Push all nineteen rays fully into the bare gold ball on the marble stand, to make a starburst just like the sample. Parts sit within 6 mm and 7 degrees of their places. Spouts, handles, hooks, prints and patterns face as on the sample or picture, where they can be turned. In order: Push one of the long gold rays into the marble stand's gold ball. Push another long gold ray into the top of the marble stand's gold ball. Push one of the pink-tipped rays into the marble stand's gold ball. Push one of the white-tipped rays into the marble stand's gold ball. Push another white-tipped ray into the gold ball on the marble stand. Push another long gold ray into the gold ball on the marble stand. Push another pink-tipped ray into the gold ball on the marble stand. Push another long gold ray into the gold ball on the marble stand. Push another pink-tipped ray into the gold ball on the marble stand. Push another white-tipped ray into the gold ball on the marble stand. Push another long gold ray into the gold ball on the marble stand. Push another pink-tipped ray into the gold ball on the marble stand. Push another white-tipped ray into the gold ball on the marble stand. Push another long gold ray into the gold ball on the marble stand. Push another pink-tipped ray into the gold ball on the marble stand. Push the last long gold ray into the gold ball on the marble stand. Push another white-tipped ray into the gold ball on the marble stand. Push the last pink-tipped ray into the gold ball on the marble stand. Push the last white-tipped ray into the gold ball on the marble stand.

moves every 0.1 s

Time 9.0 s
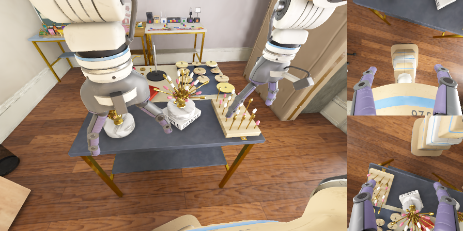C545 R556569325500600500407500463126t500426646i500574647e600489293 L479559290500600500593500537126t500575646i500426647e437484251

R499498498 L499499498
R499496498e498494498 L499496498
R499489499e495483494 L499489498e502491500
R500480498e493472491 L500480498e502483499
R500473498e493467490 L499474498e503478498
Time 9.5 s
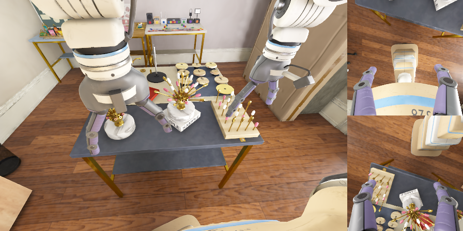C545 R556568325500600500407500463126t500426646i500574647e599488291 L479558290500600500593500537126t500575646i500426647e437485250

R499473498e493469492 L499474498e504477498
R499475499e494471494 L499475499e503478499
R499477499e495473496 L500478499e502479500
R500482499e496475499 L500483499e500481503
R500490498e497483500 L499491498e499488503
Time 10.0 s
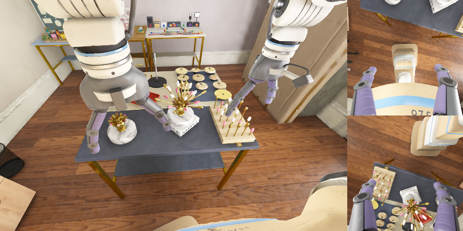C545 R555568326500600500407500463126t500426646i500574647e596484288 L479558291500600500593500537126t500575646i500426647e438485251

R499497498 L499497498
hold
hold
hold
hold
B503503498
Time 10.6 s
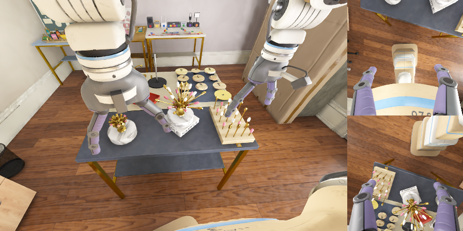C545 R555569326500600500407500463126t500426646i500574647e595482288 L479559291500600500593500537126t500575646i500426647e437484251

B510509494
R498498499 B518516489
B527523484
B534529480
B539534477
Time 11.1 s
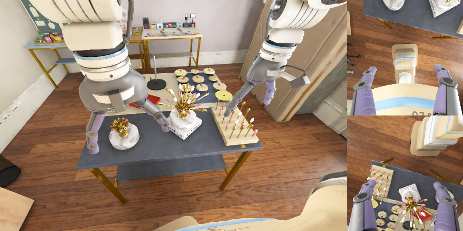C545 R555569326500600500407500463126t500426646i500574647e594482289 L478559291500600500593500537126t500575646i500426647e436484251

B544538474
B546540473
B546540473
B545539474
B542537475
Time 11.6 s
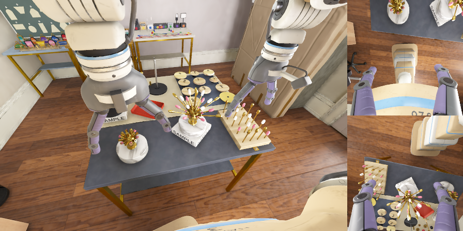C545 R556569326500600500407500463126t500426646i500574647e596482288 L479559291500600500593500537126t500575646i500426647e438484251

B537533478
B531527481
B523520487
B516513491
B506506496
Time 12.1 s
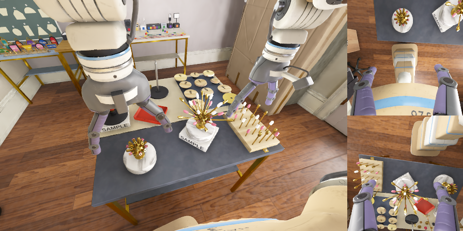C545 R556569325500600500407500464126t500426646i500574647e597483287 L479559291500600500593500537126t500575646i500426647e439484250

hold
hold
hold
hold
hold
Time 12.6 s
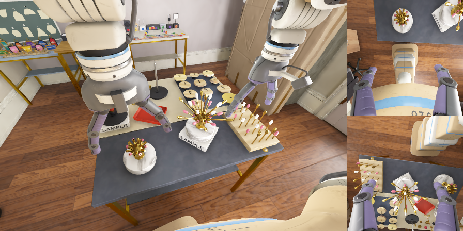C545 R555569326500600500407500463126t500426646i500574647e595482288 L478559291500600500593500537126t500575646i500426647e437484251

hold
hold
hold
hold
hold
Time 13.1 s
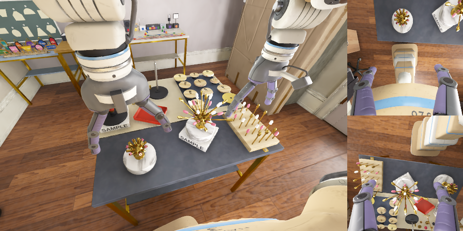C545 R555569326500600500407500463126t500426646i500574647e595482288 L479559291500600500593500537126t500575646i500426647e437484251

R499499499501501503500t500512500i500488500 L499499499500499498500t500488500i500512500
R500499498502502506500e519512501 L498499498499498495500
R500499498503503510500t500510499i500490499e530521500 L498500498499498492500t500490499i500511499
R500499499503504513500t500507499i500490499 L498502499498497490500t500493499i500510499
R499500500504506517500t500506500i500489500 L498506500497496487500t500494500i500511500
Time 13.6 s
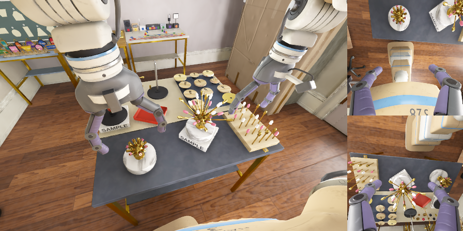C545 R555569326487599503406488467102t500440646i500559647e607490287 L478559291510599498591491540102t500560646i500441646e429486253

R498502501504508520500t500506500i500488500 L497509501496495484500t500494500i500505500
R494506505504511524500t500506500i500488500 L495517504495494481500t500494500i500506500
R490509508504513526500t500507500i500488500 L493525507494492480500t500493500i500505500
R485513514503515526500t500508500i500488500 L490536511493491479500t500500501i500508501
R480516519501516526500t500508500i500488500 L489544514493491479500t500501500i500502500
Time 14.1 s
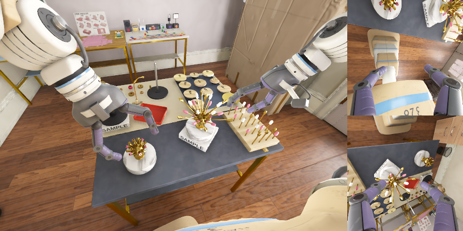C545 R551573331449584516414451484073t500451646i500540647e628522284 L477570295542590492579468552083t500552646i500452647e405504261

R474519525499519524500t500508500i500488500e501587515 L486552518492490479500t500498500
R470521530497521522500t500508500i500488500e495559507 L483556521492488480500i500501500
R475516532496524519500t500509500i500495500e495534502 L479551523492487481500t500486500i500521498
R481508532496524517500t500512500i500495500e494528503 L476541523492487482500t500498500i500499500
R491498531497525517500t500512500i500496500e494525501 L473531523492485482500
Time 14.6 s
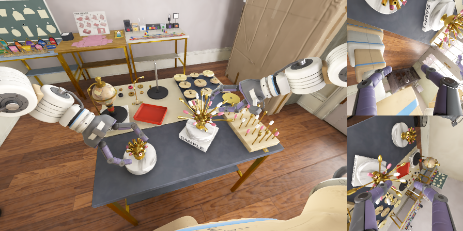C545 R539581345431564534436424512048t500463646i500528647e627552288 L470594305570571491555455570065t500544646i500463646e390534261

R499490530497526518500t500508500i500499500 L470523522493484483500
R509485527497527519500t500507498i500486496 L469521519493483483500
R516482526497528519500t500503500i500499500 L468522516493482483500
R523485524497527518500t500508498i500489497 L471525510493482484500
R527490523496528518500t500501501i500505502 L473530505493482484500
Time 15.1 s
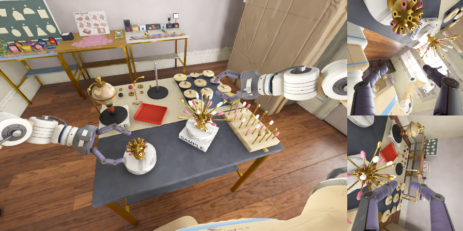C545 R543574363437543565480411541026t500477645i500519645e625565285 L454608316590544509513455588080t500548646i500452647e384554254

R531500521495528517500 L475533500493481484500
R534507521495528517500 L476533496493480485500
R536515519495528516500 L479530491494480486500
R537522516494528516500i500501500 L480527487494480486500
R538527512494529516500 L481524480493479487500
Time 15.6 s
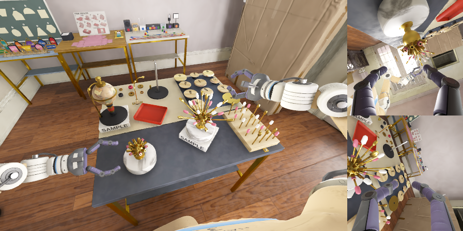C545 R562580374463535586530417547030t500476646i500523647e620580277 L442624315590522536471469590080t500548646i500452647e380575238

R538529509494529516500 L482520473492478488500
R537530503494528516500 L484514466493478489500
R537531499494528517500 L485512461492479490500
R535531492495527517500 L488508464492480492500
R533532485495527517500 L493506471493481494500
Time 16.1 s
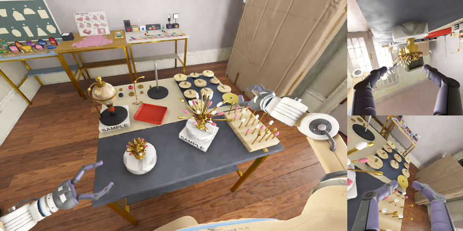C545 R582596377496539592573438529031t500476646i500523647e608596266 L433632300574515566435489575080t500548646i500452647e377585207

R530533474495527518500e467525466 L499504481494483495500
R525531465496527519500e465522462 L504503493495486496500
R518529455497526519500e459520456 L510503506496490497500
R514530448498526519500e450517454 L515503516497493498500
R511527448498524518500e445513459 L519504523
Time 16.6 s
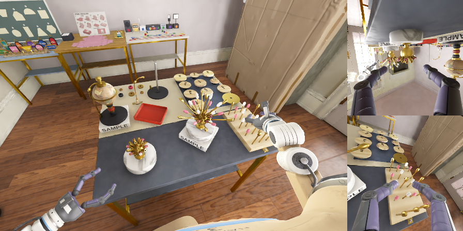C545 R594613358522550584595469493031t500476646i500523647e589607245 L435635299558517579420500559080t500548646i500452647e380589199

R509524453499522517500e445508468 L521504528
R506520464499519515500e451506480 L521504527
R505515475500516513500e459504492 L518503522
R505511486500514511500e467504503 L513502516
R505508494500511509500e473504510 L509501510
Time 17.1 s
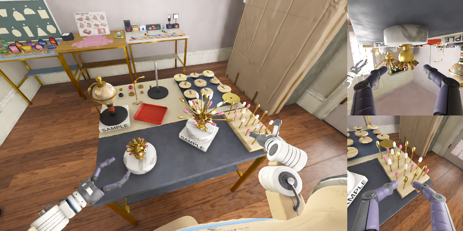C545 R597624341533559574593495463031t500476646i500523647e568610235 L445637312558517580419500559080t500548646i500452647e388596210

R503505499500508506500e480503513 L505500505
R503503500500506504500e486503512
hold
R502500500 L500498499
hold
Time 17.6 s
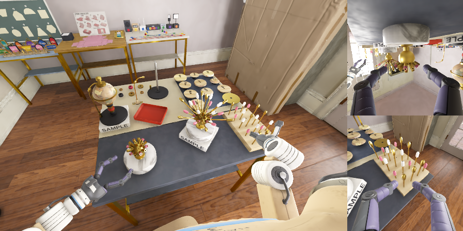C545 R598626341535561571589501455031t500476646i500523647e562611239 L446638313558517580419500559080t500548646i500452647e389596211

hold
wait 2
R501498499
L501498498
R501498499
hold
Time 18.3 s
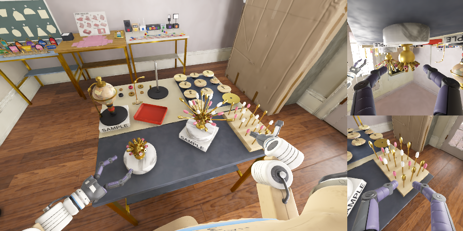C545 R598625341535561571589500455031t500476646i500523647e562611240 L446637313558517580419500559080t500548646i500452647e388596211

hold
R501499499
R502502502
R505510510501501501500
R507515514
R507514513502500501500
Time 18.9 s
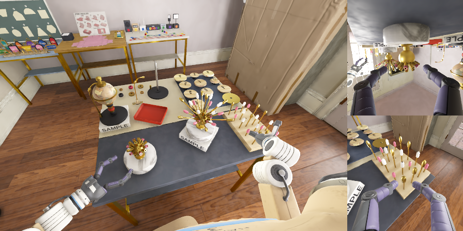C545 R600629344536561571589501454031t500476646i500523647e566611241 L446637313558517580419500559080t500548646i500452647e388596211

R505509509
L500498499
hold
hold
R500499499
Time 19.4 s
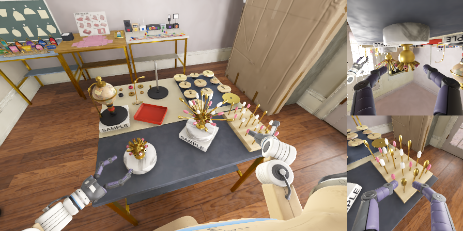C545 R601632347535560572589502454031t500476646i500523647e569611241 L446637313558517580419500559080t500548646i500452647e388596211

R501500500t500505500i500494500 L502499502
R502502502 L504500508
R503502504t500505500i500494500 L508502515
R502501503t500505500i500494500 L513503521
R501500501t500505500i500494500 L516503524
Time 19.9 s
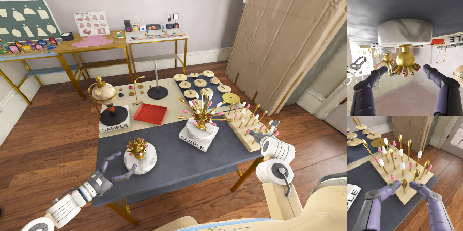C545 R602633348535560572589502454015t500484646i500516647e570611241 L450639320558517580419500559080t500548646i500452647e392598216

Rt500505500i500494500 L517504523500499500500
R500499499t500505500i500494500 L515504520
Rt500502499i500497498 L513503518
Rt500506497i500490495 L511501515
Rt500510495i500484492 L509501511
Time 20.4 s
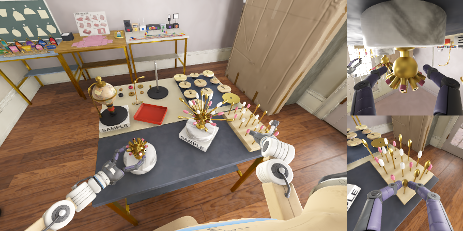C545 R601633348535560572589502454009t500487646i500512646e570611241 L457641330557517580419500558080t500548646i500452647e400600226

Rt500512495i500482492 L506500507
hold
hold
hold
hold
R500492499 L500499499t500496500i500505500
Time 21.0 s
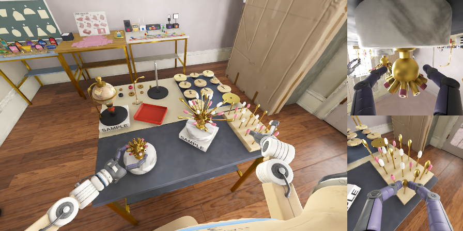C545 R601633348535560572589502455008t500487646i500512646e570611241 L458641332557517580419500558080t500548646i500452647e402600228

R500485499
R500479499501499499500 Li500505500
R500477500502498497500 Li500505500
R499476502504495494500 Lt500498500i500505500
R496474505507492492500 Lt500496500i500505500
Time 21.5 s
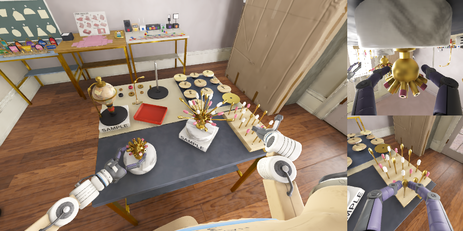C545 R601623349535556575591500458008t500487646i500512646e570611242 L458641332557517580419500558068t500544646i500459647e402600228

R492470510510490490500 Lt500496500i500505500
R487465517512488489500e518497498 Lt500495500i500505500
R479462524513486487500e518498506 Lt500495500i500505500
R473462528514484487500e517499512 Lt500495500i500501500
R467462529514483487500e514499515 Lt500493499i500511498
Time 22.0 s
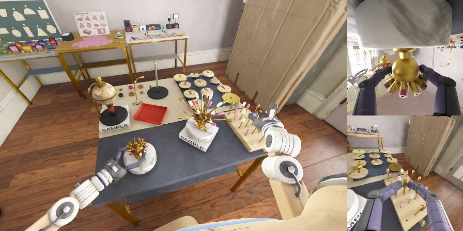C545 R592606360526533591597487478008t500487646i500512646e578610243 L458641332557517580419500558059t500539646i500463647e402600228

R462462527514483487500e514499517 Lt500479495i500531491
R458464522514482488500e513498516 L500499498500499500500t500467489i500548479
R455467516514482488500e513498514 L498499497500497500500t500464487i500551476
R450468510514481488500e511498513 L497498495500495500500t500463486i500552475
R447472504513481488500e510498511 L496498493501494500500
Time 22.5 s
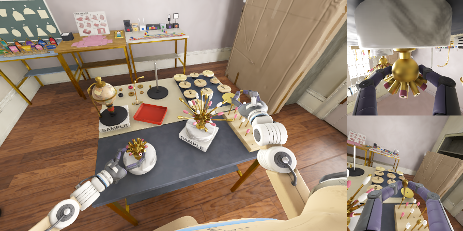C545 R569588371499507600595467503008t500487646i500512646e583609251 L457641331554517582417500555054t500536646i500465646e402601226

R444475497513481488500 L495498491501492500500
R441479491513480489500 L494498490500490500500
R440485484512480489500 L493498490500489500500
R439490478511479489500 L493498489500488500500
R441497472510479488500 L493498489501487500500
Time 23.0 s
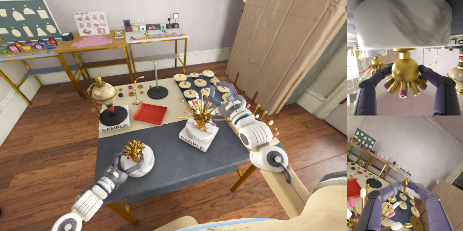C545 R538578366465489593581446524008t500487646i500512646e586609253 L455641328541518590409500542054t500536646i500465646e405604218

R442504467509479488500 L493498489501486500500
R447513461507479487500 L493498489500487500500
R452520458506479487500 L493498490500487500500
R459526455505480487500 L494498491501488500500
R463530452504480487500 L494498492501490500500
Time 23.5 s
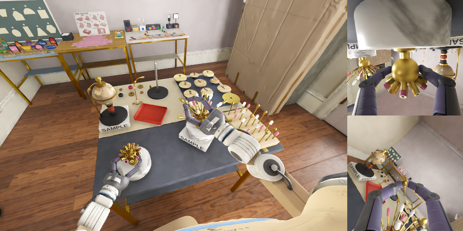C545 R511586346432490573554427541008t500487646i500512646e592606251 L452641324521517596402500522054t500536646i500465646e411608211

R470532449502481487500 L494498493500492500500
R473534447502481487500 L495498494500492500500
R478534446502482487500 L496498494501494500500
R481533447502482488500 L497498496501495500500
R484531450502483488500 L499498498
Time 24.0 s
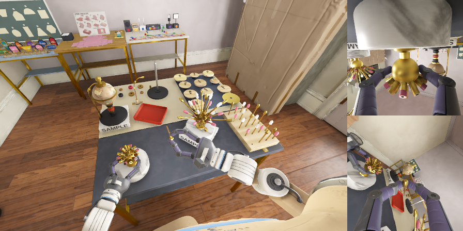C545 R498604319412505547522416550008t500487646i500512646e600602247 L450641322512517598401500512054t500536646i500465646e415610208

R486528454502484489500 L500498501
R488521463502486490500 L501498501
R489517470502486491500
R491511480502488493500
R493506487501491495500
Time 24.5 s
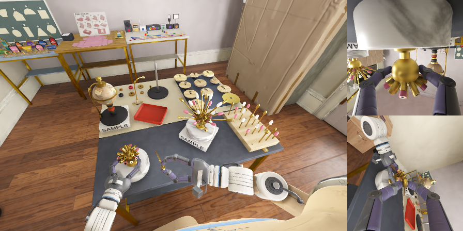C545 R491616301405519525495413549008t500487646i500512646e604600251 L451641323510517598401500511054t500536645i500465646e417610209

R496502493501493497500
R497501496501495498500
hold
R500499499500499499500
Ri500484493
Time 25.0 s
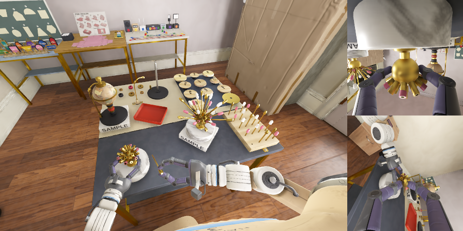C545 R490617299404522518488413547008t500487646i500512646e604600256 L451641323510517598401500510054t500536645i500465646e417610209

R500498499
R499498498
R493498494501497499500
R485497489502495498500
R477497485502493497500
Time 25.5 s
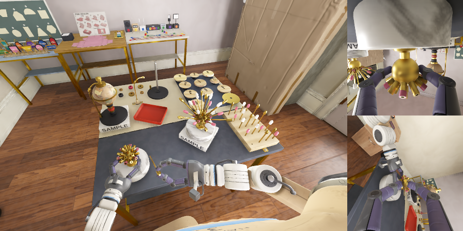C545 R487617297404524515485412546008t500487646i500512646e602602257 L451641323510517598401500510054t500536645i500465646e417610209

R473498483502493496500
R473499486502493496500
R475501491502494497500
R480503497501496498500
R485504502
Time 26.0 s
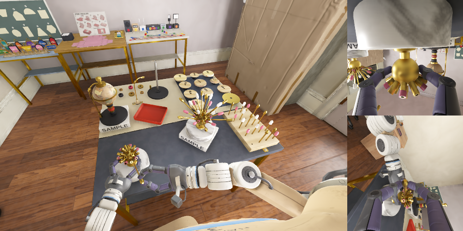C545 R474618291404529505476412541008t500487646i500512646e590607263 L451641323510517598401500510054t500536645i500465646e417610209

R491505505
R495505506
R496504506
R497503506
R498501503
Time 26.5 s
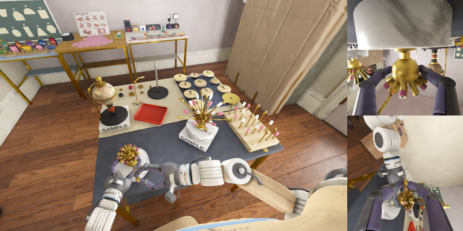C545 R471620294404529505476412541008t500487646i500512646e587608266 L451641323510517598401500510054t500536645i500465646e417610209

hold
hold
R501498500
R503496497
R503495495
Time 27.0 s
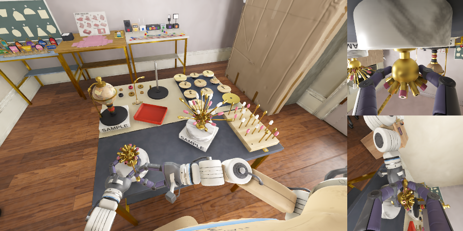C545 R471620294404529505476412541008t500487646i500512646e587608265 L451641323510517598401500510054t500536645i500465646e417610209

R503496494
R503497495
hold
hold
hold
R500499501500500499500
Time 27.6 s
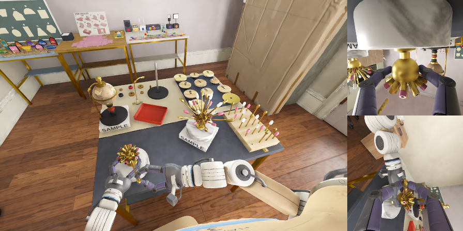C545 R472619292404529505476412541008t500487646i500512646e588607264 L451641323510517598401500510054t500536645i500465646e417610209

R500500502499500499500
R499500503
R499501503
R498502503
R498502504
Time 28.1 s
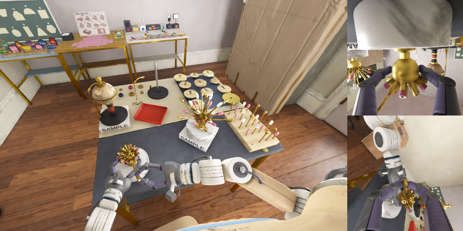C545 R471620294405530505475413542008t500487646i500512646e587608266 L451641323510517598401500510054t500536645i500465646e417610209

R498501503
R498501503
hold
hold
hold
R498501502t500513494i500482493
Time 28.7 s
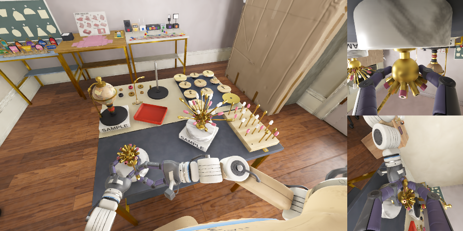C545 R470621296405530505475413542008t500487646i500512646e586608267 L451641323510517598401500510054t500536645i500465646e417610209

R496503506t500514493i500482492
R495504508
R495503507t500513494i500481492
R496502505
R498502504
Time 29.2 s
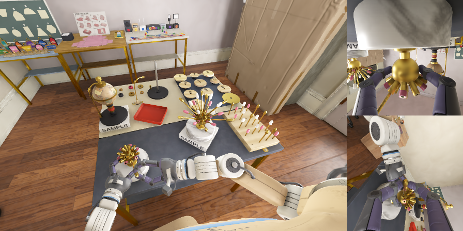C545 R468623299405530504475413542008t500488645i500512646e584608269 L451641323510517598401500510054t500536645i500465646e417610209

R498502505
hold
hold
hold
R500499501t500510496i500485494
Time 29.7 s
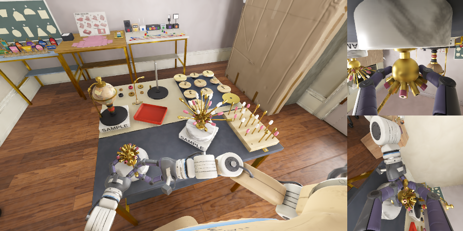C545 R468623299405530504475413542008t500488645i500512646e583608270 L450641324510517598401500510054t500536645i500466646e417610210

R501498499t500503499i500495499
R502497497t500499500i500501500
R503496495t500497500i500503500
R508495495t500496500i500505500
R514495495t500489500i500511499
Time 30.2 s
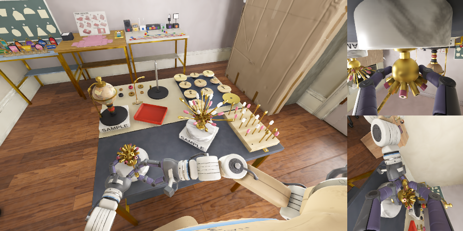C545 R471622298405530505475413542017t500483646i500516647e586608268 L451641323510517598401500510054t500536645i500466646e418610209

R519495497499503501500t500492501i500509500
R520495498497506502500t500495500i500505500
R522496501495511504500t500499500 L501498498
R524498506493515506500
R530499512492518507500
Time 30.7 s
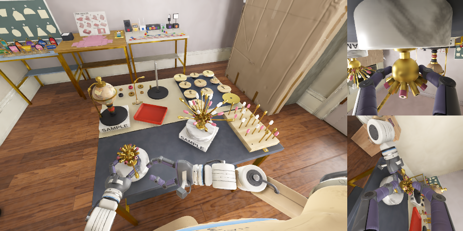C545 R482620300405525519489416553030t500476646i500523647e595605258 L451641323510517598401500510054t500536645i500466646e417610209

R535500518492521508500
R538502522491522508500
R539503524491523508500
R539503524492523508500
R540503522492524509500
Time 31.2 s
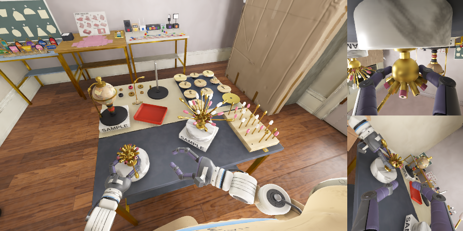C545 R502622313416518552523426563030t500476646i500523647e601600240 L451641323510517598401500510054t500536645i500466646e417610209

R540503521492524509500
R540503520492524509500
R541503519492524508500
R543502519492524508500
R545501520492525509500
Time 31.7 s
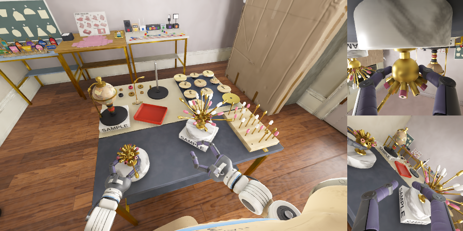C545 R525624324441517579558441556030t500476646i500523647e597597225 L451641323510517598401500510054t500536645i500466646e417610209

R546501520493525509500
R547501520493524509500
R548500520493524510500
R548500519493524510500
R549500517493524510500
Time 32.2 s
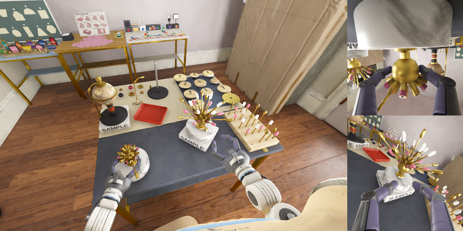C545 R551625336476521595586460531030t500476646i500523647e589597218 L451641323510517598401500510054t500536645i500466646e417610209

R550501515493523510500
R551501513493523510500
R554501511493524511500
R554500508494523511500
R557500505494523511500
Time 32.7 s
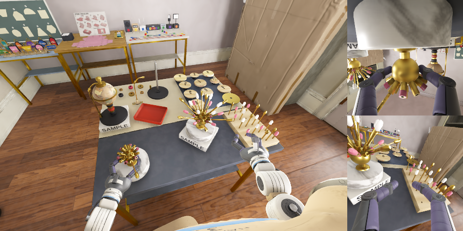C545 R579626342510532594598480496030t500476646i500523647e583600219 L451641323510517598401500510054t500536645i500466646e417610209

R558500504494522511500
R554501503494521511500
R548502504495519510500
R537503504496517509500
R529503505496515508500
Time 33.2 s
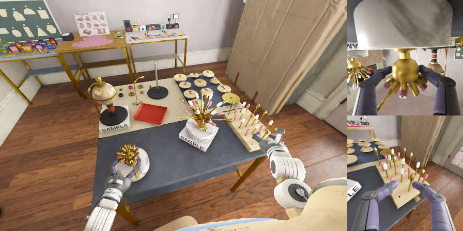C545 R604628344533544583593496465030t500476646i500523647e583604227 L451641323510517598401500510054t500536645i500466646e417610209

R519503507497512506500
R512503508498509505500
R507504508499505503500
R505504507499502501500
R503502504
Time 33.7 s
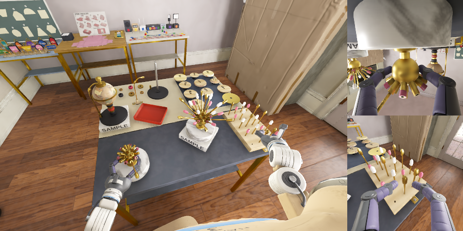C545 R610631348539549578589501455030t500476646i500523647e581607235 L451641323510517598401500510054t500536645i500466646e417610209

R501499501
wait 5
R499499498
hold
hold
hold
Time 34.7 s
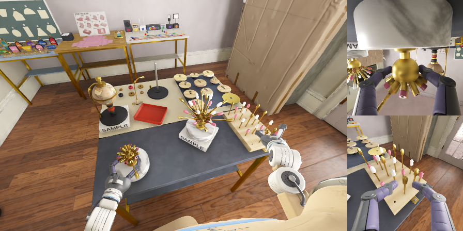C545 R609631348539549578589501455030t500476646i500523647e581607235 L451641323510517598401500510054t500536645i500466646e417610209

R503501505t500505500i500495500
R505504509
R505504509501500500500t500505500i500495500
R503502505t500505500i500495500
Rt500504500i500495500
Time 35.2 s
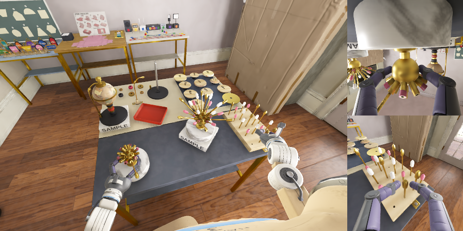C545 R611633352539548578589501455017t500484646i500517647e582608239 L451641323510517598401500510054t500536645i500466646e417610209

Rt500504500i500495500
Rt500504500i500495500
Rt500505500i500495500
Rt500502499i500496498
Rt500506497i500489495
Rt500510495i500483492
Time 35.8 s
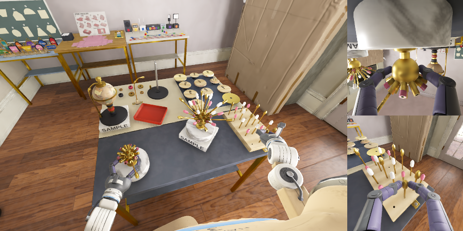C545 R611633352539548578589501455009t500487646i500512646e582608239 L451641323510517598401500510054t500536645i500466646e417610209

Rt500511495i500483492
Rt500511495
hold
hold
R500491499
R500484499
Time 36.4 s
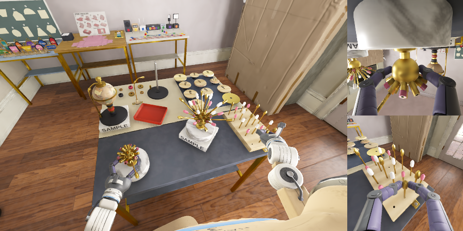C545 R611632352539548578589501455008t500487645i500512646e583608239 L451641323510517598401500510054t500536645i500466646e417610209

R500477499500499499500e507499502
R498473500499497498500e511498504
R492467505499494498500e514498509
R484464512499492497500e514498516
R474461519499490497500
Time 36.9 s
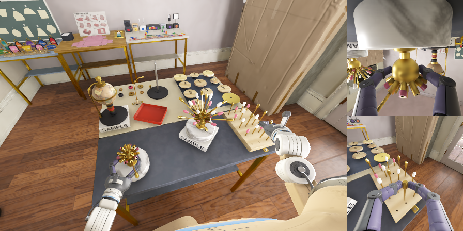C545 R608617354535548580592497461008t500487645i500512646e588607242 L451641323510517598401500510054t500536645i500466646e417610209

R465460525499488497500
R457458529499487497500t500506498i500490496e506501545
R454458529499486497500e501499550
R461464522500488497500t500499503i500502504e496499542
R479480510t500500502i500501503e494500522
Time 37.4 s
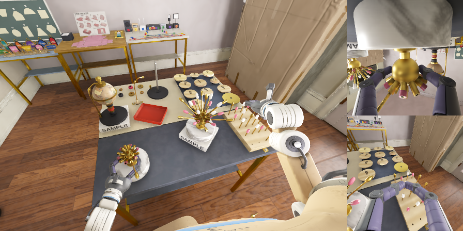C545 R588598368520548585598491482000t500492645i500505645e591607263 L451641323510517598401500510054t500536645i500466646e417610209

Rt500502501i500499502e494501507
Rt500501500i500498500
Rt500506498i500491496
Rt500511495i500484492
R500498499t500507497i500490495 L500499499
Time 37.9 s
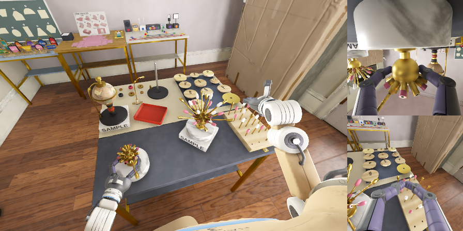C545 R586596369518548586598491484000t500493646i500505646e589607265 L451641323510517598401500510054t500536645i500466646e417610209

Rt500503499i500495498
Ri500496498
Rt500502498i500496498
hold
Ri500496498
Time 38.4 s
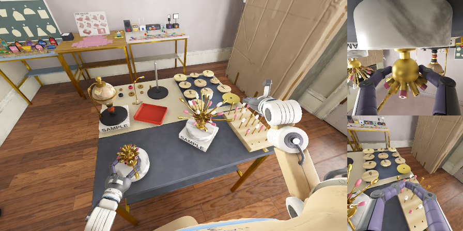C545 R586596369518548586598491484000t500492646i500505646e588607265 L451641323510517598401500510054t500536645i500466646e417610209

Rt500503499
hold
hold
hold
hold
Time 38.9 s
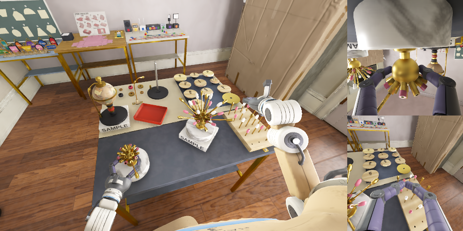C545 R586596369518548586598491484000t500492646i500505646e588607265 L451641323510517598401500510054t500536645i500466646e417610209

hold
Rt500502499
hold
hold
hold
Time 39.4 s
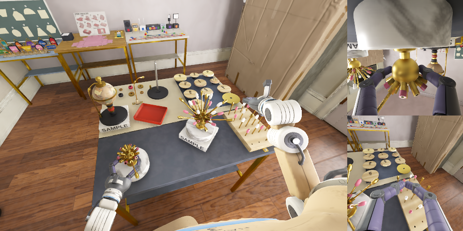C545 R586596369518548586598491484000t500492646i500505646e588607265 L451641323510517598401500510054t500536645i500466646e417610209

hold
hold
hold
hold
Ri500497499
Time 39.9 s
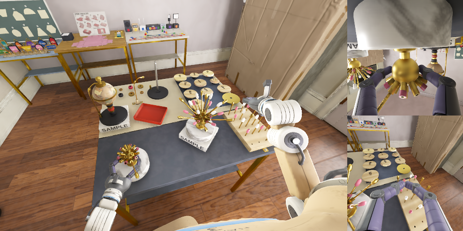C545 R586596369518548586598491484000t500492646i500505646e588607265 L451641323510517598401500510054t500536645i500466646e417610209

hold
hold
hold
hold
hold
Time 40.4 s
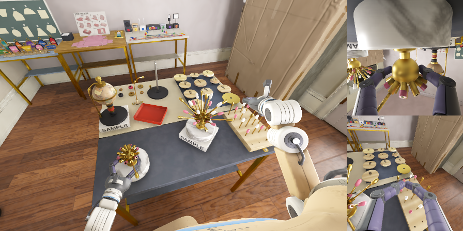C545 R586596369518548586598491484000t500492646i500505646e588607265 L451641323510517598401500510054t500536645i500466646e417610209

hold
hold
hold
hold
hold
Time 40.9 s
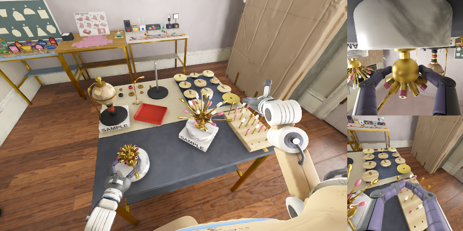C545 R586596369518548586598491484000t500492646i500505646e588607265 L451641323510517598401500510054t500536645i500466646e417610209

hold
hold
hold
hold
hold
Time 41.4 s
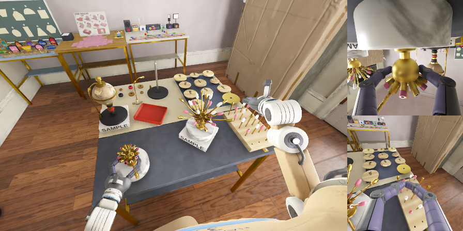C545 R586596369518548586598491484000t500492646i500505646e588607265 L451641323510517598401500510054t500536645i500466646e417610209

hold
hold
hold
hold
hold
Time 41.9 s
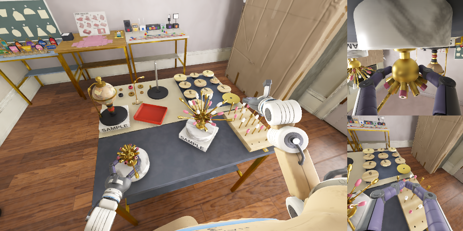C545 R586596369518548586598491484000t500492646i500505646e588607265 L451641323510517598401500510054t500536645i500466646e417610209

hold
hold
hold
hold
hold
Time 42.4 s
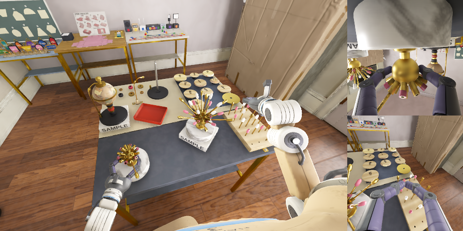C545 R586596369518548586598491484000t500492646i500505646e588607265 L451641323510517598401500510054t500536645i500466646e417610209

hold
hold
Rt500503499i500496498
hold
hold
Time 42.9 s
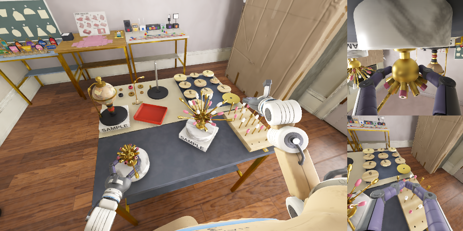C545 R586596369518548586598491484000t500492646i500505646e588607265 L451641323510517598401500510054t500536645i500466646e417610209

hold
hold
hold
R500498499499500498500t500502499i500497499 Lt500467489i500548479
R499498498498499496500t500499499i500501499 Lt500484497i500524495
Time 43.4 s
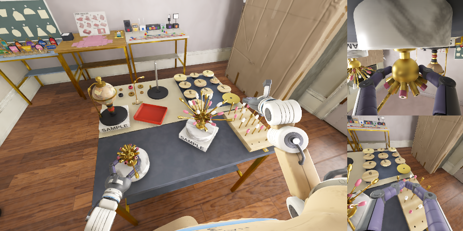C545 R586596369519548586598490484000t500492646i500505646e591606265 L451641323510517598401500510054t500536645i500465646e417610209

R499499498496498493500t500488501i500512501 Lt500501500i500500501
R497498497494498492500t500480501i500522501 Lt500502500i500498500
R495499496492497491500t500481500i500522501 Lt500504500i500496500
R493499494490495490500i500514500 L499498498t500511500i500487500
R491501492488492489500t500496500e481508511 L498497494t500512500i500488500
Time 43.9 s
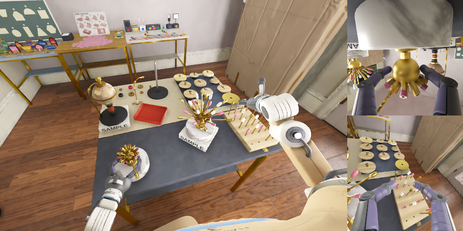C545 R584597368522555581596474491040t500471646i500527647e600601271 L451641323510517598401500510067t500544646i500460647e417610209

R491503489487490488500e478509509 L497497487t500506500i500492500
R493507487487488488500 L497496479
R496510486486487488500t500501500i500499500 L497495471t500498500
R500514484486486488500 L496493462
R504517482485485488500 L495492454
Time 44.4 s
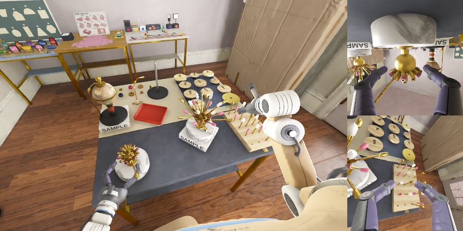C545 R582602362519568570587456520042t500470646i500529647e588606272 L449639311510517598401500510080t500549646i500452647e413609199

R508521480486484489500 L495491449
R510523480486483489500 L494492449
R512526478487483489500 L495492455499499500500
R512526476488483489500 L494494464496498500500
R512528474488482489500 L491496473491496501500
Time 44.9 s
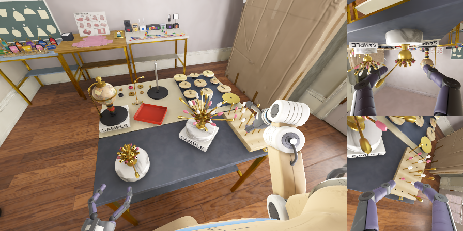C545 R587615351514581558567450555042t500470646i500528647e576611265 L447636288509521597400500509080t500549646i500452647e406603180

R511527474488482489500 L486500480486494502500
R511527473489481489500 L478504486482492503500
R511527472489481489500 L471509489479491503500
R511529472489481489500 L467513488477490503500
R511530474489482489500 L467515485477489504500
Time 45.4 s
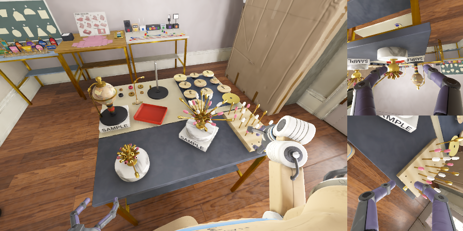C545 R592631337512588545534454582041t500470646i500528647e568612255 L434640280495551586400497496080t500549646i500452647e404600176

R511530475489482490500 L470517482477489505500
R511531476489482490500 L471519478477490504500e514508506
R510535476489481490500 L469522475476490503500e512508509
R508536476490481490500 L466525475476490503500e509509512
R506540474490481490500 L462529472475490501500e501504511
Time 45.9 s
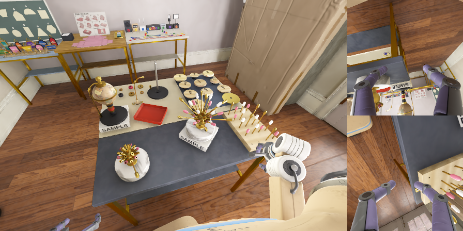C545 R597649324516593532497468595041t500470646i500528647e564612245 L417652268478580556403485482080t500548646i500452647e408603179

R504542472491481490500 L460531471475490500500e502501499
R502540474492483491500 L461529470479491499500e526502484
R500538475493484492500 L463528465481492498500e550507481
R500536477494485493500 L465529459485492498500e562508489
R498535478494485494500 L465532455489491499500
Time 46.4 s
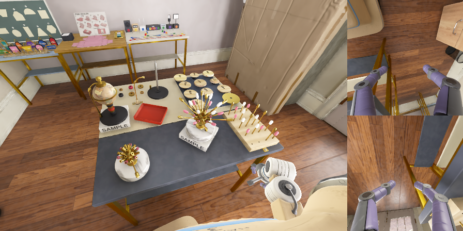C545 R599670311522594524463485592041t500470646i500528647e568608232 L398668250475595520405481474080t500548646i500452647e427606174

R497531481494486494500 L468534455494491500500
R496525484495487495500 L472535458497492501500
R497518488496489495500 L476533463500493502500e525500506
R498512492496491496500 L480530468503494503500e515499503
R499507495496493497500 L485525473504495503500e508498499
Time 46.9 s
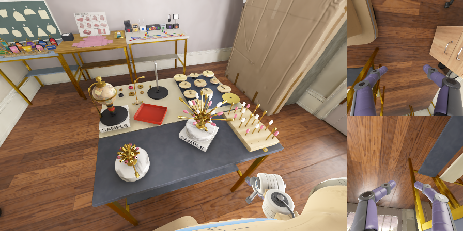C545 R597683303526594521443498582041t500470646i500528647e577606228 L386686229473596512410479462080t500548646i500452647e445606177

R499502498497495498500 L487520478504496503500e502498497
R499500499 L491514485504497503500
R500499499500499499500 L495508491504497503500
L498502496503498502500
R500499500 L499500499502499501500
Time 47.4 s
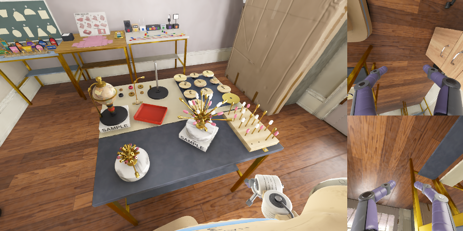C545 R597684303528594520439501580041t500470646i500528647e580605228 L381693222468593516413478456080t500548646i500452647e446605175

hold
hold
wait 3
R500499501 L500499501
hold
hold
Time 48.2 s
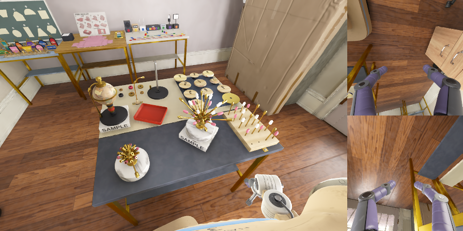C545 R597684303528594520439501580041t500470646i500528647e580605228 L381693222468593517413478456080t500548646i500452647e446605175

hold
B499503498
B498512494
B496525487
L497501499 B494537481
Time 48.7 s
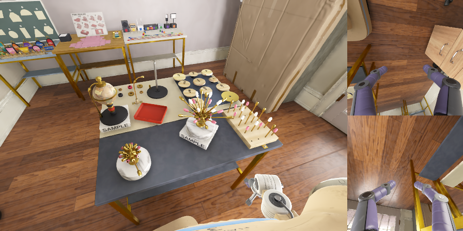C545 R596684303527594520439501580041t500470646i500528647e580605229 L380693222467593517413478456080t500548646i500452647e447605175

B493546475
R499498499 L499500499500500500500 B492552472
L501499500 B492556471
B492556471
B492549474
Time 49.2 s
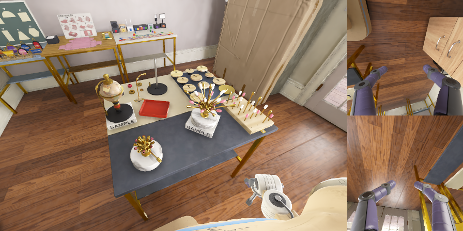C545 R597684303528594520440501580041t500470646i500528647e582605231 L381693223468593517413478456080t500548646i500452647e449605177

B493543478
B495531484
B497518490
B498507494
B494504490
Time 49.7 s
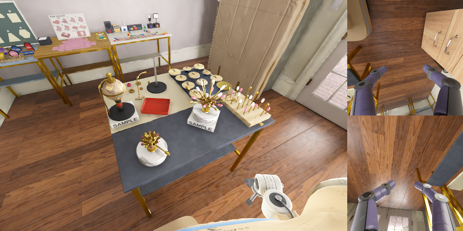C545 R598684303528594520439501580041t500470646i500528647e580605229 L382693223468593517413478456080t500548646i500452647e447605176

B487506478
R499498498 B480511463
B474516451
R499498498500500500500 B468520440
B464523432
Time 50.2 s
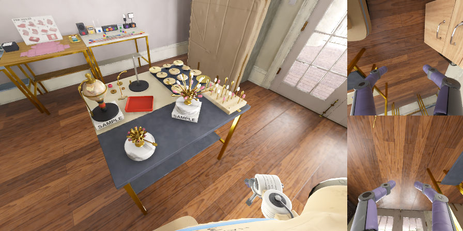C545 R597684303528594520440501580041t500470646i500528647e579605228 L381693222467593517413478456080t500548646i500452647e446605175

B462525426
B460527422
B458527420
B458527421
B461525426
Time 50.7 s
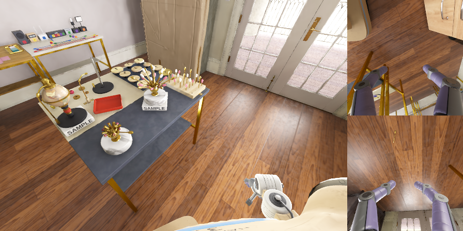C545 R597684303527594520439501580041t500470646i500528647e579605234 L381693223467593517413478456080t500548646i500452647e448605177

B463524430
B468520439
B473517449
B479513461
B486509474
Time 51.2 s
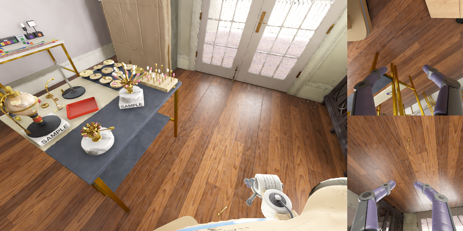C545 R597684304528594520439501580041t500470646i500528647e580605231 L381693223468593517413478456080t500548646i500452647e447605177

B493504487
L500499501
hold
hold
hold
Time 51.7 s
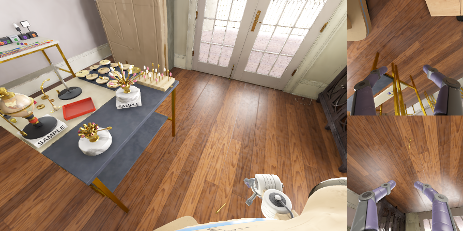C545 R597684303528594520439501580041t500470646i500528647e579605228 L381693222467593517413478456080t500548646i500452647e446605175

hold
hold
R500501500 L500502500e497502497
R500505500e503505500 L500505500e494504494
R500509500e504508500 L500508500e492507492
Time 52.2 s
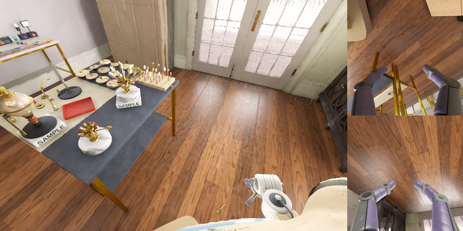C545 R597684303528594520439501580041t500470646i500528647e580605228 L381693222467593517413478456080t500548646i500452647e445605174

R500512500e504512500 L500511499e492510493
R500514500e504515500 L500515499e493514493
R500517500e503518500 L500518500e493517494
R500521500e503520500 L500521500e492519495
R500524500e502521501 L500524500e491520496
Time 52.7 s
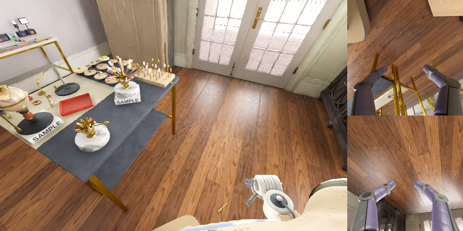C545 R597684303528594520440501580041t500470646i500528647e582604228 L381694222467593517413478456080t500548646i500452647e441603171

R500525499e502521501 L500525500e491520497
R500523500e501521501 L500523500e493520497
R500520500e502521500 L500520500e495520497
R500521500e502521500 L500521499e495520497
R500521499e501521500 L500521499e495520498
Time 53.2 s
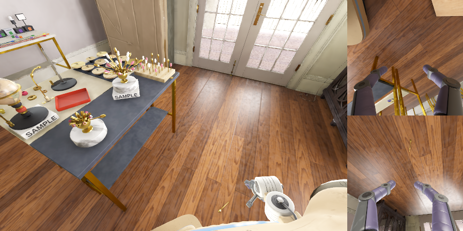C545 R598685302528594520440501580041t500470646i500528647e583603228 L382695221467593517413478456080t500548646i500452647e438602168

R500521500e501521500 L500521500e496520498
R500521500e501521500 L500521500e496520498
R500520500e501521500 L500520500e496520498
R500520500e501520500 L500520500e496519498
R500520499e501520500 L500520500e496519498
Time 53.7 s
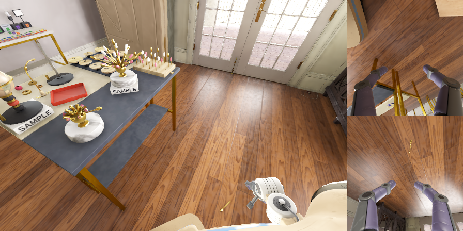C545 R598686301528594520439501580041t500470646i500528647e584603227 L382695220467593517413478456080t500548646i500452647e436601166

R500520500e501520500 L500520500e496520498
R501520500e501521501 L500520500e496520499
R501521500e501521501 L500521500e496520499
R500520500e501520500 L500520500e496519499
R499520500e501520500 L500520500e496519499
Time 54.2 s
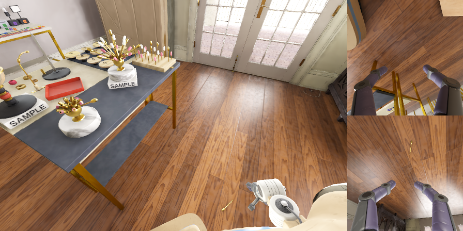C545 R599686299528594520440501580041t500470646i500528647e585602226 L383695218467593517413478456080t500548646i500452647e435600164

R500520500e501520500 L501520499e497519499
R500520499e501520500 L501520499e497519499
R501520500e501520500 L500520499e496519499
R500519500e500520501 L499519500e496519499
R500519500e500520501 L500519500e496519499
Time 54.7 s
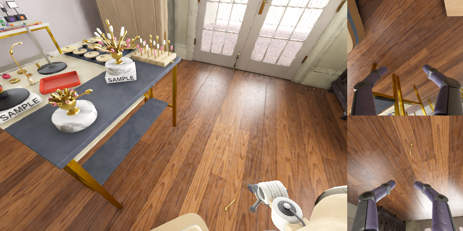C545 R600685297528594520440501580041t500470646i500528647e586602224 L383695217467593517413478456080t500548646i500452647e434599162

R500519499e501520500 L501519500e497519499
R500521499e501521501 L500521500e496520500
R500521500e501521501 L500521500499500500500e496520500
R500521500e500521502 L500521499e496520500
R500520500e500521501 L500520499e496519499
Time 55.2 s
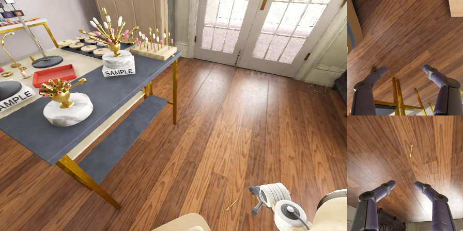C545 R600685295528594520440501580041t500470646i500528647e588601222 L384694214467593516413477456080t500548646i500452647e433598159

R500520499e500520501 L500520500e496519499
R500520500e501520501 L500520500e496519500
R501521500e501521502 L500521500e496519500
R500520500500500500500e500520501 L500520500e496518499
R500521499e500520501 L500521500e496519500
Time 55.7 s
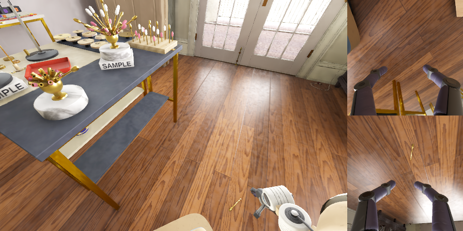C545 R601685293528594519440501580041t500470646i500528647e589600220 L385694212468593516413477456080t500548646i500452647e432597157

R500522500e501520501 L501521500e496519500
R500521500e501520501 L500520500e496519500
R500521500e501520501 L500520500e495519500
R500520500e500520501 L500521500e494519500
R500519500e501519501 L500520501e494518500
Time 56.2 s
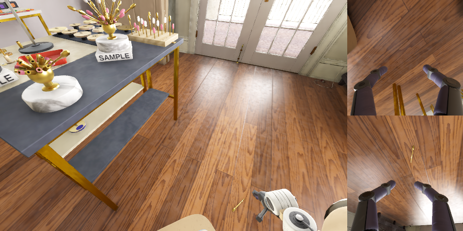C545 R603685290528594519440501580041t500470646i500528647e590599218 L387694209467593516413477456080t500548646i500452647e430595154

R500519500e501519501 L500520501e495518500
R500518500e501519501 L500518500e494517498
R500515500e501518499 L500514500501500500500e494515497
R500512500e502515500 L500511500e495512497
R500508501e502509500 L500508501e494508499
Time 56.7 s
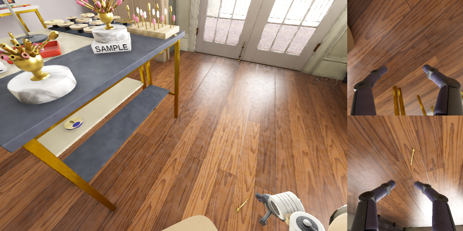C545 R604682287528594519440501580041t500470646i500528647e592598215 L388692206468593516413478456080t500548646i500452647e429593150

R500504501e502504501 L500505500e494504500
L500502500e495501500
hold
hold
hold
R500502499 L500502499
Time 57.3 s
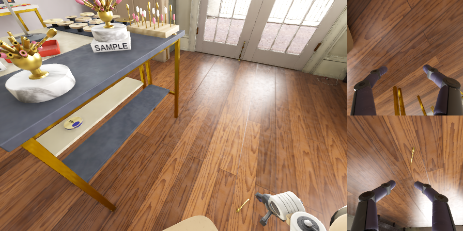C545 R604682287528594520440501580041t500470646i500528647e593597215 L388692206468593517413478456080t500548646i500452647e427593149

R500507499e504505501 L500507499e492504500
R501514498e506511502 L501514498e488510499
R501521498e505517502 L501520498e487515500
R500526498e504519504 L500525498499500500500e489519503
R500527499e503519505 L500526499e490520505
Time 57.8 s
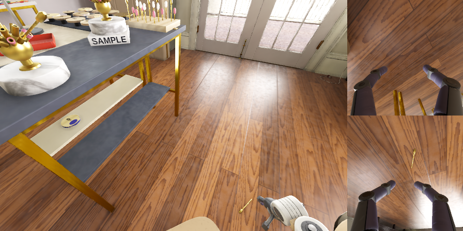C545 R605684283528594519440502580041t500470646i500528647e596594213 L389693203468593515413477456080t500548646i500452647e423589147

R501523499500500500500e502519503 L500522499e492518503
R500520500e501518502 L501520499e494517502
R500519499e502518502 L501520499e495517501
R500521499e502519502 L500521500e494519502
R500521500e502519502 L500521500e494519502
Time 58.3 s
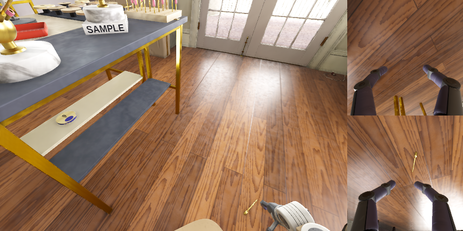C545 R607683279528594519440502580041t500470646i500528647e599592210 L391693198468593515413477456080t500548646i500452647e421587144

R500521500e501519503 L500521501e494519503
R500521500e501518503 L500520501e494518503
R500519501e502517503 L500518501e494517502
R500518501e502518503 L500518501501500500500e493517502
R499515501e503517501 L499515502e492515501
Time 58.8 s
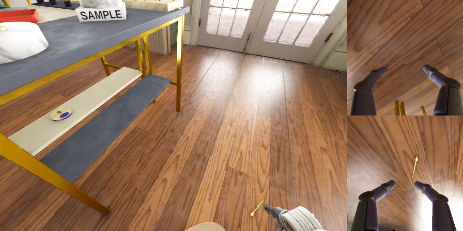C545 R608682275528594519440502580041t500470646i500528647e601589207 L392691195468593516413478456080t500548646i500452647e420585142

R499509502e503511501 L499509502e492510501
Re503504501 Le494504501
R500499501
L500500500
L500500500
hold
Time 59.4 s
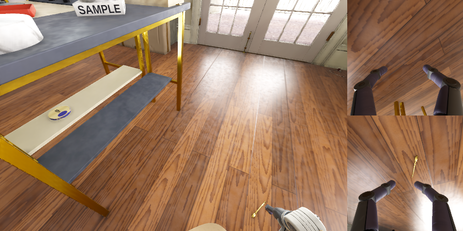C545 R608680275528594519440502580041t500470646i500528647e603589207 L392690194468593516413478456080t500548646i500452647e418584141

R500502500501500500500t500502500i500498500
R498508502t500506499i500492498
R496515504t500501500i500498500
R495521505501501499500t500505499i500492498
R493527507502501498500t500502500i500500501
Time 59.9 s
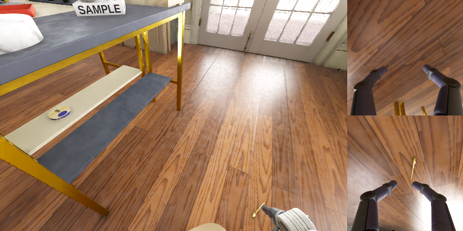C545 R607687277529593521440501580030t500475646i500522646e602592210 L392690194468593516413478456080t500548646i500452647e418584141

R490534509502501498500t500504499i500495499
R489537509502501498500t500500501i500502501
R490535508502501499500
R491531508502501499500
R493525507501501499500
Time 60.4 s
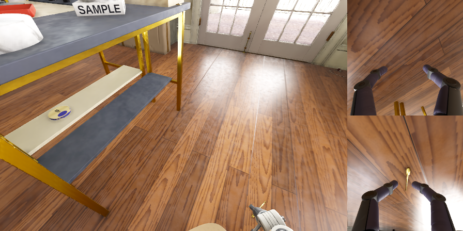C545 R602706281532592523442500581030t500476646i500523647e594602222 L393690194468593516413478456080t500548646i500452647e418584141

R494519505
R496513503501500499500
R498507502
R499503501
hold
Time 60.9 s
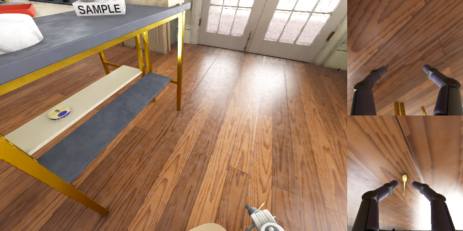C545 R601711283533591524442500581031t500476646i500523647e589605227 L393690194468593516413478456080t500548646i500452647e418584141

hold
hold
R504508501
R508516503499501501500
R507513503
hold
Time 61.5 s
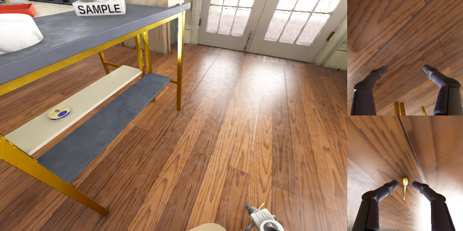C545 R603716284533592523442500582031t500476646i500523647e588607231 L393690194468593516413478456080t500548646i500452647e418584141

hold
R500499500
hold
R500501500
R500503500
R500504500
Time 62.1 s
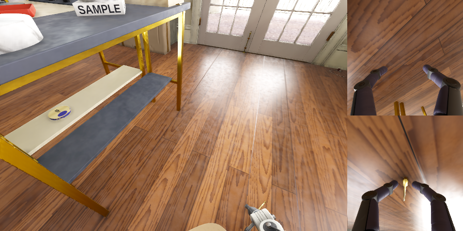C545 R603717284533592523442500582031t500476646i500523647e587607232 L393690194468593516413478456080t500548646i500452647e418584141

R500503499
R499503500
R500499500
Rt500499500
hold
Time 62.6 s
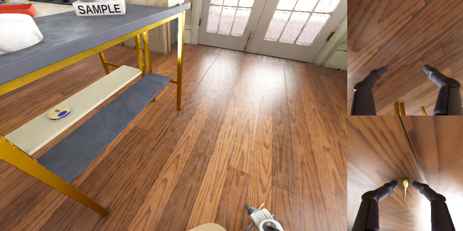C545 R603717284533592523442500582031t500476646i500523647e587607233 L393690194468593516413478456080t500548646i500452647e418584141

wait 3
R499500499501500499500t500505500i500495500
R498500499501499499500
Rt500505500i500495500
Rt500506500i500495500
Rt500506500i500495500
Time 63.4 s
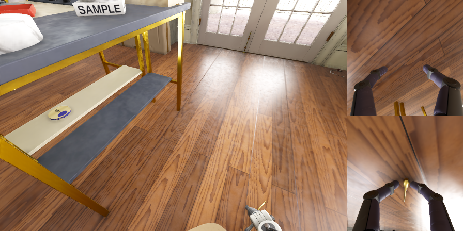C545 R603717283534591524442500581022t500479647i500518647e587607233 L393690194468593516413478456080t500548646i500452647e418584141

R498501501t500507499i500495500
Rt500507499i500495500
Rt500508499i500495500
Ri500495500
Rt500507499i500495500
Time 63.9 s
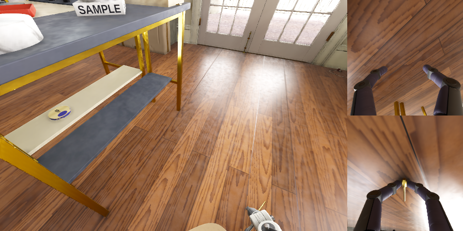C545 R603717283534591523442501581011t500484647i500511647e587607233 L393690194468593516413478456080t500548646i500452647e418584141

Rt500504498i500497498
Rt500509496i500491495
Rt500513494i500485492
Rt500515494i500484492
hold
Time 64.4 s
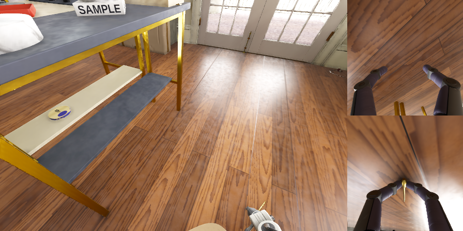C545 R603717283534591524442501581007t500485646i500509646e587607233 L393690194468593516413478456080t500548646i500452647e418584141

hold
R499496500t500513495
R499490498
R502482495t500511496i500486494
R503475493t500507498i500491497
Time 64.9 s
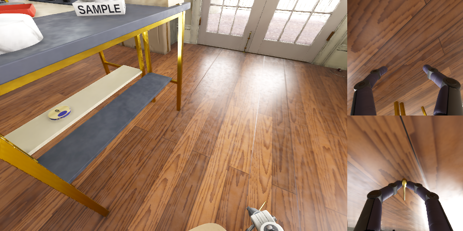C545 R602713282533591524442500581007t500486646i500509646e589606229 L393690194468593516413478456080t500548646i500452647e418584141

R504470492t500506498i500493498
R504466491t500507497i500491496
R505464491t500508497i500488495
R504466491t500509496i500486494
R504469491t500511496i500485493
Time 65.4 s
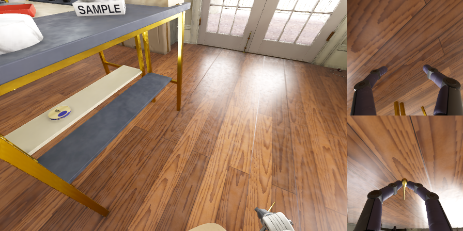C545 R604697278533591524442500581007t500486646i500510646e597598216 L393690194468593516413478456080t500548646i500452647e418584141

R504472492t500512495i500483492
R503479494
R501486497
R501492498
hold
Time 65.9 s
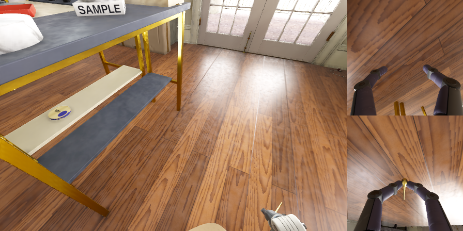C545 R605687275533591524442500581007t500487646i500510646e601593211 L392690194468593516413478456080t500548646i500452647e418584141

hold
R500500500t500508497i500487495
R500499500t500505498i500492497 L500498500
R500496501e500497500 L500495501e498496500
R499489502501500500500e500492500 L499489502e496491500
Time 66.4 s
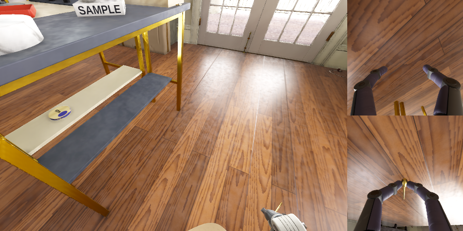C545 R605687276533591524442500581008t500486646i500510647e601594211 L392690195468593516413478456080t500548646i500452647e417584141

R499482502e501486500 L499482502501500500500e495484500
R500476501e502481499 L499476501e494479498
R500471501e503478497 L499470500e493475496
R500473500e503479498 L501473500e495477497
R500477500e502481499 L501477500e497480499
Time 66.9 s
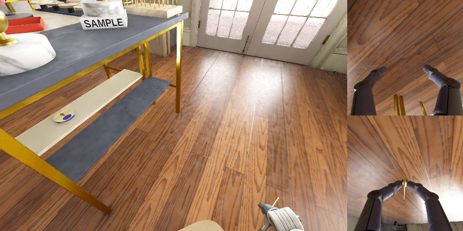C545 R603686281533591525442499581008t500486646i500510647e600596214 L390688200468593517413478455080t500548646i500452647e413585144

R501479500e501481499 L500478500e498481499
R500479499e501481499 L500478499e498481499
R500478499e501480499 L500478500e498480499
R500477499e501480499 L500478499e497479499
R500478499e501480499 L501478499e497479499
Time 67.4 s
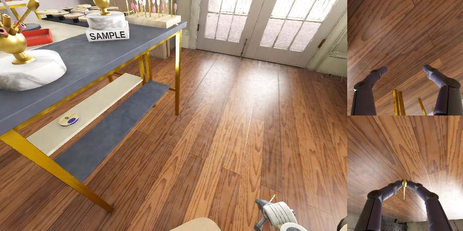C545 R602687284533591525442499581008t500486646i500510647e600596217 L389689203468593517413478455080t500548646i500452647e410585147

R501478499e502480499 L501477498e497479499
R501479499e502480499 L501478498e497480499
R501480498e501481500 L501480498e497481500
R501486498e499483501 L501486498499500500500e498484503
R501493498499500500500e499490502 Le498491503
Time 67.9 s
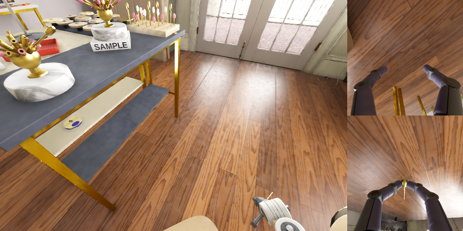C545 R601689288533591525442499581008t500486646i500510647e599599221 L388692206468593516413478456080t500548646i500452647e407588151

hold
hold
L500497500
hold
hold
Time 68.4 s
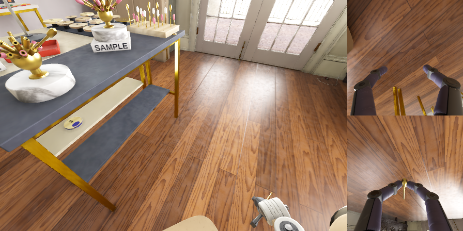C545 R601689287533591524442500581008t500486646i500510647e599598221 L388692206468593516413478456080t500548646i500452647e407587151

R500497500 L500497500
R500494501e501496500 L500495500e498496501
R500491501e500493500 L500491501e498492501
R500488501501500500500e500489500 L500487501e499489501
R500485500e501487500 L500485500e499487500
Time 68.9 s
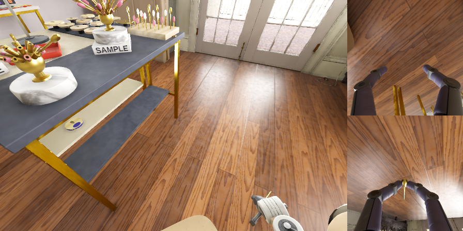C545 R600689289533591525442499581008t500486646i500510647e598599222 L387692208468593516413478456080t500548646i500452647e406588152

R500481500e501483499 L500481500e499483499
R500478500e501481499 L500478500e499480499
R500475500e501479499 L500475500e498478498
R500474500e503479499 L500473500e497477497
R500473500e503479499 L500473500e497477497
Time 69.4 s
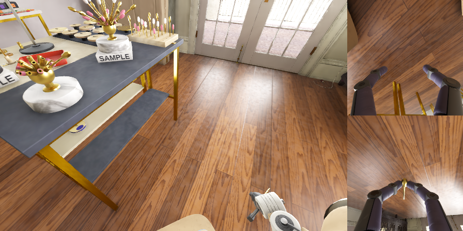C545 R599688292533591525442499581008t500486646i500510647e598600225 L386690211468593516413478456080t500548646i500452647e404588155

R500477500e502480499 L500476500e499479498
R500479500t500505498i500491496e501480499 L501479500501500500500e500480499
R500479500e500480500 L501479500e500480500
R500476499e501478499 L500476500e499478499
R501476499e501479499 L500476500e499479499
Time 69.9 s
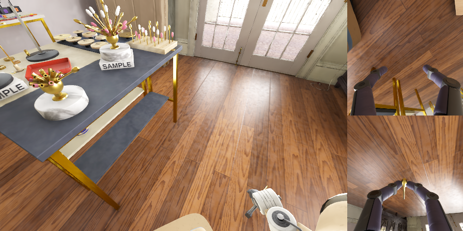C545 R597688295533591525442499581008t500486646i500510646e598601227 L385690214468593517413478455080t500548646i500452647e402589157

R501477500e501480499 L500477500e500480499
R500480500e500481500 L500480500e500481500
R500479500e500480500 L500478500e499480500
R500478500e501479500 L500477500e499479500
R501476500e501479499 L501476499e500478499
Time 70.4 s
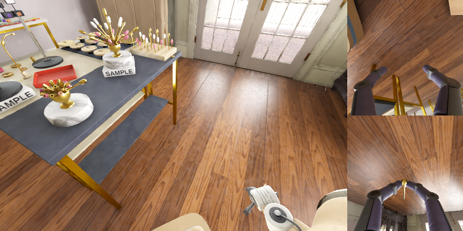C545 R597688297533591525442499581008t500486646i500510646e597602230 L384691216468593517413478455080t500548646i500452647e401589159

R500478500e501479499 L501478499e500479499
R500478500e500479499 L500478499e500480500
R500477499e501479499 L500476500e499479500
R501479499e500480499 L500479499e500480500
R501478500e501479500 L500478499e500479500
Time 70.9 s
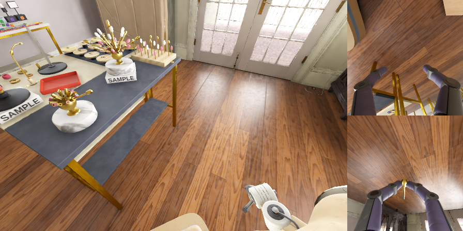C545 R596688299533591525442499581008t500486646i500510646e596602231 L383691218468593517413478455080t500548646i500452647e400589160

R500477500e500479500 L500477500e500479500
R500478499e500479500 L501477500e500480500
R500477499e501479500 L500477500e499479500
R501477500e501479500 L500477500e499479500
R500479500e500480500 L500478500e499480500
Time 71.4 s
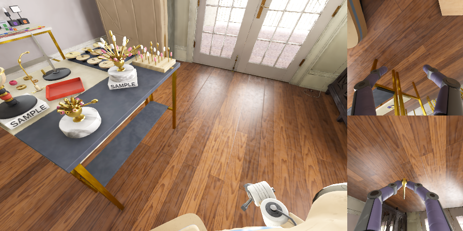C545 R595688301533591525442499581008t500486646i500510646e596603233 L382691220468593517413478455080t500548646i500452647e399590162

R500479500e500480500 L500478499e500480500
R500480499e500480500 L501479499e500480501
R501479499e501479500 L501479500e500480501
R500477500e501479500 L500477500e499479500
R500478500e500480500 L500478500499500500500e500480500
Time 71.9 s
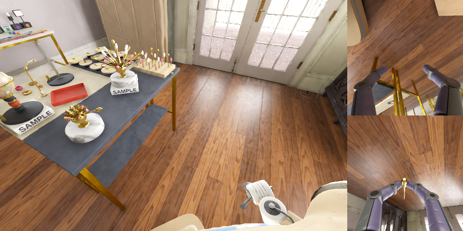C545 R595688302533591525442499581008t500486646i500510646e596603234 L382691221468593517413478455080t500548646i500452647e398590163

R500478500e500479500 L500478500e500480500
R501479500e500479500 L501478500e500479501
R500478500e501479500 L501477499e499478500
R500478500e501479500 L501478500e499478500
R500478499e501479500 L500478500e499479500
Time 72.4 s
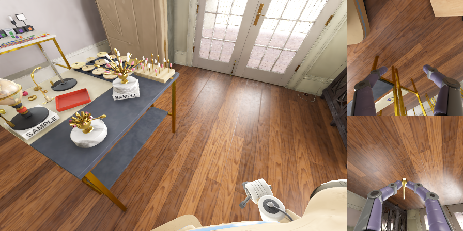C545 R594689303533591525442499581008t500486646i500510646e596603235 L382691222468593516413478456080t500548646i500452647e398590164

R501479499e500479500 L500478500e499479500
R501478500e500479500 L500478500e499478500
R501477500e501478501 L500477500e499478500
R500477500e501478501 L500477500e499478500
R500479500e500479501 L501479499e499479501
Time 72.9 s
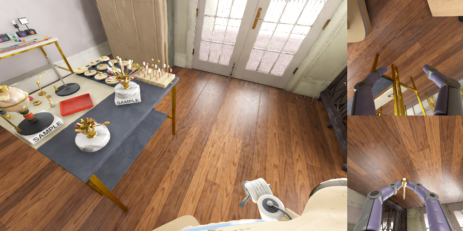C545 R594689304533591525442499581008t500486646i500510646e596603236 L381691222468593516413478456080t500548646i500452647e397590165

R500481500e499480501 L501482499e500480502
R500485499e498481502 L500484500e501482503
R501489499e499487501 L500488500e500487502
R501492500e500492501 L501491500e499492501
R500495500
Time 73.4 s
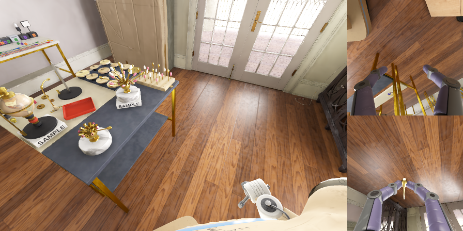C545 R594691304533591525442499581008t500486646i500510646e595603237 L381693223468593516413478456080t500548646i500452647e397590166

R500497500
hold
hold
hold
B502498503
B507493511
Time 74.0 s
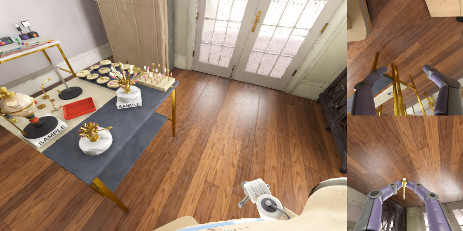C545 R594690304533591525442499581008t500486646i500510646e595603236 L382693223468593516413478456080t500548646i500452647e397590167

B514486522
R501500502499500500500 B521479534
L501498502 B528473545
B535468554
B541464561
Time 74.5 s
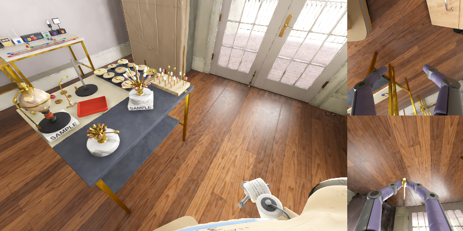C545 R594691304533591524442500581008t500486646i500510646e594603233 L381693223468593516413478456080t500548646i500452647e394590166

B545460569
B549456575
B551454578
B553453581
B554453581
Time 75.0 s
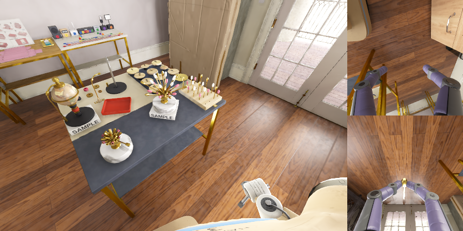C545 R594691304533591524442500581008t500486646i500510646e594603231 L381693223468593516413478456080t500548646i500452647e393590166

B554453581
B551455577
B548457573
B545460569
B539465560
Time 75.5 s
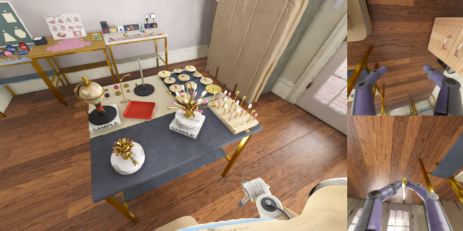C545 R594691304533591524442500581008t500486646i500510646e594603231 L381693222467593516413477456080t500548646i500452647e394590166

B533469552
B525476540
B519482530
B512489518
hold
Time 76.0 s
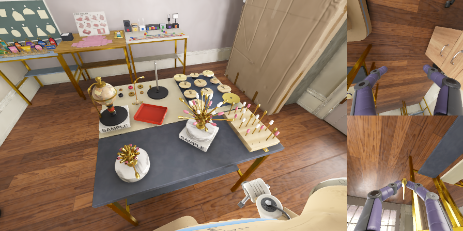C545 R594691303533591524442500581008t500486646i500510646e595602235 L381693222467593516413477456080t500548646i500452647e396590165

R500498499
hold
hold
hold
R501497501502501501500
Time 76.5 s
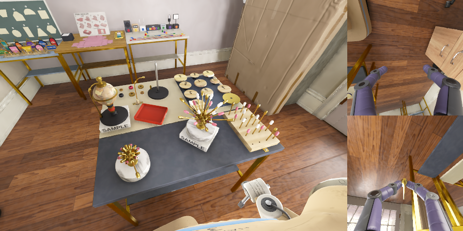C545 R594690304533591524442500581008t500486646i500510646e595603237 L381693223468593516413478456080t500548646i500452647e397590166

R501492503505502502500
R501482506507503502500
R501472510508504503500
R501462515509505503500
R502455519510505503500t500507498i500489495
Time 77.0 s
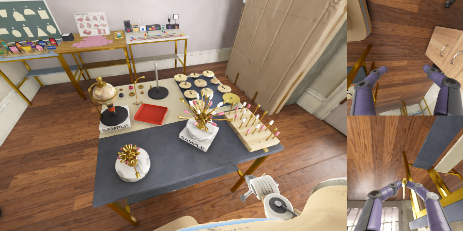C545 R594677309531589534448486584008t500486646i500510646e598600233 L381693223468593516413478456080t500548646i500452647e397590166

R502447522511505504500t500508497i500487494
R501442524511505505500t500509496i500486493
R501440526511505505500t500510496i500484492
R500440527510505504500t500511495i500483491
R499441528510504505500t500512495i500482491e505502514
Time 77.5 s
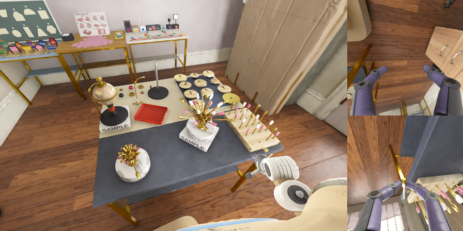C545 R594647322527583548457466584006t500486646i500509646e605596234 L381693223468593516413478456080t500548646i500452647e397590166

R499441529509504505500e496508515
R498441530510505506500e494510522
R497441531510504506500
R495443532510504507500
R492445533509504507500
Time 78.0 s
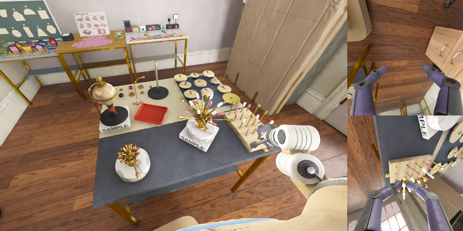C545 R592618338522577560468448579006t500486646i500509646e602601247 L381693222468593516413478456080t500548646i500452647e397590166

R487447535509505508500
R482450538510505510500
R474457539510504512500
R467463540510503514500
R459470538510502516500t500508497i500488495
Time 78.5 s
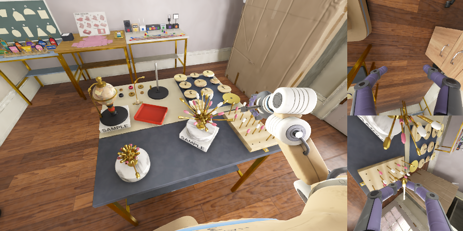C545 R581597357513571569485432572006t500486646i500509646e597601276 L381693222468593516413477456080t500548646i500452647e397590166

R453476534509502517500t500509497i500486494
R446477528508501517500t500511496i500484493
R444476521507500517500t500512495i500482491
R443473513507499517500
R443469507507499516500
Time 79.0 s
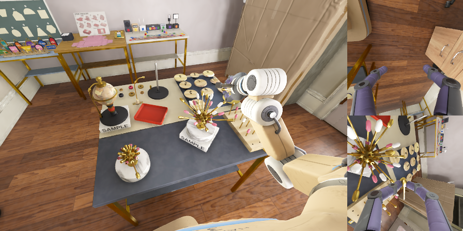C545 R551582371494561579510422562006t500486646i500509646e583598293 L381693222468593516413478456080t500548646i500452647e397590165

R443468501506498516500e478488525
R443469497504498516500
R442472493503498517500
R440477489502498518500
R438486484499499519500
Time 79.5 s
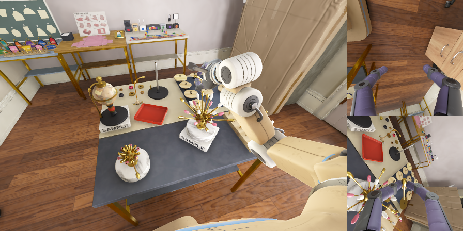C545 R520568369477552582532425557006t500486646i500509646e572591305 L381693222468593516413478456080t500548646i500452647e397590165

R439496481496499519500
R440506478494499519500
R440514476493499519500
R442521474492499518500
R443524473490499517500
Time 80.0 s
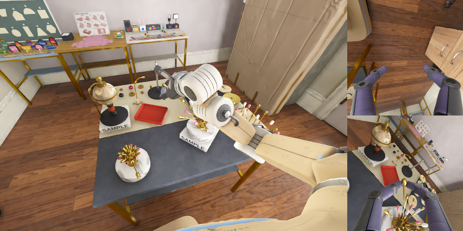C545 R490574358461552576553445564006t500486646i500509646e561590308 L382693222468593516413478456080t500548646i500452647e397589165

R444526473489499517500
R445526472489499516500
R449525473490499515500
R452523474490498514500
R458520476490498513500
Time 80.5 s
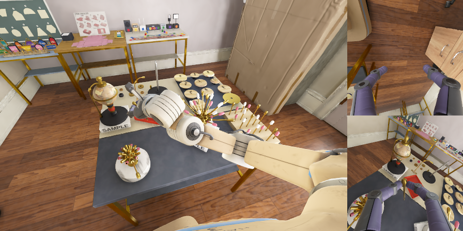C545 R463586346447553567563472572006t500486646i500509646e550592304 L382693222468593516413478456080t500548646i500452647e397589165

R465518477490498512500
R474515481492499510500
R483511486493499509500t500510496i500485493
R491507490495499507500t500507498i500491496
R497505493497499505500t500505498i500492497
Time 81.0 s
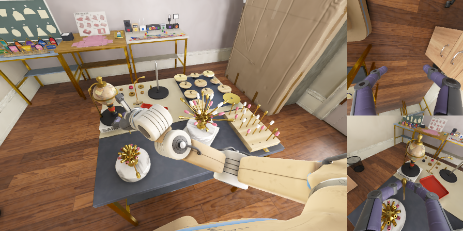C545 R452593338438552559565491575007t500486647i500509646e543598292 L382693222468593516413478456080t500548646i500452647e397590166

hold
hold
hold
R501499499499500500500
hold
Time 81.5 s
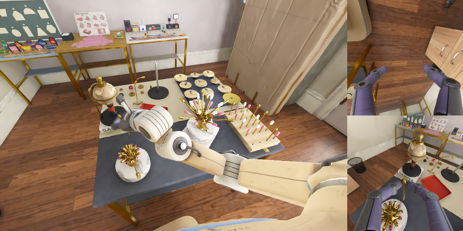C545 R452593338438552558565493576007t500485646i500509646e542599290 L382693222468593516413478456080t500548646i500452647e397590166

hold
hold
hold
R502498500
R503498499
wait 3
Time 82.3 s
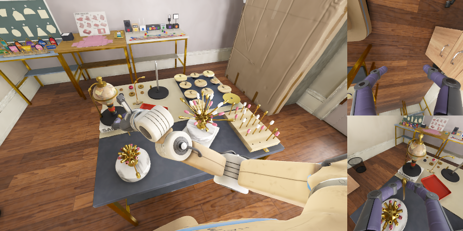C545 R452593338438552558565493576007t500485646i500509646e543600290 L382693222468593516413478456080t500548646i500452647e397590166

R503497492500500502500
R504495484499501504500
R505495476499501505500
R506498474498501505500
R505502476498501504500t500507497i500491496
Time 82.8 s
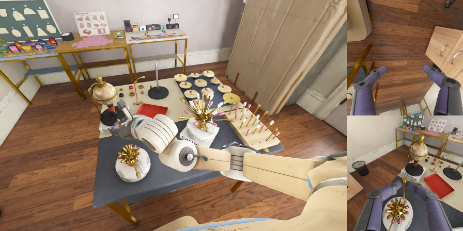C545 R453592330435549558566498575007t500485646i500509646e548596298 L382693222468593516413478456080t500548646i500452647e397590166

R504506480499501503500t500508497i500489495
R503510486t500509496i500488494
R503511492499500501500t500510496i500486493
R502510495t500509497i500488495
R502509497t500505498i500492497
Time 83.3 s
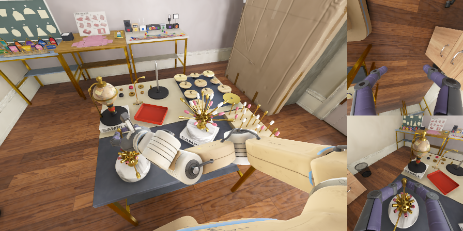C545 R454597324434548558567502574007t500486646i500509646e551590305 L382693222468593516413478456080t500548646i500452647e397590166

R501508498
R501507499t500506498
hold
R502501499i500491496
Rt500508497i500489495
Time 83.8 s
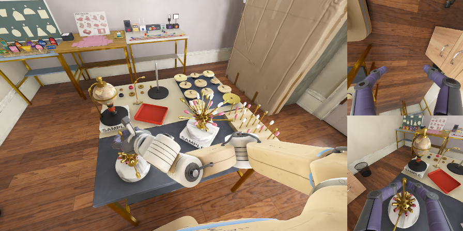C545 R454600324434548558567502574007t500486646i500509646e552592304 L382693222468593516413478456080t500548646i500452647e397590166

Rt500509496i500488494
Rt500511495i500485493
R501503499t500512495i500484492
R501506499t500512495i500483492
R501508499
R501508499
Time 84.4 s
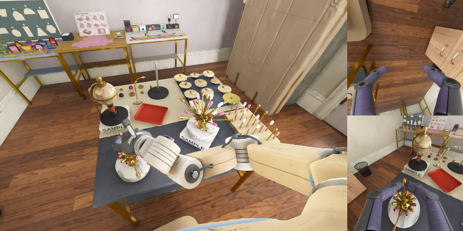C545 R454602324434548558567502574006t500486646i500509646e552593303 L382693222468593516413478456080t500548646i500452647e397590166

R502507500
R502504500
R502503499
hold
hold
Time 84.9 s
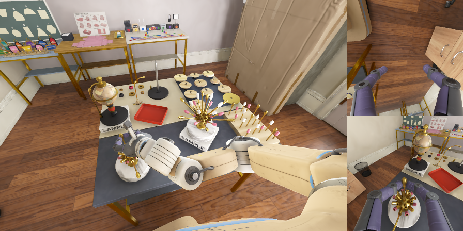C545 R454604324434547558567502574006t500486646i500509646e553594302 L382693223468593516413478456080t500548646i500452647e397590166

hold
R501502500t500506498i500491497 L504497503498500501500
R501500500t500501500i500499500 L507494508496501502500
R502499500t500498500i500502500 L512490516496502503500
R502497499t500496500i500504500 L517486522496503503500
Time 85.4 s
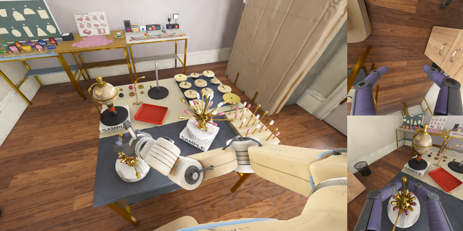C545 R454604324434548558567502574009t500485646i500511646e553594302 L385691227465593512413473458080t500548646i500452647e398592168

R505493495t500489500i500512500 L523482530498504503500
R508490491t500491500i500513500 L528479536499505504500
R514489490499500501500t500495499i500509500 L534477541503507504500
R518489493497500502500 L539474544507509503500
R523489503496502502500 L540473541512510501500
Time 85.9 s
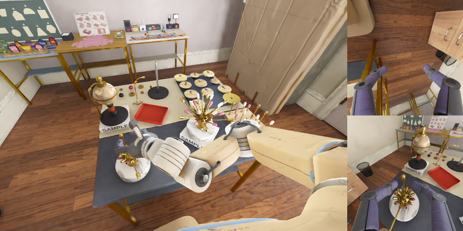C545 R459600320433548557567504575031t500476646i500523646e553586310 L399681245462591519411470467080t500548646i500452647e395597182

R526490513497504501500 L539472536517512499500
R529490524499506501500t500500501 L536472531521513497500
R533490532501508501500 L534470529523513496500
R537490538502510501500e531523478 L530469528522513496500
R541489543503511502500e529530467 L529466529523513496500
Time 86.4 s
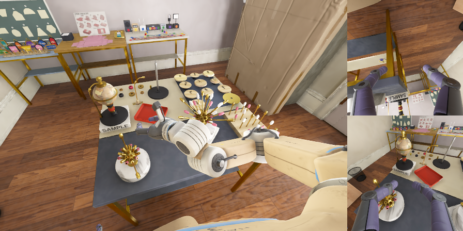C545 R476595336440547565576507565031t500476646i500523646e566591307 L418664265477577560403485481080t500548646i500452647e393598190

R546488545504513502500e525528466 L529465528523513495500
R549486545505513502500e519522468 L530465525523513495500
R551484543506514502500e515517472 L531464520523512495500
R554483540506514502500e509516472 L533464515523512495500
R556482536505514502500e503515472 L535464508523511495500
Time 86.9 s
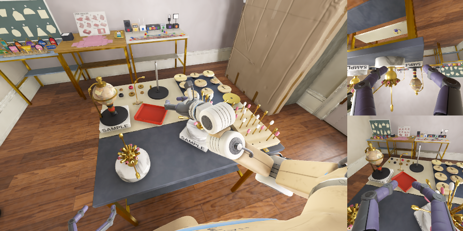C545 R503587358456540580588505547031t500476646i500523646e575602290 L435645277498548588400497500080t500548646i500452647e391597189

R558483533504514502500e494515471 L535467503521510496500
R560485530504515501500e486513473 L530474503519508497500
R564488527503515501500e477511476 L523482507517506498500
R564493523502515500500e472509478 L515492516513504499500
R568499520502516500500e468506480 L509499525509503499500
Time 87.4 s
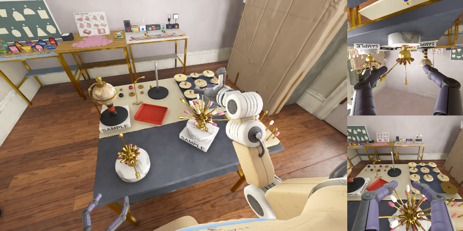C545 R534582372477536591597504523031t500476646i500523646e565609276 L447635283510520597401500510080t500548646i500452647e396600190

R568507515503515500500e473504482 L506503533505501500500
R567515509502513500500e492504484 L505505536
R566524502502512500500e513505481 L505504533500500500500
R562530497503510500500e522505474 L504503527
R557536492503509499500e519505467 L503502519
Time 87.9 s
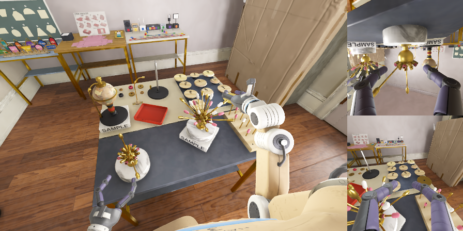C545 R567593375497532595600503502031t500476646i500523646e563611265 L449637299511517598401500511080t500548646i500452647e400604201

R553540488503509499500e513503463 L501501514
R547546483503508500500e506501461 L500500507
R540548479503507499500e500499462
R532550475503506498500
R525550474503506498500
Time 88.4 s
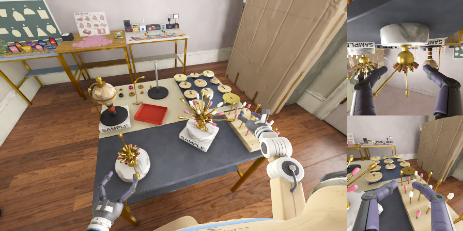C545 R589619365509527596599502490031t500476646i500523646e567612246 L449638302511517598401500511080t500548646i500452647e401605204

R520548475503505499500
R515543477502504498500
R511538481502504498500
R509533486503504498500
R507526494503504498500
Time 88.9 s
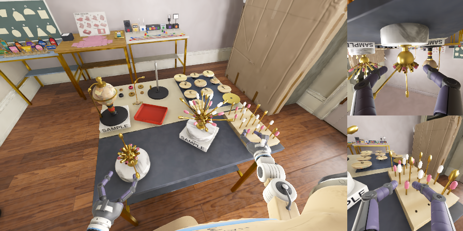C545 R596640356517522596598499483031t500476646i500523646e564610237 L449638302511518598401500511080t500548646i500452647e401605205

R505520501503504498500
R503512507
R503504509
R502500506
hold
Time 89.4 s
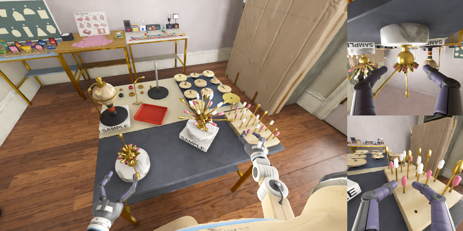C545 R597645359520520596598498480031t500476646i500523646e564611242 L449638302511518598401500511080t500548646i500452647e401605204

hold
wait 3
R499499499
R498499499 L501499498
hold
hold
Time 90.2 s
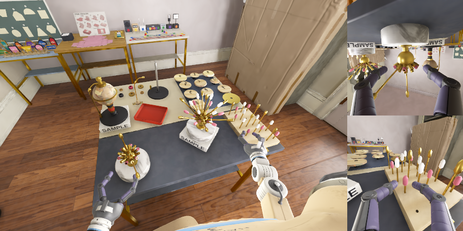C545 R597645359520520596598499480031t500476646i500523646e563611242 L449638302511518598401500511080t500548646i500452647e401605204

hold
R502499505t500506500i500496501 L500499506
R504500510 L500499513
R504500510t500506500i500495500 L502500521
R502500505t500506500i500494500 L502502526500501500500
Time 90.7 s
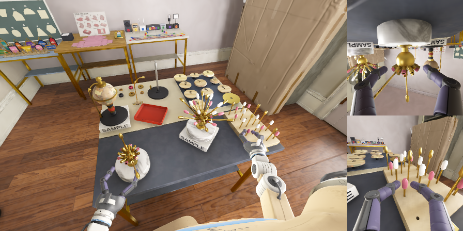C545 R598645362520520596598499480020t500482646i500519647e565612245 L450639308511517598401500511080t500548646i500452647e403605208

R501499502t500506500i500494500 L503502526
Rt500506500i500494500 L502502525
R500498499t500506500i500494500 L503503522
Rt500503499i500496499 L502502519e507500518
Rt500506496i500489495 L502501514
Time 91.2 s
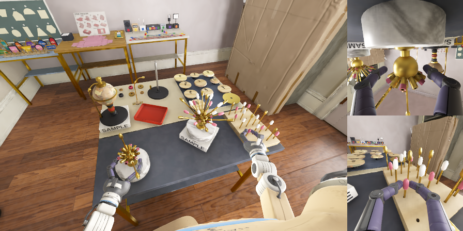C545 R598645363520520596598499480010t500488647i500514648e565612246 L451640321512517598401500512080t500548646i500452647e407606217

Rt500510495i500483492 L501500510
Rt500512494i500482491 L500500505
Rt500512495
L500499499
Ri500483493
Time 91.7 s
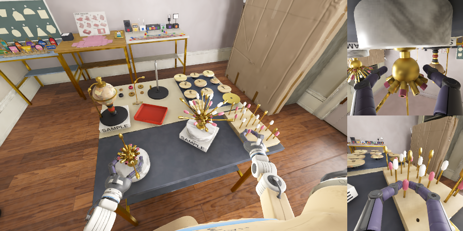C545 R598645362520520596598499480007t500488646i500512646e565612246 L451641323512517598401500512080t500548646i500452647e408606219

hold
hold
R500492499 Lt500496501i500505500
R500486499
R499481498501500499500 Lt500497500
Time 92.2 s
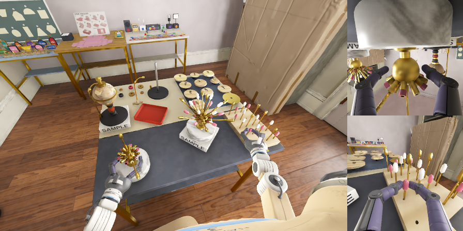C545 R598642362520520596598498480007t500489646i500512646e565612245 L451641323512517598401500512073t500545647i500456647e408606219

R499478498502498498500 Li500505500
R498474497503495497500 Lt500498500i500505500
R495471496504492496500 Lt500496500i500505500
R490466493506489494500 Lt500496500i500505500
R484462491507487493500 Lt500495500i500505500
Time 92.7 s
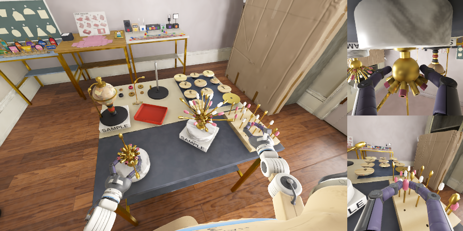C545 R595627361509512599599492492007t500489646i500512646e569610240 L451641323512517598401500512062t500541646i500462647e408606219

R478457488508485492500 Lt500495500i500505500
R472454486509484491500 Lt500499500i500505500
R467454486510484491500 Lt500487498i500519496
R463454487511484491500 Lt500473493i500538487
R459455489511484491500 L499499499500501500500t500462487i500550476
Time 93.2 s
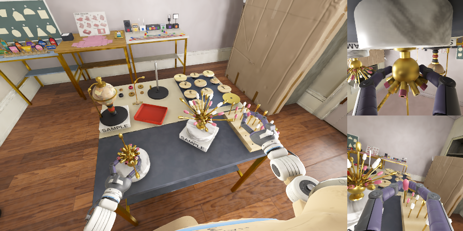C545 R578604354482497598596476516007t500489646i500512646e576607231 L451641323512518598401500512055t500537646i500466646e408606219

R456456490511483491500 L499499499500503500500t500464487i500550476
R454460492511483491500 L500498499500505500500t500462487i500552475
R451463492511483491500 L500498499500506500500t500463487
R448468492511484492500 L499498499500508500500
R447474491510484492500 L499498499500510500500
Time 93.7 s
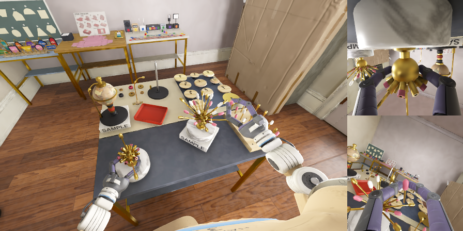C545 R555587351456486589584458534007t500489646i500512646e582607233 L451641323519518597402500520054t500536645i500465647e403604220

R444481489509484492500 L499499499501512500500
R443489485508484491500 L499499499501513500500
R444497482507485491500 L499498499500513500500
R444503479506485491500 L499498499500514500500
R445509477505485491500 L499498499500514500500t500466488i500554473
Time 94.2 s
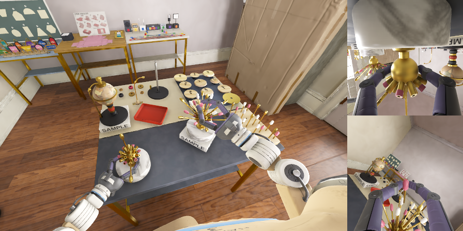C545 R522583341430484569563440549007t500489646i500512646e582608240 L451641323540517590408500540054t500535645i500464647e396599222

R447513475504485491500 L498498499500514500500
R448517473504485490500 L498498500500514500500
R450520473503485489500 L498498500500514501500
R451522471502485489500 L499498500500514501500
R453523471502486489500e487504509 L499498500500514500500
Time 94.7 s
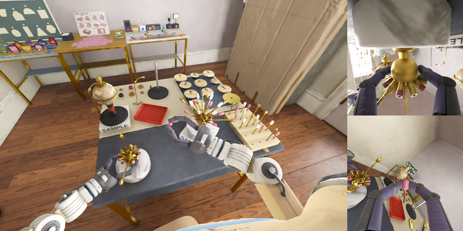C545 R495594327412495548537427558007t500489646i500512646e579610244 L451641323559518579420500560054t500535645i500464647e391593227

R455524469502487489500 L499498500500513500500
R455524468502487489500 L500498500500513500500
R457523467502487489500 L500498500501514500500
R457523465502488489500 L500498500501514500500
R460522465503489490500 L500498500500514501500
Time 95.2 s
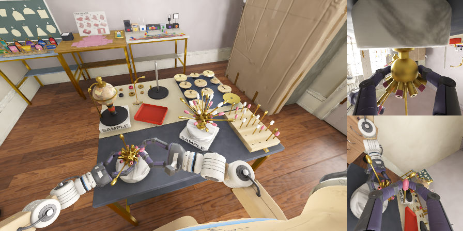C545 R471607310405510528509420560007t500489646i500512646e570611246 L451641323574517565434500575054t500535645i500464647e390589233

R462519466503490491500 L500498500500513501500
R465518468503490491500 L501498501500514500500
R469516471502491492500 L500499501500513500500
R474514475503492493500 L500499500500512501500
R477512478503493493500 L501498500500510501500
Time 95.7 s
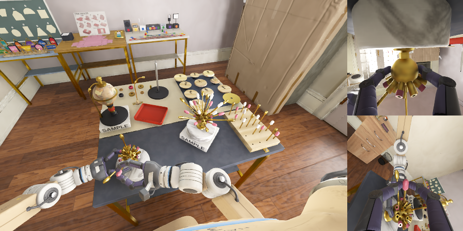C545 R454617294404523514488417555007t500489646i500512646e561612246 L451641323586517548451500587054t500535645i500464647e395587243

R483510484503494494500e486500505 L501498500500509500500
R488507489502494494500e488500508 L501498499500507500500
R495505494502495496500 L501498499501506501500
R499502498502496497500
R501501500 L501498499500503500500
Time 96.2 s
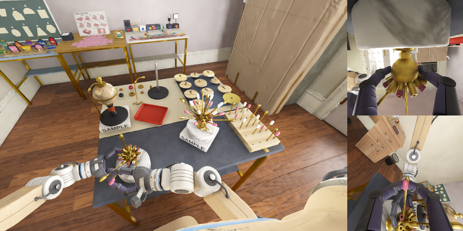C545 R450620291405530506477417550007t500489646i500512646e557612249 L451641323590517541458500591054t500535645i500464647e400586248

hold
hold
hold
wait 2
R502498499 L502498498t500466489i500554472
L502497497
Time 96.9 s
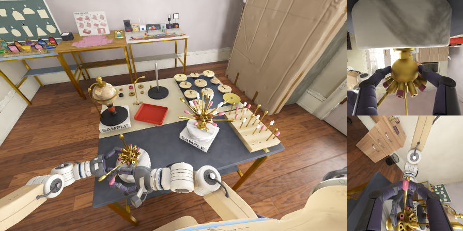C545 R450620291405530506477417550007t500489646i500512646e557612249 L451641323590517540460500591054t500535645i500464647e401586249

hold
hold
hold
R506501501502498500500
R511504504503496500500
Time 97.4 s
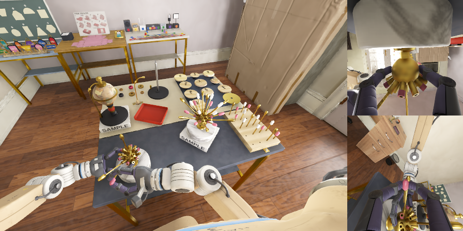C545 R451621291405530506476416549007t500489646i500512646e558612250 L451641323590517540459500591054t500536645i500465647e400586248

R514506508503496500500
R513506510503496500500
R509506510
R505505510
R502504508
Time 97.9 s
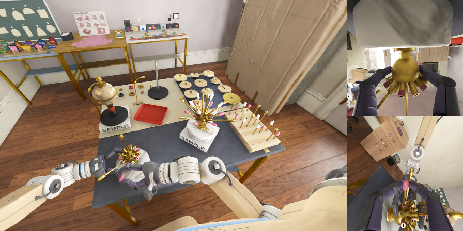C545 R455624296405530502474414545007t500489646i500512646e562612257 L451641323590517540460500592054t500536645i500465646e400585248

R501504507
R500504506
R500502506
hold
R501500501
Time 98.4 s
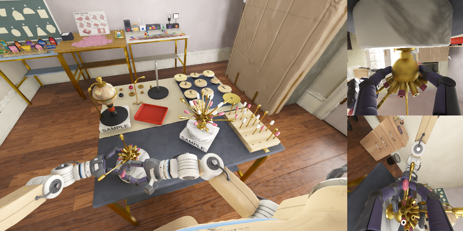C545 R455626299405530502474414545007t500489646i500512646e561612260 L451641323590517540460500592054t500536645i500465646e400585248

hold
hold
R501500503t500512494i500481491
R501502506t500513494i500480491
R500503508
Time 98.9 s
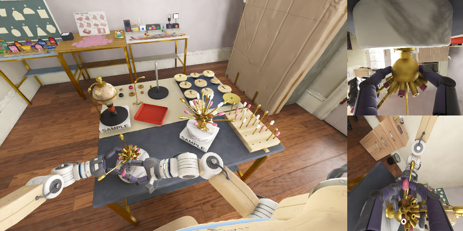C545 R455627300405530502474414545007t500489645i500512646e561612261 L451641323590517540460500592054t500536645i500465646e401586248

R500503508
R500502507
R501501504
R501500502
R501500502501500499500 L501498499
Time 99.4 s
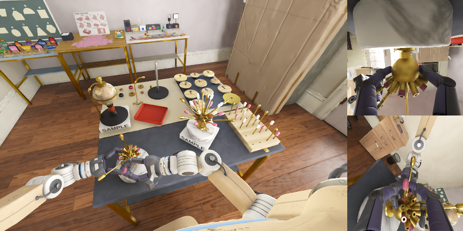C545 R455628303405530502474414545007t500489645i500512646e561612263 L451641323590517540460500592054t500536645i500465646e401586249

hold
hold
R501499501t500510496i500484493
R501498500t500503499i500494498
R501497498t500499500i500501500
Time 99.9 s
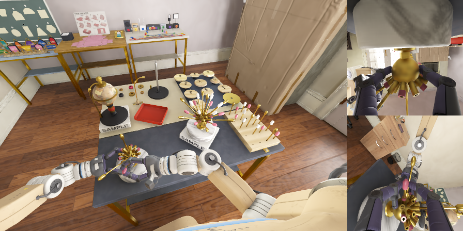C545 R455628303405531502473414544009t500488646i500513647e561611264 L451641323590517540460500592054t500536645i500465646e401586249

R502497497t500497500i500503500
R507496496t500496500i500505500
R514495497500500501500t500489500i500511500
R519495497499503501500i500508500
R522495498498507501500t500494500
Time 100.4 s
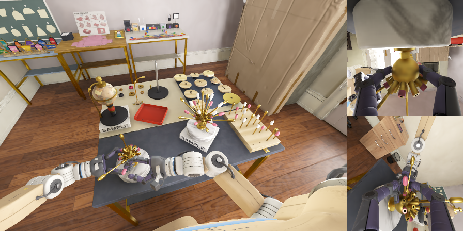C545 R461627302405530505475415546030t500477646i500523647e564612261 L451641323590517540460500592054t500536645i500465646e401586248

R526494499497512502500
R531494502495516503500
R540494505494519504500e517495454
R547494509493522505500
R552494511493523507500
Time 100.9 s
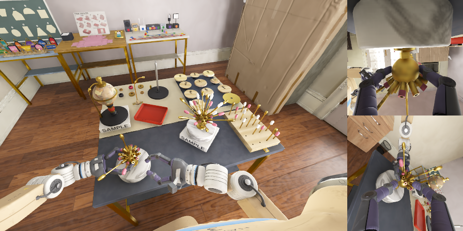C545 R480624306409527532497419559031t500476646i500524647e574610240 L451641323590517540460500592054t500536645i500465646e401586249

R556494514492524508500
R556494515491523508500
R555495515491523509500
R553496516491523509500
R553496517491523510500
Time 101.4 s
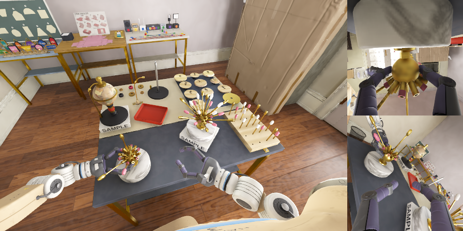C545 R509622315425522562534432565031t500476646i500524647e581602220 L451641323590517540460500592054t500536645i500465646e401586249

R552497518492523510500
R552498519492523510500e491491482
R552499520492522511500e490494487
R553499521492522511500e491497493
R555499522492523512500
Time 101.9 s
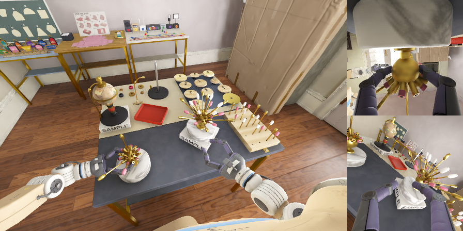C545 R537621326450521584569451554031t500476646i500524647e579597213 L451641323590517540460500592054t500536645i500465646e401586249

R555500523493523511500
R557501525493523512500
R556502525493523512500
R556504525494523511500
R555506525495523511500
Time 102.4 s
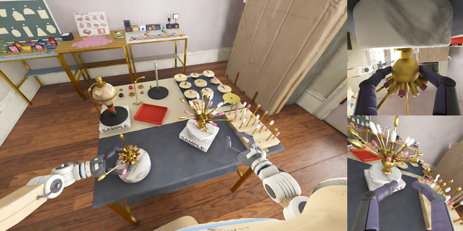C545 R567623340482525595593474525031t500476646i500524647e577600216 L451641323590517540460500592054t500536645i500465646e401586249

R554508524495523511500
R552509523495523510500
R551512522496524510500
R548514520497524509500
R541515518497523508500
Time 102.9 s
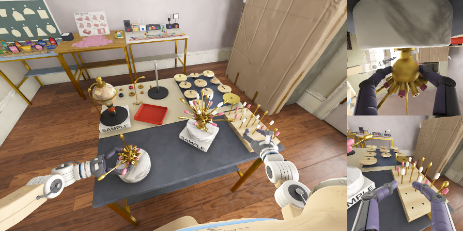C545 R595630351516531594599492486031t500476646i500524647e572607229 L451641323590517540460500592054t500536645i500465646e401586249

R531514516498521507500
R523511515499519505500
R516508513499517504500
R509506511499514503500
R505504509500510502500
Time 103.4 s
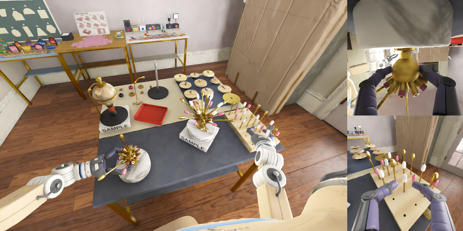C545 R605636358539535585591500458031t500476646i500524647e561611243 L451641323590517540460500592054t500536645i500465646e401586249

R504503508500506501500
R504502508
R503500506
hold
hold
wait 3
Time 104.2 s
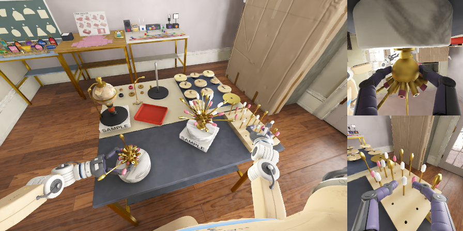C545 R607637361542535583589501455031t500476646i500524647e559612248 L451641323590517540460500592054t500536645i500465646e401586249

R499499499
hold
hold
hold
R503501504t500505500i500495500
R505503510501500499500
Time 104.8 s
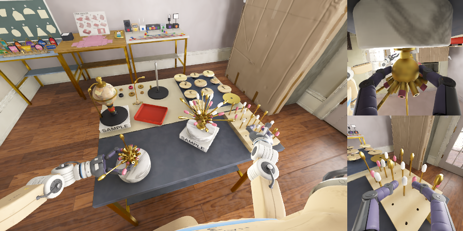C545 R607637362542535583589500455026t500479646i500521647e559612249 L451641323590517540460500592054t500536645i500465646e401586249

R505502510t500505500i500495500
R503500505t500505500i500495500
R501499501t500505500i500495500
Rt500505500i500495500
Rt500505500i500495500
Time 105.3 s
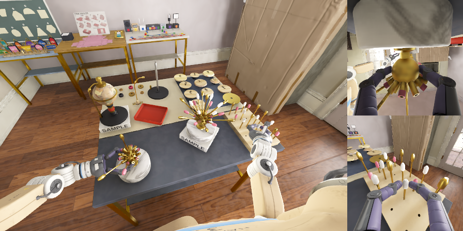C545 R608638365543534584589500455013t500486646i500515647e560612252 L451641323590517540460500592054t500536645i500465646e401586249

R500499499t500505500i500495500
Rt500502499i500495498
Rt500506497i500489495
Rt500511494i500483491
Rt500512494i500483492
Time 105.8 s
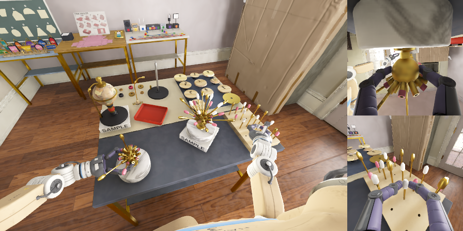C545 R608638365543534584589500455008t500488646i500512646e560612252 L451641323590517540460500592054t500536645i500465646e401586249

Rt500512495
Ri500483493
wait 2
R500491499
R500484499
R499477499501498499500
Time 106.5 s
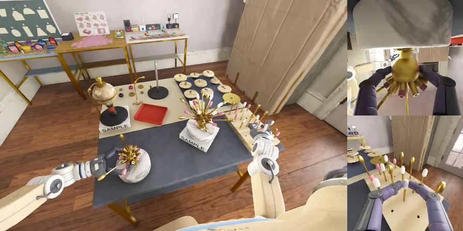C545 R608634365542534584589500455008t500488646i500513646e560612252 L451641323590517540460500592054t500536645i500465646e401586248

R498474498501496498500
R493468498503492496500
R486464498505489495500
R474460498507486494500
R464457498508484493500
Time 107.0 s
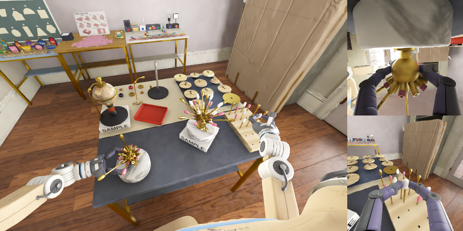C545 R599617364529525592596495471008t500488646i500513646e564612246 L451641323590517540460500592054t500536645i500465646e401586249

R456455499509483492500
R451453500509482492500
R448453502509482493500
R447453504509482493500
R447453506510482492500
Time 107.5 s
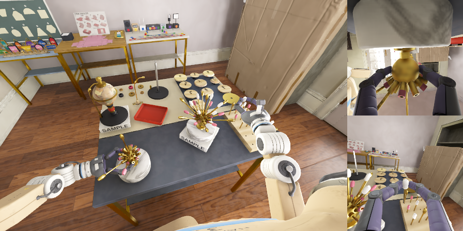C545 R573593366501508600599484500008t500488646i500513646e568611243 L451641323590517540460500592054t500536645i500465646e401586249

R447456507510482493500
R444459507510481493500
R442463505509480493500
R439472501507480493500
R436482496505480493500
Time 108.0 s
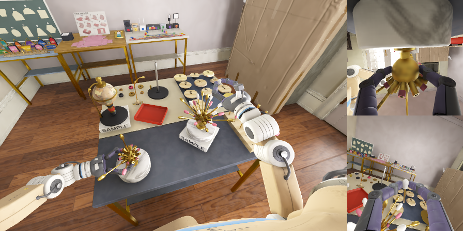C545 R541575368468495595591469529008t500488646i500513646e572612255 L451641323590517540460500592054t500536645i500465646e401586249

R433491491503480494500
R433498487501480494500
R433503484501480494500
R434506481500481494500
R434506479499482494500
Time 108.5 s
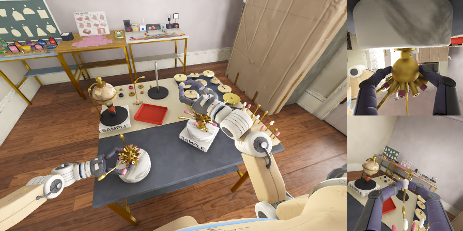C545 R505575360438499578572460557008t500488646i500513646e570611264 L451641323590517540460500592054t500536645i500465646e401586248

R435506478499482494500
R436506476500482494500
R437506474500483495500
R437507470500483494500
R440508467500483494500
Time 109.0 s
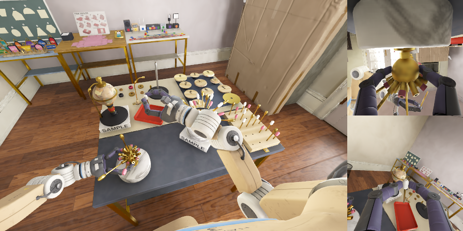C545 R472580347417507556547453575008t500488646i500513646e559610271 L451641323590517540460500592054t500536645i500465646e401586248

R444512461500483493500
R452516458500485493500
R460519454500486493500
R470521455500487493500
R479520459500489493500
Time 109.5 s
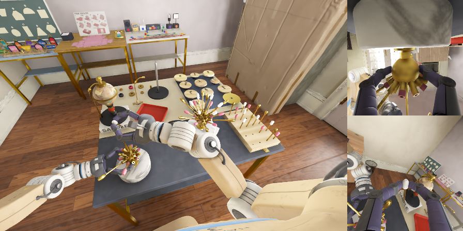C545 R450590324408517534521449583008t500488646i500513646e552609270 L451641323590517540460500592054t500536645i500465646e401586248

R486519464500490494500
R492516470500492494500
R497513477500493494500
R500509485500495494500
R501505491500496496500
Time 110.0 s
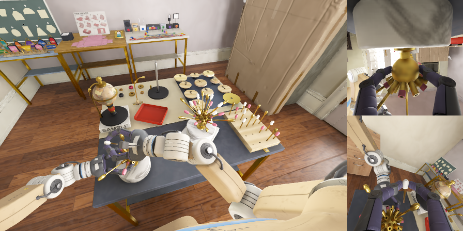C545 R447597312406527523505447585008t500488646i500513646e552610269 L451641323590517540460500592054t500536645i500465646e401586248

R501501496500498498500
R501500499500499499500
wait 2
R501498499
hold
R504500495501499500500
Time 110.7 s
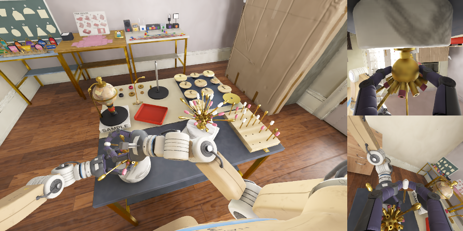C545 R447598312407529521503447585008t500488646i500513646e552609270 L451641323590517540460500592054t500536645i500465646e401586248

R508502489501498499500
R512506484501497498500
R515508481501496498500
R515511482501496498500
R513513485501497498500
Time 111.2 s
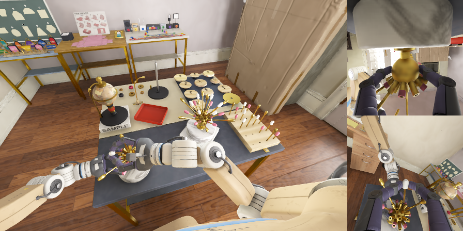C545 R452602304406531517497446584008t500488646i500513646e559611267 L451641323590517540460500592054t500536645i500465646e401586248

R510514491501498498500
R507513498
R504511502
R501509504
R500508504
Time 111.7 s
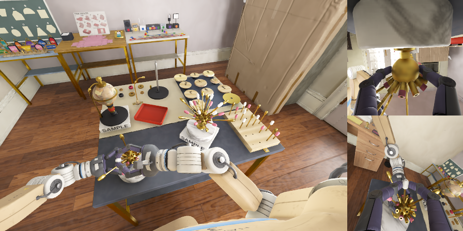C545 R455608303407532515495445584008t500488646i500513646e563611265 L451641323590517540460500592054t500536645i500465646e401586249

R500507504
R501504503
hold
hold
hold
R500503501t500512495i500481492
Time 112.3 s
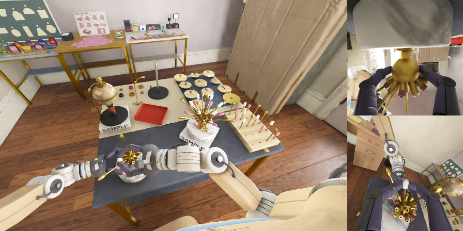C545 R455611305407533515495445584008t500488646i500513646e563611265 L451641323590517540460500592054t500536645i500465646e401586249

R500506503
R501507504
R501507505
R501506504
R501504503
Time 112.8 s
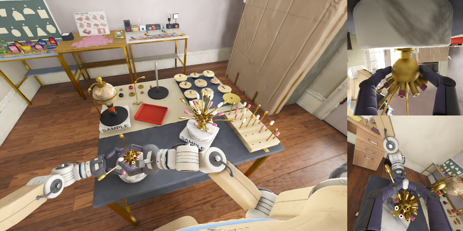C545 R455614307407532515495445584008t500488646i500512646e563611265 L451641323590517540460500592054t500536645i500465646e401586249

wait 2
R501501500t500510496i500486494 Lt500472493i500542483
R501500500t500503499i500495498 Lt500490499i500516497
R501499499t500499500i500501500 Lt500501500i500499500
R502498499t500497500i500503500 Lt500503500i500497500
R507497497t500495500i500504500 Lt500504500i500495500
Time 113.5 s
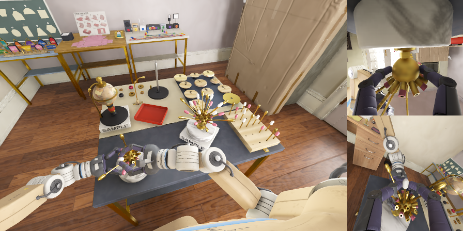C545 R455614307407533516495445584012t500486646i500515647e563611266 L451641323590517540460500592060t500539646i500463647e401586249

R514495496t500489500i500510500e507501496 Lt500509500i500489500
R521493496499503502500t500491500i500508500e513502488 L501498498500497501500t500507500
R528491498499506504500 L501498498500495501500t500504500i500494500
R536491506499510506500 L501498497500491500500i500499500
R544491515498513508500 L502498497500488500500
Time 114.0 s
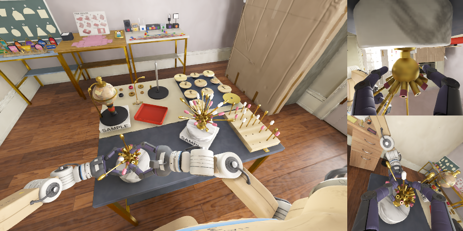C545 R467611307407529523504447584031t500476646i500523647e572612258 L451641323587517546454500589077t500547646i500454647e396586245

R551492524497515509500 L502499497500484500500t500499500
R556491529497516510500 L502499497501482500500
R561490532498517511500 L502499497501481500500
R563489531498517511500 L502498497500480500500
R564488529498518512500 L503498497500479500500
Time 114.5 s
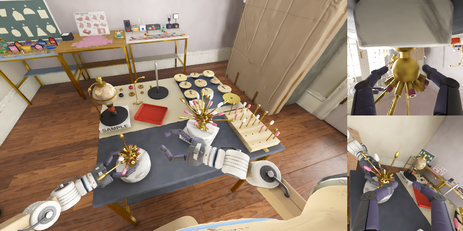C545 R496606323413515547536454581031t500476646i500524647e590607246 L452641323569517570429500570076t500546646i500454647e390590231

R564488527498520512500 L503498497500479500500e505513481
R566487525498521512500 L503499497500479500500
R566487523498521511500e505490471 L502499498501480500500
R565489521497520510500e502491475 L503499498501480500500
R565490520496520509500 L503499498500481500500
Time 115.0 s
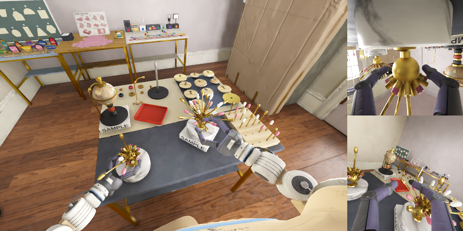C545 R530600336432503573569468565031t500476646i500524647e597600232 L452640323539517590408499540076t500546646i500454647e395598222

R566491521495521508500 L503499498500482500500
R565494521494521507500 L502499499500484500500
R565499522493521507500 L502499499500487500500
R564505522492522506500 L502499499501490500500
R562513522491523506500 L501499498501493500500
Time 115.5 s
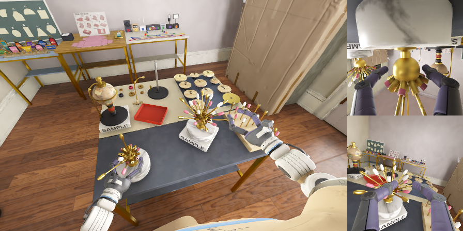C545 R564599348462505592591484539031t500476646i500524647e598598228 L452641323515518597401499515076t500546646i500454647e406605219

R557521522490523506500 L501499498500495500500
R547532522489522505500
R537541520489521504500
R525547519490519504500
R518550518490518504500
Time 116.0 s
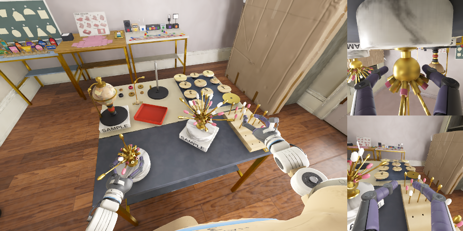C545 R588616360496520598600496505031t500476646i500524647e590604235 L452641322511518598401499511076t500546646i500454647e409606219

R510545517491516503500
R505539517491515502500
R502527516492513502500
R501517514494510502500
R501509511497506501500
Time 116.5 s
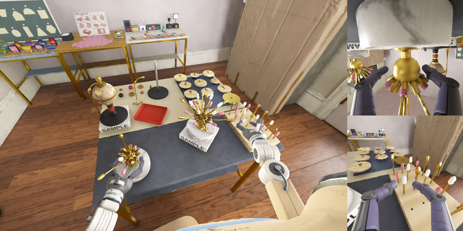C545 R593634368518533593598499481031t500476646i500524647e576611246 L452641322511518598401499511076t500546646i500454647e409606218

R501505510
R500501506
hold
hold
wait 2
L499499499
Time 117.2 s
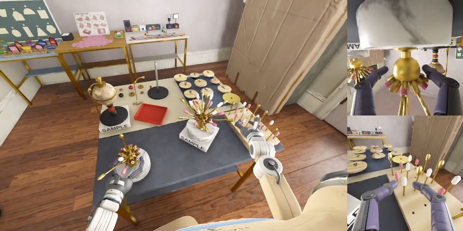C545 R593636371520534592598499479031t500476646i500524647e574611250 L452641322511518598401499511076t500546646i500454647e409606218

L498499500
hold
hold
hold
R500501505t500505500i500495500
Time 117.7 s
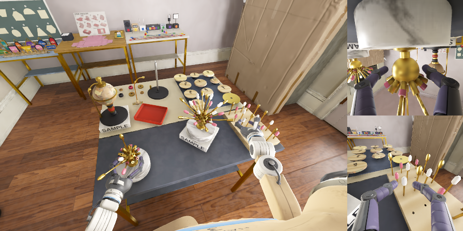C545 R593636372520534592598499479031t500476646i500524647e574611250 L452641322511518598401499511076t500546646i500454647e409606219

R501504510
R501503510t500505500i500495500
R500501506t500505500i500495500
Rt500505500i500495500
R500498499t500505500i500495500
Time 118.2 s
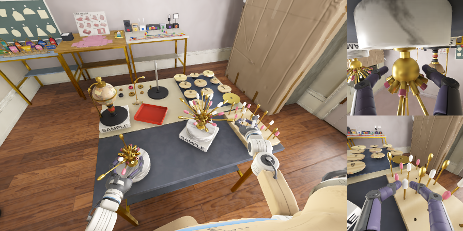C545 R594638375520534592598499479014t500485646i500516647e574611254 L452641322511518598401499511076t500546646i500454647e409606218

Rt500505500i500495500
Rt500505500i500495500
Rt500502499i500496498
Rt500506497i500489495
Rt500510495i500483492
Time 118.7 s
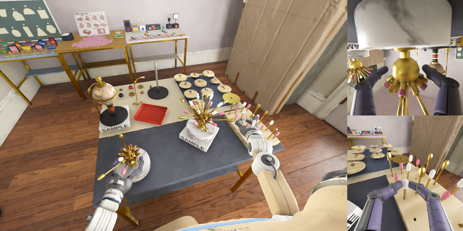C545 R594638375520534592598499479009t500487646i500513646e574611254 L452641322511518598401499511076t500546646i500454647e409606218

Rt500511495
Rt500512495i500483493
Rt500511495
hold
hold
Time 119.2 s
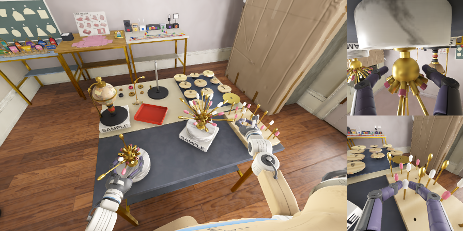C545 R594638375520534592598499479008t500488645i500512646e574611254 L452641322511518598401499511076t500546646i500454647e409606218

R499491499 Lt500496500i500505500
R499483499
R499477499500499500500 Lt500495500i500505500
R499472500501498501500 Lt500495500i500505500
R495466504502496503500 Lt500495500i500505500
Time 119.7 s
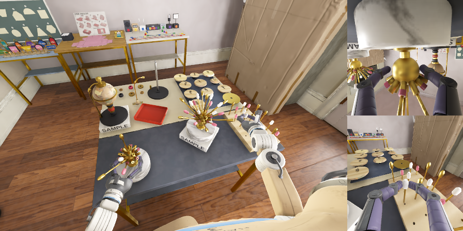C545 R593628376518534592598501481008t500488645i500512646e576611254 L452641322511518598401499511063t500540646i500460647e409606218

R489462509503494504500 Lt500495500i500505500
R480457516504493506500e510498517 Lt500501500i500505500
R472454522505493507500e507497526 Lt500501500i500505500
R465452526505492507500e501497533 Lt500492499i500510498
R458450527504491508500 Lt500476495i500529492
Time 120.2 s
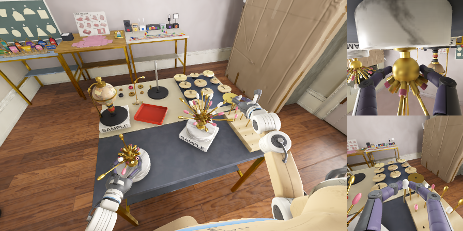C545 R579606387502528596599513494008t500488645i500512646e579610264 L452641322511518598401499511057t500539646i500465646e409606218

R454452524503492508500 Lt500464489i500545481
R450452522502492509500 Lt500462486i500549477
R447456517500492509500 Lt500462486i500551476
R444460511499492509500
R440468503497492508500e474489528
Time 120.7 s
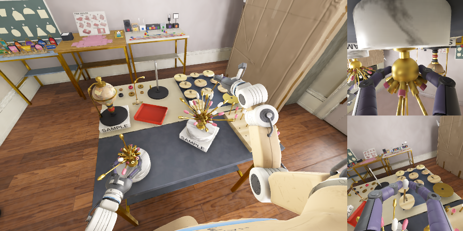C545 R552584396485527595596528508008t500488645i500512646e570606283 L452641322511518598401499511054t500536646i500465646e409606218

R437476495495492507500e473490521
R435486486493492506500e474493513
R434496479491493505500e479496507
R435503471490493503500e488498503
R439508465491493502500e498499502
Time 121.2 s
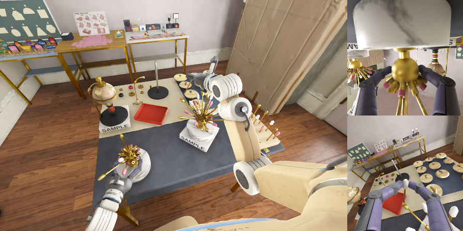C545 R519581386470538588591538514008t500488645i500512646e560603289 L452641322511518598401499511054t500536646i500465646e409606218

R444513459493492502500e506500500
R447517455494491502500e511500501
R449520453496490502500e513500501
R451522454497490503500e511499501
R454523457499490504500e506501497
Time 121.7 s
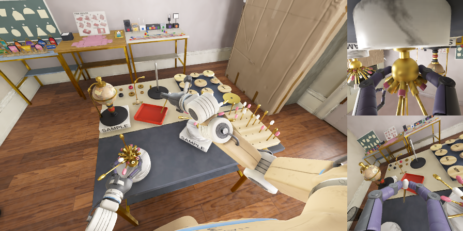C545 R492592365456543579587543525008t500488645i500512646e567602291 L452641322511518598401499511054t500536646i500465646e409606218

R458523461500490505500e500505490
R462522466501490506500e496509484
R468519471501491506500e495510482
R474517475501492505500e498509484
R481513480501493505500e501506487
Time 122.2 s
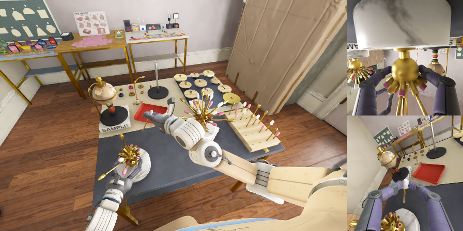C545 R475602350441537572578550538008t500488645i500512646e567605285 L452641322511518598401499511054t500536646i500465646e409606218

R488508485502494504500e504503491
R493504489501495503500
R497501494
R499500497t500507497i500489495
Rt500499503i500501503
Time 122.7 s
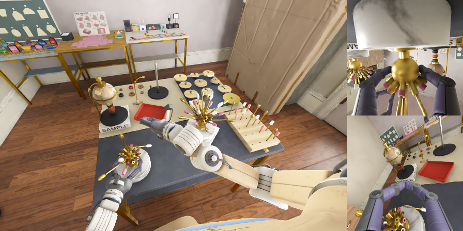C545 R472605346436535568574552543000t500493644i500505644e568607282 L452641322511518598401499511054t500536646i500465646e409606218

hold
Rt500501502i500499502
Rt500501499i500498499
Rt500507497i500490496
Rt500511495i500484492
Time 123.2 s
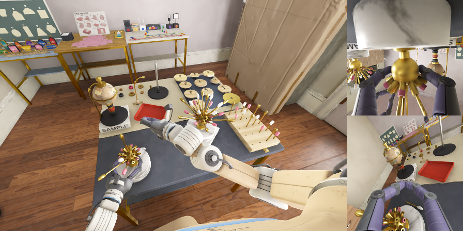C545 R472605346436535568574552543000t500493646i500505646e568607282 L452641322511518598401499511054t500536646i500465646e409606218

Rt500509497i500488495
Rt500503499i500496498
Rt500502499
R500500498i500496498 L500498499
R500504498e499505500 Le497504501
R500509499e499511501 Le495509501
R500513499e499515501 Le493513501
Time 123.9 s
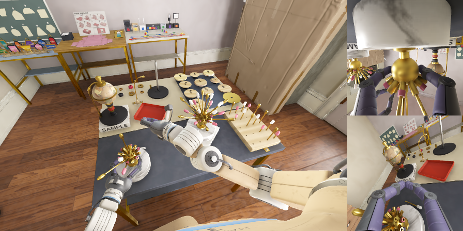C545 R472605346436535568574552543000t500493646i500506646e568607282 L452639322511518598401499511054t500536646i500465646e408606218

R500515499e499517501 Le492514501
R500516499i500496498e499518501 Le492515501
R500516499t500502498e499518501 Le493515501
R500512499e499515501 Le495513501
R500509499t500502499e500511501 Le497510501
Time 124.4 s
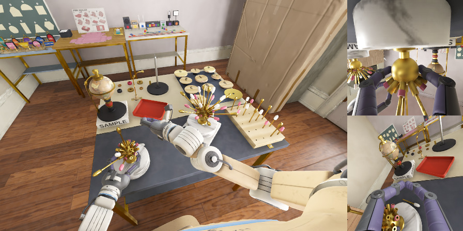C545 R472605346436535568574552543000t500492645i500506646e568607282 L452630322511518598401499511054t500536645i500465646e405604218

R501505499e500507501 L500499499
Ri500497499
hold
hold
R500499498502498499500t500500499i500499499 L499499496
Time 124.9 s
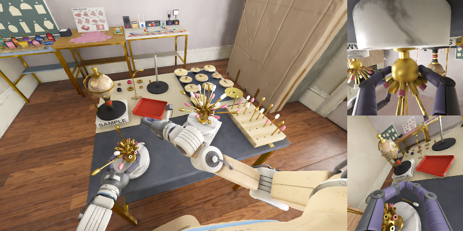C545 R472604346436535568574552543000t500492646i500506646e568607282 L452628322511518598401499511054t500536645i500465646e404604218

R500498498505496497500t500493500i500507500 L497498493
R501496498508493495500t500485501i500516501 L494498489
R501493496510490494500t500484501i500518501 L492498486
R502492494513488493500t500490500i500512500 L491499484
R502490492516485491500 L491499483
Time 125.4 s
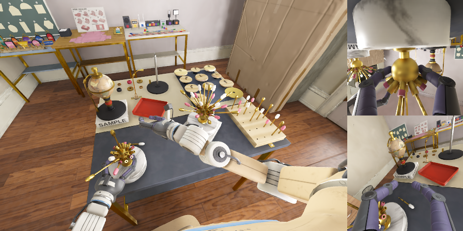C545 R473602344429530563570535562031t500475646i500523647e575604285 L449628316511518598401499511054t500536645i500465646e401604214

R503489488519483489500i500502500 L491499484
R504487484522481488500 L492498486
R503486481524480488500t500501500i500499500 L494499489
R503487480525480488500i500499500 L496499492
R502489480525480489500e521479517 L499499496
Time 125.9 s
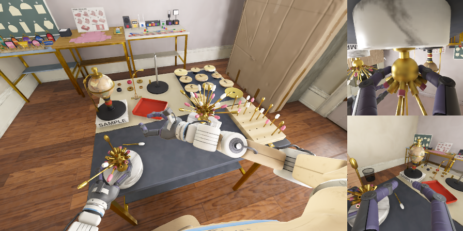C545 R474596337417524550550495587031t500476646i500524647e587597293 L446628312511518598401499511054t500536645i500465646e398602209

R501491480524480489500 L501499500
R500493481525480489500
R500495481525481489500
R499498483525481489500
R498500484526480490500
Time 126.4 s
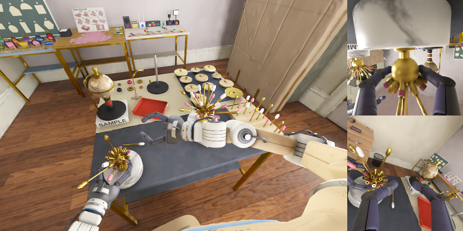C545 R474594326407525527509444582031t500476646i500523646e594588300 L446628312511518598401499511054t500536645i500465646e398603210

R498502486526480490500
R498503487525481490500
R498505490526480490500
R498506492526480490500
R498508494526481490500
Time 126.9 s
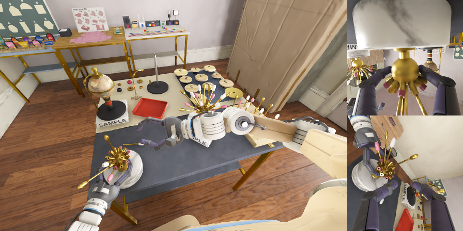C545 R472597320406533507473415545031t500476646i500523646e594581307 L446628312511518598401499511054t500536645i500465646e398603210

R498509496526480490500
R497511498525480490500
R497512501525480490500
R496513504525480491500
R496515507525479490500
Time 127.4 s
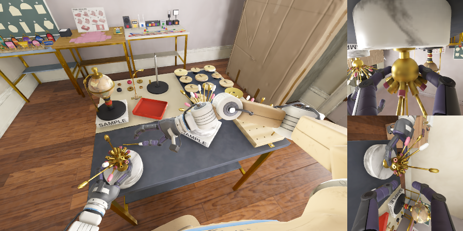C545 R471605321413549493452413490031t500476646i500523646e587574314 L446628312511518598401499511054t500536645i500465646e398603210

R495517509525479490500
R495518512525479490500
R494520515525479490500
R494521518524479489500
R493521521524479489500
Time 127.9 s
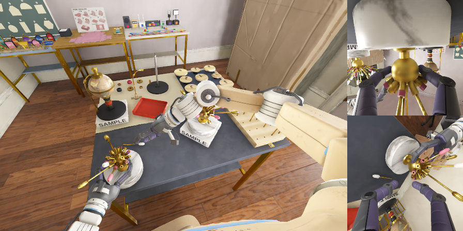C545 R468616329427568487453438437031t500476646i500523646e573566321 L446628312511518598401499511054t500536645i500465646e398603210

R493521523524479489500
R493523524524479489500
R493524524523478489500
R493523522521479490500
R494521519519481491500
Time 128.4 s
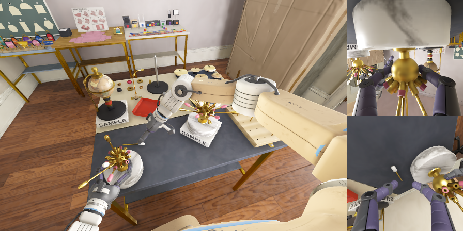C545 R465629341445583492477476406031t500476646i500523646e553558324 L447628312511518598401499511054t500536645i500465646e398603209

R495519514516483492500
R496517509514485493500
R497515505511488495500
R498512502508490496500
R499509500506493496500
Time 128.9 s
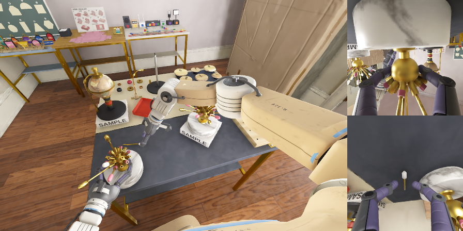C545 R463638345455589498499497400031t500476646i500523646e540556321 L447628312511518598401499511054t500536645i500465646e398603209

R500505499504495498500
R501502499503498499500
hold
R501499499500500500500
hold
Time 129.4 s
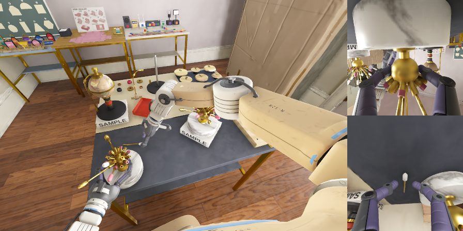C545 R463640346457590499502500400031t500476646i500523646e538556320 L447628312511518598401499511054t500536645i500465646e398603209

hold
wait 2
R501498498
R502498498
R502498498
hold
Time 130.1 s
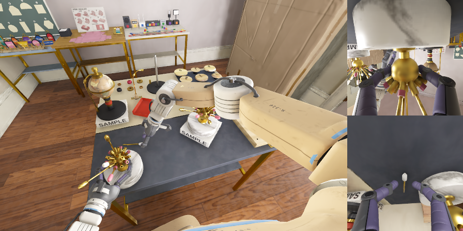C545 R463640345457590499502500400031t500476646i500523646e538556320 L447628312511518598401499511054t500536645i500465646e398603209

hold
hold
R498506499
R495513499
R495513498
R496509498
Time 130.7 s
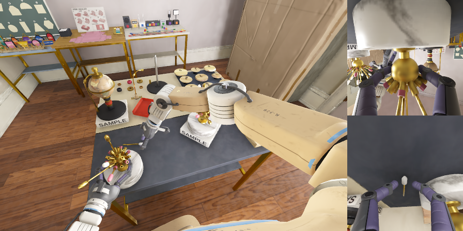C545 R462644345457590499502500400031t500476646i500523646e535558318 L447628312511518598401499511054t500536645i500465646e399603209

R498504499
hold
hold
hold
R500501499t500504500i500495500
R499504499
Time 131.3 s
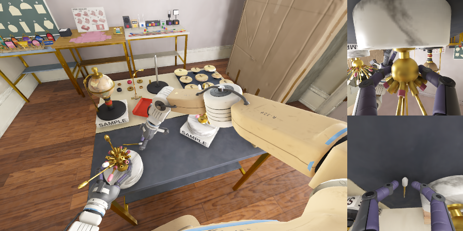C545 R461646345457590499502500400026t500478646i500521647e532559316 L447628312511518598401499511054t500536645i500465646e398603209

R499504498t500504500i500495500
Rt500504500i500495500
R501501498t500504500
Rt500504500i500495500
Rt500504500i500495500
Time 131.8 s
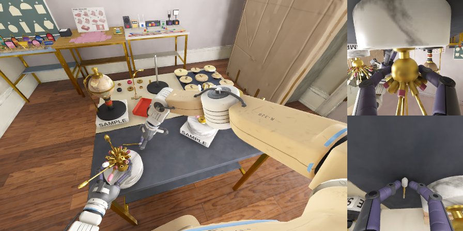C545 R460647346456590499502500400016t500483646i500515647e531560316 L447629312511518598401499511054t500536645i500465646e398603210

Rt500505500i500495500
Rt500505500i500495500
R502501498t500505500i500495500
Rt500502499i500497499
Rt500506497i500491496
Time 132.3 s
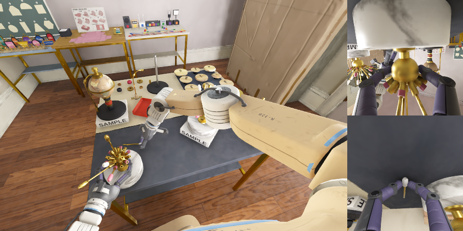C545 R460647346456590499502500400010t500486646i500512647e531560316 L447629312511518598401499511054t500536645i500465646e398603210

Rt500510495i500484492
Rt500512495i500483492
hold
hold
R502493497
R502486497
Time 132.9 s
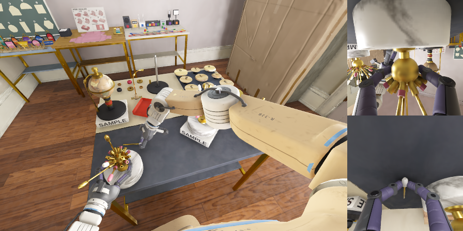C545 R460646345457590499502500400007t500487645i500511646e531560316 L447628312511518598401499511054t500536645i500465646e399603210

R502480499498502501500t500509496i500487494
R503478499495503502500t500505498i500492497
R504476499491505505500t500504499i500494498
R506473498487508507500
R510466497484511508500
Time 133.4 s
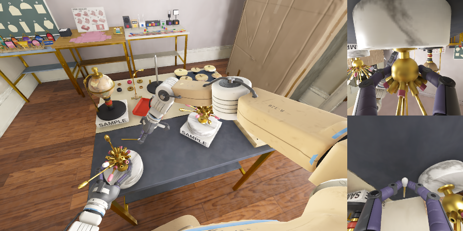C545 R461635345451587492495489401008t500487646i500511646e538556320 L447628312511518598401499511054t500536645i500465646e399603209

R513457495481513508500t500506498i500492497
R516450493478515509500t500507497i500490496e538489512
R518446490476516509500t500508496i500489495
R518444487476516508500t500509496i500487494
R515445484475516507500t500510496i500485493
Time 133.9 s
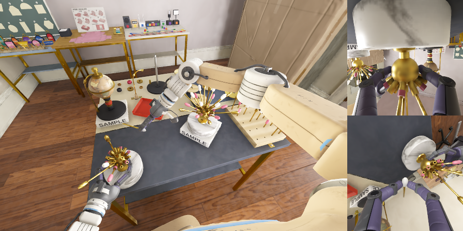C545 R468610341435573478474451417007t500487645i500511646e559552326 L446629312511518598401499511054t500536645i500465646e398603209

R510446480474515507500t500511496i500484493
R502452477474514507500
R493459473474514507500
R485464470473514507500
R479471469472513506500
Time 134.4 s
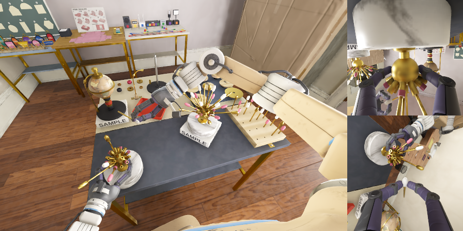C545 R467586330420552470464418456007t500488646i500511646e570558324 L446629312511518598401499511054t500536645i500465646e398603209

R475476469472512506500 L501498500
R475480473473512505500 L502498502
R476482476472512504500t500509496i500485494 L504498505
R481484482472512503500t500510495i500483492 L507498510
R485485488472512503500t500509496i500485494 L509498514
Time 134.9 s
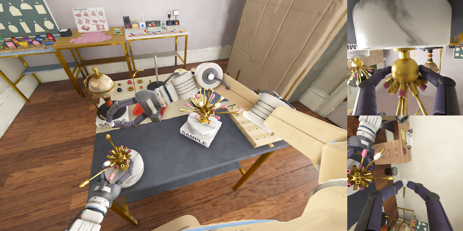C545 R454576317410530468466407509007t500488646i500511646e566571320 L448629314510518598401499511054t500536645i500465646e400603211

R490486493473512502500t500506497i500491496 L511498517
R494488497472512501500t500504498i500493497 L512498519
R497491501472512500500 L511498517
R499493505473512500500 L510498515
R501496508473513500500 L508498512
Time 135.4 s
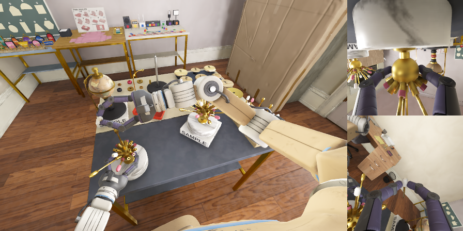C545 R450570317404515478474424559008t500487646i500511646e565581314 L452629321510518598401499511054t500536645i500465646e404604217

R503499510473513500500e505515489 L506498509
R505503512473513500500 L503498504
R507506514473513500500 L501498500
R509509514473514500500
R510512513474514499500
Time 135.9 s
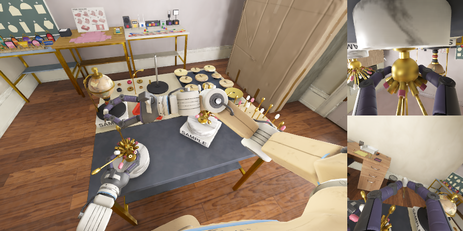C545 R452573324401509496492462592008t500487646i500511646e568589307 L452629322511518598401499511054t500536645i500465646e405604218

R512515513474514500500
R513517512474514500500
R513516510476513500500
R512515507478512500500
R511512505481511501500
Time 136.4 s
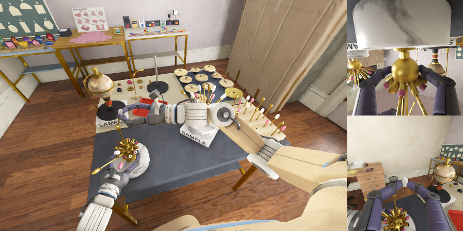C545 R459581330402512514515506599008t500487646i500511646e572597298 L452629322511518598401499511054t500536645i500465646e405604218

R509510503484510501500
R507507501487508501500
R505505500489506501500
R503503500492505500500
R502501500495503500500
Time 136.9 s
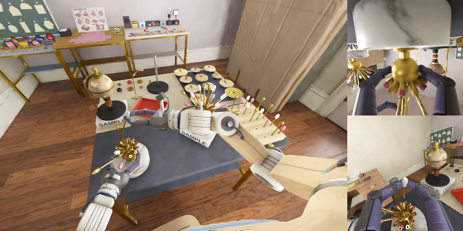C545 R462586332404516525528529591008t500487646i500511646e573601292 L452629322511518598401499511054t500536645i500465646e405604218

R501499499498502500500
hold
hold
hold
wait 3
R499498499
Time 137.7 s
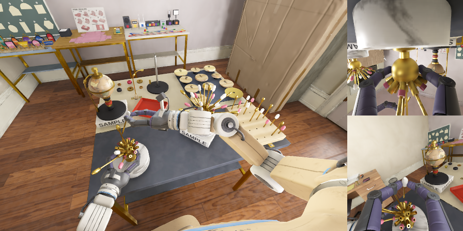C545 R462586332405516526530531590008t500487646i500511646e573601292 L452629322511518598401499511054t500536645i500465646e405604218

L500499498
hold
hold
R506502500498501501500
R513505501495502502500
R518508502493504502500
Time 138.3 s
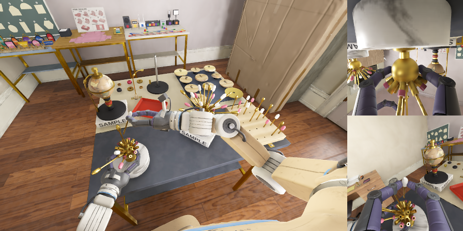C545 R464587333405516527531534589008t500487646i500511646e574602290 L452629322511518598401499511054t500536645i500465646e405604218

R520510502492504502500
R518512501493504503500
R515513500495503502500
R508514498497502501500
R502513497498502501500
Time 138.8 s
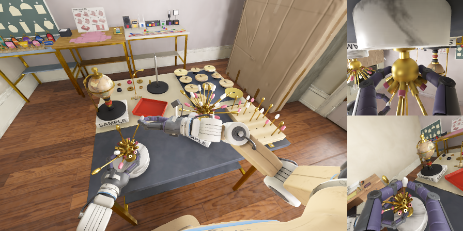C545 R472594334406516531534545582008t500487646i500511646e581604283 L452629322511518598401499511054t500536645i500465646e405604218

R498510496
R496508496
R496507496
R496506496
hold
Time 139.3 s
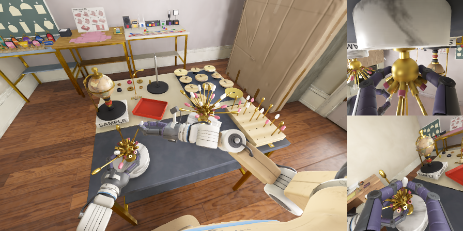C545 R471599332406515532535546582008t500487646i500511646e580606279 L452629322511518598401499511054t500536645i500465646e405604218

hold
R500499499
hold
R500500499
R498503498
R496505496
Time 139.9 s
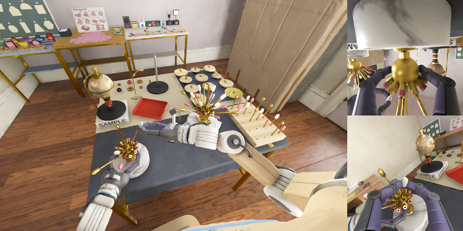C545 R470600332406515532535546582008t500487645i500511646e579606279 L452629322511518598401499511054t500536645i500465646e405604218

R494507495t500506498
R495507496i500491496
R496506497t500508497i500489495
R497504497t500509497i500487495
Rt500510496i500486494
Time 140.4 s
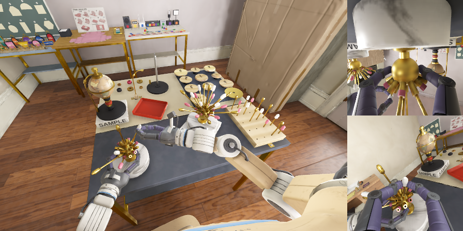C545 R468603331406515532535546582007t500488645i500511646e578607277 L452629322511518598401499511054t500536645i500465646e404604218

Rt500511495i500484493
hold
R498501498
Rt500510496
R498501497
R498502496
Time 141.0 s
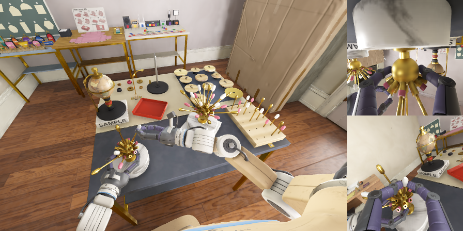C545 R468603331406515532535546582006t500488645i500511646e577607277 L452629322510518598401499511054t500536645i500465646e404604218

hold
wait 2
R499501497t500505498i500492497
R499500498t500501500i500499500
R500499498t500498500i500502500
R501498499t500496500i500504500
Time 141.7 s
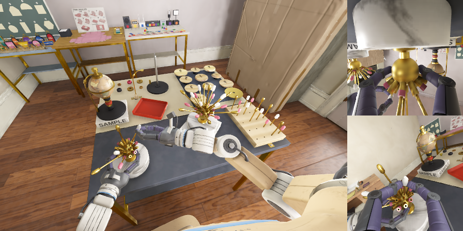C545 R468603331406515532535546582009t500487646i500512646e578607277 L452629322511518598401499511054t500536645i500465646e405604218

R507496497t500489500i500511500
R513495496t500491500
R521494494502499499500
R529491494505498497500t500498500
R538487495508497496500 L500498500500503500500
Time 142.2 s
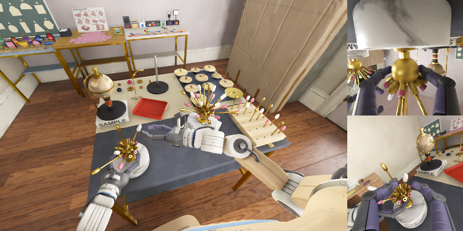C545 R477601329406516531535543583030t500476646i500523646e586605276 L452629322511518598401499511054t500536645i500465646e405604218

R545484499511496496500 L500498500500505500500
R552481503512496495500 L500498500500509500500
R558480506513497494500e556463502 L499498500500512500500
R562480508513497493500 L499498500501516500500
R565482509512497492500 L499498500501519500500t500465487i500553474
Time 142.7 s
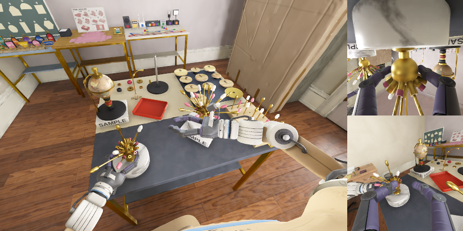C545 R504592331407520530534521592031t500476646i500523646e613589276 L452628322526517595404499526054t500534645i500463647e396600219

R567486509510499491500 L498498500500521500500
R566491508508500490500 L497498500500522500500
R567495508506502490500e525468471 L496499500500523501500e478475517
R568499508505505490500 L496499500500523501500t500467489e483476520
R568503506504508492500 L497499500500522500500
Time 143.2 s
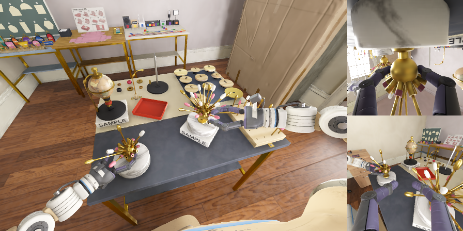C545 R539589336411532534537502593031t500476646i500523646e630569263 L452628323557517580419499558054t500534645i500463647e385589225

R570506504503510494500 L497499500500522500500
R568509502503512496500 L498499501500522501500
R568512501503513497500e493510464 L498499501500522501500
R568515501504514500500 L498499501500520501500
R568518500504515502500 L498499500500517501500
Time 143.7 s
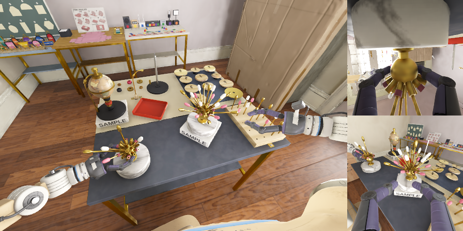C545 R574595338422534553555494584031t500476646i500523646e629572244 L451629323581517556443500582054t500534645i500463647e384582236

R566521499504514503500 L499499500500514500500
R565523500504514503500 L499499500500512500500i500555472
R563525502504514503500 L499498500500509501500
R561526504504513503500 L499498499501506501500i500554473
R554525506503511503500 L500498499501504500500
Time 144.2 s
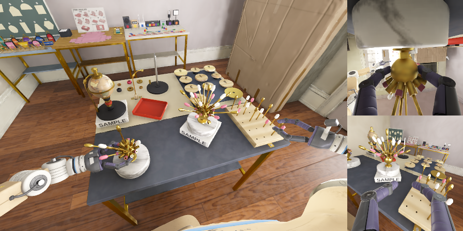C545 R607607339435525572573493568031t500476646i500523646e627573240 L451629323589518541458499591054t500534645i500463647e388579244

R547523507502510503500 Li500555472
R539521509501509502500
R531519510501508502500
R520516513500507503500
R510512515500506504500
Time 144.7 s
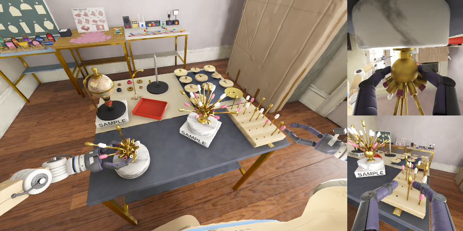C545 R626618345444520581582496557031t500476646i500523646e628574251 L451629323590518540460499591054t500534645i500464647e389579245

R501506514
R496502510
R496500504
R498499500
hold
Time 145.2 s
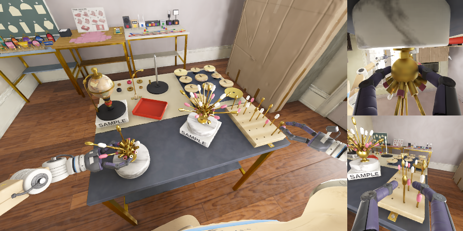C545 R626620350446519582583498555031t500476646i500523646e627576255 L451629323590518540460499592054t500535645i500464647e389579245

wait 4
L500498498
hold
hold
R495499503t500504500i500496500 Lt500464488i500552474
R492499508501501500500
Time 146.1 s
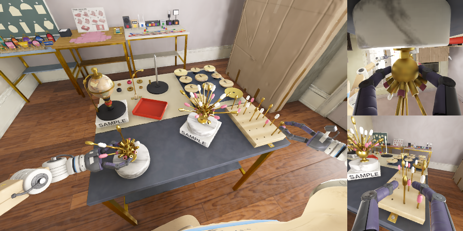C545 R625620351446519582584497555027t500478646i500522646e627576255 L451629323590518540460499592054t500535645i500464646e389579245

R492499507t500504500i500496500
R495499503t500504500i500496500
R498498501t500504500i500496500
Rt500504500i500496500
Rt500504500i500496500
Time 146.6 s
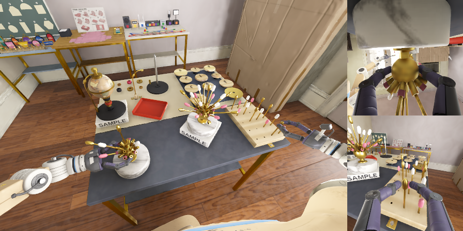C545 R623621353447518583584497554015t500484646i500516646e626578256 L451629323590518540460499592054t500535645i500465646e389579245

Rt500504500i500496500
Rt500504500i500496500
Rt500499500i500499500
Rt500504498i500492497
Rt500509496i500486494
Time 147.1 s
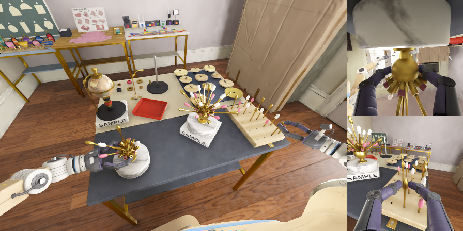C545 R623621353447518583584497554010t500487645i500513646e626578256 L451629323590518540460499592054t500536645i500465646e389579245

Rt500511495i500483492
Ri500485493
Rt500511496i500484493 L499498498
hold
hold
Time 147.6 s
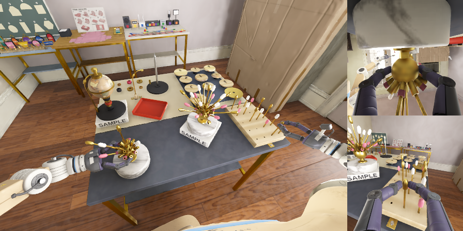C545 R623621353447518583584497554008t500488645i500512646e626578256 L451629323590518539460499592054t500536645i500465646e389579245

hold
R499498498
hold
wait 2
R499491499
R499483499
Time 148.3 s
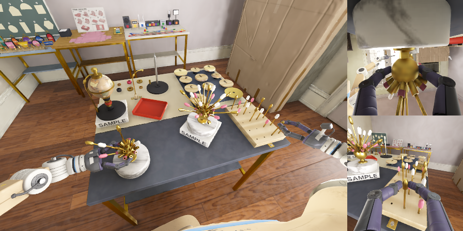C545 R623619353447518583584497554008t500488645i500512646e626578255 L451629323590518539460499592054t500536645i500465646e389579245

R498477498501499499500
R496474498503499498500
R489470500506498496500
R479466502508498494500e499502485
R467465504510497494500
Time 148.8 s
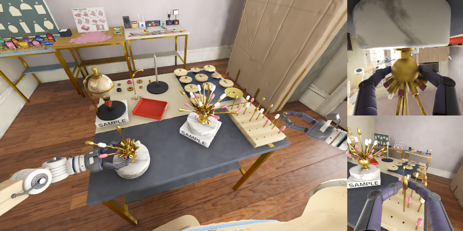C545 R617605354446515583582487556008t500488645i500512646e626577249 L451629323590518539460499592054t500536645i500465646e389579245

R457465505511497493500
R448465506511496493500
R442464507511496492500
R440464508512496492500
R441465508512496492500
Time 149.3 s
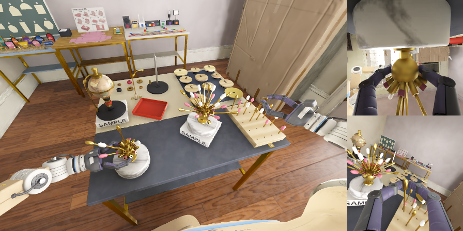C545 R592589358443508582576467556008t500488645i500512646e620585245 L451629323590518539460499592054t500536645i500465646e389579245

R442463509512496492500
R442462509511496491500
R441462508512496490500
R440463507512496490500e500500534
R439467506511496490500
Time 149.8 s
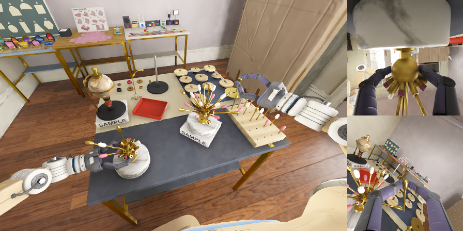C545 R559568364438501578563442551008t500488645i500512646e618588257 L451628323590518540460499592054t500536645i500465646e389579245

R437472504510496490500
R435480501508496490500
R433489498507495490500
R432498494505495490500
R430504491503495490500
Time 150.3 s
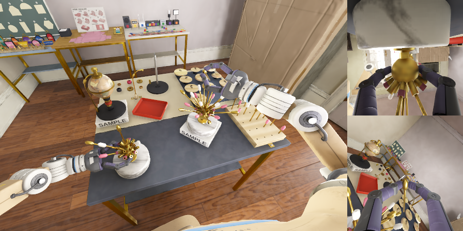C545 R524562363433503574548426547008t500488645i500512646e610590279 L451628323590518540460499592054t500536645i500465646e389579245

R432510486502496490500
R435514481500495490500
R437516474499495489500
R440517469498495489500
R444517462496495489500
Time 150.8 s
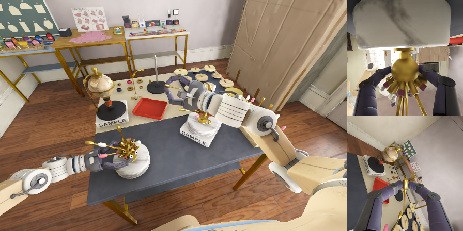C545 R492571351429516568530419550008t500488645i500512646e586599290 L452628323590518540460499592054t500536645i500465646e389578244

R448517457495495489500
R453517453495494489500
R455516451494494489500
R456516448494494489500e462495510
R456517447494494490500e468487516
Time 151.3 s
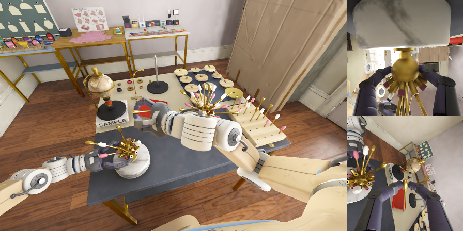C545 R468579327428536559509421560008t500488645i500512646e562601292 L452628323590517540460499592054t500536645i500465646e389578245

R458520448494493491500
R457519447495492492500
R457519448495491493500
R456519449495490494500
R460518454496491496500
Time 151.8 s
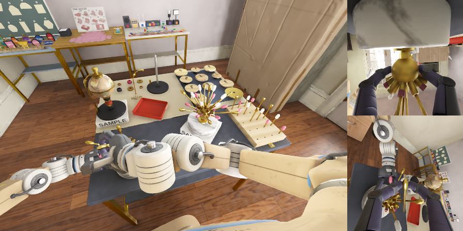C545 R446590301426550545490426566008t500488645i500512646e544595297 L452628323590517540460499592054t500536646i500465646e389579245

R463516458498491497500
R469514466499492497500
R473513470499492497500
R478511475499493498500
R483509481500494499500
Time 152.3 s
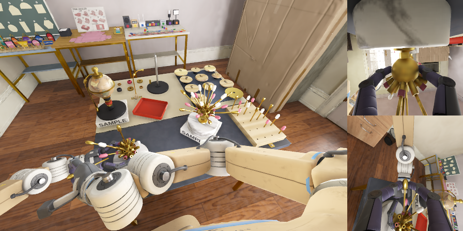C545 R431597285424554535479427565008t500488645i500512646e530588296 L452628323590517540460499592054t500536646i500465646e389579245

R490507488502495499500
R496505493503497499500
R500502496502498499500
R501500498
Rt500511495i500485494
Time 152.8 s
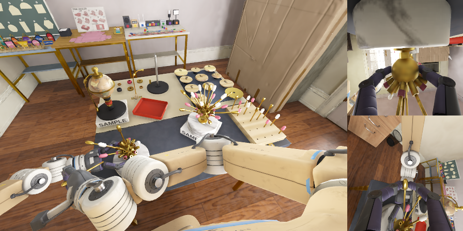C545 R428600283423554534475426562008t500488645i500512646e528586297 L452628323590517540460499592054t500536646i500465646e389578245

hold
hold
hold
R502499500
R503499500
hold
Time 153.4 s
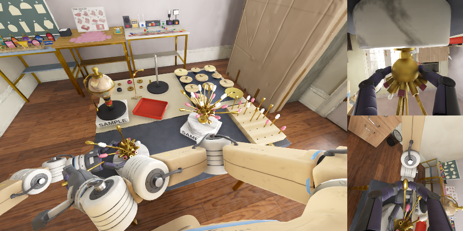C545 R429600283423554534475426562008t500488645i500512646e528586297 L452628323590517540460499592054t500536646i500465646e389578245

R502499499
hold
hold
R509502502500499501500
R516506505501499502500e516494518
R519509509501499502500e519489524
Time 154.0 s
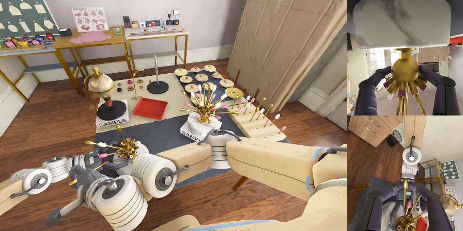C545 R433602284422553534475425561008t500488645i500512646e532585300 L452628323590517540460499592054t500536646i500465646e389579245

R517509511501499501500
R514508510
R511507509
R507505508
R506505508
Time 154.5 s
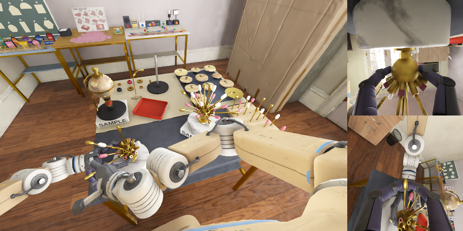C545 R438606290421552533475424561008t500488645i500512646e539581308 L452628323590517540460499592054t500536646i500465646e389579245

R505504507
R504503506
R503501503
hold
hold
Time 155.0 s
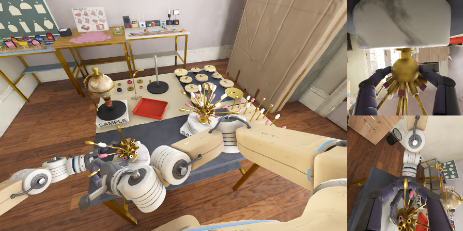C545 R439607292421552533475424561008t500488645i500512646e541580310 L452628323590517540460499592054t500536646i500465646e389579245

R503501503500500501500t500512494i500482492
R505503507t500513494i500481491
R506504509t500514494i500480491
R506503508e506494506
R505503506
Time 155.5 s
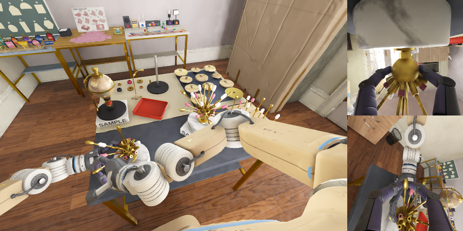C545 R441609295421552533476424561008t500489645i500512646e543578312 L452629323590517540460499592054t500536646i500465646e389579245

R504502505t500513494
hold
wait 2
R503502503
hold
R502502503
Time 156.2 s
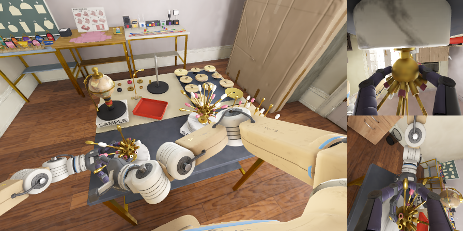C545 R441610295421551532476424561008t500489645i500512646e544577313 L452629323590517540460499592054t500536646i500465646e390579245

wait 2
R503501503
Rt500510496i500484494
R502500502t500503498i500495498
R502500501t500499500i500501500
R501499499t500497500i500503500
R501497497t500495500i500505500
R505494494t500489500i500510500
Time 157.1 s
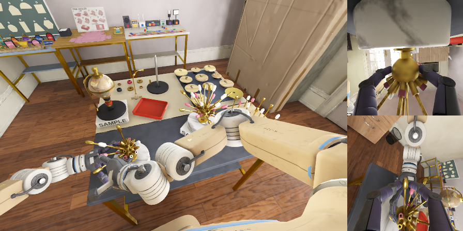C545 R441610295421552533476424561015t500485645i500516646e543577312 L452628323590517540460499592054t500536646i500465646e389579244

R511492492t500492500i500508500
R517487493498501499500t500495501
R520483498497503499500
R521479510497506501500
R521473521498508504500
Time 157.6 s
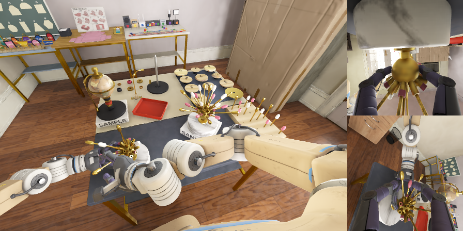C545 R449603295422553534478427564031t500476646i500524646e550590304 L452628323590517540460499592054t500536646i500465646e389579244

R523469532499509506500
R524465540501509508500e507529462
R528463547502509511500e501521465
R531461550502509513500e491513474
R537464553501510513500e496504491
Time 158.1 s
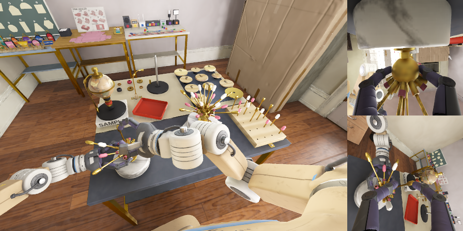C545 R461586316421540545499425566031t500476646i500524646e552604285 L452628323590517540460499592054t500536646i500465646e389578245

R540469553500509513500e515495514
R545474551499508513500e541490526
R549480547497508512500e551492521
R556485544495507511500e552492510
R559491539493507510500e548495500
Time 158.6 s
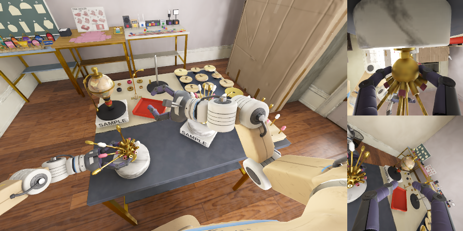C545 R485575343421526555524431568031t500476646i500524646e571601293 L452628323590518540460499592054t500536646i500465646e389578244

R562496532492507510500e547495492
R565499527492508509500
R567499521493509508500
R568499516494510507500
R570499511494511507500e536496473
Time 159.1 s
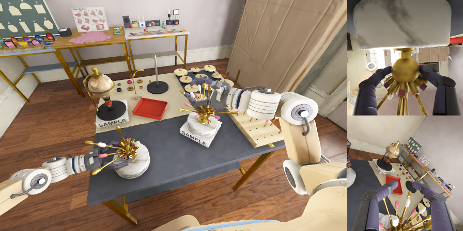C545 R519575357426523563544446571031t500476646i500524646e596597285 L452628323590518540460499592054t500536646i500465646e389579244

R570500507494512507500e529497470
R569504503494513506500e522499466
R570509500494515506500
R568516497493515506500
R566522495492516506500
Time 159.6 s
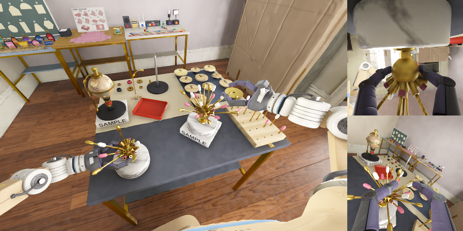C545 R555578359439522576565460564031t500476646i500524646e607597266 L451628323590518540460499592054t500536646i500465646e389579245

R563529493492516505500
R560534492493516505500
R559538490493517505500
R557540489492517505500
R557542488492516505500
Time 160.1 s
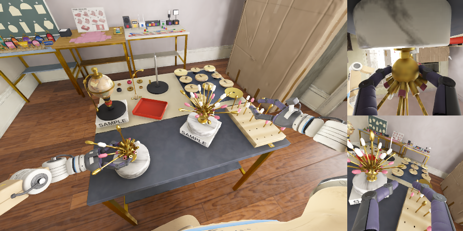C545 R587596355459528587584474548031t500476646i500524646e605599248 L451628323590518539460499592054t500536646i500465646e389579245

R557542487494516505500
R556541487495515505500
R553539487495514506500
R552537488495514506500
R547532490496513506500
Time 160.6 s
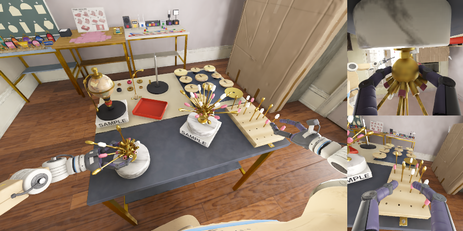C545 R617617350479533592596488527031t500476646i500524646e603600240 L451628323590518539460499592054t500536646i500465646e389579245

R541529494497512505500
R535525497497512505500
R525520502497511505500
R517515507498510505500
R508509510499507503500
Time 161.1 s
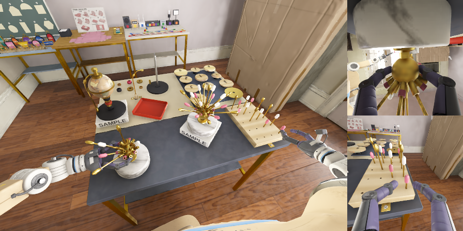C545 R633630350493536593600498508031t500476646i500524646e603600244 L451628323590518539460499592054t500536646i500465646e389579245

R502504509
R499500505
R499499502
hold
hold
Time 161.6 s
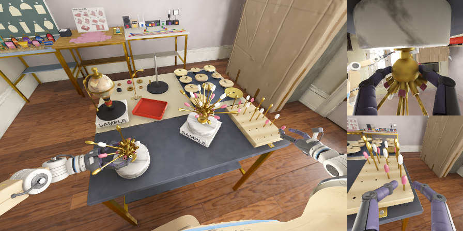C545 R634632353495536593600499505031t500476646i500524646e602601246 L451628323590518540460499592054t500536646i500465646e389579245

hold
hold
R498497498
hold
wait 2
R499500505t500505500i500495500
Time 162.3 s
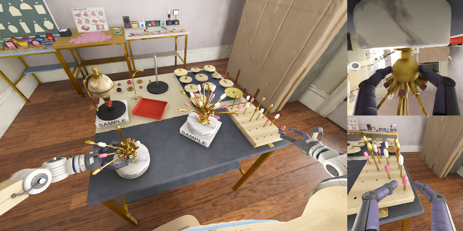C545 R634631353495537593600499505031t500476646i500524646e602601246 L451628323590518539460499592054t500536646i500465646e389579245

R498502511501500500500
R498502510t500506500
R499501505t500505500i500495500
Rt500505500
R500498499500500499500t500505500i500495500
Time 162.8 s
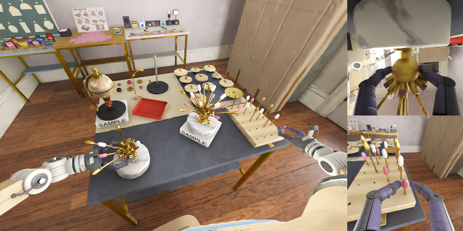C545 R633633357495536593600499505016t500485646i500517646e602601249 L451628323590518540460499592054t500536646i500465646e389579245

Rt500505500i500495500
Rt500505500i500495500
Rt500503499i500496499
Rt500507496i500490495
Rt500511494i500483492
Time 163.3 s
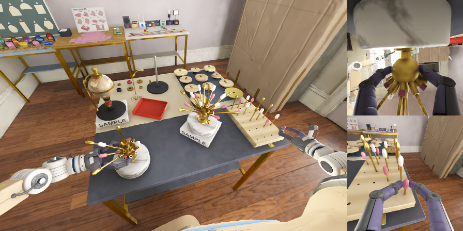C545 R633633357496536593600498505009t500488646i500514647e602601249 L451628323590518540460499592054t500536646i500465646e389579245

Rt500512494i500483492
R499498499i500483493
hold
hold
hold
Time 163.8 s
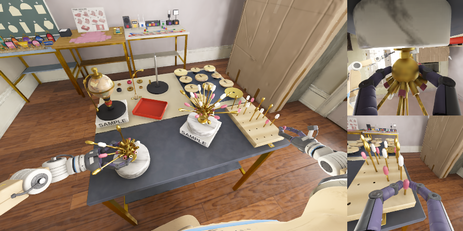C545 R633633357496536593600498505008t500489645i500514646e602601249 L451628323590518540460499592054t500536646i500465646e389579245

R500491499
R500484499
R499476499501498499500
R497472499501496498500
R490469500501492496500
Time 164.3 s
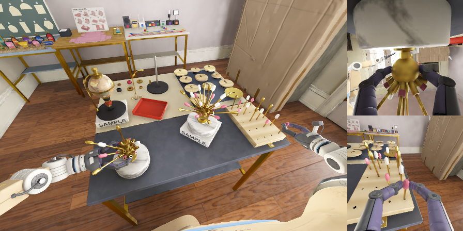C545 R633625357494535593600497508008t500489645i500514646e604600248 L451628323590518540460499592054t500536646i500465646e389579245

R481466502502489494500
R470461505502487492500
R460460506502486492500
R451459508503485492500
R447460509504485492500e505497515
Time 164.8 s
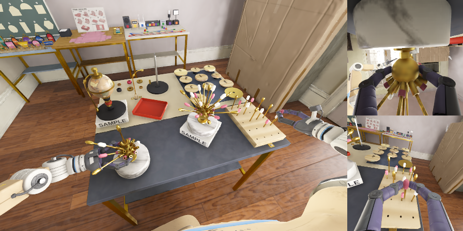C545 R616606360478535591594484529008t500489645i500514646e609597249 L451628323590518539460499592054t500536646i500465646e389579245

R443459511505484492500e506497521
R442460511505484492500e507494525
R442460512505485493500
R444461513505485493500
R442462513506485493500
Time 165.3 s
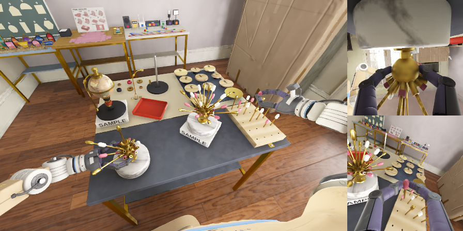C545 R586587367459532586580468550008t500489645i500514646e612593262 L451629323590518540460499592054t500536646i500465646e389579245

R441462512507485494500
R441465510507485495500
R439468509508484495500
R435472506508484495500
R435478502508484495500
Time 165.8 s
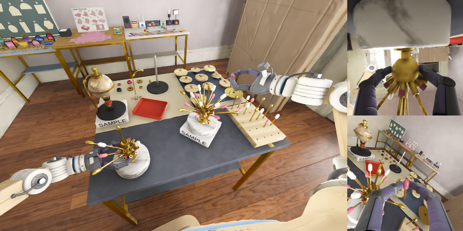C545 R554570372441528576561453564008t500489645i500514646e613585282 L451629323590518540460499592054t500536646i500465646e389579245

R433485496508485496500
R433492490508485496500
R433500484508485496500
R435506478507485497500
R438513472507486497500t500510496i500482492
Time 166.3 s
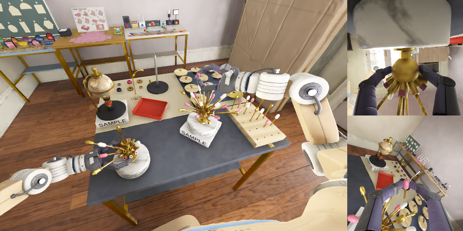C545 R520569366425524562539440570008t500489645i500514646e602586294 L452628323590518540460499592054t500536646i500465646e389579244

R443519467506486496500
R451526461504486495500e472522494
R458531455503486495500e477523486
R466534451502487495500
R472536450502487494500
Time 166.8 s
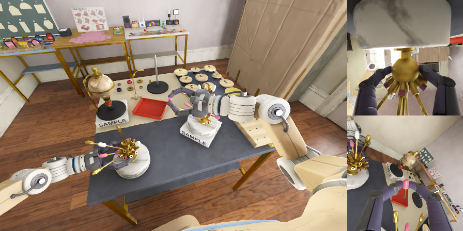C545 R496583345414527544516433572008t500489646i500513646e590598289 L452628323590518540460499592054t500536646i500465646e389579244

R475536448502488494500
R477536447502488494500
R475535446502489494500
R473534447502490494500
R470532448503490495500
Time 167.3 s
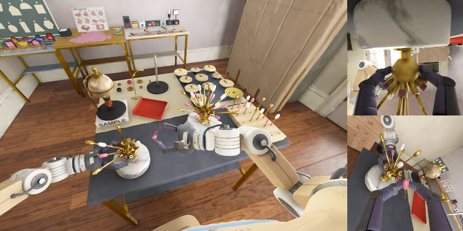C545 R482603318410535528494429570008t500489646i500513646e584607273 L452628323590518540460499592054t500536646i500465646e389579245

R467529449504491495500
R466525453505492495500
R467521457505493496500
R470517464506494497500
R473514469506494497500
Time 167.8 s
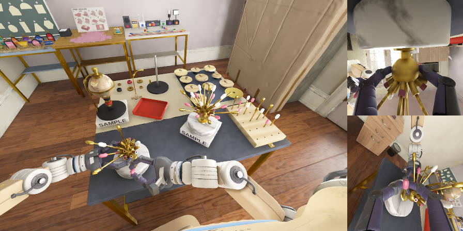C545 R465616295410539518480425563008t500489646i500513646e572612253 L452628323590517539460499592054t500536646i500465646e389579245

R476510475507495498500
R481507482507496499500
R488503489506497500500
R493499496505498501500
hold
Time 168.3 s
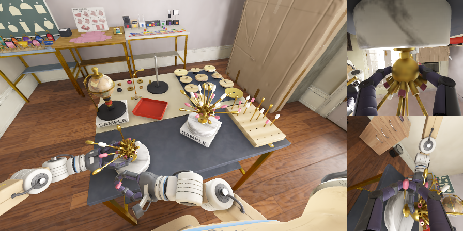C545 R456619287409539516475419553008t500489646i500513646e565612245 L452628323590517540460499592054t500536646i500465646e389579245

R500498499502500500500
hold
hold
R501492503502499500500
R502484507503498500500
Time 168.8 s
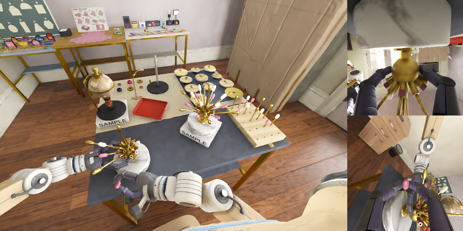C545 R456618288409539517474417550008t500489646i500513646e565612246 L452628323590517540460499592054t500536646i500465646e389579245

R502481512504497499500
R501483515504498499500
R501490515503498500500
R501496514
R500501512
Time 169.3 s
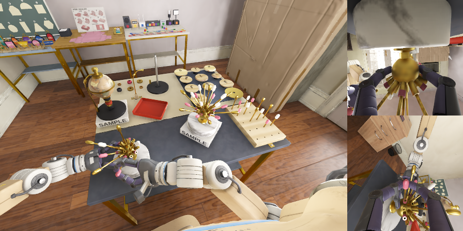C545 R456612295409538516472415545008t500489646i500513646e564612258 L452628323590517540460499592054t500536646i500465646e389579245

R500503510
R500503507
R501503506
hold
R501500501
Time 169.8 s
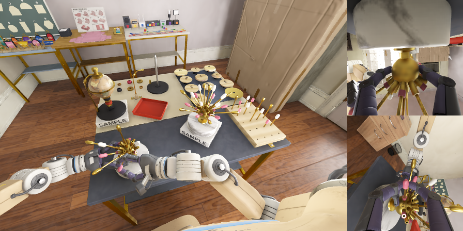C545 R456614299409538516472415545008t500489646i500513646e564612261 L452628323590517540460499592054t500536646i500465646e389579245

hold
hold
R500501503t500512495i500480491
R500503507t500513494i500479490
R500504509t500514494
R501504509i500478490
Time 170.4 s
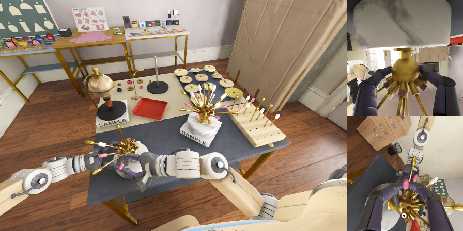C545 R456615301409538516472415545007t500489646i500513646e564612263 L452628323590517540460499592054t500536646i500465646e389579245

R501503508
R500501506i500478489
hold
R501501503
hold
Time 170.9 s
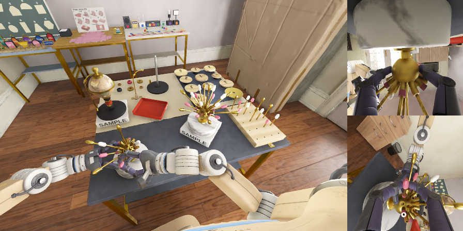C545 R455616303409538515472415545007t500489646i500513646e563611265 L452628323590517540460499592054t500536646i500465646e389579245

hold
R501500501t500507497i500489495
R501499500t500500499i500499500
R502498498t500498500i500502500
R503497496t500496500i500504500
R507495494t500489500i500510500
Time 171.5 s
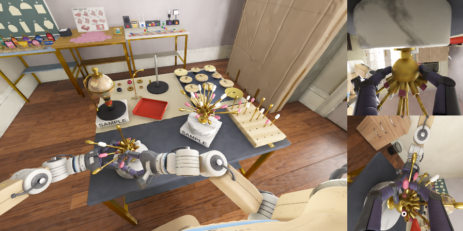C545 R456616303409538516472415545013t500486646i500516646e564612263 L452628323590517540460499592054t500536646i500465646e389579245

R513493494t500489500e507501495
R519493495500503501500t500493500i500505500e512501488
R523494497498507503500
R530496502496511506500
R538498509495514509500
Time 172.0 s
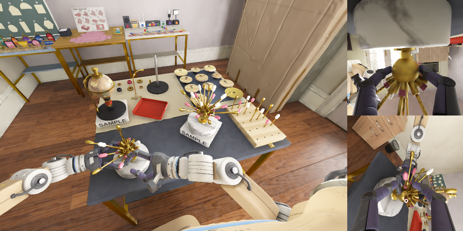C545 R466613302409535523479416549031t500476646i500523646e572612255 L452628323590517540460499592054t500536646i500465646e389579245

R548500517493517511500
R555501523493519512500
R560503528492521513500
R562503529492522513500
R561502527493523513500e515486465
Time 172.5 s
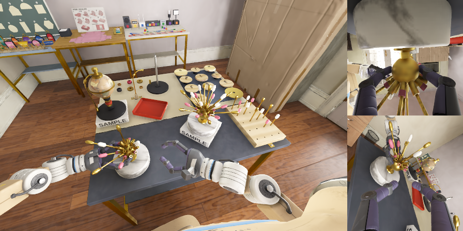C545 R494614315415522549516423562031t500476646i500523646e589606237 L451628323590518540460499592054t500536646i500465646e389579245

R560501524493523513500e506486465
R559501521493523512500e502487468
R561501520493524512500
R563501518493524512500
R564501516493524512500
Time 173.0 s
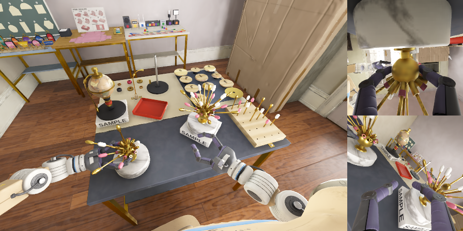C545 R526615327437514577555438556031t500476646i500523646e592598221 L451628323590518540460499592054t500536646i500465646e389579245

R564502516493524512500
R564502519493524512500
R561502523493523512500
R558503528493523512500
R557502534493524512500
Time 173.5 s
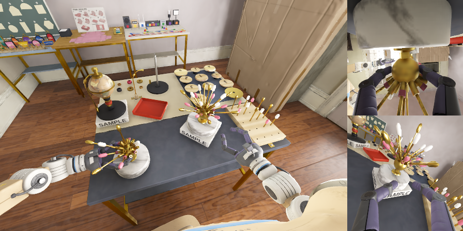C545 R559616339469515594585459534031t500476646i500523646e589597218 L451628323590518540460499592054t500536646i500465646e389579245

R555502538493523513500
R554501538493522513500
R555500538492522513500
R552499535493520513500
R547498532494518512500
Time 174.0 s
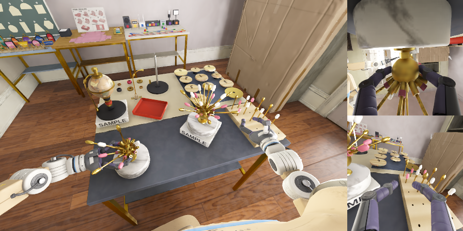C545 R589617358502524597598483502031t500476646i500523646e589605233 L451628323590518540460499592054t500536646i500465646e389579245

R539499527494516511500
R529500522495513510500
R519501519496511508500
R510502515496509506500
R505502512
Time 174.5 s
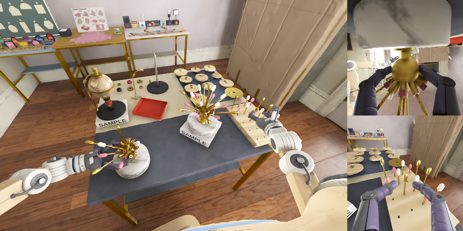C545 R603618370518533592598498481031t500476646i500523646e588608248 L451628323590518540460499592054t500536646i500465646e389578245

R503502510499502501500
R502500505
hold
hold
hold
R500500506t500504500i500496500
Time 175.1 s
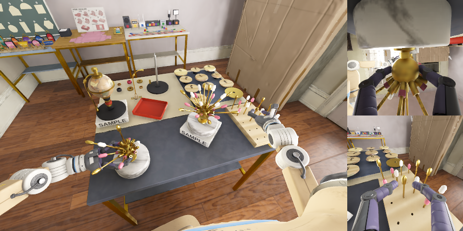C545 R604619373520534592598499479031t500476646i500523646e587608252 L452628323590518540460499592054t500536646i500465646e389579245

R500502511
R500501511t500504500i500496500
R500500505t500504500i500496500
Rt500504500i500496500
Rt500504500i500496500
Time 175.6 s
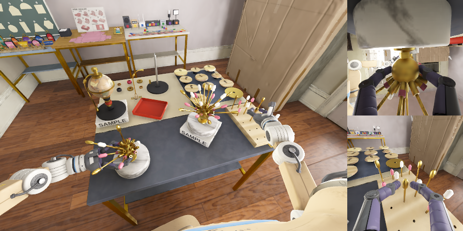C545 R604620377520534592598499479018t500483646i500517646e587609256 L452628323590518540460499592054t500536646i500465646e389579245

R500498499t500504500i500496500
Rt500504500i500496500
Rt500504500i500496500
Rt500501500i500499500
Rt500504498i500493497
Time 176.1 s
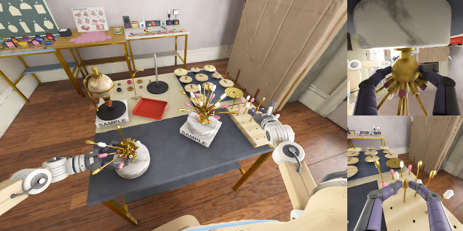C545 R604620377520534592598499479011t500487646i500514647e587609256 L452628323590518540460499592054t500536646i500465646e389579245

Rt500508496i500486494
Rt500511495i500483492
Ri500484493
Ri500484493
hold
R499497499
R499491499
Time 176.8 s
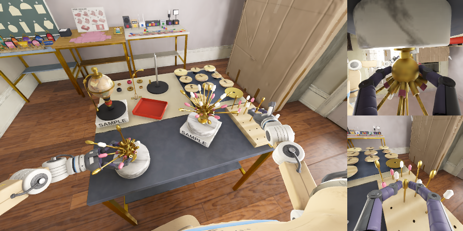C545 R604620377520534592598499479008t500488645i500512646e587609256 L452628323590518540460499592054t500536646i500465646e389579245

R500485499
R500479499501499499500
R499476499502497498500
R495473499504494496500
R491470499507490494500e517493497
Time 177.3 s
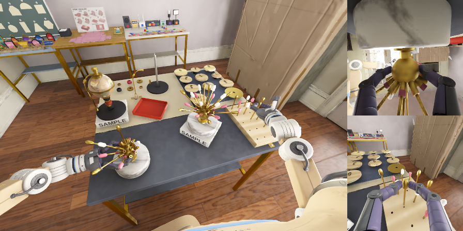C545 R603611377517531593599497483008t500488645i500512646e590607256 L452628323590518540460499592054t500536646i500465646e389579245

R482465500509487491500e518492496
R473461500511485490500
R462458500513484489500
R454456500514483489500
R449455499515482489500
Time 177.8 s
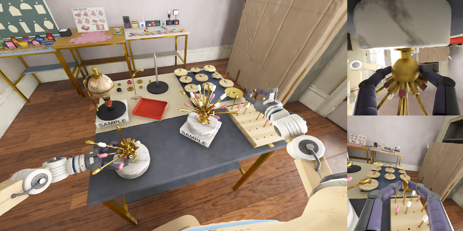C545 R590593378498514599598482504008t500488645i500512646e596605256 L451629323590518539460499592054t500536646i500465646e389579245

R447456497515482489500
R448459494515483489500
R447461491515482489500
R444464486515481488500
R443470482514481489500
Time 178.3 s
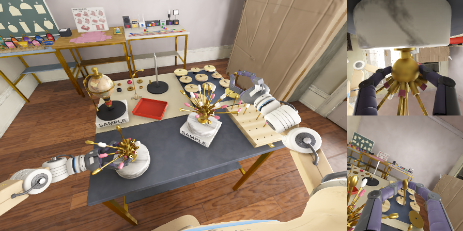C545 R559570375465490593585456528008t500488645i500512646e598603261 L452629323590518539460499592054t500536646i500465646e389579245

R441477477514481489500
R441485473512481490500
R441494468511482490500
R442501465510482490500
R445509462509481490500
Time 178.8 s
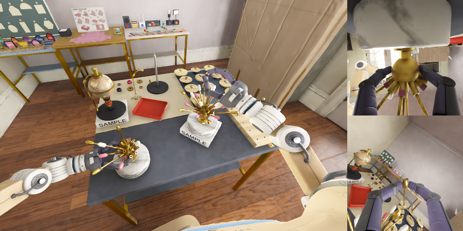C545 R527564360435481573564435541008t500488645i500512646e597603265 L452629323590518540460499592054t500536646i500465646e389579245

R449515460507481491500
R454522458506482490500
R458527455506482489500
R465532453505482488500
R470535452504482487500
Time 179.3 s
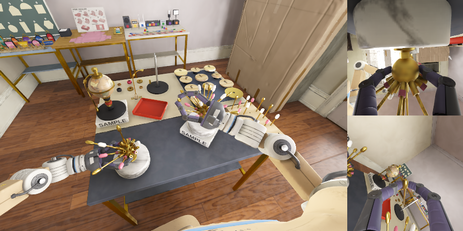C545 R504577338412489547536420549008t500488645i500512646e598603264 L452629323590518540460499592054t500536646i500465646e389579245

R475537451503482487500
R477539449502482487500
R479539449502482487500
R480538448502483488500
R480537448502483488500
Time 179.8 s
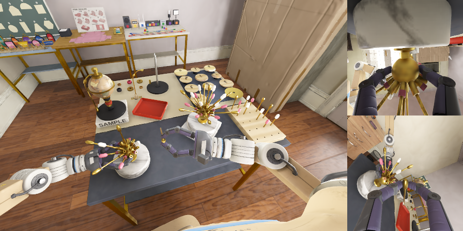C545 R491598311402508518502414551008t500488645i500512646e601602263 L452629323590518540460499592054t500536646i500465646e389579245

R480536448503483489500
R482533452503484489500
R483528457503485490500
R485522464503486491500
R487516471503487493500
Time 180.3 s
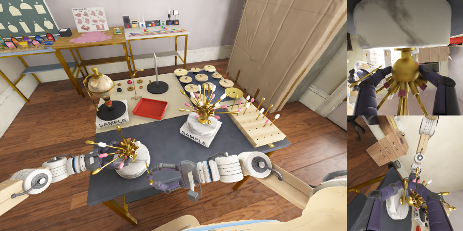C545 R482615287404525492474413543008t500488645i500512646e596604265 L452629323590518540460499592054t500536646i500465646e389579245

R491509480503488494500
R494504489502490495500
R497501496502493497500
R498499499501495498500
hold
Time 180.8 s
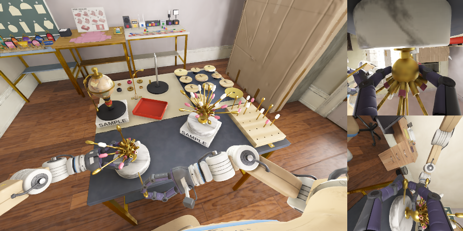C545 R479618282408533478461414534008t500488645i500512646e591604273 L452629323590518540460499592054t500536646i500465646e389579245

hold
hold
R500498499501500500500
R500497500
R500491502501498499500
R499484506501496498500
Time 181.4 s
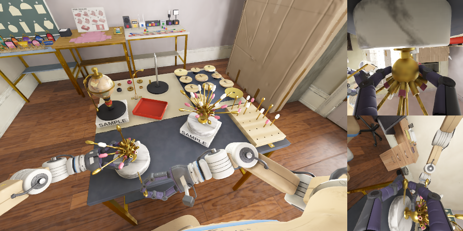C545 R479616282409534477460414533008t500488645i500512646e591604276 L452629323590518540460499592054t500536646i500465646e389579245

R497477510501494497500
R496475512502494497500
R495477513502495497500
R494483513501495497500
R493491513
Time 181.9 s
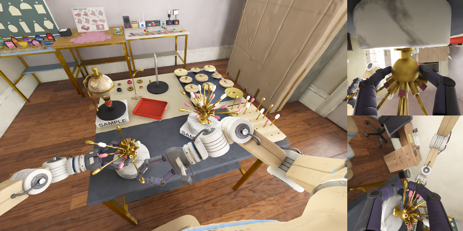C545 R477606289413539469453416527008t500488645i500512646e584598292 L452629323590518540460499592054t500536646i500465646e389579245

R493497512
R494501509501500500500
R495503507
R496503506
R497503505
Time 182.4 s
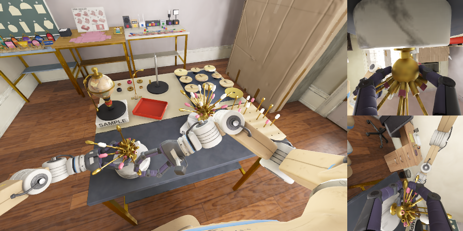C545 R474607294414540469452416526008t500488645i500512646e580597296 L452629323590518540460499592054t500536646i500465646e389579245

hold
hold
hold
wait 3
R500500500
hold
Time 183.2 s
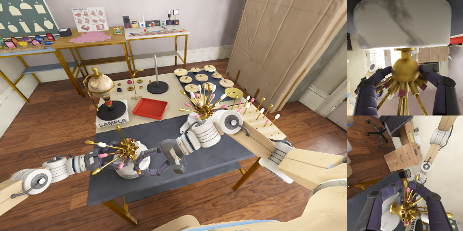C545 R473608295414540469452416526008t500488645i500512646e580597296 L452629323590518540460499592054t500536646i500465646e389579245

R500499499
hold
R500499499t500513494i500483492
R499500502t500514494i500481492
R497502505i500480491
R495503507
R495503507
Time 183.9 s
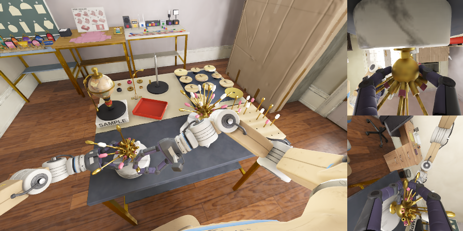C545 R472609297414540468452416526008t500488645i500512646e578597297 L452629323590518540460499592054t500536646i500465646e389579245

R496503506
R497502504
hold
hold
R499499501t500510496i500485494 Lt500462487i500551476
R500498499t500503499i500495498
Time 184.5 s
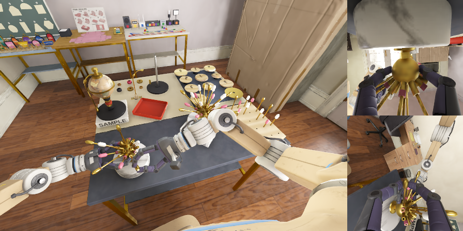C545 R471610298414540468452416526008t500488645i500512646e577596298 L451629323590518540460499592054t500536646i500465646e389579245

R501497498t500499500i500501500
R503497497t500497500i500503500
R508495498t500495500i500505500
R514494500t500490500i500510500
R517493503499504500500i500508500
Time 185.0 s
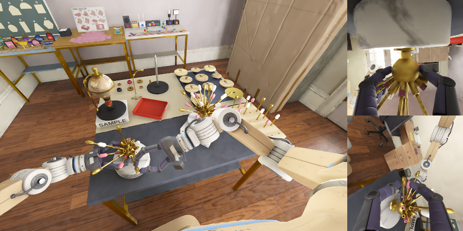C545 R474608298414540469452416526021t500481646i500519646e580596297 L452629323590517540460499592054t500536646i500465646e389579244

R516493506497508500500
R515491513495514501500
R513489520494519501500
R513487532493523501500
R512484543492526501500
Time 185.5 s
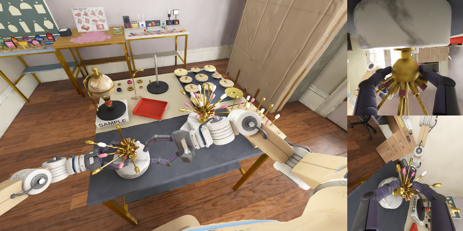C545 R481604308408538490462419545031t500476646i500524646e590596291 L452629323590518540460499592054t500536646i500465646e389579244

R512482552491528502500
R512481558491528504500
R513480563490529504500
R513479564490529504500e488500509
R514479564490528505500
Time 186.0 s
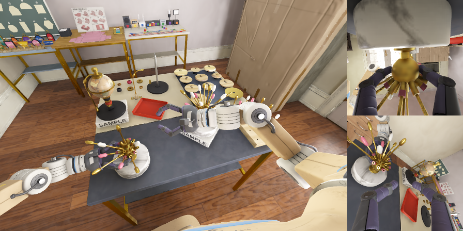C545 R488595340411535529495428570031t500476646i500524646e590596292 L452628323590518540460499592054t500536646i500465646e389579244

R516479564490528505500
R519480562490529505500
R521481560490529504500
R524483557489528504500
R528484556488529504500
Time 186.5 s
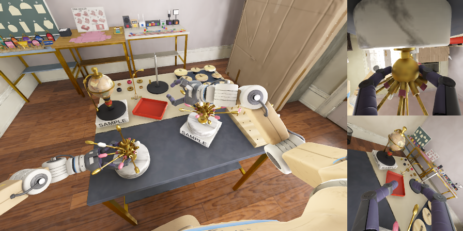C545 R499586373431537562537444574031t500476646i500524646e583592301 L452628323590518540460499592054t500536646i500465646e389578244

R532487551488528504500
R536489547488528504500
R542492543487528503500
R545495539486527503500
R550498534485527503500
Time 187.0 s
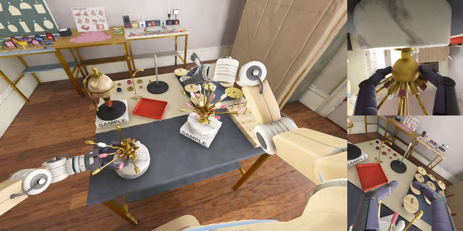C545 R519582398463550579573464557031t500476646i500524646e576583311 L452628322590518540460499592054t500536646i500465646e389578244

R555502529484527503500
R559505522484526504500
R562509516484525504500
R565513509483525504500e506479511
R565517501483524505500e510480509
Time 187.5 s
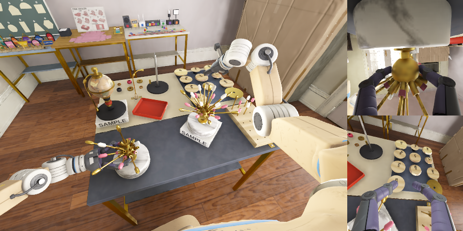C545 R551587410493570571595483526031t500476646i500524646e574574317 L452628322590518540460499592054t500536646i500465646e389578244

R563523492483523506500
R559528485482523506500
R551533477481523507500
R542537470482522507500
R533540466482521506500
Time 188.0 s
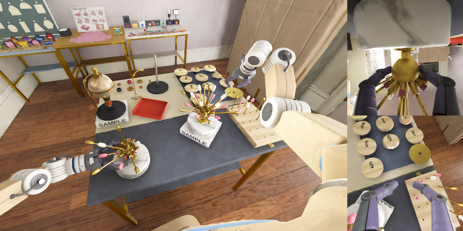C545 R580604401507589545599499488031t500476646i500524646e578571318 L452628322590518540460499592054t500536646i500465646e389578244

R525538468483519505500
R517534473486517504500
R512530478488515503500
R506523485491512502500e506495501
R504518492493510501500e506491503
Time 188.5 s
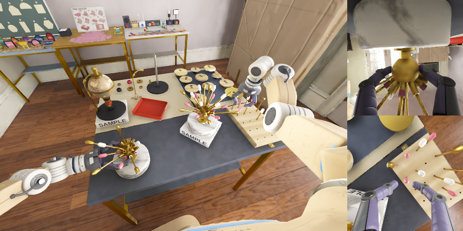C545 R589622389509598520592500460031t500476646i500524646e581573316 L452628322590518540460499592054t500536646i500465646e389578244

R502513496496506500500
R501510498
hold
hold
R499498498
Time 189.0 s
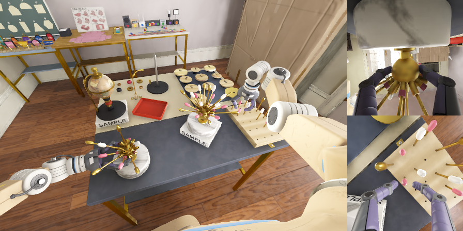C545 R590627389510598515589498455031t500476646i500524646e583572316 L452629322590518540460499592054t500536646i500465646e389579244

hold
hold
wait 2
R498497497
R498496496
hold
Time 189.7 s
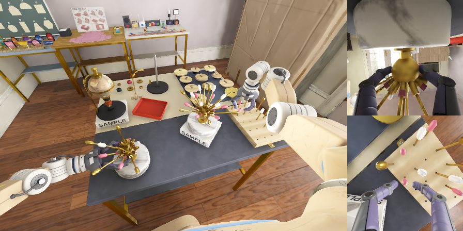C545 R590627388510598516589498455031t500476646i500524646e582573316 L452629322590518540460499592054t500536646i500465646e389579244

hold
hold
R499504499t500504500i500496500
R499510499
R500509499t500504500
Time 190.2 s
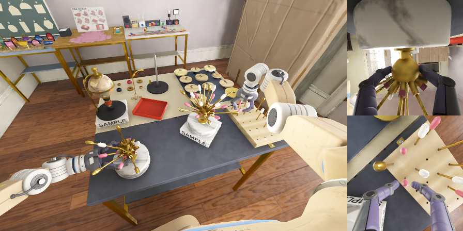C545 R590630389510598515589498455025t500480646i500521646e583573316 L452629322590518540460499592054t500536646i500465646e389579244

R500505498t500504500i500496500
Rt500504501
Rt500504501i500496501
Rt500505500i500496501
R499498498t500506499i500496500
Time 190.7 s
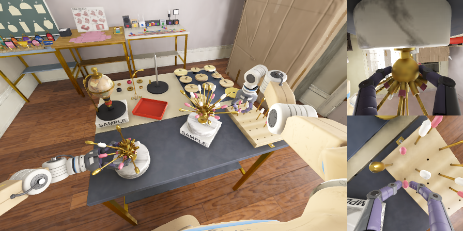C545 R590631389510598515589498455013t500486646i500516647e583573315 L452629322590518540460499592054t500536646i500465646e389579244

Rt500506500i500494500
Rt500501500i500498500
Rt500504498i500491497
Rt500508495i500485493
Rt500512494i500482491
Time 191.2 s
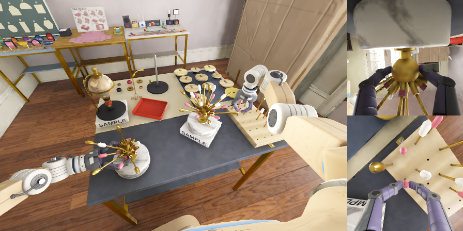C545 R590632389510598515589498455008t500488646i500513646e583573316 L452629322590518540460499592054t500536646i500465646e389579244

Ri500483492
hold
Ri500483493
R499496497
R499491497
R499484498e496499502
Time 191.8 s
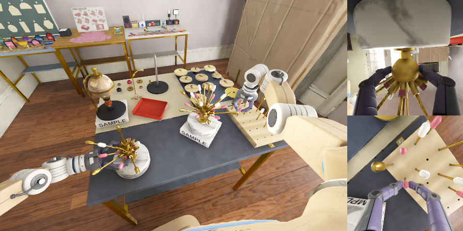C545 R590630389510598516589498455008t500488645i500513646e583573315 L452629322590518540460499592054t500536646i500465646e389579244

R499477498501500501500
R497473498502498501500
R492468502504495502500
R484465507507492502500
R474464513509490502500
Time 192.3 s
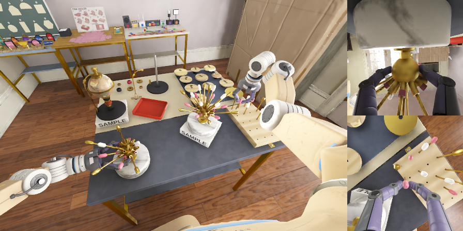C545 R586615392505597524593504463008t500488645i500513646e579573317 L452628322590518540460499592054t500536646i500465646e389578244

R464464518512489502500
R455464521514487501500
R449465522516486500500
R445465520517486500500
R442465515518486500500e483500501
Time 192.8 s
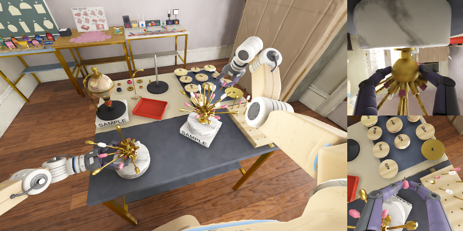C545 R561597404496587549599511487008t500488645i500513646e568571319 L452628322590518539460499592054t500536646i500465646e389578244

R440466507519485499500e481507497
R439469499520485499500e480516491
R439475489519484499500
R440481480518484499500
R440488470517483499500
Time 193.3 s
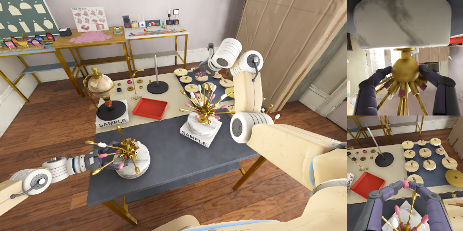C545 R529584401481567572598508518008t500488645i500513646e557580314 L452629322590517539460499592054t500536646i500465646e389579244

R443493463516483499500
R446498456515482498500e500528476
R452501452513483498500e504527475
R458504448511482499500e504527471
R463506444510481499500e509527470
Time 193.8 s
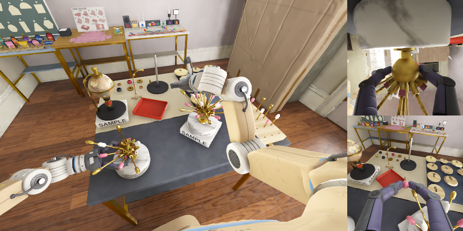C545 R502584377459549577587497548008t500488645i500513646e555595300 L452628323590517539460499592054t500536646i500465646e389579244

R469511440510480499500
R476516439508481499500
R483523438507480499500e538521463
R489528441505481499500e543518460
R495531448503483500500
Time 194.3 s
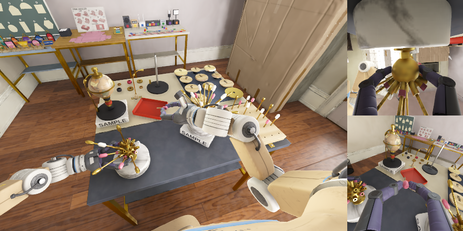C545 R491595347436541565567487573008t500488645i500513646e569607281 L452628323590517540460499592054t500536646i500465646e389579244

R498532452503484500500
R499529460503485500500
R500525465503487500500
R499520473502489500500
R499515479502490500500
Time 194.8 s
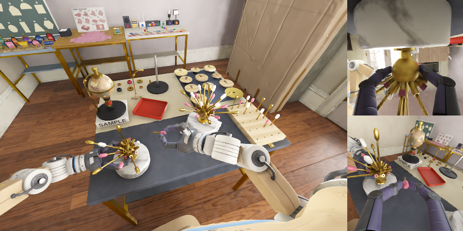C545 R490608329423538551548484586008t500488645i500513646e581610261 L452628323590518540460499592054t500536646i500465646e389579245

R498509486502492500500
R498504491502495500500
R499500495501497500500
R500499498
hold
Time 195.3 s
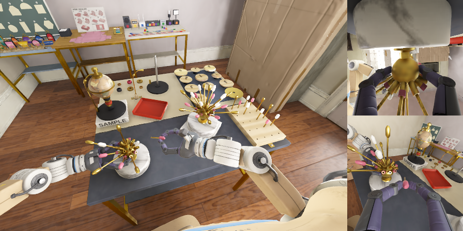C545 R489610325419537546542482589008t500488645i500513646e584609259 L452628323590518540460499592054t500536646i500465646e389579245

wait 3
R501499500
R501500500
R501500500
hold
hold
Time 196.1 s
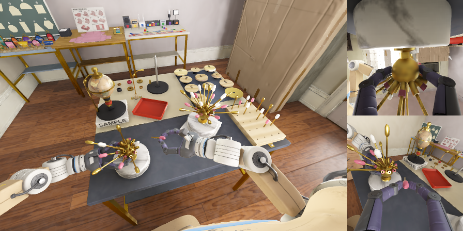C545 R490610326419537546542482589008t500488645i500513646e584609259 L452628323590518540460499592054t500536646i500465646e389579245

R497498490501499500500
R494498481502498500500
R490498473503497500500
R487498470504497499500
R485500471504497499500
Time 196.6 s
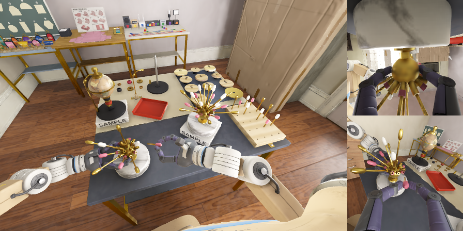C545 R486610316418536544539478590008t500488645i500513646e581610250 L452628323590518540460499592054t500536646i500465646e389579245

R485501477503497500500
R485504486
R486505492501499500500
R489505498
R491504501
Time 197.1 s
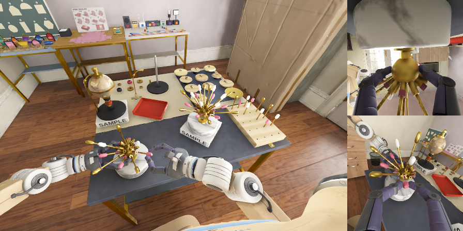C545 R478612310417535543536476590008t500488645i500513646e573610241 L452628323590517540460499592054t500536646i500465646e389579245

R492503503
R493503503
R497502501
R500500500
hold
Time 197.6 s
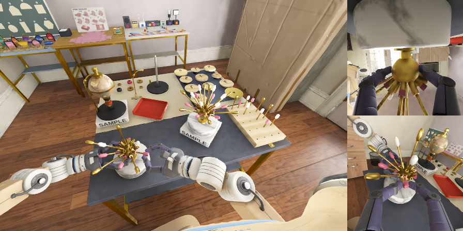C545 R476614311417535543536476590008t500489645i500513646e570611241 L452628323590517540460499592054t500536646i500465646e389579245

hold
R497501501t500513494i500481491
R493503503t500514494i500479490
R492503504
R492503503
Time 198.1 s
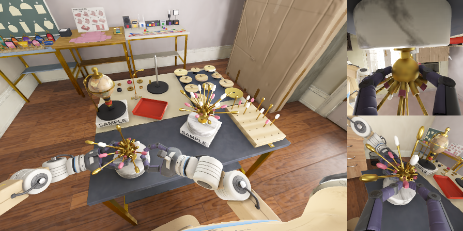C545 R473615313417535543536476590008t500489645i500513646e568611242 L452628323590518540460499592054t500536646i500465646e389579245

R494502502i500478490
R496501501
R497501501
hold
hold
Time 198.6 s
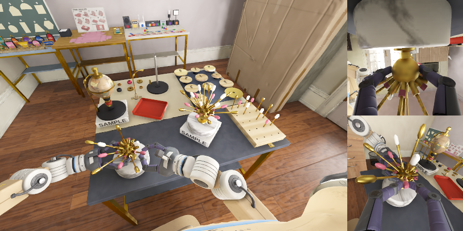C545 R472616314417535543536475590007t500489645i500513646e567611243 L451628323590518540460499592054t500536646i500465646e389579245

hold
L500499499500500500500t500462486i500551477
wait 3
R499499500t500508497i500487495 Lt500476494i500533490
R501498499t500501499i500497499 Lt500496499i500506499
R502497498t500498500i500502500 Lt500502500i500499500
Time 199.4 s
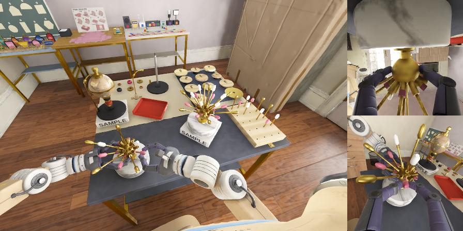C545 R472616313417535543536475590010t500488646i500514646e567611243 L451628323590517540460499592057t500538646i500464646e389579245

R504496497t500497500i500503500 Lt500503500i500497500
R508495495t500492500i500507500 Lt500507500i500492500
R513494493t500490500i500509500 Lt500510500i500489500
R518492493501501502500i500507500 L502498498500498500500t500506500i500492500
R521490496502503506500 L503498498500495500500i500497500
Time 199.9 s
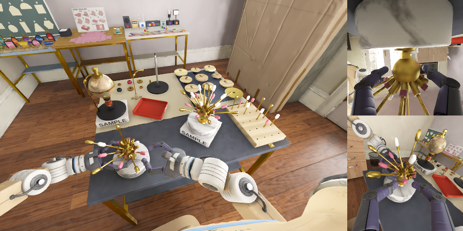C545 R478613311417533544537476589030t500477646i500523646e572611241 L452629323589518541458499591077t500547646i500454646e389579244

R525487504504505509500i500501500 L502498498500491500500t500499500
R529483515506507511500 L501498498500488500500
R533479527507509513500 L502499497500484500500
R537476535508510513500 L502499497500482500500
R541472539508511513500 L502499497500480500500
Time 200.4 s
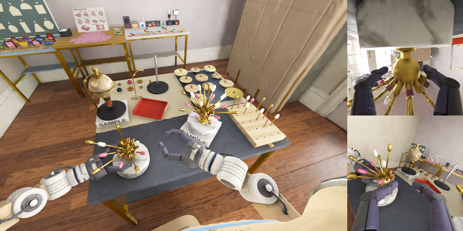C545 R494603324419511558554476580031t500476646i500523646e582608238 L452629323576518563436500577076t500547646i500454646e384583234

R544468539508513513500 L503498497500479500500
R546466536507514513500 L503498497500479500500
R547466532506515513500 L503498497501480499500
R551467531505516512500 L503499497501480500500
R553470528503516511500 L503499498500480500500
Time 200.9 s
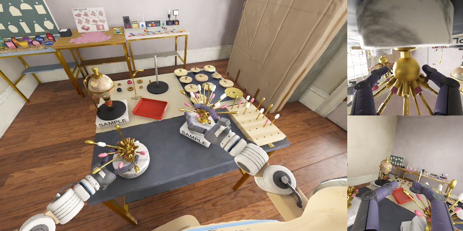C545 R519585342437488576577483561031t500476646i500523646e586607239 L452628322549518586413499550076t500547646i500454646e386591223

R555475527500516510500 L503499498500480500500
R557481527498516509500 L503499498500480500500
R559488528496517507500 L503499498500482500500
R561494529494518506500 L503499498501484499500
R559502527492518505500 L502499499501487499500
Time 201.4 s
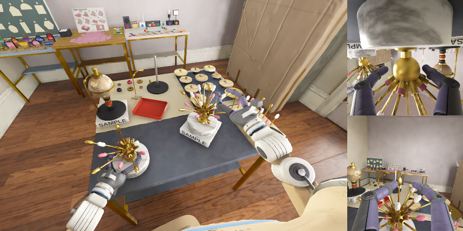C545 R550579358463486592593497537031t500476646i500523646e590606241 L452628322520517596402500520076t500547646i500454646e398601218

R559509525490519504500 L502499499500490500500
R558517522489519503500 L501499499500492500500
R557525518487520502500 L500499499500495500500
R555533514486521502500 L500499499500497500500
R552538511486521501500
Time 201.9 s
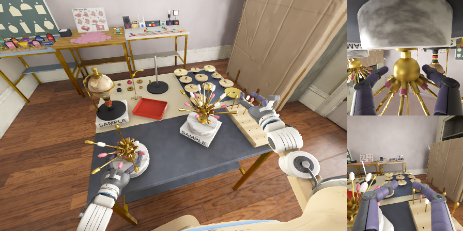C545 R581592368497506600600506503031t500476646i500523646e590607245 L452629322510518598401500510076t500547646i500454646e405605217

R548541508487520500500
R545543505487518500500
R540543504487517500500
R536539504489516500500
R529533505490514501500
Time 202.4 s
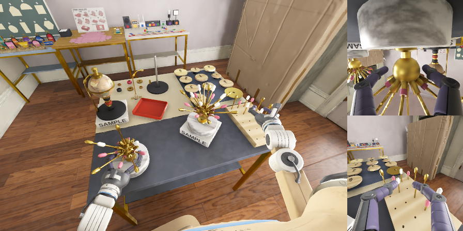C545 R604614372527526593596504471031t500476646i500523646e582610250 L453628322510518598401500510076t500547646i500454646e405605217

R524527505491513500500
R517519506493511500500
R512513507494509500500
R507507506496507500500
R504503505497505500500
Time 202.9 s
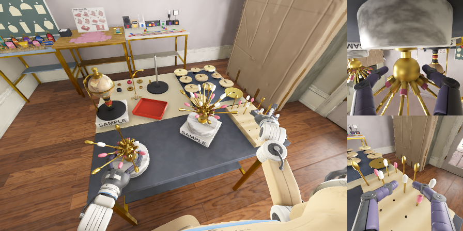C545 R612623375541536584590501456031t500476646i500523646e576611259 L453628322510518598401500510076t500547646i500454646e405605217

hold
R500498500
hold
hold
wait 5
R503501506502501499500
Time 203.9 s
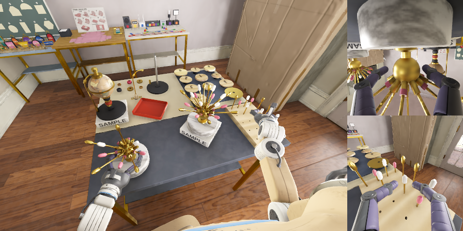C545 R612623376542537583589500455031t500476646i500523646e575611261 L453628322510518598401500510076t500547646i500454646e405605217

R506503512503501498500
R505503509
R501500502
hold
hold
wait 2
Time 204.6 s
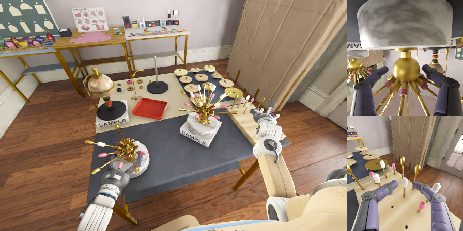C545 R614625379543534584589500454031t500476646i500523646e576611264 L453628322510518598401500510076t500547646i500454646e405605217

R501499502t500504500i500495500
R502500504
R502500503t500504500i500495500
R501499501t500504500i500495500
Rt500504500i500495500
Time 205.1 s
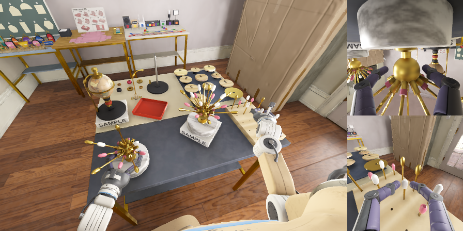C545 R614625381543534584589500454018t500482646i500517647e576610266 L453628322510518598401500510076t500547646i500454646e405605217

Rt500504500i500495500
R500498499t500504500i500495500
Rt500504500i500495500
Rt500499500i500499500
Rt500503499i500493497
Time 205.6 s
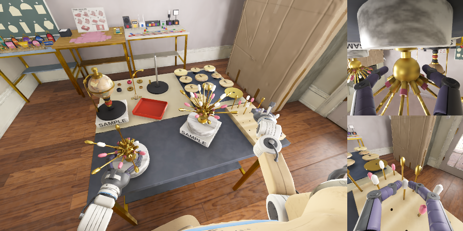C545 R615625381543534584589500454012t500485646i500513647e576610266 L453628322510518598401500510076t500547646i500454646e405605217

Rt500508497i500487494
Rt500512495i500483492
hold
Rt500511495
hold
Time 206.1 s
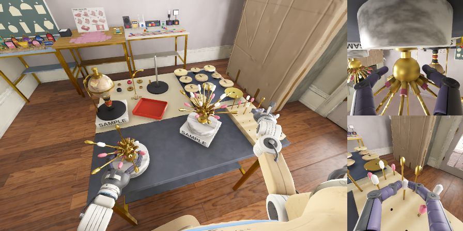C545 R615625381543534584589500454008t500487645i500511646e576610266 L453628322510518598401500510076t500547646i500454646e405605217

hold
R499491499 Lt500495500i500505500
R499483499
R499477499501498499500 Lt500495500i500505500
R497473499501496498500 Lt500495500i500505500
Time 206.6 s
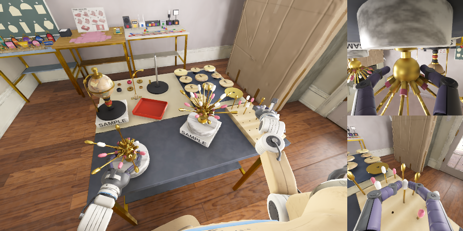C545 R614619381542533585590499456008t500487645i500511646e577610266 L453628322510518598401500510066t500541646i500459646e405605217

R491468499502493497500 Lt500495500i500505500
R483463499504490495500e513498494 Lt500501500i500505500
R473459500505487494500 Lt500501500i500505500
R463455501506486494500 Li500505500
R455455501506485494500 Li500505500
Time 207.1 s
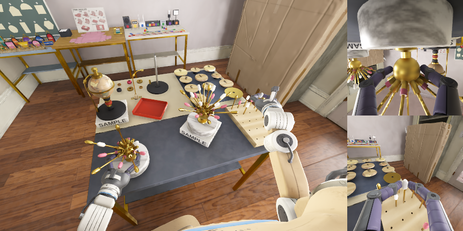C545 R601599382527524593596494474008t500487645i500511646e581609264 L453628322510518598401500510060t500542646i500465646e405605217

R448454501507485493500 Li500501500
R445455501507485493500 Lt500485498i500519496
R443457502507485494500 Lt500471493i500538486
R443460502507485494500e499497515 Lt500462488i500550476
R441462500507484494500 Lt500464488
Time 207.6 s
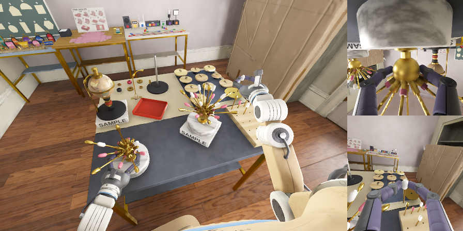C545 R571577383503510599599483499008t500487645i500511646e580609268 L453629322510518598401500510054t500538645i500467646e406605217

R440464498507484494500 Lt500463487i500551474
R439467497507483494500
R437472494507482494500
R435476489506482494500
R434483483505481494500
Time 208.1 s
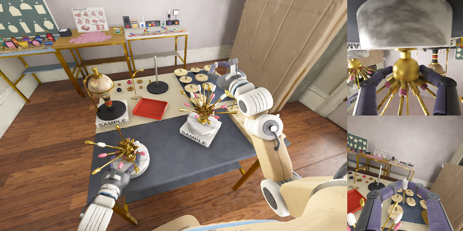C545 R538563380474501596592472526008t500487645i500511646e577607277 L453629322510518598401500510054t500538645i500467646e406605217

R434489478503481494500
R436496474502481494500
R436501471501481494500
R437504469500482494500
R438506468499482495500
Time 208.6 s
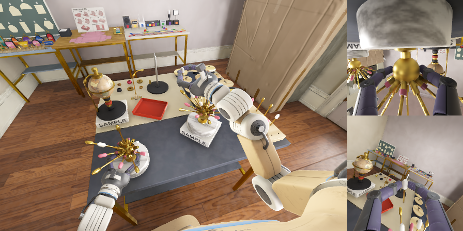C545 R505563366445503583576462552008t500487645i500511646e572606281 L453629322510518598401500510054t500538645i500467646e406605217

R437507467499482495500
R438509468499483495500
R438509468500483495500
R440509468500483496500
R439510466500483496500
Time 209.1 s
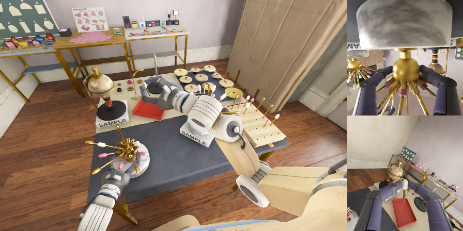C545 R472568349423509563554457572008t500487645i500511646e561606284 L453629322510518598401500510054t500538645i500467646e406605217

R442512464500483496500
R449514460500483496500e483496505
R456516457501483495500
R468519454501484495500
R479520453501485495500
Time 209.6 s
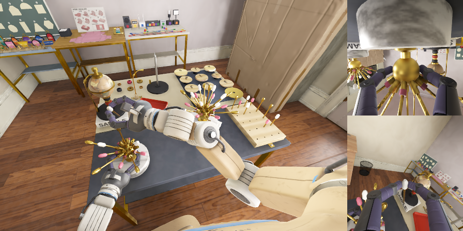C545 R449576327409516539528452583008t500487645i500511646e552605284 L453628322510518598401500510054t500538645i500467646e406605217

R490520456501487494500
R497518462502489494500
R503516470502491493500
R505513477501492493500
R504508485501494495500
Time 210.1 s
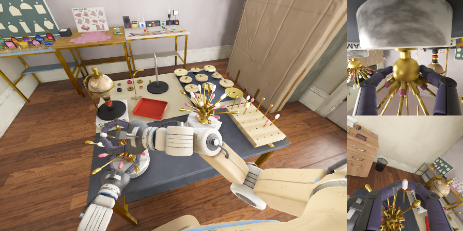C545 R448585311406525524508448585008t500487645i500511646e556606283 L453629322510518598401500510054t500538645i500467646e406605217

R503505492501496496500
hold
R501499498500499499500
hold
hold
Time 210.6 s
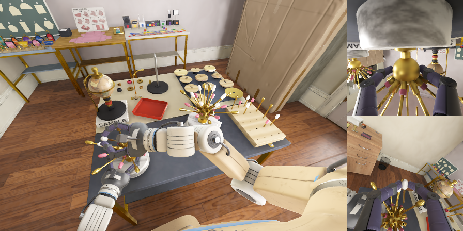C545 R449586309406528522504447585008t500487645i500511646e556605285 L453629322510518598401500510054t500538645i500467646e406605217

hold
hold
R501499500 L501498499
R501500500
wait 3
R506502492501499499500
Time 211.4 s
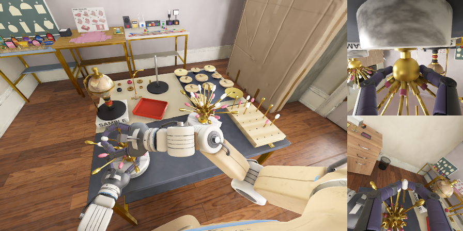C545 R449587310406528522504447585008t500487645i500511646e557605285 L453628322510518598401500510054t500538645i500467646e406605217

R511505485501497497500
R513509483501496497500
R512511485501496497500
R509513490
R506513496500499499500
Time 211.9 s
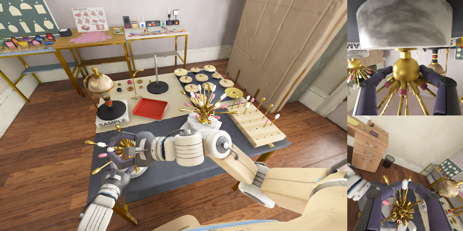C545 R454592303407532517497446584008t500487645i500511646e562606283 L453629322510518598401500510054t500538645i500467646e406605217

R503512502500499499500
R502509505
R501507505
R500506503 L501498499
R500504501
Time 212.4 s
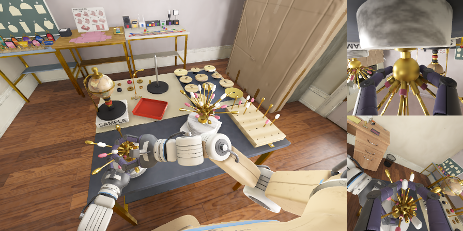C545 R455598305407532516496446584008t500487645i500511646e565607281 L453628322510518598401500510054t500538645i500467646e406605217

R501501500
hold
hold
R500502502t500513495i500482492
R500506504t500514494i500480491
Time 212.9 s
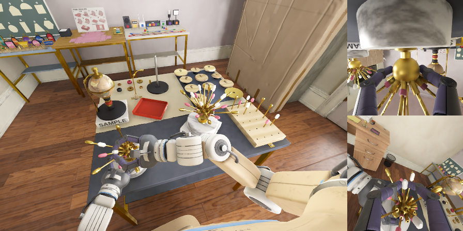C545 R455598305407532516496446584008t500487645i500511646e565607281 L453629322510518598401500510054t500538645i500467646e406605217

R500508505
R501508505i500479490
R501506505
R500504503
hold
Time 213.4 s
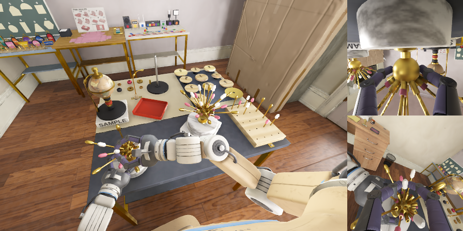C545 R454601308407532516496446584008t500487645i500511646e566608280 L453629322510518598401500510054t500538645i500467646e406605217

hold
R501502502
hold
Rt500510495i500484493
R501502501t500504499i500494498
R501501500t500499500i500501500
R501499499t500497500i500503500
R501497498t500495500i500505500
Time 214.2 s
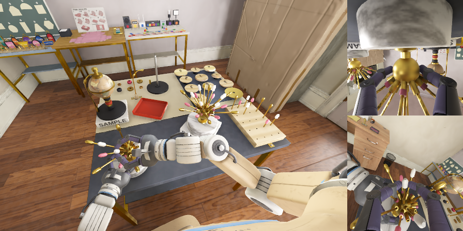C545 R455602308407533516496446584012t500485645i500513646e566608280 L453628322510518598401500510054t500538645i500467646e406605217

R506494495t500489500i500511500
R513492494t500492500i500509500
R519488495499501500500t500496500
R524485499497501500500
R527480509494501501500
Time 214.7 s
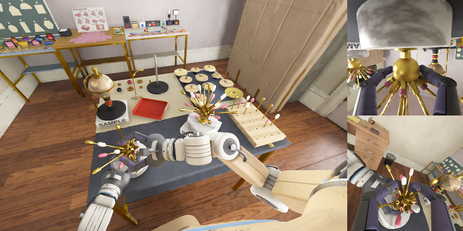C545 R462597306407533517497448585031t500476645i500523646e572606282 L453628322510518598401500510054t500538645i500467646e406605217

R529477521493502501500
R533474532491504502500 L500498499501503500500
R537472538491505503500 L500498499501506500500e486493504
R543474540491506503500 L499498499500509500500
R548477542492508502500 L499498499500512500500
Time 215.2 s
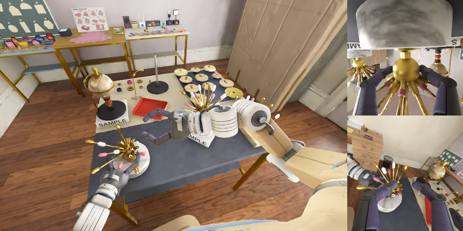C545 R480585323407532519506461592031t500476645i500523646e587594297 L453628322517517597401500517054t500537645i500467646e401603218

R553482540493510501500 L498498499500516501500
R557486536494512500500 L498498499500519501500t500465489i500552473
R560490533495514499500 L497498499500521500500
R561493530495515499500 L496498499500522500500
R563494528496515499500 L495498500500523501500
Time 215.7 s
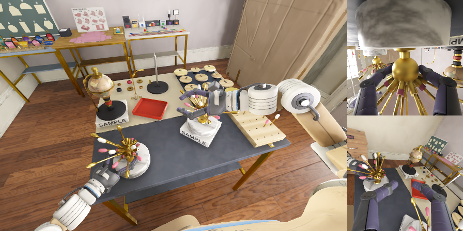C545 R510579343413535535526472592031t500476645i500523646e611580293 L452628322545517588411500546054t500536645i500465647e388593221

R564495526497516499500e531484472 L496498500500523501500
R564495524497518499500e524490471 L496498501500522500500
R564497523497519499500e517495472 L496498500500522500500
R566500521497520499500e512501472 L496498501501522501500
R567505519497521500500 L497498501501522501500i500554471
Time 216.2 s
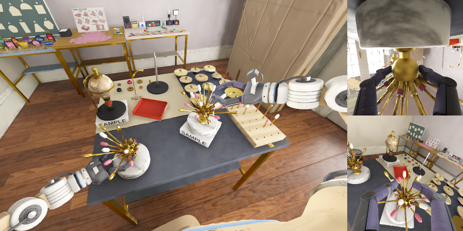C545 R544577356428539557552476582031t500476645i500523646e623575278 L451629322573517566433500574054t500536645i500465647e383585230

R565514516497522501500 L497498501500520501500
R566521514496523501500 L497498501500518501500
R563527511496522501500 L498498500500514500500
R562532509496521501500 L499498500500512500500
R561535508496521502500 L499498500501509501500
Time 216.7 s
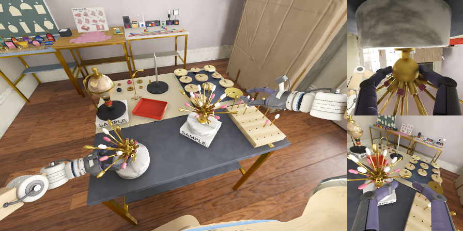C545 R578588364452541577579483559031t500476645i500523646e622583263 L451629322588518545454501589054t500536645i500465647e386580241

R561536507496521503500 L499498499501507501500
R561536508496520503500 L500498499
R559534508496519503500
R556532509496518503500
R551530509497517502500
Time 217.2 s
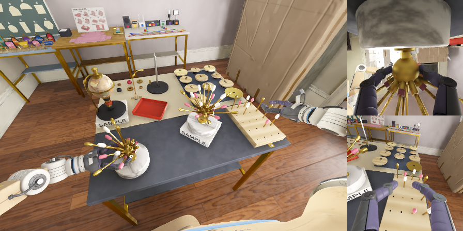C545 R609605370476544586595492531031t500476645i500523646e618589257 L451629322590518540459500591054t500537645i500466647e388579244

R543526510497516502500
R535524511496515503500
R524519512496514503500
R513515511497511502500
R504511510498507500500
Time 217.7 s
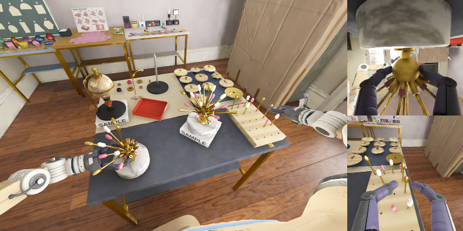C545 R625616377494548588600498508031t500476645i500523646e615591262 L451629322590518540459500591054t500537645i500466647e388579244

R501507508
R500503505
R499500501500500500500
hold
R499498498
hold
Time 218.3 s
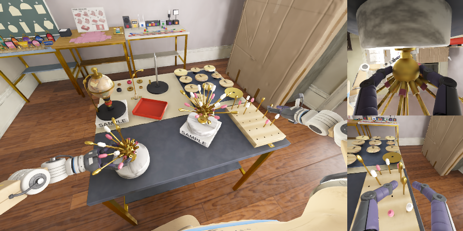C545 R626618379497549587600498505031t500476645i500523646e614591265 L451629322590518540460500591054t500538645i500467646e388579244

hold
R499498498
R498497498
hold
R499498498
hold
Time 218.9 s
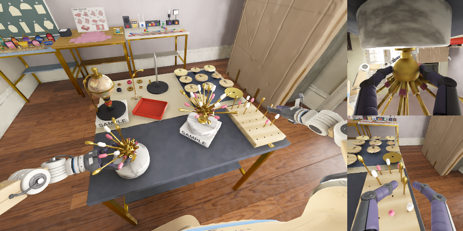C545 R626618379497549587600498505031t500476645i500523646e614591265 L451629322590518540460500592054t500538645i500467646e388579244

hold
R499501505t500504500i500496500
R499505511500500501500e501497512
R499505510i500496500
R500502505t500503500i500496500
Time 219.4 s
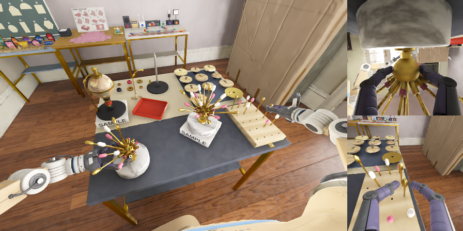C545 R625620383496549587600499505024t500480645i500520646e614590267 L451628322590518540460500592054t500538645i500467646e388578244

R499499501t500503500i500496500
R499498499t500503500i500496500
Rt500503500i500496500
Rt500503500i500496500
Rt500503500i500496500
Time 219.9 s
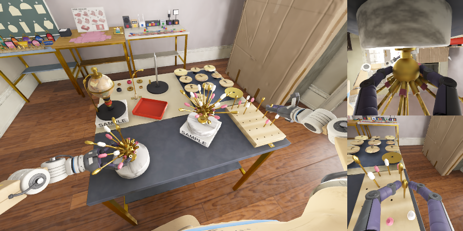C545 R625620383496549587600499505014t500484645i500515646e614590268 L451628322590518540460500592054t500538645i500467646e388578244

Rt500503500i500496500
Rt500499500i500499500
Rt500503498i500493497
Rt500508497i500487494
Rt500512496i500484493
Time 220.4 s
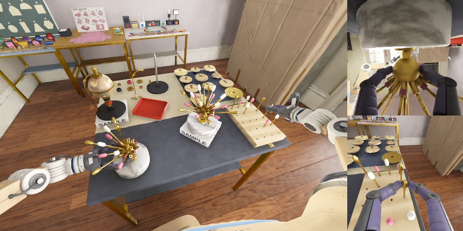C545 R625620383496549587600499505009t500486645i500511646e614590268 L451628322590518540460500592054t500538645i500467646e388579244

Rt500511496
hold
R500497499i500484493
R500491499
R499484498
R499478498502499499500
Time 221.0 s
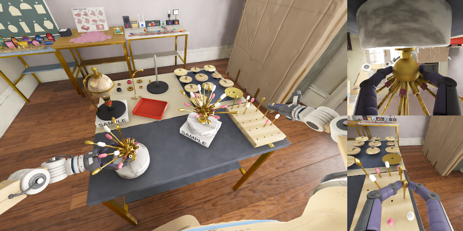C545 R625616383496549587600499505008t500487645i500511646e614590268 L451628322590518540460500592054t500538645i500467646e388578244

R497473499504497498500
R491470499507495496500
R483467498510493494500
R470465497513491493500
R459464497515490492500
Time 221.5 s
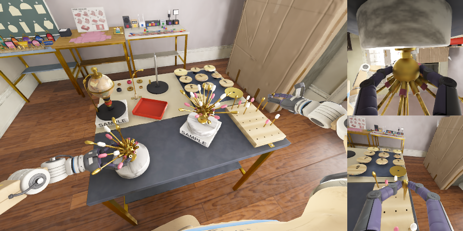C545 R616601383490535593598488515008t500487645i500511646e615590265 L451628322590518540460500592054t500538645i500467646e388579244

R447464497517489491500
R441465496516488492500
R438465494517487492500e486511497
R438466492517486492500
R439467489516486493500
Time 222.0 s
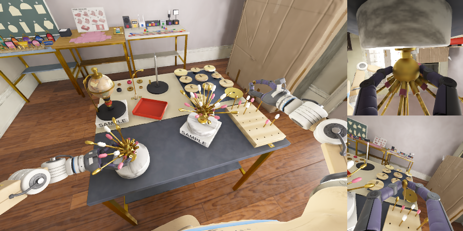C545 R585583381472510596589466530008t500487645i500511646e608597262 L451629322590518540460500592054t500538645i500467646e388579244

R440468487516486493500
R439470484516485493500
R437473482516485493500
R438477478515485493500
R438481475515485493500
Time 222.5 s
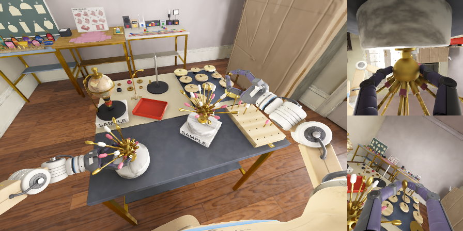C545 R553569372449490585575446539008t500487645i500511646e600602264 L451629322590518540460500592054t500538645i500467646e388579244

R439487472514485493500
R439492468513485493500
R442500464512485493500
R445507460511484493500
R450515457508484493500
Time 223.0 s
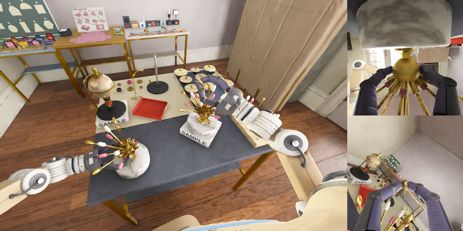C545 R522569354427481565556429543008t500487645i500511646e593606262 L451629322590518540460500592054t500538645i500467646e388579244

R455522454506484492500
R461528451505484491500
R465532449504484491500
R469535448502485491500
R471535449501485491500
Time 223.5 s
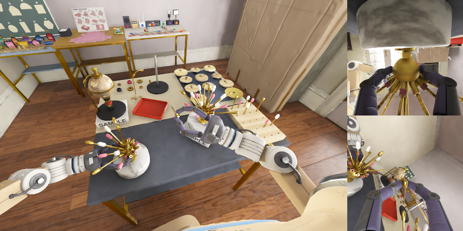C545 R502585328410490542532419549008t500487645i500511646e593606253 L451629322590518540460500592054t500538645i500467646e388579244

R471535448501486490500
R470534447501486490500
R469532446502487490500
R470530447502487491500
R472527450501488491500
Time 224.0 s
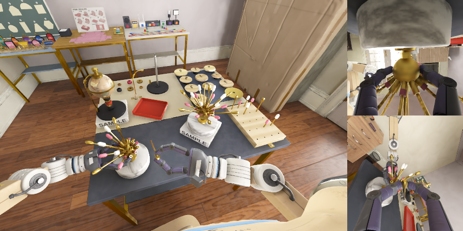C545 R486603300402504520507415552008t500487645i500511646e592606246 L451629322590518540460500592054t500538645i500467646e389579244

R474524454501488491500
R476520460502489492500t500511495i500485494
R479516466502489493500e486506503
R484512474502490494500
R488507484502491495500
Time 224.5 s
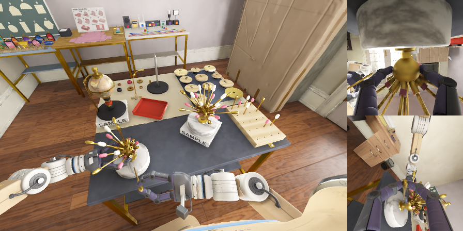C545 R475612283401516503487413548008t500487645i500512646e586608245 L451628323590518540460500592054t500538645i500467646e389579244

R493503492501493496500
R497500497501495497500
hold
hold
R501498499500499500500
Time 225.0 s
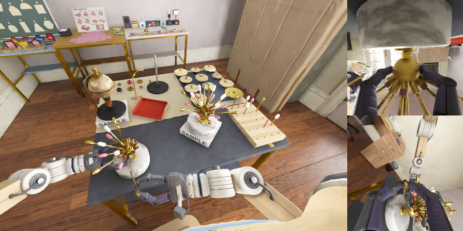C545 R474613281402520497481413546008t500487645i500512646e585609250 L451628322590518540460500592054t500538645i500467646e389579244

hold
R501494503501499499500
R503487508501498498500
R505483513502497497500
R505482517502496497500
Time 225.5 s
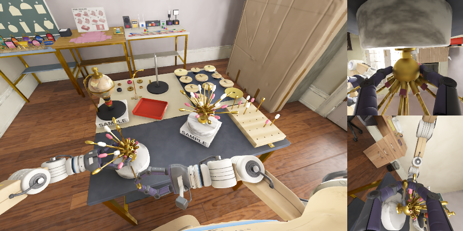C545 R475608285403523494477413544008t500487645i500512646e586609258 L451628322590518540460500592054t500538645i500467646e389579244

R502485517502497498500
R499491517501498498500
R496498514
R495502510
R495503507
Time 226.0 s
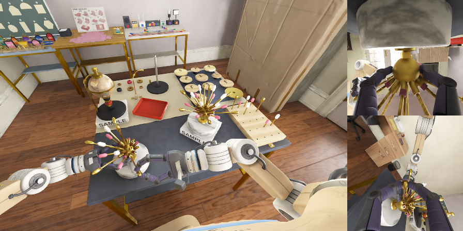C545 R474606293404525491473413542008t500487645i500512646e583608270 L451628322590518540460500592054t500538645i500467646e388579244

R496504506
R497503504
hold
R500499500
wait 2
R498501503t500512495i500481491
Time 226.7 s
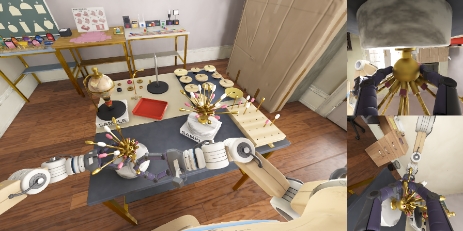C545 R473608295404525492474413542008t500487645i500512646e582608271 L451628322590518540460500592054t500538645i500467646e389579244

R496503506t500513494i500480490
R495503507
R495503507i500480491
R496502506
R497502504
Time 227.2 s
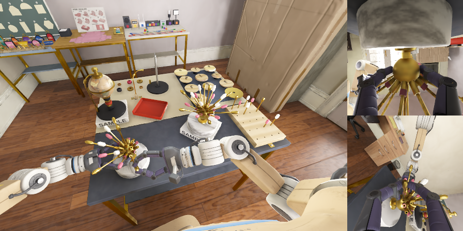C545 R471609298404525491474413542008t500487645i500511646e580608273 L451628322590518540460500591054t500538645i500467646e389579244

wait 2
R499500502
hold
Rt500510496i500485493
R500499501t500503499i500495498
R501498499t500499500i500501500
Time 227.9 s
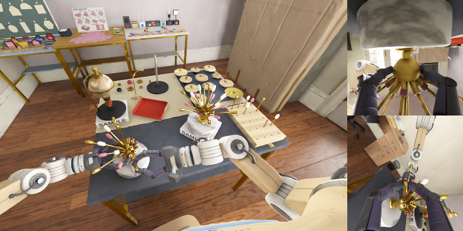C545 R470609298404525491474413542009t500487645i500512646e579608274 L451628323590518540459500591054t500538645i500468646e389579244

R502498498t500497500i500503500
R503497496t500495500i500504500
R508496497t500490500i500511500
R514496498t500491501i500509501
R519496500499502501500t500496501
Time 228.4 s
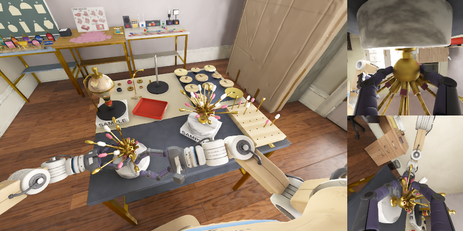C545 R475608297404525492474413542030t500476646i500522647e583607273 L451628322590518540460500591054t500538645i500468646e389579244

R522497501498505503500i500502500
R526499506496510505500
R531501511494513506500
R539504519492516508500e522495461
R546508526491519509500
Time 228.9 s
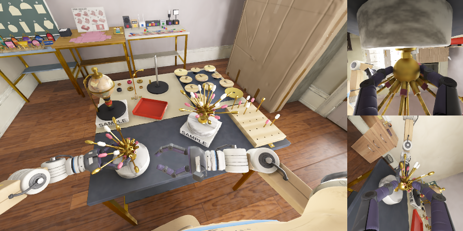C545 R491609305402516511493417555030t500476646i500523646e595605258 L451629322590518540460500591054t500538645i500468646e388579244

R550510529491520510500
R552510529491521510500
R553510528491522511500
R553509525491522511500
R554508523492521511500
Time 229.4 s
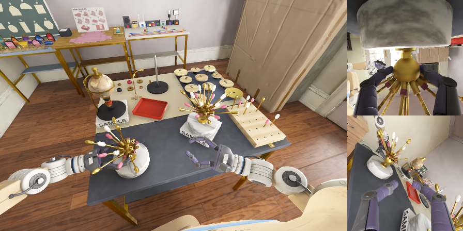C545 R518614320410503544529429564030t500476646i500523646e601600239 L451629322590518540460500592054t500538645i500468646e388579244

R556508522492522511500
R556509522491522511500
R557509523491522511500
R557509523492522510500
R558509522492522511500
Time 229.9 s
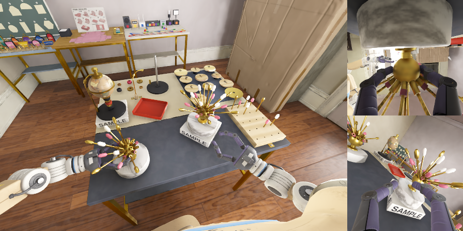C545 R549619333434498575564446555030t500476646i500523646e598598228 L451629323590518540460500592054t500538645i500468646e388579244

R557509522491523511500
R555509523492522511500
R554508523492522511500
R554508522492522511500
R555508521491523511500
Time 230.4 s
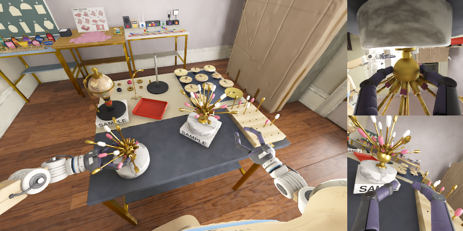C545 R579624345467500594589468531030t500476646i500523646e591601227 L451629323590518540460500592054t500538645i500468646e388579244

R557509520491523511500
R557508518492521511500
R557508517493521511500
R552507516493520510500
R543506514494518510500
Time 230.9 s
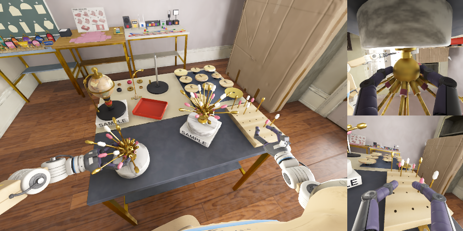C545 R608629355501510599599488500030t500476646i500523646e587605233 L451629322590518540460500592054t500538645i500468646e388579244

R532504514495516509500
R523503513495514507500
R513502512496511506500
R507501511497509504500
R504501510
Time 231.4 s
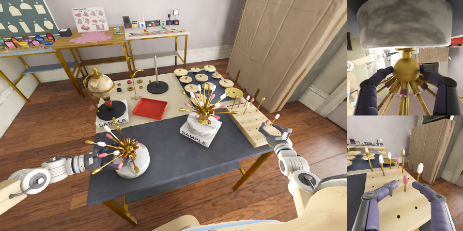C545 R617631361520518596598498480030t500476646i500523646e582609242 L451629322590518540460500592054t500538645i500468646e388579244

R502500509500502501500
R501499506
hold
R500498499
hold
R500498500t500505500i500495500
R501499504
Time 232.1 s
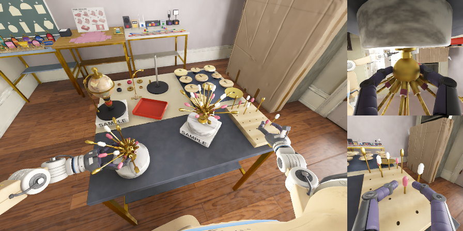C545 R618632364520518596598499480028t500478646i500522646e582609245 L451629322590518540460500592054t500538645i500468646e388579244

R503500509499500499500t500505500
R503501508t500505500i500495500
R501500505t500505500i500495500
Rt500505500i500495500
Rt500505500i500495500
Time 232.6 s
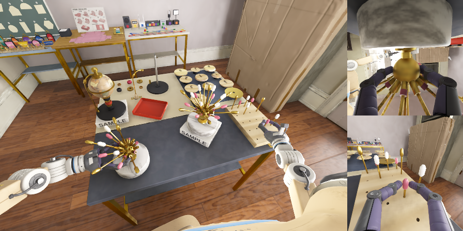C545 R619633367520519596598498480012t500486646i500515647e583609248 L451629322590518540460500592054t500538645i500468646e388579244

Rt500505500i500495500
Rt500504498i500494497
Rt500508496i500487494
Rt500511494i500482491
hold
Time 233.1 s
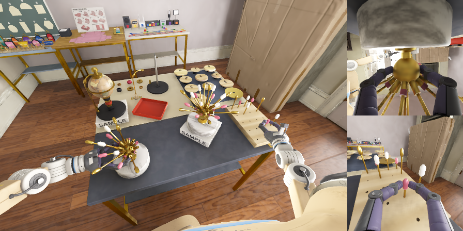C545 R619633367520519596598498480008t500488646i500513646e583609248 L451629322590518540460500592054t500538645i500468646e388579244

Rt500512495
Ri500483493
hold
hold
R500492499
R500484499
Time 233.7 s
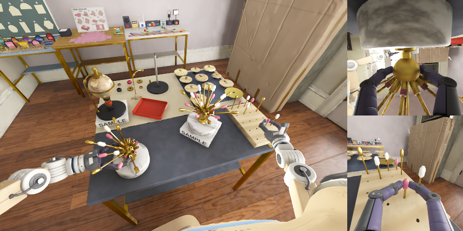C545 R619631367520519596598498480008t500489646i500513646e583609248 L451629322590518540460500592054t500538645i500468646e388579244

R500478499500500501500
R498474499
R492467500500501503500
R484463502499501505500
R474459505499500507500
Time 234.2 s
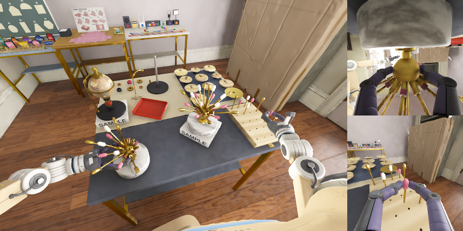C545 R614616368520521596598503479008t500489646i500513646e583609247 L451629322590518540460500592054t500538645i500468646e388579244

R465457507500500507500
R457455509500500508500
R452454510499499509500
R451453511499498510500
R452452511499497510500
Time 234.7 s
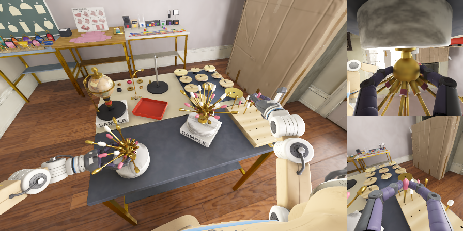C545 R591593374515525596596518480008t500489646i500513646e574611257 L451629322590518540460500592054t500538645i500468646e388579244

R451451511500496510500
R450452511500495511500
R448455510500494512500
R445460508500493512500e493488539
R440468504500491511500e513488532
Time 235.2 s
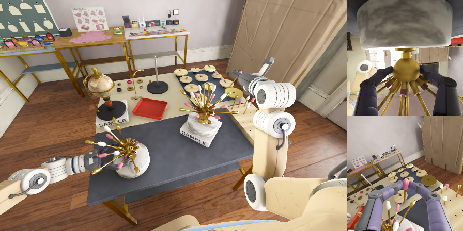C545 R563570379500527596592538490008t500489646i500513646e565608278 L451628322590518540460500592054t500538645i500468646e389579244

R437476501500490511500e520487528
R436485497500489511500e512488522
R433491493500488511500e503490518
R432497488499488511500e500492515
R431502483497488511500e498492514
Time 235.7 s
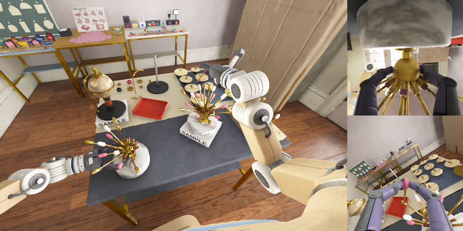C545 R529565376476527593584555506008t500489646i500513646e574602290 L451628322590518540460500592054t500538645i500468646e388578244

R434509478495488510500e498492512
R436514473494489510500e497493511
R438521469493489510500e499491512
R443528468492490509500e493494509
R449536468492492508500e484504498
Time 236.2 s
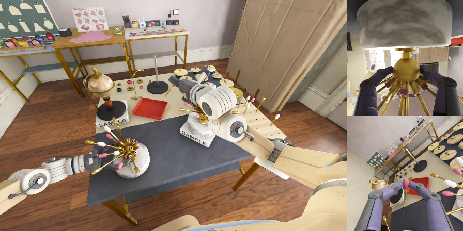C545 R499576364456532584572569512008t500489646i500513646e576596298 L451628322590518540460500592054t500538645i500468646e388578244

R454542469492494508500e478514486
R462543472493496508500e481517478
R469541476495498507500e487517475
R477537480496498506500e492514477
R481533483497499505500e495511480
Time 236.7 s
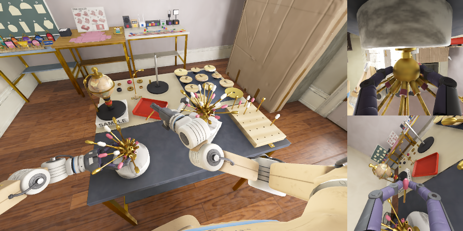C545 R481598352447534578562578508008t500489646i500513646e569603288 L451628322590518540460500592054t500538645i500468646e389578244

R486528485497500504500e496508484
R490522487498500504500e498505488
R494515489499500504500
R496509491499500503500
R499504495
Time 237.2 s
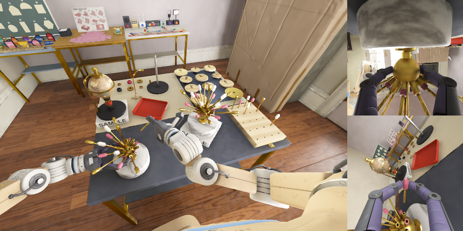C545 R477608347445533577557582505008t500489646i500513646e567607281 L451628322590518540460500592054t500538645i500468646e389579244

hold
R501498499
hold
R501498497
R503500491
R504502485500500501500
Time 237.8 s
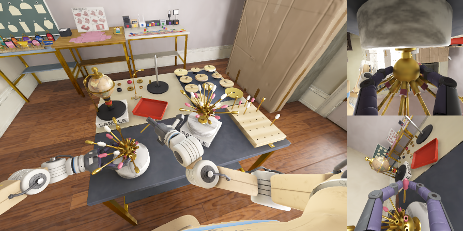C545 R477608345445533577557582505008t500489646i500513646e568607280 L451628322590518540460500592054t500538645i500468646e389579244

R503503481
R500505480
R497505483
R495505488
R494505492
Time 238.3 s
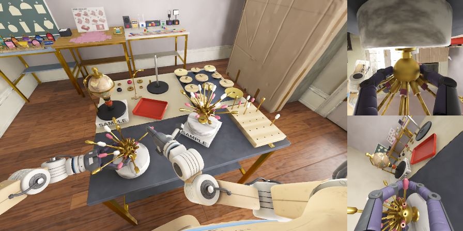C545 R476611337445533577556582505008t500489646i500513646e566610273 L451628322590518540460500592054t500538645i500468646e389579244

R494504494
R494503495
R495502495
R497501496
hold
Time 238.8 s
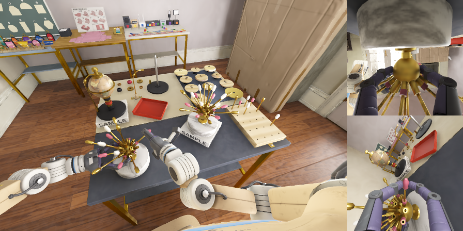C545 R474613335445533577556582505008t500489646i500513646e564610271 L451629322590518540460500592054t500538645i500468646e389579244

hold
hold
R497500497t500513494i500479490
R494502495t500514494i500478490e495499502
R492503494
R493503494
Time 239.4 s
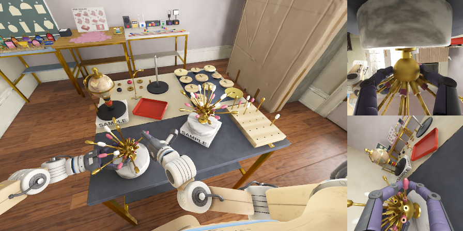C545 R471615334445533577556582505008t500489646i500513646e562610271 L451629322590518540460500592054t500538645i500468646e389579244

R494503495
R495501496
R496500496
hold
hold
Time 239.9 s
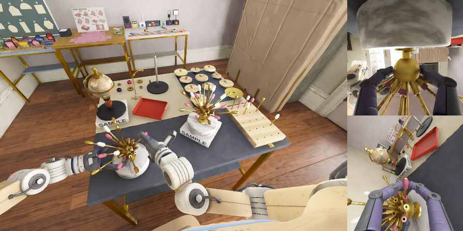C545 R470615333445532577556583505008t500489646i500513646e560610270 L451629322590518540460500591054t500538645i500468646e388579244

R499500497t500507497i500489496
R500499498t500501500i500499500
R501498499t500498500i500502500
R503496500t500496500i500504500
R508494497t500488500i500510500
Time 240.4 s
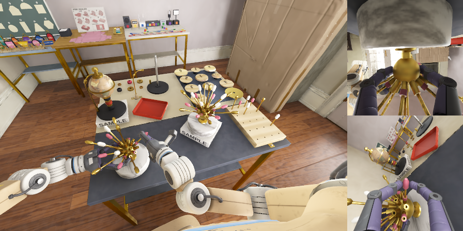C545 R471615333445533577556582505015t500485646i500517647e561610270 L451629322590518540460500592054t500538645i500468646e389579244

R514492494t500489500i500510500
R518489493501498499500t500493500i500505500
R521485497503497498500
R521477507504498497500
R520472517505499495500e510494521
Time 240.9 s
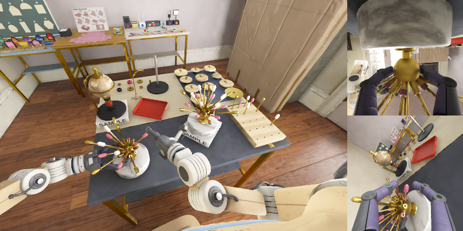C545 R480607334444532576559580510031t500476646i500524647e568610271 L451629322590518540460500592054t500538645i500468646e389579244

R520465527506499494500e506491530
R523460534506500493500e505488535
R526456539506502492500e502485537
R529452542506503490500e503480541
R533452541506504490500e508477540
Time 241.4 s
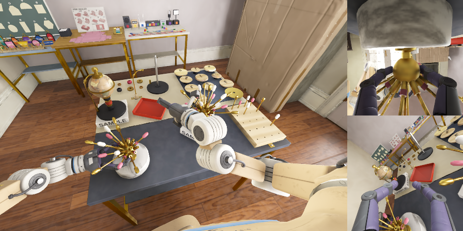C545 R493586353450532581571569517031t500476646i500524647e571603288 L451629322590518540460500592054t500538645i500468646e389579244

R538454538507505490500e511482528
R544458535507507489500e503493511
R550463532506508489500e491501500
R554472529506509489500e492502498
R557482526505510489500e500501499
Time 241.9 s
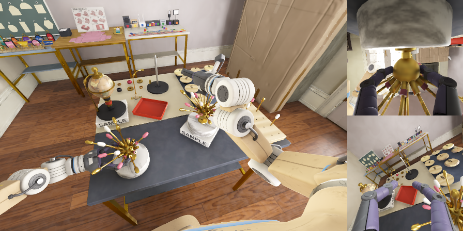C545 R518568371467531589585551514031t500476646i500524647e572599295 L451629322590518540460500592054t500538645i500468646e389579244

R561495523504511489500
R564507519503512490500
R564518515502513490500
R565525511501514490500e499514473
R564529506500513490500e488516468
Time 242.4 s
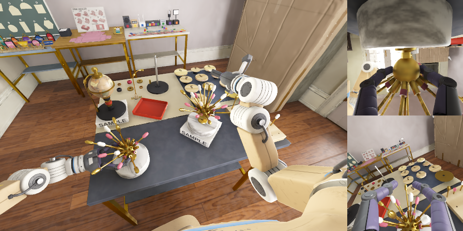C545 R551574379492532594594535496031t500476646i500524647e570605285 L451629322590518540460500592054t500538645i500468646e388579244

R565533503499512490500e484515466
R563537500498511490500e494511468
R562541498498510490500e508508470
R556545496499507490500e518506471
R551549497499505490500e521504472
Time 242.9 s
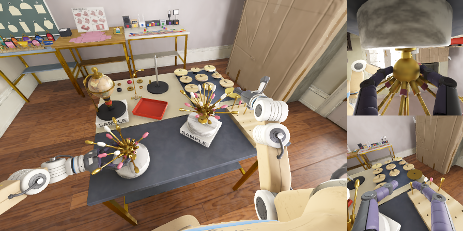C545 R582596380513534593597517480031t500476646i500524647e570610268 L451628322590518540460500592054t500538645i500468646e388578244

R541549498499503491500e518502478
R534547500498502491500e515500485
R527544503498501492500
R522537506499500493500
R516530509500499494500
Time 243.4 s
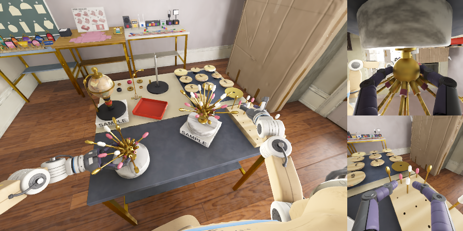C545 R597619382520534592598503478031t500476646i500524647e577611261 L451628322590518540460500592054t500538645i500468646e388579244

R511521511500498495500
R507512512
R504505511
R501501506
hold
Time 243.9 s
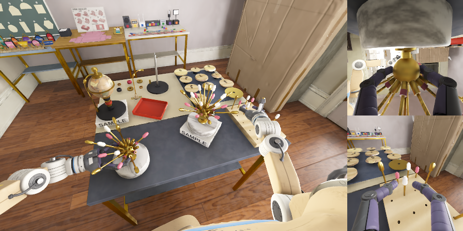C545 R600624387519534592598499480031t500476646i500524647e579610265 L451628322590518540460500592054t500538645i500468646e388579244

hold
hold
R501500505t500505500i500495500
R502502510499500500500
R502501509t500505500i500495500
R501500505t500505500i500495500
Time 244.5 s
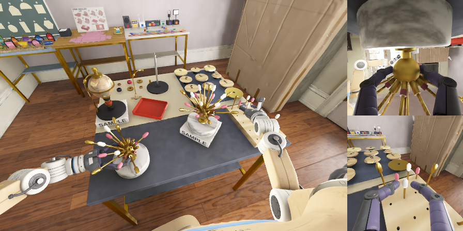C545 R600625390519534592598499480022t500481646i500519647e579609269 L451628322590518540460500592054t500538645i500468646e388578244

Rt500505500i500495500
Rt500505500i500495500
Rt500505500i500495500
Rt500505500i500495500
Rt500502499i500496498
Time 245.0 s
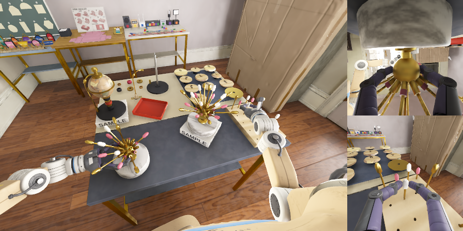C545 R601625391519535592598499480010t500487647i500514647e579609269 L451628322590518540460500592054t500538645i500468646e388579244

Rt500506497i500489495
Rt500511495i500483492
Rt500512494i500483492
Rt500512495i500483493
hold
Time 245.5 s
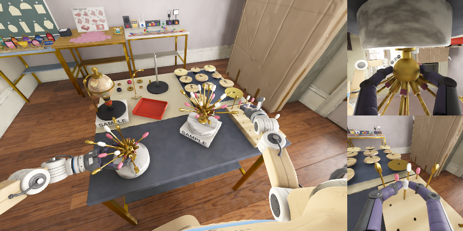C545 R601625391519535592598499480008t500488646i500513646e579609269 L451628322590518540460500592054t500538645i500468646e388579244

hold
Ri500482492
R500497499
R500491499
R500484499
R500477499501500500500
R498472499501499501500
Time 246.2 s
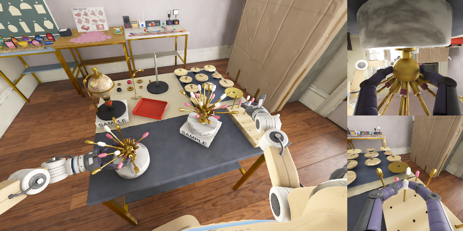C545 R601620391519534592598499480008t500488646i500513646e580609270 L451628322590518540460500592054t500538645i500468646e388579244

R492465499502498504500
R486460499503496506500e503497507
R474455499504495507500e499497510
R465453500504494507500
R455451502504494508500
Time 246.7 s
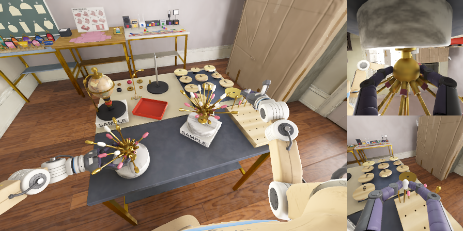C545 R590600391510531595599510487008t500488646i500512646e579608273 L451629322590518540460500592054t500538645i500468646e388579244

R450451503504494509500
R447453505503493509500
R446455506503493509500
R443457505503493508500e477490527
R439461502502493509500e478490524
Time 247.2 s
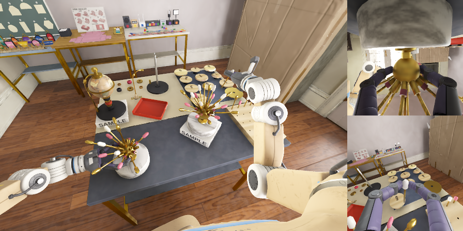C545 R562577394494526596597525499008t500488646i500512646e567605286 L451629322590518540460500592054t500538645i500468646e388579244

R437470497500492509500e479491518
R435477491499491508500e482492513
R434487483497491507500
R434497476496491506500
R437506469495490505500
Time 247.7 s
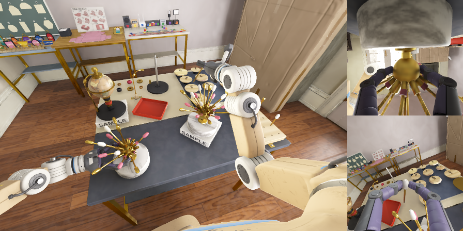C545 R529568389477528593592539511008t500488646i500512646e562601292 L451628322590518540460500592054t500538645i500468646e389579244

R439511464494489504500
R442517460493489503500e505500501
R447521459494489502500e508500500
R450524458495488502500e502503495
R450526457495488503500
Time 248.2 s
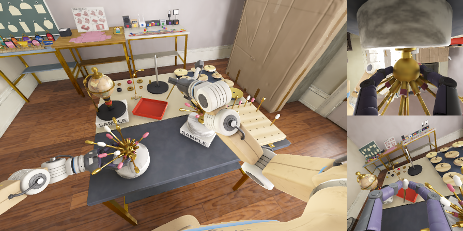C545 R500578369459535584586545524008t500488646i500512646e567601293 L451628322590518540460500592054t500538645i500468646e388579244

R452526459496488503500
R455525463498489503500
R461522468499490504500
R467519472499491504500e491510480
R474515476499492503500
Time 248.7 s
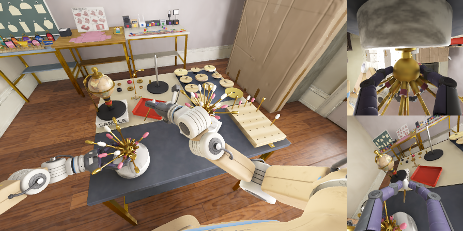C545 R478591352442536573578551536008t500488646i500512646e563605284 L451628322590518540460500592054t500538645i500468646e389578244

R480511480500493502500
R487507484501494502500
R493503487501495502500
R498501492
hold
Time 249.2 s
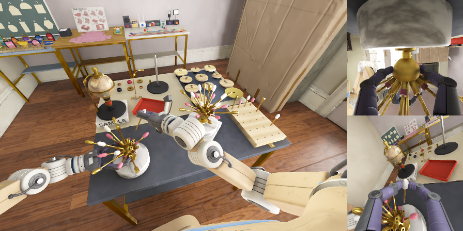C545 R471595345435533568572553544008t500488646i500512646e563607280 L451628322590518540460500592054t500538645i500468646e388578244

hold
hold
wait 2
R501498500
R502498500
hold
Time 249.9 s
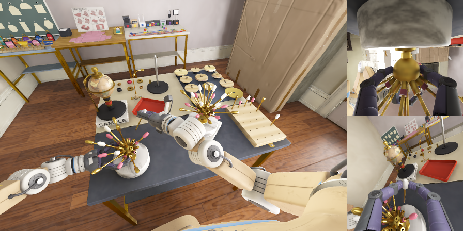C545 R472595346435533568572553543008t500488646i500512646e563607280 L451628322590518540460500592054t500538645i500468646e389578244

hold
hold
R502496490
R503493481501499500500
R502493476
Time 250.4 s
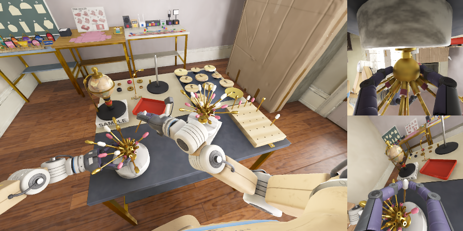C545 R472593341434533568572553545008t500488646i500512646e564608278 L451628322590518540460500592054t500538645i500468646e388578244

R500496476501499500500e496502491
R498501479
R497505485501500500500
R496507490
R496508494
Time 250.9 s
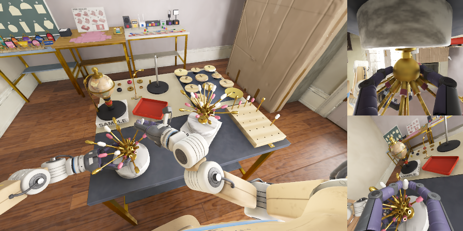C545 R471596333434532567572553546008t500488646i500512646e562610272 L451629322590518540460500592054t500538645i500468646e389579244

R496507496
R496506496
hold
hold
hold
R499503497t500513494i500481491
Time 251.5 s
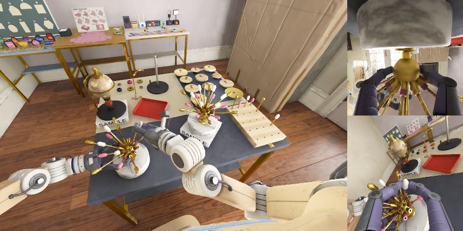C545 R469598332434532568572553546008t500488646i500512646e561610271 L451629322590518540460500592054t500538645i500468646e389579244

R497506496t500514493i500479490
R495507496
R495506496
R497505496i500478490
R498504497
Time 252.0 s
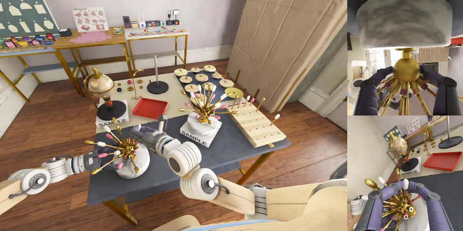C545 R467601331434532568572553546007t500489645i500512646e561611269 L451629322590518540460500592054t500538645i500468646e389579244

hold
hold
R499502498t500511496i500483493 Lt500471493i500541482
R500501498t500504499i500494498 Lt500490499i500515497
R500499499t500499500i500501500 Lt500501500i500499500
R502498499t500497500i500503500 Lt500503500i500497500
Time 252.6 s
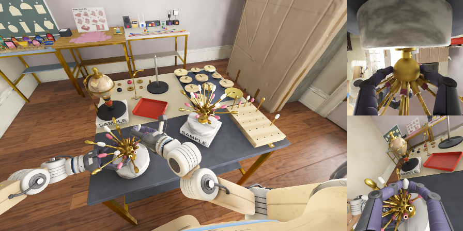C545 R467601331434532568572553546010t500487646i500514647e561611269 L451629322590518540460500592057t500540646i500466646e389579244

R506494498t500495500i500504500 Lt500504500i500496500
R512490497t500489500i500510500 Lt500510500i500487500
R517486498501500500500t500491500i500508500e509500505 L501498499500498500500t500508500
R521483501502500500500e513499508 L501499498500495500500t500502500i500493500
R523482511503502499500e513497512 L502499498500491500500t500498500
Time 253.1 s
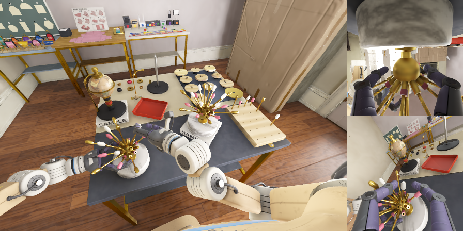C545 R473597331433531568572552546030t500476646i500523647e564610270 L451628322589518542457500590079t500549646i500454646e387579242

R526482522504503497500e512495518 L502499498500488500500
R529481532505505495500e512492526 L502499497500485500500
R532479539505507494500e512489531 L502499497500482500500
R536475544505509493500 L503498497500480500500
R539473545505509492500 L503498497500480500500
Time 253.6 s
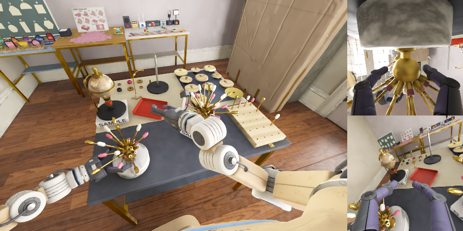C545 R489587349444531576580541543031t500476646i500523647e571606283 L452628322574518565434500575077t500547646i500454646e383584230

R541471542505510492500e515485526 L503498497501480499500
R545469539506511493500e510490517 L503498498501479499500
R549469533506511494500e500498504 L503499498500479500500
R552472529506511494500e489506494 L503499498500480500500
R556478526506511494500e481510486 L504499498501480500500
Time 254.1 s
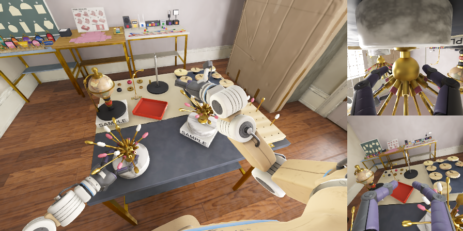C545 R513572369462529588591527530031t500476646i500523647e572603289 L452628322546518587411500547077t500547646i500454646e388593220

R560485524506512495500e474512481 L504499498501481500500
R565495520506512496500e471512477 L503499498500482500500
R567506517506511497500e486510479 L503499499500484500500
R568515514506510497500e512507481 L503499499501487500500
R566521510506508497500e530506480 L503498499501490500500
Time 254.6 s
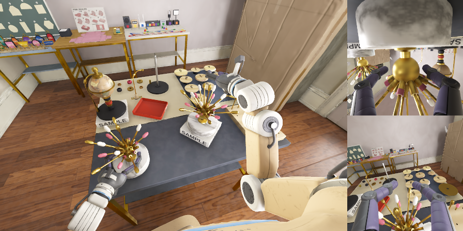C545 R545572379482522596597518514031t500476646i500524647e564608278 L453628322519517597402500519077t500547646i500454646e401603217

R565524506506507497500 L502499499500493500500
R562527502506506497500 L501499499500495500500
R558533501506504497500 L500499499500497500500
R553538501506503496500
R544544503506502496500
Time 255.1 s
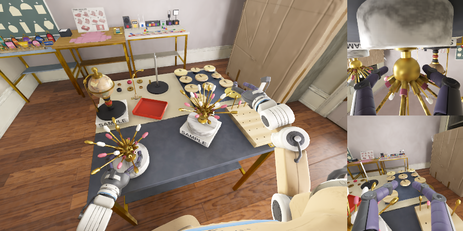C545 R576588382491512599599512507031t500476646i500524647e579610264 L453628322511518598401500511077t500547646i500454646e405605217

R533547506505502495500
R520548510504502495500
R511547512504501495500
R505543514504501496500
R502535516503501496500
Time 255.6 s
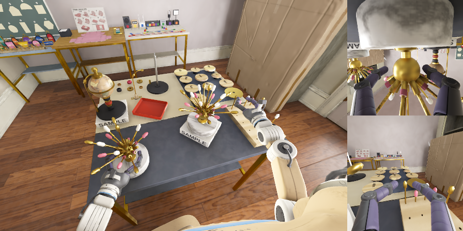C545 R587613388494505600600503506031t500476646i500524647e579610263 L453628322511518598401500511077t500547646i500454646e405605217

R499525518502500496500
R498515518502500496500
R498506515
R498500511
R499498506
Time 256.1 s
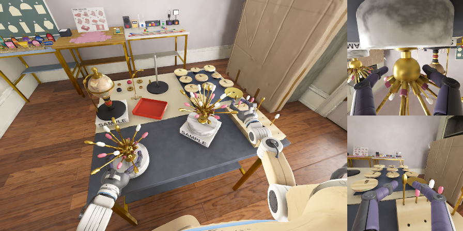C545 R587621396495502600600498505031t500476646i500524647e579608272 L453628322511518598401500511077t500547646i500454646e405605216

hold
hold
hold
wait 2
R498498498 L499499499
hold
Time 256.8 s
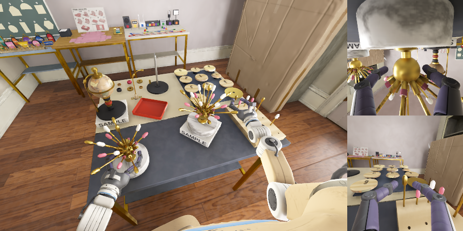C545 R586621397495503600600498505031t500476646i500524647e578608273 L452628322511518598401500511077t500547646i500454646e405605216

hold
L499498499
hold
R499498500t500505500i500495500
R499498506501500500500
R499497511t500505500i500495500
R499497510t500505500i500495500
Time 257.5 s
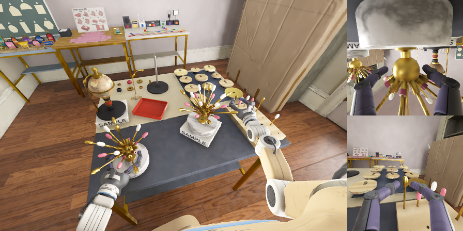C545 R586621400495502600600498505022t500481646i500519647e578608275 L452628322511518598401500511077t500547646i500454646e405605216

R499498506t500504500i500495500
R499498502t500505500i500495500
Rt500505500i500495500
Rt500505500i500495500
Rt500502499i500496498
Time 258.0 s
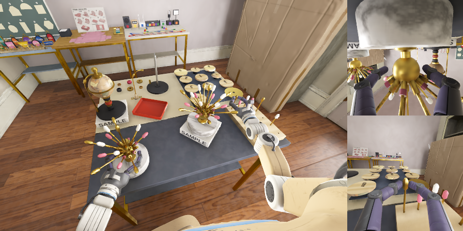C545 R586621401495502600600498505011t500487646i500514647e578607277 L452628322511518598401500511077t500547646i500454646e405605216

R499498499t500506497i500489495
Rt500510495i500483492
Rt500511495
Rt500511495i500483493
hold
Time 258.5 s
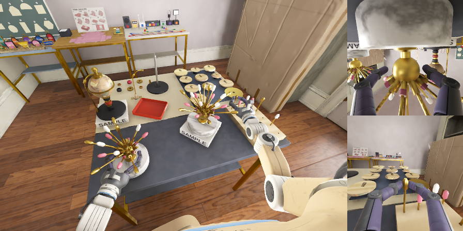C545 R586621402495502600600498505008t500488645i500512646e578607277 L452628322511518598401500511077t500547646i500454646e405605216

hold
R500491499 Lt500495500i500505500
R500483499
R500476498 Lt500495500i500505500
R499472498499499502500 Lt500495500i500505500
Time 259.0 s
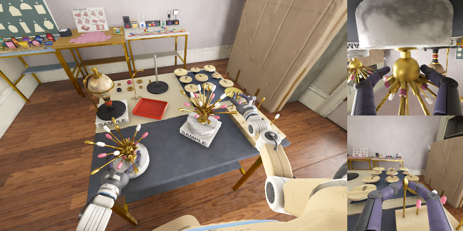C545 R586614401494502600600498506008t500488645i500512646e578607276 L452628322511518598401500511066t500542646i500459646e405605216

R499464500498498505500 Lt500495500i500505500
R498457502497497508500 Lt500499500i500505500
R493448504496498510500 Lt500501500i500505500
R486443504495498510500 Li500505500
R475442504495499511500e495492522 Li500505500
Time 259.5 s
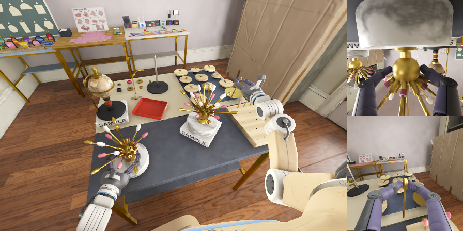C545 R582591403490508599599514509008t500488645i500512646e579605281 L452628322511518598401500511060t500541646i500465646e405605216

R464443502494499512500 L499499499t500492500i500510499
R452448499494500512500 Lt500477496i500529492
R445453496494500511500 Lt500465489i500545480
R440461494494499511500 Lt500463487i500549476
R438469492493499511500e467489519 Lt500462487i500551475
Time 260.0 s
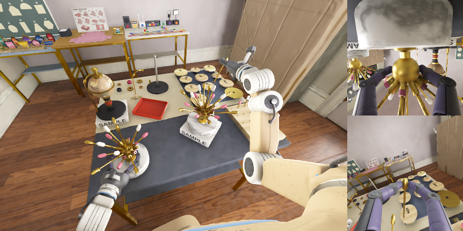C545 R555568403487517598593535507008t500488645i500512646e566601293 L452628322511518598401500511055t500537645i500466646e405605216

R435478489491498510500e475489516 Lt500463487
R433488486489497509500e486488516 Li500552475
R433500483487497508500e496487517
R435511480486497506500
R438520476485496504500
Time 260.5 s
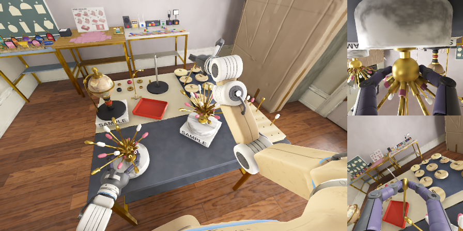C545 R521567395479535591587549501008t500488645i500512646e561595301 L452628322511518598401500511054t500537646i500466646e405605216

R441527474485496502500
R444532471485496501500
R450535471485496500500
R452539469486496499500
R455541468486497499500
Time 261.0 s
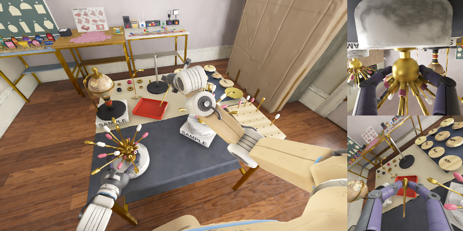C545 R494587380474557578587549493008t500488645i500512646e556591305 L453628322511518598401500511054t500537646i500466646e405605216

R461540470487498499500
R466536472489498500500
R471532475490498500500
R476527478491499499500
R480522480492499499500
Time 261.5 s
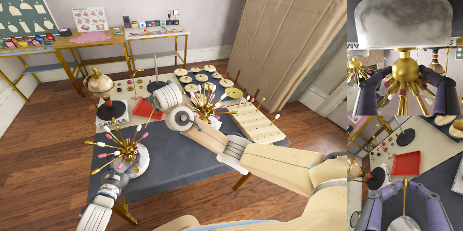C545 R478606367474571565588545486008t500488645i500512646e546593300 L453628322511518598401500511054t500537646i500466646e406605216

R484516483493499499500
R489509486494500500500
R493502490496500500500
R497499494
R499499497499500500500
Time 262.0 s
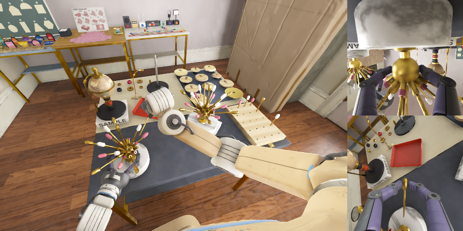C545 R474610362474576560588544483008t500488645i500512646e541593298 L453628322511518598401500511054t500537645i500466646e406605216

hold
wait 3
R502498500
L501499499
R502499500
hold
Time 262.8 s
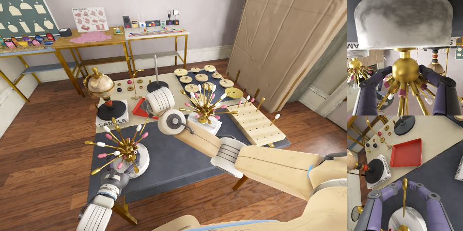C545 R474610362474576559588544483008t500488645i500512646e541593298 L453628322511517598401500511054t500537645i500466646e406605216

hold
hold
R498491494499500500500
R495484489498499500500
R493485486498499500500
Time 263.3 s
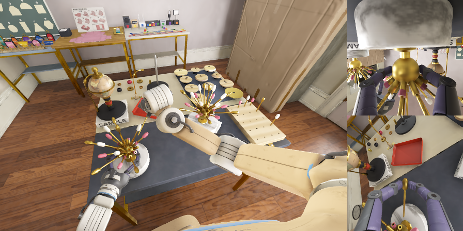C545 R473606359473577558588543483008t500488645i500512646e541592299 L453628322511517598401500511054t500537645i500466646e406605216

R493491485498500500500
R493497486
R495502488
R496504490
R497504492
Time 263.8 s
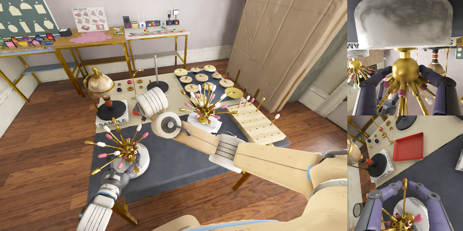C545 R469607354474578557588543482008t500488645i500512646e540591300 L453628322511517598401500511054t500537645i500466646e406605216

R499501495
hold
hold
hold
R498501495t500514494i500480491
R497502492
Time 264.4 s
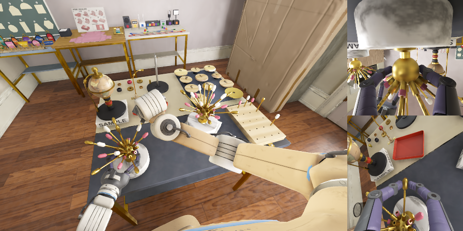C545 R468608352474578557588543482008t500488645i500512646e539591299 L453628322511518598401500511054t500537645i500466646e406605216

R496503491i500480490
R497503492
R497502493
R498501494
hold
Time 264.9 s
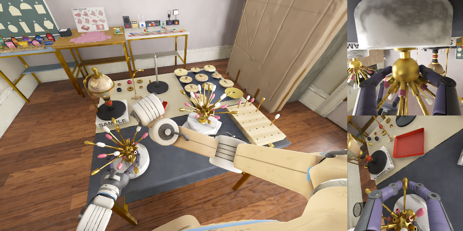C545 R467609350474578557588543482008t500488645i500512646e539591299 L452628322511518598401500511054t500537645i500466646e405605216

R499501495
hold
hold
R500499497t500507497i500489496
R501498499t500500499i500499500
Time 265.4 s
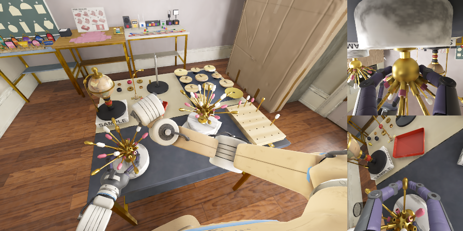C545 R467609350474578557588543482009t500487646i500512646e539591299 L452628321511518598401500511054t500537645i500466646e405605216

R501497501t500498500i500502500
R503496502t500496500i500504500
R505492498t500490500i500510499
R507487494i500510500
R510482492502499500500i500507500
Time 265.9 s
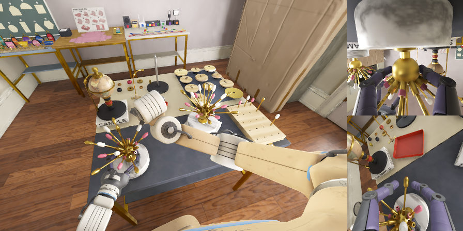C545 R469605349473578557588543482029t500477646i500522646e540590301 L453628322511517598401500511054t500537645i500466646e406605216

R514480495503498499500e512497508
R519478505504499499500 L501498500500502500500
R523478517505499498500 L501498500500505500500e487493505
R528476528507499496500 L500498500500509500500
R532476534507500495500 L500498501501513500500
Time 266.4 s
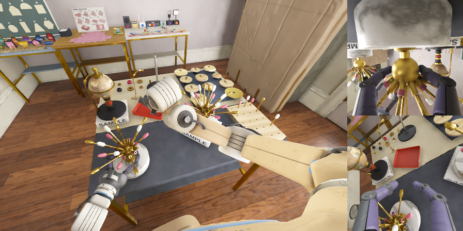C545 R480594357475573564591541488031t500476646i500524646e548588306 L452628322519518597402500519054t500536645i500465647e402603217

R538474541507501494500 L500498501501517500500
R542473544507501494500 L500498500500520500500
R546474543508502494500 L500498500500521500500t500466489i500554472
R550477541508502493500 L499498500500522500500
R555479540508503492500 L499498500500523501500
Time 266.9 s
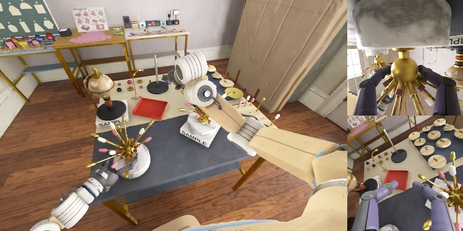C545 R504582379485567573595531491031t500476646i500524646e556585310 L452628322548517586413501549054t500535645i500464647e389594220

R557484537508504492500 L498499500500523501500
R560491533508504493500 L498499501500523501500
R563498529508504493500 L498499501500523500500
R563506525508505492500 L499499501500522500500
R563513523508505492500 L499499501500522501500
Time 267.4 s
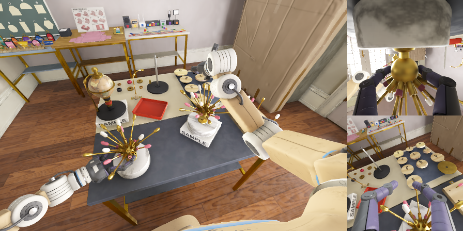C545 R536580396499558582597520487031t500476646i500524646e568587309 L452628322576517563436501577054t500535645i500464647e384585230

R564518521507504493500 L499499501500520501500
R563521518507503493500e508522476 L499499501500517501500
R564522514507502493500e504521475 L500499500500514501500
R565522511506501493500e501518477 L500499500500512500500
R562524506505499494500e499515479 L500498500501509500500
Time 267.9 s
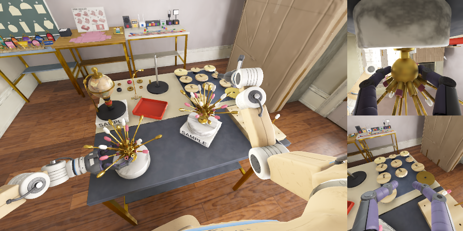C545 R569591404508548587599509486031t500476646i500524646e572598297 L452628323589517543456501590054t500535645i500464647e387580241

R559528502505498494500 L501498499501506501500
R553535495505497494500 L501498499
R543539488505496495500 L501498499500503500500
R533544483504495496500
R526546482504494497500
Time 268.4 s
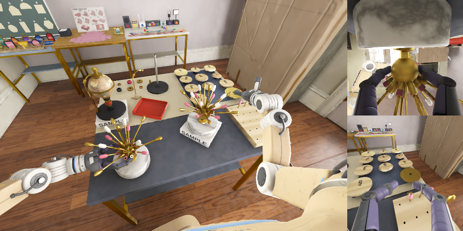C545 R593612400505541591600501494031t500476646i500524646e575604285 L452628323590517540460501591054t500535645i500464647e389579244

R518543484503494497500
R513537489503494498500
R508531497503494498500
R505523504503494499500
R502515507
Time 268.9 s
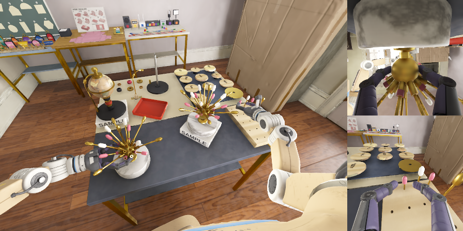C545 R598629399496536593600498505031t500476646i500524646e581606279 L452628323590517539460500592054t500535645i500464647e389579245

R500507508
R499501506
hold
hold
hold
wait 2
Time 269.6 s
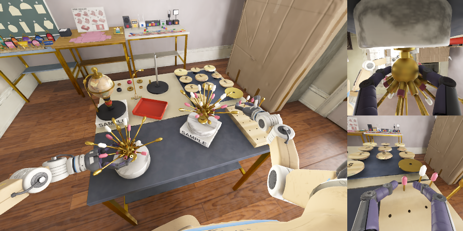C545 R597631401496536593600498505031t500476646i500524646e582604282 L452628323590517539460500592054t500536645i500465647e389579245

R498498499
hold
hold
hold
R500500505t500504500i500496500
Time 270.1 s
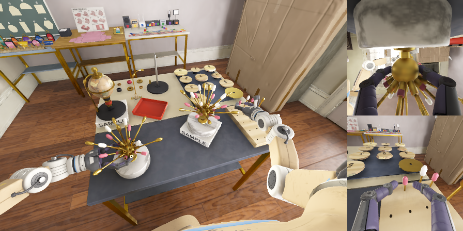C545 R597631401496536593600498505031t500476646i500524646e581604282 L452628323590517539460500592054t500536645i500465647e389579245

R500502510
R500502510500499500500t500504500i500496500
R499500505t500504500i500496500
R500499501t500504500i500496500
Rt500504500i500496500
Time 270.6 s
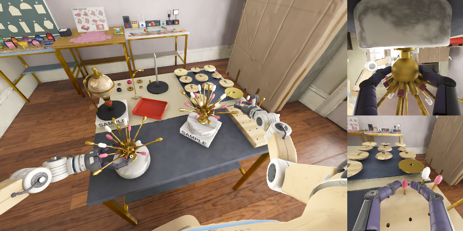C545 R597632405495536593600498506018t500483646i500518646e582602286 L452628323590517539460500592054t500536645i500465647e389579245

Rt500504500i500496500
Rt500504500i500496500
Rt500504500i500496500
Rt500504500i500496500
Rt500503499i500494498
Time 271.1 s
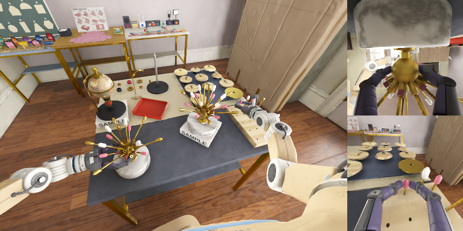C545 R597632405495536593600498506010t500488646i500514647e582602286 L452628323590517539460500592054t500536645i500465647e389579245

Rt500507497i500488495
Rt500510495i500482492
Ri500484492
Rt500511495i500483492
Ri500483493
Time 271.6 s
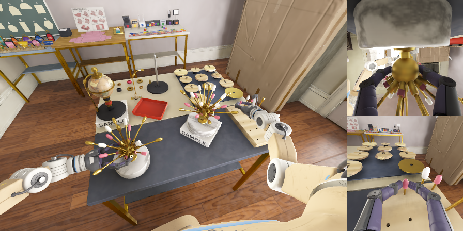C545 R597632405495536593600498506008t500488645i500512646e582602286 L452628323590517539460500592054t500536645i500465647e389579245

R499496499
R499490499
R499483499
R500477498501499499500
R499472499501498497500
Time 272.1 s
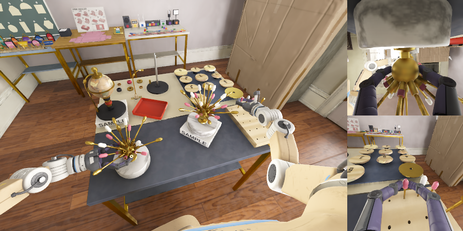C545 R597626405495536593600497507008t500488645i500512646e582602286 L452628323590517539460500592054t500536645i500465647e389579245

R494466499501496495500e508497502
R487459500501494493500
R479453500502492492500
R471446500503491491500
R463444498503491490500
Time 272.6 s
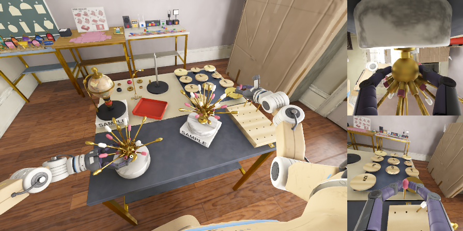C545 R587603405488534593597483518008t500488645i500512646e585601287 L452628323590517539460500592054t500536645i500465647e389579245

R457445497503492490500
R452448494504492490500
R448451490505491490500
R444456485505490490500
R441462482505490490500
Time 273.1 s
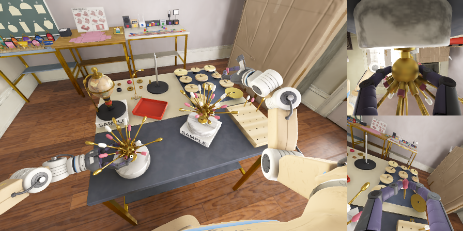C545 R560579401480530593588464530008t500488645i500512646e579598294 L452628323590517539460500592054t500536645i500465647e389579245

R439468478505490490500
R438473474505490490500e485499506
R439480471505490490500
R439486467505489490500
R441494464504488491500
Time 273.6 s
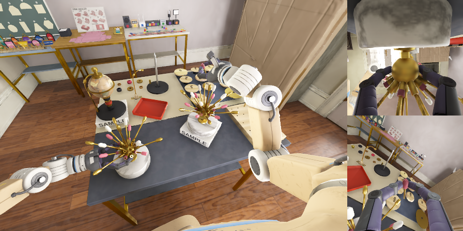C545 R528568386469527591573445541008t500488645i500512646e571599295 L452628323590517539460500592054t500536645i500465647e389579245

R443501461503487491500e493504495
R445507459502486491500e498504495
R447511457502485491500e503503495 Lt500466489i500553471
R449514455502484492500e506502496
R451516453501484493500e509500499
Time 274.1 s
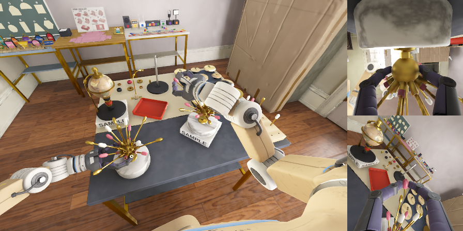C545 R500573364451530582551434554008t500488645i500512646e571601293 L452628323590517539460500592054t500536645i500465646e389579245

R452518450501483493500e508498501
R454516449501483494500e505497504
R455514448502482495500e499497506
R456513446502482495500e493497508
R457513443502482495500e490496508
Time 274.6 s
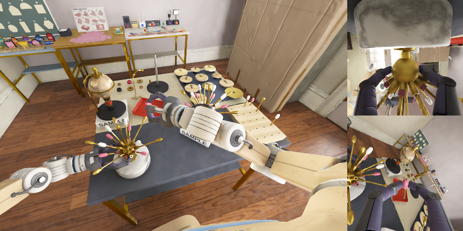C545 R476581338432534565526428564008t500488645i500512646e573598296 L452628323590517539460500592054t500536645i500465646e389579245

R459514441502481495500e487494509
R463518439502481496500e488495507
R467523439502481496500e488501500
R473531440502481496500e492508490
R480537442503482497500e499512484
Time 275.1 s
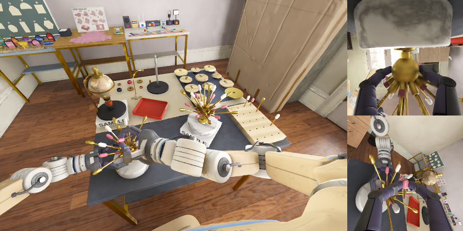C545 R459593308417538542498424565008t500488645i500512646e567598298 L452628323590517539460500592054t500536645i500466646e390579245

R488541450503484498500e507512483
R494543456503485498500
R498540465503487498500
R500536472504489498500
R502531479505491498500
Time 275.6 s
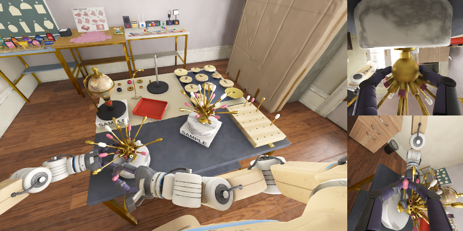C545 R456614289411539524481420558008t500488645i500512646e572603289 L452628323590517539460500592054t500537645i500466646e389579245

R503525485505493499500
R503514492505495500500
R502506497504497500500
hold
R501499500
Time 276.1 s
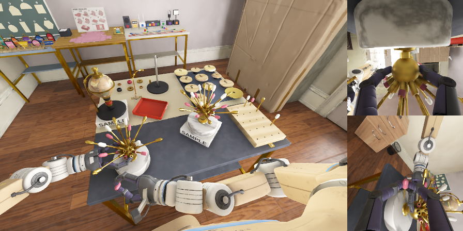C545 R456619287410538521477417551008t500488645i500512646e575603288 L452628323590517539460500592054t500537645i500466646e390579245

hold
hold
R500499499501500500500
hold
R501494501501499500500
R502486506501497499500
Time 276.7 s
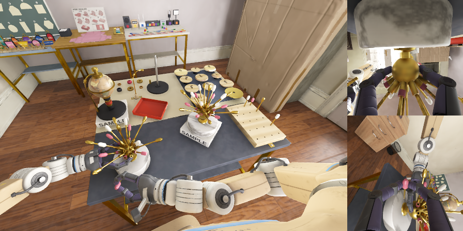C545 R456618287410538521477417550008t500488645i500512646e575603288 L452628323590517539460500592054t500537645i500466646e390579245

R502481511502495499500e501482528
R501480514503495499500e501478532
R501484516502496500500
R500492516501497500500
R500499514
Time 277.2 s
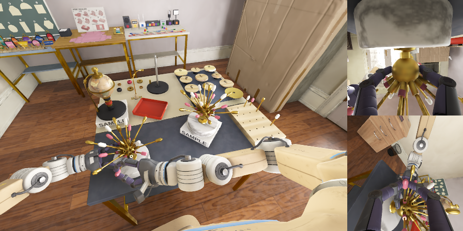C545 R456612295409538516472415545008t500488645i500512646e576594300 L452628323590517539460500592054t500537645i500466646e390579245

R500502511
R501503509
R501503507
R500502505
hold
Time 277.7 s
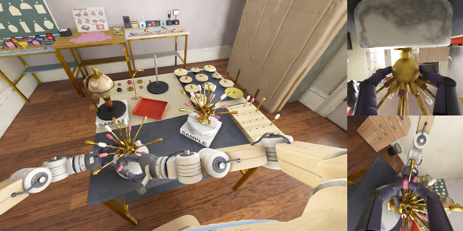C545 R456614299409538516472415545008t500488645i500512646e576593302 L452628323590517539460500592054t500537645i500466646e390579245

hold
hold
R501501503t500514493i500481491
R500503507t500515493i500480491
R500504509
R500504509
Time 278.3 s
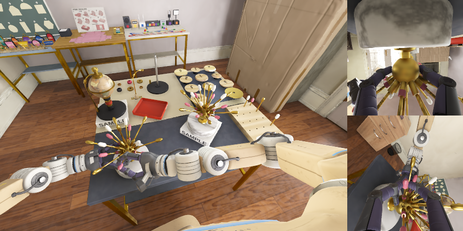C545 R456615301409538515472415545008t500489645i500513646e576592303 L452628323590517539460500592054t500537645i500466646e390579245

R501503508
R501502506
hold
hold
R501501503
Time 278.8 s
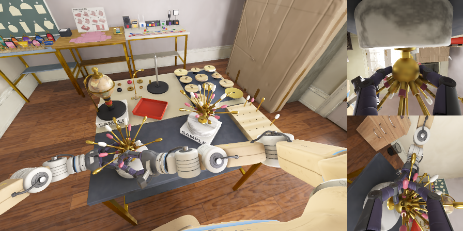C545 R456616303409538515472415545008t500489645i500513646e577592304 L452628323590517539460500592054t500537645i500466646e390579245

R502502504
hold
hold
hold
R501500502t500507497i500489496
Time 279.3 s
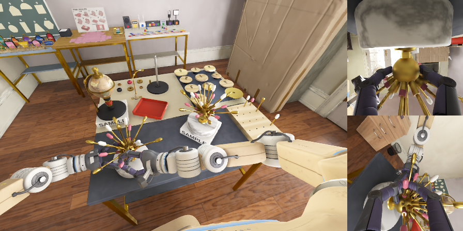C545 R456616303409538515472415545008t500489645i500513646e577592304 L452628323590517539460500592054t500537646i500466646e390579245

R501499501t500499500i500499500
R501499499t500498500i500502500
R502498497t500496500i500504500
R507496495t500491500i500510500
R513494494t500490500
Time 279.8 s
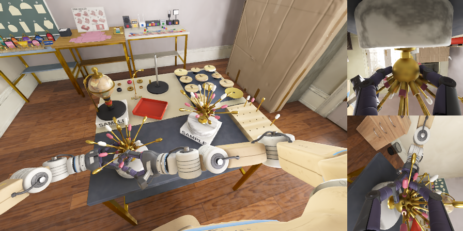C545 R457615302409538516472415545018t500483646i500517646e578592303 L452628323590517539460500592054t500537646i500466646e390579245

R517491495500503500500t500494500i500506500
R516486497499507499500
R510478502499511499500
R503469508498514500500e489502501
R498461515498516502500e480500506
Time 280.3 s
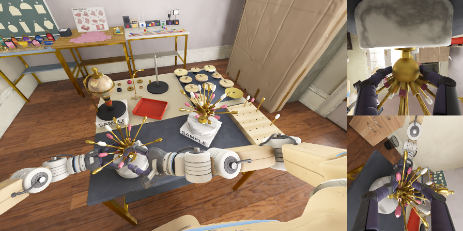C545 R463606304412540528478417551030t500477646i500523646e580592302 L452628323590517539460500592054t500537646i500466646e389579245

R496456522498517503500e475497510
R498453530498518503500e474493513
R502455536498518504500
R510460541498518504500e484502500
R518468545498518505500e487517483
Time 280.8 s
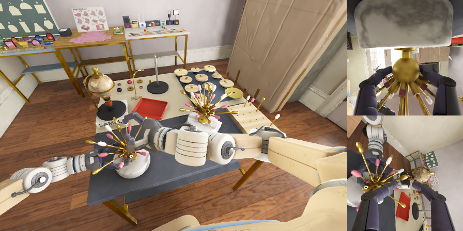C545 R463585320422536552500418557030t500477646i500523646e569591306 L452628323590517539460500592054t500537646i500466646e390579245

R530476551498518505500e492525473
R537483552498517505500e494524471
R543487552498517505500e494519473
R546489551498516505500e491515476
R548489550499515505500e486510481
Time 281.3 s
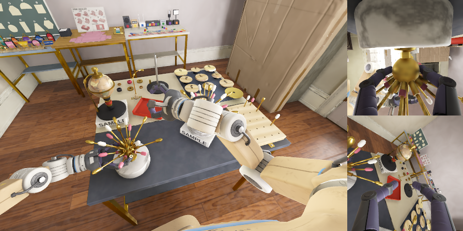C545 R482577348438533571525422558030t500477646i500523646e564603290 L452628323590517539460500592054t500537646i500466646e389579245

R549488548499515506500e484504491
R551487546498515507500e484499501
R553483545498515507500
R553482543498514507500
R554482541498514508500
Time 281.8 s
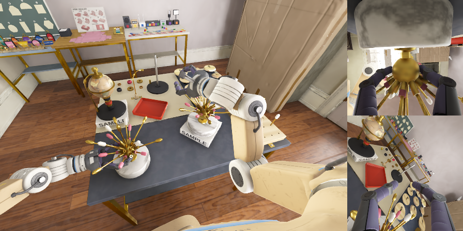C545 R508571373454529584548429551030t500477646i500523646e556602291 L452628323590517539460500592054t500537646i500466646e389579245

R557484538497514509500e507486522
R560487534496513510500e512486522
R563494530496512510500e517489518
R563502524495511509500
R564511518494510509500
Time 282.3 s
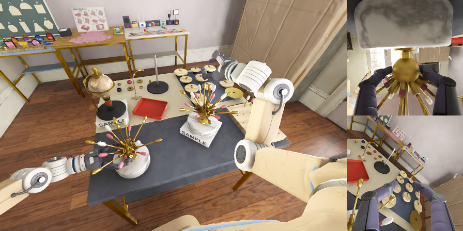C545 R539568391468529590569442543030t500477646i500523646e562596300 L452628323590517539460500592054t500537646i500466646e389579245

R564517513494509510500
R563524507493508509500e532503493
R563528503493508508500e540503488
R560531500493507508500
R559532497493506508500
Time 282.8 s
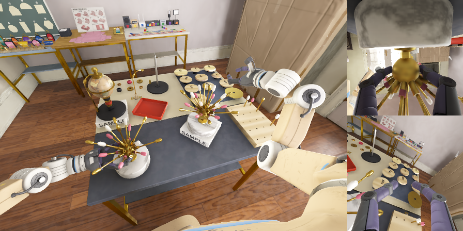C545 R571582395475536590583460539030t500477646i500523646e579596297 L452628323590517539460500592054t500537646i500466646e389579245

R559532494494505508500e536500483
R559533492494505508500e536498482
R558533491494505508500
R555532491494505508500
R551530492494505507500
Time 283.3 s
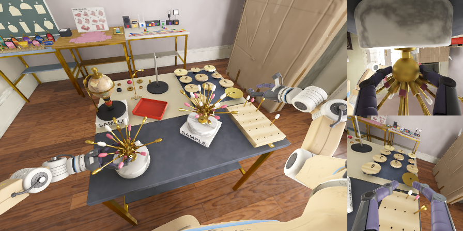C545 R602600392476542588591477535030t500477646i500523646e596595289 L452628323590518539460500592054t500537646i500466646e389579245

R546528492494504507500
R540525494495503507500
R533522496495503506500
R524519501494502507500
R516516506494502507500
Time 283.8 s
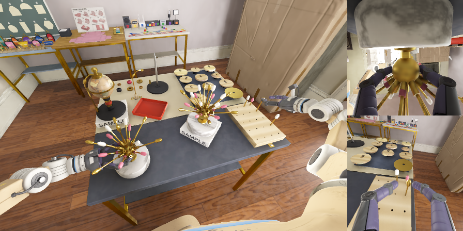C545 R621614390475547585594493532030t500477646i500523646e607587289 L451628323590518539460500592054t500537646i500466646e389579245

R507511508
R500506507498501501500
R498502504
hold
hold
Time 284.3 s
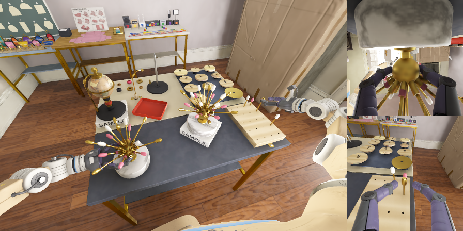C545 R623618394474549583595498531030t500477646i500523646e609582292 L452628323590517539460500592054t500537646i500466646e389579245

hold
hold
R498498498
R498497498
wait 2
R499498499
hold
R499498499t500504500i500496500
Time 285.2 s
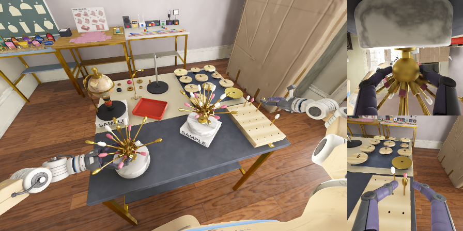C545 R623618394474549583595498531030t500477646i500523646e608583292 L452628323590517539460500592054t500537646i500466646e389579245

R497502503
R495505508t500504500i500496500
R496505508t500504500i500496500
R498502504500500499500i500496500
Rt500504500i500496500
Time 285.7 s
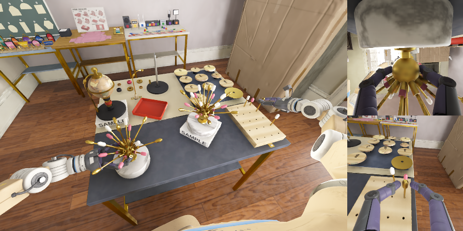C545 R621620397474549583595497531018t500483646i500518646e608581295 L452628323590517539460500592054t500537646i500466646e389579245

Rt500504500i500496500
Ri500496500
Rt500504500i500496500
Rt500499500i500499500
Rt500504498i500493497
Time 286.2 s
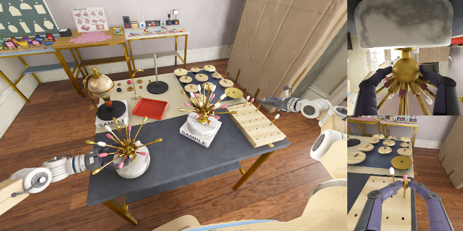C545 R621620397475549583595497531011t500486646i500514647e608581295 L452628323590517539460500592054t500537646i500466646e389579245

Rt500508496i500486494
Rt500511495i500483492
Ri500485493
hold
hold
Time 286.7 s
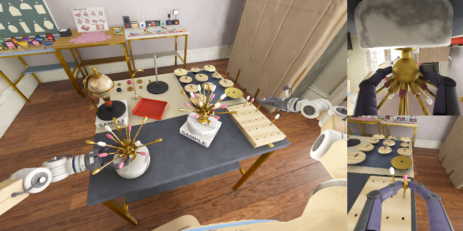C545 R621620397475549583595497531008t500487645i500512646e608581295 L452628323590517539460500592054t500537646i500466646e389579245

R499491498
R498483498
R498477498501500498500
R497474499503499496500
R491470501507499493500
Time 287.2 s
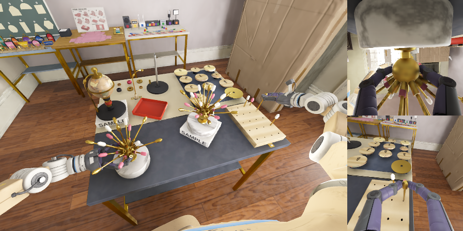C545 R621613397476549584595494531008t500487645i500512646e607582294 L452628323590517539460500592054t500537646i500466646e389579245

R483466502510498489500
R472462503512497487500
R463460505514496486500
R452458505516495486500
R447458503517494486500
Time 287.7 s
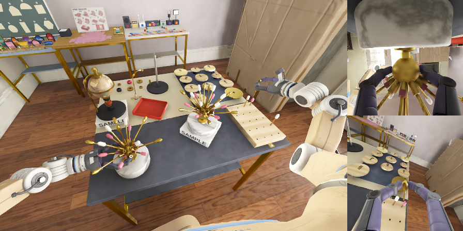C545 R603592400480533593587463532008t500488645i500512646e597592291 L452628323590517539460500592054t500537646i500466646e389579245

R443459498517493487500
R444461493516492488500
R444463485516491489500
R444465477515489490500e478513492
R445470470514488492500
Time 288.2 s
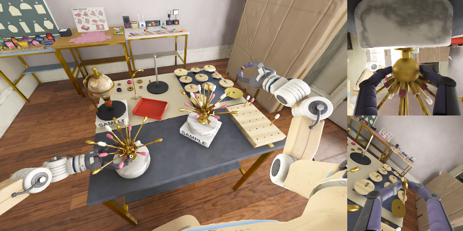C545 R574573394471512595572438530008t500488645i500512646e585600288 L452629323590517539460500592054t500537646i500466646e389579245

R447475466513486493500
R446480461513485493500
R447486459512484493500
R446494459510482494500
R445500458510481494500
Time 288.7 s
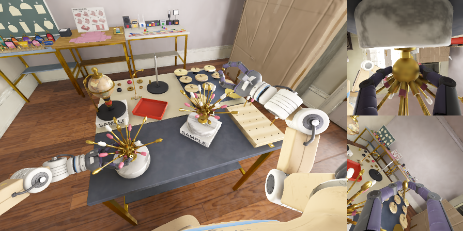C545 R545566374447498585555423533008t500488645i500512646e580606279 L452629323590517539460500592054t500537646i500466646e389579245

R448505458509480495500e488509483
R448509456509479496500
R451511454509478496500
R455511452509478496500
R460511448509478497500
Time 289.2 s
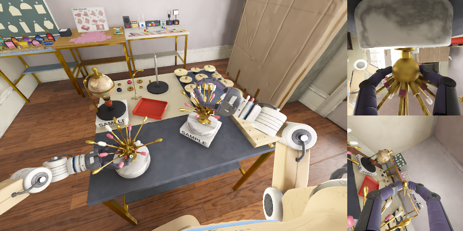C545 R519570350420491559536414536008t500488645i500512646e575610269 L452628323590517539460500592054t500537646i500466646e389579245

R463511445509479498500
R465514442509480497500e508502475
R468518443508481497500
R469524443506483497500e507500472
R470529445504484497500e507499472
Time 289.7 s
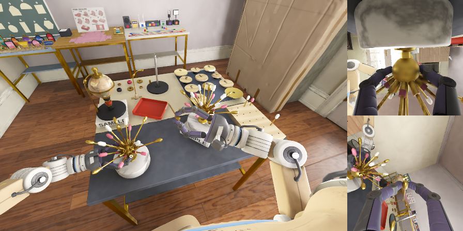C545 R501579320405489530521408533008t500488645i500512646e577611254 L452628323590517539460500592054t500537646i500466646e389579245

R470533448503486496500e504498475
R471537450502487495500e498499477
R471538453500488495500e498498481
R471539454499488494500e503497487
R474537459499489493500
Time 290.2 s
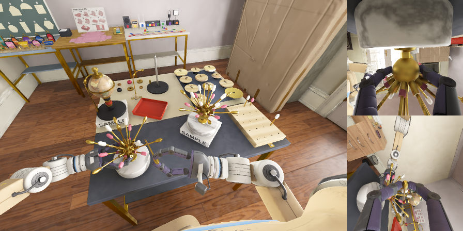C545 R486599295400497508506406535008t500488645i500512646e577610242 L452628323590517539460500592054t500537646i500466646e390579245

R477535463498490492500
R479531469497492492500
R481526474497493491500
R486518482497494490500
R491511489497496490500
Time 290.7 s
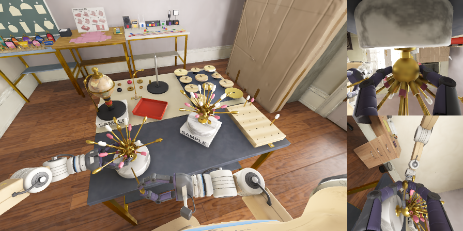C545 R476613282401512495487409539008t500488645i500512646e574610240 L452628323590517539460500592054t500537646i500466646e390579245

R495505495498498492500
R498501498498500494500
R500499500499500496500
hold
hold
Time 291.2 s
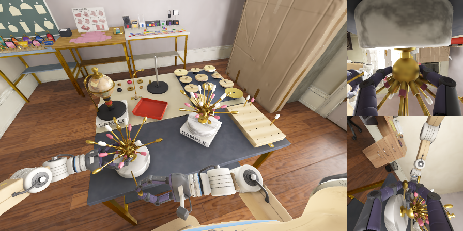C545 R475615281402519494480411541008t500488645i500512646e573611242 L452628323590517539460500592054t500537646i500466646e390579245

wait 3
R502499499
hold
hold
Lt500464488i500551473
hold
R501499500
R502492504500499499500e504502513
R503483509500499497500e510502529
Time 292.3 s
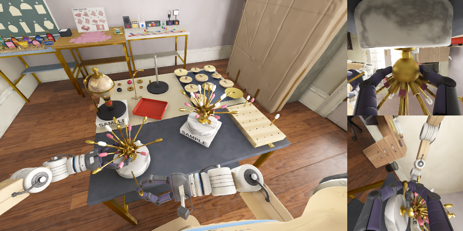C545 R476614282402520494479411541008t500488645i500512646e574611244 L452628323590517539460500592054t500537646i500466646e390579245

R503479514500498496500e513501542
R502479517499498497500e512498547
R500484518499498498500e505497541
R497491516
R495498513
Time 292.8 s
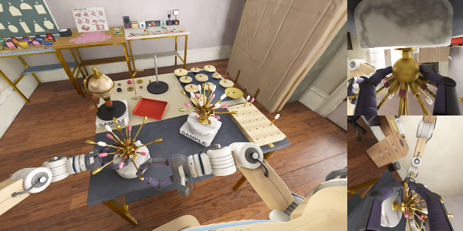C545 R476606290404525491473413541008t500488645i500512646e578610263 L452629323590517539460500592054t500537645i500466646e390579245

R495502510
R496504508
R496504506
hold
R499499501
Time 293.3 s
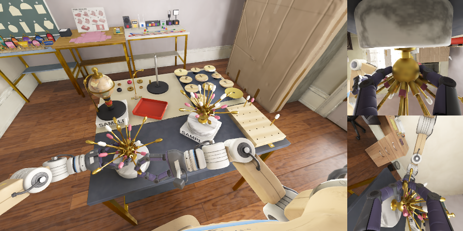C545 R473608294404525491474413541008t500488645i500512646e576610266 L452629323590517539460500592054t500537646i500466646e390579245

R500499500
R500499500500500499500
hold
hold
R499501502
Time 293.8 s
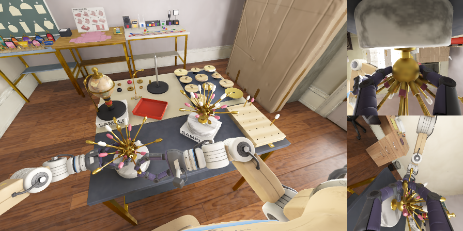C545 R473608295404526491473413541008t500488645i500512645e576610267 L452629323590517539460500592054t500537646i500466646e390579245

R497503505t500513495i500482492
R495503507
R495503507t500513494
R496502505i500481491
R497501504
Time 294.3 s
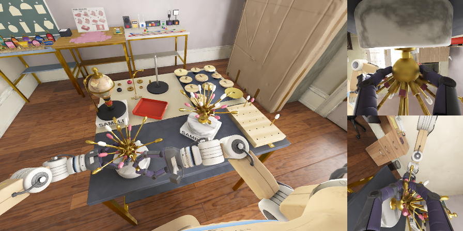C545 R471610298404526490473413541007t500488645i500512646e574610269 L452629323590517539460500592054t500537646i500466646e390579245

hold
R500500501
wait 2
R500501502
hold
R499501502
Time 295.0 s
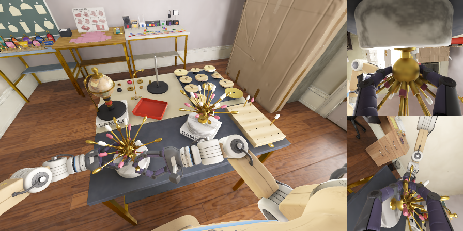C545 R471610298404525490473413541007t500488645i500512646e573610269 L452629323590517539460500592054t500537646i500466646e390579246

hold
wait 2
R501500501t500506497i500490496
R501499500t500501500i500499500
R502497498t500498500i500502500
R504496496t500496500i500504500
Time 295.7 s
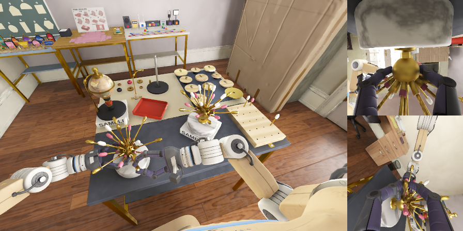C545 R471610298404526491473413541011t500487645i500514646e574610269 L452629323590517539460500592054t500537646i500467646e390579245

R509496496t500491500i500509500
R514496497t500490501
R518495500499503502500t500494501 L501498498
R522495503498506503500
R527492508496510505500t500499500
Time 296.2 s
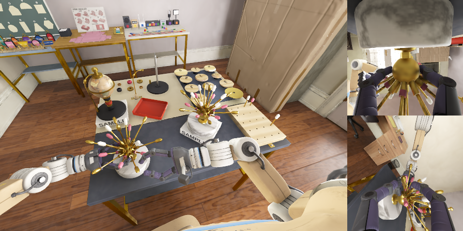C545 R478608298403524494476413543029t500477646i500522646e580610265 L452628323590517539460500592054t500537646i500467646e390579245

R531489516494513506500i500501500
R537485526492516508500e518497477
R542481534491517509500
R545478539490518510500
R546476541490517511500
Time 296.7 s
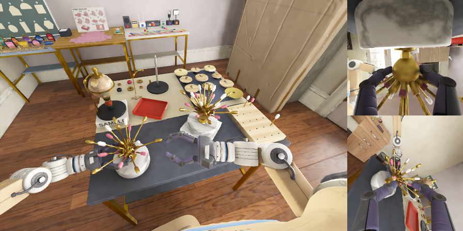C545 R497600313402512519501419559031t500476646i500523646e591607255 L452628323590517539460500592054t500537646i500467646e389579245

R548474542490517511500
R548474540490518511500
R549474537490518512500e505497492
R549474535490518512500e503498494
R551475535489519511500e504498496
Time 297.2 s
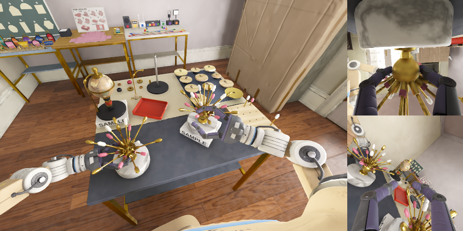C545 R523587335412500547536435567031t500476646i500523646e597605251 L452628323590517539460500592054t500537646i500466646e389579245

R553477534489519511500e505498499
R555481534489519511500e505498501
R554486534488520510500
R555492535488521510500
R554500536488521509500
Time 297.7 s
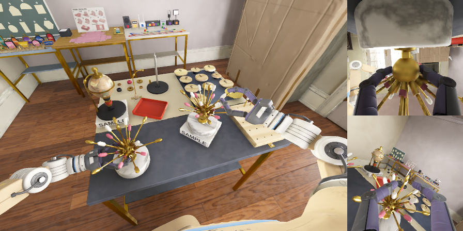C545 R552579354433498574568458560031t500476646i500523646e600603252 L452628323590517539460500592054t500537645i500466646e389579245

R551511537488521509500
R547520537488522508500
R544530537488522508500
R540536536488522507500
R538541535488521506500
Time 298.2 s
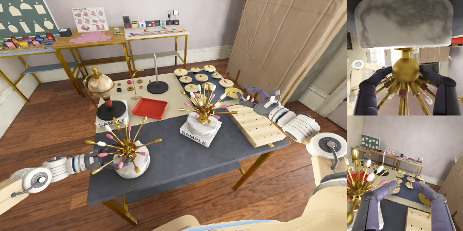C545 R577591374464508593591480537031t500476646i500523646e596605257 L452628323590517539460500592054t500537645i500466646e389579245

R536543534489520506500
R536544533489520506500
R534542531489520505500
R531539530489520504500
R526534527491519504500
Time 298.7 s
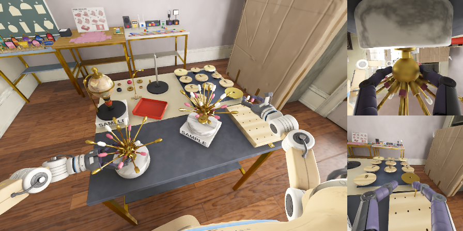C545 R597612391496523597600495506031t500476646i500523646e587607269 L452628323590518539460500592054t500537645i500466646e389579245

R521528524492517503500
R515520520493514502500
R509513516495512502500
R504508514496510502500
R501504511498506501500
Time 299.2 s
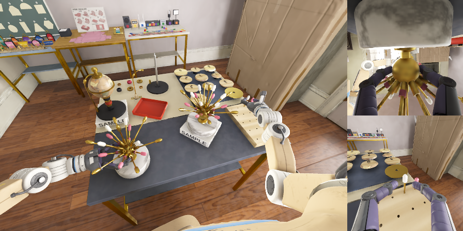C545 R606623401517533593598500482031t500476646i500523646e579605281 L452628323590517539460500592054t500537645i500466646e389579245

R500502509
R500500505
hold
hold
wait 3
R499498499
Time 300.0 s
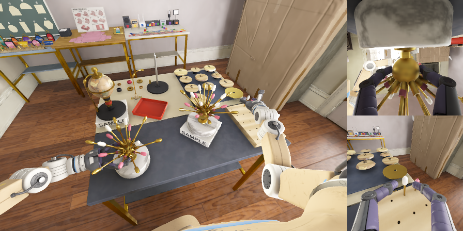C545 R606624404519534592598500480031t500476646i500523646e578604284 L452628323590517539460500592054t500537645i500466646e389579245

hold
R499498499
R499498499
hold
R500498500t500504500i500496500
R501500504
R502501508500501499500t500504500i500496500
R502501508t500504500i500496500
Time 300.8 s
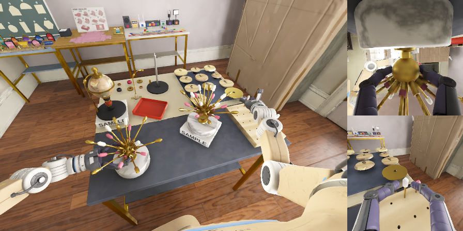C545 R606625406520534592598499479023t500480646i500519646e578603286 L452628323590517539460500592054t500537645i500466646e389579245

R502500504t500504500i500496500
R501498501t500504500i500496500
Rt500504500i500496500
Rt500504500i500496500
Rt500504500i500496500
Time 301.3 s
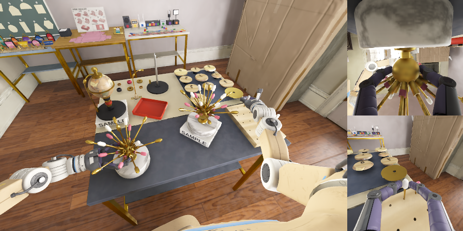C545 R607625407520534592598499479011t500486646i500514646e578603287 L452628323590517539460500592054t500537645i500466646e389579245

Rt500499500i500501500
Rt500503498i500494497
Rt500508496i500487494
Rt500511495i500483493
Ri500485494
hold
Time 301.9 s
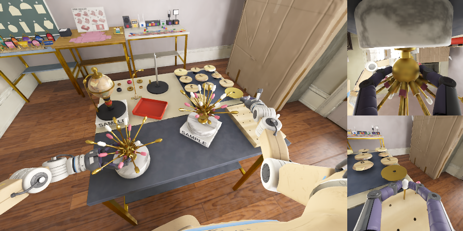C545 R607625407520534592598499479008t500487645i500512645e578603287 L452628323590517539460500592054t500537646i500466646e389579245

hold
R499491499
R499483499
R499477499501498499500
R498473498502497498500
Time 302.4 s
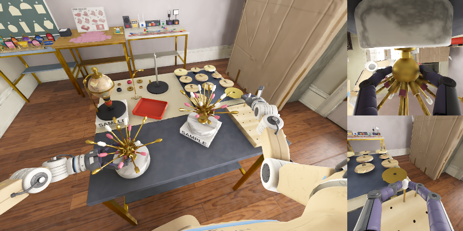C545 R607620407519533592598498480008t500487645i500512645e579603287 L452628323590517539460500592054t500537646i500466646e389579245

R492467496505494496500
R484463493507491494500
R474460490508489492500
R464458487508488492500
R456457484508487492500e503505487
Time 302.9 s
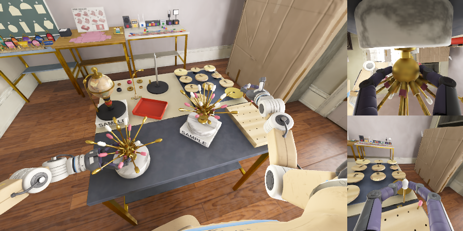C545 R596602404508522597599489495008t500487645i500512645e580605282 L452628323590517539460500592054t500537646i500466646e389579245

R451455482509486492500
R449456481509485491500
R448456480509484491500
R447456479509484492500
R448458479508484492500
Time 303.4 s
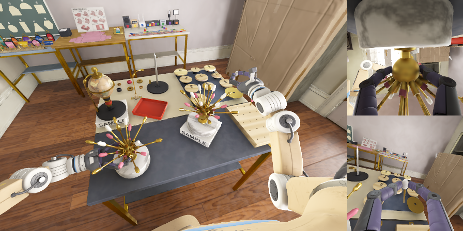C545 R569579395484507599595473517008t500487645i500512645e581606278 L452628323590517539460500592054t500537646i500466646e389579245

R446462477508483492500
R444465475507482492500
R441472472506482493500
R439479470505482493500
R438488468504482493500
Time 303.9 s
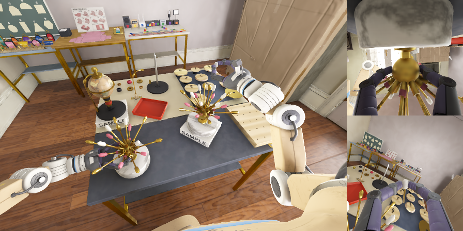C545 R540564381457501590582458539008t500487645i500512645e583604281 L452628323590517539460500592054t500537646i500466646e389579245

R439494467502481493500
R441500465501481493500
R442506463500481493500
R443511460499481494500
R448514458498482494500
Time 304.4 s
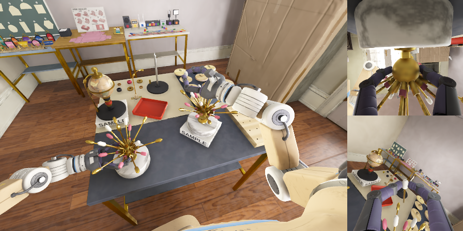C545 R509566363431506572560448561008t500487645i500512645e581603285 L452628323590517539460500592054t500537646i500466646e389579245

R450518455498481493500
R452520453497481493500
R455521452496481493500
R456520451496482493500
R458519450497483493500
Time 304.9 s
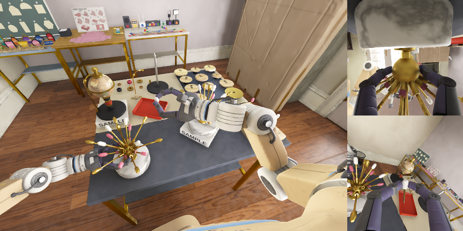C545 R484577338414519547531447579008t500487645i500512645e577603287 L452628323590517539460500592054t500537646i500466646e389579245

R458518448497484493500
R458516448498485494500e471502501
R459514449498485494500e467502498
R462512452499486494500e468501499
R464510455500487495500
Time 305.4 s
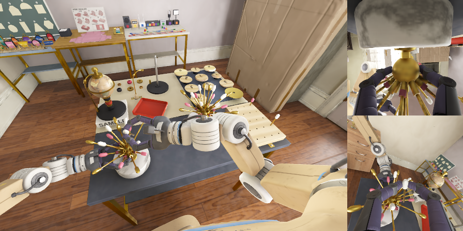C545 R462586312407530522503447585008t500487645i500512645e562605286 L452629323590517539460500592054t500537646i500466646e390579245

R468509460500488495500
R474507467500489495500
R481506475501490496500
R488504483501491496500
R494503491501492497500
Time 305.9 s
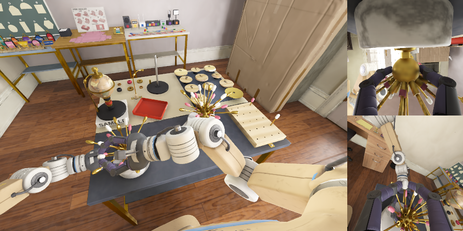C545 R450590296408538505483447583008t500487645i500512645e551603287 L452628323590517539460500592054t500537646i500466646e390579245

R499501497501495498500
hold
R501499500500499500500
R501499500
hold
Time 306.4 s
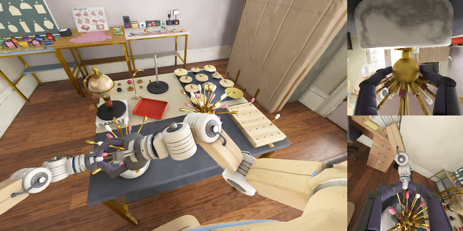C545 R449591295408539501478447582008t500487645i500512645e551601290 L452628323590517539460500592054t500537646i500466646e389579245

hold
hold
hold
R502499499
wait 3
R507498505500498498500e506491517
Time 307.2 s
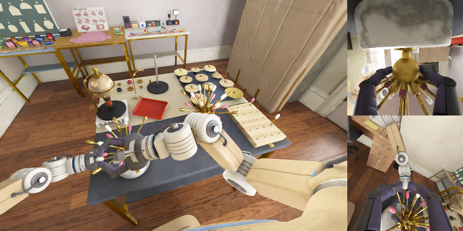C545 R449591295408539501478447582008t500487645i500512645e551602290 L452628323590517539460500592054t500537646i500466646e390579245

R513499510500496496500e514482531
R515501514500496496500e519480532
R514505514500496496500e519484525
R510507512e514491513
R506508510
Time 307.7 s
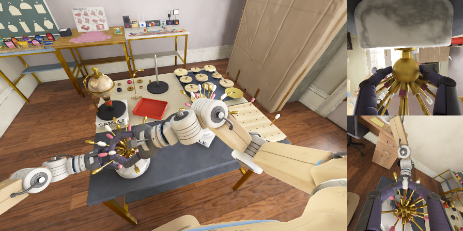C545 R455594302411545495470448580008t500487645i500512645e559594302 L452628323590517539460500592054t500537645i500466646e389579245

R502508507
R501507505
R500506504
R501506503
R501503502
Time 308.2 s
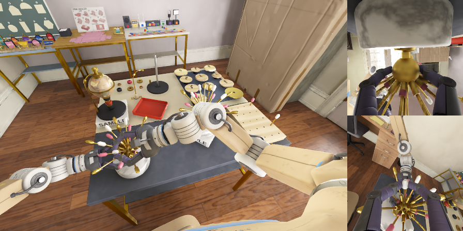C545 R456598305411545495470448580008t500487645i500512645e562596300 L452628323590517539460500592054t500537646i500466646e389579245

hold
hold
hold
R500502501t500513495i500483493
R500506503i500482492
R501508505i500481492
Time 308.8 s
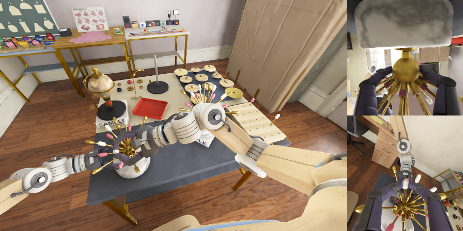C545 R455599306411545495470448580008t500488645i500512645e562596299 L452628323590517539460500592054t500537646i500466646e389579245

R501507505
R500505504t500513494i500481491
R500504502
R501502501
R501502501501500499500
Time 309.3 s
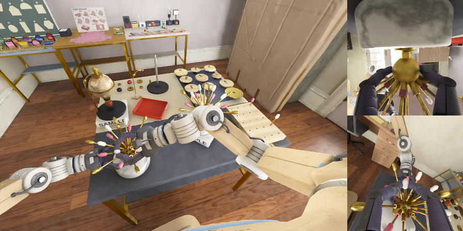C545 R455601308411544495470448580008t500488645i500512645e563597299 L452628323590517539460500592054t500537646i500467646e389579245

hold
hold
R502501501t500510496i500486494
R502500500t500503499i500495499
R501499499t500499500i500501500
R502497498t500497500i500503500
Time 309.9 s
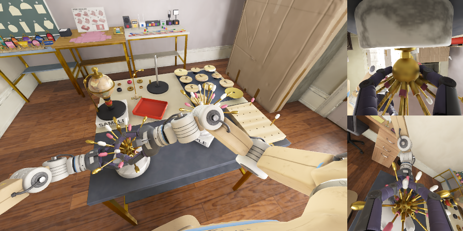C545 R455601308411545495469448580010t500487645i500513646e562597299 L452628323590517539460500592054t500537646i500467646e390579245

R507495498t500495500i500505500
R513492498t500490500i500510500
R519490499499502502500i500508500
R524487502498505505500
R531483509497508508500t500499501i500502501
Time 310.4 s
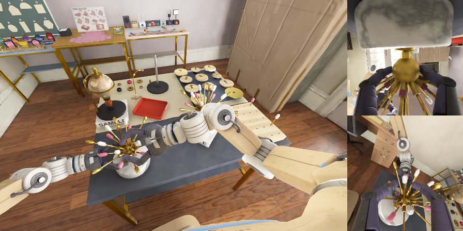C545 R462598308410543498474448581030t500476645i500523646e569597298 L452628323590517539460500592054t500537646i500466646e389579245

R536478516496510509500
R542475524495511510500
R545473530495512511500
R549474534495513511500
R552476536496514510500t500499500
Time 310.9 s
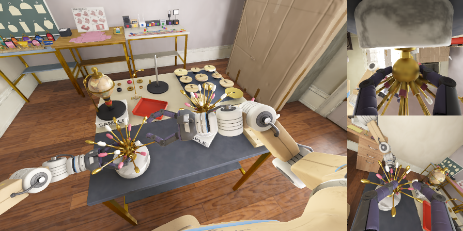C545 R484585321405527514500453588031t500477646i500524647e591596291 L452628323590517539460500592054t500537646i500466646e389579245

R553481538496515509500e537494476
R554485538496516509500e531496472
R555490537496517509500
R556493536496518508500
R558495534496519507500
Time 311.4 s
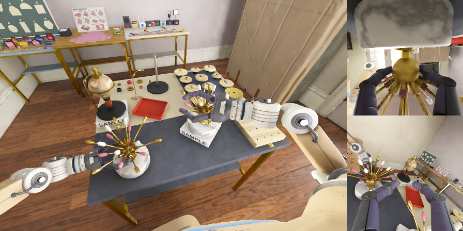C545 R512578342409515539531462587032t500476646i500524647e608592277 L452628323590517539460500592054t500537646i500466646e389579245

R559497532496520506500
R561498529497520506500
R562498526497520506500
R562500524497520506500
R562503524497521506500
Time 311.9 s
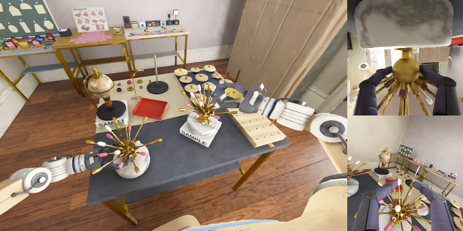C545 R544577357426509567562472573032t500476646i500524647e614592263 L452628323590517539460500592054t500537646i500466646e389579245

R562509525496521505500
R559515526496521505500
R556524528496522505500
R551533528496522505500
R546540528496521505500
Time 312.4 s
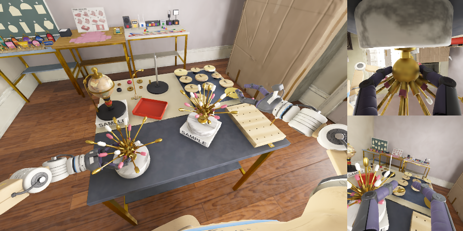C545 R575586372454508588586482547032t500476646i500524647e610596257 L452628323590518539460500592054t500537646i500466646e389579245

R542545529496521505500
R539547529496520504500
R537549528495519503500
R537548527495519503500
R537546526496518503500
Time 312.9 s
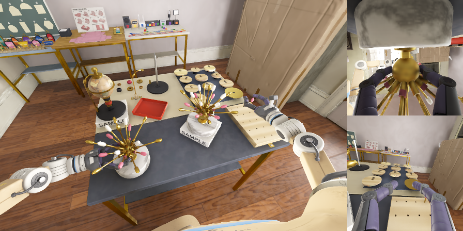C545 R597610388484512598598491517032t500476646i500524647e599603263 L452628323590518539460500592054t500537646i500466646e389579245

R535543526496517503500
R530537524496516503500
R526532522496516503500
R520526521497515503500
R512517518497513502500
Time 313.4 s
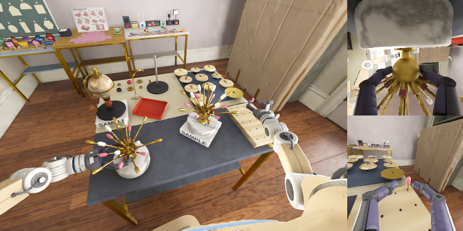C545 R614628400511516598599497489032t500476646i500524647e590603279 L452628323590518539460500592054t500537646i500466646e389579245

R506510516498510502500
R502505513498506501500
R500502510
R500500505
hold
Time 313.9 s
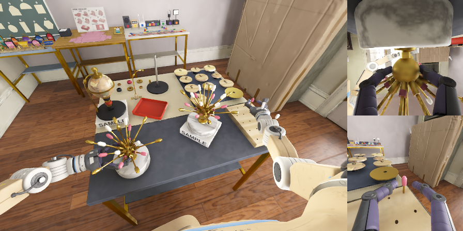C545 R617632407521519596598498479032t500476646i500524647e586600288 L452628323590517539460500592054t500537646i500466646e389579245

R499498499
hold
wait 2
R498497498 Lt500463488i500551475
hold
R498497498
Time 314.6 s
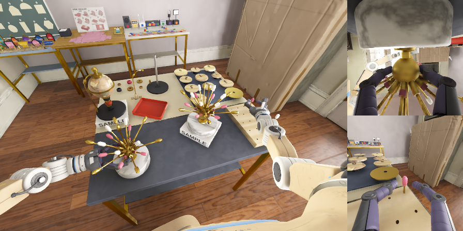C545 R617632407521519596598498480032t500476646i500524647e586600288 L452628323590517539460500592054t500537646i500466646e389579245

hold
hold
hold
R501500505500500501500t500506500i500494500
R503501511
R503500511t500506500i500494500
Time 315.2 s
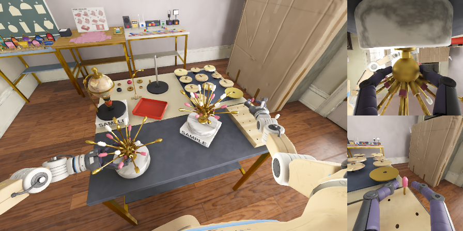C545 R617632409520519596598499479023t500480646i500520647e586598292 L452628323590517539460500592054t500537646i500466646e389579245

R501500506t500506500i500494500
Rt500506500i500494500
Rt500506500i500494500
Rt500506500i500494500
Rt500503499i500495498
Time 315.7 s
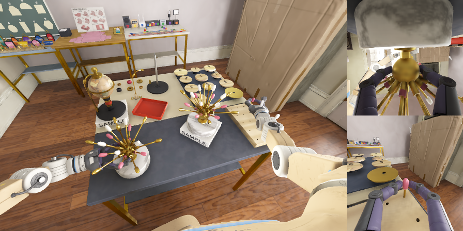C545 R618633411520519596598499480010t500487647i500514648e586596294 L452628323590517539460500592054t500537646i500466646e389579245

Rt500507496i500488494
Rt500511494i500481491
Rt500512494
Rt500513494i500482492
Rt500512495
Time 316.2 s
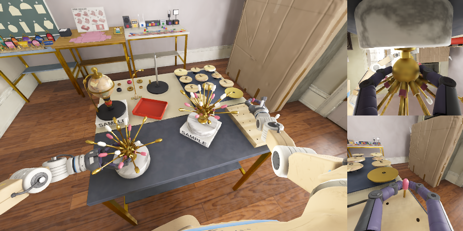C545 R618633411520519596598499480007t500488646i500512646e586596294 L452628323590517539460500592054t500537646i500466646e389579245

hold
hold
R499490498
R499482498
R499475498500500501500
R497472498500500503500
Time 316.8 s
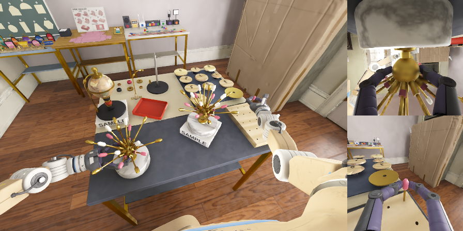C545 R617628411520520596598499480007t500488646i500512646e587597292 L452628323590517539460500592054t500537646i500466646e389579245

R489467498499499505500
R479463496498498507500
R465461493498498508500e490509491
R455461492498498509500e484509493
R446462491498498510500e478508498
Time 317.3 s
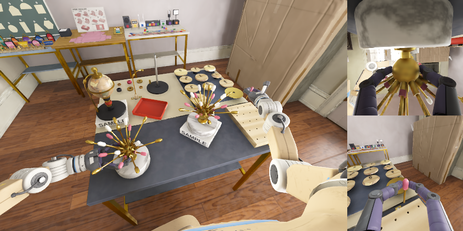C545 R604610409515525596598511482007t500488646i500512646e583602286 L452628323590517539460500592054t500537646i500466646e389579245

R441460491497497511500
R439459490497497511500
R441459490497497511500
R440459489497497511500
R441460489497496511500e476493514
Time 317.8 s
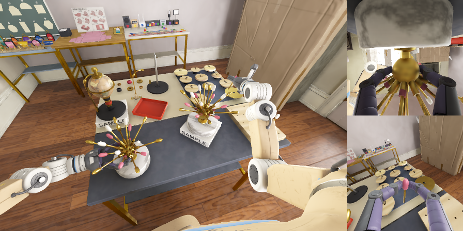C545 R574591404505533594595529485007t500488646i500512646e568603289 L452628323590517539460500592054t500537646i500466646e389579245

R440461488497495511500
R440465488497495511500
R437469486497495511500
R435473483496494511500
R436481477495493511500
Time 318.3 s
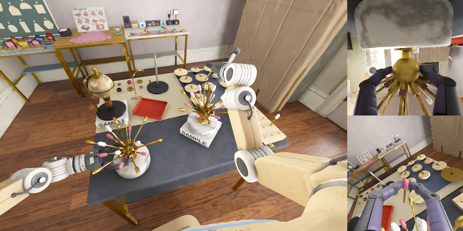C545 R541574398490538592588546491007t500488646i500512646e561598296 L452628323590517539460500592054t500537646i500466646e389579245

R437487471495492511500
R441493463494492511500
R446498455494491511500
R451505449494491511500
R457511446494491511500e502511486
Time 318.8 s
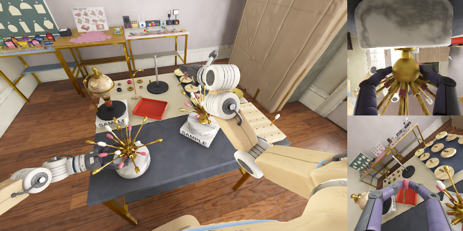C545 R511573378469543585578562497007t500488646i500512646e562596299 L452628323590517539460500592054t500537646i500466646e389579245

R462518446494491511500
R465524448495492511500
R469532455496493510500
R474537465498495509500e514512477
R478540474500497508500e507516469
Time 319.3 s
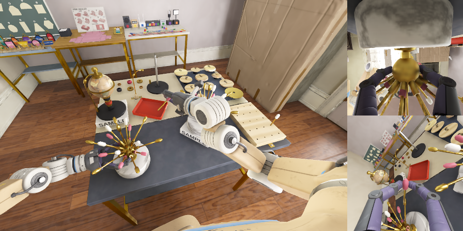C545 R494587355451542577566575501007t500488646i500512646e571602290 L452628323590517539460500592054t500537646i500466646e389579245

R484539482501498506500e504516467
R488533487502499505500e504513471
R491526491502499504500e506507481
R493518493502499503500
R495511494502499503500
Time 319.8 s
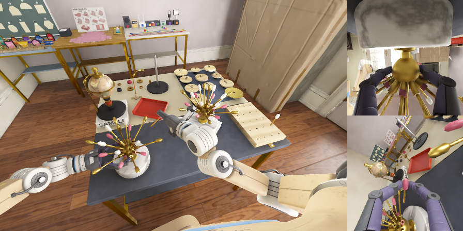C545 R487604349447536577559580504007t500488646i500512646e573608278 L452628323590517539460500592054t500537646i500466646e389579245

R497505496
hold
hold
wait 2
R501499499
R502499499
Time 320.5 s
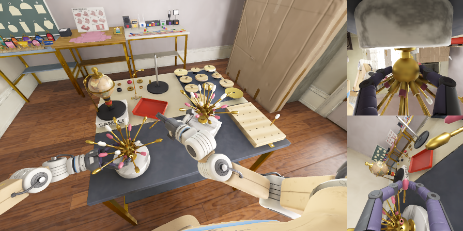C545 R486605349446534577558581505007t500488646i500512646e574608276 L452628323590517539460500592054t500537646i500466646e389579245

hold
hold
hold
R495502491
R489505484500499501500
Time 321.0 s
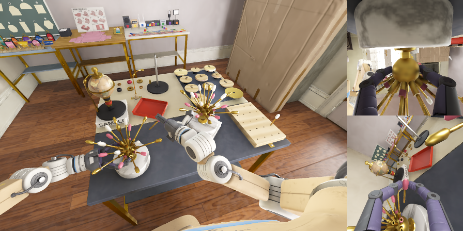C545 R485606346445534577558581505007t500488646i500512646e573608275 L452628323590517539460500592054t500537646i500466646e389579245

R485508479
R483509478500499501500
R484510481
R486508486
R489506490
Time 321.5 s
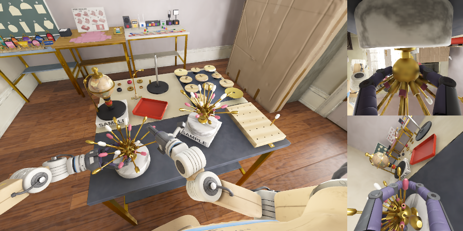C545 R477611338444533576557582506007t500488646i500512646e566611267 L452628323590517539460500592054t500537646i500466646e390579245

R491505492
R492504493e495500500
R494503494
R497501497
hold
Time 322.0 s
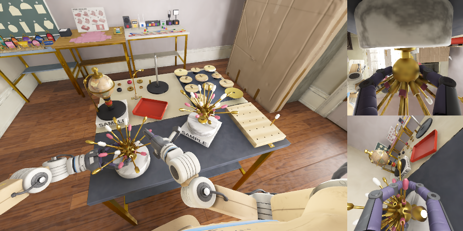C545 R474614336444533576557582506007t500488646i500512646e563611266 L452628323590517539460500592054t500537646i500466646e390579245

hold
hold
R497501497t500514494i500479490
R494503495t500515493i500478489
R492504494
R493503494
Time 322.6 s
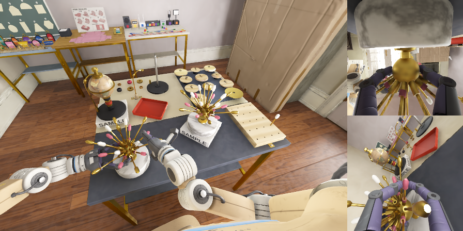C545 R472615335444533576557582506007t500489646i500512646e561611265 L452628323590517539460500592054t500537646i500466646e389579245

R494502494
R495502495
hold
R498500497500499500500
hold
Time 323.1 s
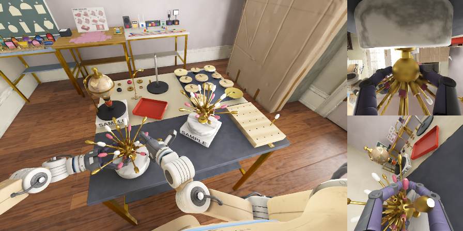C545 R470615334444533576557582506007t500489646i500512646e560611264 L451628323590517539460500592054t500537646i500466646e389579245

hold
R499500498t500511495i500483492
R501499499t500504499i500494498
R502498500t500499500i500501500
R504497500t500497500i500503500
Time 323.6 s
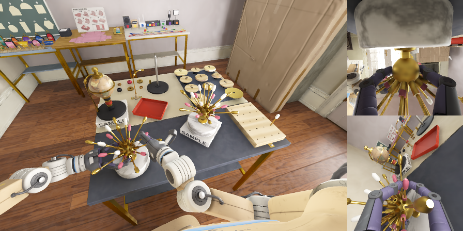C545 R471615334444533576557582506011t500487646i500514647e561611264 L452628323590517539460500592054t500537646i500466646e390579245

R508495499t500495500i500504500
R514492498t500488500i500510500
R518489497503498500500t500491500
R521486499505496499500i500506500
R523478508506496497500i500502500
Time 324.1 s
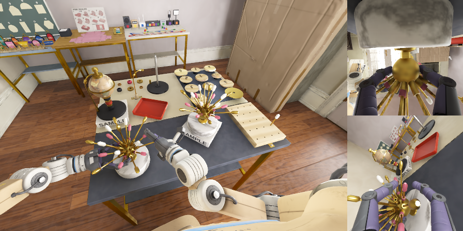C545 R479610334441531575558581512031t500476646i500524647e568611265 L452628323590517539460500592054t500537646i500466646e390579245

R524470518505497494500e520493527
R523463527504499492500e510491535
R525458533502501490500e501489539
R528454537501503489500e493486543
R531452538500504488500e492480550
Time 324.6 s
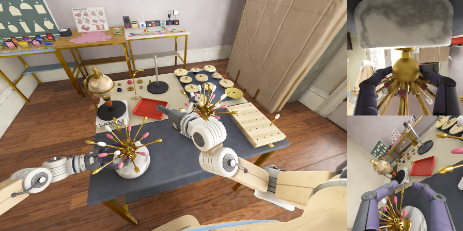C545 R490593348446535576568571516031t500476646i500524647e572607281 L452629323590517539460500592054t500537646i500466646e390579245

R535451537500505488500e495473553
R540452535500506488500e497471547
R545458530499507489500e500474536
R550463527499508489500e504476528
R555472523499509490500
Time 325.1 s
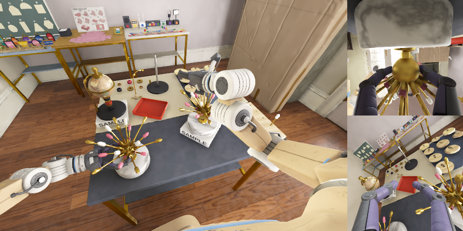C545 R515569367465546582584554506031t500476646i500524647e572593302 L452628323590517539460500592054t500537646i500466646e389579245

R559482520499510490500
R562496516498510491500
R564507513498510491500
R562519509497511492500
R561526506496511492500
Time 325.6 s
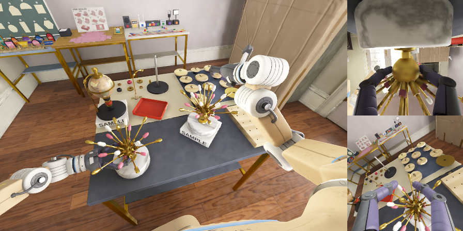C545 R547572374487553584591541489031t500476646i500524647e584591302 L452629323590517539460500592054t500537646i500466646e389579245

R561532504496512492500
R560535501496512492500
R560537498495513492500
R560537495495513493500
R559537492495513493500
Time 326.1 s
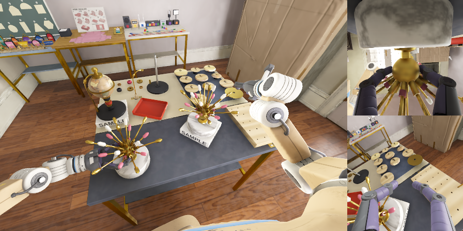C545 R579590374510560579590528467031t500476646i500524647e593596288 L452629323590517539460500592054t500537646i500466646e389579245

R558537490495513492500
R557536489495513492500
R557536487495513492500
R552533487495512492500
R549531488496512492500
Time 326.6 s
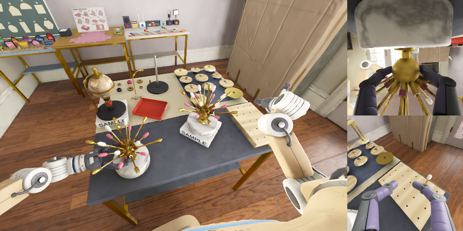C545 R607608368534564569584512447031t500476646i500524647e591603276 L452629323590517539460500592054t500537646i500466646e389579245

R543528490497511493500
R536525492497509494500
R529521496498508494500
R523518499498507495500
R516513501499506496500
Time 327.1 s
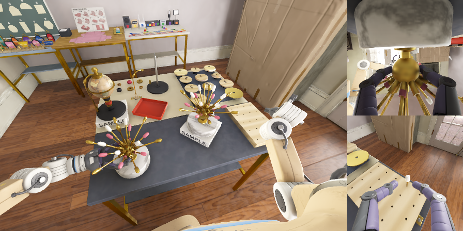C545 R624619366549563560576502435031t500476646i500524647e584607273 L452629323590517539460500592054t500537646i500466646e389579245

R510508502500504497500
R505503501500502498500
hold
hold
R499499499
R500500500
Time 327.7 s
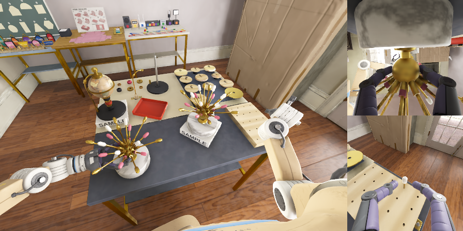C545 R626621367552562559575501433031t500476646i500524647e583607274 L452629323590517539460500592054t500537646i500466646e389579245

R504505504501500500500
R507509507502500499500
R505507505
R501501502501500500500
R500498499
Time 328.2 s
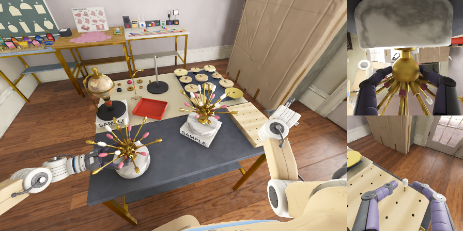C545 R628624369553560560574501433031t500476646i500524647e580607274 L452629323590517539460500592054t500537646i500466646e389579245

Re504500500
hold
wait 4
R499498499
hold
hold
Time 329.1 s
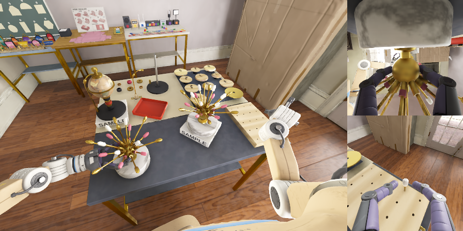C545 R628624369553560560574501433031t500476646i500524647e581607274 L452628323590517539460500592054t500537646i500466646e389579245

hold
R501501500t500505500i500495500
R503502502
R503502502t500505500i500495500
Rt500505500i500495500
R500499500t500505500i500495500
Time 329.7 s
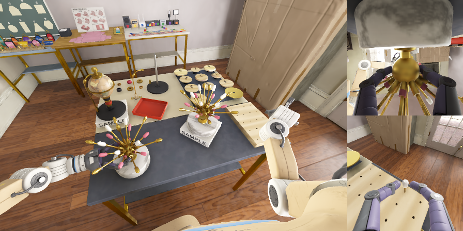C545 R629625370553560560574501433019t500483646i500518647e580607275 L452628323590517539460500592054t500537646i500466646e389579245

Rt500505500i500495500
Rt500505500i500494500
Rt500505500i500494500
Rt500502499i500495498
Rt500506496i500489494
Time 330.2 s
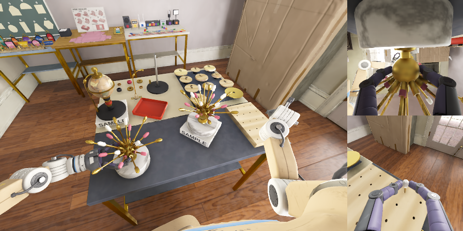C545 R629625371553560560574501433010t500487647i500514648e580607275 L452628323590517539460500592054t500537646i500466646e389579245

Rt500511494i500483491
Rt500512495i500483492
Ri500484493
hold
hold
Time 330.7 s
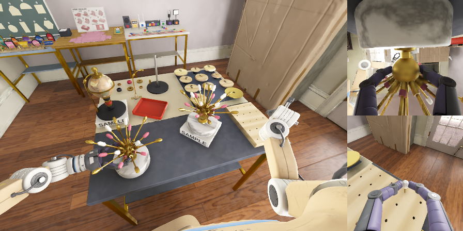C545 R629625371553560560574501433008t500488646i500512646e580607275 L452628323590517539460500592054t500537646i500466646e389579245

R500491498
R500484498
R499478499501499500500
R497474500502499501500
R492468501503498503500
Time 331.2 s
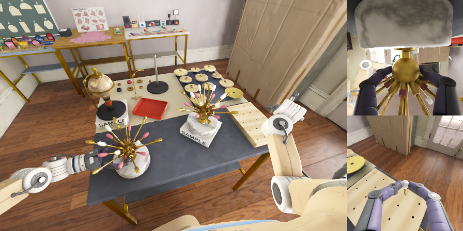C545 R628616371551560562575503434008t500488646i500512646e583606276 L452628323590517539460500592054t500537646i500466646e389579245

R483465503505496504500
R473463505506494505500
R463460508507493507500
R454459510508492508500
R449459511508492508500
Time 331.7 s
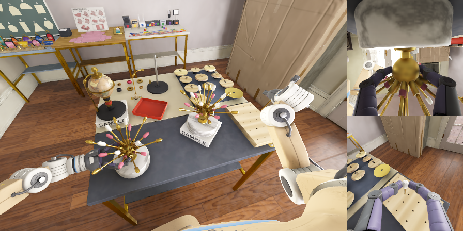C545 R610597375537556574581519445008t500488646i500512646e590602282 L452628323590517539460500592054t500537646i500466646e389579245

R447457511508491508500e525477521
R448456511508491509500e511480524
R447454510508490510500
R446453508508490509500
R446455505507489509500
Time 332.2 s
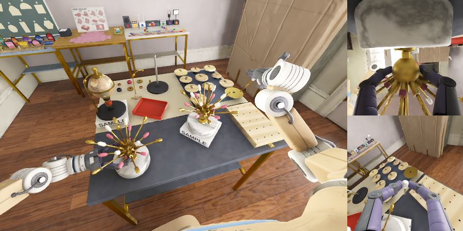C545 R582575381516550585584538462008t500488646i500512646e598590294 L452628323590517539460500592054t500537646i500466646e389579245

R443458503507488509500
R439465499506488509500
R436472495504488509500
R435482490502487508500
R433491487501486507500
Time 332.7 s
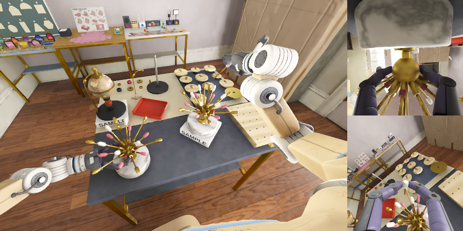C545 R550562380491545589583552482008t500488646i500512646e588586305 L452628323590517539460500592054t500537646i500466646e389579245

R433500483499486506500
R435508480498486505500
R438517477496486503500
R441524474495486501500
R443529472495486499500
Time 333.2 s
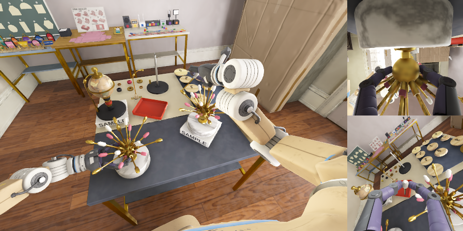C545 R518570369468549581583556499008t500488646i500512646e574590305 L452628323590517539460500592054t500537646i500466646e389579245

R446532470495486498500e473517485
R450533470495487498500e474516484
R452532470495488498500e473515483
R454530470495489498500e473514482
R459525472496490498500e473512482
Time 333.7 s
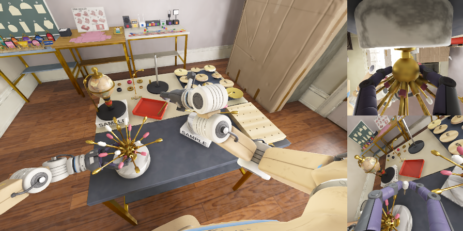C545 R492588355455557568584553511008t500488645i500512646e563597298 L452628323590517539460500592054t500537646i500466646e389579245

R463521474496491499500t500509496i500487495e474510482
R469517478497492499500t500506498i500492498
R475513481497494499500t500504498i500494498
R479509483498494499500
R486505487498495499500
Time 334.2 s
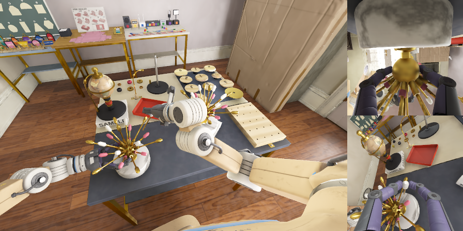C545 R478596345448562559583552519009t500488645i500513647e554601291 L452629323590517539460500592054t500537646i500466646e390579245

R492502490498496499500
R496499493
hold
R501498499
hold
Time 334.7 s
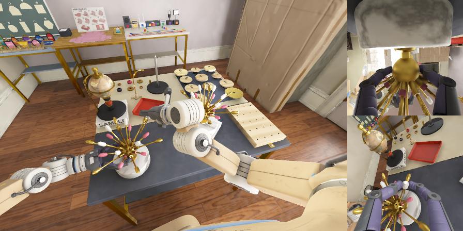C545 R476597343447563557583551521009t500488645i500513647e551601290 L452629323590517539460500592054t500537646i500466646e390579245

hold
hold
hold
R502498498
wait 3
R498494493500499499500
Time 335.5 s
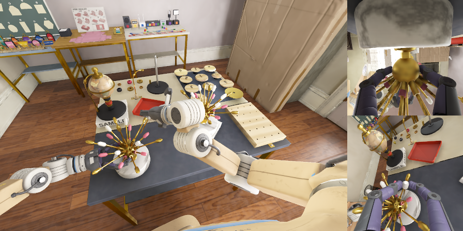C545 R477597343447563557583551521009t500488645i500513647e551602290 L452629323590517539460500592054t500537646i500466646e390579245

R494489486500498498500
R492488483499497498500t500505498i500492497
R491491482499497499500
R491497484i500493497
R493503488500499500500
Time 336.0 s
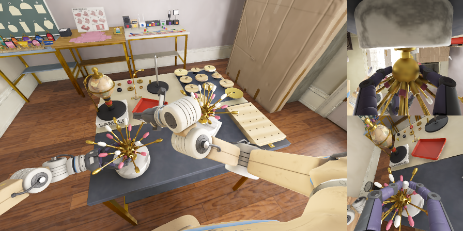C545 R472594336447565555584549523009t500488645i500513646e552596298 L452629323590517539460500592054t500537646i500466646e390579245

R494506491
R495507494
R496506495
R497505496
R499503497
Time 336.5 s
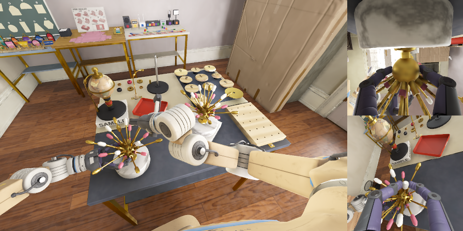C545 R469597333447565554584549524009t500488645i500513646e552597297 L452629323590517539460500592054t500537646i500466646e390579245

hold
hold
hold
R499502497t500506498i500492497
R497505496i500491497
R496507496t500507497i500490496
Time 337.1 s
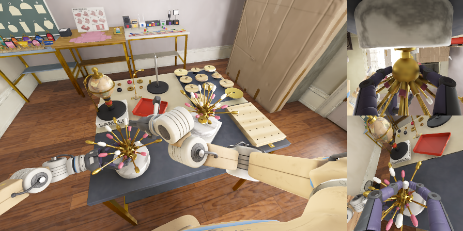C545 R468599333446565554584549524008t500488645i500513646e552598296 L452629323590517539460500592054t500537646i500466646e390579245

R496507496t500508496i500488495
R497505496t500510496i500486494
R498503497t500511496i500483493
R499502497t500512495i500481492
Rt500513494i500479490
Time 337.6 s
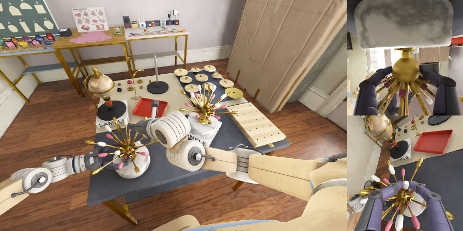C545 R467602332446565554584549524007t500489645i500513646e552598295 L452629323590517539460500592054t500537646i500466646e390579245

R500500498
hold
hold
R499501497
hold
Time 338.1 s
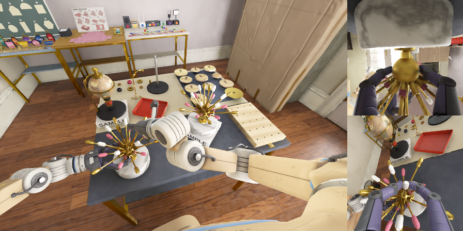C545 R467602332446564554584549524007t500489645i500512646e552598295 L452629323590517539460500592054t500537646i500466646e389579245

hold
R500500497t500510496i500484494 Lt500471492i500541485
Rt500503499i500494498 Lt500490498i500515497
R501499498t500499500i500501500 Lt500501500i500499500
R502497498t500497500i500503500 Lt500503500i500498500
R506494496t500495500i500504500 Lt500505500i500496500
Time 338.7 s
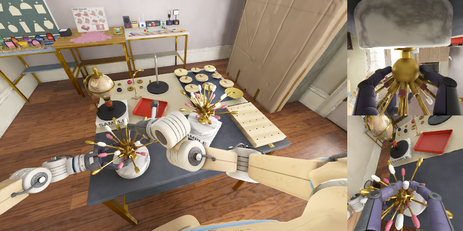C545 R467601332447565554584549524011t500487645i500515646e552598295 L452628323590517539460500592060t500539646i500463646e390579245

R510490492t500489500i500510500 L501498499t500512500i500487500
R513484490499500501500i500508500 L497498497t500509500i500486500
R514479489498500502500 L491498494t500504500i500492500
R509473493498499504500 L484496491i500498500
R503469498499499506500t500500501 L477495489i500501500
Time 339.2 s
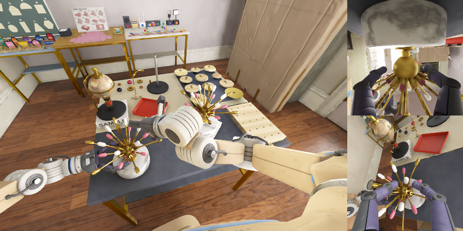C545 R472593328444564553582552523031t500476645i500523646e555594302 L448628321590517539460500592081t500549646i500451646e387578243

R499470501499500507500t500500501 L469493485
R499474501500500507500 L463492482
R505479496501499506500 L458491480
R513484491502498506500 L456491480
R513490492502499505500 L460491481
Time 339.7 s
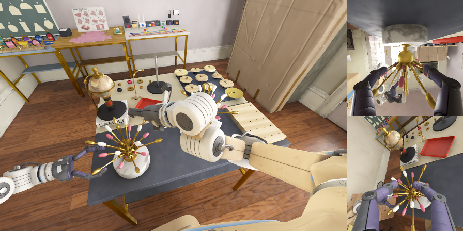C545 R474581327436557552575561525031t500476646i500524646e555593302 L428625312590517539460500592080t500549646i500452646e378573235

R508495495502499504500 L465492483
R503497498 L472493486
L477494489
L484495492
L489496495
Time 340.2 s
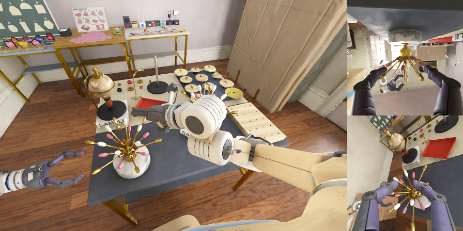C545 R475580326434554552573563527031t500476646i500524646e558594302 L413622306590517539460500592080t500549646i500452646e374570231

L495497497
hold
hold
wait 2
L502498499
L503498499
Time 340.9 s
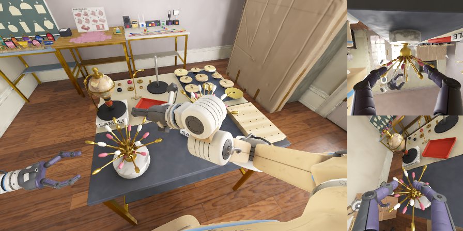C545 R475580326434554552573563527031t500476646i500524646e558594302 L412622305590517539460500592080t500549646i500452646e374569231

hold
hold
hold
hold
hold
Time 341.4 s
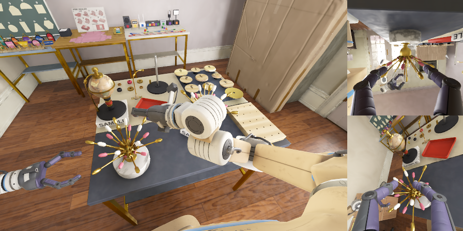C545 R475580326434554552573563527031t500476646i500524646e558594302 L412622305590517539460500592080t500549646i500452646e374569231

hold
hold
hold
hold
hold
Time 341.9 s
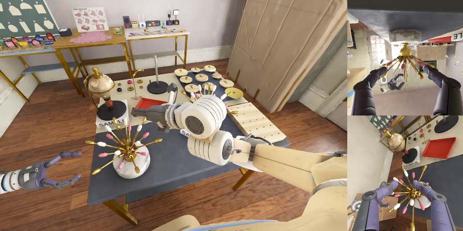C545 R475580326434554552573563527031t500476646i500524646e558594302 L412622305590517539460500592080t500549646i500452646e374569231

done
